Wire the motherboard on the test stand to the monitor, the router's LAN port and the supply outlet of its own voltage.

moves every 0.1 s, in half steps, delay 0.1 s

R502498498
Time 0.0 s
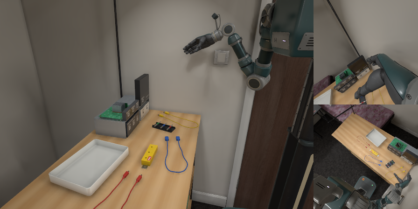C521 R550531539427559464460505591096t515488623i521606624m504606625r487607622l472604602e641569513

Rm500498500
Ri498500500m500481499r500489501l500498501
Ri496500500m500456485r500458494l502476507
Ri495500500m502445462r502437467l506446496
Rm502459456r503449447l507439468
Ri498500500m502482469r502476456l505461455
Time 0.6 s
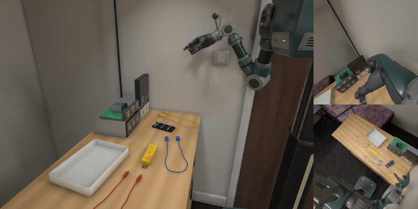C521 R550531539427559464460505591076t515488623i517605624m505553600r488550603l476563606e641568513

Rr501496479l501489465
Rm500499494l500501484
Rm500500495r500500498l500501494
Rr500501496l501500497 B500501504
B501504514
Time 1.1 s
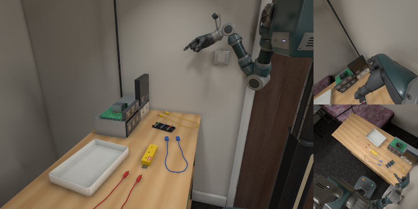C521 R550531539427559464460505591072t515488623i516605624m506544575r490539569l478539561e641568513

Rr500500498 B502507529
Rr500500499 B502511543
B503514555
R500500494 B503517564
B503518569
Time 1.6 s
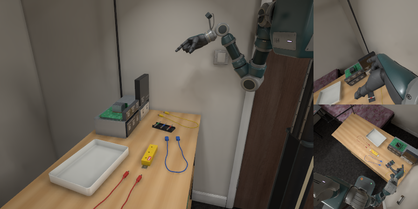C521 R535531519433559454447505584072t515488623i516605624m506544574r490540566l479539560e631568508

B503518572
B503518572
B503517569
B503516563
B503514554
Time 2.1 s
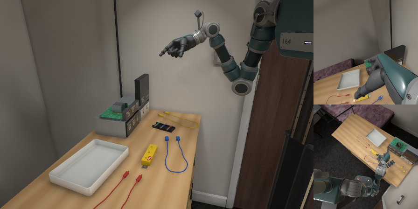C521 R515531474450559437425505565072t515488623i516605624m506544574r490540566l479539560e609569490

B502511543
B501507530
B501504516
B503502507
B508502512
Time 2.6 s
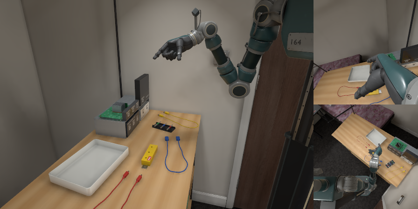C521 R511531458456559432418505557072t515488623i516605624m506544574r490540566l479539560e603568483

B516504526
B525507542
B533510554
B538512564
B541514570
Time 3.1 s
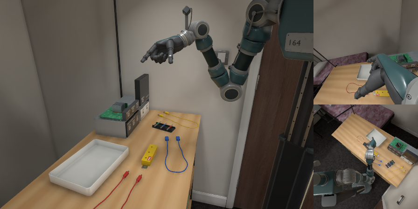C521 R498531431466559426411505545072t515488623i516605624m506544574r490540566l479539560e588569471

B543515572
B543515572
B541514570
B537512564
B532510555
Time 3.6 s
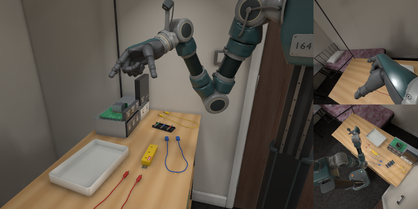C521 R484531374487559420402506520072t515488623i516605624m506544574r490540566l479539560e560569438

B526508544
B519506531
B510503517
hold
hold
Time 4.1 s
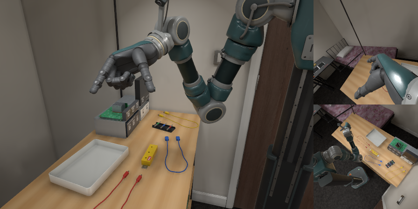C521 R483531347497559419400505507072t515488623i516605624m506544574r490540566l479539560e549569417

hold
hold
hold
hold
hold
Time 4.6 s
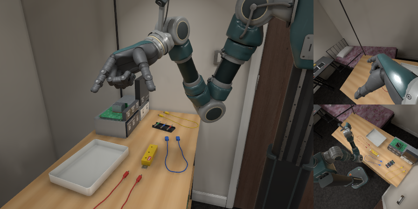C521 R483531349497559419400506508072t515488623i516605624m506544574r490540566l479539560e549569417

hold
hold
R504502500
R504510500e500510500
R504522500e498524500
R502534500e498536502
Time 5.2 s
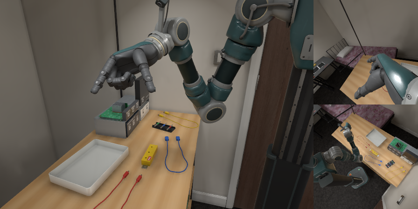C521 R483532349497559419400505508072t515488623i516605624m506544574r490540566l479539560e549569417

R502546500e506542502
R502552500e512544503
R504546500e506542502
R504540500e500540502
R504538500e498540500
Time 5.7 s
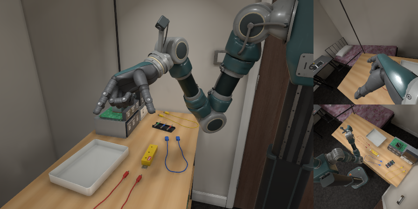C521 R483546348497559419400505508072t515488623i516605624m506544574r490540566l479539560e551583417

R502538500e498540500
R502538500e498540500
R502538500e498540502
R504538500e498540502
R504540500e500540502
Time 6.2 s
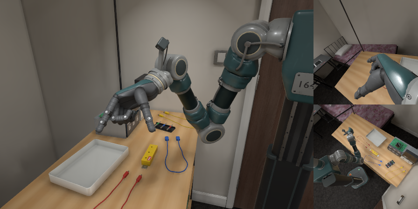C521 R483555348497559419400505508072t515488623i516605624m506544574r490540566l479539560e551592417

R504540500e498540500
R502540500e498542500
R502534500e492540501
R502524500e484534499
R502512500e488520499
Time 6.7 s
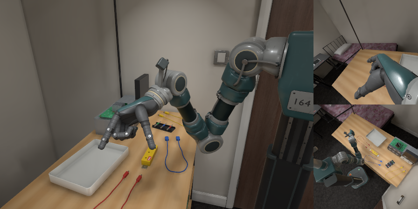C521 R483566348497559419400505508072t515488623i516605624m506544574r490540566l479539560e550603417

hold
hold
hold
R504500500
Rt500501500i500499500
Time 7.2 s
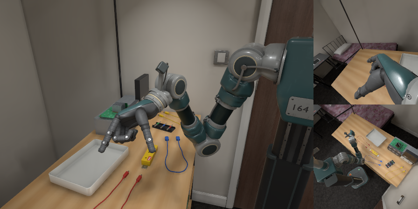C521 R483568349497559419400505508072t515488623i516605624m506544574r490540566l479539560e549605417

R501504514t500505501i500496501
R499510534500504500500t500505501i500495501
R497520562500506502500t500509501i500491501
R497526585502508502500t500513501i500491501
R495530597502508502500t500513500i500488500
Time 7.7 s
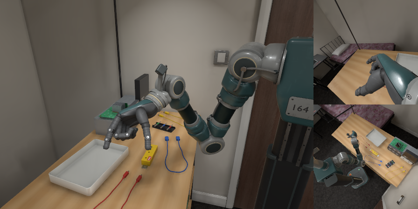C521 R482571358494559419401505511059t515496624i516597625m506544574r490540566l479539560e554606421

R494532601502508502500t500511500i500488500e571480565
R494532603502510502500t500511500i500488500e574472571
R498530604502510500500t500512500i500488500e570476549
R502532602502510500500t500511500i500488500e566482529
R504532600502510502500t500509500i500488500
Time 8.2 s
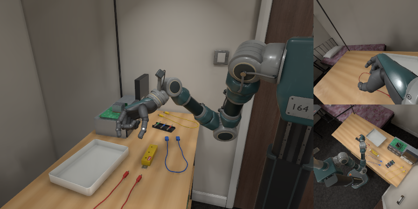C521 R480580387487560421402504519031t515515625i516578625m506544574r490540566l479539560e573601436

R508530602502510502500t500508500i500495500
R510528602502510502500t500504500i500495500
R512528601502510500500t500504500i499497500
R516528601502510500500t500502499
R520524601502510502500t501516496i502485496m500500498r500501498l500500498
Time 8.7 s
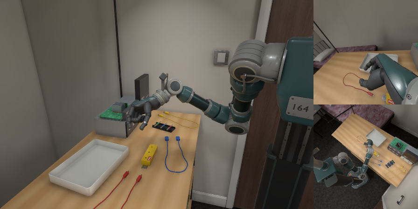C521 R482588416480561424404503528017t515524625i515569626m506544574r490540566l479539560e589596440

R524520598502510502500t500501500i500498500m500500501r500501500l500500499
R528518598502508500500i499502501m500500501e525486508
R532516598502508500500t499494502i498507502r500500501l500500501e521486508
R536514598502510500500e521486508
R539512595504510500500
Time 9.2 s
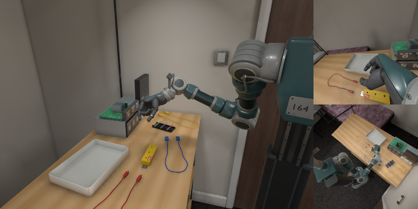C521 R489593444473562427407501536014t515527625i515566626m506544575r490541566l479539559e597591443

R541516593504510500500
R543522591502510500500e506494504
R545530589502510500500e491510493
R545536585502508500500e492508495
R546542581502508500500e498498502
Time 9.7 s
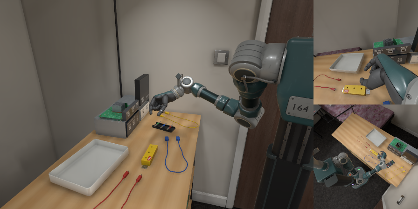C521 R500599470466563431411500545014t515526625i515567626m506544575r490541566l479539560e601589443

R550546578502510500500e501494508
R550550574504510498500e499494510
R548550571504508498500
R537540557502508500500
R525528540502506500500
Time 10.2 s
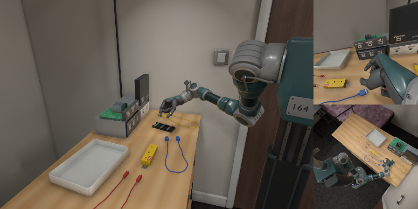C521 R513612492461565434414500552014t515526625i515567626m506544575r490541566l479539560e601588445

R514514521
R506504506
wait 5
R500498496
hold
hold
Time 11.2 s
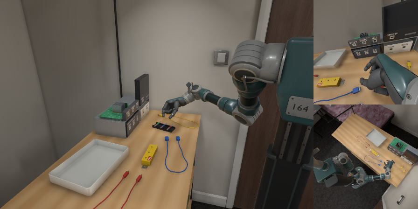C521 R515615496460565436415500553014t515526625i515567626m506544575r490541566l479539560e600587446

R497496490500494500500
R493494483500484500500
R484492477502474500500
R480490471502468500500
R477490468502464500500
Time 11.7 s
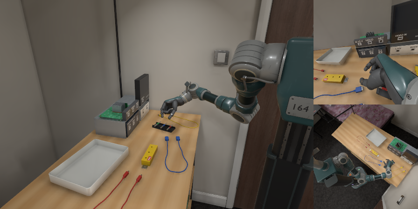C521 R513614492469565431409500541014t515526625i515567626m506544575r490540566l479539560e598586449

R477488466502462500500
R477488466502462500500
R477488466502464500500
R477488464500464500500
R477488464500462500500
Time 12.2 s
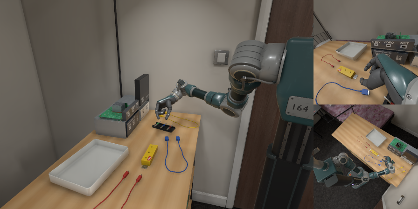C521 R508611484495566425400500507014t515526625i515567626m506544575r490540566l479539560e589582457

R477488466502462500500
R477490464502462500500
R477490464502462500500
R477488464502464502500
R477490462500464502500
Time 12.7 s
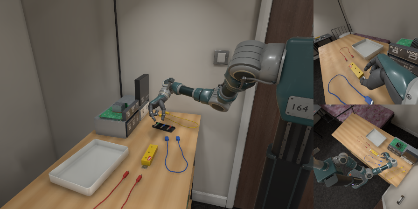C521 R502608474524567430405500468014t515526625i515567626m506544575r490540566l479539560e574578463

R477492462500462500500
R477496462502462500500
R479498462502462502500e449474516
R479500462500462502500e447474512
R479504462500464502500e442480504
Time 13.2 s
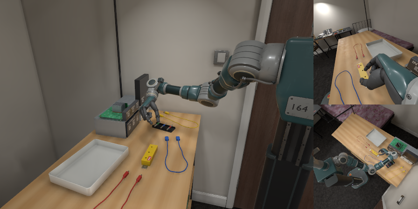C521 R497608465547568443423499436014t515526625i515567626m506544575r490540566l479539560e561573466

R477504460500464502500e442476506
R479504460502464502500e442472508
R479504460502464502500e440470505
R481504459500462502500e438474497
R481504459500462502500e435478491
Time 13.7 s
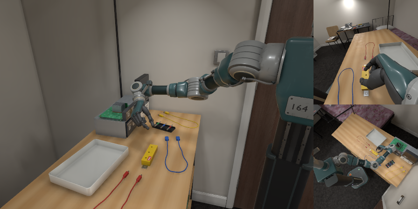C521 R492609456561569460447499415014t515526625i515567626m506544575r490540566l479539560e550567467

R479504460500464502500e435476489
R481504459500464502500e435472489
R481504459500464502500e435470485
R481504459500464502500e434472479
R483504459502462502500e434468477
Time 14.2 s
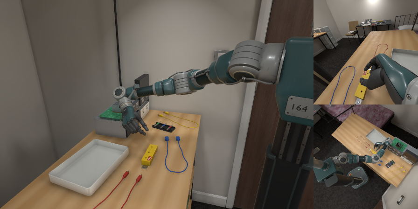C521 R487611447570569484480498402014t515526625i515567626m506544575r490540566l479539560e534561465

R483504459502462502500e432466473
R483504459500464502500e431462469
R483504457500464502500e433464463
R485504459500464502500e434466457
R485504459500464502500e436468451
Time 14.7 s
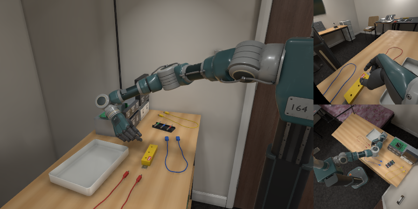C521 R481613437571570510516499401014t515526625i515567626m506544575r490540566l479539560e517551458

R487504461500464502500e446484450
R487502463500462502500e458504451
R489502463500462502500e468516454
R489504463500464502500e472520454
R489506463500464502500e474514452
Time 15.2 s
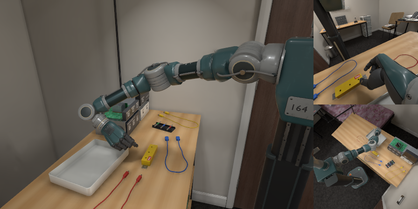C521 R476614428562571534549499413014t515526625i515567626m506544575r490540566l479539560e504547446

R489504461498462502500e470504450
R489504461498462502500e470498450
R489504463500462502500e474498450
R489506465500462502500e476500450
R491510465500462502500e478504450
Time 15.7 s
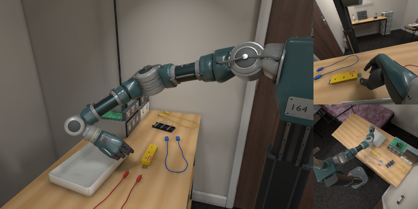C521 R471616419546571553576499435014t515526625i515567626m506544575r490540566l479539560e496547433

R492514469500464502500e484510453
R492520473498464502500e486516455
R494522476498464502500e491518461
R499512484500478502500
hold
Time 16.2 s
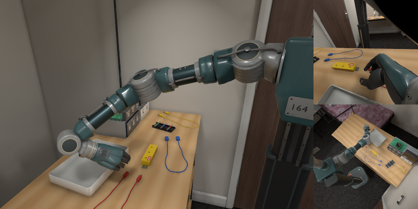C521 R467621411525572564593500464014t515526625i515567626m506544575r490540566l479539560e492549422

R504498502500500500500
hold
R504502500500498500500
R499512490500484500500
R496522480498470502500
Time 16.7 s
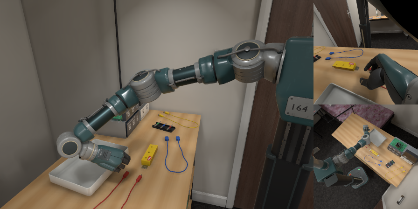C521 R467622411523572565594500467014t515526625i515567626m506544575r490540566l479539560e492550421

R496526476498464502500
R496524480500466500500
R499518484500474500500
R499510490498482502500
R502504496
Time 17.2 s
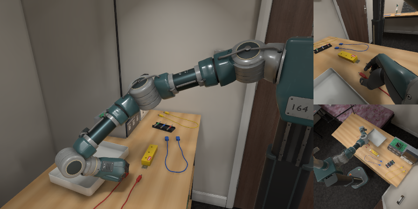C521 R465628406503573568600500496014t515526625i515567626m506544575r490540566l479539560e492554414

R502500500500498500500
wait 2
R504498500
hold
R506498502
R508498503
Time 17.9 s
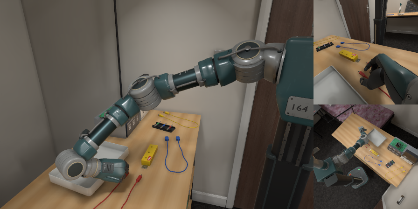C521 R464629405502573568600500497014t515526625i515567626m506544575r490540566l479539560e492555414

R506498504
hold
hold
R506512504
R513528507500498500500
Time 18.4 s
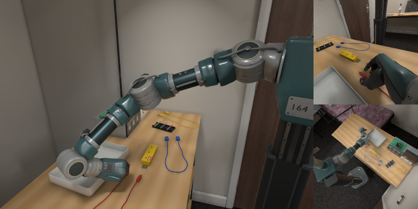C521 R465629406502573568600500497014t515526625i515567626m506544575r490540566l479539560e492554415

R515536511
R515534511
R513528509
R513522507
R512518505
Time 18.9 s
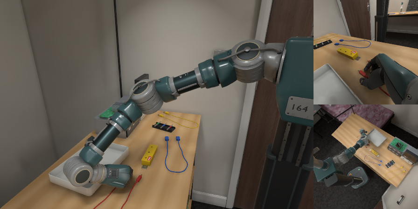C521 R468637408502573569600499498014t515526625i515567626m506544575r490540566l479539560e493558414

R512516505
R508514505
Ri499503500
Rt497502499i499505500
Rt496502499
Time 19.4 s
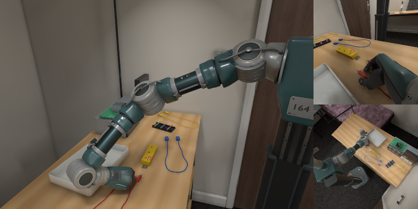C521 R469639409502573569600500498014t518525625i516564625m506544575r490540566l479539560e494559414

Rt495502499i498506501
R504502502t496502499i499504501
R504496500t497508498i500497500m500500498r500500499l500500499
R506494500t499514497i501490498m500500497r500500497l501500497
Rt500516496i502486496m500500497
Rt501512497i502489497m500500497r500500497l501501497
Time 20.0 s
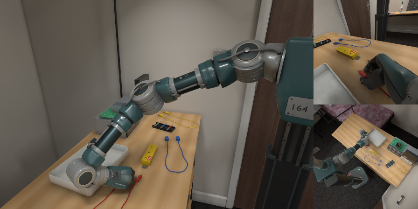C521 R469639409502573568600500498005t516533623i516562624m506544573r490540565l479539559e494559415

R504494502500498500500t500505499i500495499m500500497r500500497l501500497
R504480506500494500500t500500501i499499500m500500497
R505462514500490502500m500500497r500500497l500500498
R508442521500484502500t501503500i500497500m500500497r500500497l500500498
R512432531500478500500t501505499m500500497l500501498
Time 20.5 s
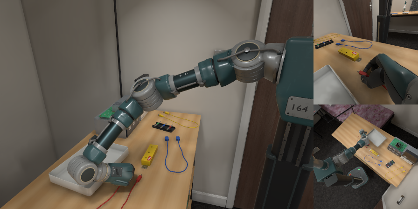C521 R470635410498573568600500502002t515535623i516560624m506544568r490540561l479539554e493555418

R516440547500474500500i501496499m500500497r500501498
R519454563500470500500l500501499
R522468579500468500500m500501498l500501499
R525476588500466500500i500495499r499501499
R525478592502466500500l500501499
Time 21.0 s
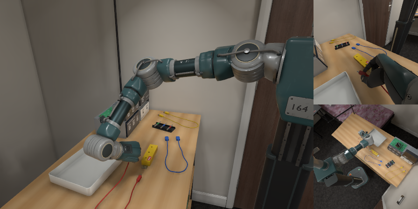C521 R473621424481573565596500528001t515536623i516560624m506544564r490541558l479541552e495539435

R525478592502466500500r499501499
R525482592500464500500
R525486592500464500500t501506498i501494498e531432540
R525492592500466500500t501505499r500501500e531440532
R523498592500466500500t501506498
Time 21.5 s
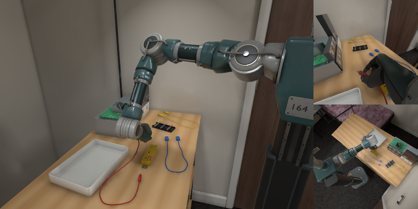C521 R478616452458573554579500561001t515536623i516559625m506545563r490542557l478542551e504516450

R523502594500466500500
R525506592500464500500t501508498i501493498r500500499
R525512592500464500500t501510497i502491497
R523514592500466500500t501511496i502489496m500500499
R521514593500466502500t501512496i502487496
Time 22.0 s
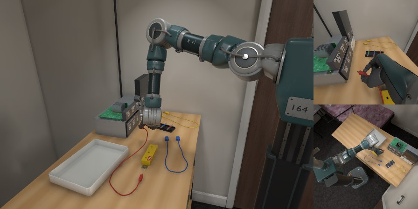C521 R483617475444573539557500582001t516536623i516559625m506545563r490543556l478542551e507507451

R521514593500466502500t501514496i502486495
R519518587500466500500
R512520577500468500500t502514495i502485494
R494530557500474500500
R479538534502480500500
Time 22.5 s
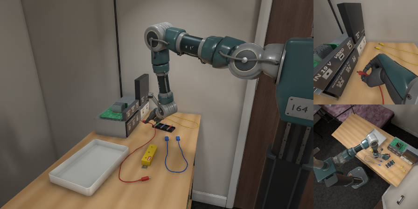C521 R487622499434573519528501596000t515537624i516559625m506545563r490542556l478542551e505511450

R473538516502486500500
R476528506500490500500
R488514501t502512496i502488496r500501499
Rt501507498i501493498
Rt501505499i501495499
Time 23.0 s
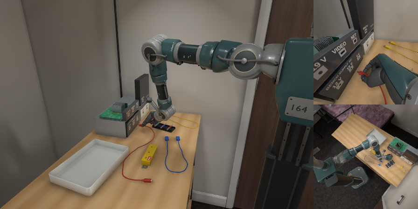C521 R482631504432573510516501599000t515537623i516559625m506545562r490543556l478542551e503521448

Ri501494498m500500501r500500501
hold
Rt501507498i501493498
R498498498
R498498496
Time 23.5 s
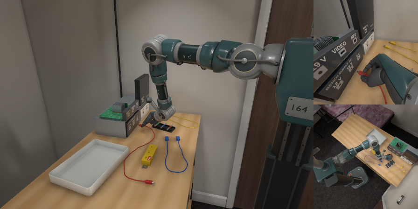C521 R482631504432573511516500599001t515536624i516559625m506545563r490543557l478542551e503521448

hold
hold
hold
hold
hold
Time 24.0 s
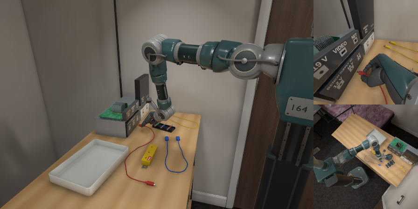C521 R481631504432573511516500599001t515536624i516560625m506545563r490543557l478542551e503521448

hold
hold
hold
hold
R492498503
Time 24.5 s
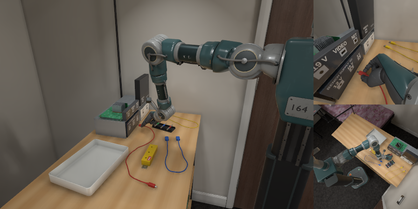C521 R481631504432573511516500599001t515536624i516560625m506545563r490543557l478542551e503521448

R485496507500502500500
R483494507
R484496505
R486498503
R488498501
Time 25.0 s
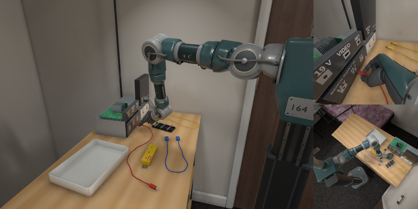C521 R478630505433573511517500599001t515536624i516560625m506545563r490543557l478542551e503521449

R490498501
R492498501
R494500498
R494498496t502508498i501492498
R494498496t502509497i501490497r500500499
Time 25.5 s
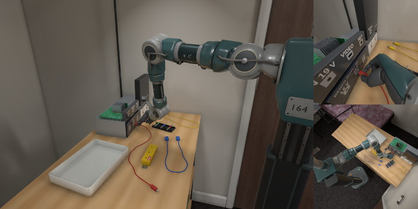C521 R475630506433573511517500599001t515536624i516559625m506545563r490543557l478542551e503520449

Rt502511496i502489496
Rt502512496i502487496
Rt503514495i503485495
Rt503515494i503484494m500500499
Rt503518493i503481492
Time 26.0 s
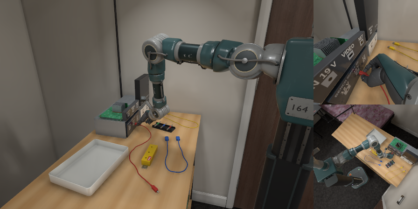C521 R475630506433573511517501599000t515537624i516559625m506545563r490543556l478542551e503520449

Rt504525489i505474488
R496500498t504526488i505473487
R492500499t504527488
R488498499
R484498497
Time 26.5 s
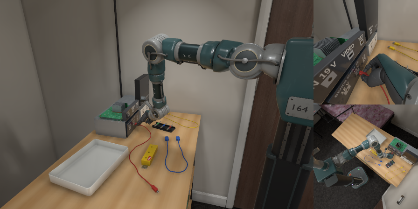C521 R475630506433573511517501599000t515538623i516559625m507545562r490543556l478542551e503520448

R482498497
hold
R484500497
hold
hold
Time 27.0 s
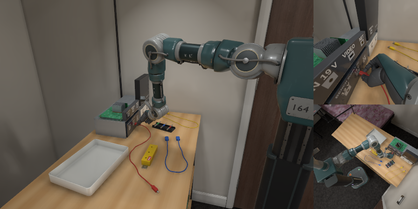C521 R474630506433574512518500598000t514538623i516559625m506545562r490543556l478542551e503520449

R482500495
R477498494
R475498492t507526488
R475498492t506525488
R477500492
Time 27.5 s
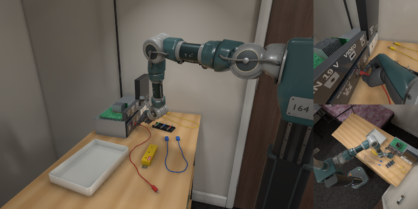C521 R473630506434574512518500598000t512539623i516560625m507545562r490543556l478542551e503520449

hold
R479502494500498502500
hold
hold
R477500494
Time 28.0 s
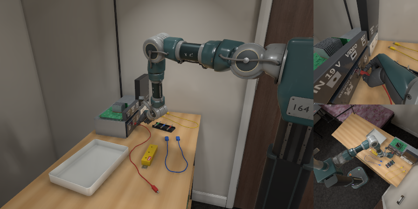C521 R473630506434574512518500598000t512540622i516561625m506545562r490543556l478542551e503520449

R475500492
R473502492
R473502490
Rt504523489
hold
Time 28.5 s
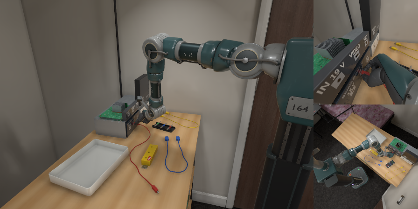C521 R471629506434574513519500598000t513541622i516562626m506545562r490543556l478542551e503520448

R485504489
hold
hold
R483504489
R483502489
R481502489
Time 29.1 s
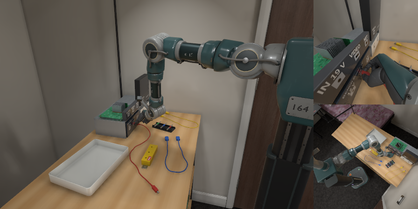C521 R471629506433574513519500598000t513541622i516562626m506545562r490543556l478542551e503519449

Rt506522490
hold
hold
R496502494
R506500498
R506500498
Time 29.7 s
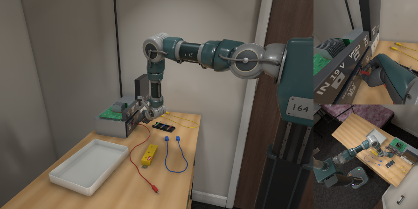C521 R471629506433573512518500598000t514541622i516562626m506545562r490543556l478542551e503519448

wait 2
Rt503518492i503477491
Rt501506498i501492498
Rt500499500i500501500
Rt500499500i500501500
Rt500498500i500501500
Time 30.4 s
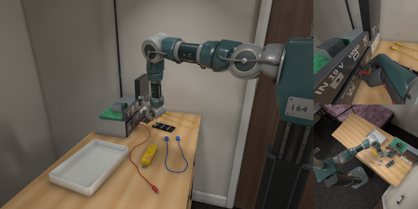C521 R471629506433573512517500598000t514539623i516563626m506545562r490543556l478542551e503520448

Rt500498500i500501500
Rt500497500i500502500
Rt500498500i500502499
hold
Rt500497501i499499500m500499503r500499502l500499501
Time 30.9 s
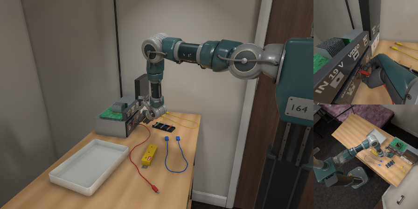C521 R471629506433573511517500599005t514536623i516566626m506545562r490543556l478542551e503520448

R504494498t501494501i499500500m500499506r500497504l500499503
R509480491t501493501i499499500r500498506l501497504e509484509
R517466485t501494501i500501500m500500505r500499504l501499505
R519462484t501496501i500501500
R517466487r500500502l500499503
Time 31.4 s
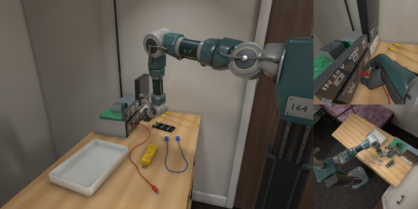C521 R474624504433573512517500598012t515528624i516567626m507543569r490540562l479539556e505513450

R509480489t500498500m500500502r500500502l500500502
Rm500500502r500500502l500500502
Rm500500502r500500502
Rm500500502r500500502
R506498500m500500502
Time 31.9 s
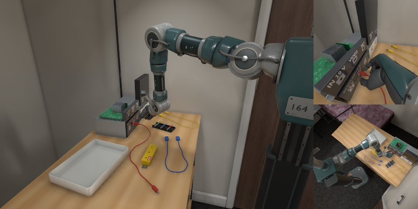C521 R475621503433573511517500599014t515526624i515568626m507543572r490540565l478539559e506510450

R522496504500504500500m500500502
R541494509502510502500t500499500
R565490515502516502500
R584490522500522502500i500501500
R589492531500524504500
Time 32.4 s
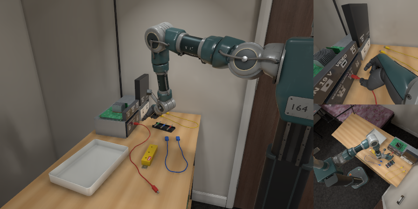C521 R489620507434572520528500596015t515525624i516568626m507543574r490540566l479539559e506510450

R583496540502524504500
R568502555502526502500
R553510568502526502500e483548489
R540516581502526502500e481566485
R533522588502526502500
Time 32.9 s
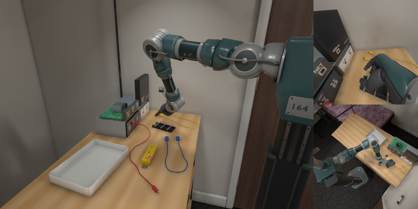C521 R506621524438570536550500587016t515525624i516569626m507543574r490540566l479539559e502521448

R529528584502524502500
R524530576500522502500
R519526559500518502500
R513518537502514500500
R507510515
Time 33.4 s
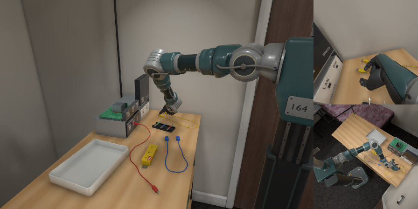C521 R511628542444569546564501577016t515525624i516569626m507543574r490540566l479539559e503536448

hold
hold
hold
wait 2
R499510510
R498524522500502500500
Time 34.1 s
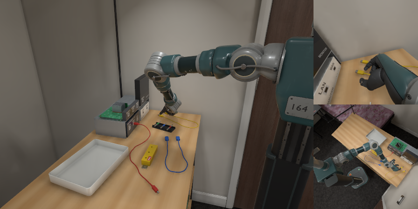C521 R512629544445569547565500576016t515525624i516569626m507543574r490540566l479539559e504539448

R498534528
R498532530500502500500e525552508
R502528524e525544508
R501522516e521538506
R501520510e518534505
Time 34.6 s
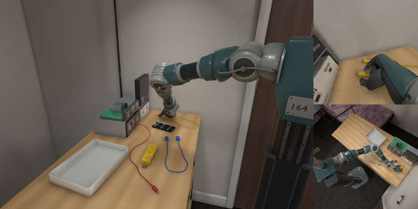C521 R511637552445569548566500575016t515525624i516569626m507543574r490540566l479539559e509550450

R501518508i499501500e518530505
R500520504t498500500e514524503
Re508516501
R500518498i498505501
Rt496501500l500500501
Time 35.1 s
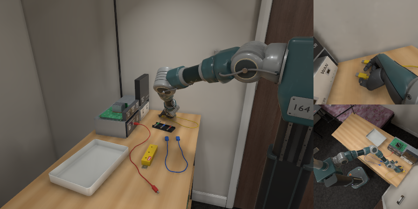C521 R511638554445568549566500575015t518525624i516565625m507543574r490540566l479539559e511554451

R502516494t495501500i497506501
R503506488i497507501l501500501
R505496482t496503500i498502501
R507496483498502500500t498505500i499497500
Ri500495500
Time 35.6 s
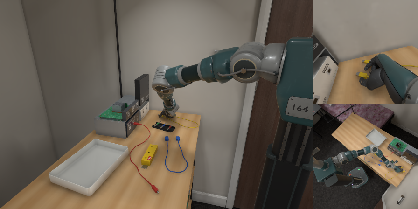C521 R511638553445568548566500575015t515527624i515569625m507543574r490540566l479539560e510552451

Rt500505500i501494500l500500499
Rt500504500i501495500
Rt500504500i501494500
Rt499505500i500495500
Rt499505500i500495500
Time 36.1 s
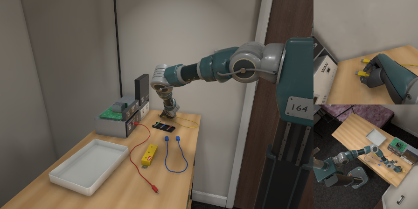C521 R511638552445568548567500575005t516533625i516562626m507543574r490540566l479539559e509551451

Rt500506498i501494498
Rt501513495i502487495m500500497r500500497l500500498
Rt501514494i503486494
Rt500508497i501493497m500500497r500500497l501500497
R502494498500498500500m500500497r500500497
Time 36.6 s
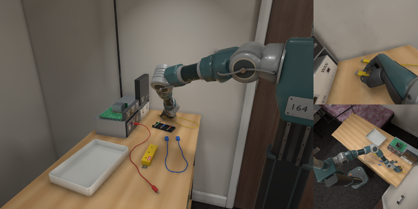C521 R511638552446569548567500575002t516534624i516559625m507543571r490540563l479539558e509551451

R500480496502494500500m500500497r500500497l501500498
R498464494502488500500m500500497r500500497l500500498
R485456485500478500500
R472456472500472500500m500500497r500501497l500500498
R461464461500468500500
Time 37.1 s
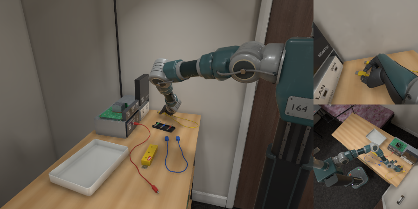C521 R509631550440569541557500582003t515534624i516560625m507544568r490540560l479539554e508545451

R455474457500468502500m500500497l500501498
R454492471500470502500
R455508491500474500500m500501498r499501499
R462516503500478500500r499501499l500501499
R472516506500484500500
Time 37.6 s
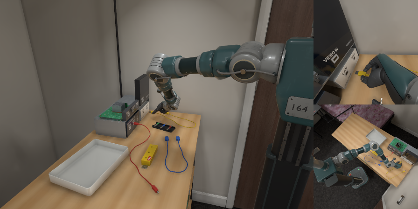C521 R496628543431569524533500594003t515534624i516560625m507544564r490541557l479540552e506540450

R486508503r500501499l500501499
hold
hold
hold
R492496501
R482496503
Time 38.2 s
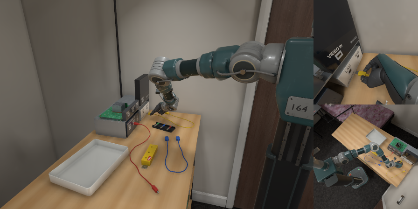C521 R493630543430569520528500596003t515534624i516560625m507545564r490542556l478541551e507544451

R480496504
R484496501
R486496501
R488498501
R490498501
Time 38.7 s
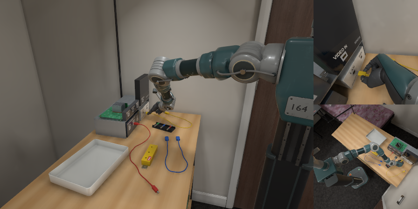C521 R489630545430569520528500596003t515534624i516560625m507545564r490542556l478541551e507543451

R492498501
R494498498
R494498496
hold
Rt502509497i501491497
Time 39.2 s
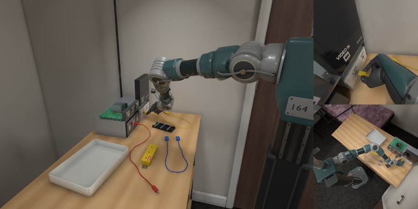C521 R487630545430569520528500596003t515534624i516560625m507545564r490542556l478541551e507544451

Rt503511497i502489497m500500499
Rt503513496i502487496
Rt503517494i503482494
Rt504527489i505473488
R496498496t504529487i506471486
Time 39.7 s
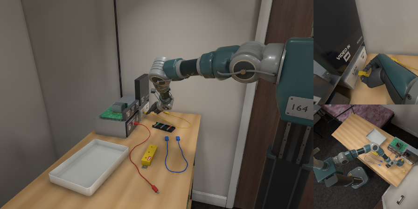C521 R487630545430569520528500596002t515535624i516560625m507545563r490542556l478541551e507544451

R492498497t504530486i506471485
R486496497
R482496497
R482498497t505529487
hold
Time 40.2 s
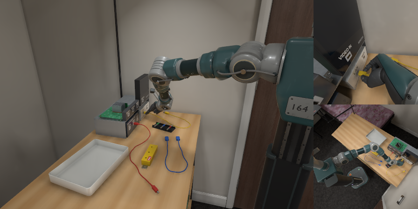C521 R486630546431569521529500596001t515536623i516559625m507545563r490542556l478541551e507543451

hold
R480498496
R473498492
R469496492
R467498493
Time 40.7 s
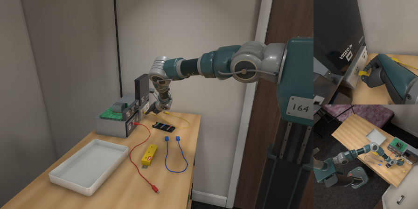C521 R485630545431569521529500596001t515537623i516560625m507545563r490542556l478541551e507543451

Rt504528487i506469485r500501499
hold
hold
R471498494
R469498494
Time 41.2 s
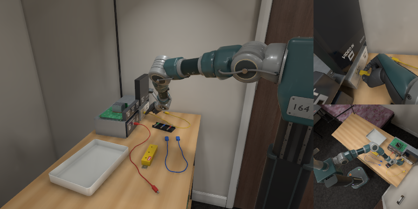C521 R484630545431570522530500595000t512539623i515562626m507545563r490543556l478541551e507543451

R467498493
R467498493
hold
hold
hold
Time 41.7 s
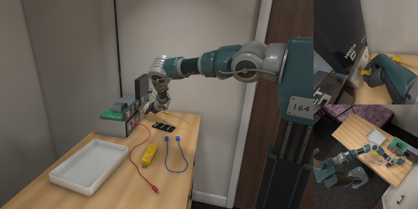C521 R483629545432570522530500595000t511541622i515564626m507545563r490543556l478541551e506542451

hold
hold
R475498494
R473498494
hold
hold
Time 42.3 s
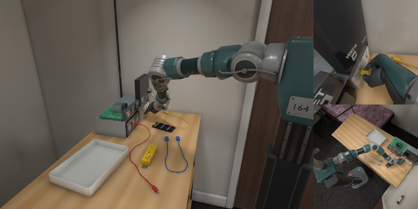C521 R482629545432570522530500595000t510541622i515564626m507545563r490543556l478541551e506542451

R490498495
R504498498
R506498498
hold
hold
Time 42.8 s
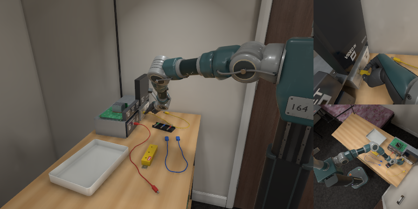C521 R483629545431569521529500596000t512541622i515564626m507545563r490543556l478541551e506543450

Rt504519492i504473489
Rt501507498i501490498
Rt499500500i497500500
Rt498499499i493502499
Rt500498499i498501499
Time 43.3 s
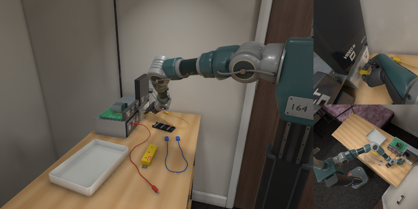C521 R483629545430569521528500596000t512539623i518565627m507545563r490543556l478541551e506542451

Rt501498500i499501499
Rt501494501i499502500m500500502r500499501l500499501
Rt502492502i499501500m500499506r500499502l501498503
R504496496t502492502r500498506l501498505
R509482489t502493501i500499499m499500506r500499504l500500504
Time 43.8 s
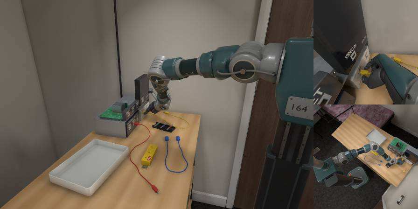C521 R483629545430569520528500596008t513534623i515569626m507544565r490542557l478540552e506543451

R517466483m499500502l500500503
R519462481t501496500i500500499m500500502r500498503
R517466483i500501500m500500502r500498504l500500502
R509480489
R504492496m500500502l500500502
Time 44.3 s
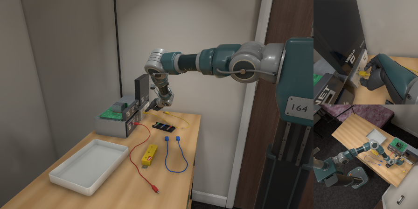C521 R487622542430569521528500596015t515526624i515569625m507544571r490539563l478540557e504535450

Rm500500502r500501501
Rm500500502r500501502
R502498496m500500502r500501501
R509496485500506500500l501499501
R516494475500514500500t500498500
R527492460500522500500
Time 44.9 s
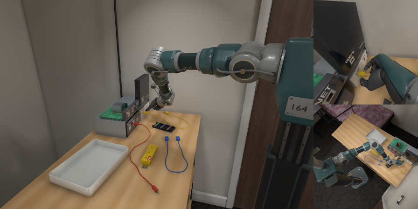C521 R488621541431569522530500595016t515526624i515569625m506543574r490540566l478539559e503533449

R536492447500528498500i500501500
R539492439498532498500
R541492437498534498500t501499500i500501500
R539494437500534498500
R535496437498534498500i500501500
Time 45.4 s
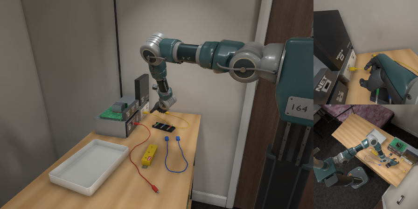C521 R497619528439569539554500584018t515524624i515570625m507543574r490540566l479539560e501519446

R531496435498536498500
R525498432498536498500
R519504428498534498500
R513508429500534498500e502488500
R508508427500534498500e507494508
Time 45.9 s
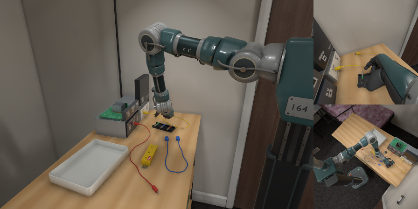C521 R506619511456571555579500562019t515523624i515571625m506543574r490540566l479539560e500510443

R508510427498536500500e504498506
R508510427498536500500
R508510427498534498500
R506514427498534498500
R507516431498536500500
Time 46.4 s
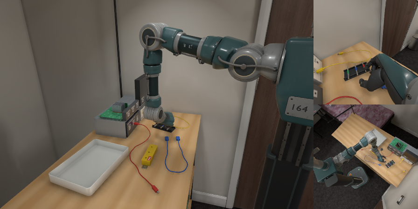C521 R509622491477572565594500533019t515523624i515571625m506543574r490540566l479539560e501509444

R505520435498534500500
R505524441500530500500
R505520458500522500500
R504512472498516500500
R503506486
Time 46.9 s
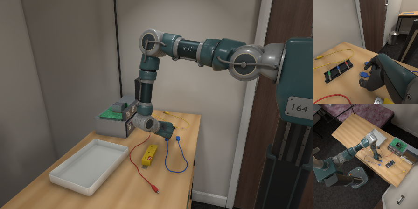C521 R510628475497573568600500505019t515523624i515571625m506543574r490540566l479539560e501516445

R502502496500502500500
hold
hold
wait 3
R504500502
hold
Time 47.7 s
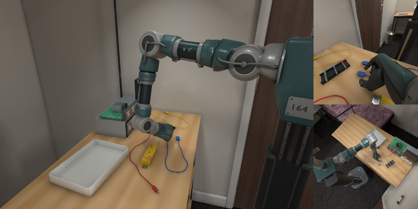C521 R511629474499573568600500501019t515523624i515571625m506543574r490540566l479539560e501517445

hold
hold
R506512504
R511526509
R515534513
R515534513
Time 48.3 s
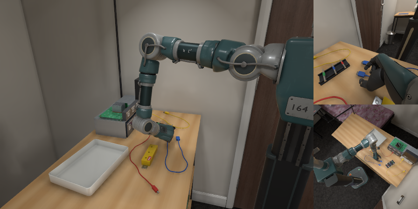C521 R512632475499573568600500501019t515523624i515571625m506543574r490540566l479539560e500519445

R513530509
R511524507
R510520505
R510516505
R506516504t498500500
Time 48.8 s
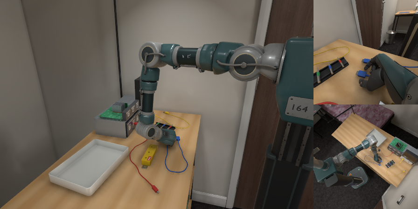C521 R515639478499573569600500501019t517522624i516570625m506543574r490540566l479539560e500526445

Ri498504501
Rt496501500
Rt497504500i499500500
Rt498510499i500493499m500500497r500500497l500500498
R502504502t498516497i500488497l501500497
R500496498t498517496i501486497m500500497r500500497
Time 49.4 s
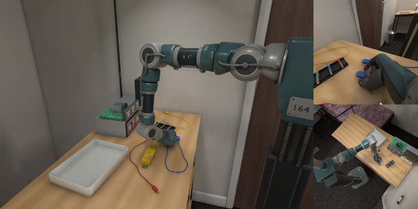C521 R516639478500572569600499501015t518525624i517566624m507544573r490540564l479539559e500527445

R500494498t499516495i502485495m500500497r500500497l501501497
Rt500515495i502486495m500500497r500500497
R504494498t500509498i501491498m500500497r500500497l500500498
R502492498t500503500i500496500m500500497r500500497l500500498
R500478500500498500500i500496499m500500497l500500498
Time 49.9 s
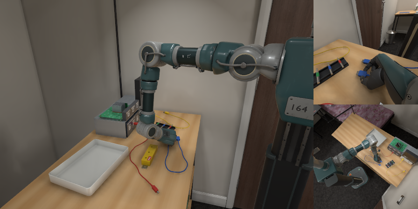C521 R515638478499573568600500501006t516532623i516562624m507544568r491540560l479539555e500525445

R500460504500494500500t501506499i501493498m500500497r500501497l500501498
R498436506500490500500t501507498m500500497l500501498
R497420510500486500500t501508498m500501498
R495420518500482500500m500501498r499501499l500501499
R492428531500480500500m500501499
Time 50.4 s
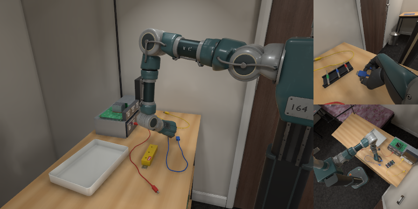C521 R514625479494573568600500509007t517531624i516562624m507544564r491541557l479540552e501512445

R488436553502476500500r499501499l500501499
R484442575502472502500
R483448586500468500500
R481450590500466500500
R481452590500466500500t502509498i501491498r500501500e510474495
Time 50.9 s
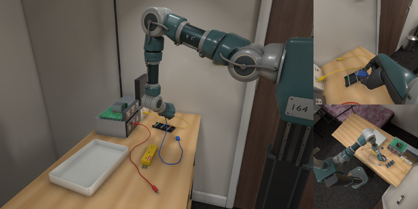C521 R510608495478573564595500533007t517531624i516562624m507545563r490542556l478542551e504495441

R481454588500466502500t502511497i501489497
R483462586502466502500t502513496i502487496
R486474579502466500500t501515495i502485494
R489492571500464500500t501517495i503483494
R493508563500464502500t501518494i503482493
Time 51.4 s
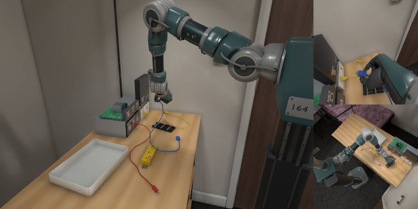C521 R503597519458573554579500561007t518531624i516561624m507545563r490543556l478542551e505491440

R496518556500464502500t501519494
R496522554502464502500e524540552
R494524555502464502500e526546552
R490526553500464500500e517556543
R479524546502464500500e479580508
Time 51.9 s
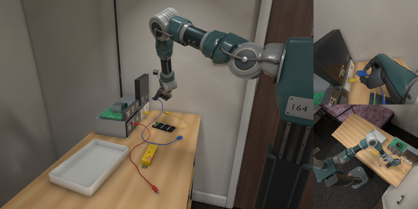C521 R501602535442573537554500584006t518532624i517561625m507545563r490543556l478542551e511500452

R471522534502468502500e444612472
R467524521500476500500e449610466
R473522512500482500500
R485510507500490500500t501512496i501487495
R496502500t500506498i499493498
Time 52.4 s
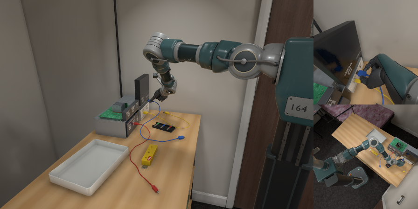C521 R493608544435573520529500596006t518532624i517561625m507545563r490543556l478542551e503522449

hold
hold
hold
hold
hold
R499498492
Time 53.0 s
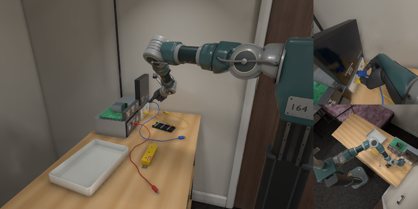C521 R492609544435573519528500596007t518531624i515562625m507545563r490543556l478542551e503523449

hold
hold
hold
hold
R492496503500494502500
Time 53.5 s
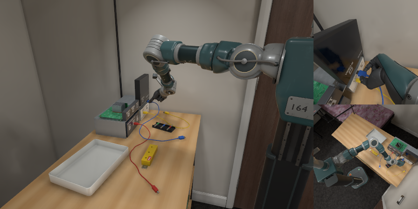C521 R492609544435573519528500596007t518531624i515562625m507545563r490543556l478542551e503523450

R485496507500490502500
R483498507500490500500
R484498503
R486498501500498500500
R488498501
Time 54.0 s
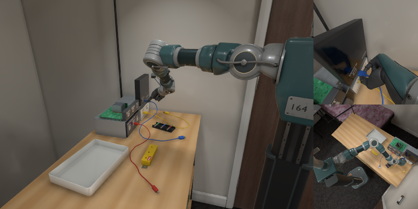C521 R488609546433573515522501598007t518531624i515562625m507545563r490543556l478542551e503527449

R490498501
R492498499
R492498497
R492498497t500509498i501490497
R492498497t501511497i502487496
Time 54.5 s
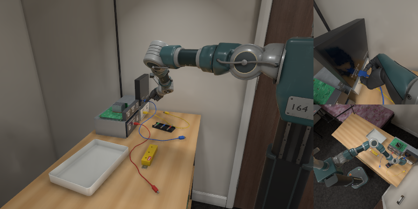C521 R486609546434573515522501598007t517531624i515562625m507545563r490543556l478542551e503528449

Rt502513496i503485495
Rt503515495i503484494
Rt503518494i503482493
Ri503481493
R492496495
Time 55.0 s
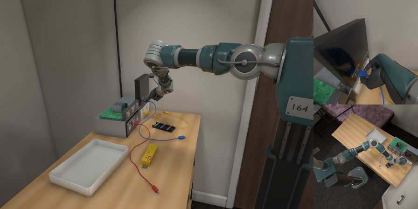C521 R486609547434573515522501598006t516531623i516561624m507545563r490543556l478542551e503528449

R489496493
R489498493
hold
hold
hold
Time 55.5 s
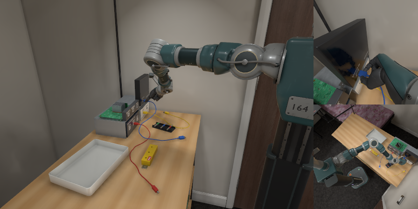C521 R486609546434573515523500597006t516532623i516561625m507545563r490543556l478542551e503527449

R487498493
R485500493
hold
hold
hold
R496498494
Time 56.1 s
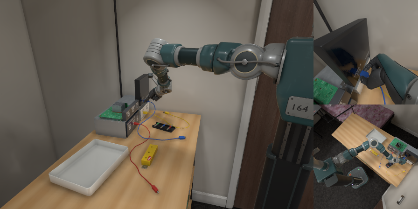C521 R484609546434573515522500597006t517532623i516561625m507545563r490543556l478542551e503526449

hold
hold
hold
R504498494
R510498493
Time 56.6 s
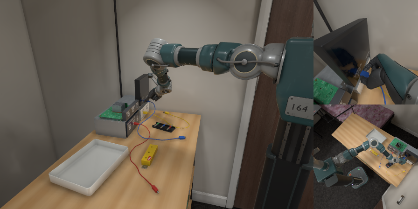C521 R484609546434573515522500597006t518532623i516561625m507545563r490543556l478542551e503526449

R513498493
R515498493t501511497i502487495
Rt500506499i501492497
hold
hold
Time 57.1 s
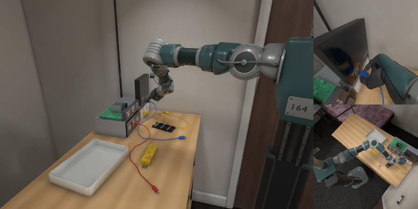C521 R487609545433573514522501598007t518531624i516561624m507545563r490543556l478542551e503526449

Rt500509498
hold
hold
hold
hold
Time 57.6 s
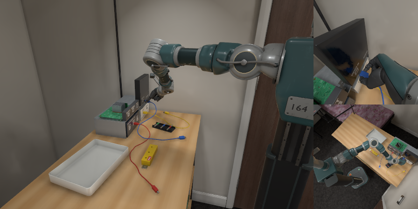C521 R487609545433573514522501598008t518530624i516560624m507545563r490543556l478542551e503526449

hold
hold
hold
R498498502507490491500
R492500507511484485500
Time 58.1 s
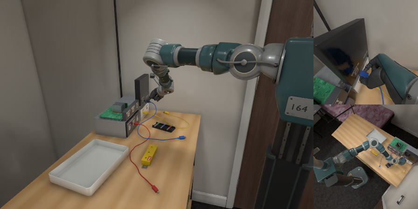C521 R487609545433573514522501598008t518530624i516560624m507545563r490543556l478542551e503526449

R490500505507488489500
R492498501
R494498498502500500500
R494498498
R494498496
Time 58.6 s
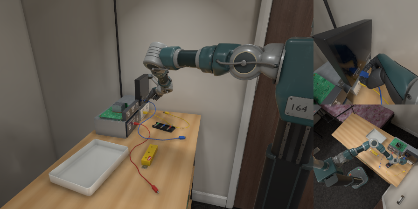C521 R485609547438577513514494599008t518530624i516560624m507545563r490543556l478542551e503529449

R492498497t501510497
Rt501512496i501490497
Rt502514496i502488496
Rt502515495i502486495
Rt503517495i503483494
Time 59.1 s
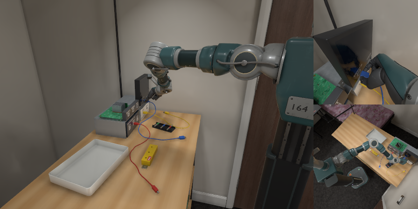C521 R484609547438577514514494599007t516531624i516561624m507545563r490543556l478542551e503529449

Rt503519494i503482493
hold
R496496494
R493496490
hold
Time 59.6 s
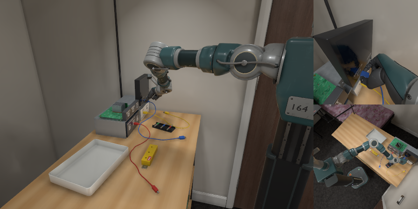C521 R484609547438577514514494599007t517531624i516561624m507545563r490543556l478542551e503529449

hold
R502498494
R510498493
R515498493
R518496495t501515495i502485495
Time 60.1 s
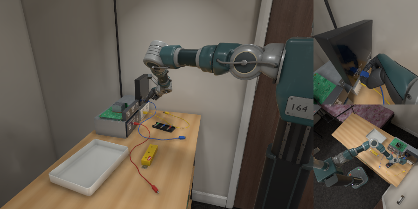C521 R484609546438577514514494599006t518531624i516561624m507545563r490543556l478542551e503528449

R514496497t500509497i501491497
R506498498t500506498i501493498
hold
Rt500507498
hold
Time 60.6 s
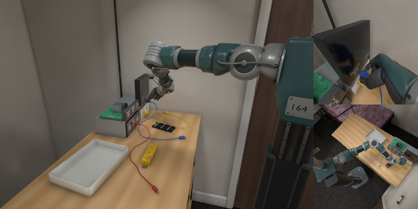C521 R487609546438577514514494599008t518530624i516561624m507545563r490543556l478542551e503528449

R496496496498502494500
R490492497497506490500
R488490497499504492500
R490494497
R492498499
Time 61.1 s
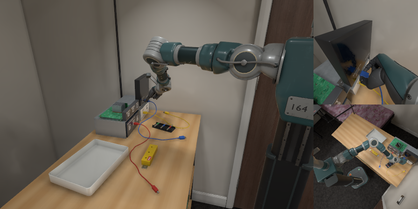C521 R485608547442580514516494599008t518530624i516561624m507545563r490543556l478542551e503524449

R494500498
R494498496
R492496497t500510498i501490497
Rt501512497i502488496e498514496
R494498496t502515496i502487496
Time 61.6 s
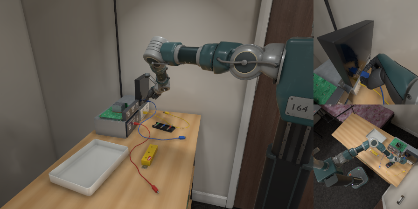C521 R484608547442580514516494599008t516530624i516561624m507545563r490543556l478542551e503525449

Rt503517495i503485495
Rt503519494i503483494
Rt503519494i503482493
hold
R500498496
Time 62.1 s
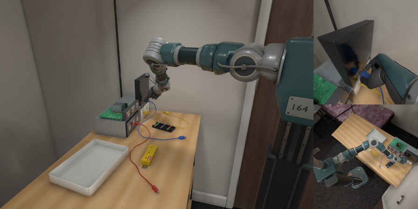C521 R484608547443581514516494599007t516531624i516560624m507545563r490543556l478542551e503525449

R508498493
R513498493
R517498493t502515495i502486495
R513496493t501509498i501492498
Rt501507498i501493498
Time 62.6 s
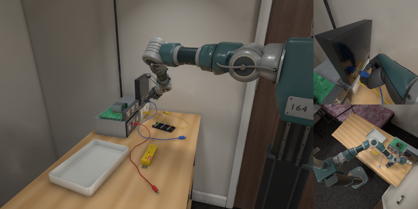C521 R486608546442580514516494599007t518531624i516560624m507545563r490543556l478542551e502525448

R502498496
hold
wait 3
R502498498
hold
R502498496
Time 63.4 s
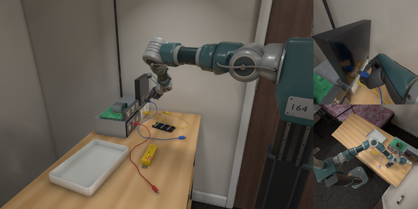C521 R487608546442580514516494599008t518530624i516561625m507545563r490543556l478542551e503525449

hold
hold
R496504498508496497500
R492506501514494495500
R490504501510496497500
R490500499t499508498
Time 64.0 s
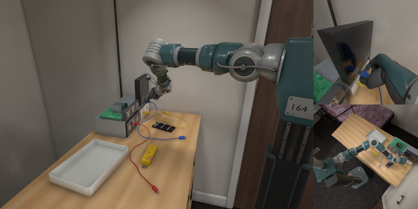C521 R486609547443581517513488598008t518530624i516561625m507545563r490543556l478542551e503526449

R492500499502500500500
R492498499
R494498496
R492498497
Rt502509498i502490497
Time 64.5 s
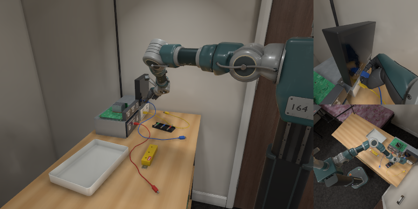C521 R484609547444581518513487598008t516531624i515561625m507545563r490543556l478542551e503526449

Rt502512497i502488496
Rt503514496i502486495
Rt503516495i503484494
R498496496t503519494i503481493
R512494493
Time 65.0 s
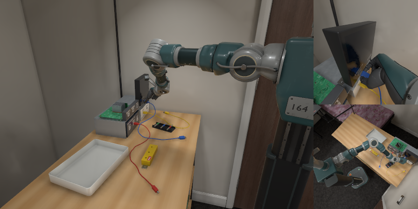C521 R484610547444581518513487598007t516531624i516561625m507545563r490543556l478542551e503526449

R527492488498502502500i503480492
R537490483492508503500t502516495i503483494
R538488479486516505500t501510498i502490497e496484496
R534486473484522505500t501508498i501492498
R532484469486528505500
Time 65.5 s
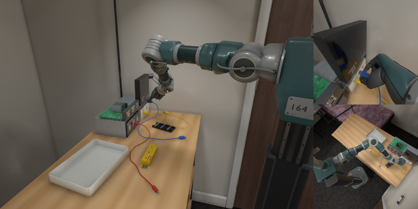C521 R491608544443580517522494597007t517530624i516561625m507545563r490543556l478542551e502523448

R525482466492532503500t501510497i501490497
R521482462498534500500t500508498i501491497
R517482461500536500500t501510497i502489496
R517482459500536500500t500508498i501491497
R517482461500536500500
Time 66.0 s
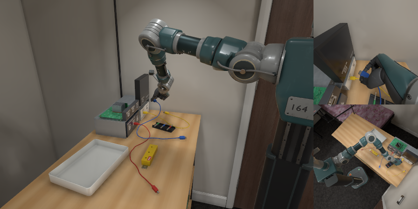C521 R497603535448579531551499586007t518530624i516560625m507545563r490543556l478542551e500509443

R517482463500536500500t501511497i502490497
R517482463500536500500t501513496i502487496
R517482463500536500500t501511497i502490497
R517482463500536502500t500508498i501492497
R517484465498536502500t500509498i501490497
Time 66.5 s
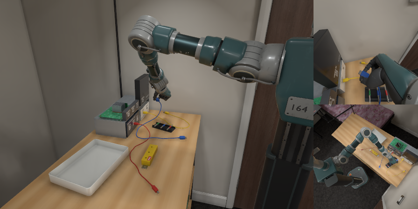C521 R502598526461579547577499564007t518531624i516561625m507545563r490543556l478542551e493507427

R516492471498528500500e480530453
R513496481500520500500e492512481
R513494489502516500500i501492497e497502492
R513492491502516500500e497504492
R515496487500520500500e497506492
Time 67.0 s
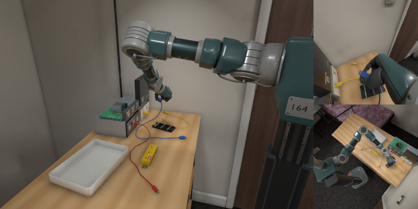C521 R506597520472579555589500545008t517530625i516561625m507545563r490543556l478542551e488512415

R518506479500526500500t500508498e498506494
R526514472500532500500e500504504
R532518471500536500500e501508508
R534520473500538500500e503506518
R532522475500538500500e504508522
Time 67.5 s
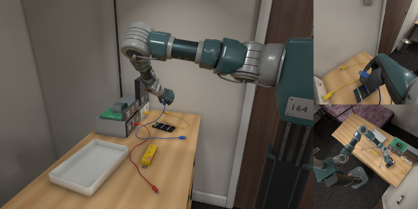C521 R513600514489579560598500518008t517530625i516561625m507545563r490543556l478542551e487512414

R532522475500536500500e506506528
R532522475500536500500e509504533
R532522473500536500500e511504539
R534524475500536500500e513504543
R534524475500536500500e513510543
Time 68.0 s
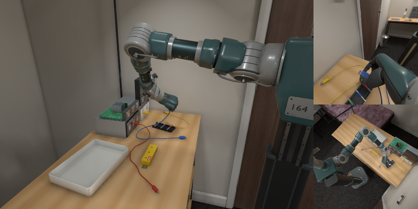C521 R523607507512578561598500480008t517530625i516561625m507545563r490543556l478542551e490513423

R532522475500536500500e515508543
R532522475500536500500e518508545
R534522475498536500500e518514545
R532522477500536500500e517520543
R532524477500536500500
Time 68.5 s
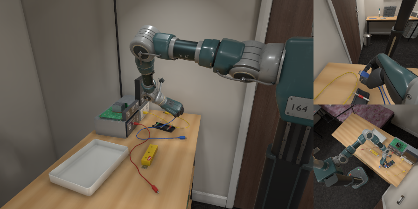C521 R533613500532578553586500448008t517530625i516561625m507545563r490543556l478542551e494515434

R532528477500536500500
R531536480500534500500
R527550482500530500500
R523564486500528500500
R519570490500526500500
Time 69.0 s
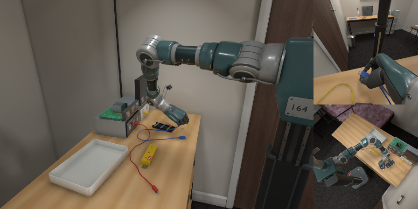C521 R540624495546578542568500426008t517530625i516561625m507545563r490543556l478542551e498522441

R515562493500520500500
R512550495500512500500
R506536496500506502500
R502522496
R500510496
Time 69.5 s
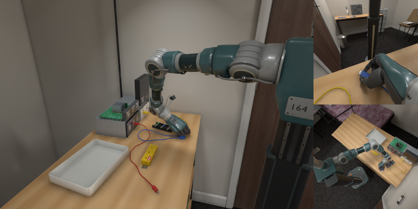C521 R543638494551578535557500418008t517530625i516561625m507545563r490543556l478542551e505535451

hold
Rt499511497i501490497
Rt499513496i502488496
Rt499515495i502486495
Rt500517494i503484494
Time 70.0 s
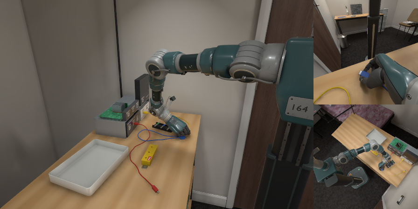C521 R543639494551578536557500418007t518531624i516561624m507545563r490543556l478542551e506536451

Rt500518494i503482494
Rt500520493i503481492
hold
hold
hold
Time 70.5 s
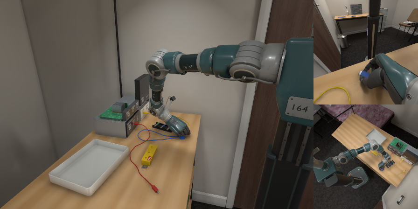C521 R543639494551578536557500418006t518531624i516560624m507545563r490543556l478542551e506536451

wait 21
Rt499519494
hold
hold
hold
hold
hold
hold
hold
hold
hold
R502500498t499510497i502490497
R502498496t500501500i500499500
R500496496500506498500t500499500i500501500
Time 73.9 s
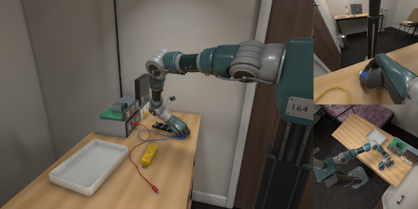C521 R543639494551578536557500418007t518531624i516560624m507545563r490543556l478542551e505536451

R496494496500514496500t500499500i500502500
R494494496502522496500t500498500i500502500
R492494497504528496500t500498500i500502500
R492494497504532494500t499493500i500507500m500499504r500500503l500499503
R492498499502532494500t498494500m500499506r500499504
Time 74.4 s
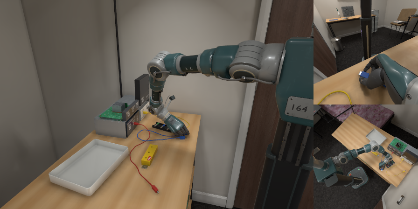C521 R542638493558576528543500410011t518528625i516564625m507545563r490543556l478542551e508538453

R494500498502528494500m500500506r500498507l501498506
R496502496502520496500i499503501m499500506
R498508496502512498500t499500500m499500505r500500503l500500503
R500512496m500500502r500500502l500500502
R502508496m500500502r500500502l500500502
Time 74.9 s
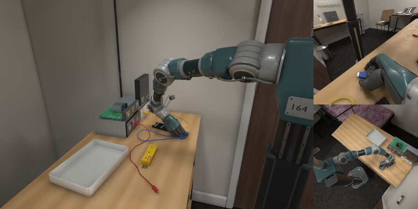C521 R540638493567573515522500403021t516522625i515572626m506544572r490541563l479539557e514545457

Rt498500500m500500502
Rr500500502
hold
Rt497500500
hold
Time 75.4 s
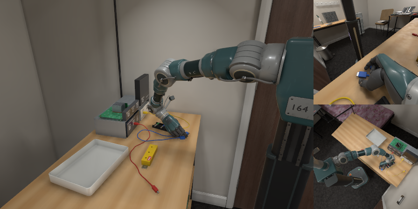C521 R540639493567573515522500402020t517522625i515572626m506543574r490541566l478539559e514546458

R502506496t496500499
R500502496500490502500i499499499
R496496494500482502500t497503500i500497500
R496496494500484502500t499504500i500495500
hold
Rt500504500i500495500
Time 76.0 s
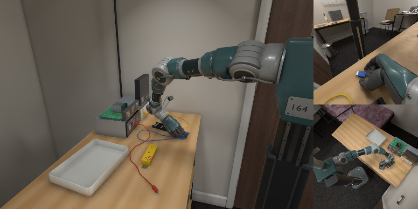C521 R539638493565573521530500405017t515524624i515569626m506543574r490541566l478539559e511543456

Rt500504500i500495500
Ri500495500
Rt499504500i500494500
Ri500494500
Rt500499500i500498500
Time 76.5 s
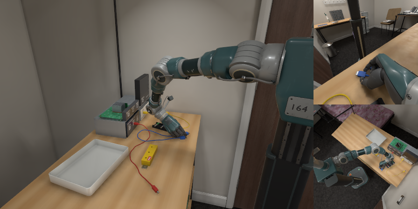C521 R539638492565573521531500405009t515529624i515562626m506544574r490541566l478539559e511543456

Rt501507498i502492497m500500499r500500499
Rt502515495i503485494m500500497r500500497l501500498
Rt502519494i503483493
Rt501512497i501490497m500500497r500500497l501500497
Rt501509498i501492498m500500497r500500497
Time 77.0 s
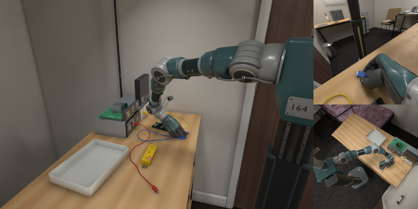C521 R539638493565573521531500405007t515530624i516560625m506544572r490541564l479539558e511543456

Rm500500497l501500498
Rm500500497r500500497l500500498
Ri501491497m500500497l500500498e500510496
Re495516492
Rm500500497r500501497l500501498
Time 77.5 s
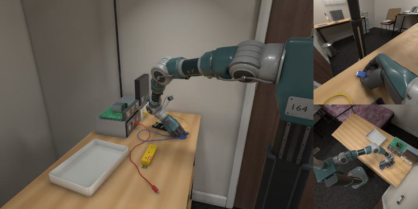C521 R539638493565573521531500405007t515530624i516560626m506544567r490540560l479540554e511543455

Re495516490
Rm500500497l500501498
R500500494500500500500e495518490
Rm500501498r499501499l500501499e495518488
hold
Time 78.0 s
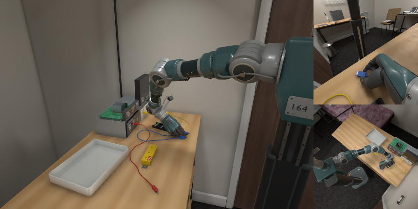C521 R539638493565573521531500405007t515530624i516560625m506544564r490541557l478541552e509546452

R502498498e497518490
Rr500501499e495520488
R500494496500498500500
R500474498500494500500
R496452500500488500500
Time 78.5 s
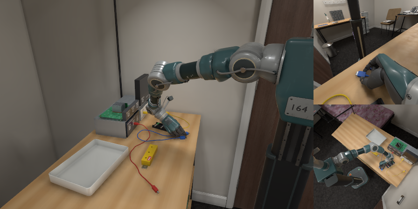C521 R539638492565573521531500405008t516530624i516560625m506545563r490543556l478542551e507547449

R492430501500482500500
R488420501502478500500
R486422503502476500500
R486434505500474500500i501492497
R483450509500470498500
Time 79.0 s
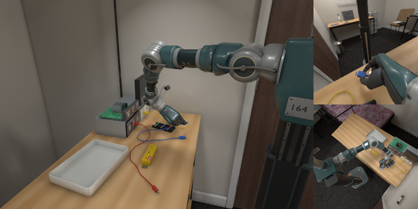C521 R536620494560573533547501412008t516530624i516560625m506545563r490543556l478542551e502526447

R479466514500466498500
R475474516500464500500
R475476516500464500500
R477476518500464500500
R477478518502464500500e504472496
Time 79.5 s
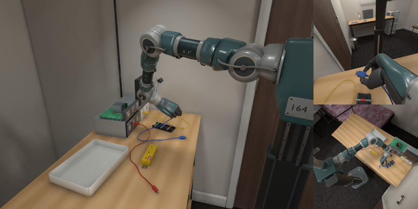C521 R529611499547573549573500431008t516530624i516560625m506545562r490543556l478542551e501512445

R477478518502464500500e506472498
R477478518500464500500
R479478518500462500500
R479478518500462500500
R477478518500464500500
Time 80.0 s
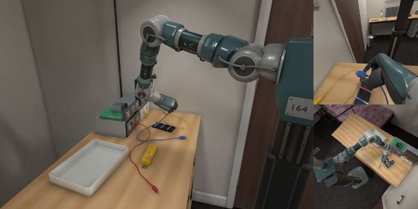C521 R522605505527573563592500460008t516530624i516560625m506545562r490543556l478542551e502503443

R477478520500464502500
R477478520500462502500
R479478520500462500500
R479478520502464500500
R479478520502464500500
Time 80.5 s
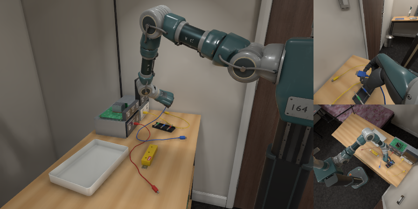C521 R514599511501573568600500498008t516530624i516560625m506545562r490543556l478542551e502495438

R480480522500464500500
R480484524500464502500
R484492527500464502500
R488500531500462500500
R491508535502462500500t501510497
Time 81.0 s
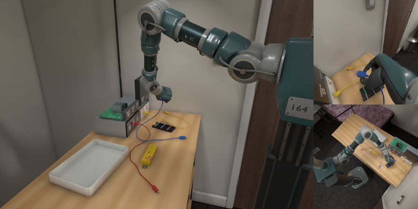C521 R508595517480573565596500529008t516530624i516560625m506545562r490543556l478542551e501493434

R493514537502464502500t501512497i502489497e486538505
R493516537500464502500t501514496i502487496e500532524
R493516539500462500500t501516495i502485495e515520541
R493516539500462500500t502518494i503482493
R491516539500462502500t502520493i504480492
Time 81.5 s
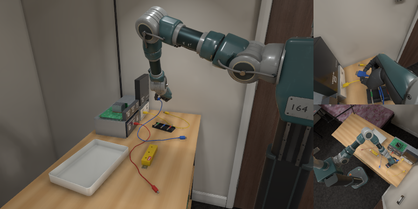C521 R504599527459573555580500560007t516531624i516560625m506545562r490543556l478542551e500499437

R489516537500462502500
R484512531502464502500e530518548
R482504521502472500500i501480492e542500551
R491502515500482500500t502517494i500482493e556488556
R495502510500486500500t502513496i500486495e569486561
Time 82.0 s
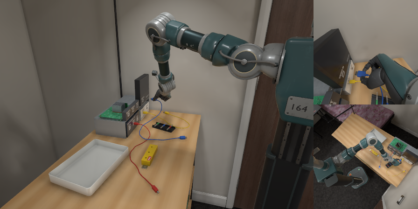C521 R500603536444573539557500582006t515531624i518560625m506545562r490543556l478542551e508502450

R491502511500484502500t502508498i501492498e583488566
R495506512500486500500e600498571
R491510511500484500500t501509497i502490497e628512578
R483510511500480500500t500508498i501491497e657536580
R483512513500478500500t500509498i501490497e670568571
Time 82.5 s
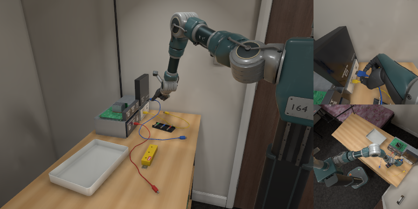C521 R497605540439573530545500590007t517531624i516561626m506545562r490543556l478542551e535499469

R483514513500480500500t500512497i501488496e656592550
R481512514500480500500t501515495i502486495e612594527
R485508507500486500500t501512496i502488496e557562510
R492500499502492500500t500510497i501490497e516526503
Rt500508498i501491497e500512502
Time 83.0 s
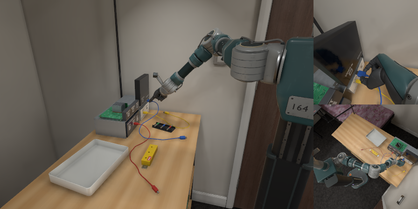C521 R493609544435573519529501596007t516531624i515561625m506545562r490543556l478542551e569518481

hold
hold
R494500502500498500500
R487504507500496500500e490518501
R485504507500496500500e492520501
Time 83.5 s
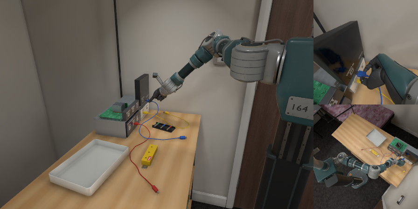C521 R492609544434573518527500596008t516530624i516560625m506545562r490543556l478542551e570519481

R488500505
R490498501500498500500
R490498499
R490498499
R492498499
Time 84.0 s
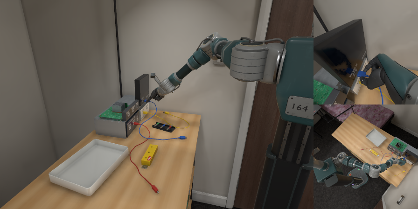C521 R489609546434573516525501597008t516530624i516560625m506545562r490543556l478542551e568521481

R494498498
R494498496t501511497i502490497
R494500496t502513496i502487496
Rt502515495i502485495
Rt503517495i503483494
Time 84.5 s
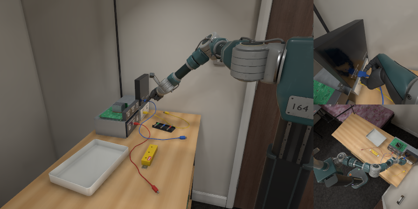C521 R488609547434573517525500597007t514531624i516560625m506545562r490543556l478542551e566521481

Rt503519494i503481493
R496498494i504480492
R497500492t504519493
hold
R495500492
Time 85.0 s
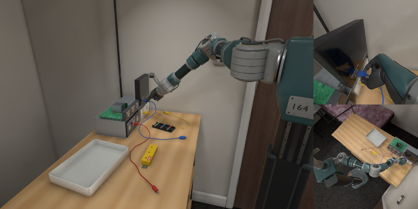C521 R488609546434573517525500597006t515532624i517561625m506545562r490543556l478542551e566521481

R493500490
R491498491
R489498491
hold
Rt504518494
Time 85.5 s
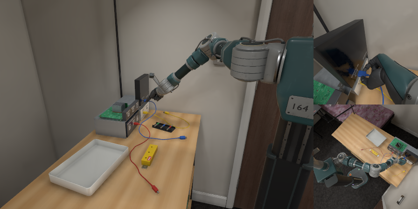C521 R488609546434573517526500597006t515532623i518561626m506545562r490543556l478542551e566521481

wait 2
R491500491
R493500488
R491500489
R491500489
R489500489
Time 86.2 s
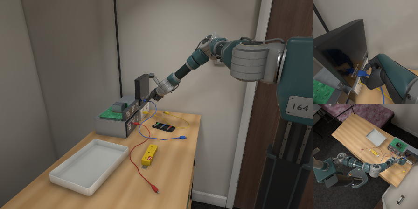C521 R488609546434573517526500597006t516532623i518561626m506545562r490543556l478542551e566521481

R489500489500498502500
hold
R489500491t504517494
hold
hold
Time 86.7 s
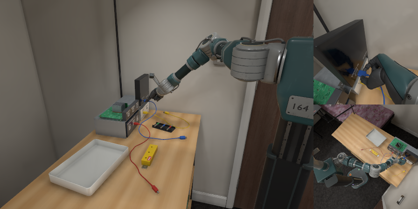C521 R488609546434573518526500597006t517532623i518561626m506545562r490543556l478542551e567521481

R497500492
R503500492
R510498493
R512498495
R510498497t500515495i501482493
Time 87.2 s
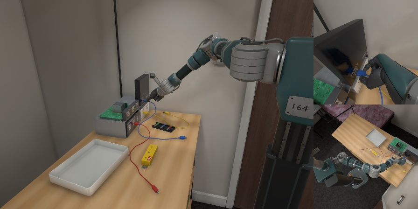C521 R488610545434573517525500597006t519532623i518561625m506545562r490543556l478542551e568521481

R508498497t499508498i499488496
Rt499506499i499490497
hold
Rt500508498i501492498
hold
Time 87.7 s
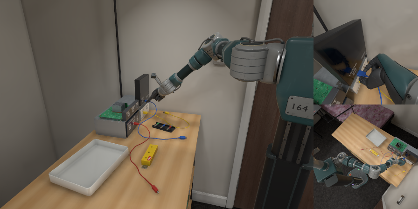C521 R490610545434573517525500597008t518530624i516560625m506545562r490543556l478542551e570521481

hold
R502498498
hold
Rt498509498
hold
hold
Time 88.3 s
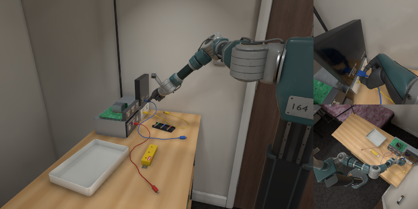C521 R490610545434573517525500597008t518530624i515561625m506545562r490543556l478542551e570521481

hold
R498498498504498496500
R496498500507494491500e484500499
R494496500509492489500e486508501
R494496498507494489500
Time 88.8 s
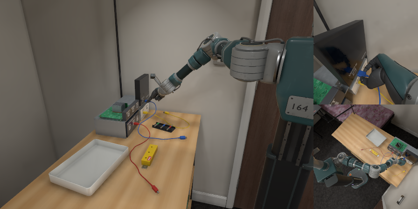C521 R489610546436575517522496597008t517531624i515561626m506545562r490543556l478542551e569521481

R498498496506496494500t500508498i501490497e490508501
hold
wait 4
R500498496
hold
R500498496
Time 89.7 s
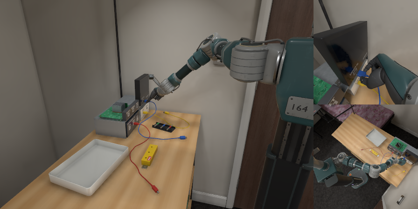C521 R489610546439577518519492598008t517530624i515561626m506545562r490543556l478542551e568522481

R500498496
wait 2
R500496498498504502500
R500496498496506504500
R498496496498504504500t499508498
R498498498
R498498498
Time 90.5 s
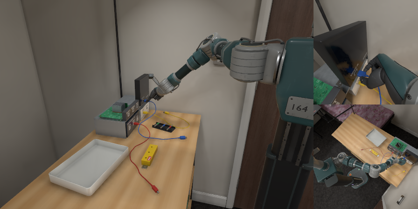C521 R488609546438576519522494597008t516530624i515561626m506545562r490543556l478542551e568522481

R496498498
R496498498
R494498496
Rt501510497i502488496
Rt502512496i503486495
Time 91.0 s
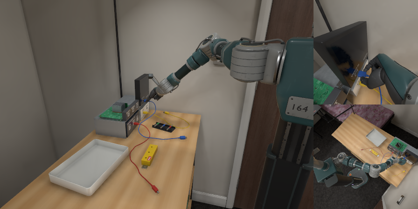C521 R487609546438576519522494597008t514531624i515561626m506545562r490543556l478542551e567522481

Rt502515495i503484494
Rt503517495i503483494
R498500496t503520493i503480492
R500498496498500500500
R502498498496500502500
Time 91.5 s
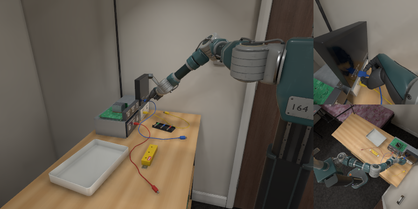C521 R487609546438576519522494597007t514531624i516560625m506545562r490543556l478542551e567522481

R502498498494500502500
R502496498494500502500
R500496496t503516495i503483494
R498498496t502509498i501489497
R494498496i501490497
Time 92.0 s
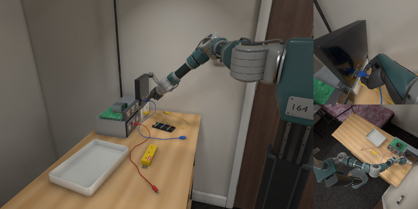C521 R488609546437576516523498597007t515531624i517560625m506545562r490543556l478542551e567521481

R492498497t502511497i501488496
Rt503514496i502486495
Rt504516495i503484494
R496500496t504518494i503482493
Rt505520493i504480492
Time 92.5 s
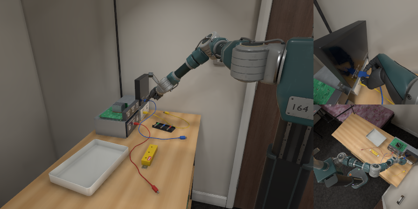C521 R487609547437576516523498597007t514531624i516560625m506545562r490543556l478542551e566521481

hold
R496502496i503480492
R494504494
R493506492
R495506492
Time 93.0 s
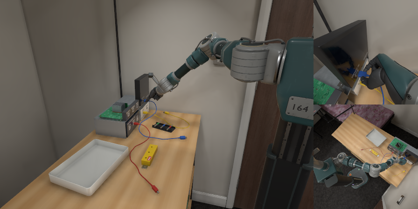C521 R487609547437576516523498597006t514531624i515560625m506545562r490543556l478542551e566521481

hold
R494502494
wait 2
R498500496
R502500496
R504500496
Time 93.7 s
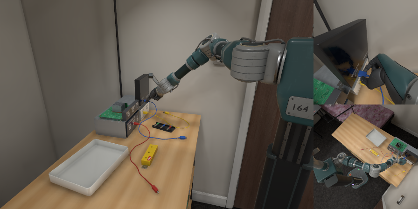C521 R487610546437576516523498597006t515531624i515560625m506545562r490543556l478542551e566522481

R506498494
hold
R504496498t502516495i503483494
Rt501510498i502490497
Rt500508498i501492497
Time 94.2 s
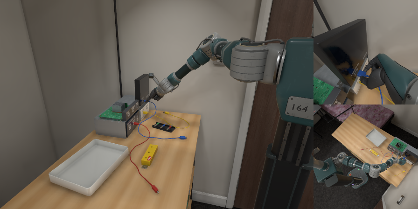C521 R488609546436576516522498597007t517531624i516560625m506545562r490543556l478542551e568521481

hold
hold
Ri501491498
hold
hold
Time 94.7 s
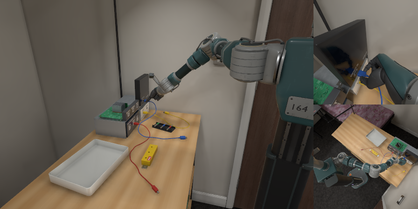C521 R488609546437576516522498597008t517531624i515561625m506545562r490543556l478542551e568521481

hold
hold
hold
Rt499508498
hold
hold
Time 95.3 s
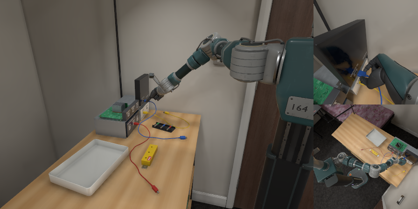C521 R488609546437576516523498597007t517531624i515561626m506545562r490543556l478542551e568521481

hold
hold
hold
hold
R502496496
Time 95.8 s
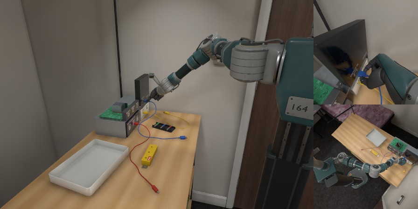C521 R488609546437576516523498597008t516531624i515561626m506545562r490543556l478542551e568521481

R502494496500502500500
hold
R498498498
R496498498
R496498498
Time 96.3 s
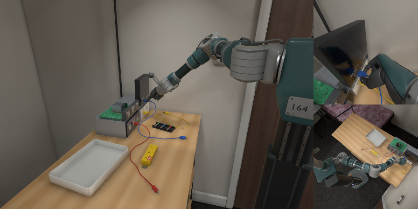C521 R488609546437576517523498597008t516531624i515561626m506545562r490543556l478542551e567521481

R496498498
R496498498
Rt500509497i502489496
Rt501511497i502487496
Rt502513496i503485495
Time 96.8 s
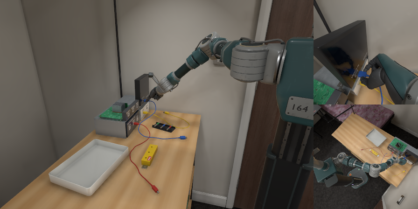C521 R487609547437576517524498597008t515530624i516560625m506545562r490543556l478542551e566521481

Rt503516495i503484494
R498500494498500500500t503521493i504479492
R498500494496504500500t503523492i504477490
R498500494494506502500t503524491i503475489
R497500492492508503500
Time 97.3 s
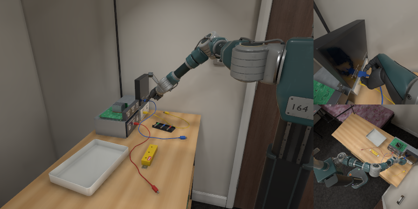C521 R487609547437576516525500597007t514531624i515560625m506545562r490543556l478542551e566520481

R498500494492508503500t504524491
R495500492
R493500492498502500500
R491500493
R489500493t506523492
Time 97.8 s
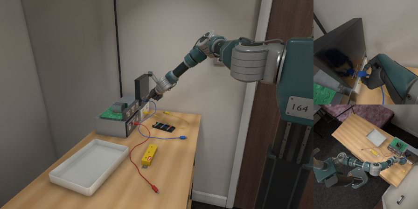C521 R487609546437576517531505595006t514532623i519560626m506545562r490543556l478542551e564519481

hold
hold
R496500494
R502500496t508523491
R504500496
R504498496
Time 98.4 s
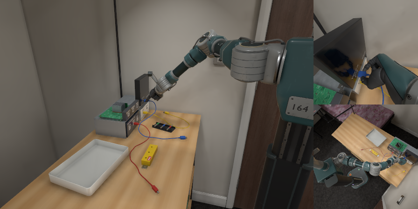C521 R488609546437576516530505595006t515532624i519560626m506545562r490543556l478542551e563519481

R504498496
hold
Rt505521493i501478491
Rt504513496i499485495
Rt504510497i498488496
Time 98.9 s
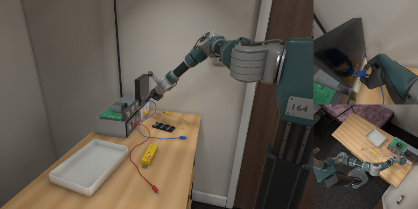C521 R488609546437576516530505595006t517531624i519560626m506545562r490543556l478542551e564518481

R502498496502502502500
R502500496502506504500t502511497i501489496
R502500496504508504500t499511497
R502500496504506504500
hold
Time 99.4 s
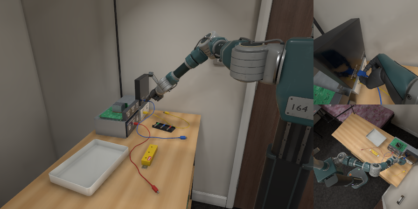C521 R488609546436574520533504594007t520531624i516560625m506545562r490543556l478542551e566520481

R502498496
hold
hold
Rt498511497
hold
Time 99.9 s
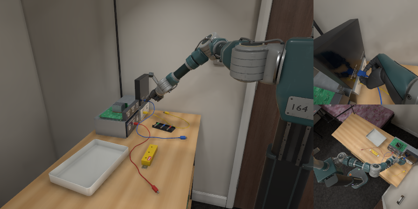C521 R488609546435573521534504594007t519531624i516560625m506545562r490543556l478542551e566521481

R504498496t498509498i501490497
R506498496i501491497
R504496498504494498500t499509498
R502496498506488498500i501492498
R502498500506484496500t500508498
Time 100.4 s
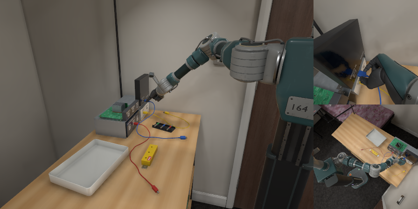C521 R489609546435574520531502595008t517530624i516560625m506545562r490543556l478542551e568521481

R502498500506484496500
hold
hold
hold
hold
R500498496
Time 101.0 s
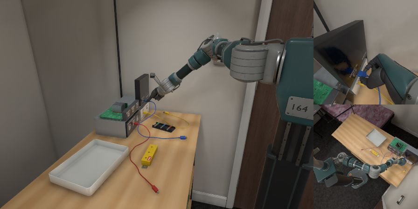C521 R489609546435575517523498597008t517530624i515561626m506545562r490543556l478542551e569522481

R500498496500498500500
R498498496t499507498m500500501
R498498496502498500500
hold
hold
hold
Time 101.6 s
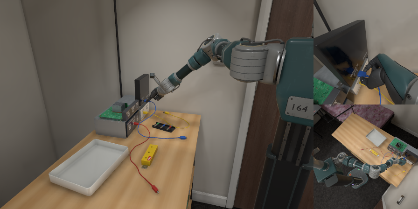C521 R488609546435574516522498598008t516530624i515561626m506545563r490543556l478542551e569522481

R502498498500502500500
hold
R500498498500502500500
R498498498
R496498498
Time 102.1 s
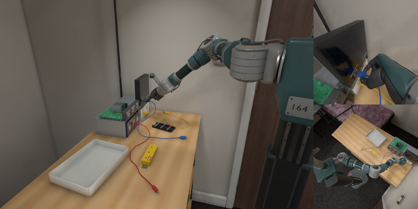C521 R488609546435574517523498597008t516530624i515561626m506545563r490543556l478542551e568522481

R496498496
R496498496
R496498496
R496498496
Rt501509498i502490497
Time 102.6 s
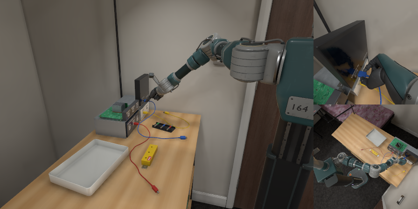C521 R488609547436574517524498597008t515530624i515561626m506545563r490543556l478542551e568522481

Rt501511497i502488496
Rt501513496i502487495
Rt502515495i503485494
R498500496496500502500t502517495i503483494
R500500496494500502500m500500499
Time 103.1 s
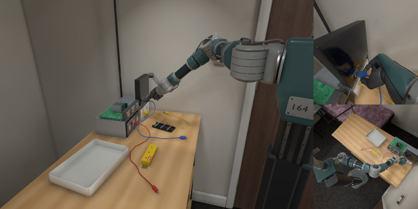C521 R487609547435574517524498597007t515531624i516560625m506545563r490543556l478542551e567522481

R500500496492500503500
R498502496492500503500
R498500494
R496498494
hold
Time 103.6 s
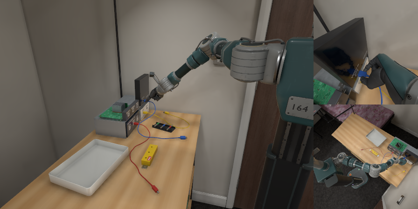C521 R487609546434574513524504597007t515531624i516561625m507545562r490543556l478542551e567521481

R494498494
hold
hold
hold
R496500496496498500500t503519493i503480492
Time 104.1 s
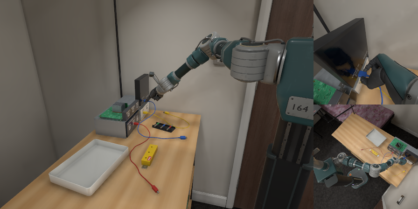C521 R487609546434574513524504597007t515531624i516561625m507545562r490543556l478542551e566521481

R496498496494498502500i504479492
R496498494494498502500t503520493
R496500494494500502500
hold
R491500493i502478491
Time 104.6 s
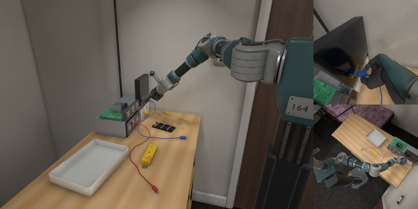C521 R487609547433574510524509597006t515532624i518561626m506545562r490543556l478542551e566519481

hold
R489500491
Rt504519493
hold
hold
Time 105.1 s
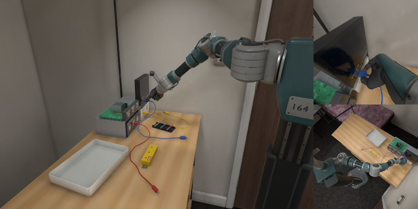C521 R487609547433574510524509597006t515532623i518561626m506545562r490543556l478542551e565519481

R493500490500498500500
R495500490502498500500t505519494
R493500490504498500500
R493500488504498500500
R491500489
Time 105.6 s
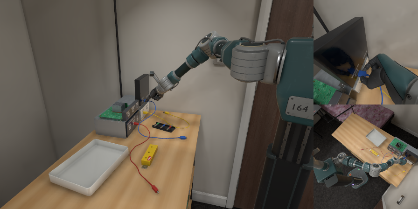C521 R487609546434574512524506597006t517532624i518561626m506545562r490543556l478542551e566520481

R489500491
R487500491
R485500489500498500500
hold
hold
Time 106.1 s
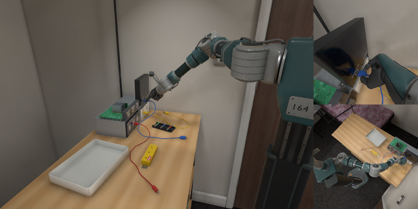C521 R487609546434574512524505597006t516532624i518561626m506545562r490543556l478542551e566520481

R489502491t505523492i502474489
Rt505528488i503469485
R491504491t505529487i504469484
Rt505529487i505469485
R487502491
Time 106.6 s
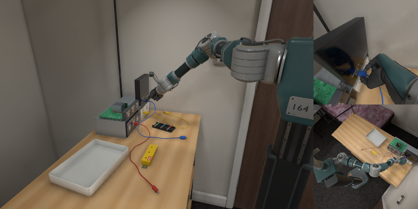C521 R487609546434574512524505597006t518532624i516561625m507545562r490543556l478542551e566520481

R485502491
R483502489
R481502489
R481502489
hold
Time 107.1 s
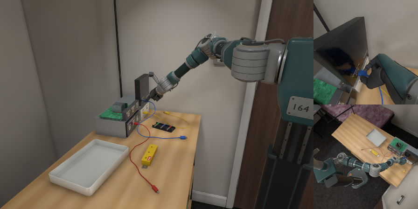C521 R487610546435575513524505597005t518533624i515561625m507545562r490543556l478542551e565520481

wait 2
R485502491t504531485i508465481
R487502493t504532485i508464481
R485502493
R483502491t504533485
R481502489
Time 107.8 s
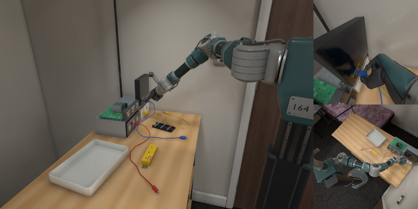C521 R487610546435575513524505597005t517533624i515561625m507545562r490543556l478542551e565521481

R479502488
R477502488
R475502486
Rt503533484
hold
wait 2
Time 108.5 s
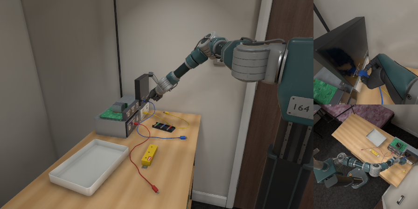C521 R486610546435575513525505597005t515533623i515561626m507545562r490543556l478542551e564520481

R483502491
R487500493
R494498494
R496498496
hold
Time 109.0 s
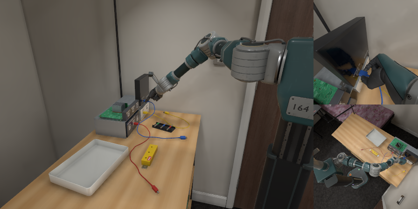C521 R486609546435575512524505597005t515534623i515562626m507545562r490543556l478542551e565520481

hold
R494498496
R494496496
hold
hold
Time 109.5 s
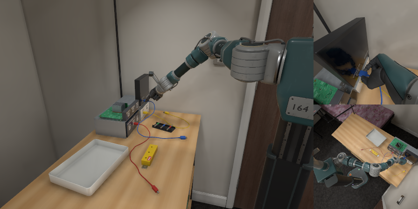C521 R486609546434574512524506597005t514534623i515562626m507545562r490543556l478542551e565520481

R492500495
R487500493
R485500493
R483502491
R481502491
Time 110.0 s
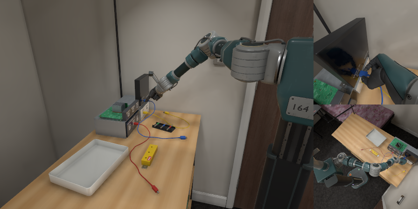C521 R486609546434575512524505597005t513534623i515562626m507545562r490543556l478542551e564520481

R481502489
R481504489
hold
R483502489
Rt510532485
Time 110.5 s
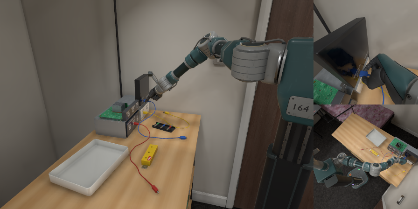C521 R486609547435575513525505597004t511534623i515562626m507545562r490543556l478542551e564520481

hold
R483502487
R481502485
R479502486
R477502484
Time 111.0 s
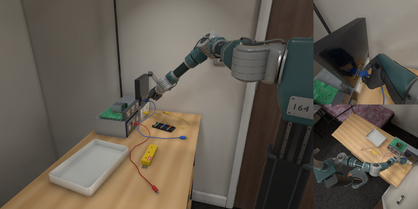C521 R486609546435575513525505597004t512534623i515562626m507545562r490543556l478542551e564520481

hold
R475504484t507531485i508462480
hold
hold
hold
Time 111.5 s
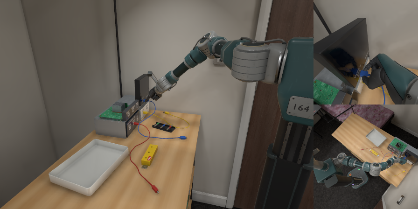C521 R485609546435575513525505597004t511535622i515563626m507545562r490543556l478542551e563520481

hold
R485502485
R489502487
hold
hold
R485502487
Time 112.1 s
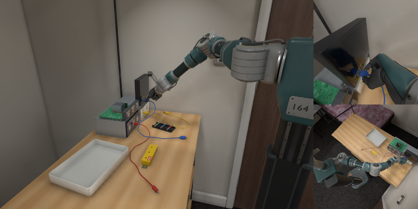C521 R485609546435575513525505597004t511535622i515563626m507545562r490543556l478542551e564520481

R481502485
R479504484
R477504484
R475504484
R473506484
hold
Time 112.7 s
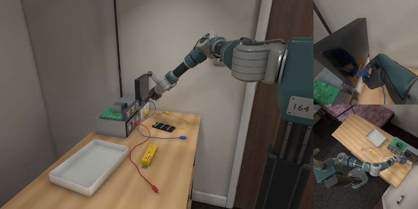C521 R485609546435575513525505597004t510536622i515563626m507545562r490543556l478542551e563520481

hold
hold
R479502484498498502500
R483502485498502502500
R487502485498504502500
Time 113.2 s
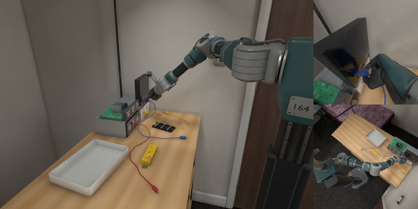C521 R485609546435575514527505596003t509536622i515564626m507545562r490543556l478542551e562520481

R489500485498502502500
hold
hold
R483502485t509531485i509459478
R481502485t509533484i509458477
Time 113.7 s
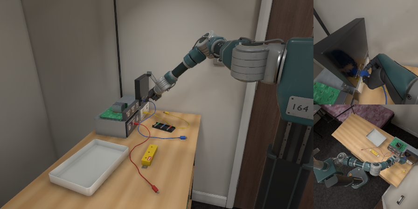C521 R485609546435574516529505595004t510536622i515564626m507545562r490543556l478542551e563519481

R479504484t509533483
R477504484i509457476
R475504484
R475504484t509531484
hold
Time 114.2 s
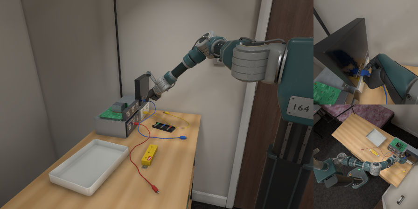C521 R484609545435574517530505595002t509538621i515566626m507545562r490543556l478542551e562520481

hold
hold
R477506484
R475506484
R473506482498496502500
R471504482
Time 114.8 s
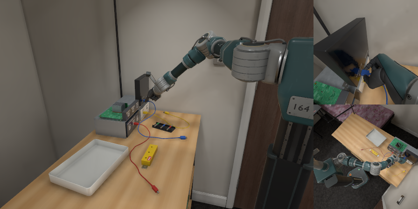C521 R484609545435574517531505595001t508540621i514568626m507545562r490543556l478542551e561520481

R471504482
R471506482
hold
hold
hold
R479502486
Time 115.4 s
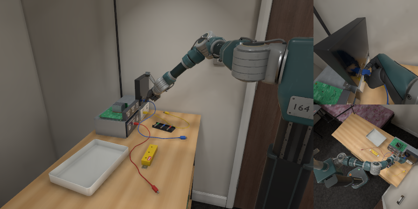C521 R483609545436574518531504595000t508542620i514569626m507545562r490543556l478542551e560520481

R483502489
R487500491
R489498491
R489500491
hold
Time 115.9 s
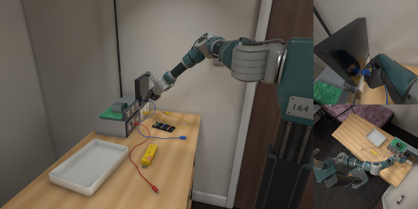C521 R483609545435574516530505595000t508542620i514569626m507545562r490543556l478542551e561520481

R487500489
hold
hold
R491500493
R498498494
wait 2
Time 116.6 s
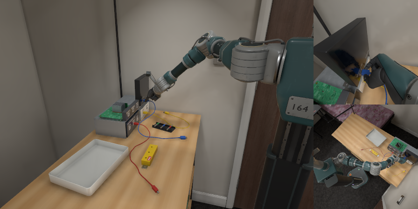C521 R484609545435574516529505595000t509541620i515569626m507545562r490543556l478542551e562519481

Rt509524488i508455478
Rt508517493i506462485
Rt507510497i504469490
Rt506507498i503474492
R493500492t506507498i504480494
Rt505507498i503484495
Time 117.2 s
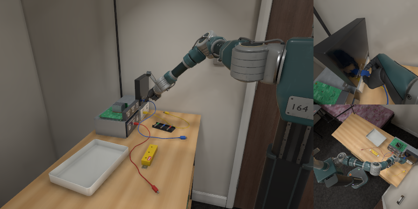C521 R484608545435574516529505595004t510536622i515565626m507545562r490543556l478542551e563519481

Rt504506499i502485496
Rt503505499i502486497
Rt502505499i502487497
Rt502504499i502489497
R496498494t502502499i502490497m500500501
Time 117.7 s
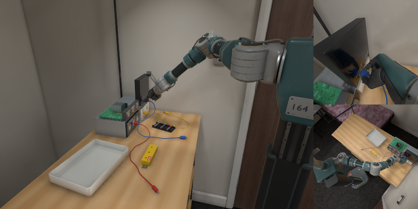C521 R484609546435574516529505596006t512534623i515565627m507545562r490543556l478542551e563519481

R498498496t502501500m500500502r500500501l501500501
R500498498t502501500i501492498m500499503r500499502l501499502
R500498498t502501500m500499504r500499503
R500498496r500499503l500499502
Rm500500503l500499502
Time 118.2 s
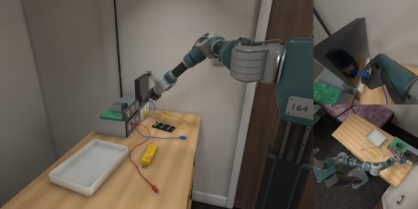C521 R484608546435574515529506596007t513532624i515563626m507544565r490542558l479541553e563519481

R502498496i501494499r500500502
R504498496t501502500m500500502l501500502
R504498494
R506498496m500500502r500500501
hold
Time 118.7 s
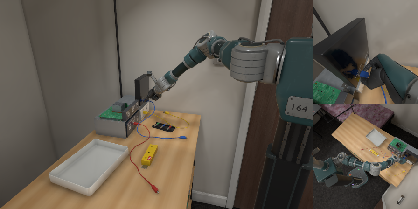C521 R485608546434574515528506596008t514530624i515563626m507543568r490542561l479540556e564519481

Rt500502499
hold
hold
R502498498
hold
R500500500
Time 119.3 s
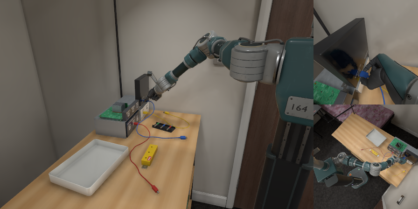C521 R485609546434574515528506596009t514529624i516562626m507544570r490541562l479540556e564520481

R500500502
hold
R500498500
hold
hold
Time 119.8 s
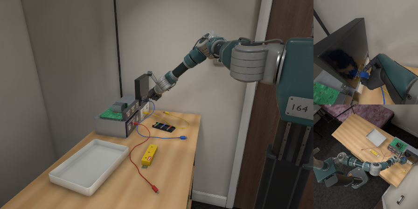C521 R485609547434574515528506596009t513529624i516561626m507544570r490541562l479540556e563520481

R502498498
hold
Rt501506499i501496499
R500500498t500512497i501493498m500500499r500500499l500500499
Rt500513497i501492498m500500497r500500497l500500498
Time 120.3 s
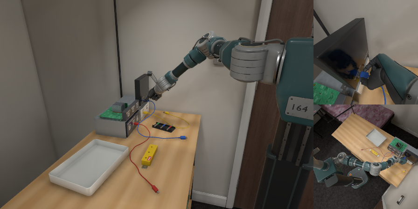C521 R485609547434574515528506596008t513529624i516561626m507544570r490541562l479540556e563520481

R498498496502494500500t500513497
R498498498504488500500m500500497r500501497l500501498
R496498498504484500500i501490497m500500497r500501497l500501498
R494500496504486500500t502512496m500500497l500501498
R494500494502490500500t503515495i502487496m500501498r500501498l500501498
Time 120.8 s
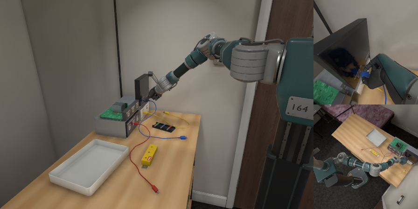C521 R485609547434574511521504598006t510533623i515562626m507544566r490542558l478541553e565521481

R493500492t503517494i503485495m500501498
R493500492t504519493i503483494
R493500492500500500500t504521492i503481493
Rt505522491i503478492
Rt505521492
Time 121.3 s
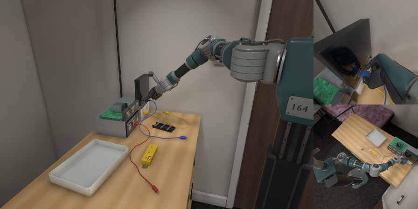C521 R485609548434574510518503598004t508536622i516564626m507545563r490543556l478542551e566522481

Rt506520493
Rt506516495i504478493
R495500492498504500500t505513496i503481494
R495500490498508500500t505511496i502483495
R493500488498510500500t505510497i501485496
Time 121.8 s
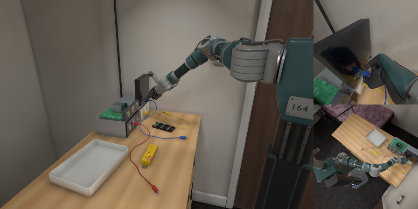C521 R485609548434574510519503598003t508536622i516564626m507545563r490543556l478542551e565522481

R493500490498510500500t505510497i502486496
R495500490498510500500t505509498
R495500490498508502500i502486496
R493500492498506502500t505508498i502487496
Rt505509497
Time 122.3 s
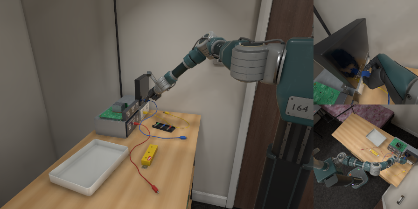C521 R484609547435574516528504596005t509535622i515564626m507545563r490543556l478542551e563520481

Rt505509498
hold
Rt505508498
Rt505509498
R493500492500500500500t505513496i502487496
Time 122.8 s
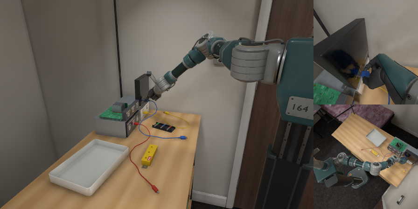C521 R484609547435574516530505595005t509534623i516563626m507545563r490543556l478542551e562520481

R493500490500508500500t505517494i502485495
R491500489500516500500i502484495
R489500489500520500500t505517494
R489500489498518500500t505514495
R491500489498510500500
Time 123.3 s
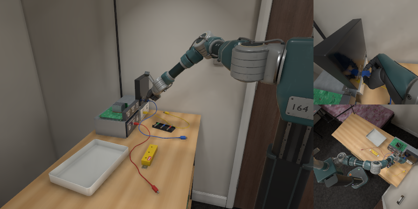C521 R484609546438574524541505591003t508537621i515565626m507545563r490543556l478542551e559520480

R493500490500504500500
hold
hold
R492500495498502502500
R492500495496506502500t507514496
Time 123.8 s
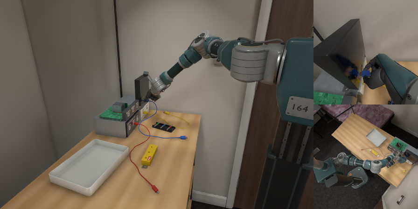C521 R484609546439574526544505589003t508537621i515565626m507545563r490543556l478542551e558519480

R492500495494508502500t507513496
R489500493494506502500
hold
hold
hold
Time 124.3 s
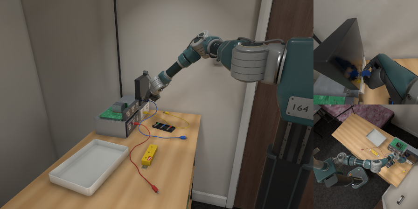C521 R484608546439574527549508587003t507537621i515565626m507545563r490543556l478542551e556519480

R491500493500500500500
R489500491t509521492i504476492
R487502489t509522491i504474491
R487502489
R485502489i503472489
R485502489
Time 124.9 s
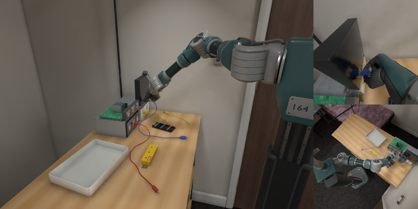C521 R484608546440575528550508586001t508540621i516566627m507545563r490543556l478542551e556519480

hold
R487500489t510515493i494472488
hold
Rt511516493i495471488
Ri501472490
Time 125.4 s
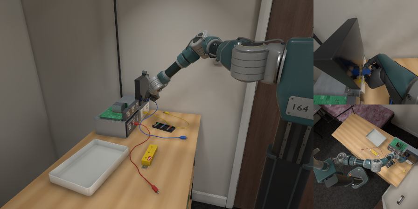C521 R483608546440575528550508586000t505541619i518565627m507545563r490543556l478542551e555519480

Rt516519493i504474491
hold
hold
Rt510517495i503467487
hold
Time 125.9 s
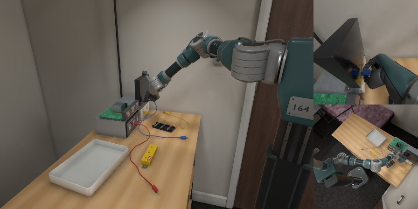C521 R483608545440575528550508586000t508540620i519565627m507545563r490543556l478542551e555519480

hold
hold
hold
R496500494t510525491i505471487
hold
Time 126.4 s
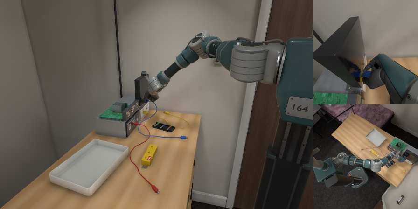C521 R482609545439575527549508587005t508533623i515560626m507545563r490543556l478542551e555519480

hold
hold
hold
hold
hold
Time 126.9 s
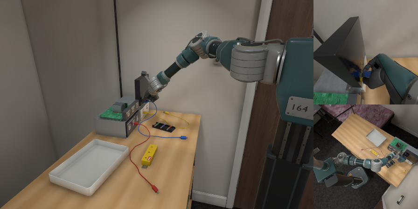C521 R482609545439574527549508587004t507533623i518559626m507545563r490543556l478542551e555519480

hold
hold
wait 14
R504498494
R512496493
R518494495t509523492i502476489
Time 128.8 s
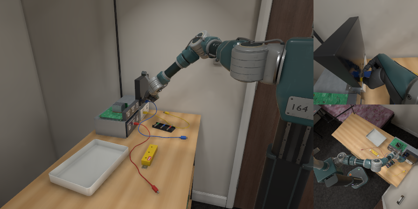C521 R482609545439574527549508587005t508532623i518559626m507545563r490543556l478542551e555519480

R520494494t508516496i500483494
R518494495t508513497i500486495
R516494495
R510496495t505515496
Rt502515496
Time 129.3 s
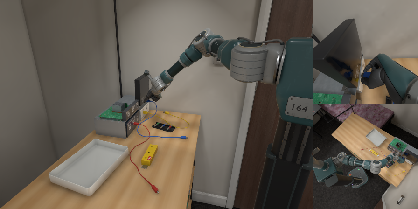C521 R486608544439574527549508587007t512530625i516560626m507545563r490543556l478542551e559517480

hold
Rt500515496
hold
R504498496
R517494485506506500500e490486497
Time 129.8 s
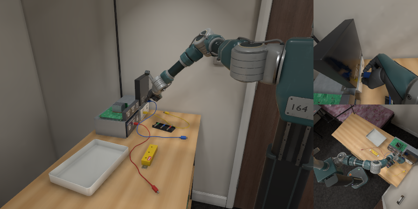C521 R486608544439574527549508587007t509530624i516559626m507545563r490543556l478542551e559517480

R532490473512514497500e484476495
R535486465512520497500e473470492
R531484463510526497500t503516496i503484495e461470489
R525484464506532498500t503519494i503482493e449468484
R519484462500536498500t504521493i503480492e449474484
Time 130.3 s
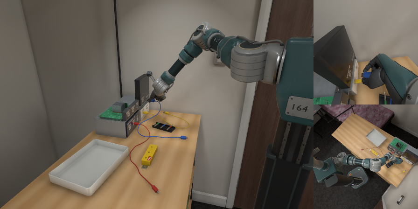C521 R494605538445573541561501579007t508530624i516559626m507545563r490543556l478542551e555510478

R517482463500538498500t505523492i503478490e463484487
R517482465500538500500t507526491i503476489
R519482464498538500500t508528490i504474488
R517482465498538500500t510528490
R515482465500536498500i502476489
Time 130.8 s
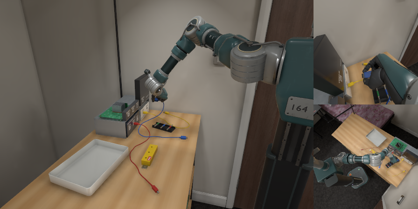C521 R500600530463573558585501553004t503532623i518557626m507545563r490543556l478542551e547505475

R515482467500536498500t513526491
R519486466500538500500e488516501
R522492468500538500500t514526492
R524500470500536500500t515522493i502479491
R526506470500536500500t514520494i501482492
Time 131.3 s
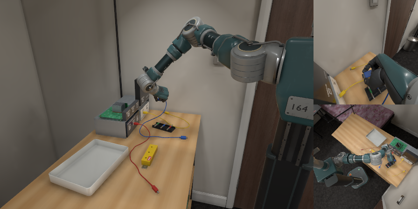C521 R506597522486573567598500521003t502533623i518556626m507545563r490543556l478542551e544506475

R530514470500538498500t514513498i501489496m500501499
R532520471500538498500t511515497e488536503
R532524473500536500500t507516496
R536522473500538500500t502516496
R536522473500538500500
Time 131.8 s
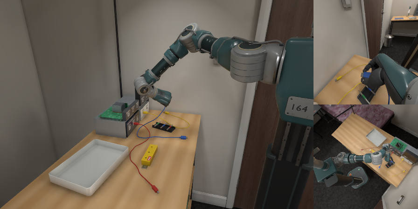C521 R514601515510573568599500486008t511530625i517559626m507546562r490543556l478542551e542512475

R534522473500536500500
R534522473500536500500
R534522473500538500500e502532504
R534522475498538500500e508534505
R534522475498538500500t502515495m500499501e508534505
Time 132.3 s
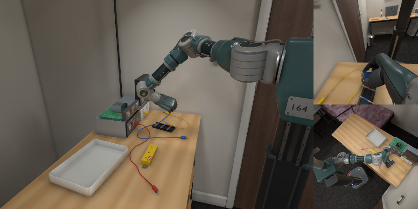C521 R525608508532573560588500452007t509530625i517559626m507546562r490543556l478542551e542519476

R534524475500538500500e512534505
R534524475500536500500
R534524475500536500500
R534526477500536500500
R533534481500532500500
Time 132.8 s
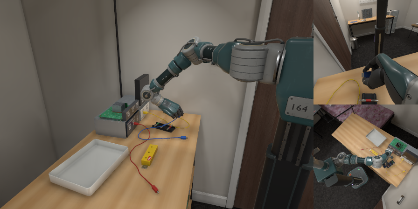C521 R535615501551573545566500425006t507531624i517559626m507545563r490543556l478542551e547526478

R527544484500530500500
R523556488500526500500e508562495
R519562492500522500500e507572491
R516560495500518500500e511576487
R514552495500514502500t504514497i501486495e515574487
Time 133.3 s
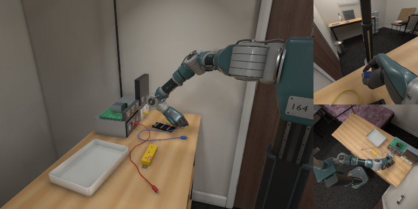C521 R542629498562573530543500410006t507531624i517559626m507545563r490543556l478542551e550540478

R510540495e507560487
R504528496500502500500i502486495e497544486
R500514496
Rt502515496i503484495
Rt499518494i502482493
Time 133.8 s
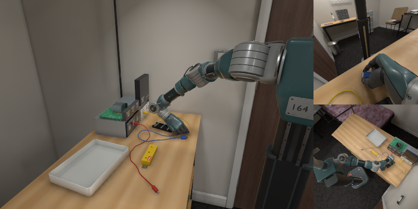C521 R544638497564573526537500407007t511530624i517559626m507545563r490543556l478542551e553552475

Rt499521493i502480492
Rt500524491i503476489
R502502498t501526490i505473488
R502498496t500521493i503478491
R500498494t500507498i500493498
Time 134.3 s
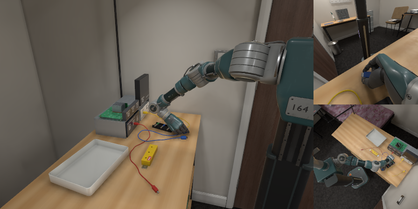C521 R544638497563573526537501407006t510531624i517559626m507545563r490543556l478542551e553552475

Rt501499500i500501500
Rt501499500i500502500
Rt501498500i500502500
Rt500497500i500501500
Rt500494500i499506499m500500502r500499501l500499501
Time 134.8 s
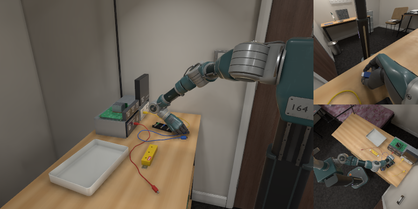C521 R544638497563573525537500407009t511529624i515562626m507545563r490543556l478542551e553552475

Rt502488500i499511499r500500503l500500503
Rt504488500i500509499m500499507r500499504l500499504
Rt504495500m499499504r500498507l501497504
R500498496t502502500m499500506l501498505
R485494489t501505500m500500505r500499504
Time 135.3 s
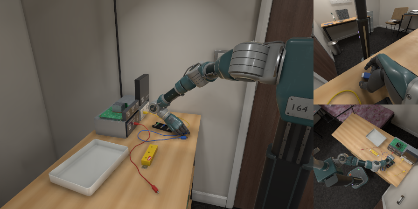C521 R544638497563573525537500407026t514517624i515572625m507544568r490541561l478540555e553552475

R471492484i500499500m500500505r500500502
R475500486m500500502r500500502l500500502
R487510491m500500501
R498508494m500500501
hold
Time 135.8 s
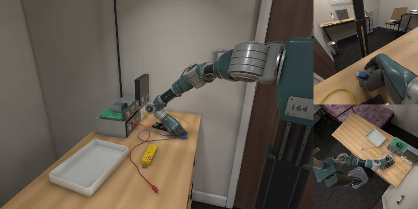C521 R539639494563573525537500407021t515522624i515572625m506544574r490540566l478539560e549554474

hold
R500504496e497518492
R500510496
hold
hold
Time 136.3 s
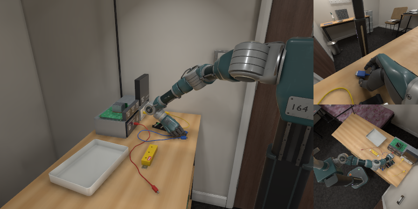C521 R538639494564573525537500407021t517522624i516571625m506543574r490540566l478539560e549555473

Rt497500500i499501500
Rt496500500i498501500
R504506498500498500500t497501500i499499500
R504500496500486502500t498508499i500493499m500500498r500500499l501500498
R502496494500474502500t499514497i501487497m500500497r500500497
R504496494500480500500t500516496i502484496m500500497l501500497
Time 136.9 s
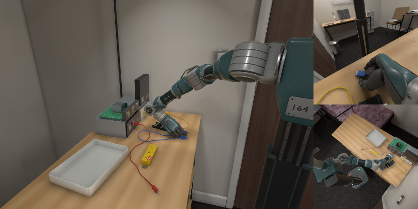C521 R538639494562573528541500409019t517523624i516571625m506544574r490540566l479539559e549554474

R502496494t500513497i501488497m500500497r500500497l501500497
Rt500505499i500495499m500500497r500500497
R500496496t500500501i500499500m500500497l500500498
R500490498i500499500m500500497r499500497l500500498
R500482498t500503500i500497500m500500497l500500498
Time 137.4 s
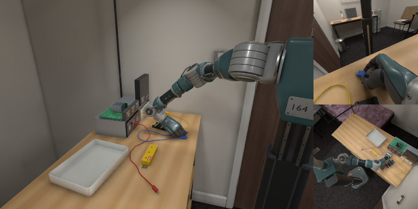C521 R538639494559573533549500413008t516530623i516563624m506544568r491540561l479539555e550552475

R500480498t500505499m500500497r500501497l500501498
R500482498t500505499i500496500m500500497r500501498
R500488496t500505499i500495499m500501498l500501499
Ri501494499r500501499l500501499
Rt501506499
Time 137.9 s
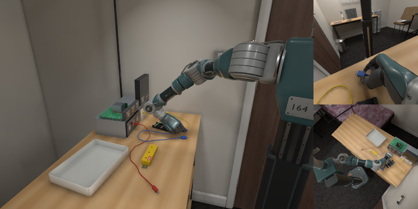C521 R538635494559573533549500413007t515531624i515563625m507544564r490541558l479540553e551549476

Rr500501499
Ri501494498r499501499
R500494498502498500500t501507498i501492498
R498476498502492500500t500508498m500500499l500501499
R494456498500486500500i501492498r500501499
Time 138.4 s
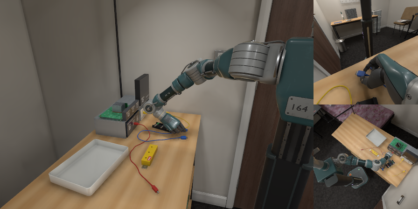C521 R538634494559573534550500413007t516531624i516562625m507545564r490542557l478541552e551549476

R492434501500482500500i501491498
R490424503500476500500e491426511
R486432505500472500500e470416502
R483446507500468500500t501509498m500501500e468430496
R477460512500466500500
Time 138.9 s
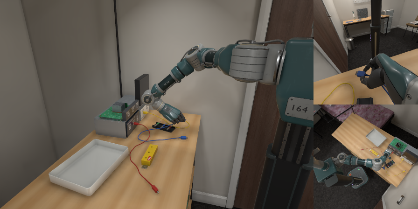C521 R535618496551573545566500425007t515531624i516562625m507544563r490543556l478542551e549531479

R475470516500464500500
R475474518502464500500i501491497
R477476518502464500500
R475476518500462500500
R475474518500462500500e494480496
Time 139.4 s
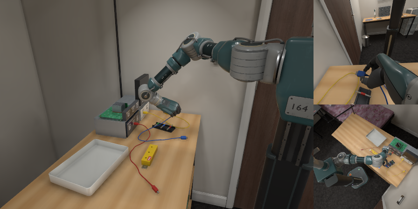C521 R527610501533573559587500451007t515531624i515562625m507545563r490543556l478542551e545520477

R475474518502462500500e500482498
R477474518502462500500
R475474518500464500500
R475476520500464500500
R475476520502462500500
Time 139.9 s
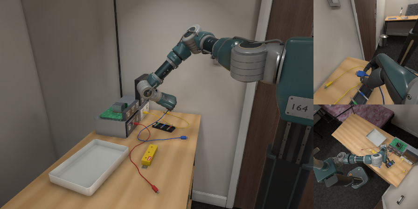C521 R519603508511573567599500485007t515531624i515562625m507545563r490543556l478542551e545513477

R477474520502462500500e508476497
R475474518500462502500e514478499
R477476520500464502500e516476499
R478480522500464500500e512478497
R480486526500462500500e516482499
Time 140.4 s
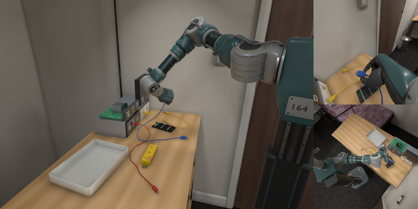C521 R511596514484573566597500523007t515531624i515562625m507545563r490543556l478542551e549503476

R482496531502462500500e506480496
R487506535502462502500t501510497i502491497e489474489
R487514537500462500500e481476487
R489516539500464500500t501512496i502488496e481482489
R491516541500464500500t502514496i502486496e494494496
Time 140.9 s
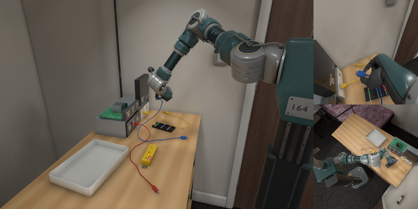C521 R505597523464573558585500553007t515532624i516562625m507545563r490543556l478542551e549498474

R491516541500462500500t502516495i502484495e506506504
R489514541500462502500t502518494i503482493
R489514541500464502500t502520493i503480492
R487516539502464502500
R483516537502462500500
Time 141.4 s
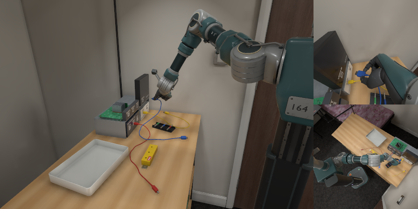C521 R501602536444573539558500581006t516532624i516561625m507545563r490543556l478542551e553500476

R477518534500464500500e531542518
R472520528500466500500e560564523
R473518520500472502500e582584524
R479512516500480502500e568582517
R488504507500490500500e533550507
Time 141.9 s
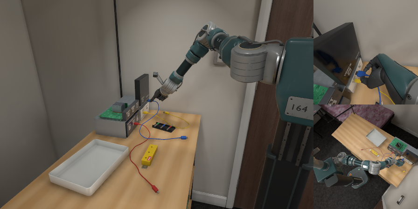C521 R494608543435573522532501595006t516532624i516561625m507545563r490543556l478542551e565513480

R496500498t502517494i503484494e506518502
Rt501510497i501490497e498506500
Rt501508498i501492498
hold
hold
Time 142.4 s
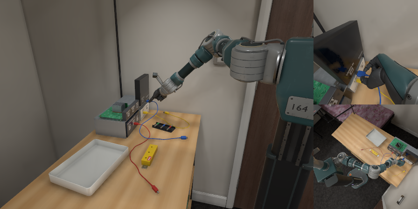C521 R493609544435573518528501596007t516531624i515562625m507545563r490543556l478542551e570518481

hold
R494500502500498502500
R490500505498496502500
R488500505
R490498505498498500500
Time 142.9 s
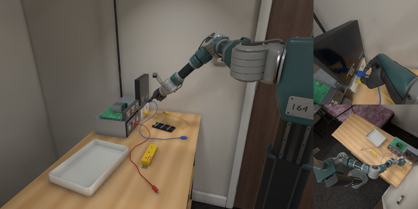C521 R491609545434573517526502596007t516531624i516562625m507545563r490543556l478542551e569519481

R492498501
R494498498
hold
hold
R502498498
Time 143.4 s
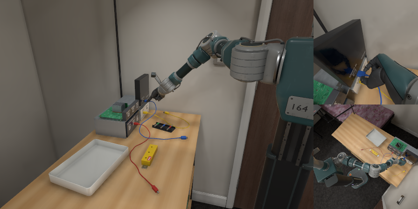C521 R490609546434573516526503597007t516531624i516562625m507545563r490543556l478542551e568519481

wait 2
R500496496500500502500
R500496496500500504500
R500496496502500504500
R498498498
R498498498500500502500
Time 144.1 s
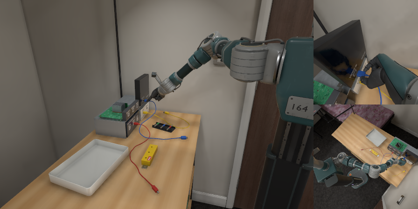C521 R489609546432571516526503597007t516531624i516562625m507545563r490543556l478542551e569521481

R498498498e500510500
R498498498
R496498498
R494500498
R494500496t501510497i501490496
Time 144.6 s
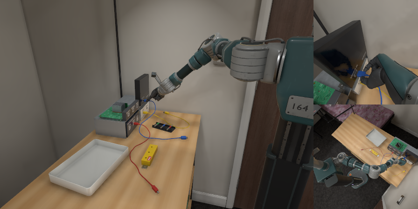C521 R489609546431571516526503597007t515531624i516562625m507545563r490543556l478542551e569522481

Rt502512497i502488496
Rt502514496i502486495
R496498496t503516495i503484495
Rt503518494i503483494
Rt504520493i504481493
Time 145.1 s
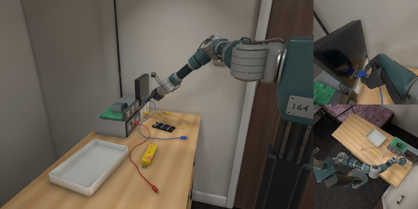C521 R488609546432571516526503597007t514532624i516561625m507545563r490543556l478542551e569522481

R496502496498498500500
R496502494494498502500
R495502492492500503500i501480492
R495502492494500502500
R493502492
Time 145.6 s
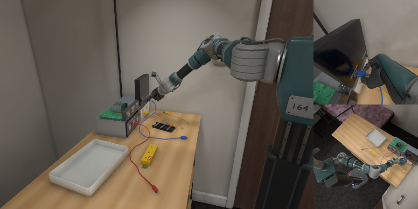C521 R488609546431571514526507596006t515533624i516562625m507545563r490543556l478542551e568521481

R494500494498498500500
R492498495
hold
R491500493
hold
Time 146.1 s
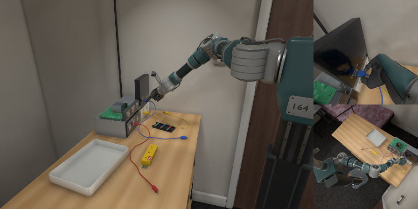C521 R488609546431571512526508596006t515532624i515561625m507545563r490543556l478542551e568521481

hold
hold
Rt506529487i506471486
R489500493502500500500t506536483i507465481
R487502491t507537482i508464480
R485502491502498500500
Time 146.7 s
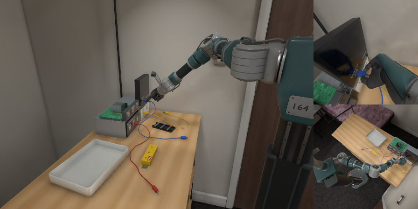C521 R488609546431571513526507596005t515533624i515561625m507545563r490543556l478542551e568521481

R481504489
R479504490
R475504490
R473504488
Rt506536481
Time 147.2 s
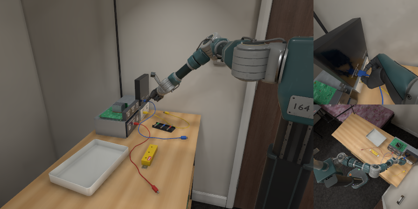C521 R487609546431571515527506596005t514534624i515562625m507545563r490543556l478542551e566522481

hold
hold
hold
R479502492
R481500491
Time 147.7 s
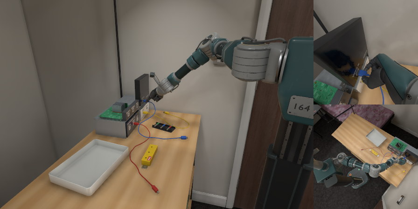C521 R487610545431571515527506596004t512535623i515563625m507545563r490543556l478542551e566522481

R481498491
hold
R479500492
R477500490
hold
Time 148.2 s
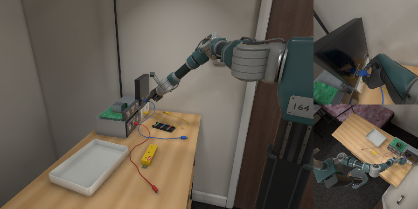C521 R486609546431571515527506596004t511536622i515564625m507545563r490543556l478542551e566521481

R479502488t510533484
hold
hold
hold
R479500488
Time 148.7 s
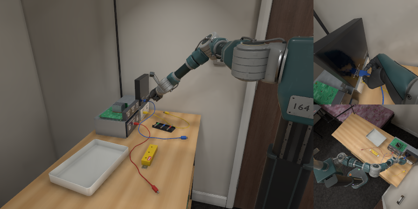C521 R486609546431571515527506596003t510537622i515564625m507545563r490543556l478542551e565521481

R477500486
R475500484
R471500484
R469502484
R469504482
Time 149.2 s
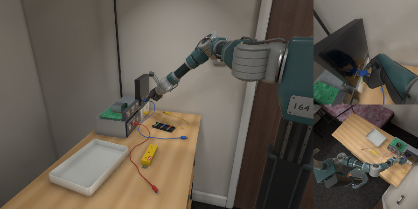C521 R486608546432571515527506596003t509538622i515565625m507545563r490543556l478542551e565521481

R469504484
R471504484
Rt507530484
hold
hold
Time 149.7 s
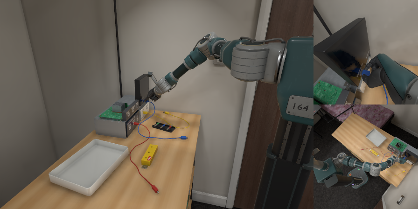C521 R484609545432571515527506596002t512539622i515567625m507545563r490543556l478542551e564521481

R489500491
R494500494
R496500494
R493500492
hold
hold
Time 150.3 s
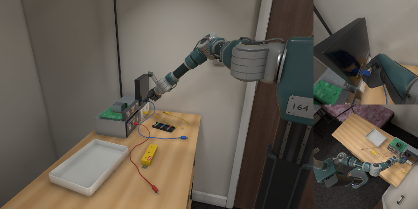C521 R484609545431571514526506596003t512539622i515567625m507545563r490543556l478542551e564521481

R494500494t506524489i507464485m500500499
R496500498t505517494i505471490r500501499l500500499
R498500500t504509497i503479494
R498500502t503506498i502485496
R498500504t503505499i502490498
R498500504t503504499i501493498m500500501r500499501l501500501
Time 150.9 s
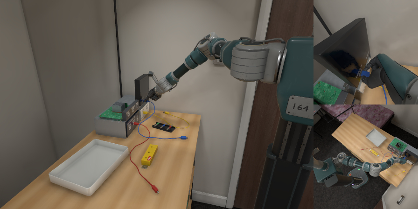C521 R484609546431571513525506597006t513534623i515564625m507545562r490544555l478542550e564521481

Rt503504499i501495499m500499502r500499502l501499502
R500498498t502503499i500497499m500499503r500499503l501499503
Rm500499504r500499503l501499503
Rt502503500i500498500m500500504r500499503l501499503
Rt502502500m500500504r500499503
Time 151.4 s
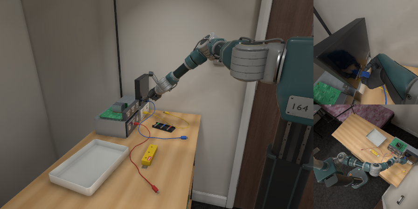C521 R484609547431571513525507597007t513531624i515563625m507544565r490542559l479541553e564522481

Rm500500504l500499502
Rr500499502l500499502
Rm499500502r500499502
R504500496t501502500m499500502
R506500496l500500501
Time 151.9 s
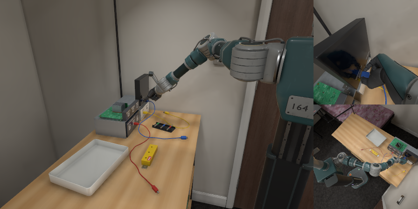C521 R484609547431571513525507597008t513531624i515563626m506544570r490541562l479539556e565522481

R506498496i500498499r500500501
hold
Rt501502499
R502498496i500499500
Rl501500501
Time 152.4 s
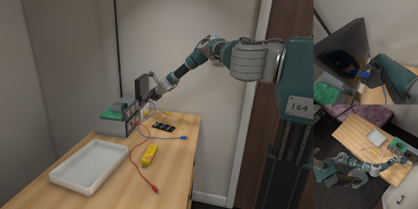C521 R485609547431571513525507597008t514530625i515563625m506544571r490541563l478539557e565522481

R504498496m500500501
R510498493500504498500
R515498491500506498500
R512498493
R506498496
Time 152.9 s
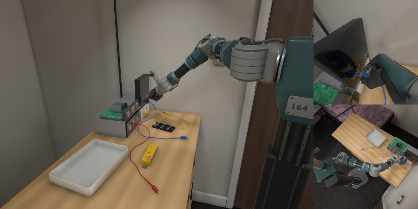C521 R487609546432572515528507596006t515532624i515563625m506544572r490541564l479539558e566520481

hold
Rt500503501i500495500m500500502r500500502l500500502
hold
Rt500504500i501495500l500500501
Rt500505500i501494500
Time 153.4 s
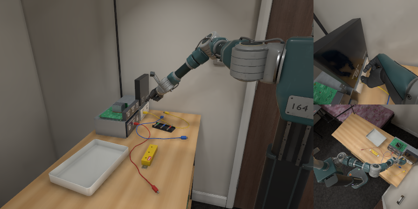C521 R487609546432572515528507596003t515534625i516559626m506544574r490541565l479539559e567520481

Rt500505500
Rt500505500i500494500
R504500496500504498500t500498500i499503500
R512500493500510498500
R519500488502518498500
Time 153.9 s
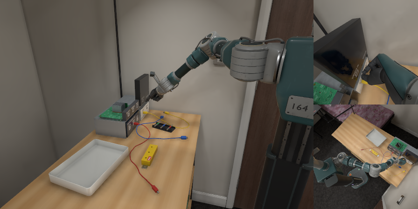C521 R487609546432572516529507595000t515539625i516553626m506544574r490541566l479539560e566520481

R529500486502526498500t500493500i499508500e484492499
R533504483500532498500t500497500i500504500e466482497
R533508483500536496500t500492500i499508500e447474492
R527510484500538496500t500492500i499508500e449490494
R523512486500538496500e461504495
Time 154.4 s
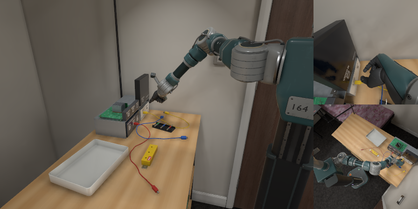C521 R496610544441573534555505583008t515530625i515563626m506544574r490541566l479539560e559515480

R521514486498536496500
R519516486498536496500
R517514487500536496500
R517514487500536496500
R519514488500538496500e478538498
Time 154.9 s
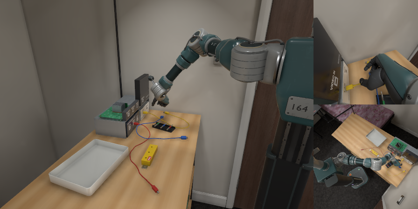C521 R502615542459575551580504560016t515525625i515568626m506544574r490541566l479539560e551519479

R519514488500538496500e488546499
R515518487498536496500
R509524487498536496500
R499530486498536496500e463564487
R491536485500534498500e463580483
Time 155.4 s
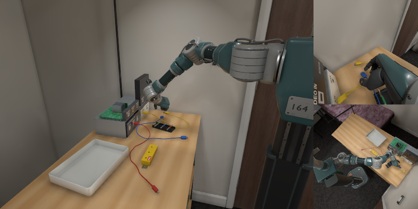C521 R506620540479577560595502531016t515525625i515568626m506544574r490541566l479539560e547527478

R491536485500530498500e468580478
R491526487498522498500e470564478
R495514490498514498500e479540482
R500504494500506500500e487524491
Re494510494
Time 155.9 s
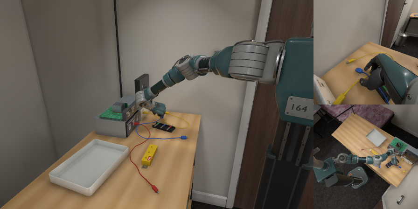C521 R504628537495578562600500508016t515525625i515568626m506544574r490541566l479539560e540543474

hold
hold
R508504505492500503500e508518499
R517510513482502505500t500501500e522524500
R523514516477502508500e522532502
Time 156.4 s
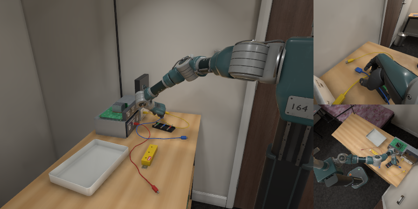C521 R505629537495579561600501507016t515525625i515568626m506544574r490541566l479539560e541545474

R523516516477502508500e514534499
R517516513482502505500e501530492
R510516505490500503500e491526491
R506516502e487526489
R506514500e489526489
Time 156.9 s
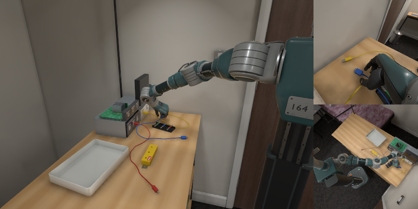C521 R509634541492589546600507504015t515526625i515568626m506544574r490541566l479539560e545551474

R504508498
hold
hold
hold
hold
R500500496502508498500t500501500i500498500
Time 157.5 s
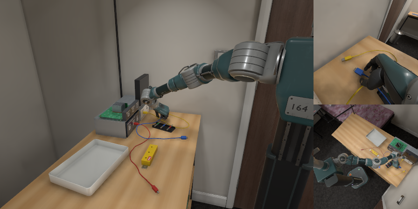C521 R510637542492589546600507504015t515526625i515568626m506544574r490541566l479539560e545554473

R500502496504514494500t500503500i500497500
R498502494506514494500t501508498i501492498m500500499
R500500494506512496500t500502500i500498500m500500501
Rm500500501e472522478
hold
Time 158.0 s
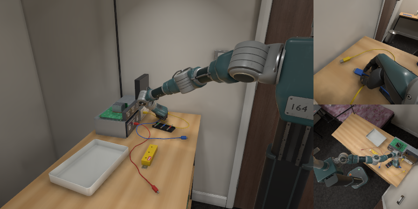C521 R509637542500587549600503494008t515531624i515564625m506544574r490541566l479539560e536558468

hold
R504496494t500503500i500496500
Rt500505500i501493500
Rt500505500
Rt500505500i501493500
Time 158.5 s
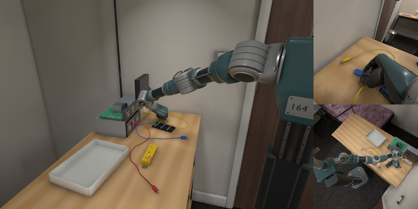C521 R510637542500587549600503494005t515532625i516560626m506544575r490541566l479539560e536559467

Rt500505500i501493500
Rt500505500i501493500
Rt500505500i501494499
Rt500508498i501490497m500500499
Rt501520493i503479492m500500497r500500498l500500498
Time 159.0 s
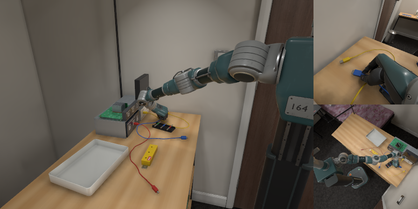C521 R510637542500587549600503494000t515536625i517554626m506544575r490541566l479539560e537559467

Rt503530487i506470485r500500497
Rt503531486i506469484m500500497l501500497
Rm500500497r500500497
Rm500500497r500500497l501501497
R504488494500494500500m500500497
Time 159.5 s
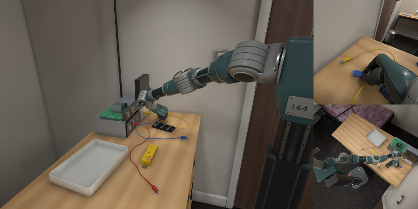C521 R510637542500587549600503494000t515537625i517551626m506544570r490541561l479539556e537559467

R504476494500486500500m500500497r500500497l500500498
R506472496500484500500m500500497l500500498e542484523
R506476496500486500500m500500497r500501497l500500498e533494515
R502486496
Rm500500497l500501498
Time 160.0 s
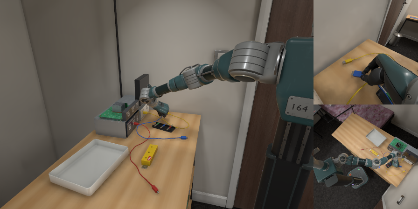C521 R510633542495587549600503505000t514537625i517551626m506544566r491541558l479540553e546555473

R500496496m500501498r499501499
hold
hold
R502478496504494502500r500501499l500501500
R500456494508488501500
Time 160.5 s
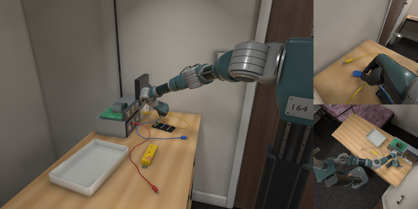C521 R510632542495587549600503506000t514537625i517551626m506545563r490542557l478541551e547554473

R502438494510482503500
R498430494512478503500
R496434494512474503500
R494446494510472503500e531442514
R492462497506470504500e519442511
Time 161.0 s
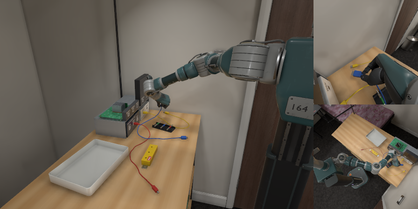C521 R509615541482581555596504526000t514537625i517551626m506545563r490543556l478542551e559541479

R490474499504466504500e515444507
R490480499504464504500
R492482501504464504500
R490482501504464504500
R490480501504464504500e488428497
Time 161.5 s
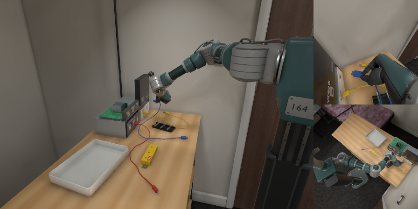C521 R505609541462578549583505556000t514537625i517551626m506545563r490543556l478542551e567527481

R488482501504464504500e475420494
R486486501504464504500e488452495
R484492501502466504500e494474496
R484498503502468504500e488482497
R480506506502466504500e484490497
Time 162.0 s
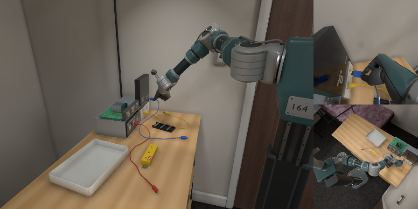C521 R500606542445576536560506580000t514537625i517551626m506545563r490543556l478542551e565512480

R476510506502466502500t503524490i504477489m500500499e486502499
R478510504502470502500t506518494i502487494l500500499e494516502
R484506503500478502500t508512496i501493496e504520504
R494502500500488500500t508512496i502491495l501500500e504512502
Rt506495503i498509504m500500502r500500502l501499502
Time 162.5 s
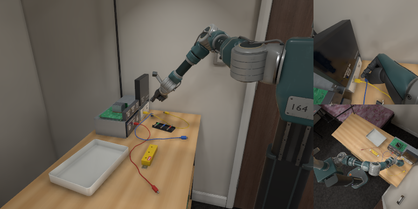C521 R495609544436574520536506593000t509550621i519538620m506545562r490543556l478542550e565513480

Rt506494503i498511504m500499506r500499505l501498504
Rt507492504i498512505m500499508r500498506l501498506
Rt508510496i501494497r500498505
Rt507502500i500502501m500500497r500501497l500501498
R500498498t507498501i500506502m500500497r500500497l500500498
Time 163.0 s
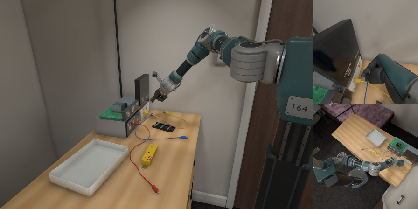C521 R494609543436575520536506593000t508549621i519540621m506544570r490541562l479539556e565513480

R498498498t506497502i500506503r500501498l500501498
hold
Rt505498501m500500501r500500501l500500501
Rt505498501i501505502
Rt504493502i500509503m500500503r500499503l501499502
Rm500500504r500499504l501499503
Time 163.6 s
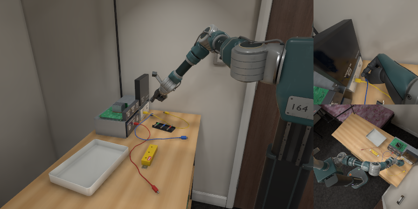C521 R494609544436575520536506593000t508548622i520542622m506544568r490541560l478540555e564513480

Rt504498501i501504502m500500503r500500502l501500502
R500498496m500499500r499500500l500501500
R495498490500498502500i501503501m500500498r500501498 B499500498
R489498485t503495501i500506502m500500499r500500499l500500499 B498499496
R484498481500498500500i500506502m500500501r500500501l500499501 B497499493
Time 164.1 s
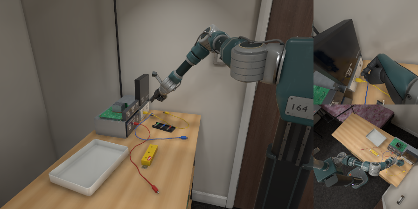C521 R494608543436574520536506593000t509547622i520544623m506544569r490541562l479540556e565513480

R478498476500496500500m500500503r500499503l500499502 B496499491
R473498468500494500500t503498501i501504502 B495498489
R471498464500494500500t503499501m500500501r500500501l501500500 B494498487
R465498461500494500500m500500499r500500499 B494498486
R460498455500494500500t502499500i501503501m500500498r500501498l501501499 B493498484
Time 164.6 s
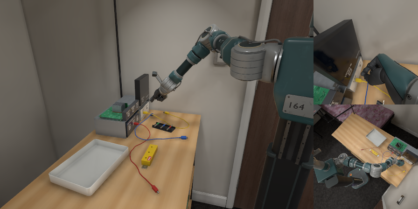C521 R494608543436574520536506593000t509546621i521545624m506544572r490540564l479539558e567513484

R456498451502494500500m500500498r500501498l500501498 B492497482
R452498448502492500500m500500498r500501498 B491497481
R450500446500490500500m500500498r500500498 B491497480
R450498444500490500500l500500499 B491497479
R447498438500490500500 B491497477
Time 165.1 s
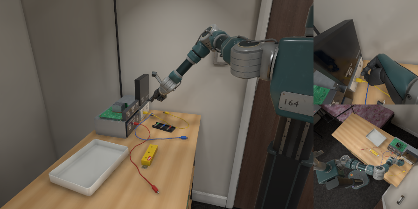C521 R493609543436574520535505593000t509546621i521545624m506544569r490541561l479540556e569513491

R445498438500492500500 B490497477
R443498438500492500500 B490497477
R443498436500490500500 B489497477
R441498436500490500500 B489497476
R443500436500490500500 B490497476
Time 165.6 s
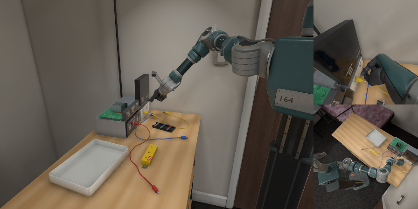C521 R493608543436574520536505593000t509546621i521545624m506544568r490541561l478540555e571513500

R443498438500490502500 B490497477
R445498438500490502500e468516498 B490496478
R447498442500490500500 B491496478
R450498446500492500500 B491497479
R452498448500492500500 B491498480
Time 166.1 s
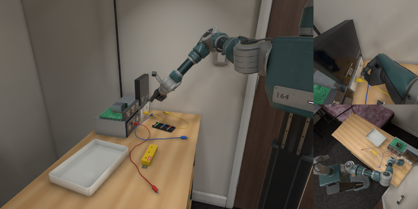C521 R493608543436574520535506593000t509546621i521545624m506544568r490541561l478540555e574515508

R456498449500492500500 B492498482
R460498455500494500500 B493498483
R463500459500494500500e474516498 B494498485
R469500464500494500500 B494498487
R474498470500494500500 B495498489
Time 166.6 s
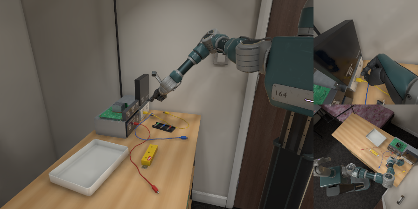C521 R493608543436574520535506593000t509546621i521545624m506544568r490541561l478540555e576518515

R478498476 B496498491
R482500479500498500500 B497499493
R487500485 B498499495
R493498490 B499500497
hold
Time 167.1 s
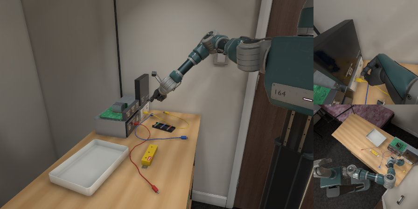C521 R493608543436574520536506593000t509546621i521545624m506544568r490541561l478540555e576518517

hold
hold
R500498498
Re500506500
Re504510500
Re510516501
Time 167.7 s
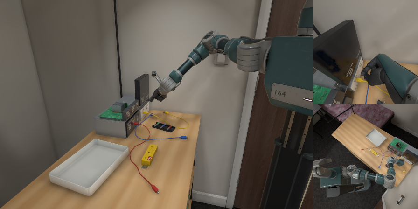C521 R493608543436574520536506593000t509546621i521545624m506544568r490541561l478540555e576519517

R502496498e512518501
Re514520501
Re516524501
Re516528501
Re516526501
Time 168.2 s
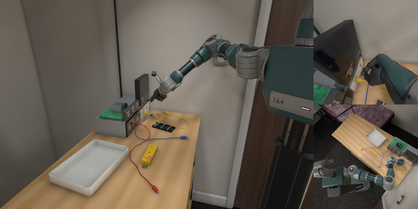C521 R493608543436574520536506593000t509546621i521545624m506544568r490541561l478540555e581525518

Re514524499
Re516528499
R500498498e518532499
Re518534499
Re516534499
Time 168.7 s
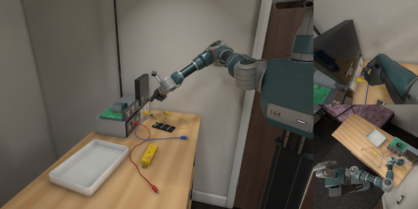C521 R493608543436574520536506593000t509546621i521545624m506544568r490541561l478540555e586531517

Re514532499
Re510528499
Re508524499
R502500498e506522500
Re504518500
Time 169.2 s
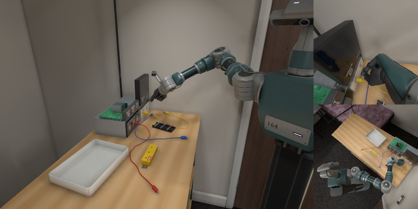C521 R493608543436574520536506593000t509546621i521545624m506544568r490541561l478540555e590540517

R500502498e502514500
Re502512500
hold
hold
hold
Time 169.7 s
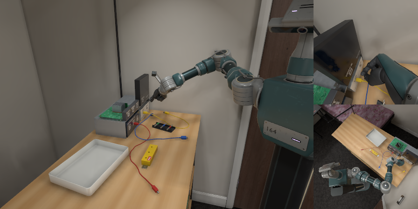C521 R493608543436574520536506593000t509546621i521545624m506544568r490541561l478540555e591542517

hold
R502502496500506502500t502498501i501503501
R504504494500514502500t502495501i501506502m500500502r500500502l500500502
R503508492500520504500t502488502i500513503m500500505r500500503l500499504
R503512492500528504500t501490502m500500506r499501503
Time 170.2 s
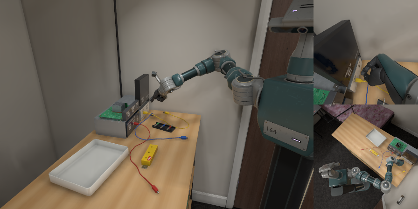C521 R494609543437573524542506590000t510544621i522548625m506544569r490541562l478540556e590543517

R505514492500532506500t501488501i498512501m500500504r500500502l501499503
R505514492500532506500t501496501i498505500r500500502
R503514492500534506500t502492501i498507500
R501516492500534506500t502497501i498503500r500499501
R499524492500534506500t502492501i498508500r500499501
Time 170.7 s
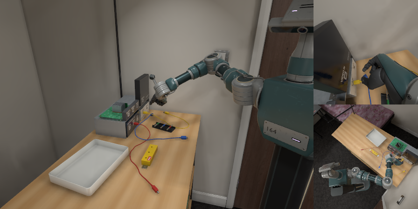C521 R495613542443570543567509574008t512530623i519563626m506543574r490541565l479539560e580546517

R496530494500534506500t501498500i498502499e445530494
R494532494500532506500t501494500i498506499
R494530494500528504500t501499500i498501499
R496522494500522502500t501495500i499505500
R498514496500516502500i499503500
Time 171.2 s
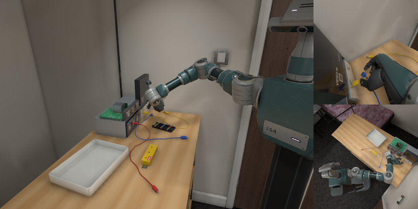C521 R494621541454567558585513552017t514524624i516569625m506543574r490540566l479539560e567552515

R500506498500508502500i499503500
hold
R502500498
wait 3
R502500500
R504500500
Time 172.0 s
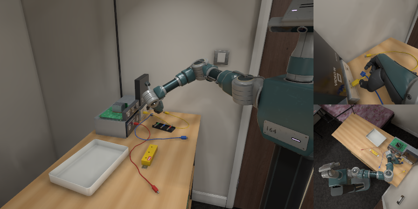C521 R494622541457566561587514547022t514521624i515572625m506543574r490540566l479539560e563554514

hold
hold
hold
R499500488500510500500t501502500i500498500
R496502478500522502500t501509499i501491498m500500498r500500498l500500498
R492504471498528502500t501504500i500496500m500500499r499500500l500501500
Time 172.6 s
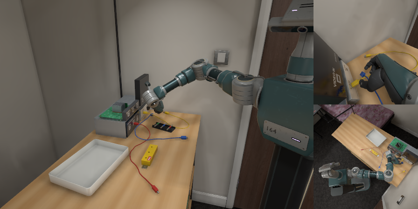C521 R494623540460566563589514543020t515522624i515571625m506543574r490540566l479539560e560555513

R492504471498530502500t500504500i500496500r500500499
R494506474500528500500t501511498i501490498m500500498r500501498l500500498
R499508482500522500500t500499500i500501500m500500501r500500501l500499500
R502512494t501507498i501492498m500501500r500500499l500500499
R504516504500504502500t499495502i499505502m500500502r500500502l500500502
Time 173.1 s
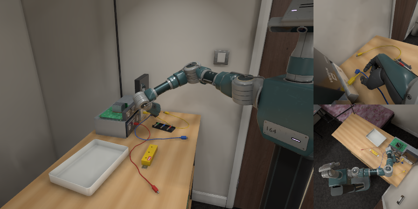C521 R492624534474566570597515521005t516532623i516561624m506543572r490541564l479539558e551557510

R506518506i499503501r500500501
R506516506
R504510504
hold
hold
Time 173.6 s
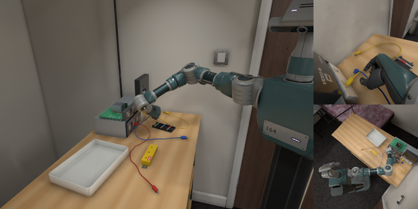C521 R493629536475566571597516520013t515527625i515566625m506543574r490540566l478539560e550558509

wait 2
Rt500505500i500498500
R500500500t500507500i500496500
Ri500496500
R502500498t500506500i500496500
Rt500505500i500496500
R504496500t500505500i500496500
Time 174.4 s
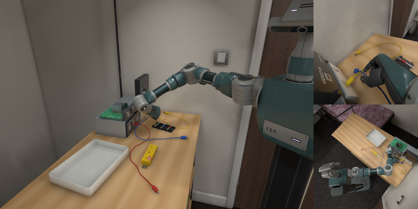C521 R493629536475566571597516520004t515534625i515562625m506543574r490540566l478539560e550558509

R508486503t500505499i501495500
R515474507t500505499i501495500
R519468509t500505500i501495500
R521470512500502498500i501494500e525500512
R524474522500504496500t500506500i501493499
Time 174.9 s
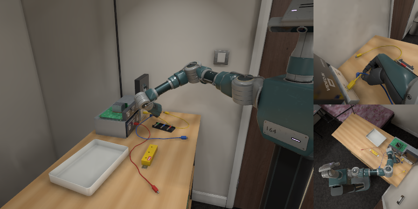C521 R495625537475566571597516520000t515540625i516557626m506543574r490540566l478539560e554556511

R528482530498504496500t500507499i501492498
R533486536498506496500t500506498i501494498
R535488535500506496500t500509497i501488497m500500499r500500499l501500499
R531490534500506494500t501515495i503482494m500500497r500500497l501500497
R524492528498504496500t501518494i503480493
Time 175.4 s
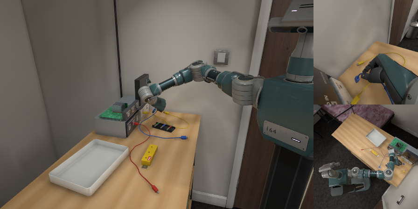C521 R503620546481568571598512515000t515541626i516556627m506543574r490540566l479539560e561555514

R515496515m500500497r500500497l501500497
Rm500500497r500500497l501500497
Rm500500497
Rm500500497r500500497l500500498
Rm500500497r500500497l500500498
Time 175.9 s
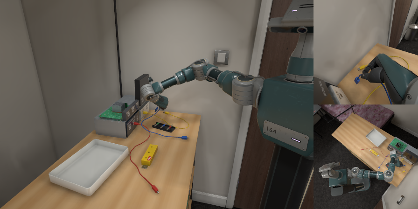C521 R506619550483569570599511513000t515541626i516555626m506543569r490540561l479539555e563554514

Rm500500497l500500498
R502498500m500500497r500501498l500501498
R509504507499494510500m500500497
R517512515496488520500m500501498r500501499l500501499
R521516514494484527500r499501499l500501499e563500515
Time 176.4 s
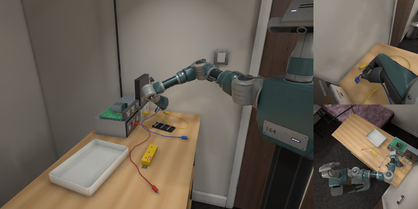C521 R507620551477569569597516516000t515541626i516555627m506544564r490541558l479540552e565553515

R519520509494484527500m500501499e559498511
R514526501494486525500r500501499l500501499e551500508
R512528493494488521500r500501499
R509528487491490517500
R509526487493492513500r500501499
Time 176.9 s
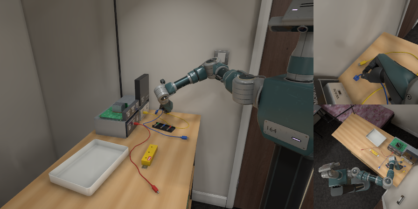C521 R510627552454565560589538527000t515541626i516555627m506545563r490542556l478542551e581553518

R507524487495494508500
R505522490494494506500
R505520490494494504500
R505518490494496504500
R505512492
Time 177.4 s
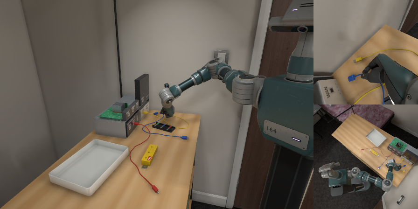C521 R512634548446565553584546529000t515541626i516555626m506545563r490543556l478542551e586553518

hold
hold
R500504498
R500508498
Rt500512496i502487495m500500502r500499502l500499501
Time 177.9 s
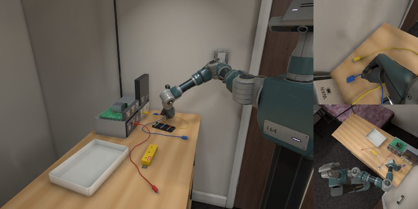C521 R512636548445565553584547529000t515541626i516555626m506545563r490543556l478542551e585553518

Rt500500498i500499498m500499506r500498506l501498506
Rt500491499i500506499m500497509r500497507l501498505
Rt500489499i499507499m500499505r500499507
Rt500489499i499507499m500500502l500500502
Rt500496500i499504500m500500502r500501503
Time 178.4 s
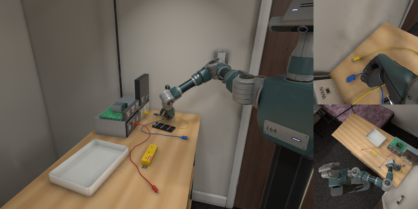C521 R512636548445565553584547529004t515533624i516561625m506543571r490540564l479539556e585553518

Ri500501500m500500502l500500502
R500496500502498500500t500499500i500502500m500500502l500500502
R498486500506492494500t500499500i500501500m500501502
R496474498511484485500t500497500i500503500e492492499
R492470499514478479500t500497500l501500501e488492499
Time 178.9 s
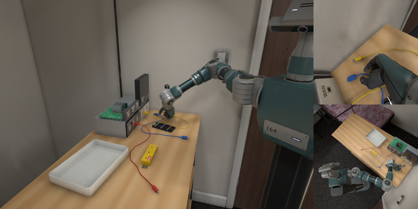C521 R512634548446565552584543534009t515529624i515564625m507543573r490541566l478539559e585553518

R488472501516478477500t500497500i500503500
R480480502518476477500t500497500i500503500
R474490502518476477500t500497500
R474494502518476477500t500497500i499503500
R474496502516476477500t500497500i499503500
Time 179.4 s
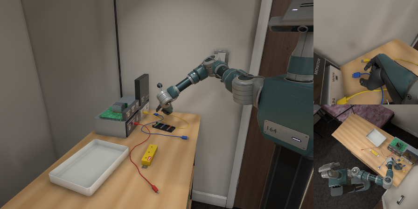C521 R506629549449569551579514559017t515525624i515569625m507544574r490541566l479539559e577549517

R476496502515480481500
R482496501513486485500
R490498501507492491500i500501500
hold
hold
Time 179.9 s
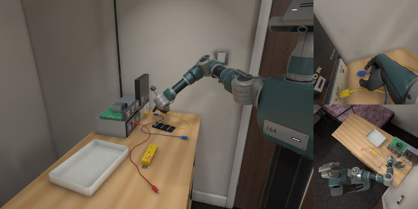C521 R502629550452571551572500569020t515523624i515571625m507544574r490541566l479539559e572548516

hold
R504510506500490502500
R507522515502478502500e516502503
R510530523502472502500e518498503
R510532523500472502500
R507528517500482502500
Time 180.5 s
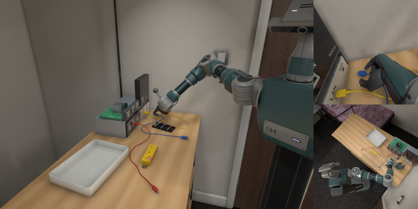C521 R503633553445570545563500578020t515523624i515571625m507544574r490541566l479539560e575548517

R505524512500492502500
R501522510500496500500
R501518510
R502510506
hold
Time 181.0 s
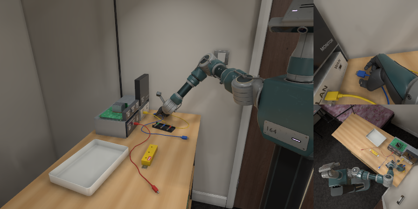C521 R504639557440569539555500584020t516522624i515570625m507544574r490541566l479539560e574548517

Rt498501500
Ri499503501
Rt497501500i499504501
R500502498t497502500
R502496498t497504500i498501501
R504496498t498506500i499497501
Rt499506500i500495500
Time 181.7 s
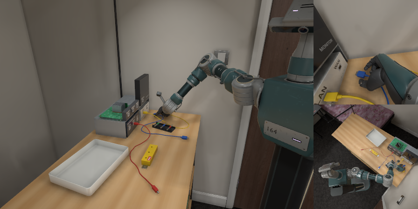C521 R504639558440570539555500584020t516522625i515570625m507544574r490541566l479539560e574548517

Rt500506500i500493500
Rt500506500i501493500
Ri500494500
Ri500495500
R500498498t500508497i501491497m500500499r500500499l500500499
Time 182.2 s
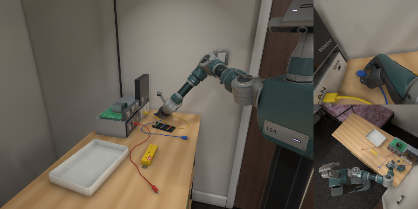C521 R504639558440570539555500584009t516530625i516562626m507544574r490541566l479539560e575547517

Rt501517495i503483494m500500497r500500497l500500497
Rt502520493i504481492
Rt501513496i502489496m500500497r500500497
Rt501510497i501491497m500500497r500500497l501500498
R500496498m500500497l501501498
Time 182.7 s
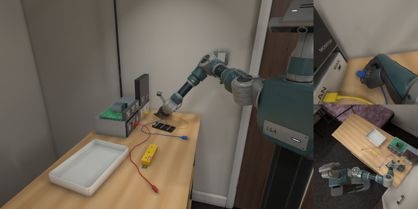C521 R504639557440570539555500584006t515531624i517561626m507544571r491541563l479539557e575547517

R502478496m500500497r499500497l500501498
R502456494m500500497r499500497l500500498
R501438490500498500500e536482501
R497428486500494500500m500500497r500501497l500501498e542480501
R490428479500486502500
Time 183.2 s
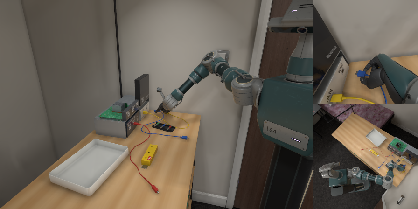C521 R504631556440570539555500584007t515531624i516561626m507544567r490540559l479540554e580544517

R484434469498478502500t502511497i501489496m500500497l500501498
R477442462498470502500t502510498i501490497m500501498r500501499
R473448460498466502500t502511497i501489497l500501499
R469460468498474502500r500501499
R466472479498484502500t501510497i501490497r500501499
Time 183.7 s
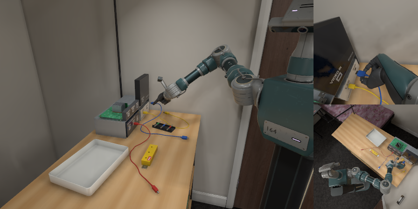C521 R499614548432570524535502594007t516531624i515561626m507545563r490542556l478541551e591536515

R463484489e486508503
R465490493
R478494496
R494498496500500500500
hold
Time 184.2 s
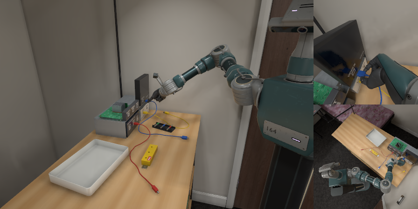C521 R490610545430569518528503596008t516531624i515561626m507545563r490543556l478542551e588536516

hold
R500498500500496500500
R496498502498494500500
R496498504498494500500
R496498502498494502500
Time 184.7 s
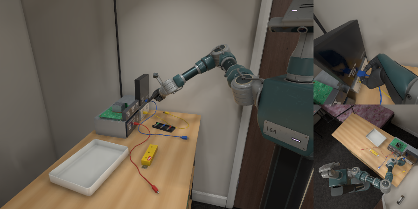C521 R490609545430570516526504596008t516531624i515561626m507545563r490543556l478542551e589536515

hold
hold
hold
R500502498
R498502500
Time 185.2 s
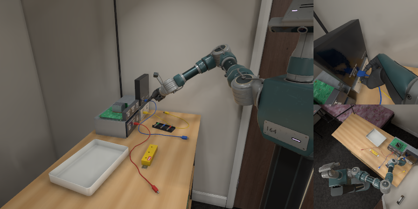C521 R489609546429569514523505597008t516531624i515561626m507545563r490543556l478542551e590536515

R496502500
R496500498
R496498498
R496498498
R496498498
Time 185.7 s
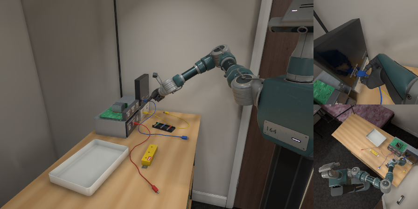C521 R488610546429569514524505597008t516531624i515561626m507545563r490543556l478542551e589536516

R494500496
hold
Rt502512497i502488496
Rt502514496i502486495
Rt503516495i503484494
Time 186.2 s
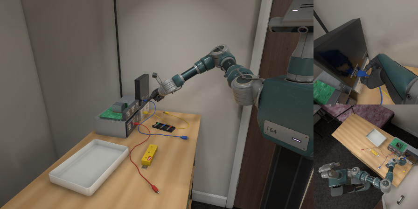C521 R488610546429569514524505597007t515531624i515561626m507545563r490543556l478542551e588537516

Rt503519494i503481493
R498500496500498500500t504521493i504479492
R498500496498498500500
R498500496498496500500t503521493
R496500496498496500500
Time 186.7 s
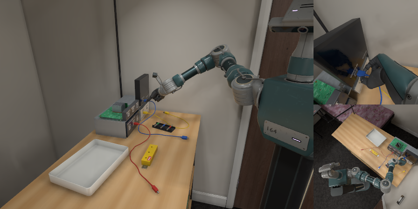C521 R488610546429569513523506597007t516531624i517560626m507545563r490543556l478542551e588536516

hold
R494498494
R492496495
hold
hold
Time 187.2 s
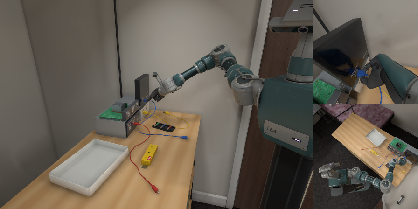C521 R488610546429569511522506597006t515531624i518561626m507545563r490543556l478542551e589536515

Rt505521493
hold
hold
Rt506531487i504469485
Rt507538481i506463478
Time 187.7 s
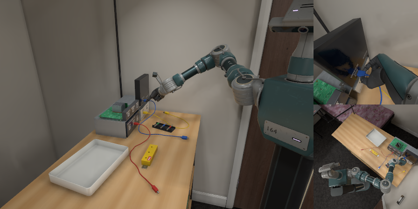C521 R488610546429569511522506597006t516532624i518561626m507545563r490543556l478542551e588536515

R492498495t507539480i507462478
R490498495t507539480i508462478
R488498495
R486500495
R488500495
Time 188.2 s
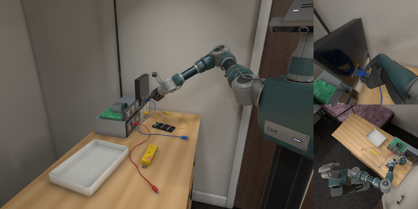C521 R487609546429570512522506597005t516533624i515561625m507545563r490543556l478542551e588536515

hold
hold
R489500493502498500500t508544474i510456471
R487500493506498500500t510551465i513450461
R488502495506498500500t510551463i514448458
R490502495506498500500t511548466i515445457
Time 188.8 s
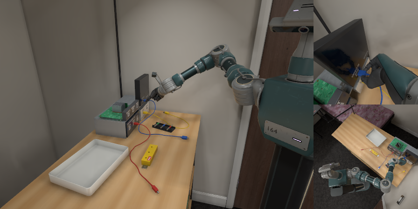C521 R487609546429570513522504598004t515536623i515564625m507545563r490543556l478542551e587536515

R490502497504500500500t510542470i516440454
R488502499t510538471i516436457
R486502499
Rt510533475
hold
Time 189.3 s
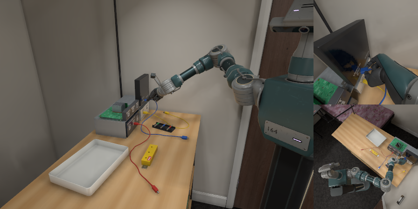C521 R486609545430570515522501598000t511551616i514577625m507545563r490543556l478542551e585537516

R490500497
hold
R494500494
hold
Rt514528480i515432460
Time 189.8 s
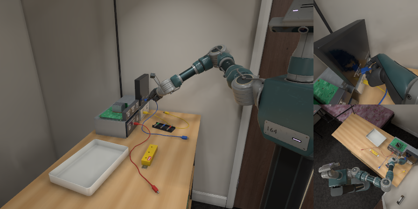C521 R485609546430570515522501598000t508553615i514578625m507545563r490543556l478542551e585537516

R500500496t513523486i513436468m500500499
R504500498t512517491i511442475r499501499
R510500499t510513494i508448481
R514500499t509511495i507454485
R514500497t509514493i506461488
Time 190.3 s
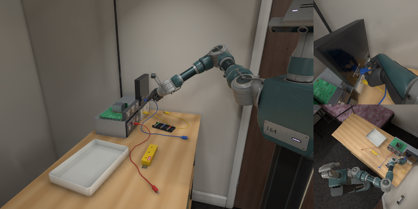C521 R487610546430570514522501598000t510546620i515573626m507545562r490543555l478542551e587536515

R514500497t506514495i503474493
Rt504510497i502486496l500500499
Rt502509497i502487497
Rt502512496
Rt501512496i502488497l501500501
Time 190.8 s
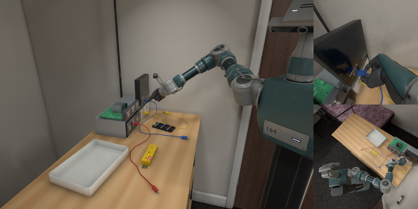C521 R489610546430570514521502598006t515534624i515564626m507545562r489543555l478542550e589535515

R506500498m500500501r500500501
R522504496500504500500t500511497
R538510495500508500500e518506501
R544520501500514500500
R543536511502520500500
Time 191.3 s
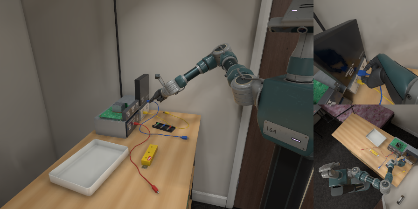C521 R495612546430570517526502597006t514534624i515564627m507545563r490543556l478542551e592536515

R534558527502526500500
R525576538502532498500
R515578537502532498500t501512496i502487496
R510572531502528500500t501515495i502486496e440544505
R506558522500520500500t501518493i502484495e450540502
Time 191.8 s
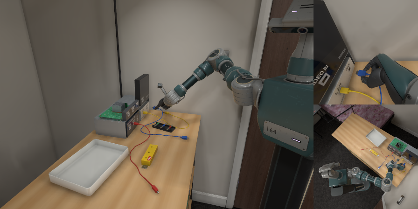C521 R502627554437570534547500588006t514534624i515564627m507545563r490543556l478542551e583543517

R501546512500512500500t501520492i502483495e458530499
R500534504500506498500t502523491i503481494
R500524500t502513495i503485496
R502514496t502509497i502487496
R502508498500500500500t501505499i501490498
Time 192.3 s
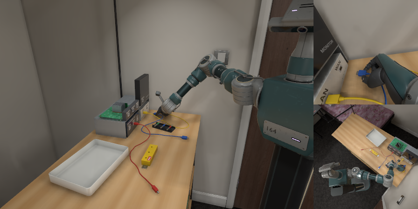C521 R503639558441569541557500582004t514536623i516565627m507545563r490543556l478542551e574549517

R500506498t499502499i499497499
Rt498501500i499501500
R498504496t498500500i499502500
Rt498499500i499503500
R500504498t498498500i499504500
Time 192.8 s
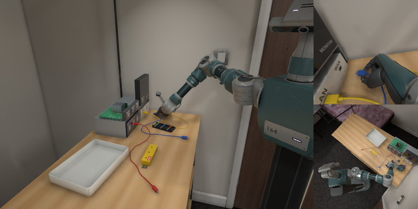C521 R503639558441569541557499582006t515534624i516565627m507545563r490543556l478542551e574549517

Rt498494500i499507500m500500502r500499501l500499501
Rt499490500i499507499m500499505r500500503l500500503
Rt499488501m500498507r500499504l500499504
Rt499489501m499499508r501497505l501498506
Rt499491501r500498506l501498503
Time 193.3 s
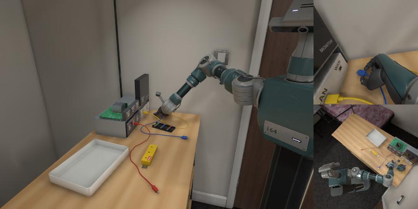C521 R503639558441569541557500582013t516528623i516568625m507544567r490543559l478542554e574549517

Rt499500500i499500500m500500504r500499506l501498504
R502498496498510498500t500512498i501491498m500500501r500500502l501499501
R506494494498522498500t501521496i502483496m500500497r500500497l500500498
R505494492500528500500t501521495i502482495r500500497l501500497
R505496492500528500500t501513496i502488496m500500497r500500497l501501497
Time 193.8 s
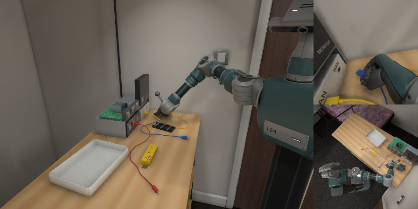C521 R504639558445570545563500578007t516532623i516563624m506543572r490540564l479539558e572550516

R502498494500518500500t500504499i500495499m500500497r500500497l501501498
R500500498t500499501i500501501m500500497l500501498
R502502500m500500497r500500497l500500498
Rt500499500m500501498r500501499l500500499
Rt500501500i500499500m500501500r500501500l500500501
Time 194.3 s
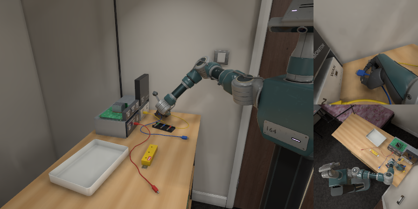C521 R504639558451570552573500568008t516531624i516565625m506543567r490540560l479540554e569551516

Ri499499500m500500502r500501502l500500502
Rt499501500m500500502r500500502
Rt499499500i499500500m500499503r500500502l500500502
Rt500495500i500503500m500499504r500499503l501499503
Rt500492500i500506500m500498504r500499505
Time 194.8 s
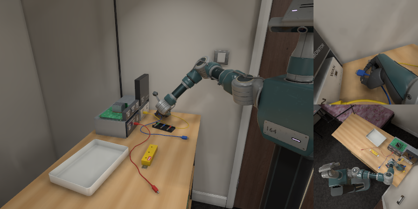C521 R505639558451570552573500569008t516531624i515565625m506544568r490541561l478540555e569551516

Rm500499503r500499503l501499503
Rt499494500i499505500m500500502r500500502l500500502
Rt499496501
R504498496500506500500t499497501i499503501m500501501
R506498496500512500500m500501501
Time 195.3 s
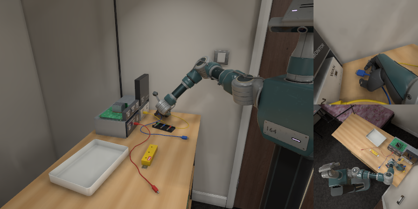C521 R505639558451570552573500569019t515522624i515571625m506542573r490540566l479539559e569551516

Rm500501501e492510499
Rt500501500
Rt500502500
Ri500500499
Ri500499499
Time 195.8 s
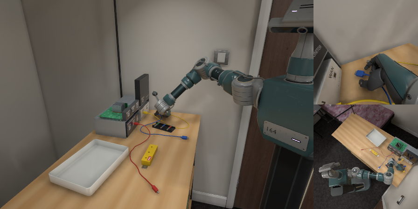C521 R505639558454570555576500565021t515522625i515572626m507543574r490540566l479539559e568552516

hold
Ri500499500
Rt499501499
R502500500t499504499i500499500
Rt499506499i500496500
Rt500504500
R500500498t500503500i500496500
Rt500503500i500496500
Ri500496500
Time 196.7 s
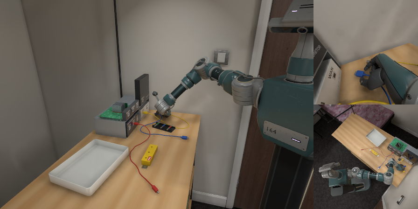C521 R505639558454570555576500565014t516527624i515568625m507543574r490540566l479539559e568552516

Rt499503500i500495500
Rt499503500i500495500
Rt499503500i500495500
Rt499504500i500494500
Rt499502499i500496499
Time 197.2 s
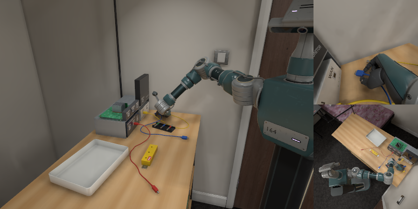C521 R505639558454570555576500565008t516530624i515563626m507543574r490540566l479539559e568552516

Rt500507498i501492497m500500498r500500499l500500499
Rt501512496i502488495m500500497r500500497l500500497
Rt501513496m500500497l501500497
Rt500510497i501491497m500500497r500500497
Rt500499501i500501501m500500497r500500497l501501498
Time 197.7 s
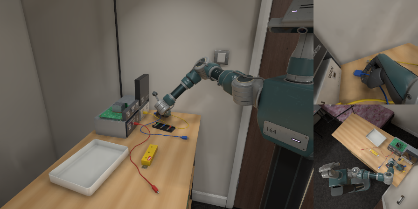C521 R505639558454570555576500565000t516540621i517552622m507543571r491540563l479539557e568552516

Rt499495502i499504502m500500497l500500498
Rt499496501m500500497r500500497l500500498
Rt499496502i499505502m500500506r499500505l500499505
Rt500501502i500501502
hold
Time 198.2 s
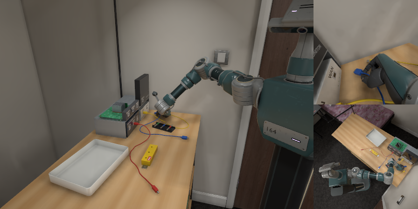C521 R505639558454570555576500565000t515536623i516556624m507543569r490540561l479539555e568552516

Rt499504500i500496500
Rt499506500i500494500
Rt499499500i500499500
Rt499491500i499509500
Rt499482499i499515500
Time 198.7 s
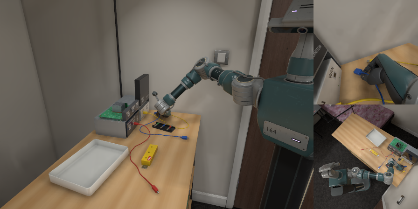C521 R505639558454570555576500565000t516540625i516553626m507544575r490540566l479539560e568552516

Rt498478498i499515499
Rt498481498i499513500
Rt498488498i499509499
R500500500500502500500t499495500i499507500
R498498504500506500500t501505501i500499500m500500499
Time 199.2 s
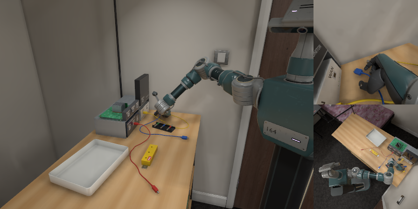C521 R505639558454570555576500565027t514515623i515571625m507544575r490540566l479539560e568552516

R496496506500508500500t501513501i501491500m500500497r500500498l500501498
R495498508500510500500t502517499i502485498r500500497l501500497
R497500508500512500500t501513498m500500497l501500497
R498500506t500498501i499506501m499500502r500500502l500500501
Rt499493502i498511502r500500502l500500502
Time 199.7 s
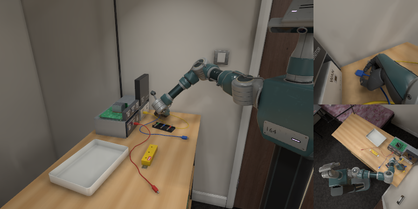C521 R504639560459570558582500558007t516530622i517560623m507544571r490540563l479539557e565554515

R502498500
Rt499496501m500500501r500500501
Rt499497500
hold
R500500498500502500500t499498500i499502500
R498498498496508498500
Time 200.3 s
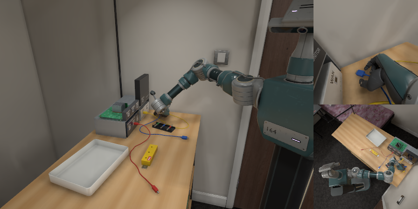C521 R504639560459570559582500558020t515522624i515570625m506544574r490540566l479539559e565554515

R498496498492516497500
R496496498492520495500
R496496496492520495500t500501500
R498496496494514496500
Ri500499500
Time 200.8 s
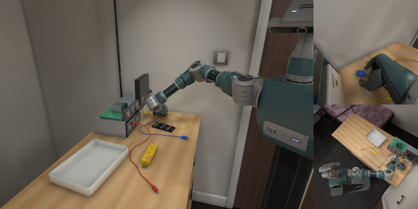C521 R504639560470575559590500545021t515522624i515572625m506544574r490540566l479539559e561555514

hold
R502498500
hold
Rt500502500i500498500
Rt500505500i500495500
Ri500495500
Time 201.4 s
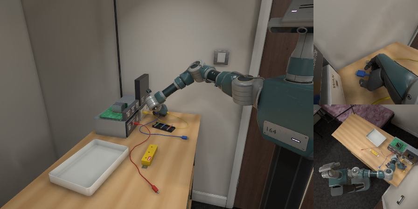C521 R504639560471575559590500544019t515523624i515571625m506544574r490540566l479539559e560556513

Rt500504500i500495500
Rt500504500i500495500
Rt500504500i500495500
Rt500504500i501494500
Rt500504500i501494500
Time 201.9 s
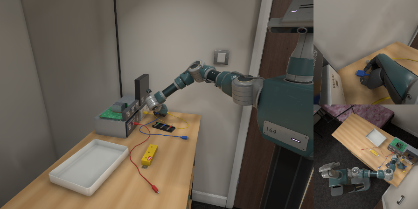C521 R504639560471575559590500544009t515530624i515564626m506544574r490540566l479539559e560556513

Rt500503499i501495498
Rt500508498i501491497m500500497r500500497l500500498
Rt501513496i502488495l501500497
Rm500500497r500500497
Rt501514496i502487496m500500497r500500497l501501497
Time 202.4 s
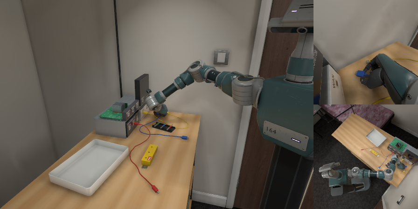C521 R504639560471575559590500544007t515530624i516561625m506544572r490540564l479539558e560556513

Rm500500497r500500497
Rm500500497r500500497l500500498
Rm500500497r500501497l500500498
hold
Rt502515496i502486495m500500497r500501497l500501498
Rt502518494i503483493m500500497r500501498l500501498
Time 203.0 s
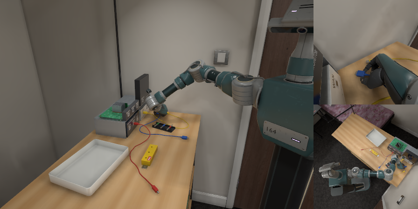C521 R504639560471575559590500544007t515531624i516561625m506544567r490541559l479540553e560556513

R502496498t502519494i503482493
R504482498500494500500m500501498r500501499l500501499
R506464498502486500500m500501498r500501499e535494511
R506448494502480502500
R505438490502474504500
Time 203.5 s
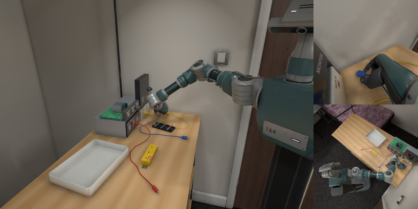C521 R504634560467575557587500550007t515531624i516560625m506545563r490542556l478541551e564555515

R503442482504468504500
R500452474504466504500
R498458468504466504500e550478504
R496460468504466504500e548482502
R496462468504466504500e546482500
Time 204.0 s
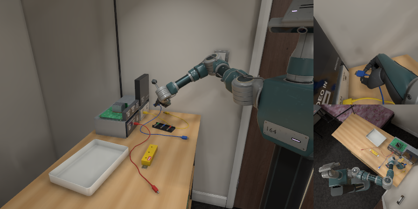C521 R503620554449572547568500573007t515531624i516560625m506545563r490542556l478541551e580548517

R494462468504466504500e544480499
R486468471502466504500e536484497
R476474474502466504500e526492498
R466480479502468504500e514496499
R463486483502472504500
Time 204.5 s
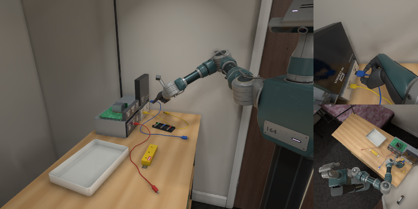C521 R498611546435569530541500591007t515531624i516560625m506545563r490542556l478541551e592543517

R467492493502482502500
R472494498500492502500
R482498499
R494498500
hold
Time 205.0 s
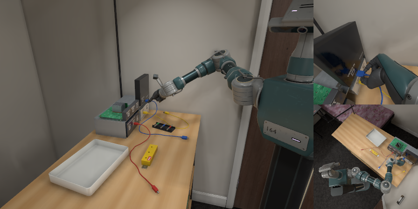C521 R491610544430568523531500595007t515531624i516560625m506545563r490542556l478541551e590543517

R502498498
hold
R498500498
R496502500500502498500
R494502500500502496500
hold
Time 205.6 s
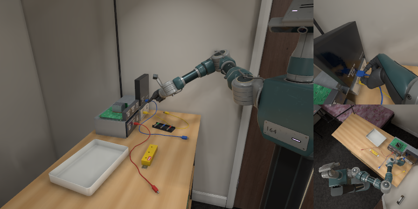C521 R491610545431569523531500595007t515531624i516560625m506545563r490542556l478541551e590543517

R498500498
hold
hold
R500498500
R498498500500502502500
R496498498
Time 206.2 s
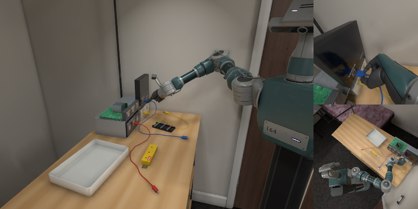C521 R490610545432569523532500595007t515531624i516560625m506545563r490542556l478541551e588543517

R496498498
R496498498
R496498498
R494500498
hold
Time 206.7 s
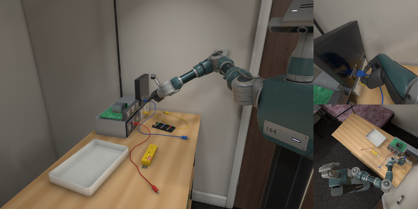C521 R488610546431569524533500595007t515531624i516560625m506545563r490542556l478541551e587543517

R496498498
Rt504519493i503483494r499501499
hold
hold
hold
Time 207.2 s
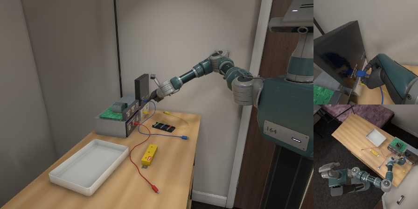C521 R488610546431569524533500595006t515532624i516561625m506545563r490543556l478542551e587543517

hold
hold
hold
hold
hold
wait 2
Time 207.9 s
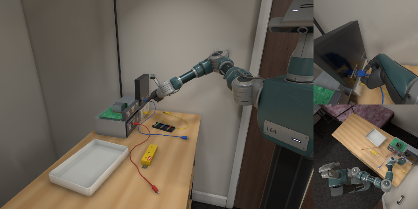C521 R488610546431569524533500595006t515532624i516561626m506545563r490543556l478542551e587543517

R498500498t504527490i505473488m500500501r500500501
R496500496t505534484i507465482
R492500497t505535483i507465481
R492498497r500500499
R490498497i507464481m500500499
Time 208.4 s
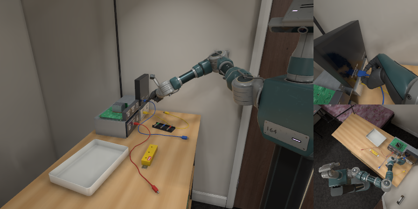C521 R487610546432569524533500594005t514533623i516561625m506545563r490543556l478542551e586544517

R490500495
R490500495
R490500497
Rt509533485i507464481r500501500
R492500495
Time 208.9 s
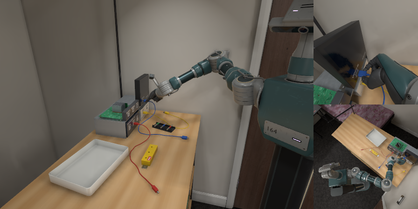C521 R487610546432569524533500594005t512534623i516562626m506545562r490543556l478542551e585544517

hold
hold
hold
hold
hold
R490500497t510534484
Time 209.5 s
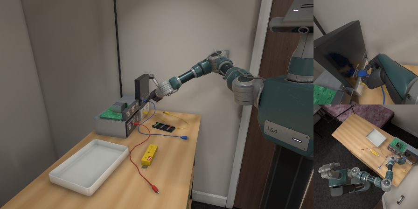C521 R486610545432569524533500594005t513533623i515561626m506545562r490543556l478542551e585544517

Rt510535483i508462479
R488500495t510536482i508462478
R488500495
R488500495i508462479
R486500495
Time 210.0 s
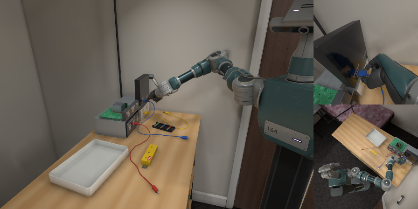C521 R486610545432569524533500594005t514533623i515561625m506545562r490543556l478542551e584544517

hold
hold
hold
hold
hold
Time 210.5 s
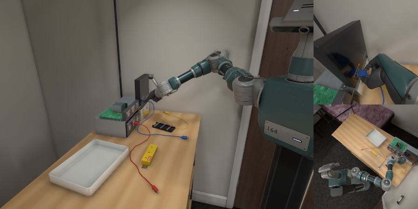C521 R486610545432569524533500594005t514533623i515561626m506545562r490543556l478542551e584544517

hold
hold
hold
hold
hold
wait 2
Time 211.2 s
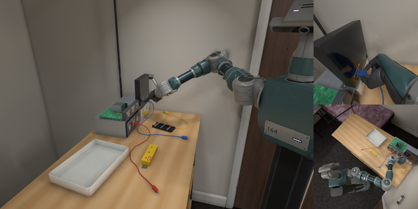C521 R486610545432569524533500594005t514533623i515561626m506545562r490543556l478542551e584544517

hold
hold
hold
Rt503535483
hold
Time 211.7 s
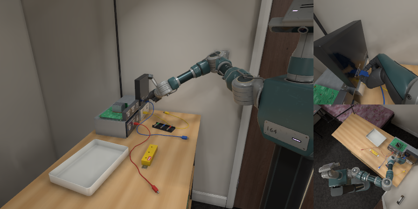C521 R485610545432569524533500594005t519533624i515561625m506545562r490543556l478542551e583544517

hold
hold
Rt501535482i508462478
hold
R496498496
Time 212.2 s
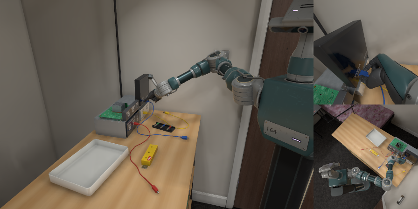C521 R485610545432569524533500594005t519533624i515561625m506545562r490543556l478542551e583544517

R498498498
R498498500
R498498500
R500498502
hold
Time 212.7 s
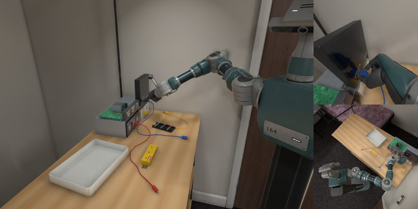C521 R485610546432569524533500594005t518533624i515561625m506545562r490543556l478542551e584544517

R498500500t501536483i508461478
hold
hold
hold
hold
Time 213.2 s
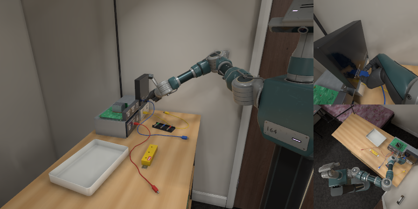C521 R485610546431569524533500595005t516533624i516561625m506545562r490543556l478542551e584544517

hold
Rt502533484i507464480
R500500498t501526490i506471486
Rt500521493i504475490
Rt500517495i504479492
R502500498500512500500t499515495i503481493
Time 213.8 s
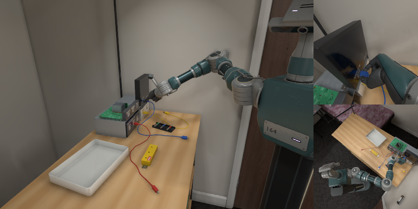C521 R485610546431569524533500595006t516532624i516561625m506545562r490543556l478542551e584544517

R502498498500524500500t499514496i501483494
R502500496500528500500t499513496i501485494e468520500
R504500496502528500500t499512497i501486495
R504500498502518498500t500511497i501487495
hold
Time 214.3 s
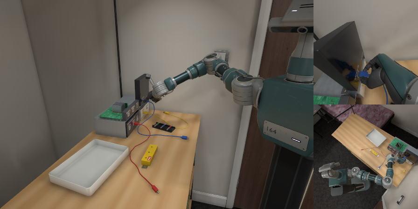C521 R485610546437568536550500587007t515531624i516560626m506545562r490543556l478542551e578547517

Ri502488496
Rt501511497
R502500500500498500500i501489496
R502498498500484500500
R502498498500470500500
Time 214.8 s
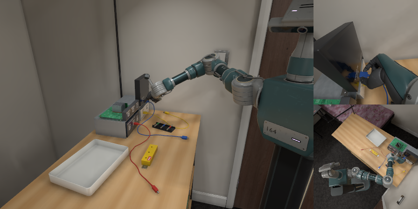C521 R485610546437569536550500586008t514530624i516560625m506545562r490543556l478542551e579546517

R502498498500462502500i502490497
R502498498500460502500
R502498500500460500500
R504498502502464500500
R504498500502478500500e524502500
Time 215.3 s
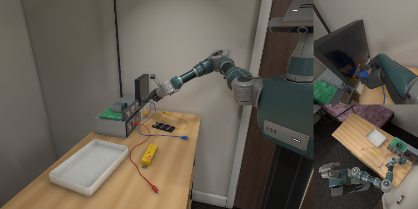C521 R486610546429569515521500598008t514530624i516560625m506545562r490543556l478542551e589542517

R502498498500496500500
R502500498500516500500
R504500498500530500500
R504500496500538500500t502511497
R502498494500540500500
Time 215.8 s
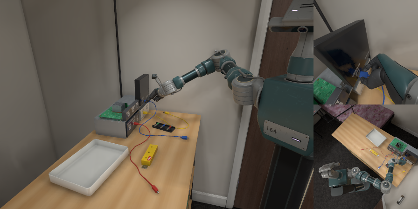C521 R487610546429569517523500597008t514530624i516560625m506545562r490543556l478542551e589543517

R501498492500538500500
R501500492500536500500
R502500496500522500500
hold
hold
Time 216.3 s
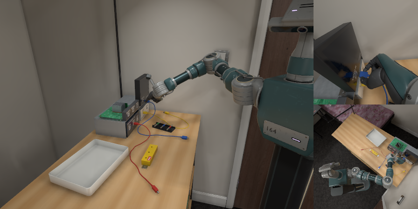C521 R487610546438568538552500586008t515530624i516560625m506545562r490543556l478542551e578546517

hold
R520502496500504500500t502513497i501488496
R540510497500508500500t503519494i502483493m500500501e520502502
R548522504500510498500i503482493
R545534515500514498500t502519494
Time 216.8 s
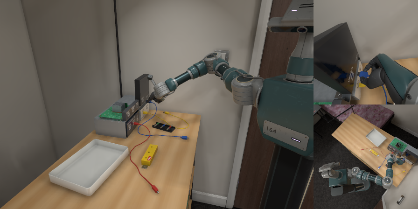C521 R491611546439568540554500584007t515530624i516560625m506545562r490543556l478542551e581546517

R539556531500522500500
R531576544500526500500
R521580544500524498500e454530498
R513570537500520500500
R506556526500514500500
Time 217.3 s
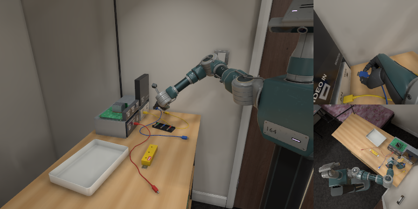C521 R501627556448569550569500572007t516530624i517560625m506545563r490543556l478542551e576549517

R501544516500510500500
R500534506
R500524500
R502512498
R502502498t501515496i501486496
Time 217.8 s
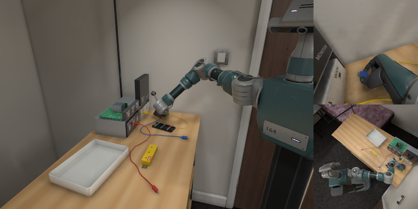C521 R502639560452568555575500566007t516531624i517560625m506545563r490543556l478542551e567553515

Rt499505499i500495499
Rt499500500i500501500
Rt499499500
Rt499498500i500502500
Rt499498500i500503500
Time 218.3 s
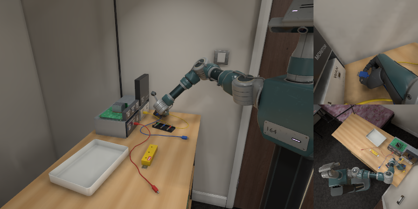C521 R502639560452568555575500566009t517529625i516561625m506545563r490543556l478542551e566553515

Rt499494500i500507500m500499502r500499501l500499501
Rt498491499i499511500m500501504r500500503
Rt497491499i499512500m500498507r500499504l501498505
Rt496492499i498511500m500499507r500497505l501499504
Ri498509500m500499506r500498506l501498504
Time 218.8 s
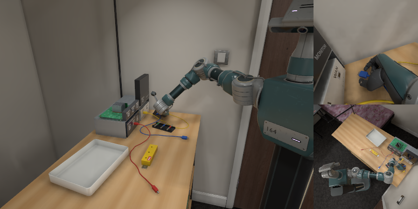C521 R502639560452568555575500566021t516521624i516570625m506544569r490542560l478540554e566553515

R506498494t497499501i498504501m500500504r500499506l500500505
R509494489t500506500i500497500r500500503l500500503
R511496489t500514498i501488498m500500498r500500499l500501500
R511498491t501520496i502481496m500500497r500500497l501501497
R508500493t501516496i502484496m500500497r500500497
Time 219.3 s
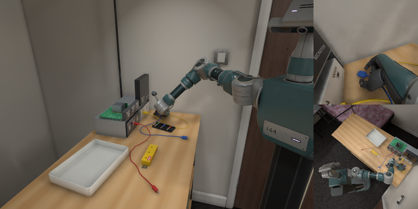C521 R503639559452569554575500566017t515525623i516570625m507543573r490540565l478539559e568553516

Rt500491502i499508502m500500502r500500502l500500502
Rt500488503i499510503m500500502r500500502l500500502
R500498496t499487502i498511502m500500502r500500502
Rt499494501i499503501m500500502r500500501l500500501
R502498498500502498500r500500501
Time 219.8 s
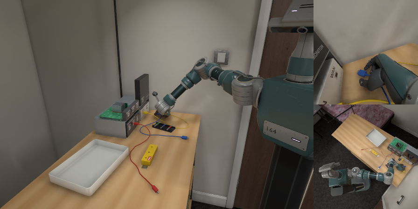C521 R504639558452569554575500566021t515522625i515572626m507543573r490540565l478540558e568552516

R502498498496512498500e490514499
R500496496494524496500t500501500l501499501
R500496494494528494500t500502499i500499499
R498496494494528494500t500502499
R498496494492530497500t500502500
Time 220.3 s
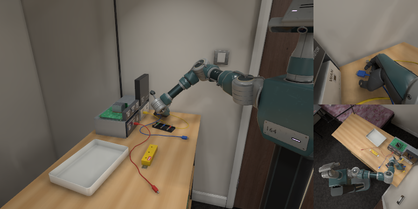C521 R505639558462572558584500555022t515520625i515572626m507543574r490540566l479539560e565555515

R500496496494528496500
R502498496496516496500
hold
hold
R502498500
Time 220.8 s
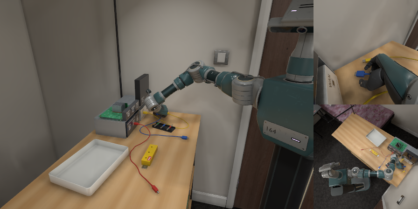C521 R505639557475576560592500539020t515522625i515571625m507543575r490540566l479539560e559557513

Rt500503500i500498500
Rt500505500i500496500
Rt500505500
Rt500505500i500496500
Rt500505500i500496500
Rt500505500i500496500
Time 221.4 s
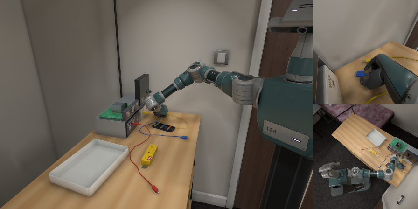C521 R505639558475576560592500539013t515528625i515568625m507543575r490540566l479539560e559557513

Rt500505500i500496500
Rt500505500i500496500
Rt500503499i500497499
Rt500507498i501493498m500500498r500500498l500501498
Rt501512496i502488496m500500497r500500497l500500497
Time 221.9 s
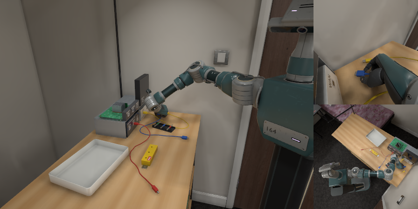C521 R505639558475576560592500539007t515532625i515564626m507543575r490540566l479539560e559557513

Rt501513496m500500497l501500497
Rt501513496i502487497m500500497r500500497l501500497
Rm500500497r500500497
Ri502487496m500500497l500500498
Rm500500497r500500497l500500498
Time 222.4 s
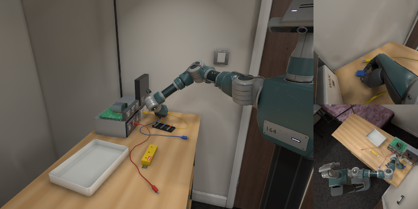C521 R505639558475576560592500539005t515533624i515563626m507543570r490540562l479539556e559557513

hold
Rm500500497r500501497l500501498
hold
R502494498t501514495m500500497l500501498
R502476498502492502500i502487496r499501498
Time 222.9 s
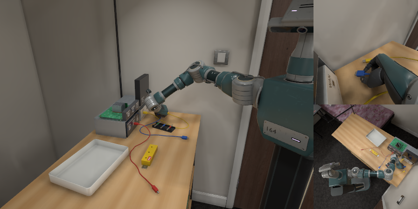C521 R505638558475576560592500539005t515533624i515563625m507544566r490541558l479540553e559557513

R504456498502484502500m500501498l500501499
R506440494502476502500i502486496r500501499e555486516
R503434488504470502500r500502499l500501499e565484515
R498438480506466504500m500501499
R496446472506464504500
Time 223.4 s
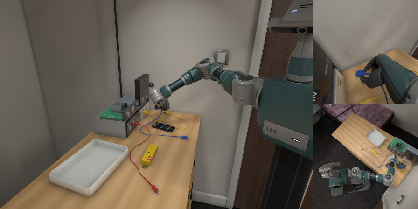C521 R505625556462574556583500557006t515533624i515563625m507545563r490543556l478542551e572553517

R493452466504462504500
R491456465504462506500
R482462469504462506500
R472468474502464504500e528490500
R462478477502466504500e518498501
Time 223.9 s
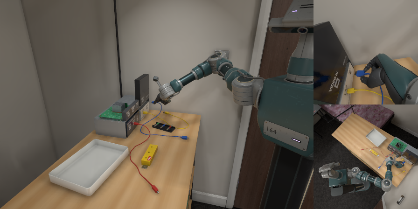C521 R500613547442570541558500582006t515533624i515563625m507545563r490543556l478542550e585546517

R458484481502468504500e506500500
R461490491502480504500
R470494500502492502500
R482498501
R496500498
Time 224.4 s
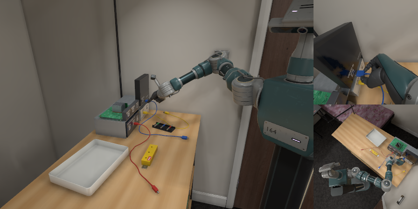C521 R490610544434568530541499591006t515533624i515563625m507545563r490543556l478542550e586545517

hold
hold
R498498500498502498500
R496496500498504496500
R496496500
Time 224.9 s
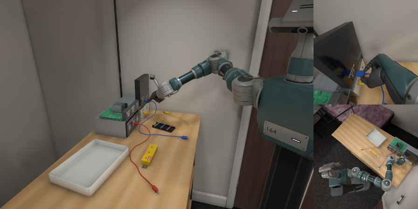C521 R490610544434569530542500591006t515533624i515563625m507545563r490543556l478542550e585545517

R494498500
R494500500
R496498498
R496498498
R496498498
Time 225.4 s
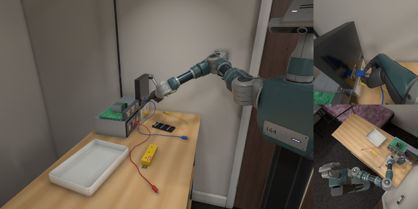C521 R488610545435570531543500590006t515533624i515563625m507545563r490543556l478542550e583546517

R496500498
hold
hold
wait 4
Rt503513496i502485495
hold
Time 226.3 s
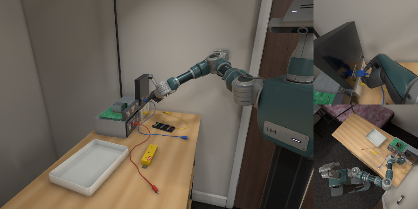C521 R488610545435570531543500590006t514534624i515563625m507545563r490543556l478542550e583546517

hold
hold
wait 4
Rt505521492i504478491m500500501r500500501l501500501
Rt506531487i506469485
Rt506531486i506469485
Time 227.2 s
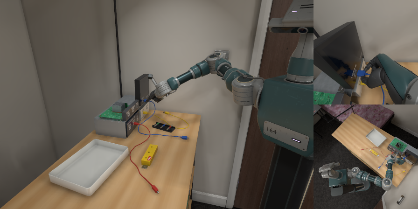C521 R488610545435570531543500590006t514534624i515563625m507545563r490543556l478542551e583546517

Rt506532486m499500500
R498498498r500500499
R496498496
R496500496
R496500498
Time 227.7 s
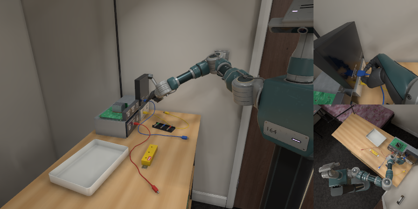C521 R488610545435570531543500590005t514534624i516562625m506545563r490543556l479542551e583546517

R494500498
hold
R494500496
hold
Rt508532485m500500499
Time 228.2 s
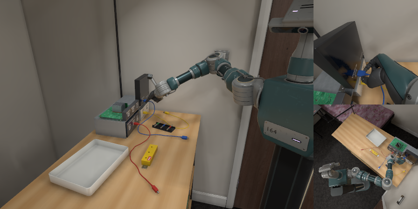C521 R487610545435570531543500590005t513534624i516562625m506545563r490543556l479542551e582546517

hold
hold
hold
hold
hold
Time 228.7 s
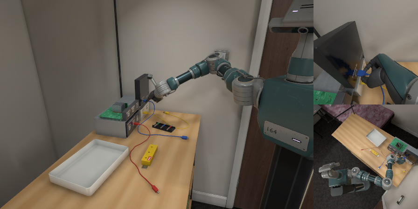C521 R487610544435570531543500590005t514534624i516562625m506545562r490543556l479542551e582546517

hold
hold
Rt509531486
hold
hold
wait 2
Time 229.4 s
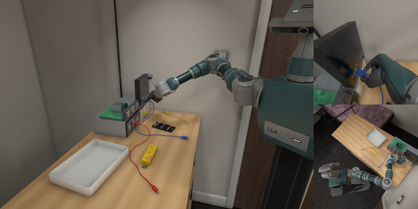C521 R487610544435570531543500590005t516534624i516562625m506545562r490543556l479542551e582546517

hold
hold
hold
hold
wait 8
R496500502
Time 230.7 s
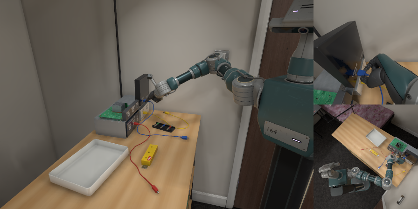C521 R487610544435570530542500591005t516534624i516562625m506545562r490543556l479542551e582546517

R496500504
R496500504
Rt503532486
R496498502
hold
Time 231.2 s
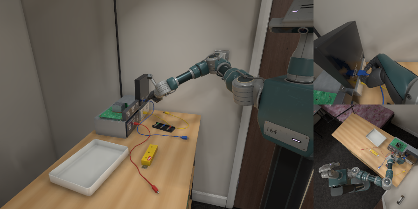C521 R487610545435570531542500591005t519533624i516562625m506545562r490543556l479542551e582546517

hold
hold
hold
hold
R500500500t503532485
R504500500t502528488i505474488l500500499
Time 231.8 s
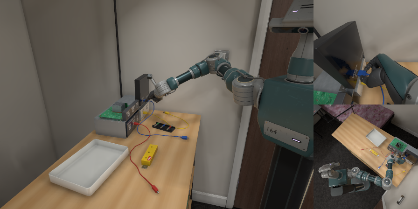C521 R487610545435570531542500591005t518533624i516562625m506545562r490543556l479542551e582546517

R512498497t501525490i504477490
R520500496500502500500t501522492i504479492
R532504496500506500500t500521493i504480493
R538508501502510500500t499520493i503482493e518504503
R537518507502514500500t500519493i502482493
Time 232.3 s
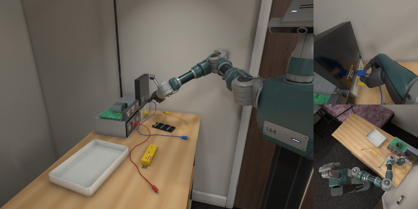C521 R493611545436570533546499589006t517533625i517562625m506545562r490543556l478542550e586545517

R533530515500520500500t500518494
R528544524500528500500i503483494
R520552531500534500500
R516554531500536500500t500517494i502484494
R516554531500534500500e448528496
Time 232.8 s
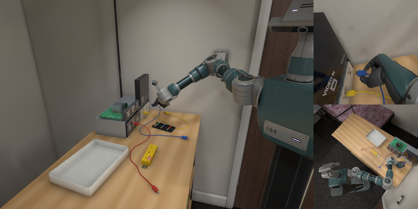C521 R500622552446569547565500576006t517533625i516562625m506545562r490543556l478542550e581548518

R512556529500530500500e447530494
R506554526500526500500e441526491
R501546518500520500500e449522490
R499536510500512500500
R500528504500506500500
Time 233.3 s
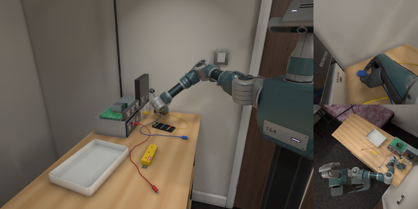C521 R502636560458569559581500558006t517532625i515562625m506545562r490543556l478542550e568555516

R502522500
hold
Rt500513496i502489496
Rt500505499i501496499
Rt499500500i500501500
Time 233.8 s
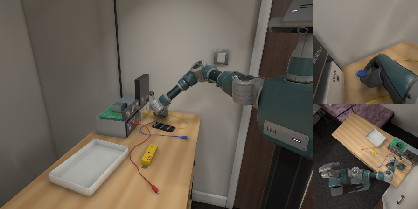C521 R503639560459569560582500557007t517532625i516562624m506545562r490543556l478542550e564556515

Rt499499500i499502500
Rt499499499i499502500
Rt499498499i500503500
Rt499493500i500507501m500500502r500499501l500499501
Rt498489500i500513501r500499502l501497503
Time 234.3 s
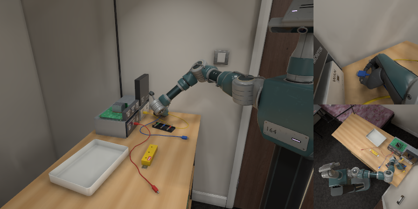C521 R503639560459569560582500557011t517528624i516564624m506545563r490543556l478542551e564556515

Rt497489500i499514501m500498507r500498506l500499504
Rt497491500i499513501m500498508r500499504l500499503
Rt497494499i499509500m500499508r500497504l500500506
R500500498t498498500i499503501m500500506r500499506
R500498496t499507500i500496500m500501503r500500505
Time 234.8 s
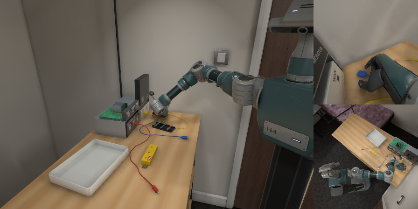C521 R503639560459569560582500557027t516518624i516577625m506543572r490540562l478539557e564556515

R504496494496500498500t500514499i501488499m500500498r500501501l501500500
R505494492492500495500t501520496i502482496r500500497l501500497
R507494489492500495500t500514497i501487497m500500497r500500497
R509494489492500495500t499491501i498506501m500500502r500500502l500500502
Rt499486502i498509502r500500502l500500502
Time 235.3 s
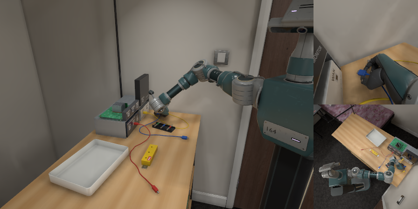C521 R504639559462573556583500556007t516533622i517565623m506543571r490540563l479539556e565555515

Rt499485502i498510502r500500502
Rt500495501i500503501m500500501r500500501l500500501
Rt500501500i500499500
Rt500506500i500496500
R504498494500502500500i500496499
R507498489500506500500t501509498i501491498m500500499r500501498l500500499
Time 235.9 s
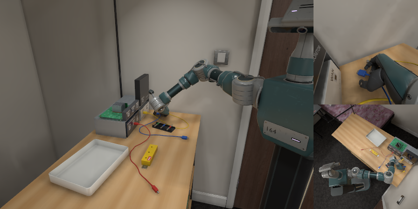C521 R504639558462574555583500556022t515521624i515573626m506543574r490540566l479539559e566555515

R509498489500508500500t500501500i500497500m500500501r500501500l501500500
R509500489500508500500t501506499i501493499m500500499r500500499l500500499
Rt499497501i499503501m500500501r500500501l500500501
R502498496
hold
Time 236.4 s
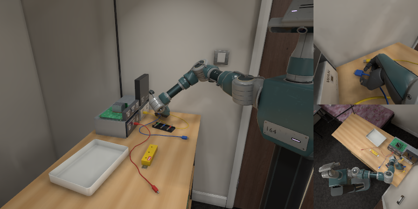C521 R506639556465574557586500552011t516528624i516565625m506543573r491540565l479539559e566555515

Rt500498500
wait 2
R502498500t500503500i500497500
Rt500505500i500495500
Ri500494500
Rt500504500i500494500
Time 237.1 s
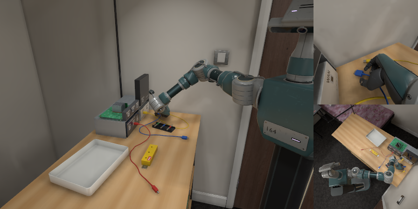C521 R506638556465574557586500552014t515526624i515567626m506543574r490540566l479539560e566555515

Rt500504500i500494500
Ri501494500
Rt500504500i501494500
Rt500504500i501494500
Rt500504500i501494500
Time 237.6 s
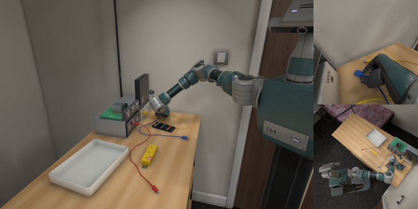C521 R506638556465574557586500552004t515532624i516558626m506543574r490540566l479539560e566555515

Rt500505500i501494499
Rt500505500
Rt500501499
Rt500506498i501492498m500500499r500500499l500500499
Rt501510497i502487496m500500497r500500497l501500497
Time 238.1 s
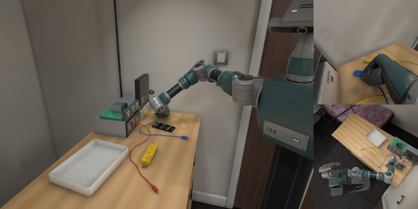C521 R506638556465574557586500552000t515536625i517553626m506543574r490540566l479539560e566555515

Rt501511497
Rt501509497i501490496m500500497r500500497
Rt501507498i501494498m500500497r499500497l500500498
Rt501508498i501494498m500500497l500500498
Ri501494498m500500497r500501498l500500498
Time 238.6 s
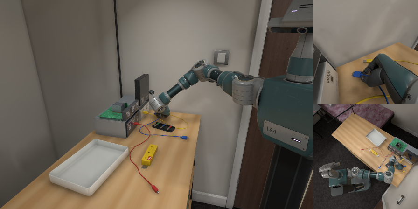C521 R506638556465574557586500552000t515534625i517549625m506543570r490540562l479539556e566555515

Rm500501498r500501498l500501498
hold
Rt501509498
Rt501505499i500500499m500500501r500500501l500500501
Rt501497499i499511501m500499505r500498503l501498503
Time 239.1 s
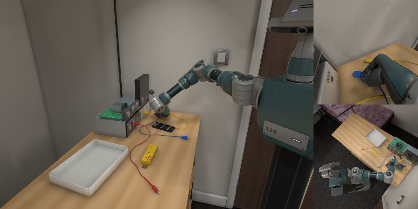C521 R506638556465574557586500552000t514535625i517549625m506544567r490541559l478540554e566555515

Rt501491499i498519501m500500506r500499506l501498504
Rt500490499i498518499m500500506
Rt500493500i499511499m500500502l500500502
Rm500500501r500500502
Rr500500501l500500501
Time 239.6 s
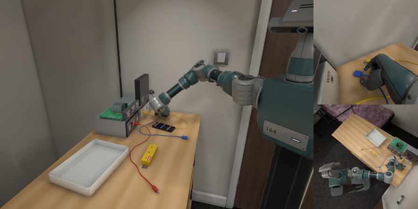C521 R506638556465574557586500552016t515525624i515568625m506544574r490540566l479539558e566555515

R500498498l500500501
R500496498496504498500
R500494498492508495500
R498494496490510495500
R498494496492510495500
R500496498496506496500
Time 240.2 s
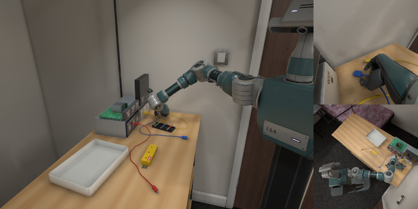C521 R506638556471579554588500547016t515525624i515568625m506544574r490540566l478539559e565556515

hold
R502498498
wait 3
R498498500500494500500
R496498500500490500500
hold
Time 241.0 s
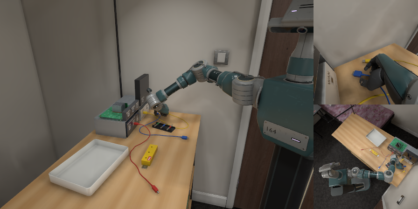C521 R505638556472580554588500547016t515525624i515568625m506544574r490540566l478539559e564556515

R500500500500498500500
hold
R502498498t500504500i500497500
hold
Rt500504500i500497500
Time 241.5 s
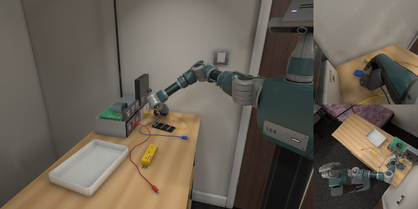C521 R505638556471580552587500549015t515526624i515568625m506544574r490540566l478539559e565555515

Rt500504500i500497500
Ri500497500
Rt500503500i500496500
Rt500503500i500496500
Rt500504500i500496500
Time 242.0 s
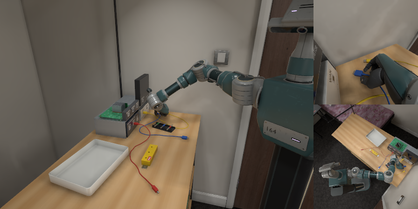C521 R505638556471580553587500549007t515532624i515563625m506544574r490540566l478539559e565555515

Ri500496500
Rt500504500i501496500
Rt500504500i501496500
Ri501496500
Rt499504500i500496500
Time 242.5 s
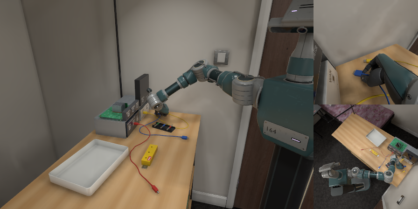C521 R505638556471580553587500549000t515537624i516557625m506544574r490540566l478539559e565555515

Rt500502499i500498499
Rt501508498i501493498m500500498r500500499l500501499
Rt501512496i502488496m500500497r500500497l501500497
Rt501513496i502487496m500500497l501501497
Rm500500497r500500497
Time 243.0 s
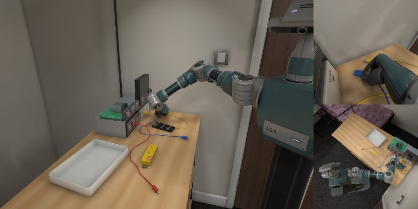C521 R505638556471580553587500549000t515539624i516555626m506544572r490540565l478539558e565555515

Rm500500497r500500497l501501498
Rm500500497r500500497l500500498
Rm500500497r500500497l500500498
hold
Rm500500497r500501497l500501498
R502490498500494500500e510504503
R502476496502488502500m500500497l500501498
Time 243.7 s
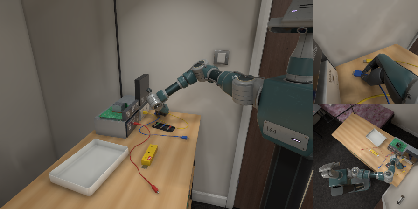C521 R505638556471580553587500549000t515539624i516555626m506544566r490540559l479540553e565555515

R506460496504480504500m500501498r499501498
R505446492506472506500t500509497i501492497m500501498l500501499
R505442486509468507500t500506498i501495498m500501500r500502500
R500444480509466507500m500500502r500501501l500500501e559478505
R498450476507464508500i501494498m500499502r500500502l501499502e560480503
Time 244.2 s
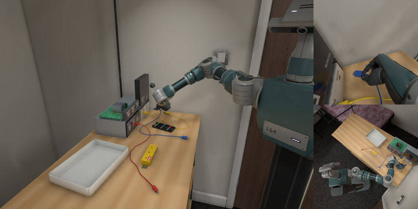C521 R505626554457576548575500566000t515539624i516555626m507545563r490542556l478542551e577551517

R496452472507464508500m500499502e554478500
R492456473507466508500t501507498i501493498e548480498
R484460473505466508500e540484497
R474466476505466508500e532490498
R466474479505468508500
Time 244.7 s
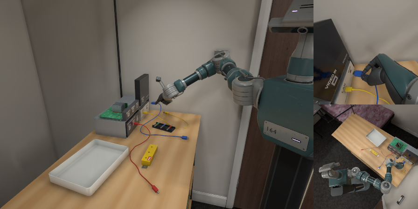C521 R502614547438571535549500587000t515538624i516555626m507544566r490542559l479541553e592545517

R463484485503474508500
R467492494502486504500
R478496500
R490498499500498502500
hold
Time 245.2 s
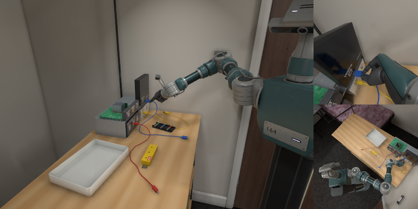C521 R493610544430567524532500595000t515538625i516555626m507544566r490542559l479541553e593545517

hold
hold
R498500498502500504500
R496502498503500508500
R496502498
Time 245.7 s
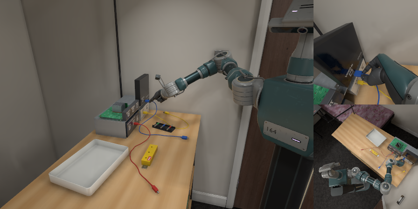C521 R493610544428566524531500595000t515538625i516555626m507544566r490542559l479541553e593545517

R496500500
R494498500
R494498498
R494498498
hold
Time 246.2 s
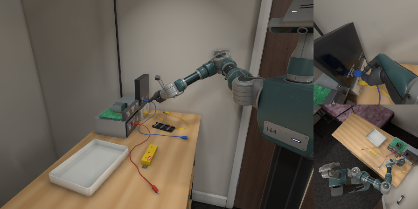C521 R491610545427564524531500595000t515538625i516555626m507544566r490542559l479541553e592546517

hold
R496500498t501508497i501492497
Rt501509497i501491497m500500499
R498500498t502510497i502490497m500501498r500501498l500501499
Rt502512497i502489496
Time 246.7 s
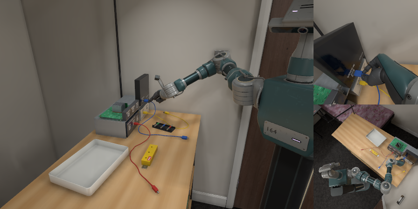C521 R491610545427564524531500595000t514539624i516555626m507544566r490542559l479541553e592546517

Rt502513496i502488495m500501498l500501498
R502498496500500498500r500501499
R504498496500500496500
R504498496498500494500t502511496i502489496
R502496498497500492500t502507498i501493498
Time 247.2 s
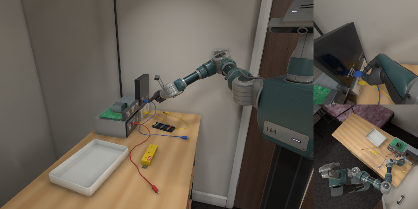C521 R491610545428565524531500595000t514539624i516554625m507545563r490543556l478542551e592545517

R498496498499500492500t502506498i501494498m500499501r500499501l500499501
R496500498500500496500m500499502r500499502l501499502
R494500498i501494498m500499503
R494498498
Rt502507498i501493498r500500501l500500501
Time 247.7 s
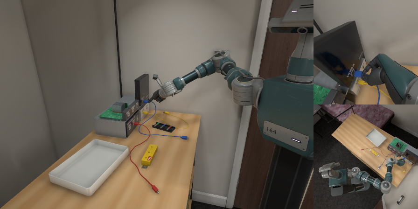C521 R491610545431569523532500595000t514539624i516555626m507544565r490542558l479541553e590544517

Rt502508498i501492498
Rt502510497i501491497m500500499r500500499l500500499
Rt503511497i502490497m500500498
Rt503512496i502489496m500500497r500501498l500501498
Rt503513496i502488496m500501498r499501498
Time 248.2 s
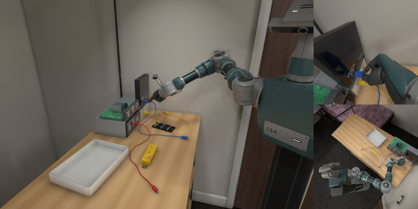C521 R491610545431569523532500595000t513539624i516554626m507544565r490542558l478541552e590544517

R500500498i502487495
R504500498500502502500
R504500496502508506500t503510497i502490497
R504498494503516510500t503510497i502492497
R502500494502512506500t502507498i501494498m500499501r500500501l501499501
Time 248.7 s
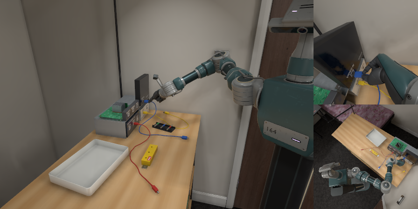C521 R491610545430567525534500594000t513539625i516554626m507545563r489543556l478542551e590545517

Rm500499502r500499502l501499502
hold
Rm500500502
R500498498t502506498i501495498r500500501
Rt502507498i501494498
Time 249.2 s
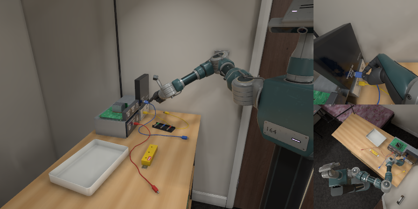C521 R491610545430565530539500592000t514541624i517552625m507544565r490542558l478541553e589546517

Rt502508497i501492497m500500499r500500499l500500499
Rt502509497i501491497m500500498r500501498l500501499
Rt502510497i502490497m500500497l500501498
Rt502511496i502489496m500501498r500501498
Rt501507498i501494498m500501498
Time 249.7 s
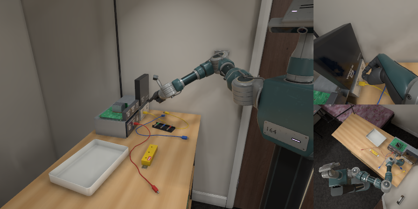C521 R491610545430565530539500592000t514542624i517552626m507544564r490543557l478542552e589546517

Rt501503499i500500499m500499500r500501498l500500499
Rt500488503i500513503m499496515r500500499
Rt499470503i500535503m498511545r500499502l500499501
Rt500454500i505548499m499540558r500498506l501499504
Rt501459497i505536497m501564544r500498508l501498507
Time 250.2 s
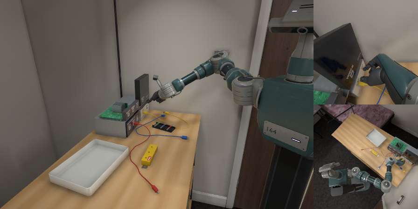C521 R491610545430565530539500592022t514523627i517576629m505545594r490542557l478541551e589546517

Rt502472496i506518497r500499505l501499504
Rt501487497i503508498m501527502
Rm500509499r500500502l500500502
Rt500501501i500501500m500500499r500499503l500499503
R506500498498506498500t500507501i500493501m500493500
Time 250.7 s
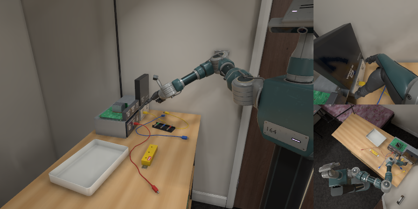C521 R491610545430565530539500592096t515488623i524605625m506605625r490541564l478540557e589546517

R514502499496512496500t500511501i500487501m500488500e492508501
R522504500495520492500t500514501m500487500e488508501
R528504500493526488500m500488500e484508501
R532504500491530487500t500505499i500494499m500488500
R536506499491532485500t500503498i500490499m500488500
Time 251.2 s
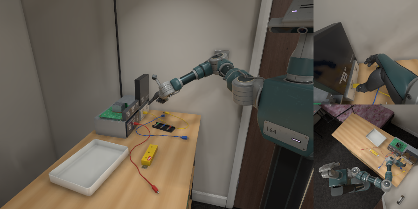C521 R497611545440571537554501584071t515504625i523591626m506589625r490540566l478539559e587547518

R534508501491534485500t500508499i500489500m500488500
R530510502489534487500t500511500i500489500m500495500
R524514502489536491500t500512500i500495500m500495500
R518518501489536493500t500504500i500495500m500498500e464520499
R514522501487534493500t500503500e466524499
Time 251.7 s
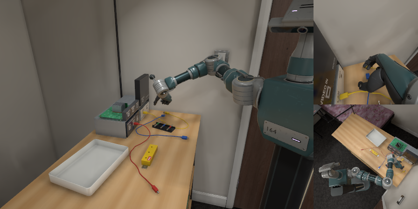C521 R506615547463581546578501562046t515516624i523577625m506576625r490540566l478539559e581548517

R512524503487534493500t500499500i500499500
R512522503487534493500t500505500i500498500m500497500r500500499l501501499
R514522503488536495500t500503500i500499500m500499500r500501500l501500500
R514522503490534495500t500503500i500498500m500499500
R512522503489532493500i501500500m500501500r500500501l500500501
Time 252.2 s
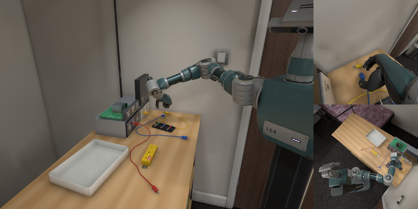C521 R511622548485588545595501530039t515519624i523574625m506573625r490541566l479539559e570553516

R510518501492526495500m500501500
R508510499494518496500i500501500
R506504500496510498500
hold
hold
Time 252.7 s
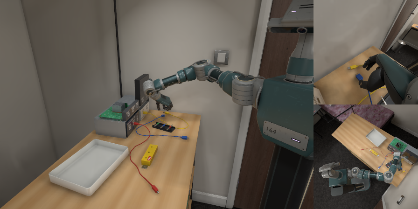C521 R513625549494591542599500515040t515520624i524574625m506574625r490540566l479539560e566555515

R500506502492504503500
R500514506484508505500t500501500i500499500
R499518510481512508500m500499500
R499520510477514510500m500499500
R501522510477514508500i500499500
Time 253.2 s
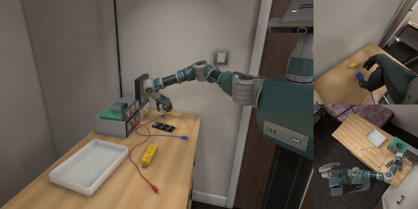C521 R512629550493595531600505508039t515520624i524574625m506574625r490540566l479539560e566556515

R501522508481510508500
R500520504488506505500
R502518500494504502500
R502520498
R500518498
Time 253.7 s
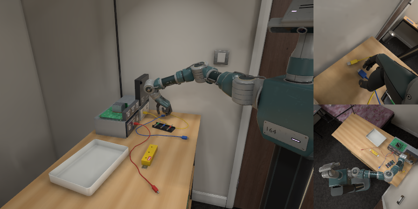C521 R512635552490598519599510499038t515520624i524573625m506573625r490540566l479539560e563557515

R500510498
hold
hold
Rt500503500i500497500m500497500
Rt500505500i500495500m500495500
Ri500495500m500495500
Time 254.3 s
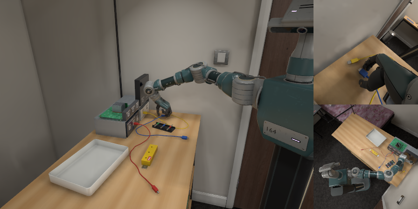C521 R512637552490598519599510499035t515522624i524571625m506572625r490540566l479539560e562558514

Rt499505500i500495500m500495500
Rt499504500i500495500m500495500
Rt500504500i500495500m500495500
Rt500505500i500495500m500495500
Rt500505500i500494500m500495500
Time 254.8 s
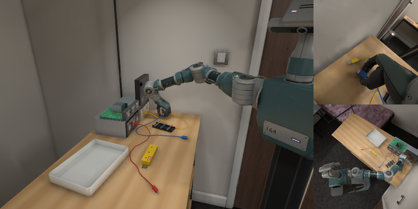C521 R512637552490598519599510499021t515528625i524564626m506564625r490540566l479539560e562558514

Rt500499500i500499500m500495500
Rt500502499i500498499m500499499
Rt501508498i499496499m500498499r500500499l500500499
Rt501514496i499494498m500497498r500500497l500500497
Rt502516496i499492498m500495498l501500497
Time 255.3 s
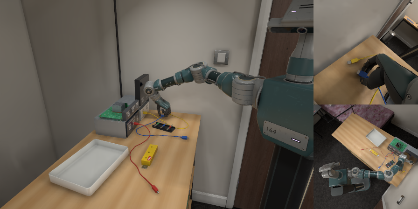C521 R512637552490598519599510499017t515530624i524562626m506561625r490540565l479539559e562558514

Rt502514496m500494497r500500497
R504498498500502500500r500500497l501501497
R510494493500512500500r500500497
R517492491500524500500r500500497l500500498
R519494488500530500500r500500497l500500498
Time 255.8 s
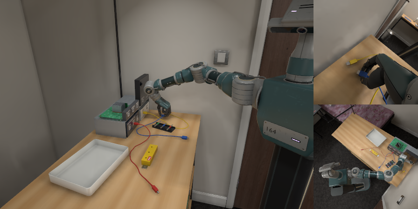C521 R513637551491598520599510493016t515531624i524562626m507561625r490540561l479540555e562558514

R517496489498532500500
R517498489498534500500r500501497l500501498e494510500
R517500489500534500500e496510500
R517500489500534500500e494508498
R517500489500532498500r499501499l500501499e496506496
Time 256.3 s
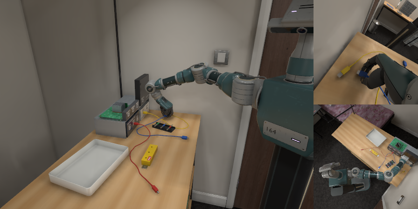C521 R518637549498598521592511462016t515531624i524562626m507561625r490541557l479541552e564559515

R515502491500530500500e498508496
R511506491500524500500e494508498
R508504493500514500500r500501499
hold
hold
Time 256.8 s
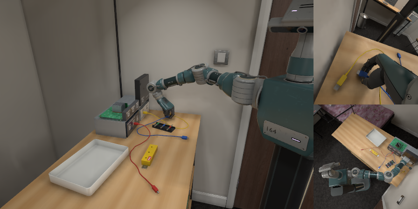C521 R521638547503598522582510444016t514530624i524561626m507561625r490542556l478542551e565560515

Rt502510497i499495498m499495498
Rt501503499i500498499m500498499
Rt500499500i500501500m500501500
Rt500499500i500502500m500502500
Rt500499500i500502500m500502500
Rt500498500i500503500m500503500
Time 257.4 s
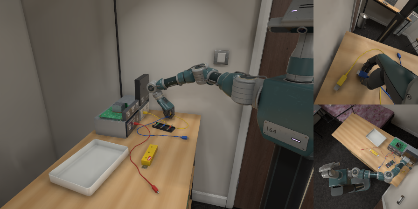C521 R521638547502598522582510444019t514528624i524562626m507562625r490542556l478542551e565560515

Rt500495500i500507500m500506500r500499502l500499501
Rt501493500i499509500m500508500l500499504
Rt501495500r500499506l500499503
Ri500503500m500504500r500499504l501499506
Rl501499504
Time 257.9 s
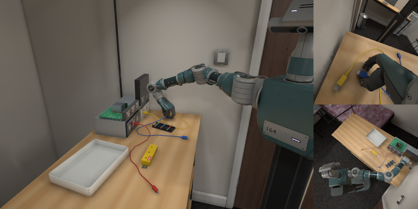C521 R521638547502598522582510444034t515522624i524572626m507570625r490541559l478540554e565560515

Rr500500502l501499504
Rr500500502
Rr500500502
Rr500500502
R497498492r500500502
R495498488r500500502
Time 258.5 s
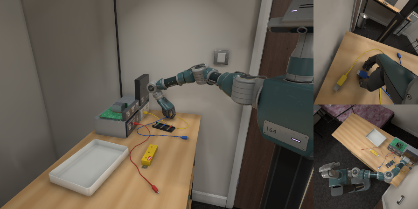C521 R521638547502598522582510444036t515521624i524572626m507572625r490540564l479539559e565560515

hold
hold
hold
R500498496500510500500t500501500i499499500m500499500
R498498496500520498500t500502500i499498500m500498500
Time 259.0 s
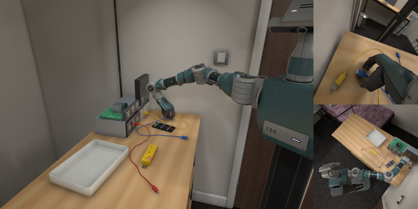C521 R520638546502598521582510444036t515521624i524572626m507572625r490540566l479539559e564560515

R496498496500526498500t500504500i499497500
R496498494502530498500t500501500i500498500
R498496496502526498500t500504500i500497500m500498500
R500496496500520500500t500499500i501500500m499500500
R502498496500512500500i500501500
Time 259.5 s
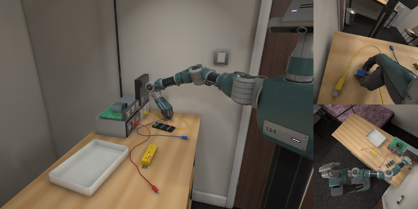C521 R519637546509597521567510427030t515524624i523569626m507570625r490540566l479539559e560561514

Rm500501500
hold
Rt500502500i500497500m500498500
Rt500505500i500495500m500495500
Ri500494500
Rt500504500i500494500m500495500
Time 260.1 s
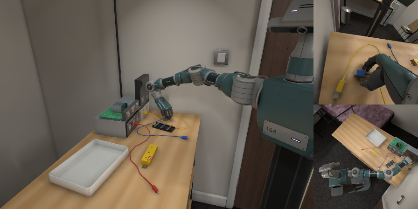C521 R519637546510597520563510423028t515525624i523567626m506568625r490540566l479539559e560561513

Rt500504500i500494500m500495500
Rt500504500i500494500m500495500
Rt500504500i500494500m500495500
Rt500499500i500499499m500495500
Rm500495500
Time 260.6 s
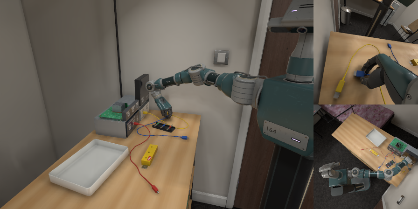C521 R519637546510597520564510423016t515529625i524560626m506560625r490540566l479539559e560561513

Rm500497500
Rt501509498i499494499m500499499r500500499
Rt501516496i499491498m500497498r500500497l500500498
Rt502519494i499489497m500494496
Rt502517495r500500497l501500497
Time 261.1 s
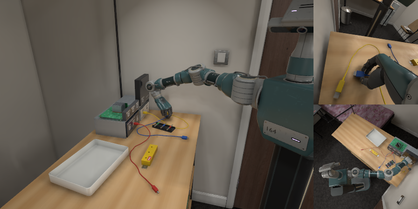C521 R519637546510597520564510423014t515530624i524559626m506558625r490540565l479539559e560561513

Ri498490497r500500497
Rl501501498
Rt502517495r500500497l500500498
hold
Rr500501497l500500498
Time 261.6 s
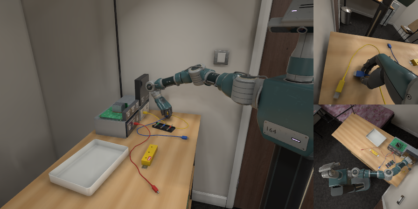C521 R519637546510597520564510423013t515531624i525559626m507557625r490540560l479540555e560561513

hold
Rr500501498l500501498
R502498496
Rr499501498l500501498
R504498496
hold
Rr500502499l500501500
hold
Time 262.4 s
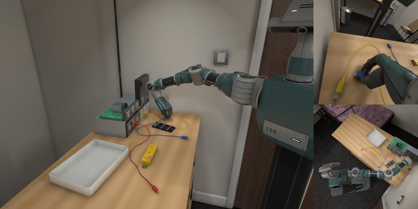C521 R519637546510597520564510423013t515531624i525559626m507557625r490542556l478541551e560561513

R504490496500494500500
R508474493502484500500
R510462493504476498500
R508460493504470498500
R504464494504468500500e510476501
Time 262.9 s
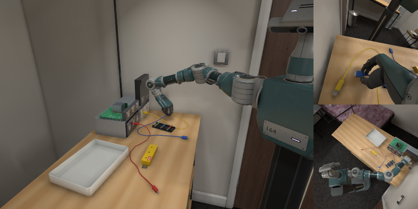C521 R520632545508597523573510433013t515531624i525559626m507557625r490543556l478542551e564559515

R500470494504466500500e500468500
R497474492506464500500e498464498
R495476492506462500500e502470498
R498474494504462500500
R496474494504462500500e506478500
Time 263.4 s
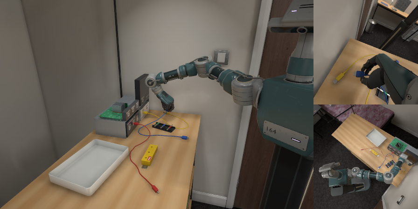C521 R519624544499596529592512462013t515531624i525559626m507557625r490543556l478542551e568550515

R496476494506464500500e506472498
R496476494506464500500
R494476494506464500500
R492478495504462502500
R490482495504462502500
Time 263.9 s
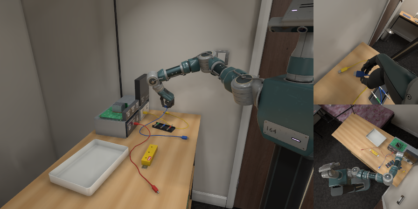C521 R517617543489594531599513497013t515531624i525559626m507557625r490543556l478542551e571544515

R486484495504464502500
R484484495504464504500
R484484495506464504500
R484484495504462504500e514496501
R482484495504462504500
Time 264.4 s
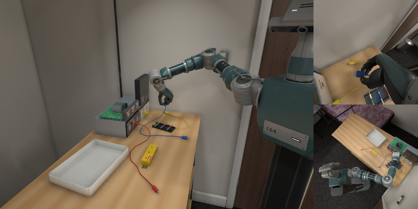C521 R512613542476593528594514532012t515531624i525559626m507557625r490543556l478542551e576539515

R482484495504464504500
R484484495504464504500
R482486497504464504500
R480490498504464504500
R476494500504464504500
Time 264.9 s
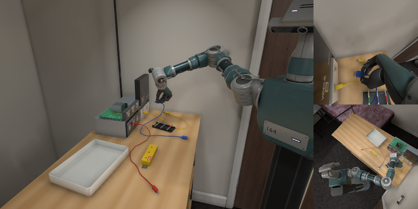C521 R505609541464591520574515565012t515531624i525559626m507557625r490543556l478542551e582536515

R472496502502464504500e512508503
R474496504502468504500e508510503
R476498504502474504500
R484500501502482504500
R494500500500492502500
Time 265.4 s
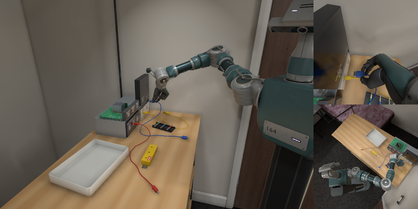C521 R499609542457590511554515582012t515531624i525559626m507557625r490543556l478542551e584537515

R500498498
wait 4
R500500498
hold
hold
R500498498
hold
R498498500500498500500
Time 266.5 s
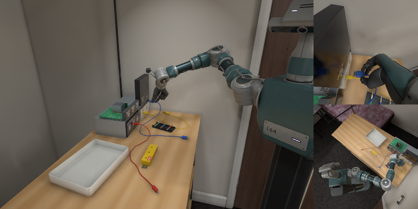C521 R498609542456589511553516583012t515531624i525559626m507557625r490543556l478542551e585537515

R484500505500494500500
R471500512500492500500
R467500513500494500500
R469498508
R476498504
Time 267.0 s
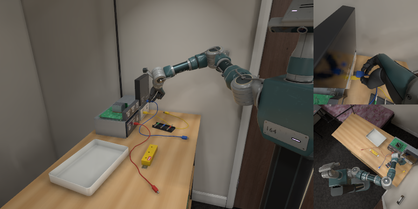C521 R492609545456590508549516586012t515531624i525559626m507557625r490543556l478542551e581538516

R484498501
R492498501
R494498500
R496498500
R496498498
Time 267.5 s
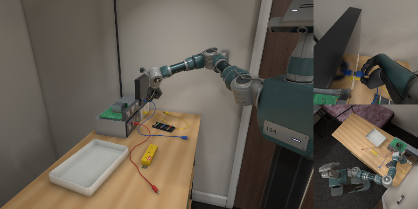C521 R488609546456590508549516586012t514531624i524559626m507557625r490543556l478542551e577539515

hold
hold
R496500498
R494500496
hold
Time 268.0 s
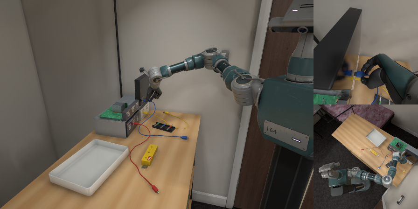C521 R488609546456590508549516586012t514531624i524559626m507557624r490543556l478542551e577539515

R494498496
hold
R494500496
hold
hold
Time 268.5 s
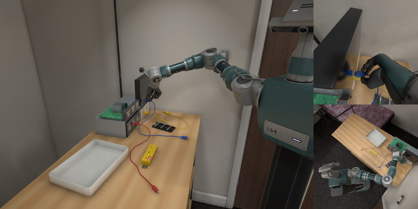C521 R488609546456590508549516586012t514531624i524559626m507558624r490543556l478542551e576539515

hold
R492500497t503518494i498489496m499493497
R488500495t503519494m499492497
R485498493
R485498493i497488496
R485500493
hold
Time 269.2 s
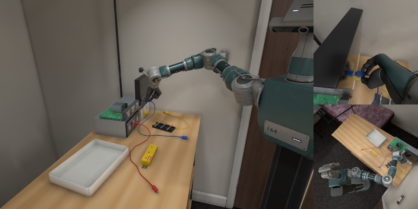C521 R487609546457590509550516585012t513532624i525559626m506558625r490543556l478542551e575540515

hold
R484500495t504519494
R481500493m500491496
R479498494t505520493
R477498494m500490496
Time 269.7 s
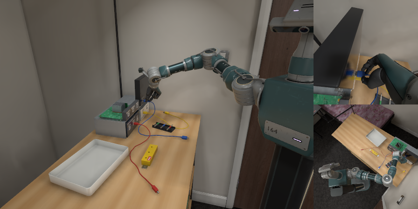C521 R487609546457590509550515585012t512533624i524560626m506559625r490543556l478542551e574540515

hold
hold
R484500495
R490498497
R494498498
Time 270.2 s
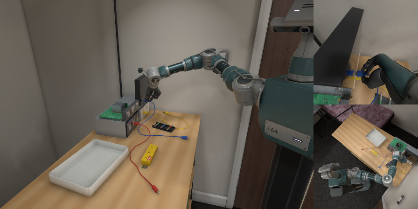C521 R487609546458590509550515585012t512533624i524560626m505559625r490543556l478542551e574540515

R498498498500500504500
R496498496500508504500
R493498492500516502500e482512499
R491498493500514502500e480514500
R490498495e486508499
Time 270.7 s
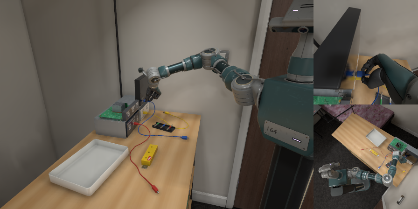C521 R487609546458590512555515582012t512533624i524560626m506559625r490543556l478542551e573540515

R488498497e488506499
R488498497e492510501
R488498497e492508501
hold
hold
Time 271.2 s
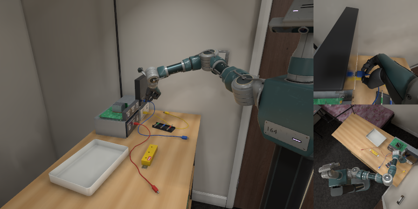C521 R487609546458590513558516580012t512533624i524560626m506559625r490543556l478542551e572541515

hold
R494498498500492502500
R498498500500486502500
R498496500
R496494498502496502500
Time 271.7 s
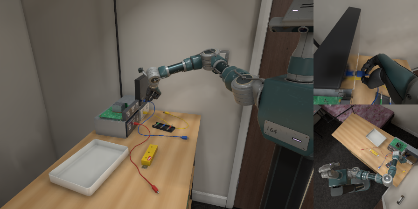C521 R487609546457590510553516583012t512533624i524560626m506559625r490543556l478542551e574541515

R494496496
R490496497
R488496495
R486496495
hold
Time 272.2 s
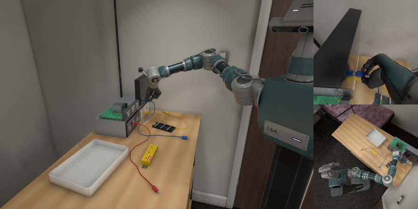C521 R487609546458590511553515584012t512533624i524560626m506559625r490543556l478542551e574540515

hold
hold
R492498497504498502500
R494498494508498501500
R494498494512500501500
R494498494512500499500
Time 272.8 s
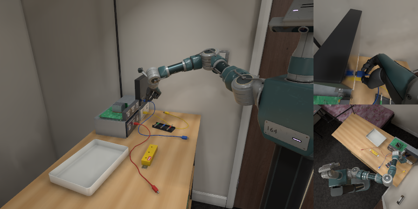C521 R487609546458590514552511584012t512533624i524560626m506559625r490543556l478542551e573540515

R490498495
hold
R488498495
R486498495
hold
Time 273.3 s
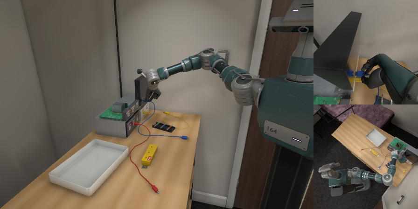C521 R487609546460590518553507585012t512533624i524560626m506559625r490543556l478542551e572540515

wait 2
R488498495
R486498495502498502500
R484498495
R481498493
R479498494
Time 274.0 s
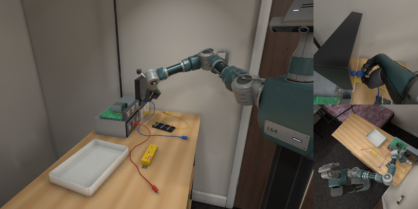C521 R487609546460590518553506585012t512533624i524560627m506559625r490543556l478542551e571540515

R477498494
R475498494
hold
hold
hold
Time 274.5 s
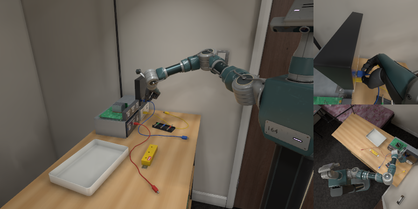C521 R486609546461590519553506584012t512534623i524561627m505559625r490543556l478542551e570541514

hold
hold
R481498491
R477498492
hold
R479500494
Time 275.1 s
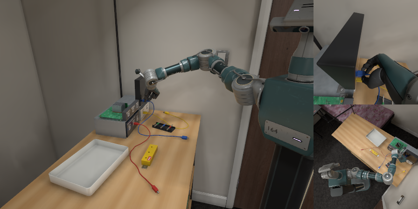C521 R485608546461590519554505584012t512534623i525561627m505560625r490543556l478542551e569541514

R488500495
R494500498
R500500500
R504500500
R504500500
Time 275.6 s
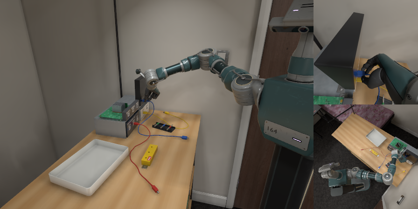C521 R486609546460590518553506585012t513534623i525561627m506559625r490543556l478542551e570540514

hold
hold
R498498496
R496498494t504519494i497486495
Rt503513496i498492496m500495497r500499502l500499501
Rt502500499i499503498m500505499r500498506l501499502
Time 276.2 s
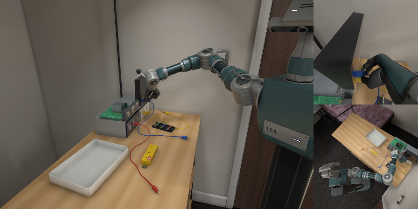C521 R486609546459590518552507585012t513533624i525560627m506559625r490543556l478542551e571540514

Rt502492500i500510499m500512500r500499506l501498507
Rt502490501i500510500m500512501r500498508
Rt501490501i500509500
Rt500496501i499503500l500499502
Rt500499500l500500501
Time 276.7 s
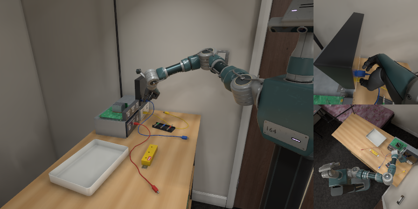C521 R485609546459589518552507585034t515523624i524571625m506571625r490540565l479539558e571540514

Ri500499500l500500501
Rm500499500
R504496498
R510482497
R518468497502500502500
R532466500509502507500e536490503
R546472502515504515500
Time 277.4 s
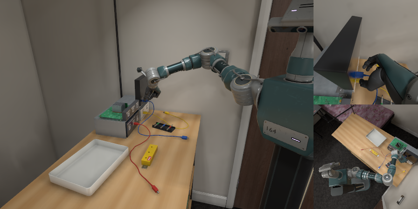C521 R487605546459589519552506585033t515523624i524571625m506570625r490540566l478539559e574538515

R557480506519506519500
R559488507522508520500
R547492508519506517500
R531494506513504511500
R514496501506502506500
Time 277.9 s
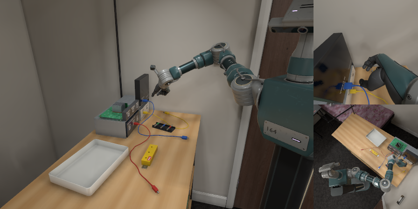C521 R500600548447577535556500583033t515523624i524571625m506570625r490540566l478539559e588533514

hold
R500500498
hold
hold
Rt500496501i499505501m500496498
Rt500486502i497516502m499483487
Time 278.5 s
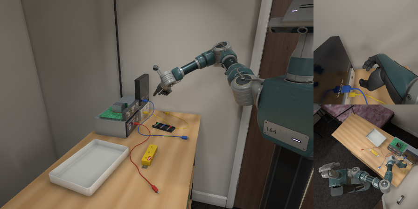C521 R502600549445575538556500583033t515523624i524571625m506570625r490540566l478539559e589532514

Rt500474501i496527501m499476470
Rt500471498i494528498m500479456
Rt500479496i494518496m501489467
Rt500489497m501497483
Rm500499494
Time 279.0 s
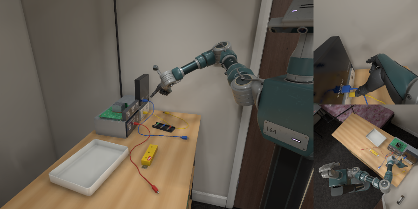C521 R502600549445575538556500583068t515489623i516602625m506543578r490540566l478539559e589532514

Rm500501496
hold
R502500498t500508502i499497501
R510510503500502502500t500514502i499491501
R523522508500504502500t500516501i500488500e506510504
R533532515500506502500t500512500i500490500e508512503
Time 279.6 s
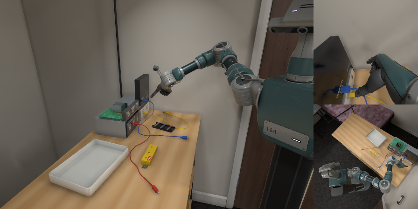C521 R503601549445574538557500582062t515494624i515598626m506544574r490540566l478539559e590532514

R538540519502506502500t500509499i500491499e508512503
R539548515502506502500t500511500i500489500
R537550511502506500500t500513500i500489500
R533552507502506500500t500512500i500488500
R530556504500506502500t500509500i500489500
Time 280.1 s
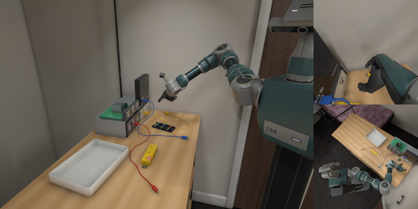C521 R513612554446573542561500579034t515514624i515580626m506544574r490540566l478539559e592534515

R528558502500506502500t500507500i500495500
R526554500500506500500t500502500i500495500e487526507
R522544498502506500500t500503500
R518532499t500503499i500494499m500500499
R508516497t500501500i500499500m501500500
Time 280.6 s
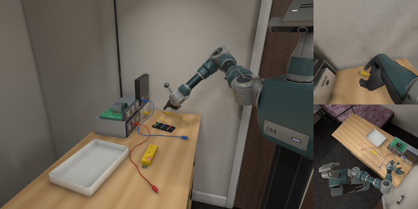C521 R520627556448572546565500576019t515523624i515570626m506543574r490540566l478539559e589539516

Rm500500501
Rm500500501
hold
R502500500t500501500
R503512508
R501524516
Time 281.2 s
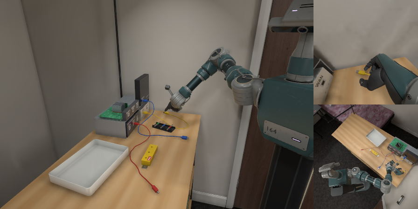C521 R521629556448572546566500575017t515524624i515569626m506543575r490540566l478539559e588540516

R500530522
R502532522500498500500
R503528516
R503522512
R501518510
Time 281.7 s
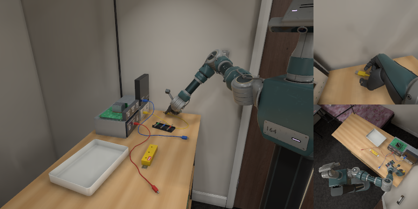C521 R522638562447572545565500576016t515525624i515569626m506543575r490540566l478539559e584543517

R501516508e492518503
R500512504t499500500e496516502
Re492508501
hold
Rt497501500i499503501
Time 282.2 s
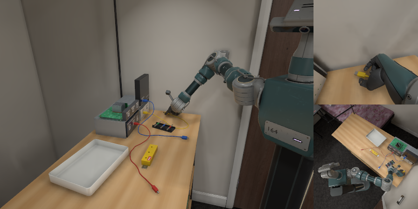C521 R522639563447571546565500576016t517524625i516566625m506543575r490540566l478539559e583545517

R496508498t496501500i498504501
R498502498t496502500i498505501
R502496498t497504500i499500501
R504496498t498506499i500496500
R504496498t499507500i500495500
Ri500493500
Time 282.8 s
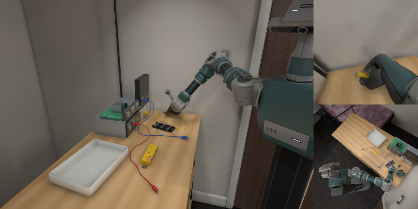C521 R522639564447572545565500576011t515528624i515565626m506543575r490540566l478539559e584544517

Rt500504500i501494500
Rt500505500i501494500
Rt500506500i501495500
Rt500507498i501493498m500500499
Rt501513495i502486494m500500497r500500497l501500498
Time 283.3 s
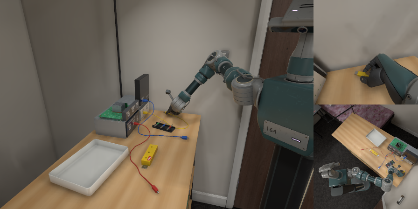C521 R523639564447572545565500576004t515533625i516559627m506543575r490540566l478539559e585544517

Rt502519492i503480491
Rm500500497r500500497l501501497
Rt502520493i503482493m500500497r500500497
R498498496m500500497l501500498
R484488495500492500500t502519494m500500497r500500497l500500498
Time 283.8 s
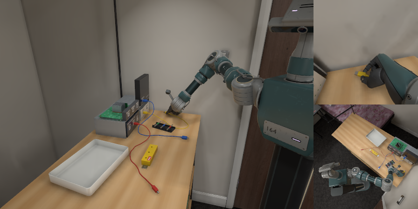C521 R523639564447572545565500576002t515533624i516557625m506544570r490540562l479540556e585544517

R469472494500484500500
R459450493500480500500m500500497r500501497l500500498
R453434494500478500500
R454422496500478500500m500500497r500501498l500501498e524472494
R456416495500478500500
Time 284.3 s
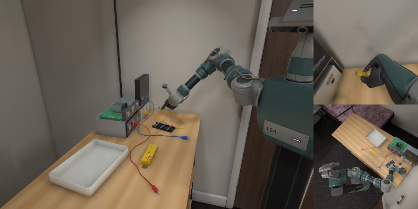C521 R513627562441572536552500585002t515534624i516558626m507544566r490541558l479540553e587539516

R463412495500482502500m500500497r500501498l500501498
R471410494500486502500
R479408492502490500500
R485406489502492500500t503519493m500501499r499502499e521464484
R487410485500494500500e521468484
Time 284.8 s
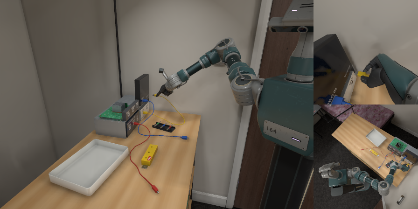C521 R504600560437572528540500592003t515534624i516558626m507544563r490542556l478541551e595526512

R486418481500494500500
R483446467500494500500
R480480453500492502500
R475514438500492502500
R472536426500492500500
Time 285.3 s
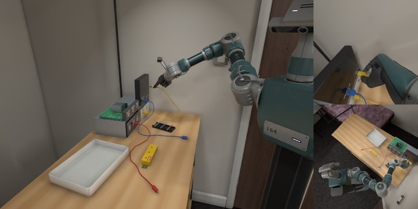C521 R500589552435572524534500594003t515534624i516558626m507545563r490543556l478541551e598521509

R472546422500492500500
R474546424500494500500
R474544430500496500500
R475540436500496500500e453532512
R475540440e453536512
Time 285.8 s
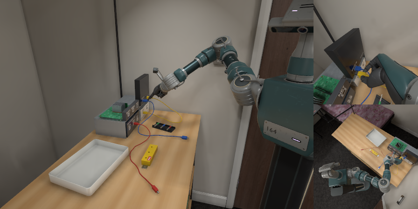C521 R492601532434572520529500596003t515534624i516558626m507545563r490543556l478541551e588526512

R478538444
R480532451
R485522463
R492510481
hold
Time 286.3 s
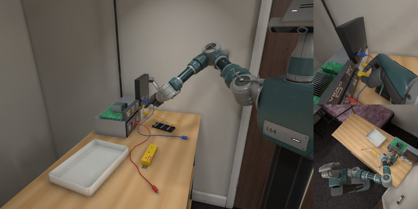C521 R487609520434572519528500596003t515534624i516558626m507545563r490543556l478541551e576533514

hold
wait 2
R502500500
hold
R502498500
hold
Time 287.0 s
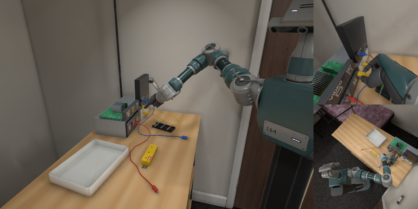C521 R487610520434572519528500596003t515534624i516558626m507545563r490543556l478541551e575533514

hold
hold
R494500500
R486500503
R484500503
R486500503500498500500
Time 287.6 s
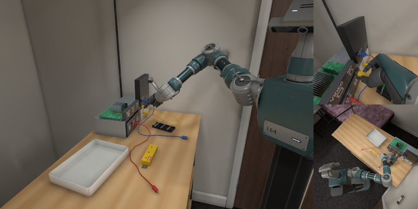C521 R485610521433572519528500596003t515534624i516558626m507545563r490543556l478541551e575534514

R488500503
R490498501
R492498501
R494498500
R494498498
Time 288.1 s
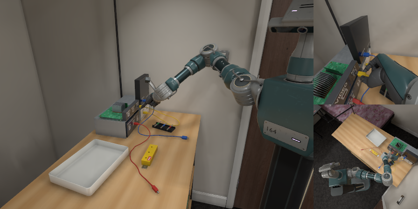C521 R482610522433572519527500596003t515534624i516558626m507545563r490543556l478541551e573535513

R494498498
hold
hold
hold
hold
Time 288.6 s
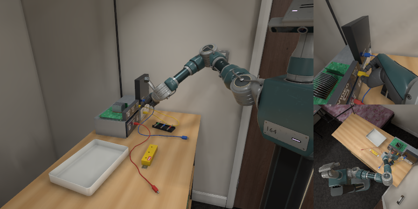C521 R481610522433572519527500596003t515534624i516558626m507545563r490543556l478541551e572535513

R500500496
hold
R500500496
hold
hold
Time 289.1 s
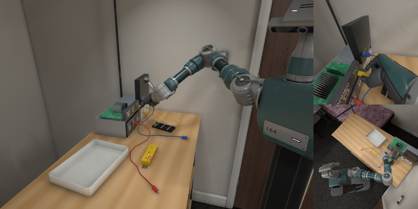C521 R480610522433572519528500596003t516534624i516558626m507545563r490543556l478541551e572535513

Rt503521492i505477490
Rt504529487i506469484
R496500498t504530487
R492500499t504530486i507468483l500501500
R490498499
R488500499
hold
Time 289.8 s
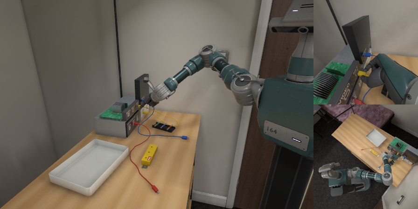C521 R480610522433572519528500596002t515535624i516558626m507545563r490543556l478542551e571536513

hold
R492500499
hold
R490500497
R486500497
R486500497
R484500497
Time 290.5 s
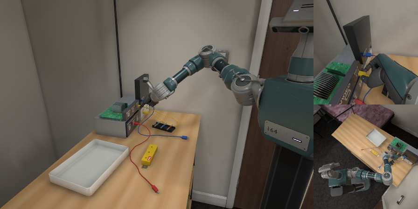C521 R479610522434572519528500596002t514535624i516558626m507545563r490543556l478542551e570536513

hold
hold
hold
hold
hold
R488502497
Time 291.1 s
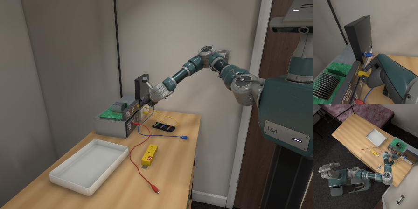C521 R478610522434572519528500596002t514535624i516558626m507545563r490543556l478542551e570537513

R486500497
R486500497
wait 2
R496500496t507529487
R504500494
R504500494
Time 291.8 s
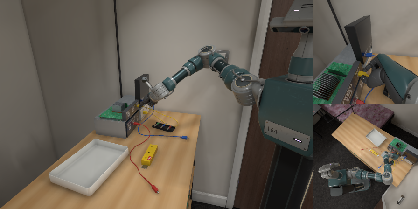C521 R478609522434572519528500596002t515535624i516558626m507545563r490543556l478542551e570536513

hold
R502498494
hold
Rt503523491i505475489
Rt501508498i501491497
Rt500499500i500501500
Rt500499500i500501500
Rt500498500i500501500
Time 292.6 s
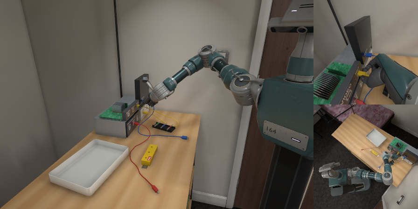C521 R479609522433572519527500596004t516534624i515560626m507545563r490543556l478542551e571536513

Rt500497500i500500499
Rt500494500i499504499m500500502r500499501l500499501
Ri500505499r500499502l501498504
Rm500499507r500498506l500499503
Rt499499500i500501500m500499504r500499504l501498505
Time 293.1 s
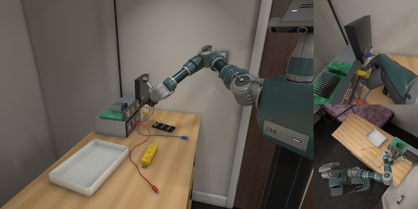C521 R479609522433572519527500596011t516529624i515565625m507545564r490542557l478541552e571536513

R502496498t500498500i500501500m499499507r500498506l500500503
R510482493m499500505r500499505l500500503
R517468487t500497500i500502500m500500505l501500502
R521462482r500500502l501500502
R519466484e522494502
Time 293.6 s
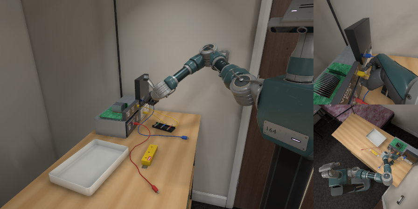C521 R481605520433572519527500596016t515526624i515569625m506543573r490540565l478540558e574533513

R511480491l500499501
hold
R500498498
hold
hold
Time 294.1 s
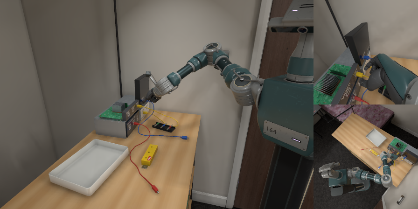C521 R483601519433572519527500596017t515525624i515569625m507543574r490540566l478539559e576533514

R502494498
R502484498e496486500
R502470498e496472500
R502460498e496462500
R502454498e498456500
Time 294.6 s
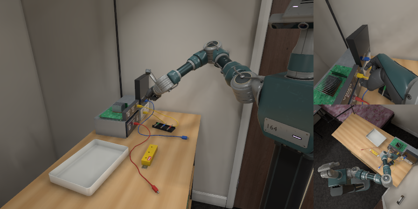C521 R483598519433572519528500596017t515525624i515569625m507543574r490540566l478539559e576530514

R500444498e500452498
R500450498e500458500
R502454498e498460500
R502456498e498458500
R502456498e498458500
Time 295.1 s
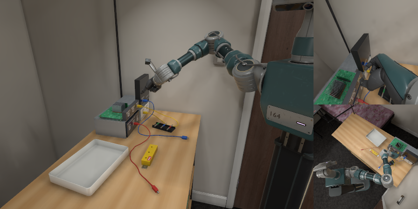C521 R483583519433572519527500596017t515525624i515569625m507543574r490540566l478539559e577515514

R500456498e496458500
R500454498e496456500
R502456498e496456500
R502454498e498456500
R502454498e498458500
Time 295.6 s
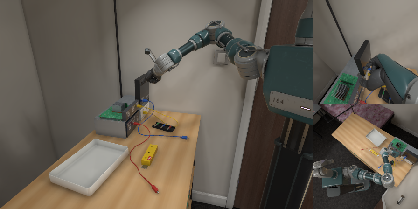C521 R483572519433572519527500596017t515525624i515569625m507543574r490540566l478539559e577505514

R502456498e498458500
R502456498e496458500
R500454498e496458500
R500458498e496458500
R502468498e492462501
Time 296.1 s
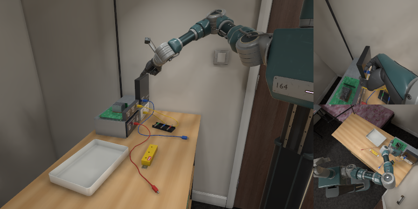C521 R483560519433572519527500596017t515525624i515569625m507543574r490540566l478539559e577493514

R502480498e494474500
R502490498
hold
hold
hold
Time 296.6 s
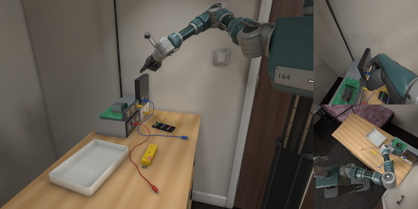C521 R483555519433572519527500596017t515525624i515569625m507543574r490540566l478539559e576487514

hold
R500500494
R499506486494498498500e494498498
R496516472488496497500e490492497
R495526456480494498500e483488493
R493536438472490496500e479488492
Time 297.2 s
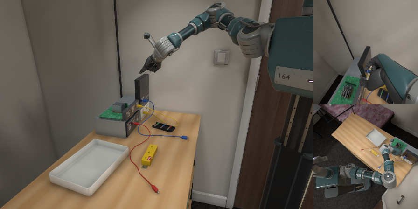C521 R482557516434574515526504596017t515525624i515569625m507543574r490540566l478539559e575486513

R496544424463490495500e477486490
R499548408455492493500e473484488
R504550393449492492500e467484485
R509550379443494492500e465482483
R514548367437500491500e458484481
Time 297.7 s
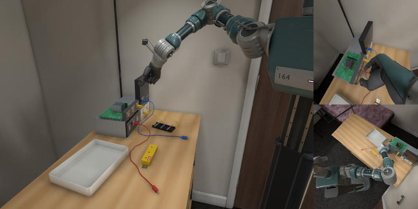C521 R481570493438576482520538590017t515525624i515569625m507543574r490540566l478539559e568482510

R517542358431506489500e456486479
R521534354429512487500e452492478
R523524354427520488500e452494478
R519512360425528488500e452496476
R514504375427536486500e452502476
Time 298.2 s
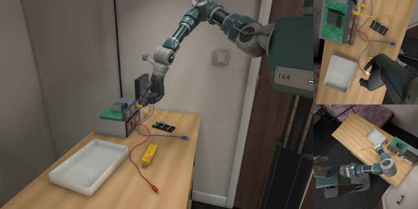C521 R486580453440557444532582548017t515525624i515569625m507543574r490540566l478539559e556479504

R508500391431544485500e452508478
R499500410435550485500e454516479
R493502432441558487500e461526487
R484506453447566484500e463534491
R484512477455566485500e467534491
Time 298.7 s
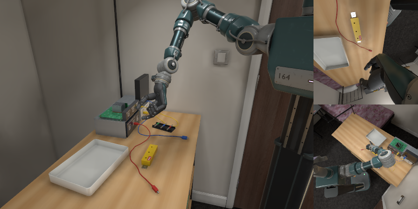C521 R485580427420530448548584475017t515525624i515569625m507543574r490540566l478539559e543479497

R488520499463566487500e471534492
R493526517471564486500e475532492
R498530530479562488500e477528492
R503534538487558489500e482530495
R509534541493552490500e484526495
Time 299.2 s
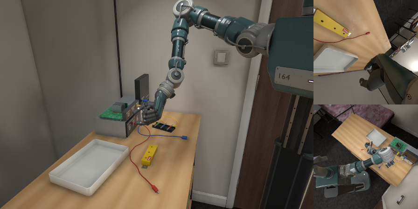C521 R481586430405531494525563426017t515525624i515569625m507543574r490540566l478539559e535486493

R515530543497546492500e486520495
R519524539499538492500e490516495
R519520533502530494500e492512497
R516514525502522496500e494508496
R511508515500514498500
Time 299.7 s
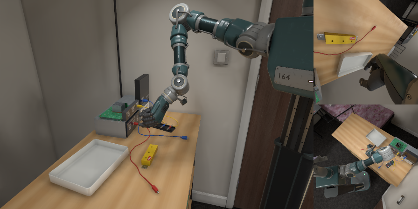C521 R485594442413538531498560420017t515525624i515569625m507543574r490540566l478539559e531492492

R506504506500508498500
hold
hold
hold
hold
hold
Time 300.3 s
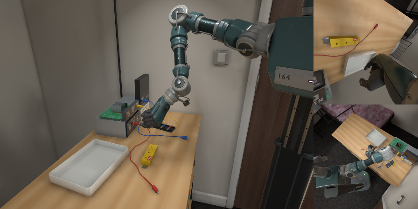C521 R486596445416540537493560420017t515525624i515569625m507543574r490540566l478539559e530493492

R504496500
hold
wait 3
R502500498
R500502498500502502500
R498502498498506502500
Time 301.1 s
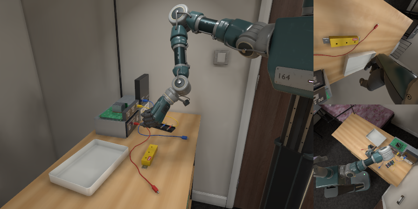C521 R486595445416540537493560420017t515525624i515569625m507543574r490540566l478539559e531492492

R496504498496510500500e509526515
R492506499496514500500e514538523
R490506499496516500500e518548527
R492508503496520498500e520552527
R492510507496524494500e526558530
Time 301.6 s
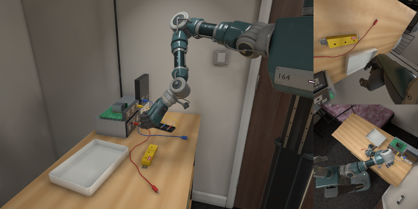C521 R484597445420540545485558420017t515525624i515569625m507543574r490540566l478539559e533501497

R495514512495526492500e533564532
R497514518493528490500e536570527
R504518524493530485500e544574527
R510520529492532481500e554576528
R519524539490532477500e564580523
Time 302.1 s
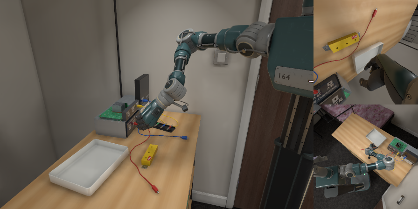C521 R483601450438550561470556423017t515525624i515569625m507543574r490540566l478539559e543519505

R525524540488532473500e572584519
R536528545486532469500e577580514
R544526545479530467500e583576508
R554526546475526468500e591572503
R562526547473524468500e594568497
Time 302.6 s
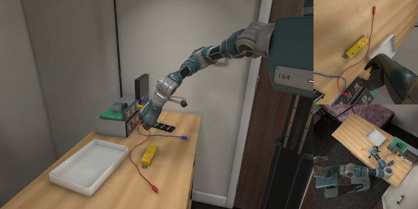C521 R494610463478573565462555425017t515525624i515569625m507543574r490540566l478539559e568545509

R568522545469522468500e593562489
R571518541466520471500e593556481
R573514538464516477500e592550475
R573510536464514481500e588542473
R573506532465514485500e582534470
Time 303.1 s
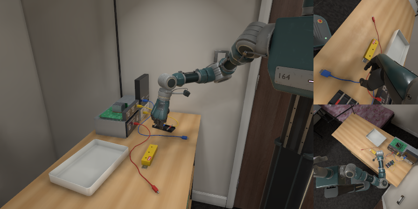C521 R512616473508590542461542418017t515525624i515569625m507543574r490540566l478539559e589558506

R569502531465514491500e578528468
R566498527467512494500e572524466
R562496523470510498500e564518467
R556494522474510502500e556512470
R550494520478510504500e548510472
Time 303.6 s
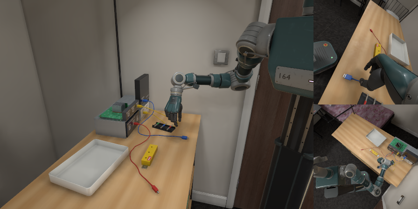C521 R531616481519598509454517413017t515525624i515569625m507543574r490540566l478539559e611565496

R541492515482508503500e538508477
R533494511486506503500e527504482
R523496508490504503500e519502486
R514496503494502500500
R506498500
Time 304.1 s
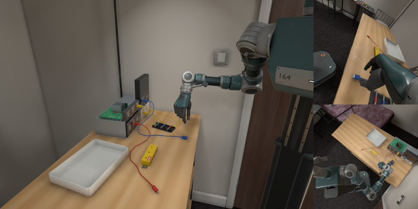C521 R541615485515599492447501415017t515525624i515569625m507543574r490540566l478539559e622567490

R502500498500500500500
hold
hold
hold
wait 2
R496500496
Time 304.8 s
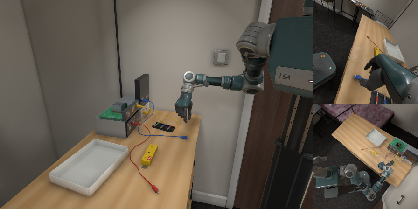C521 R542615485515598491447500415017t515525624i515569625m507543574r490540566l478539559e623567490

hold
hold
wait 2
Rt500495501i500506501m499500505
Rt499484502i500518502m499504523
Rt500472501i503528501m498526544
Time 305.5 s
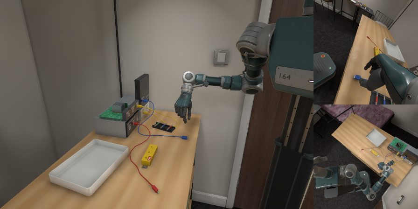C521 R542615484515598491447500415021t515522625i515573626m506543577r490540566l478539559e622567490

Rt500469498i507527498m497550544
Ri507519496m498556526
Ri506509498m503536507
Ri503506498m503519500
hold
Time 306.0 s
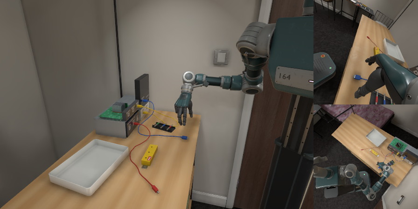C521 R542615484515598491447500415096t515489623i524605625m506603625r490540566l478539559e622567490

hold
Rm500501500
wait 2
R498510498t500505501i500490501m500494500
R498522496500502500500t500510501i500485501m500489500
R498526496t500512501i500485501m500489500
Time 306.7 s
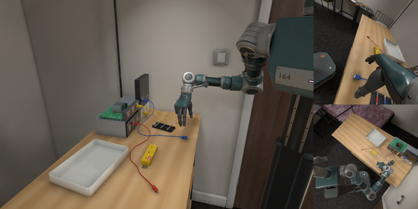C521 R542616485515598491447500415096t515491624i524600625m506603625r490540566l478539559e622567490

R498526496t500513500i500488500m500488500
R496526496t500512500i500487500m500488500
R498526496502502500500t500512500i500488500m500488500
R498526496t500513500i500489500m500488500
R498526498500502500500t500511500i500495500m500488500
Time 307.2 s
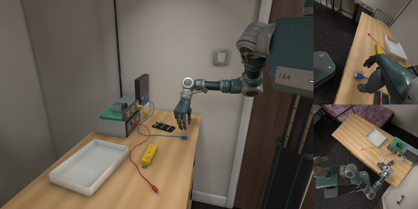C521 R541624484515598491446500416056t515510624i524578625m506584626r490540566l478539559e621569488

R498526498t500501500m500499500
R498524496t501511499i499492499m500495499r500500499l501500499
R498524496500502500500t500502500i500498500m500497500r500500501l501500500
R498522496t500501500m500498500
Rt500498500m500498500r500500501l500500501
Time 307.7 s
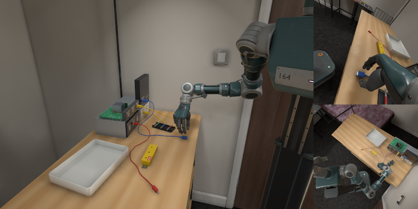C521 R541631484515598490444500417036t515521624i523571625m506574625r490540566l479539559e620572486

R500504498
R500500498t500501500i500501500
hold
R498500496502500502500t500502500i500498500m500498500
R491510493503502508500t500504500r500500499
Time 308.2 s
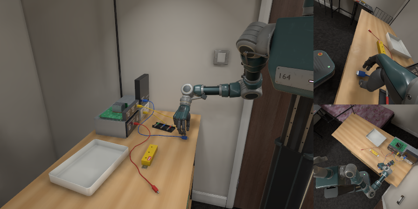C521 R540632484514598490444500417038t515520624i524573625m506573625r490540566l479539560e620572486

R485520489503504512500t501514497i499493498m500494498r500500498l500500498
R485522491503504510500t500502500i500499500m500499500r500500499l501500500
R487522493502502506500t500510498i499494499m500494499r500500499l501500499
R494520494502502504500t499494501i500502501m500502501r500500501l500500501
R496516496l500500501
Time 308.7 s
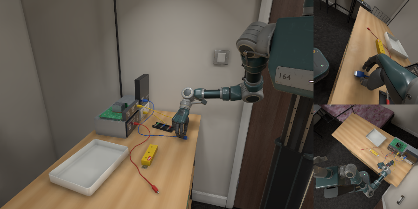C521 R537637482507599492443497418022t516530623i523567625m506568624r490540565l479539559e620575482

R500510498t499492502
Rt500497501
R500500498
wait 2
R500502498t500499500
R500504498
hold
Rt500498500
R500504498
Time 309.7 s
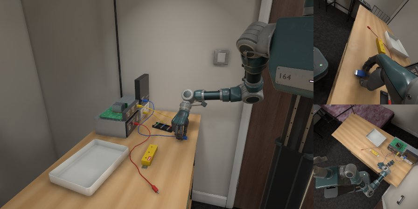C521 R537639482506600493442498418032t515524624i523570625m506571625r490540566l479539560e619576481

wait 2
R500500498
R500498496t500500501i500498500m500498500
R500496496t500503500i500495500m500496500
Rt500504500m500496500
Rt500505500i500495500m500496500
Rt500504500i500495500m500496500
Rt500504500i500495500m500496500
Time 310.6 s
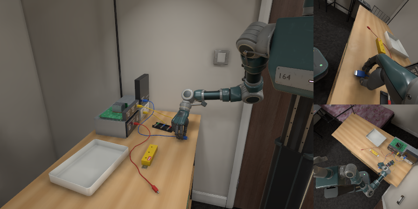C521 R536639482506600492442497418023t515528624i523564625m506566625r490540566l479539560e620576481

Rt500504500i500495500m500496500
Rt500502500m500496500
Rt500499500i500500499m500495500
Ri500500499m500495500
Rm500495500
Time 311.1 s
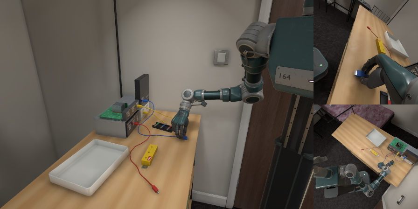C521 R536639482506600492442497419017t515529625i524561626m506560625r490540566l479539560e620576481

Ri500501500m500495500
Rt500503500m501500500
Rt500509498i500498500m500499499r500500499l500500499
Rt501515496i499494498m500497497r500500497l501500497
Rt501516495i499492498m499493496
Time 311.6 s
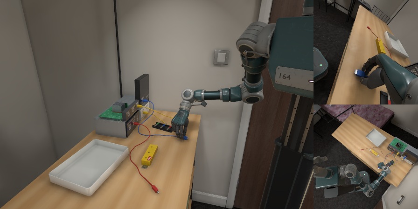C521 R536639482506600492442497418015t515530625i524562625m506557625r490540566l479539560e620576481

Rt501516495r500500497l501501497
Rr500500497l501500497
Rm500493497l500500498
Rr500500497l500500498
Rr500500497l500500498
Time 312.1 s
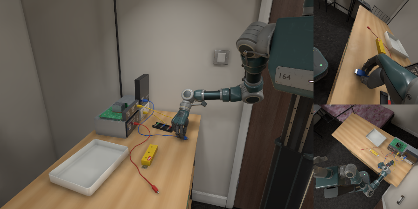C521 R536639482506600492442497418012t515532624i524561625m506556625r490540561l479539555e620576481

hold
Ri499492497r500501498l500501498
R500498498
R500486498
R498472496500504500500r500501499l500501499
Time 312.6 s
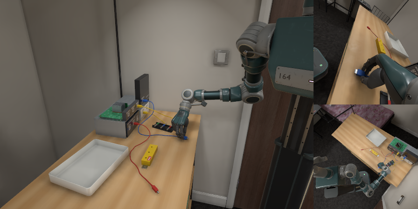C521 R536638482506600492442497419012t515532624i524561625m507556625r490540558l479540552e620576481

R493460488500514500500
R486456481500524500500
R480460479500532500500r499501499l500501499
R478468480500536498500e508514473
R477474482500536498500
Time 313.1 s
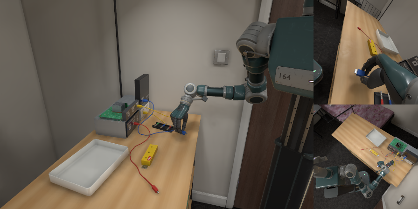C521 R533628479505600491427498432012t515532624i524561625m507556625r490542556l478542551e623575479

R477480484500538500500
R479486484500538500500
R479486484500538502500e508508479
R479486484500538500500e509500489
R479484486500538500500e508498497
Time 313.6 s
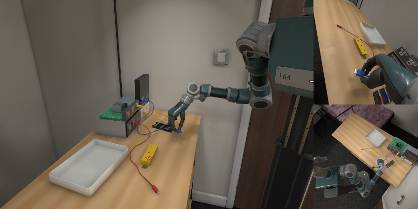C521 R527623475502599490408498462012t515532624i524561625m507556625r490542556l478542551e626579472

R479484484500538500500e506494504
R479486484500538500500e505492508
R479486484500536500500e501496508
R479486484500536500500e494502504
R479484484500538500500e490506501
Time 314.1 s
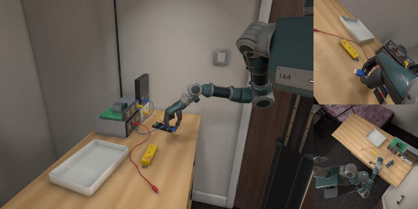C521 R520619471498600490400498500012t515532624i524561625m507556625r490542556l478542551e627578472

R479484484500538500500e486508499
R479484484500538500500e480510500
R479486486500538500500e476512502
R481488491500538500500e472512506
R484488497500538500500e471508512
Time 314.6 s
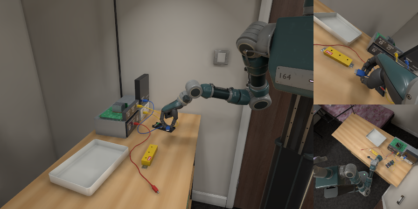C521 R515615468495600492405498532012t515532624i524561625m507556625r490542556l478542551e623580472

R486488505500538500500e469504518
R487490511500538500500e468500523
R487490513500538500500e465504515
R489490513500538500500e465518493
R489492513500538500500e464528475
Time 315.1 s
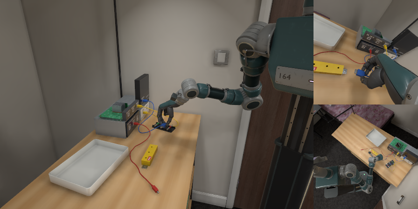C521 R511612471492599494423497563012t515532624i524561625m507556625r490542556l478542551e615582475

R489492513500538498500
R489492513500538498500
R489492513500536500500
R489490513500536500500
R489490515500538500500
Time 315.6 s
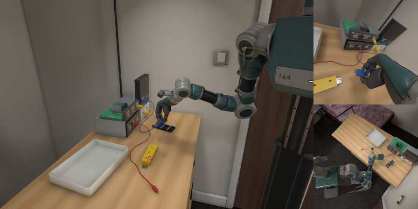C521 R508610475490599497450498586012t515532624i524561625m507556625r490542556l478542551e605589467

R489490515500538500500
R489492515500538500500e448510482
R489492517502538500500
R490492521502538498500e446510470
R490494529500538498500e446510470
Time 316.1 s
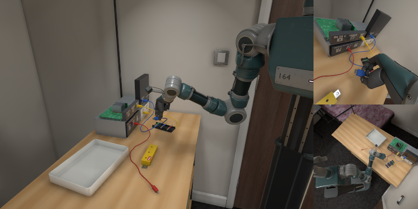C521 R504608480490599501484497599012t515532624i524561625m507556625r490542556l478542551e592593461

R491498535500536500500
R491500543500536500500
R492500549500538500500e446502470
R492500549500536500500e440502456
R491502543500534500500e441498462
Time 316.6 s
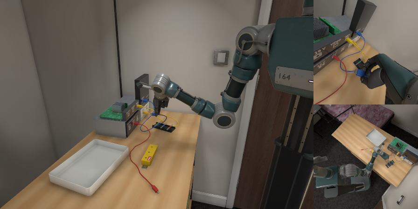C521 R501608492491600504520498598012t515532624i524561625m507556625r490542556l478542551e578594453

R495500535502528500500e452494476
R498500524502518500500e467494485
R501498512502510500500
R502498504
hold
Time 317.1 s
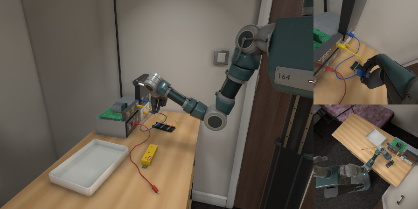C521 R499608499492600506538498593012t515532624i524561625m507556625r490542556l478542551e567594447

hold
hold
hold
R504498500
R506498502
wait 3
R486498503e477494490
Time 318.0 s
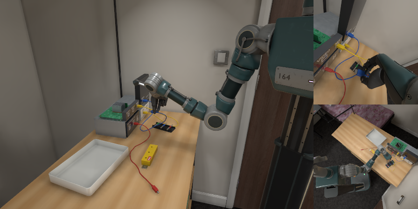C521 R500608499492599506538497593012t515532624i524561625m507556625r490542556l478542551e567594447

R469498508e456490477
R453500512e438484471
R443500514502502500500e434478483
R439498515
R443498514
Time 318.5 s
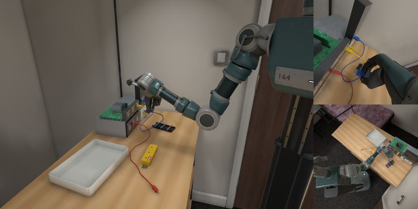C521 R490608502492600506538497592012t515532624i524561625m507556625r490542556l478542551e555590442

R457496511502502502500
R469496508
R484498503
hold
hold
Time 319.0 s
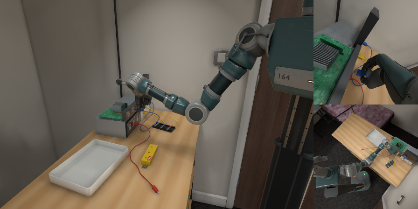C521 R478608505492599508539496592012t515532624i524561625m507556625r490542556l478542551e546585444

hold
R498498500500498500500
R494498500
R492498503502500500500
R492498503
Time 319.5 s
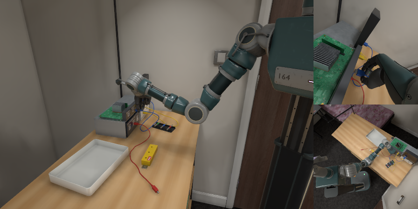C521 R477608505492599508539496592012t515532624i524561625m507556625r490542556l478542551e545585444

R494498500500500500500
R496498500
R498498502
R496498502
R494498500
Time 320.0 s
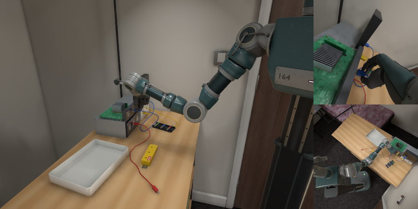C521 R476608505493599508539495592012t514532624i524561625m507556625r490542556l478542551e544584445

hold
hold
R496498502
hold
hold
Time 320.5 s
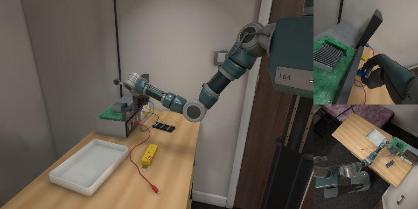C521 R475608505493599508539495592011t513532624i524561625m506556624r490542556l478542551e543583445

R498498500
R504498498
R512498497
R514500497
Rt502513496i498493498m499494498r500501499
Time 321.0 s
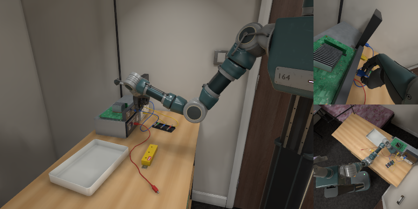C521 R476608505492599508539495592011t514532624i524561625m507555624r490542556l478542551e545584445

R506500500
R502502500
R498500500i499493498
R496498500
R498498502
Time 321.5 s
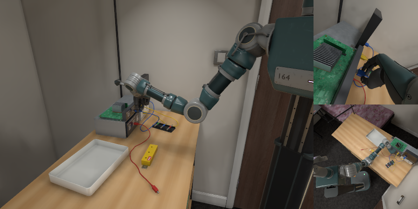C521 R476609505492599508539495592011t514532624i524561625m506555625r490543555l478542550e545584445

R498498502
hold
R498498500t501505499i500497499m500498499
Rt501504499i500498500m500498499l500500501
Rt499494503i501501502m501499502r500498511l501497509
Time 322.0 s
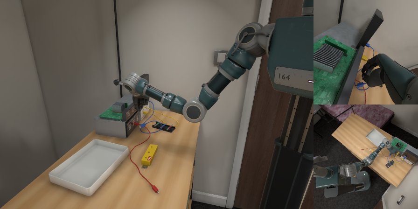C521 R475609506492599508539495592000t516543621i523555623m506551623r490543555l478542550e544584445

Rt499495503i501501502m501500502
Rt499497503i501499502
Rt500501501i500496500
Rm500502501
R511500491t500494500i500507499m500510500
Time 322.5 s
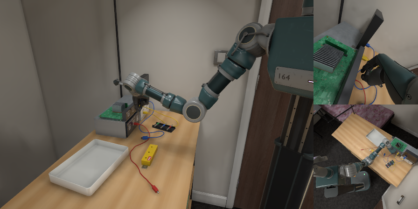C521 R475609506492599508539495592000t515539624i524553626m507551625r490541566l479539559e543584445

R527502480t500488500i500514500m500515500
R540504467500498500500t500483500i500519500m500518500
R545508456500496502500t500486500i500514500m500514500
R540520449501492508500i500508500
R529536440501484514500
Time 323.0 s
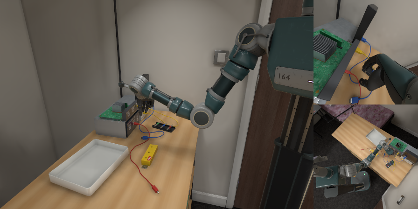C521 R483610498491599508537496593034t515523624i524571625m507571625r490541566l479539559e551588440

R521546434502478520500e583532463
R519550432502476522500e590526467
R515548441502478520500e581520482
R511546455499484516500e565514505
R506542473499490510500e544508527
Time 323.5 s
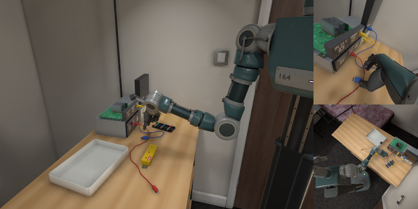C521 R487623481472596506518499598038t515520624i524573625m507573625r490541566l479539559e573596431

R503536490e525502536
R502524498e510500529
R502510498
hold
hold
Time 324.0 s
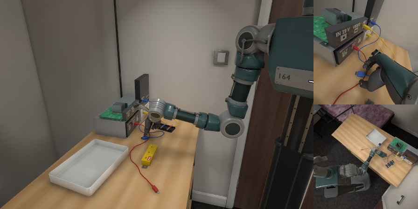C521 R487630478470595504515500599038t515520624i524573625m507573625r490541566l479539559e580597437

R502500502500500498500t500501500
R497512508499500492500t500503500i500499500m500499500e484496525
R491522515499498484500t500508499i500497500m500497500r500500498l500500499e471492546
R491526515499498486500t500502500i500499500m500499500r500499500l501500500e475492542
R497522508499500492500t500507499i499497499m500497499r500500499l500500499e484494529
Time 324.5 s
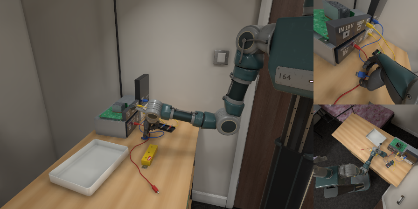C521 R486634481477597504514500599031t515525624i524571625m507571625r490541565l479539559e577596442

R500518502500500496500t500497500i500499500m500499500r500500501l500500501e494496523
R502516500e499498518
R502510500i500501501m500501501e501498510
hold
hold
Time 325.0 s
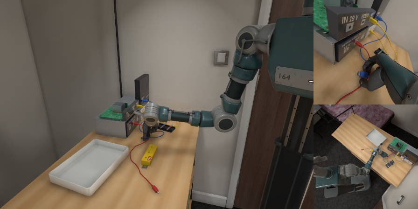C521 R485638482480598504514499599033t515523624i524571626m507571625r490540566l478539560e575595447

hold
R508500497e503500508
R510500499500502500500e507498515
R512500499e507498517
R512500499500502500500m499500500e507498515
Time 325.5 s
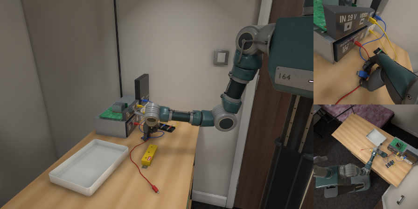C521 R487638481480598504515499599033t515523624i523571626m507571625r490540566l478539560e576595448

R514500499e507500510
R512500499498502500500e506500504
R508500497
Rm500501500
hold
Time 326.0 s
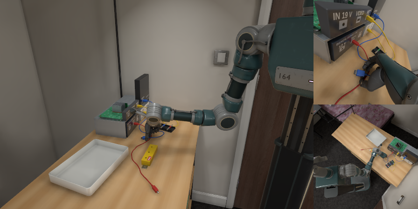C521 R489638481480598503516500599033t515523624i523571626m506571625r490540566l478539560e578595450

hold
R500498500500496496500t500500501
R498496502500492494500t500501501i500496500m500498501
R498498502500494496500t499504500i500494499m500496500
Rt500506500i500494500m500495500
R502498498i500495500m500495500
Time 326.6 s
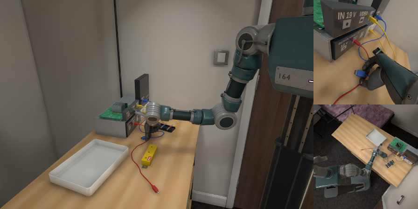C521 R488638482483598502513500599026t515525625i523566625m506567625r490540566l478539560e577595451

Rt500505500i500496500m500495500
Rt500505500i500494500m500495500
Rt500505500i500495500m500495500
Rt500501500i500499500m500495500
Rt500500499i500500499m500495500
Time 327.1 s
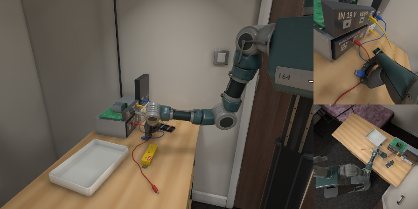C521 R488638481483598502513500599016t515530625i524561626m506560625r490540566l478539560e577595451

Rm500495500
Rm500495500
Rt500504499i500499500m500499499
Rt500510498i499496499m500498498r500500498l501500499
Rt501515496i499494498m500496497r500500497l501500497
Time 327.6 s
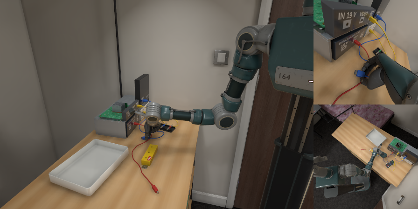C521 R488638481483598502513500599015t515529624i524561625m506556626r490540566l478539560e577595451

Rt501515496i499493498m500494497
Rr500500497l501500497
Rt501514496m499493497r500500497l501500497
Rt501515496i499492498
Rr500500497l500500498
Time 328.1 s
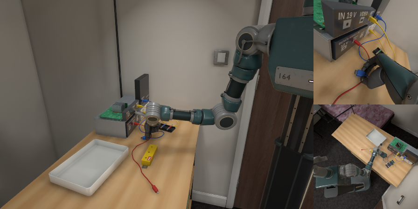C521 R488638481483598502513500599012t515532624i524561625m506556625r490540562l479539555e577595451

Rm500493497l500500498
Rt502516495i498491497m500492496r500501497l500501498
Rm500492497r500500498
Rt501511497i499495498m499496498r500500501l500500501
Rt500503499i500500499m499504499
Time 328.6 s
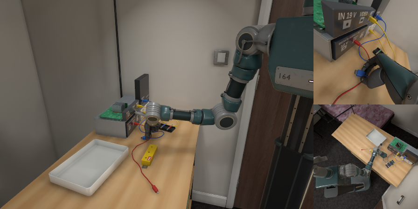C521 R488638481483598502513500599012t515532624i523561626m507556625r490540558l479540553e577595451

Rt500497500i500504500m500509500r500500506l500500504
Rt500496500i500504500m500509500l500499504
Rt500496500i500504500l500500503
Ri500502500r500500502l500500502
Rr500500502l501500502
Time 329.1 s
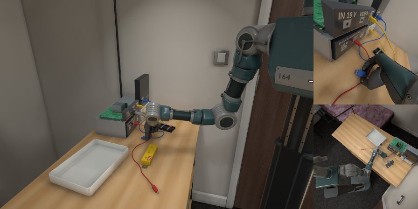C521 R488638481483598502513500599023t515528624i524566625m506566625r490540564l478539557e577595451

R502498500500500498500
R500500500499500488500i500499500
R498500500498500480500l500500501
R498498498499500486500
hold
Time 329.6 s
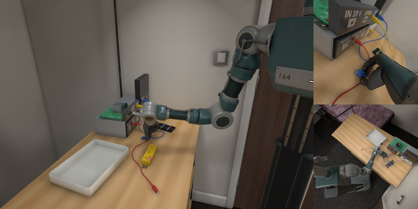C521 R488638482493600502513499599024t515527624i524566625m506566625r490540566l479539560e572594452

hold
Rt500502500i500497500m500498500
Rt500504500i500495500m500496500
R502500500t500504500i500495500m500496500
Rt500504500i500495500m500495500
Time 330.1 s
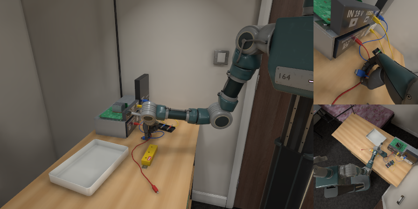C521 R488638481493600502513499599019t515530624i524562625m506563625r490540566l479539560e572594452

Rt500499500i500499500m500495500
Rm500495500
Ri500500499m500495500
Rm500495500
Rm500495500
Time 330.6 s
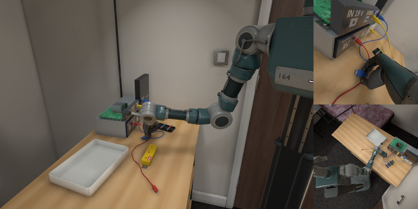C521 R488638481493600502513499599016t515528624i524561625m506556625r490540566l479539560e572594452

Rt500504499i499498500m500499499
Rt501510498i499496499m500497498r500500498l500500498
Rt501515496i499493498m500495496r500500497l501500497
Rt501515496
Rr500500497l501501497
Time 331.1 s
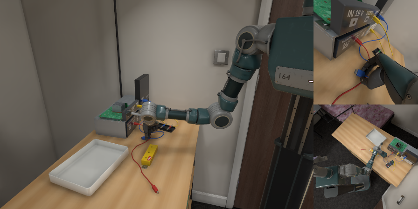C521 R488638481493600502513499599012t515530624i524560625m507555625r490540564l479539558e572594452

Rt501511497i499495498m499496498r500500497
Rl500500498
Rr500500497l500500498
Rl500500498
hold
R502496500r500501498l500501498
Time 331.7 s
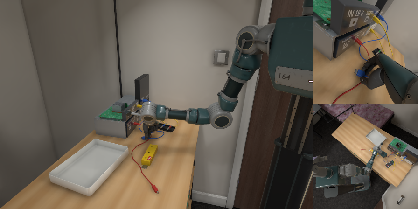C521 R488638481493600502513499599012t515531624i524561625m506555625r491540559l479540553e572594452

R502486500
R502474500
R502468504r499501499l500501499
R505464510500502500500
R506456522500506502500
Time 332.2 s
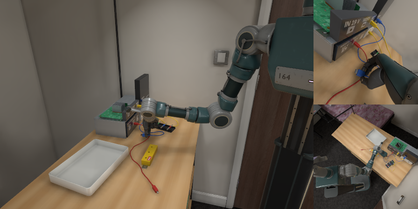C521 R488633482493600502513499599012t515531624i524561625m506555625r490541557l478541552e572594452

R506448532498512504500r500501499
R507444538498514504500e486490523
R503442540500512504500
R499444544500510504500
R495448544500510504500
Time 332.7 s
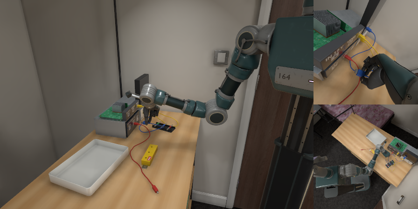C521 R488619492489599502523501597012t515531624i524561625m506555625r490542556l478542551e569592457

R491452543500510504500
R485458541500510504500
R479474534500508502500
R472486526500506502500
R471494520502506500500
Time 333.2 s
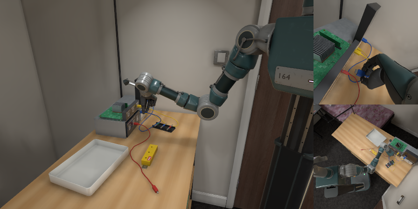C521 R484609502487599502531502595012t515531624i524561625m506555625r490542556l478542551e561588461

R477498514502504500500
R488498507
hold
hold
hold
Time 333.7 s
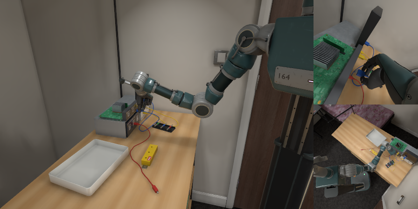C521 R479609505487599504533501594012t515531624i524561625m506555625r490542556l478542551e556585462

R496500498502506500500
R492502497504512500500
R490500499
R492498501
R496496502
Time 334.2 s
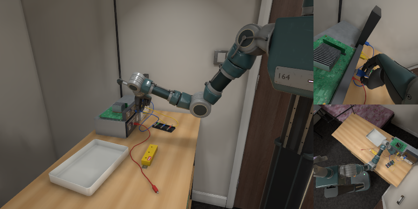C521 R477609505488599506538499592012t515531624i524561625m506555625r490542556l478542551e553584461

R498498502
R498498500
R498498500
hold
R500498500
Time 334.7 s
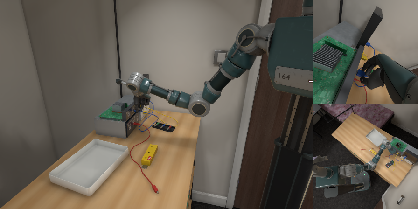C521 R476609506488599506538499592012t515531624i524561625m506555625r490542556l478542551e551583461

Rt501512497i499494499m500495498r500501499
R500498500t502514496i499493498m500494497
Rt502515496i499492498m500493497
Rt502515495
hold
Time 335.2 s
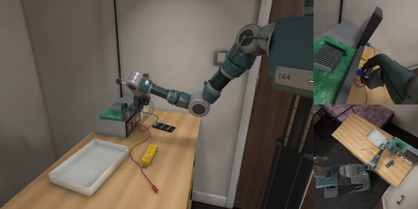C521 R476609506488599506538499592012t514531624i524561625m506555625r490543556l478542551e551583461

hold
R498498500
hold
hold
hold
R496498500t502517495i498490497m499491496
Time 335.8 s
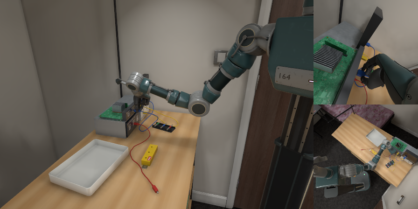C521 R475609506488599506538499592012t514532624i524561626m506555625r490543556l478542551e551583461

R494498500t502518495
hold
R494500500t503518494
hold
R494498498500500502500
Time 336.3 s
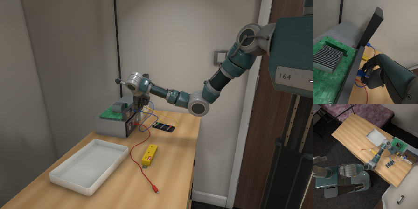C521 R475609506488599506538499592011t513532624i523561626m506556625r490543556l478542551e550583461

hold
hold
R494498500
R492498501
R490496501
hold
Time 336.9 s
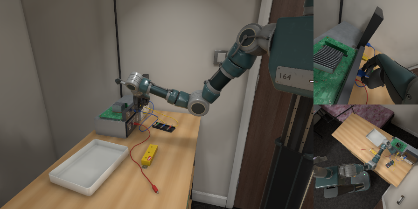C521 R475609506488599506539499592011t513532624i523561626m506556625r490543556l478542551e550583461

hold
hold
R490496499504500502500
R490498497508500499500e496496506
R490498497510498499500
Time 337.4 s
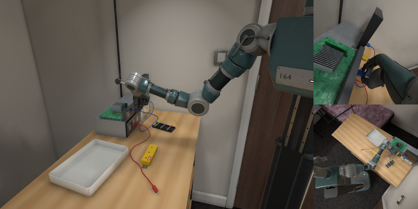C521 R475609506489599508539497592011t513532624i523561626m506556625r490543556l478542551e549582461

R492498497510498499500
hold
hold
R494496498
hold
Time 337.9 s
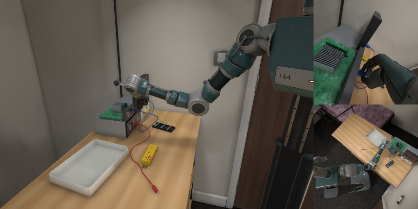C521 R475609506490599513539492592011t513532624i523561626m506556625r490543556l478542551e550582462

Rt504519494i499489496m500490496
R492498499i499488496
R488498499m500489495
R486496499t504520493i498488496
R484496499
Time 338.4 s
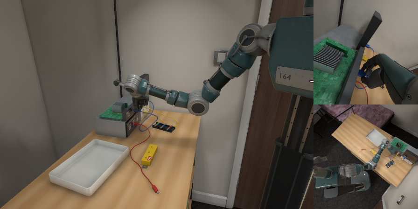C521 R475609506491599512539492592011t513533624i525561626m506556626r490543556l478542551e549582462

hold
R486496499
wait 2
R486496497
R484496495
R482496495
R480494496
hold
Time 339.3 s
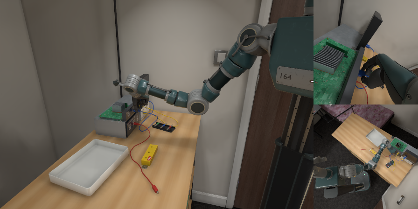C521 R474609506491599512539492592011t513533624i524561626m506556626r490543556l478542551e548582462

hold
hold
R484498497
hold
R488498497
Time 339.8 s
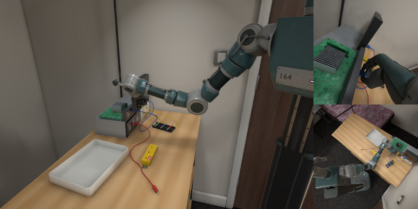C521 R473609506491599512539492592011t514533624i524561626m506556625r490543556l478542551e548581462

R494498498
R502498498
R506500498
R506500498
hold
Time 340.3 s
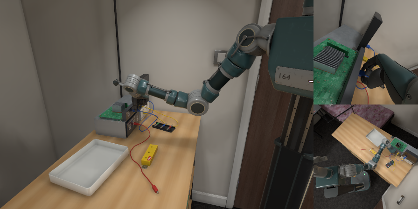C521 R474609506490599513539492592011t515532624i525561626m507555625r490543556l478542551e550582462

hold
Rt502517494i498490496m499491496r500500501
R502500498t501507497i498497498m499501498r500499504l500499501
Rt500496500i499506499m500511500r500497509l501498506
Rt500492501i500508500m500514501r500499506l500498505
Rt500490501i500508500m500514501r500499503
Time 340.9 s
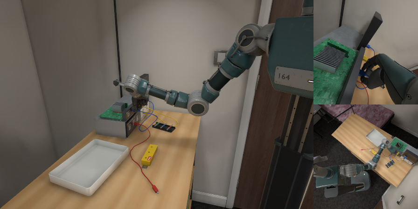C521 R474609506489599513538492592014t515532623i524563625m506558624r490541560l478540553e550583462

Rt500493500i500505500m499507500r500500502l500500502
Rt500498500i500501500m499502500
Rm500499500r500500502
R508492497m500499500r500500502l500500502
R515480491
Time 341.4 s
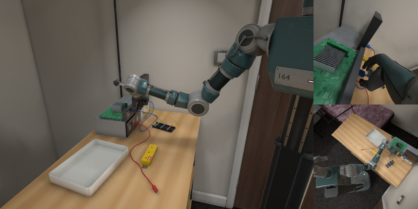C521 R474609506489599513538492592032t515523624i524570625m506570625r490541565l478539558e550583462

R523468486t500498500i500502500m500501500
R533458481e509510489
R533458481m500502500e504512474
R525468484e497510466
R515480489e496506474
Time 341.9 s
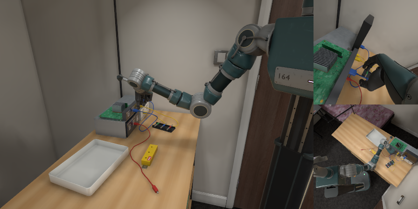C521 R480601502489599513538492592035t515522624i524572625m506571625r490540566l478539559e553585459

hold
hold
hold
hold
Rt500499500i499502500m500499500
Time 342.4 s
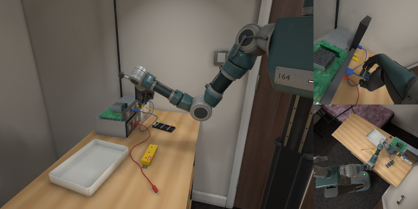C521 R481598501489599513538492592036t515522624i524572625m506572625r490540566l478539559e552586456

Rt500492501i498510502m499490494
Rt500480501i495522501m499475477
Rt500472500i495528499m500475462
R504498500t501474497i494523496m501485462
Rt500484497i495512497m501495476
Rm500498490
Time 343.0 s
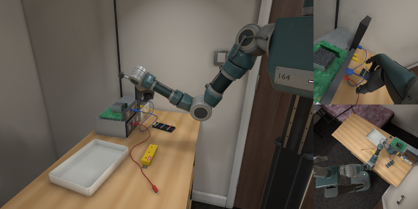C521 R481598501489599513538492592064t515495625i518602625m506545588r490540566l478539559e552586456

Ri499503499m500499494
hold
Rm500500497
hold
R504498494500496502500t500505502i500499501
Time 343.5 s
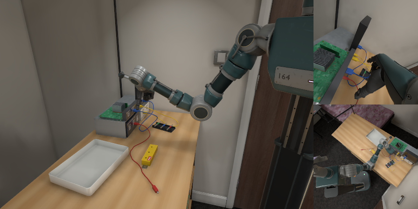C521 R482598501489599513538492592072t515487623i515606624m506544575r490540566l478539559e552586456

R507498483500490504500t501503501i500497501e511510485
R512498471500482504500t501509501i500495501e524518470
R517500459500472506500t500506500i500492501e537526461
R520500450499466508500t500510501i500488501e546528452
R522498448499464510500t500509500i500494500e551526460
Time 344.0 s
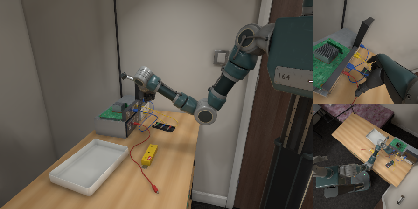C521 R483598495485598511526493596062t515494624i515599625m506543575r490540566l478539559e558590450

R520498448501464510500t500506499i500492500
R518500446501464510500t500504498i500490500
R518500446499464510500t500508500i500488500
R518500446499464510500t500512500i500488500
R518500448499464508500t500512500i500488500e562506517
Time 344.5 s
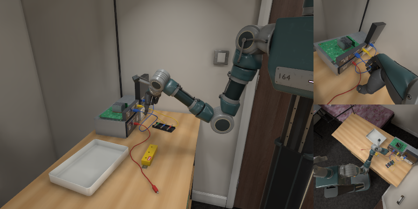C521 R488598481474596503492495600043t515506624i515583625m506543575r490540566l478539559e574596443

R516502449497464508500t500510500i500489500e564498549
R514508451495464508500t500509500i500495500e564490569
R514512451492464507500t500509500i500495500e558482576
R512516449492464505500t500500499i500496499r500500499l501500500e550476576
R510518449490464505500t500506499i500488498m500500498r500500498l501500499e545478559
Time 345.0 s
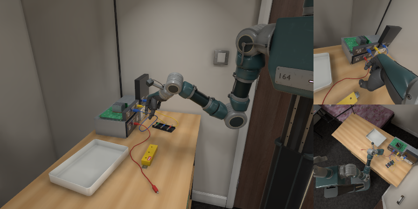C521 R491600466468594489459497591020t515522625i516571626m506543574r490540566l478539559e591595456

R508520451490464505500t499503500i499498500m500501500r500499500l501500500e539486535
R508520451490464505500t500506499i500497499m500500499r499500500e534488521
R508520449490464505500t500499501i500504501m500500501r500500501l500500501
R506520449490464505500t500500501
R506522451490464505500t500499501
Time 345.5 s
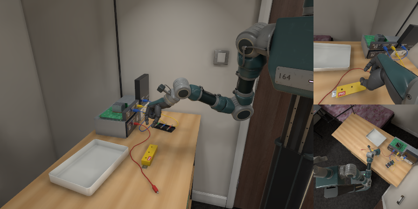C521 R494606450472591469428502570013t515526624i516565625m506543574r490540566l479539559e603590467

R506522451490464505500
R506520451490464503500
R506520449490464503500
R506522449490464505500
R506520449490464505500
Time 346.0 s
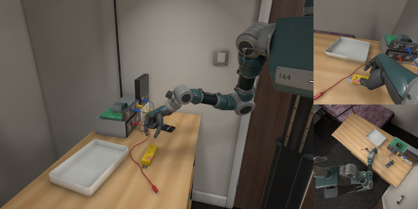C521 R496612436483587453409505541014t515526625i516567625m506543574r490540566l479539560e604585475

R506520451492464505500
R506520449492464505500
R506522447490464505500
R504522448490464505500
R504520448490464503500
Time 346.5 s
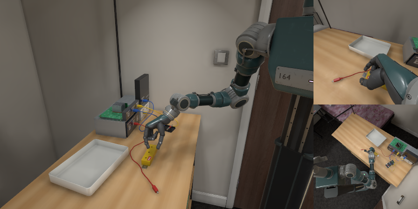C521 R498618424496582443401503511014t515526625i516567625m506543574r490540566l479539560e600581482

R504520448490462503500
R506522447490464503500
R504522448492464503500
R504524450492464501500
R504524454492466499500
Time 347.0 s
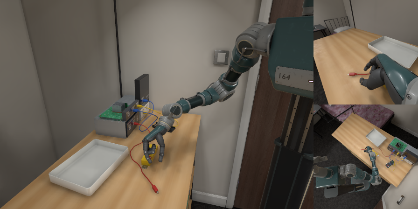C521 R500624409515577438403500476014t515526625i516567625m506543574r490540566l479539560e584576490

R505520460494472496500
R504512470496480496500
R503506482496488498500
R503502492498494500500
hold
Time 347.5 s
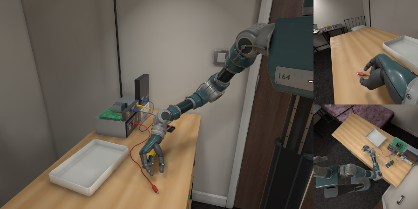C521 R500629400531573439411501455014t515526625i516567625m506543574r490540566l479539560e572576487

hold
hold
R499512492
R497526484500498500500
R496532478
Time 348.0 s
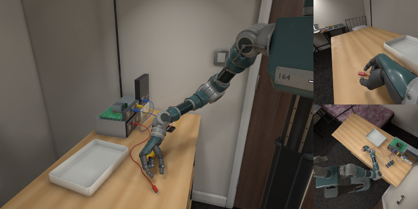C521 R500631399532573440411500454014t515526625i516567625m506543574r490540566l479539560e572577486

R496532480500498500500
R497528484500498502500
R497522486
R497520490
R497518492
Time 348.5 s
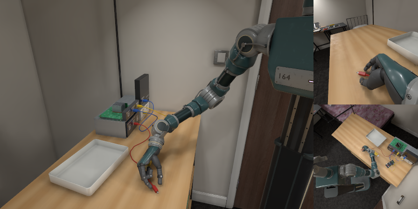C521 R499639395533573440412500452014t515526625i516567625m506543574r490540566l479539560e570581480

R502510494
hold
Rt497500500
Ri499501500
hold
R502500498t496500499
R502496500t497504500i499498500
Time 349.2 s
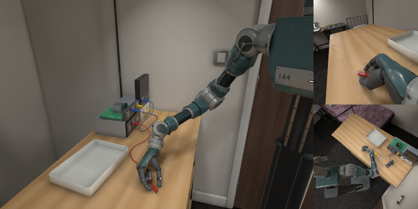C521 R498640394533573440412500452014t517526625i515567625m506543574r490540566l479539560e569582478

Rt498505500i500495500
hold
Rt500505500i501494500
Rt500505500i501495500
Rt500505500i501495500
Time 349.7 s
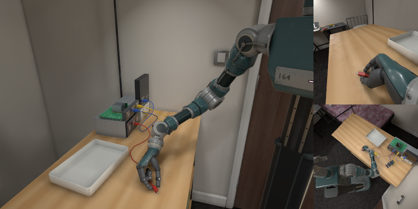C521 R498640394532573440412500452006t515532625i516561626m506543574r490540566l479539560e569582478

Rt500505500i501495500
Rt500501500i500497500
Rt500507497i500493497m500500499r500500499l500500499
Rt501514495i502487495m500500497r500500497l500500497
Rt501516494i502486494
Rt501510497i501492497m500500497r500500497
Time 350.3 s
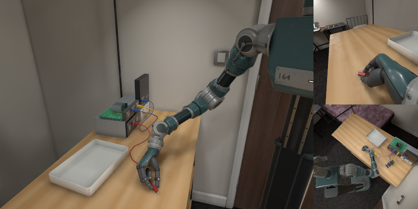C521 R498640394532573440412500452000t515535624i516557625m506543573r490540565l479539558e569582478

R502496500t501507498i501494498m500500497r500500497l501501498
R502480504500508500500m500500497l501501498
R503460510500518500500i501493498m500500497r500500497l501501498
R505442518500526500500m500500497r500500497l500500498
R506430524500532500500
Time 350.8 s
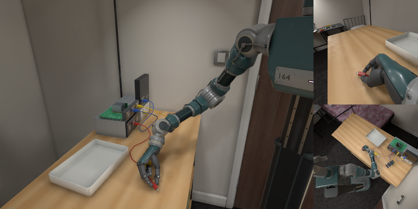C521 R498636395529573438409500458001t515535624i516558625m506544569r491540561l479540555e571581481

R506436530500536500500m500500497r499501498l500500498
R505452538500536500500t501509497i502491497m500500497
R504470548500536498500t501511497i502489496r500501498l500501498
R502484554498538500500t501512496i502487495m500501498r500501498
R502490558500538500500t502514495i502486494
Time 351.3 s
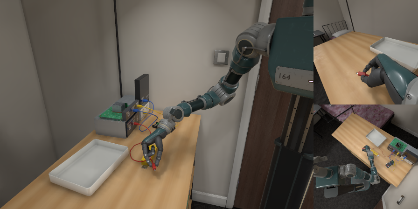C521 R498621405507573433401500489000t515536624i516558625m506544564r490541558l479541552e587580485

R502490558500536500500t502516494i503485494r500501499
R502490558500536500500t502517494i503485494r500502499
R502492558500538500500t502514495i502487495m500500499
R502492558500538500500t502515495i501485494
R502492556500536500500t502516495i501484494e543508461
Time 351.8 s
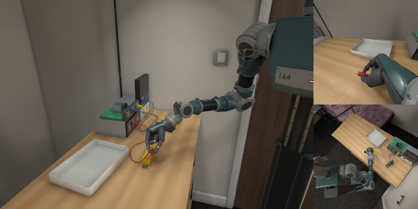C521 R497618421483573434403500525000t515536624i517557625m506545563r490543556l478541551e607584475

R502490556500536500500t502514495i502487495l500501500e532500477
R500490556502536500500t502512496i502488496e527498486
R502490556502538500500t501507498i501493498e521500486
R502490554500538500500e517500487
R500490554500536500500t501509497i501490496e511500487
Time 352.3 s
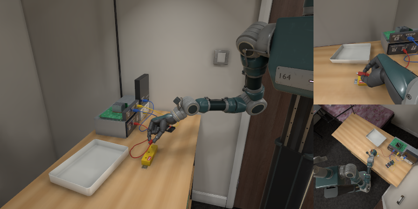C521 R496616438461573444418500557001t515536624i516558625m506545562r490543556l478542551e617585468

R498490554500536500500t501508498i501491497e505502490
R500492554500538500500t501507498i501493498m500500501e502502494
R500490554500538500500e498502498
R500488554500536500500r499500501l500499500e492502503
R498490554500536500500e487502507
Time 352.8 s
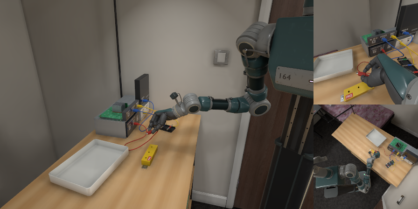C521 R495613454444573461442500582001t515535624i516558625m506545563r490543556l478542551e619585466

R498490554500538500500e481500514
R498490552500538500500e477498520
R498490552500536498500t501508498i501491497e472498524
R498490552500536498500t501507498i501492497e468498525
R496490552500538500500e466508507
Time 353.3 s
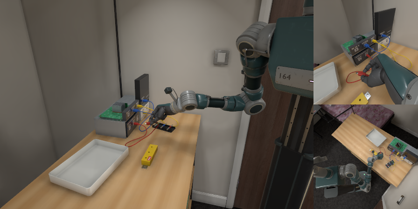C521 R494610470434573482474501597001t515535624i516558625m506545563r489543557l478541551e614585470

R492492551502538500500e461520485
R477494542502534500500e446526474
R462496531500532500500i501493498e430528471
R448500524500532500500e411530459
R439504519500532498500e402526449
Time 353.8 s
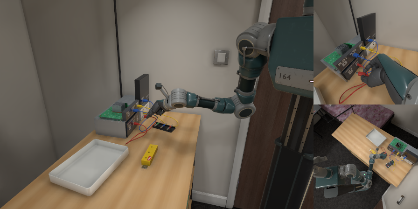C521 R489608484432573505507501600001t515535624i516558625m506545563r489543557l478541551e601590467

R445504512500526498500i501491497
R458500507500520500500t501508498
R480498504t501507498i501492498
R498498500500504500500
R504498500
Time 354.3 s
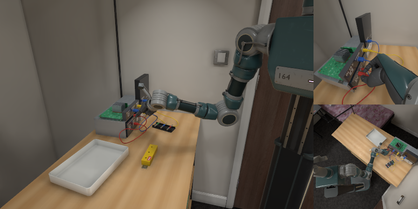C521 R476609488435573519528501596001t515535624i516558625m506545563r489543557l478541551e582594458

hold
hold
R494500500
R488500503
R486500503500502500500
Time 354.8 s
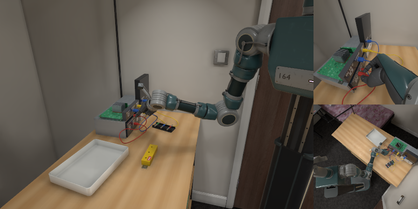C521 R476609488435574519529501596001t515535624i516558626m506545563r489543557l478541551e581594457

R488498503
R490498503
R492498503
R494498500
R494498500
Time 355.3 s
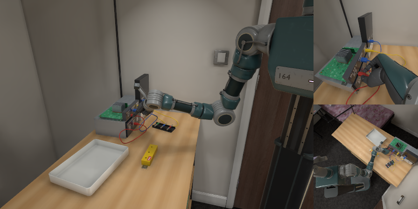C521 R472609490435574520530501596001t515535624i516558626m506545563r489543557l478541551e577593457

R494498500
R494498500
Rt502509497i502490496
Rt502510497i502489496
Rt502512496i502487495r500500499
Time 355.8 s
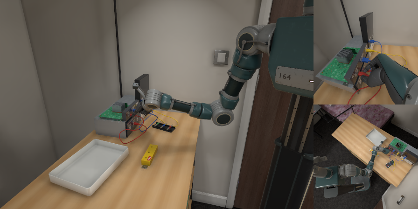C521 R471609490435574520530501595001t514536624i516558626m506545563r489543557l478541551e576593457

Rt503513496i503486495
R498498498t503516494i503483493m500500499
R496498498l501501500
R494500498t503515495
R494500498
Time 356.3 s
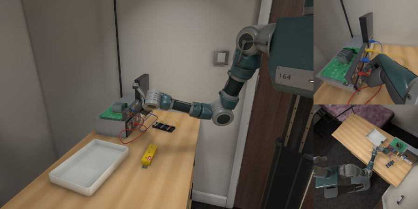C521 R471609490435574520530501595000t514536624i516557625m506545563r490543556l478541551e575593457

hold
hold
Rt504519493i503481492
Rt505526489i505474487
R492498499t505527488i505473486
R488498497
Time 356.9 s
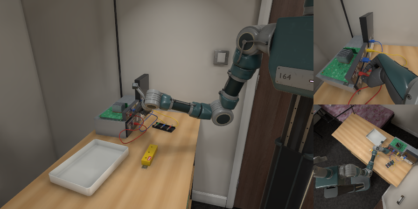C521 R471609490435574520530501595000t514536624i516557625m506545562r490543556l478542551e575593457

R486500497t506527488
R486502497
hold
hold
R486500497
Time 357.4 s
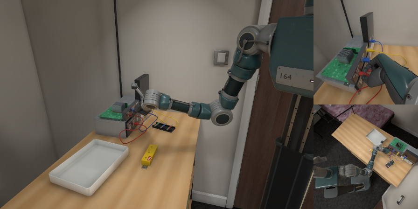C521 R470609490436574520530500595000t514537623i517558625m506545562r490543556l478542551e574593457

R482500495
R482500495
R482500495t508525489i505472486
hold
Rt506526488
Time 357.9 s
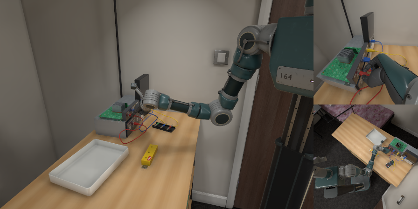C521 R469609490436574520531500595000t513538623i516558625m506545562r490543556l478542551e573593456

hold
hold
R492498499
R498496500
R494498498e499498510
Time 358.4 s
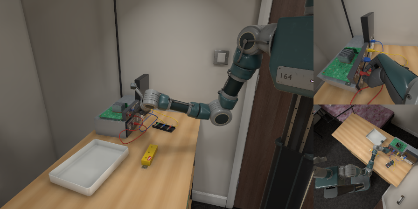C521 R469609490436574520530500595000t512538623i516559625m506545562r490543556l478542551e573593456

R488498495
R484498495
R480498496
R480500496
hold
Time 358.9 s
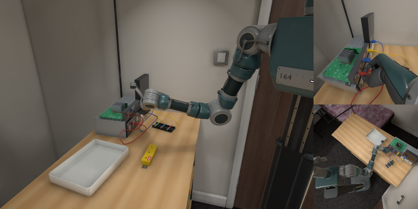C521 R469609490436574520531500595000t510539622i516559625m506545562r490543556l478542551e572592457

hold
hold
hold
hold
hold
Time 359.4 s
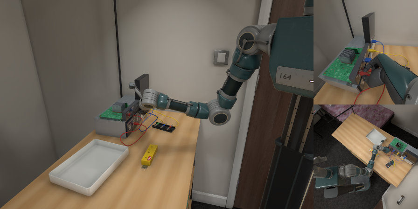C521 R468609490436574520531500595000t510539622i516559625m506545562r490543556l478542551e572592457

R490500495500498502500
hold
hold
R488500495
R485500493
R483500493
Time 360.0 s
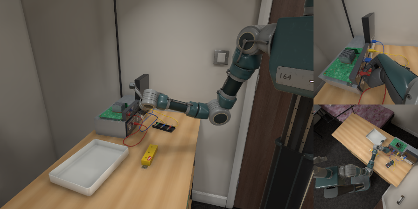C521 R468609490436574521531500595000t510539622i516559625m506545562r490543556l478542551e572592457

hold
hold
R496500496
R506500498
R506500498
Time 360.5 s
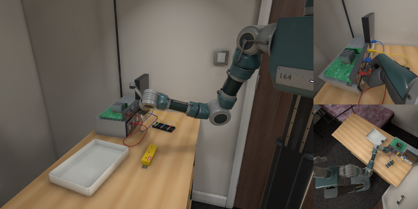C521 R468609490435574520530500595000t511539623i516559625m506545562r490543556l478542551e572592457

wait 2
Rt503513496i503485495
Rt499500500i500499500
Rt500499500i500501500
Rt500499500i499501500
Rt501498499i500501499
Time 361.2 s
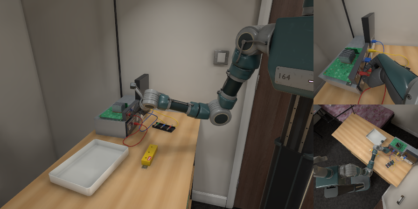C521 R468609490435573520530500595001t511537623i516561626m506545562r490543556l478542551e573593457

Rt500497499i499501499
Rt500496500i499503499
hold
R508488495t502495501i500503500m500499504r500498503l500498503
R515474489t503495501i500501500r500499503l500499503
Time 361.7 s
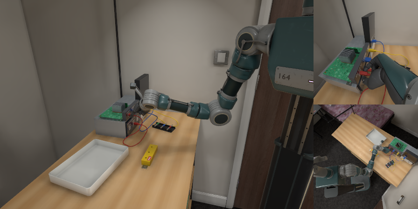C521 R468609490435573520530500596007t511533623i515565625m506545562r490543556l478542551e573593457

R521464486t503495501i500502500m500499508r500498506l501498506
R521462486t502496501m500500504l500500504
R517472489m500500503l500500503e502498506
Rm500500502r500500502l500500502
R504496500r500500502
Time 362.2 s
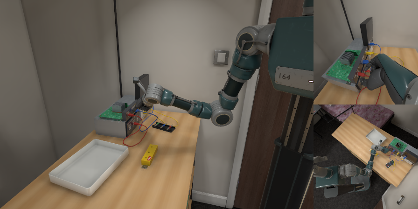C521 R472601486435573520530501595014t515527624i515568625m506543569r490541562l478540557e575593457

R502498500m500500502r500500502
Rm500500502r500500502l501500501
R510494497m500500502
R523488492m500500502
R543480487t500499500m500501502r500499501l500499501
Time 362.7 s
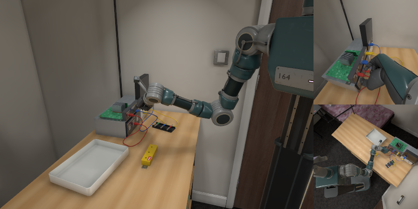C521 R473600486435573520530500596014t515526624i515568625m507543572r490541565l479540559e575593457

R561470483500498500500
R563470483502492502500t500495500i500504500
R555474486500482502500e562496523
R543480491500474502500t501495500i500506500e565490535
R536482493500470504500t501493500i500507500e567484537
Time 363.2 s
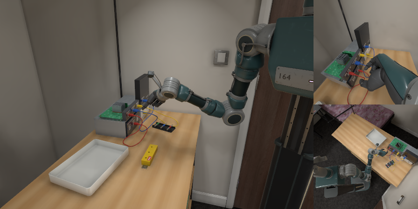C521 R488593482432573512518501598022t515522624i515572625m507544574r490540566l478539560e592593461

R534484493500468504500t500495500i500505500e571480537
R532486494500468504500t500491500i500508500e571474539
R530486494500468504500t500496500i500503500
R528486494500470504500t500492500i500508500e564460549
R524488494500474502500t500497500i500503500e552458550
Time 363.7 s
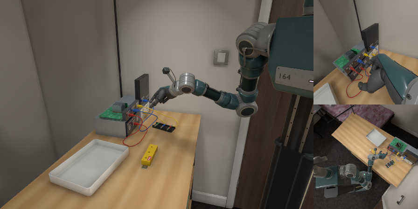C521 R496590480430571493491501600034t515513624i515580625m507544574r490540566l478539560e607588469

R518492495500482502500t500493500i500508500e537468535
R510494495500490502500t500494500
Ri500505500
hold
hold
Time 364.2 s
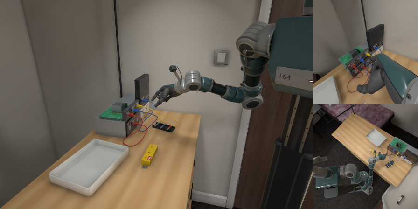C521 R499588479430570485479501598047t515505624i515589625m507544574r490540566l478539560e616581476

hold
hold
hold
R500502498
hold
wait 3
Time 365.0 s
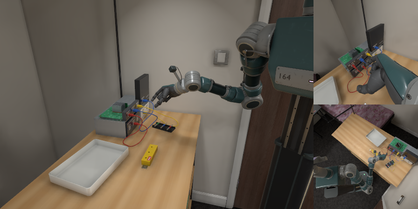C521 R499588479430570485479501598047t515504624i515589625m507544574r490540566l478539560e616581476

hold
hold
hold
hold
hold
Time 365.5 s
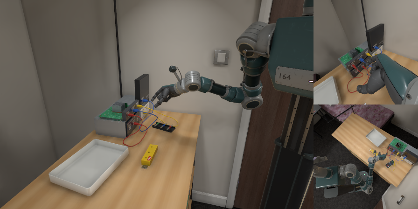C521 R499588479430570485479501598047t515504624i515589625m507544574r490540566l478539560e616581476

done
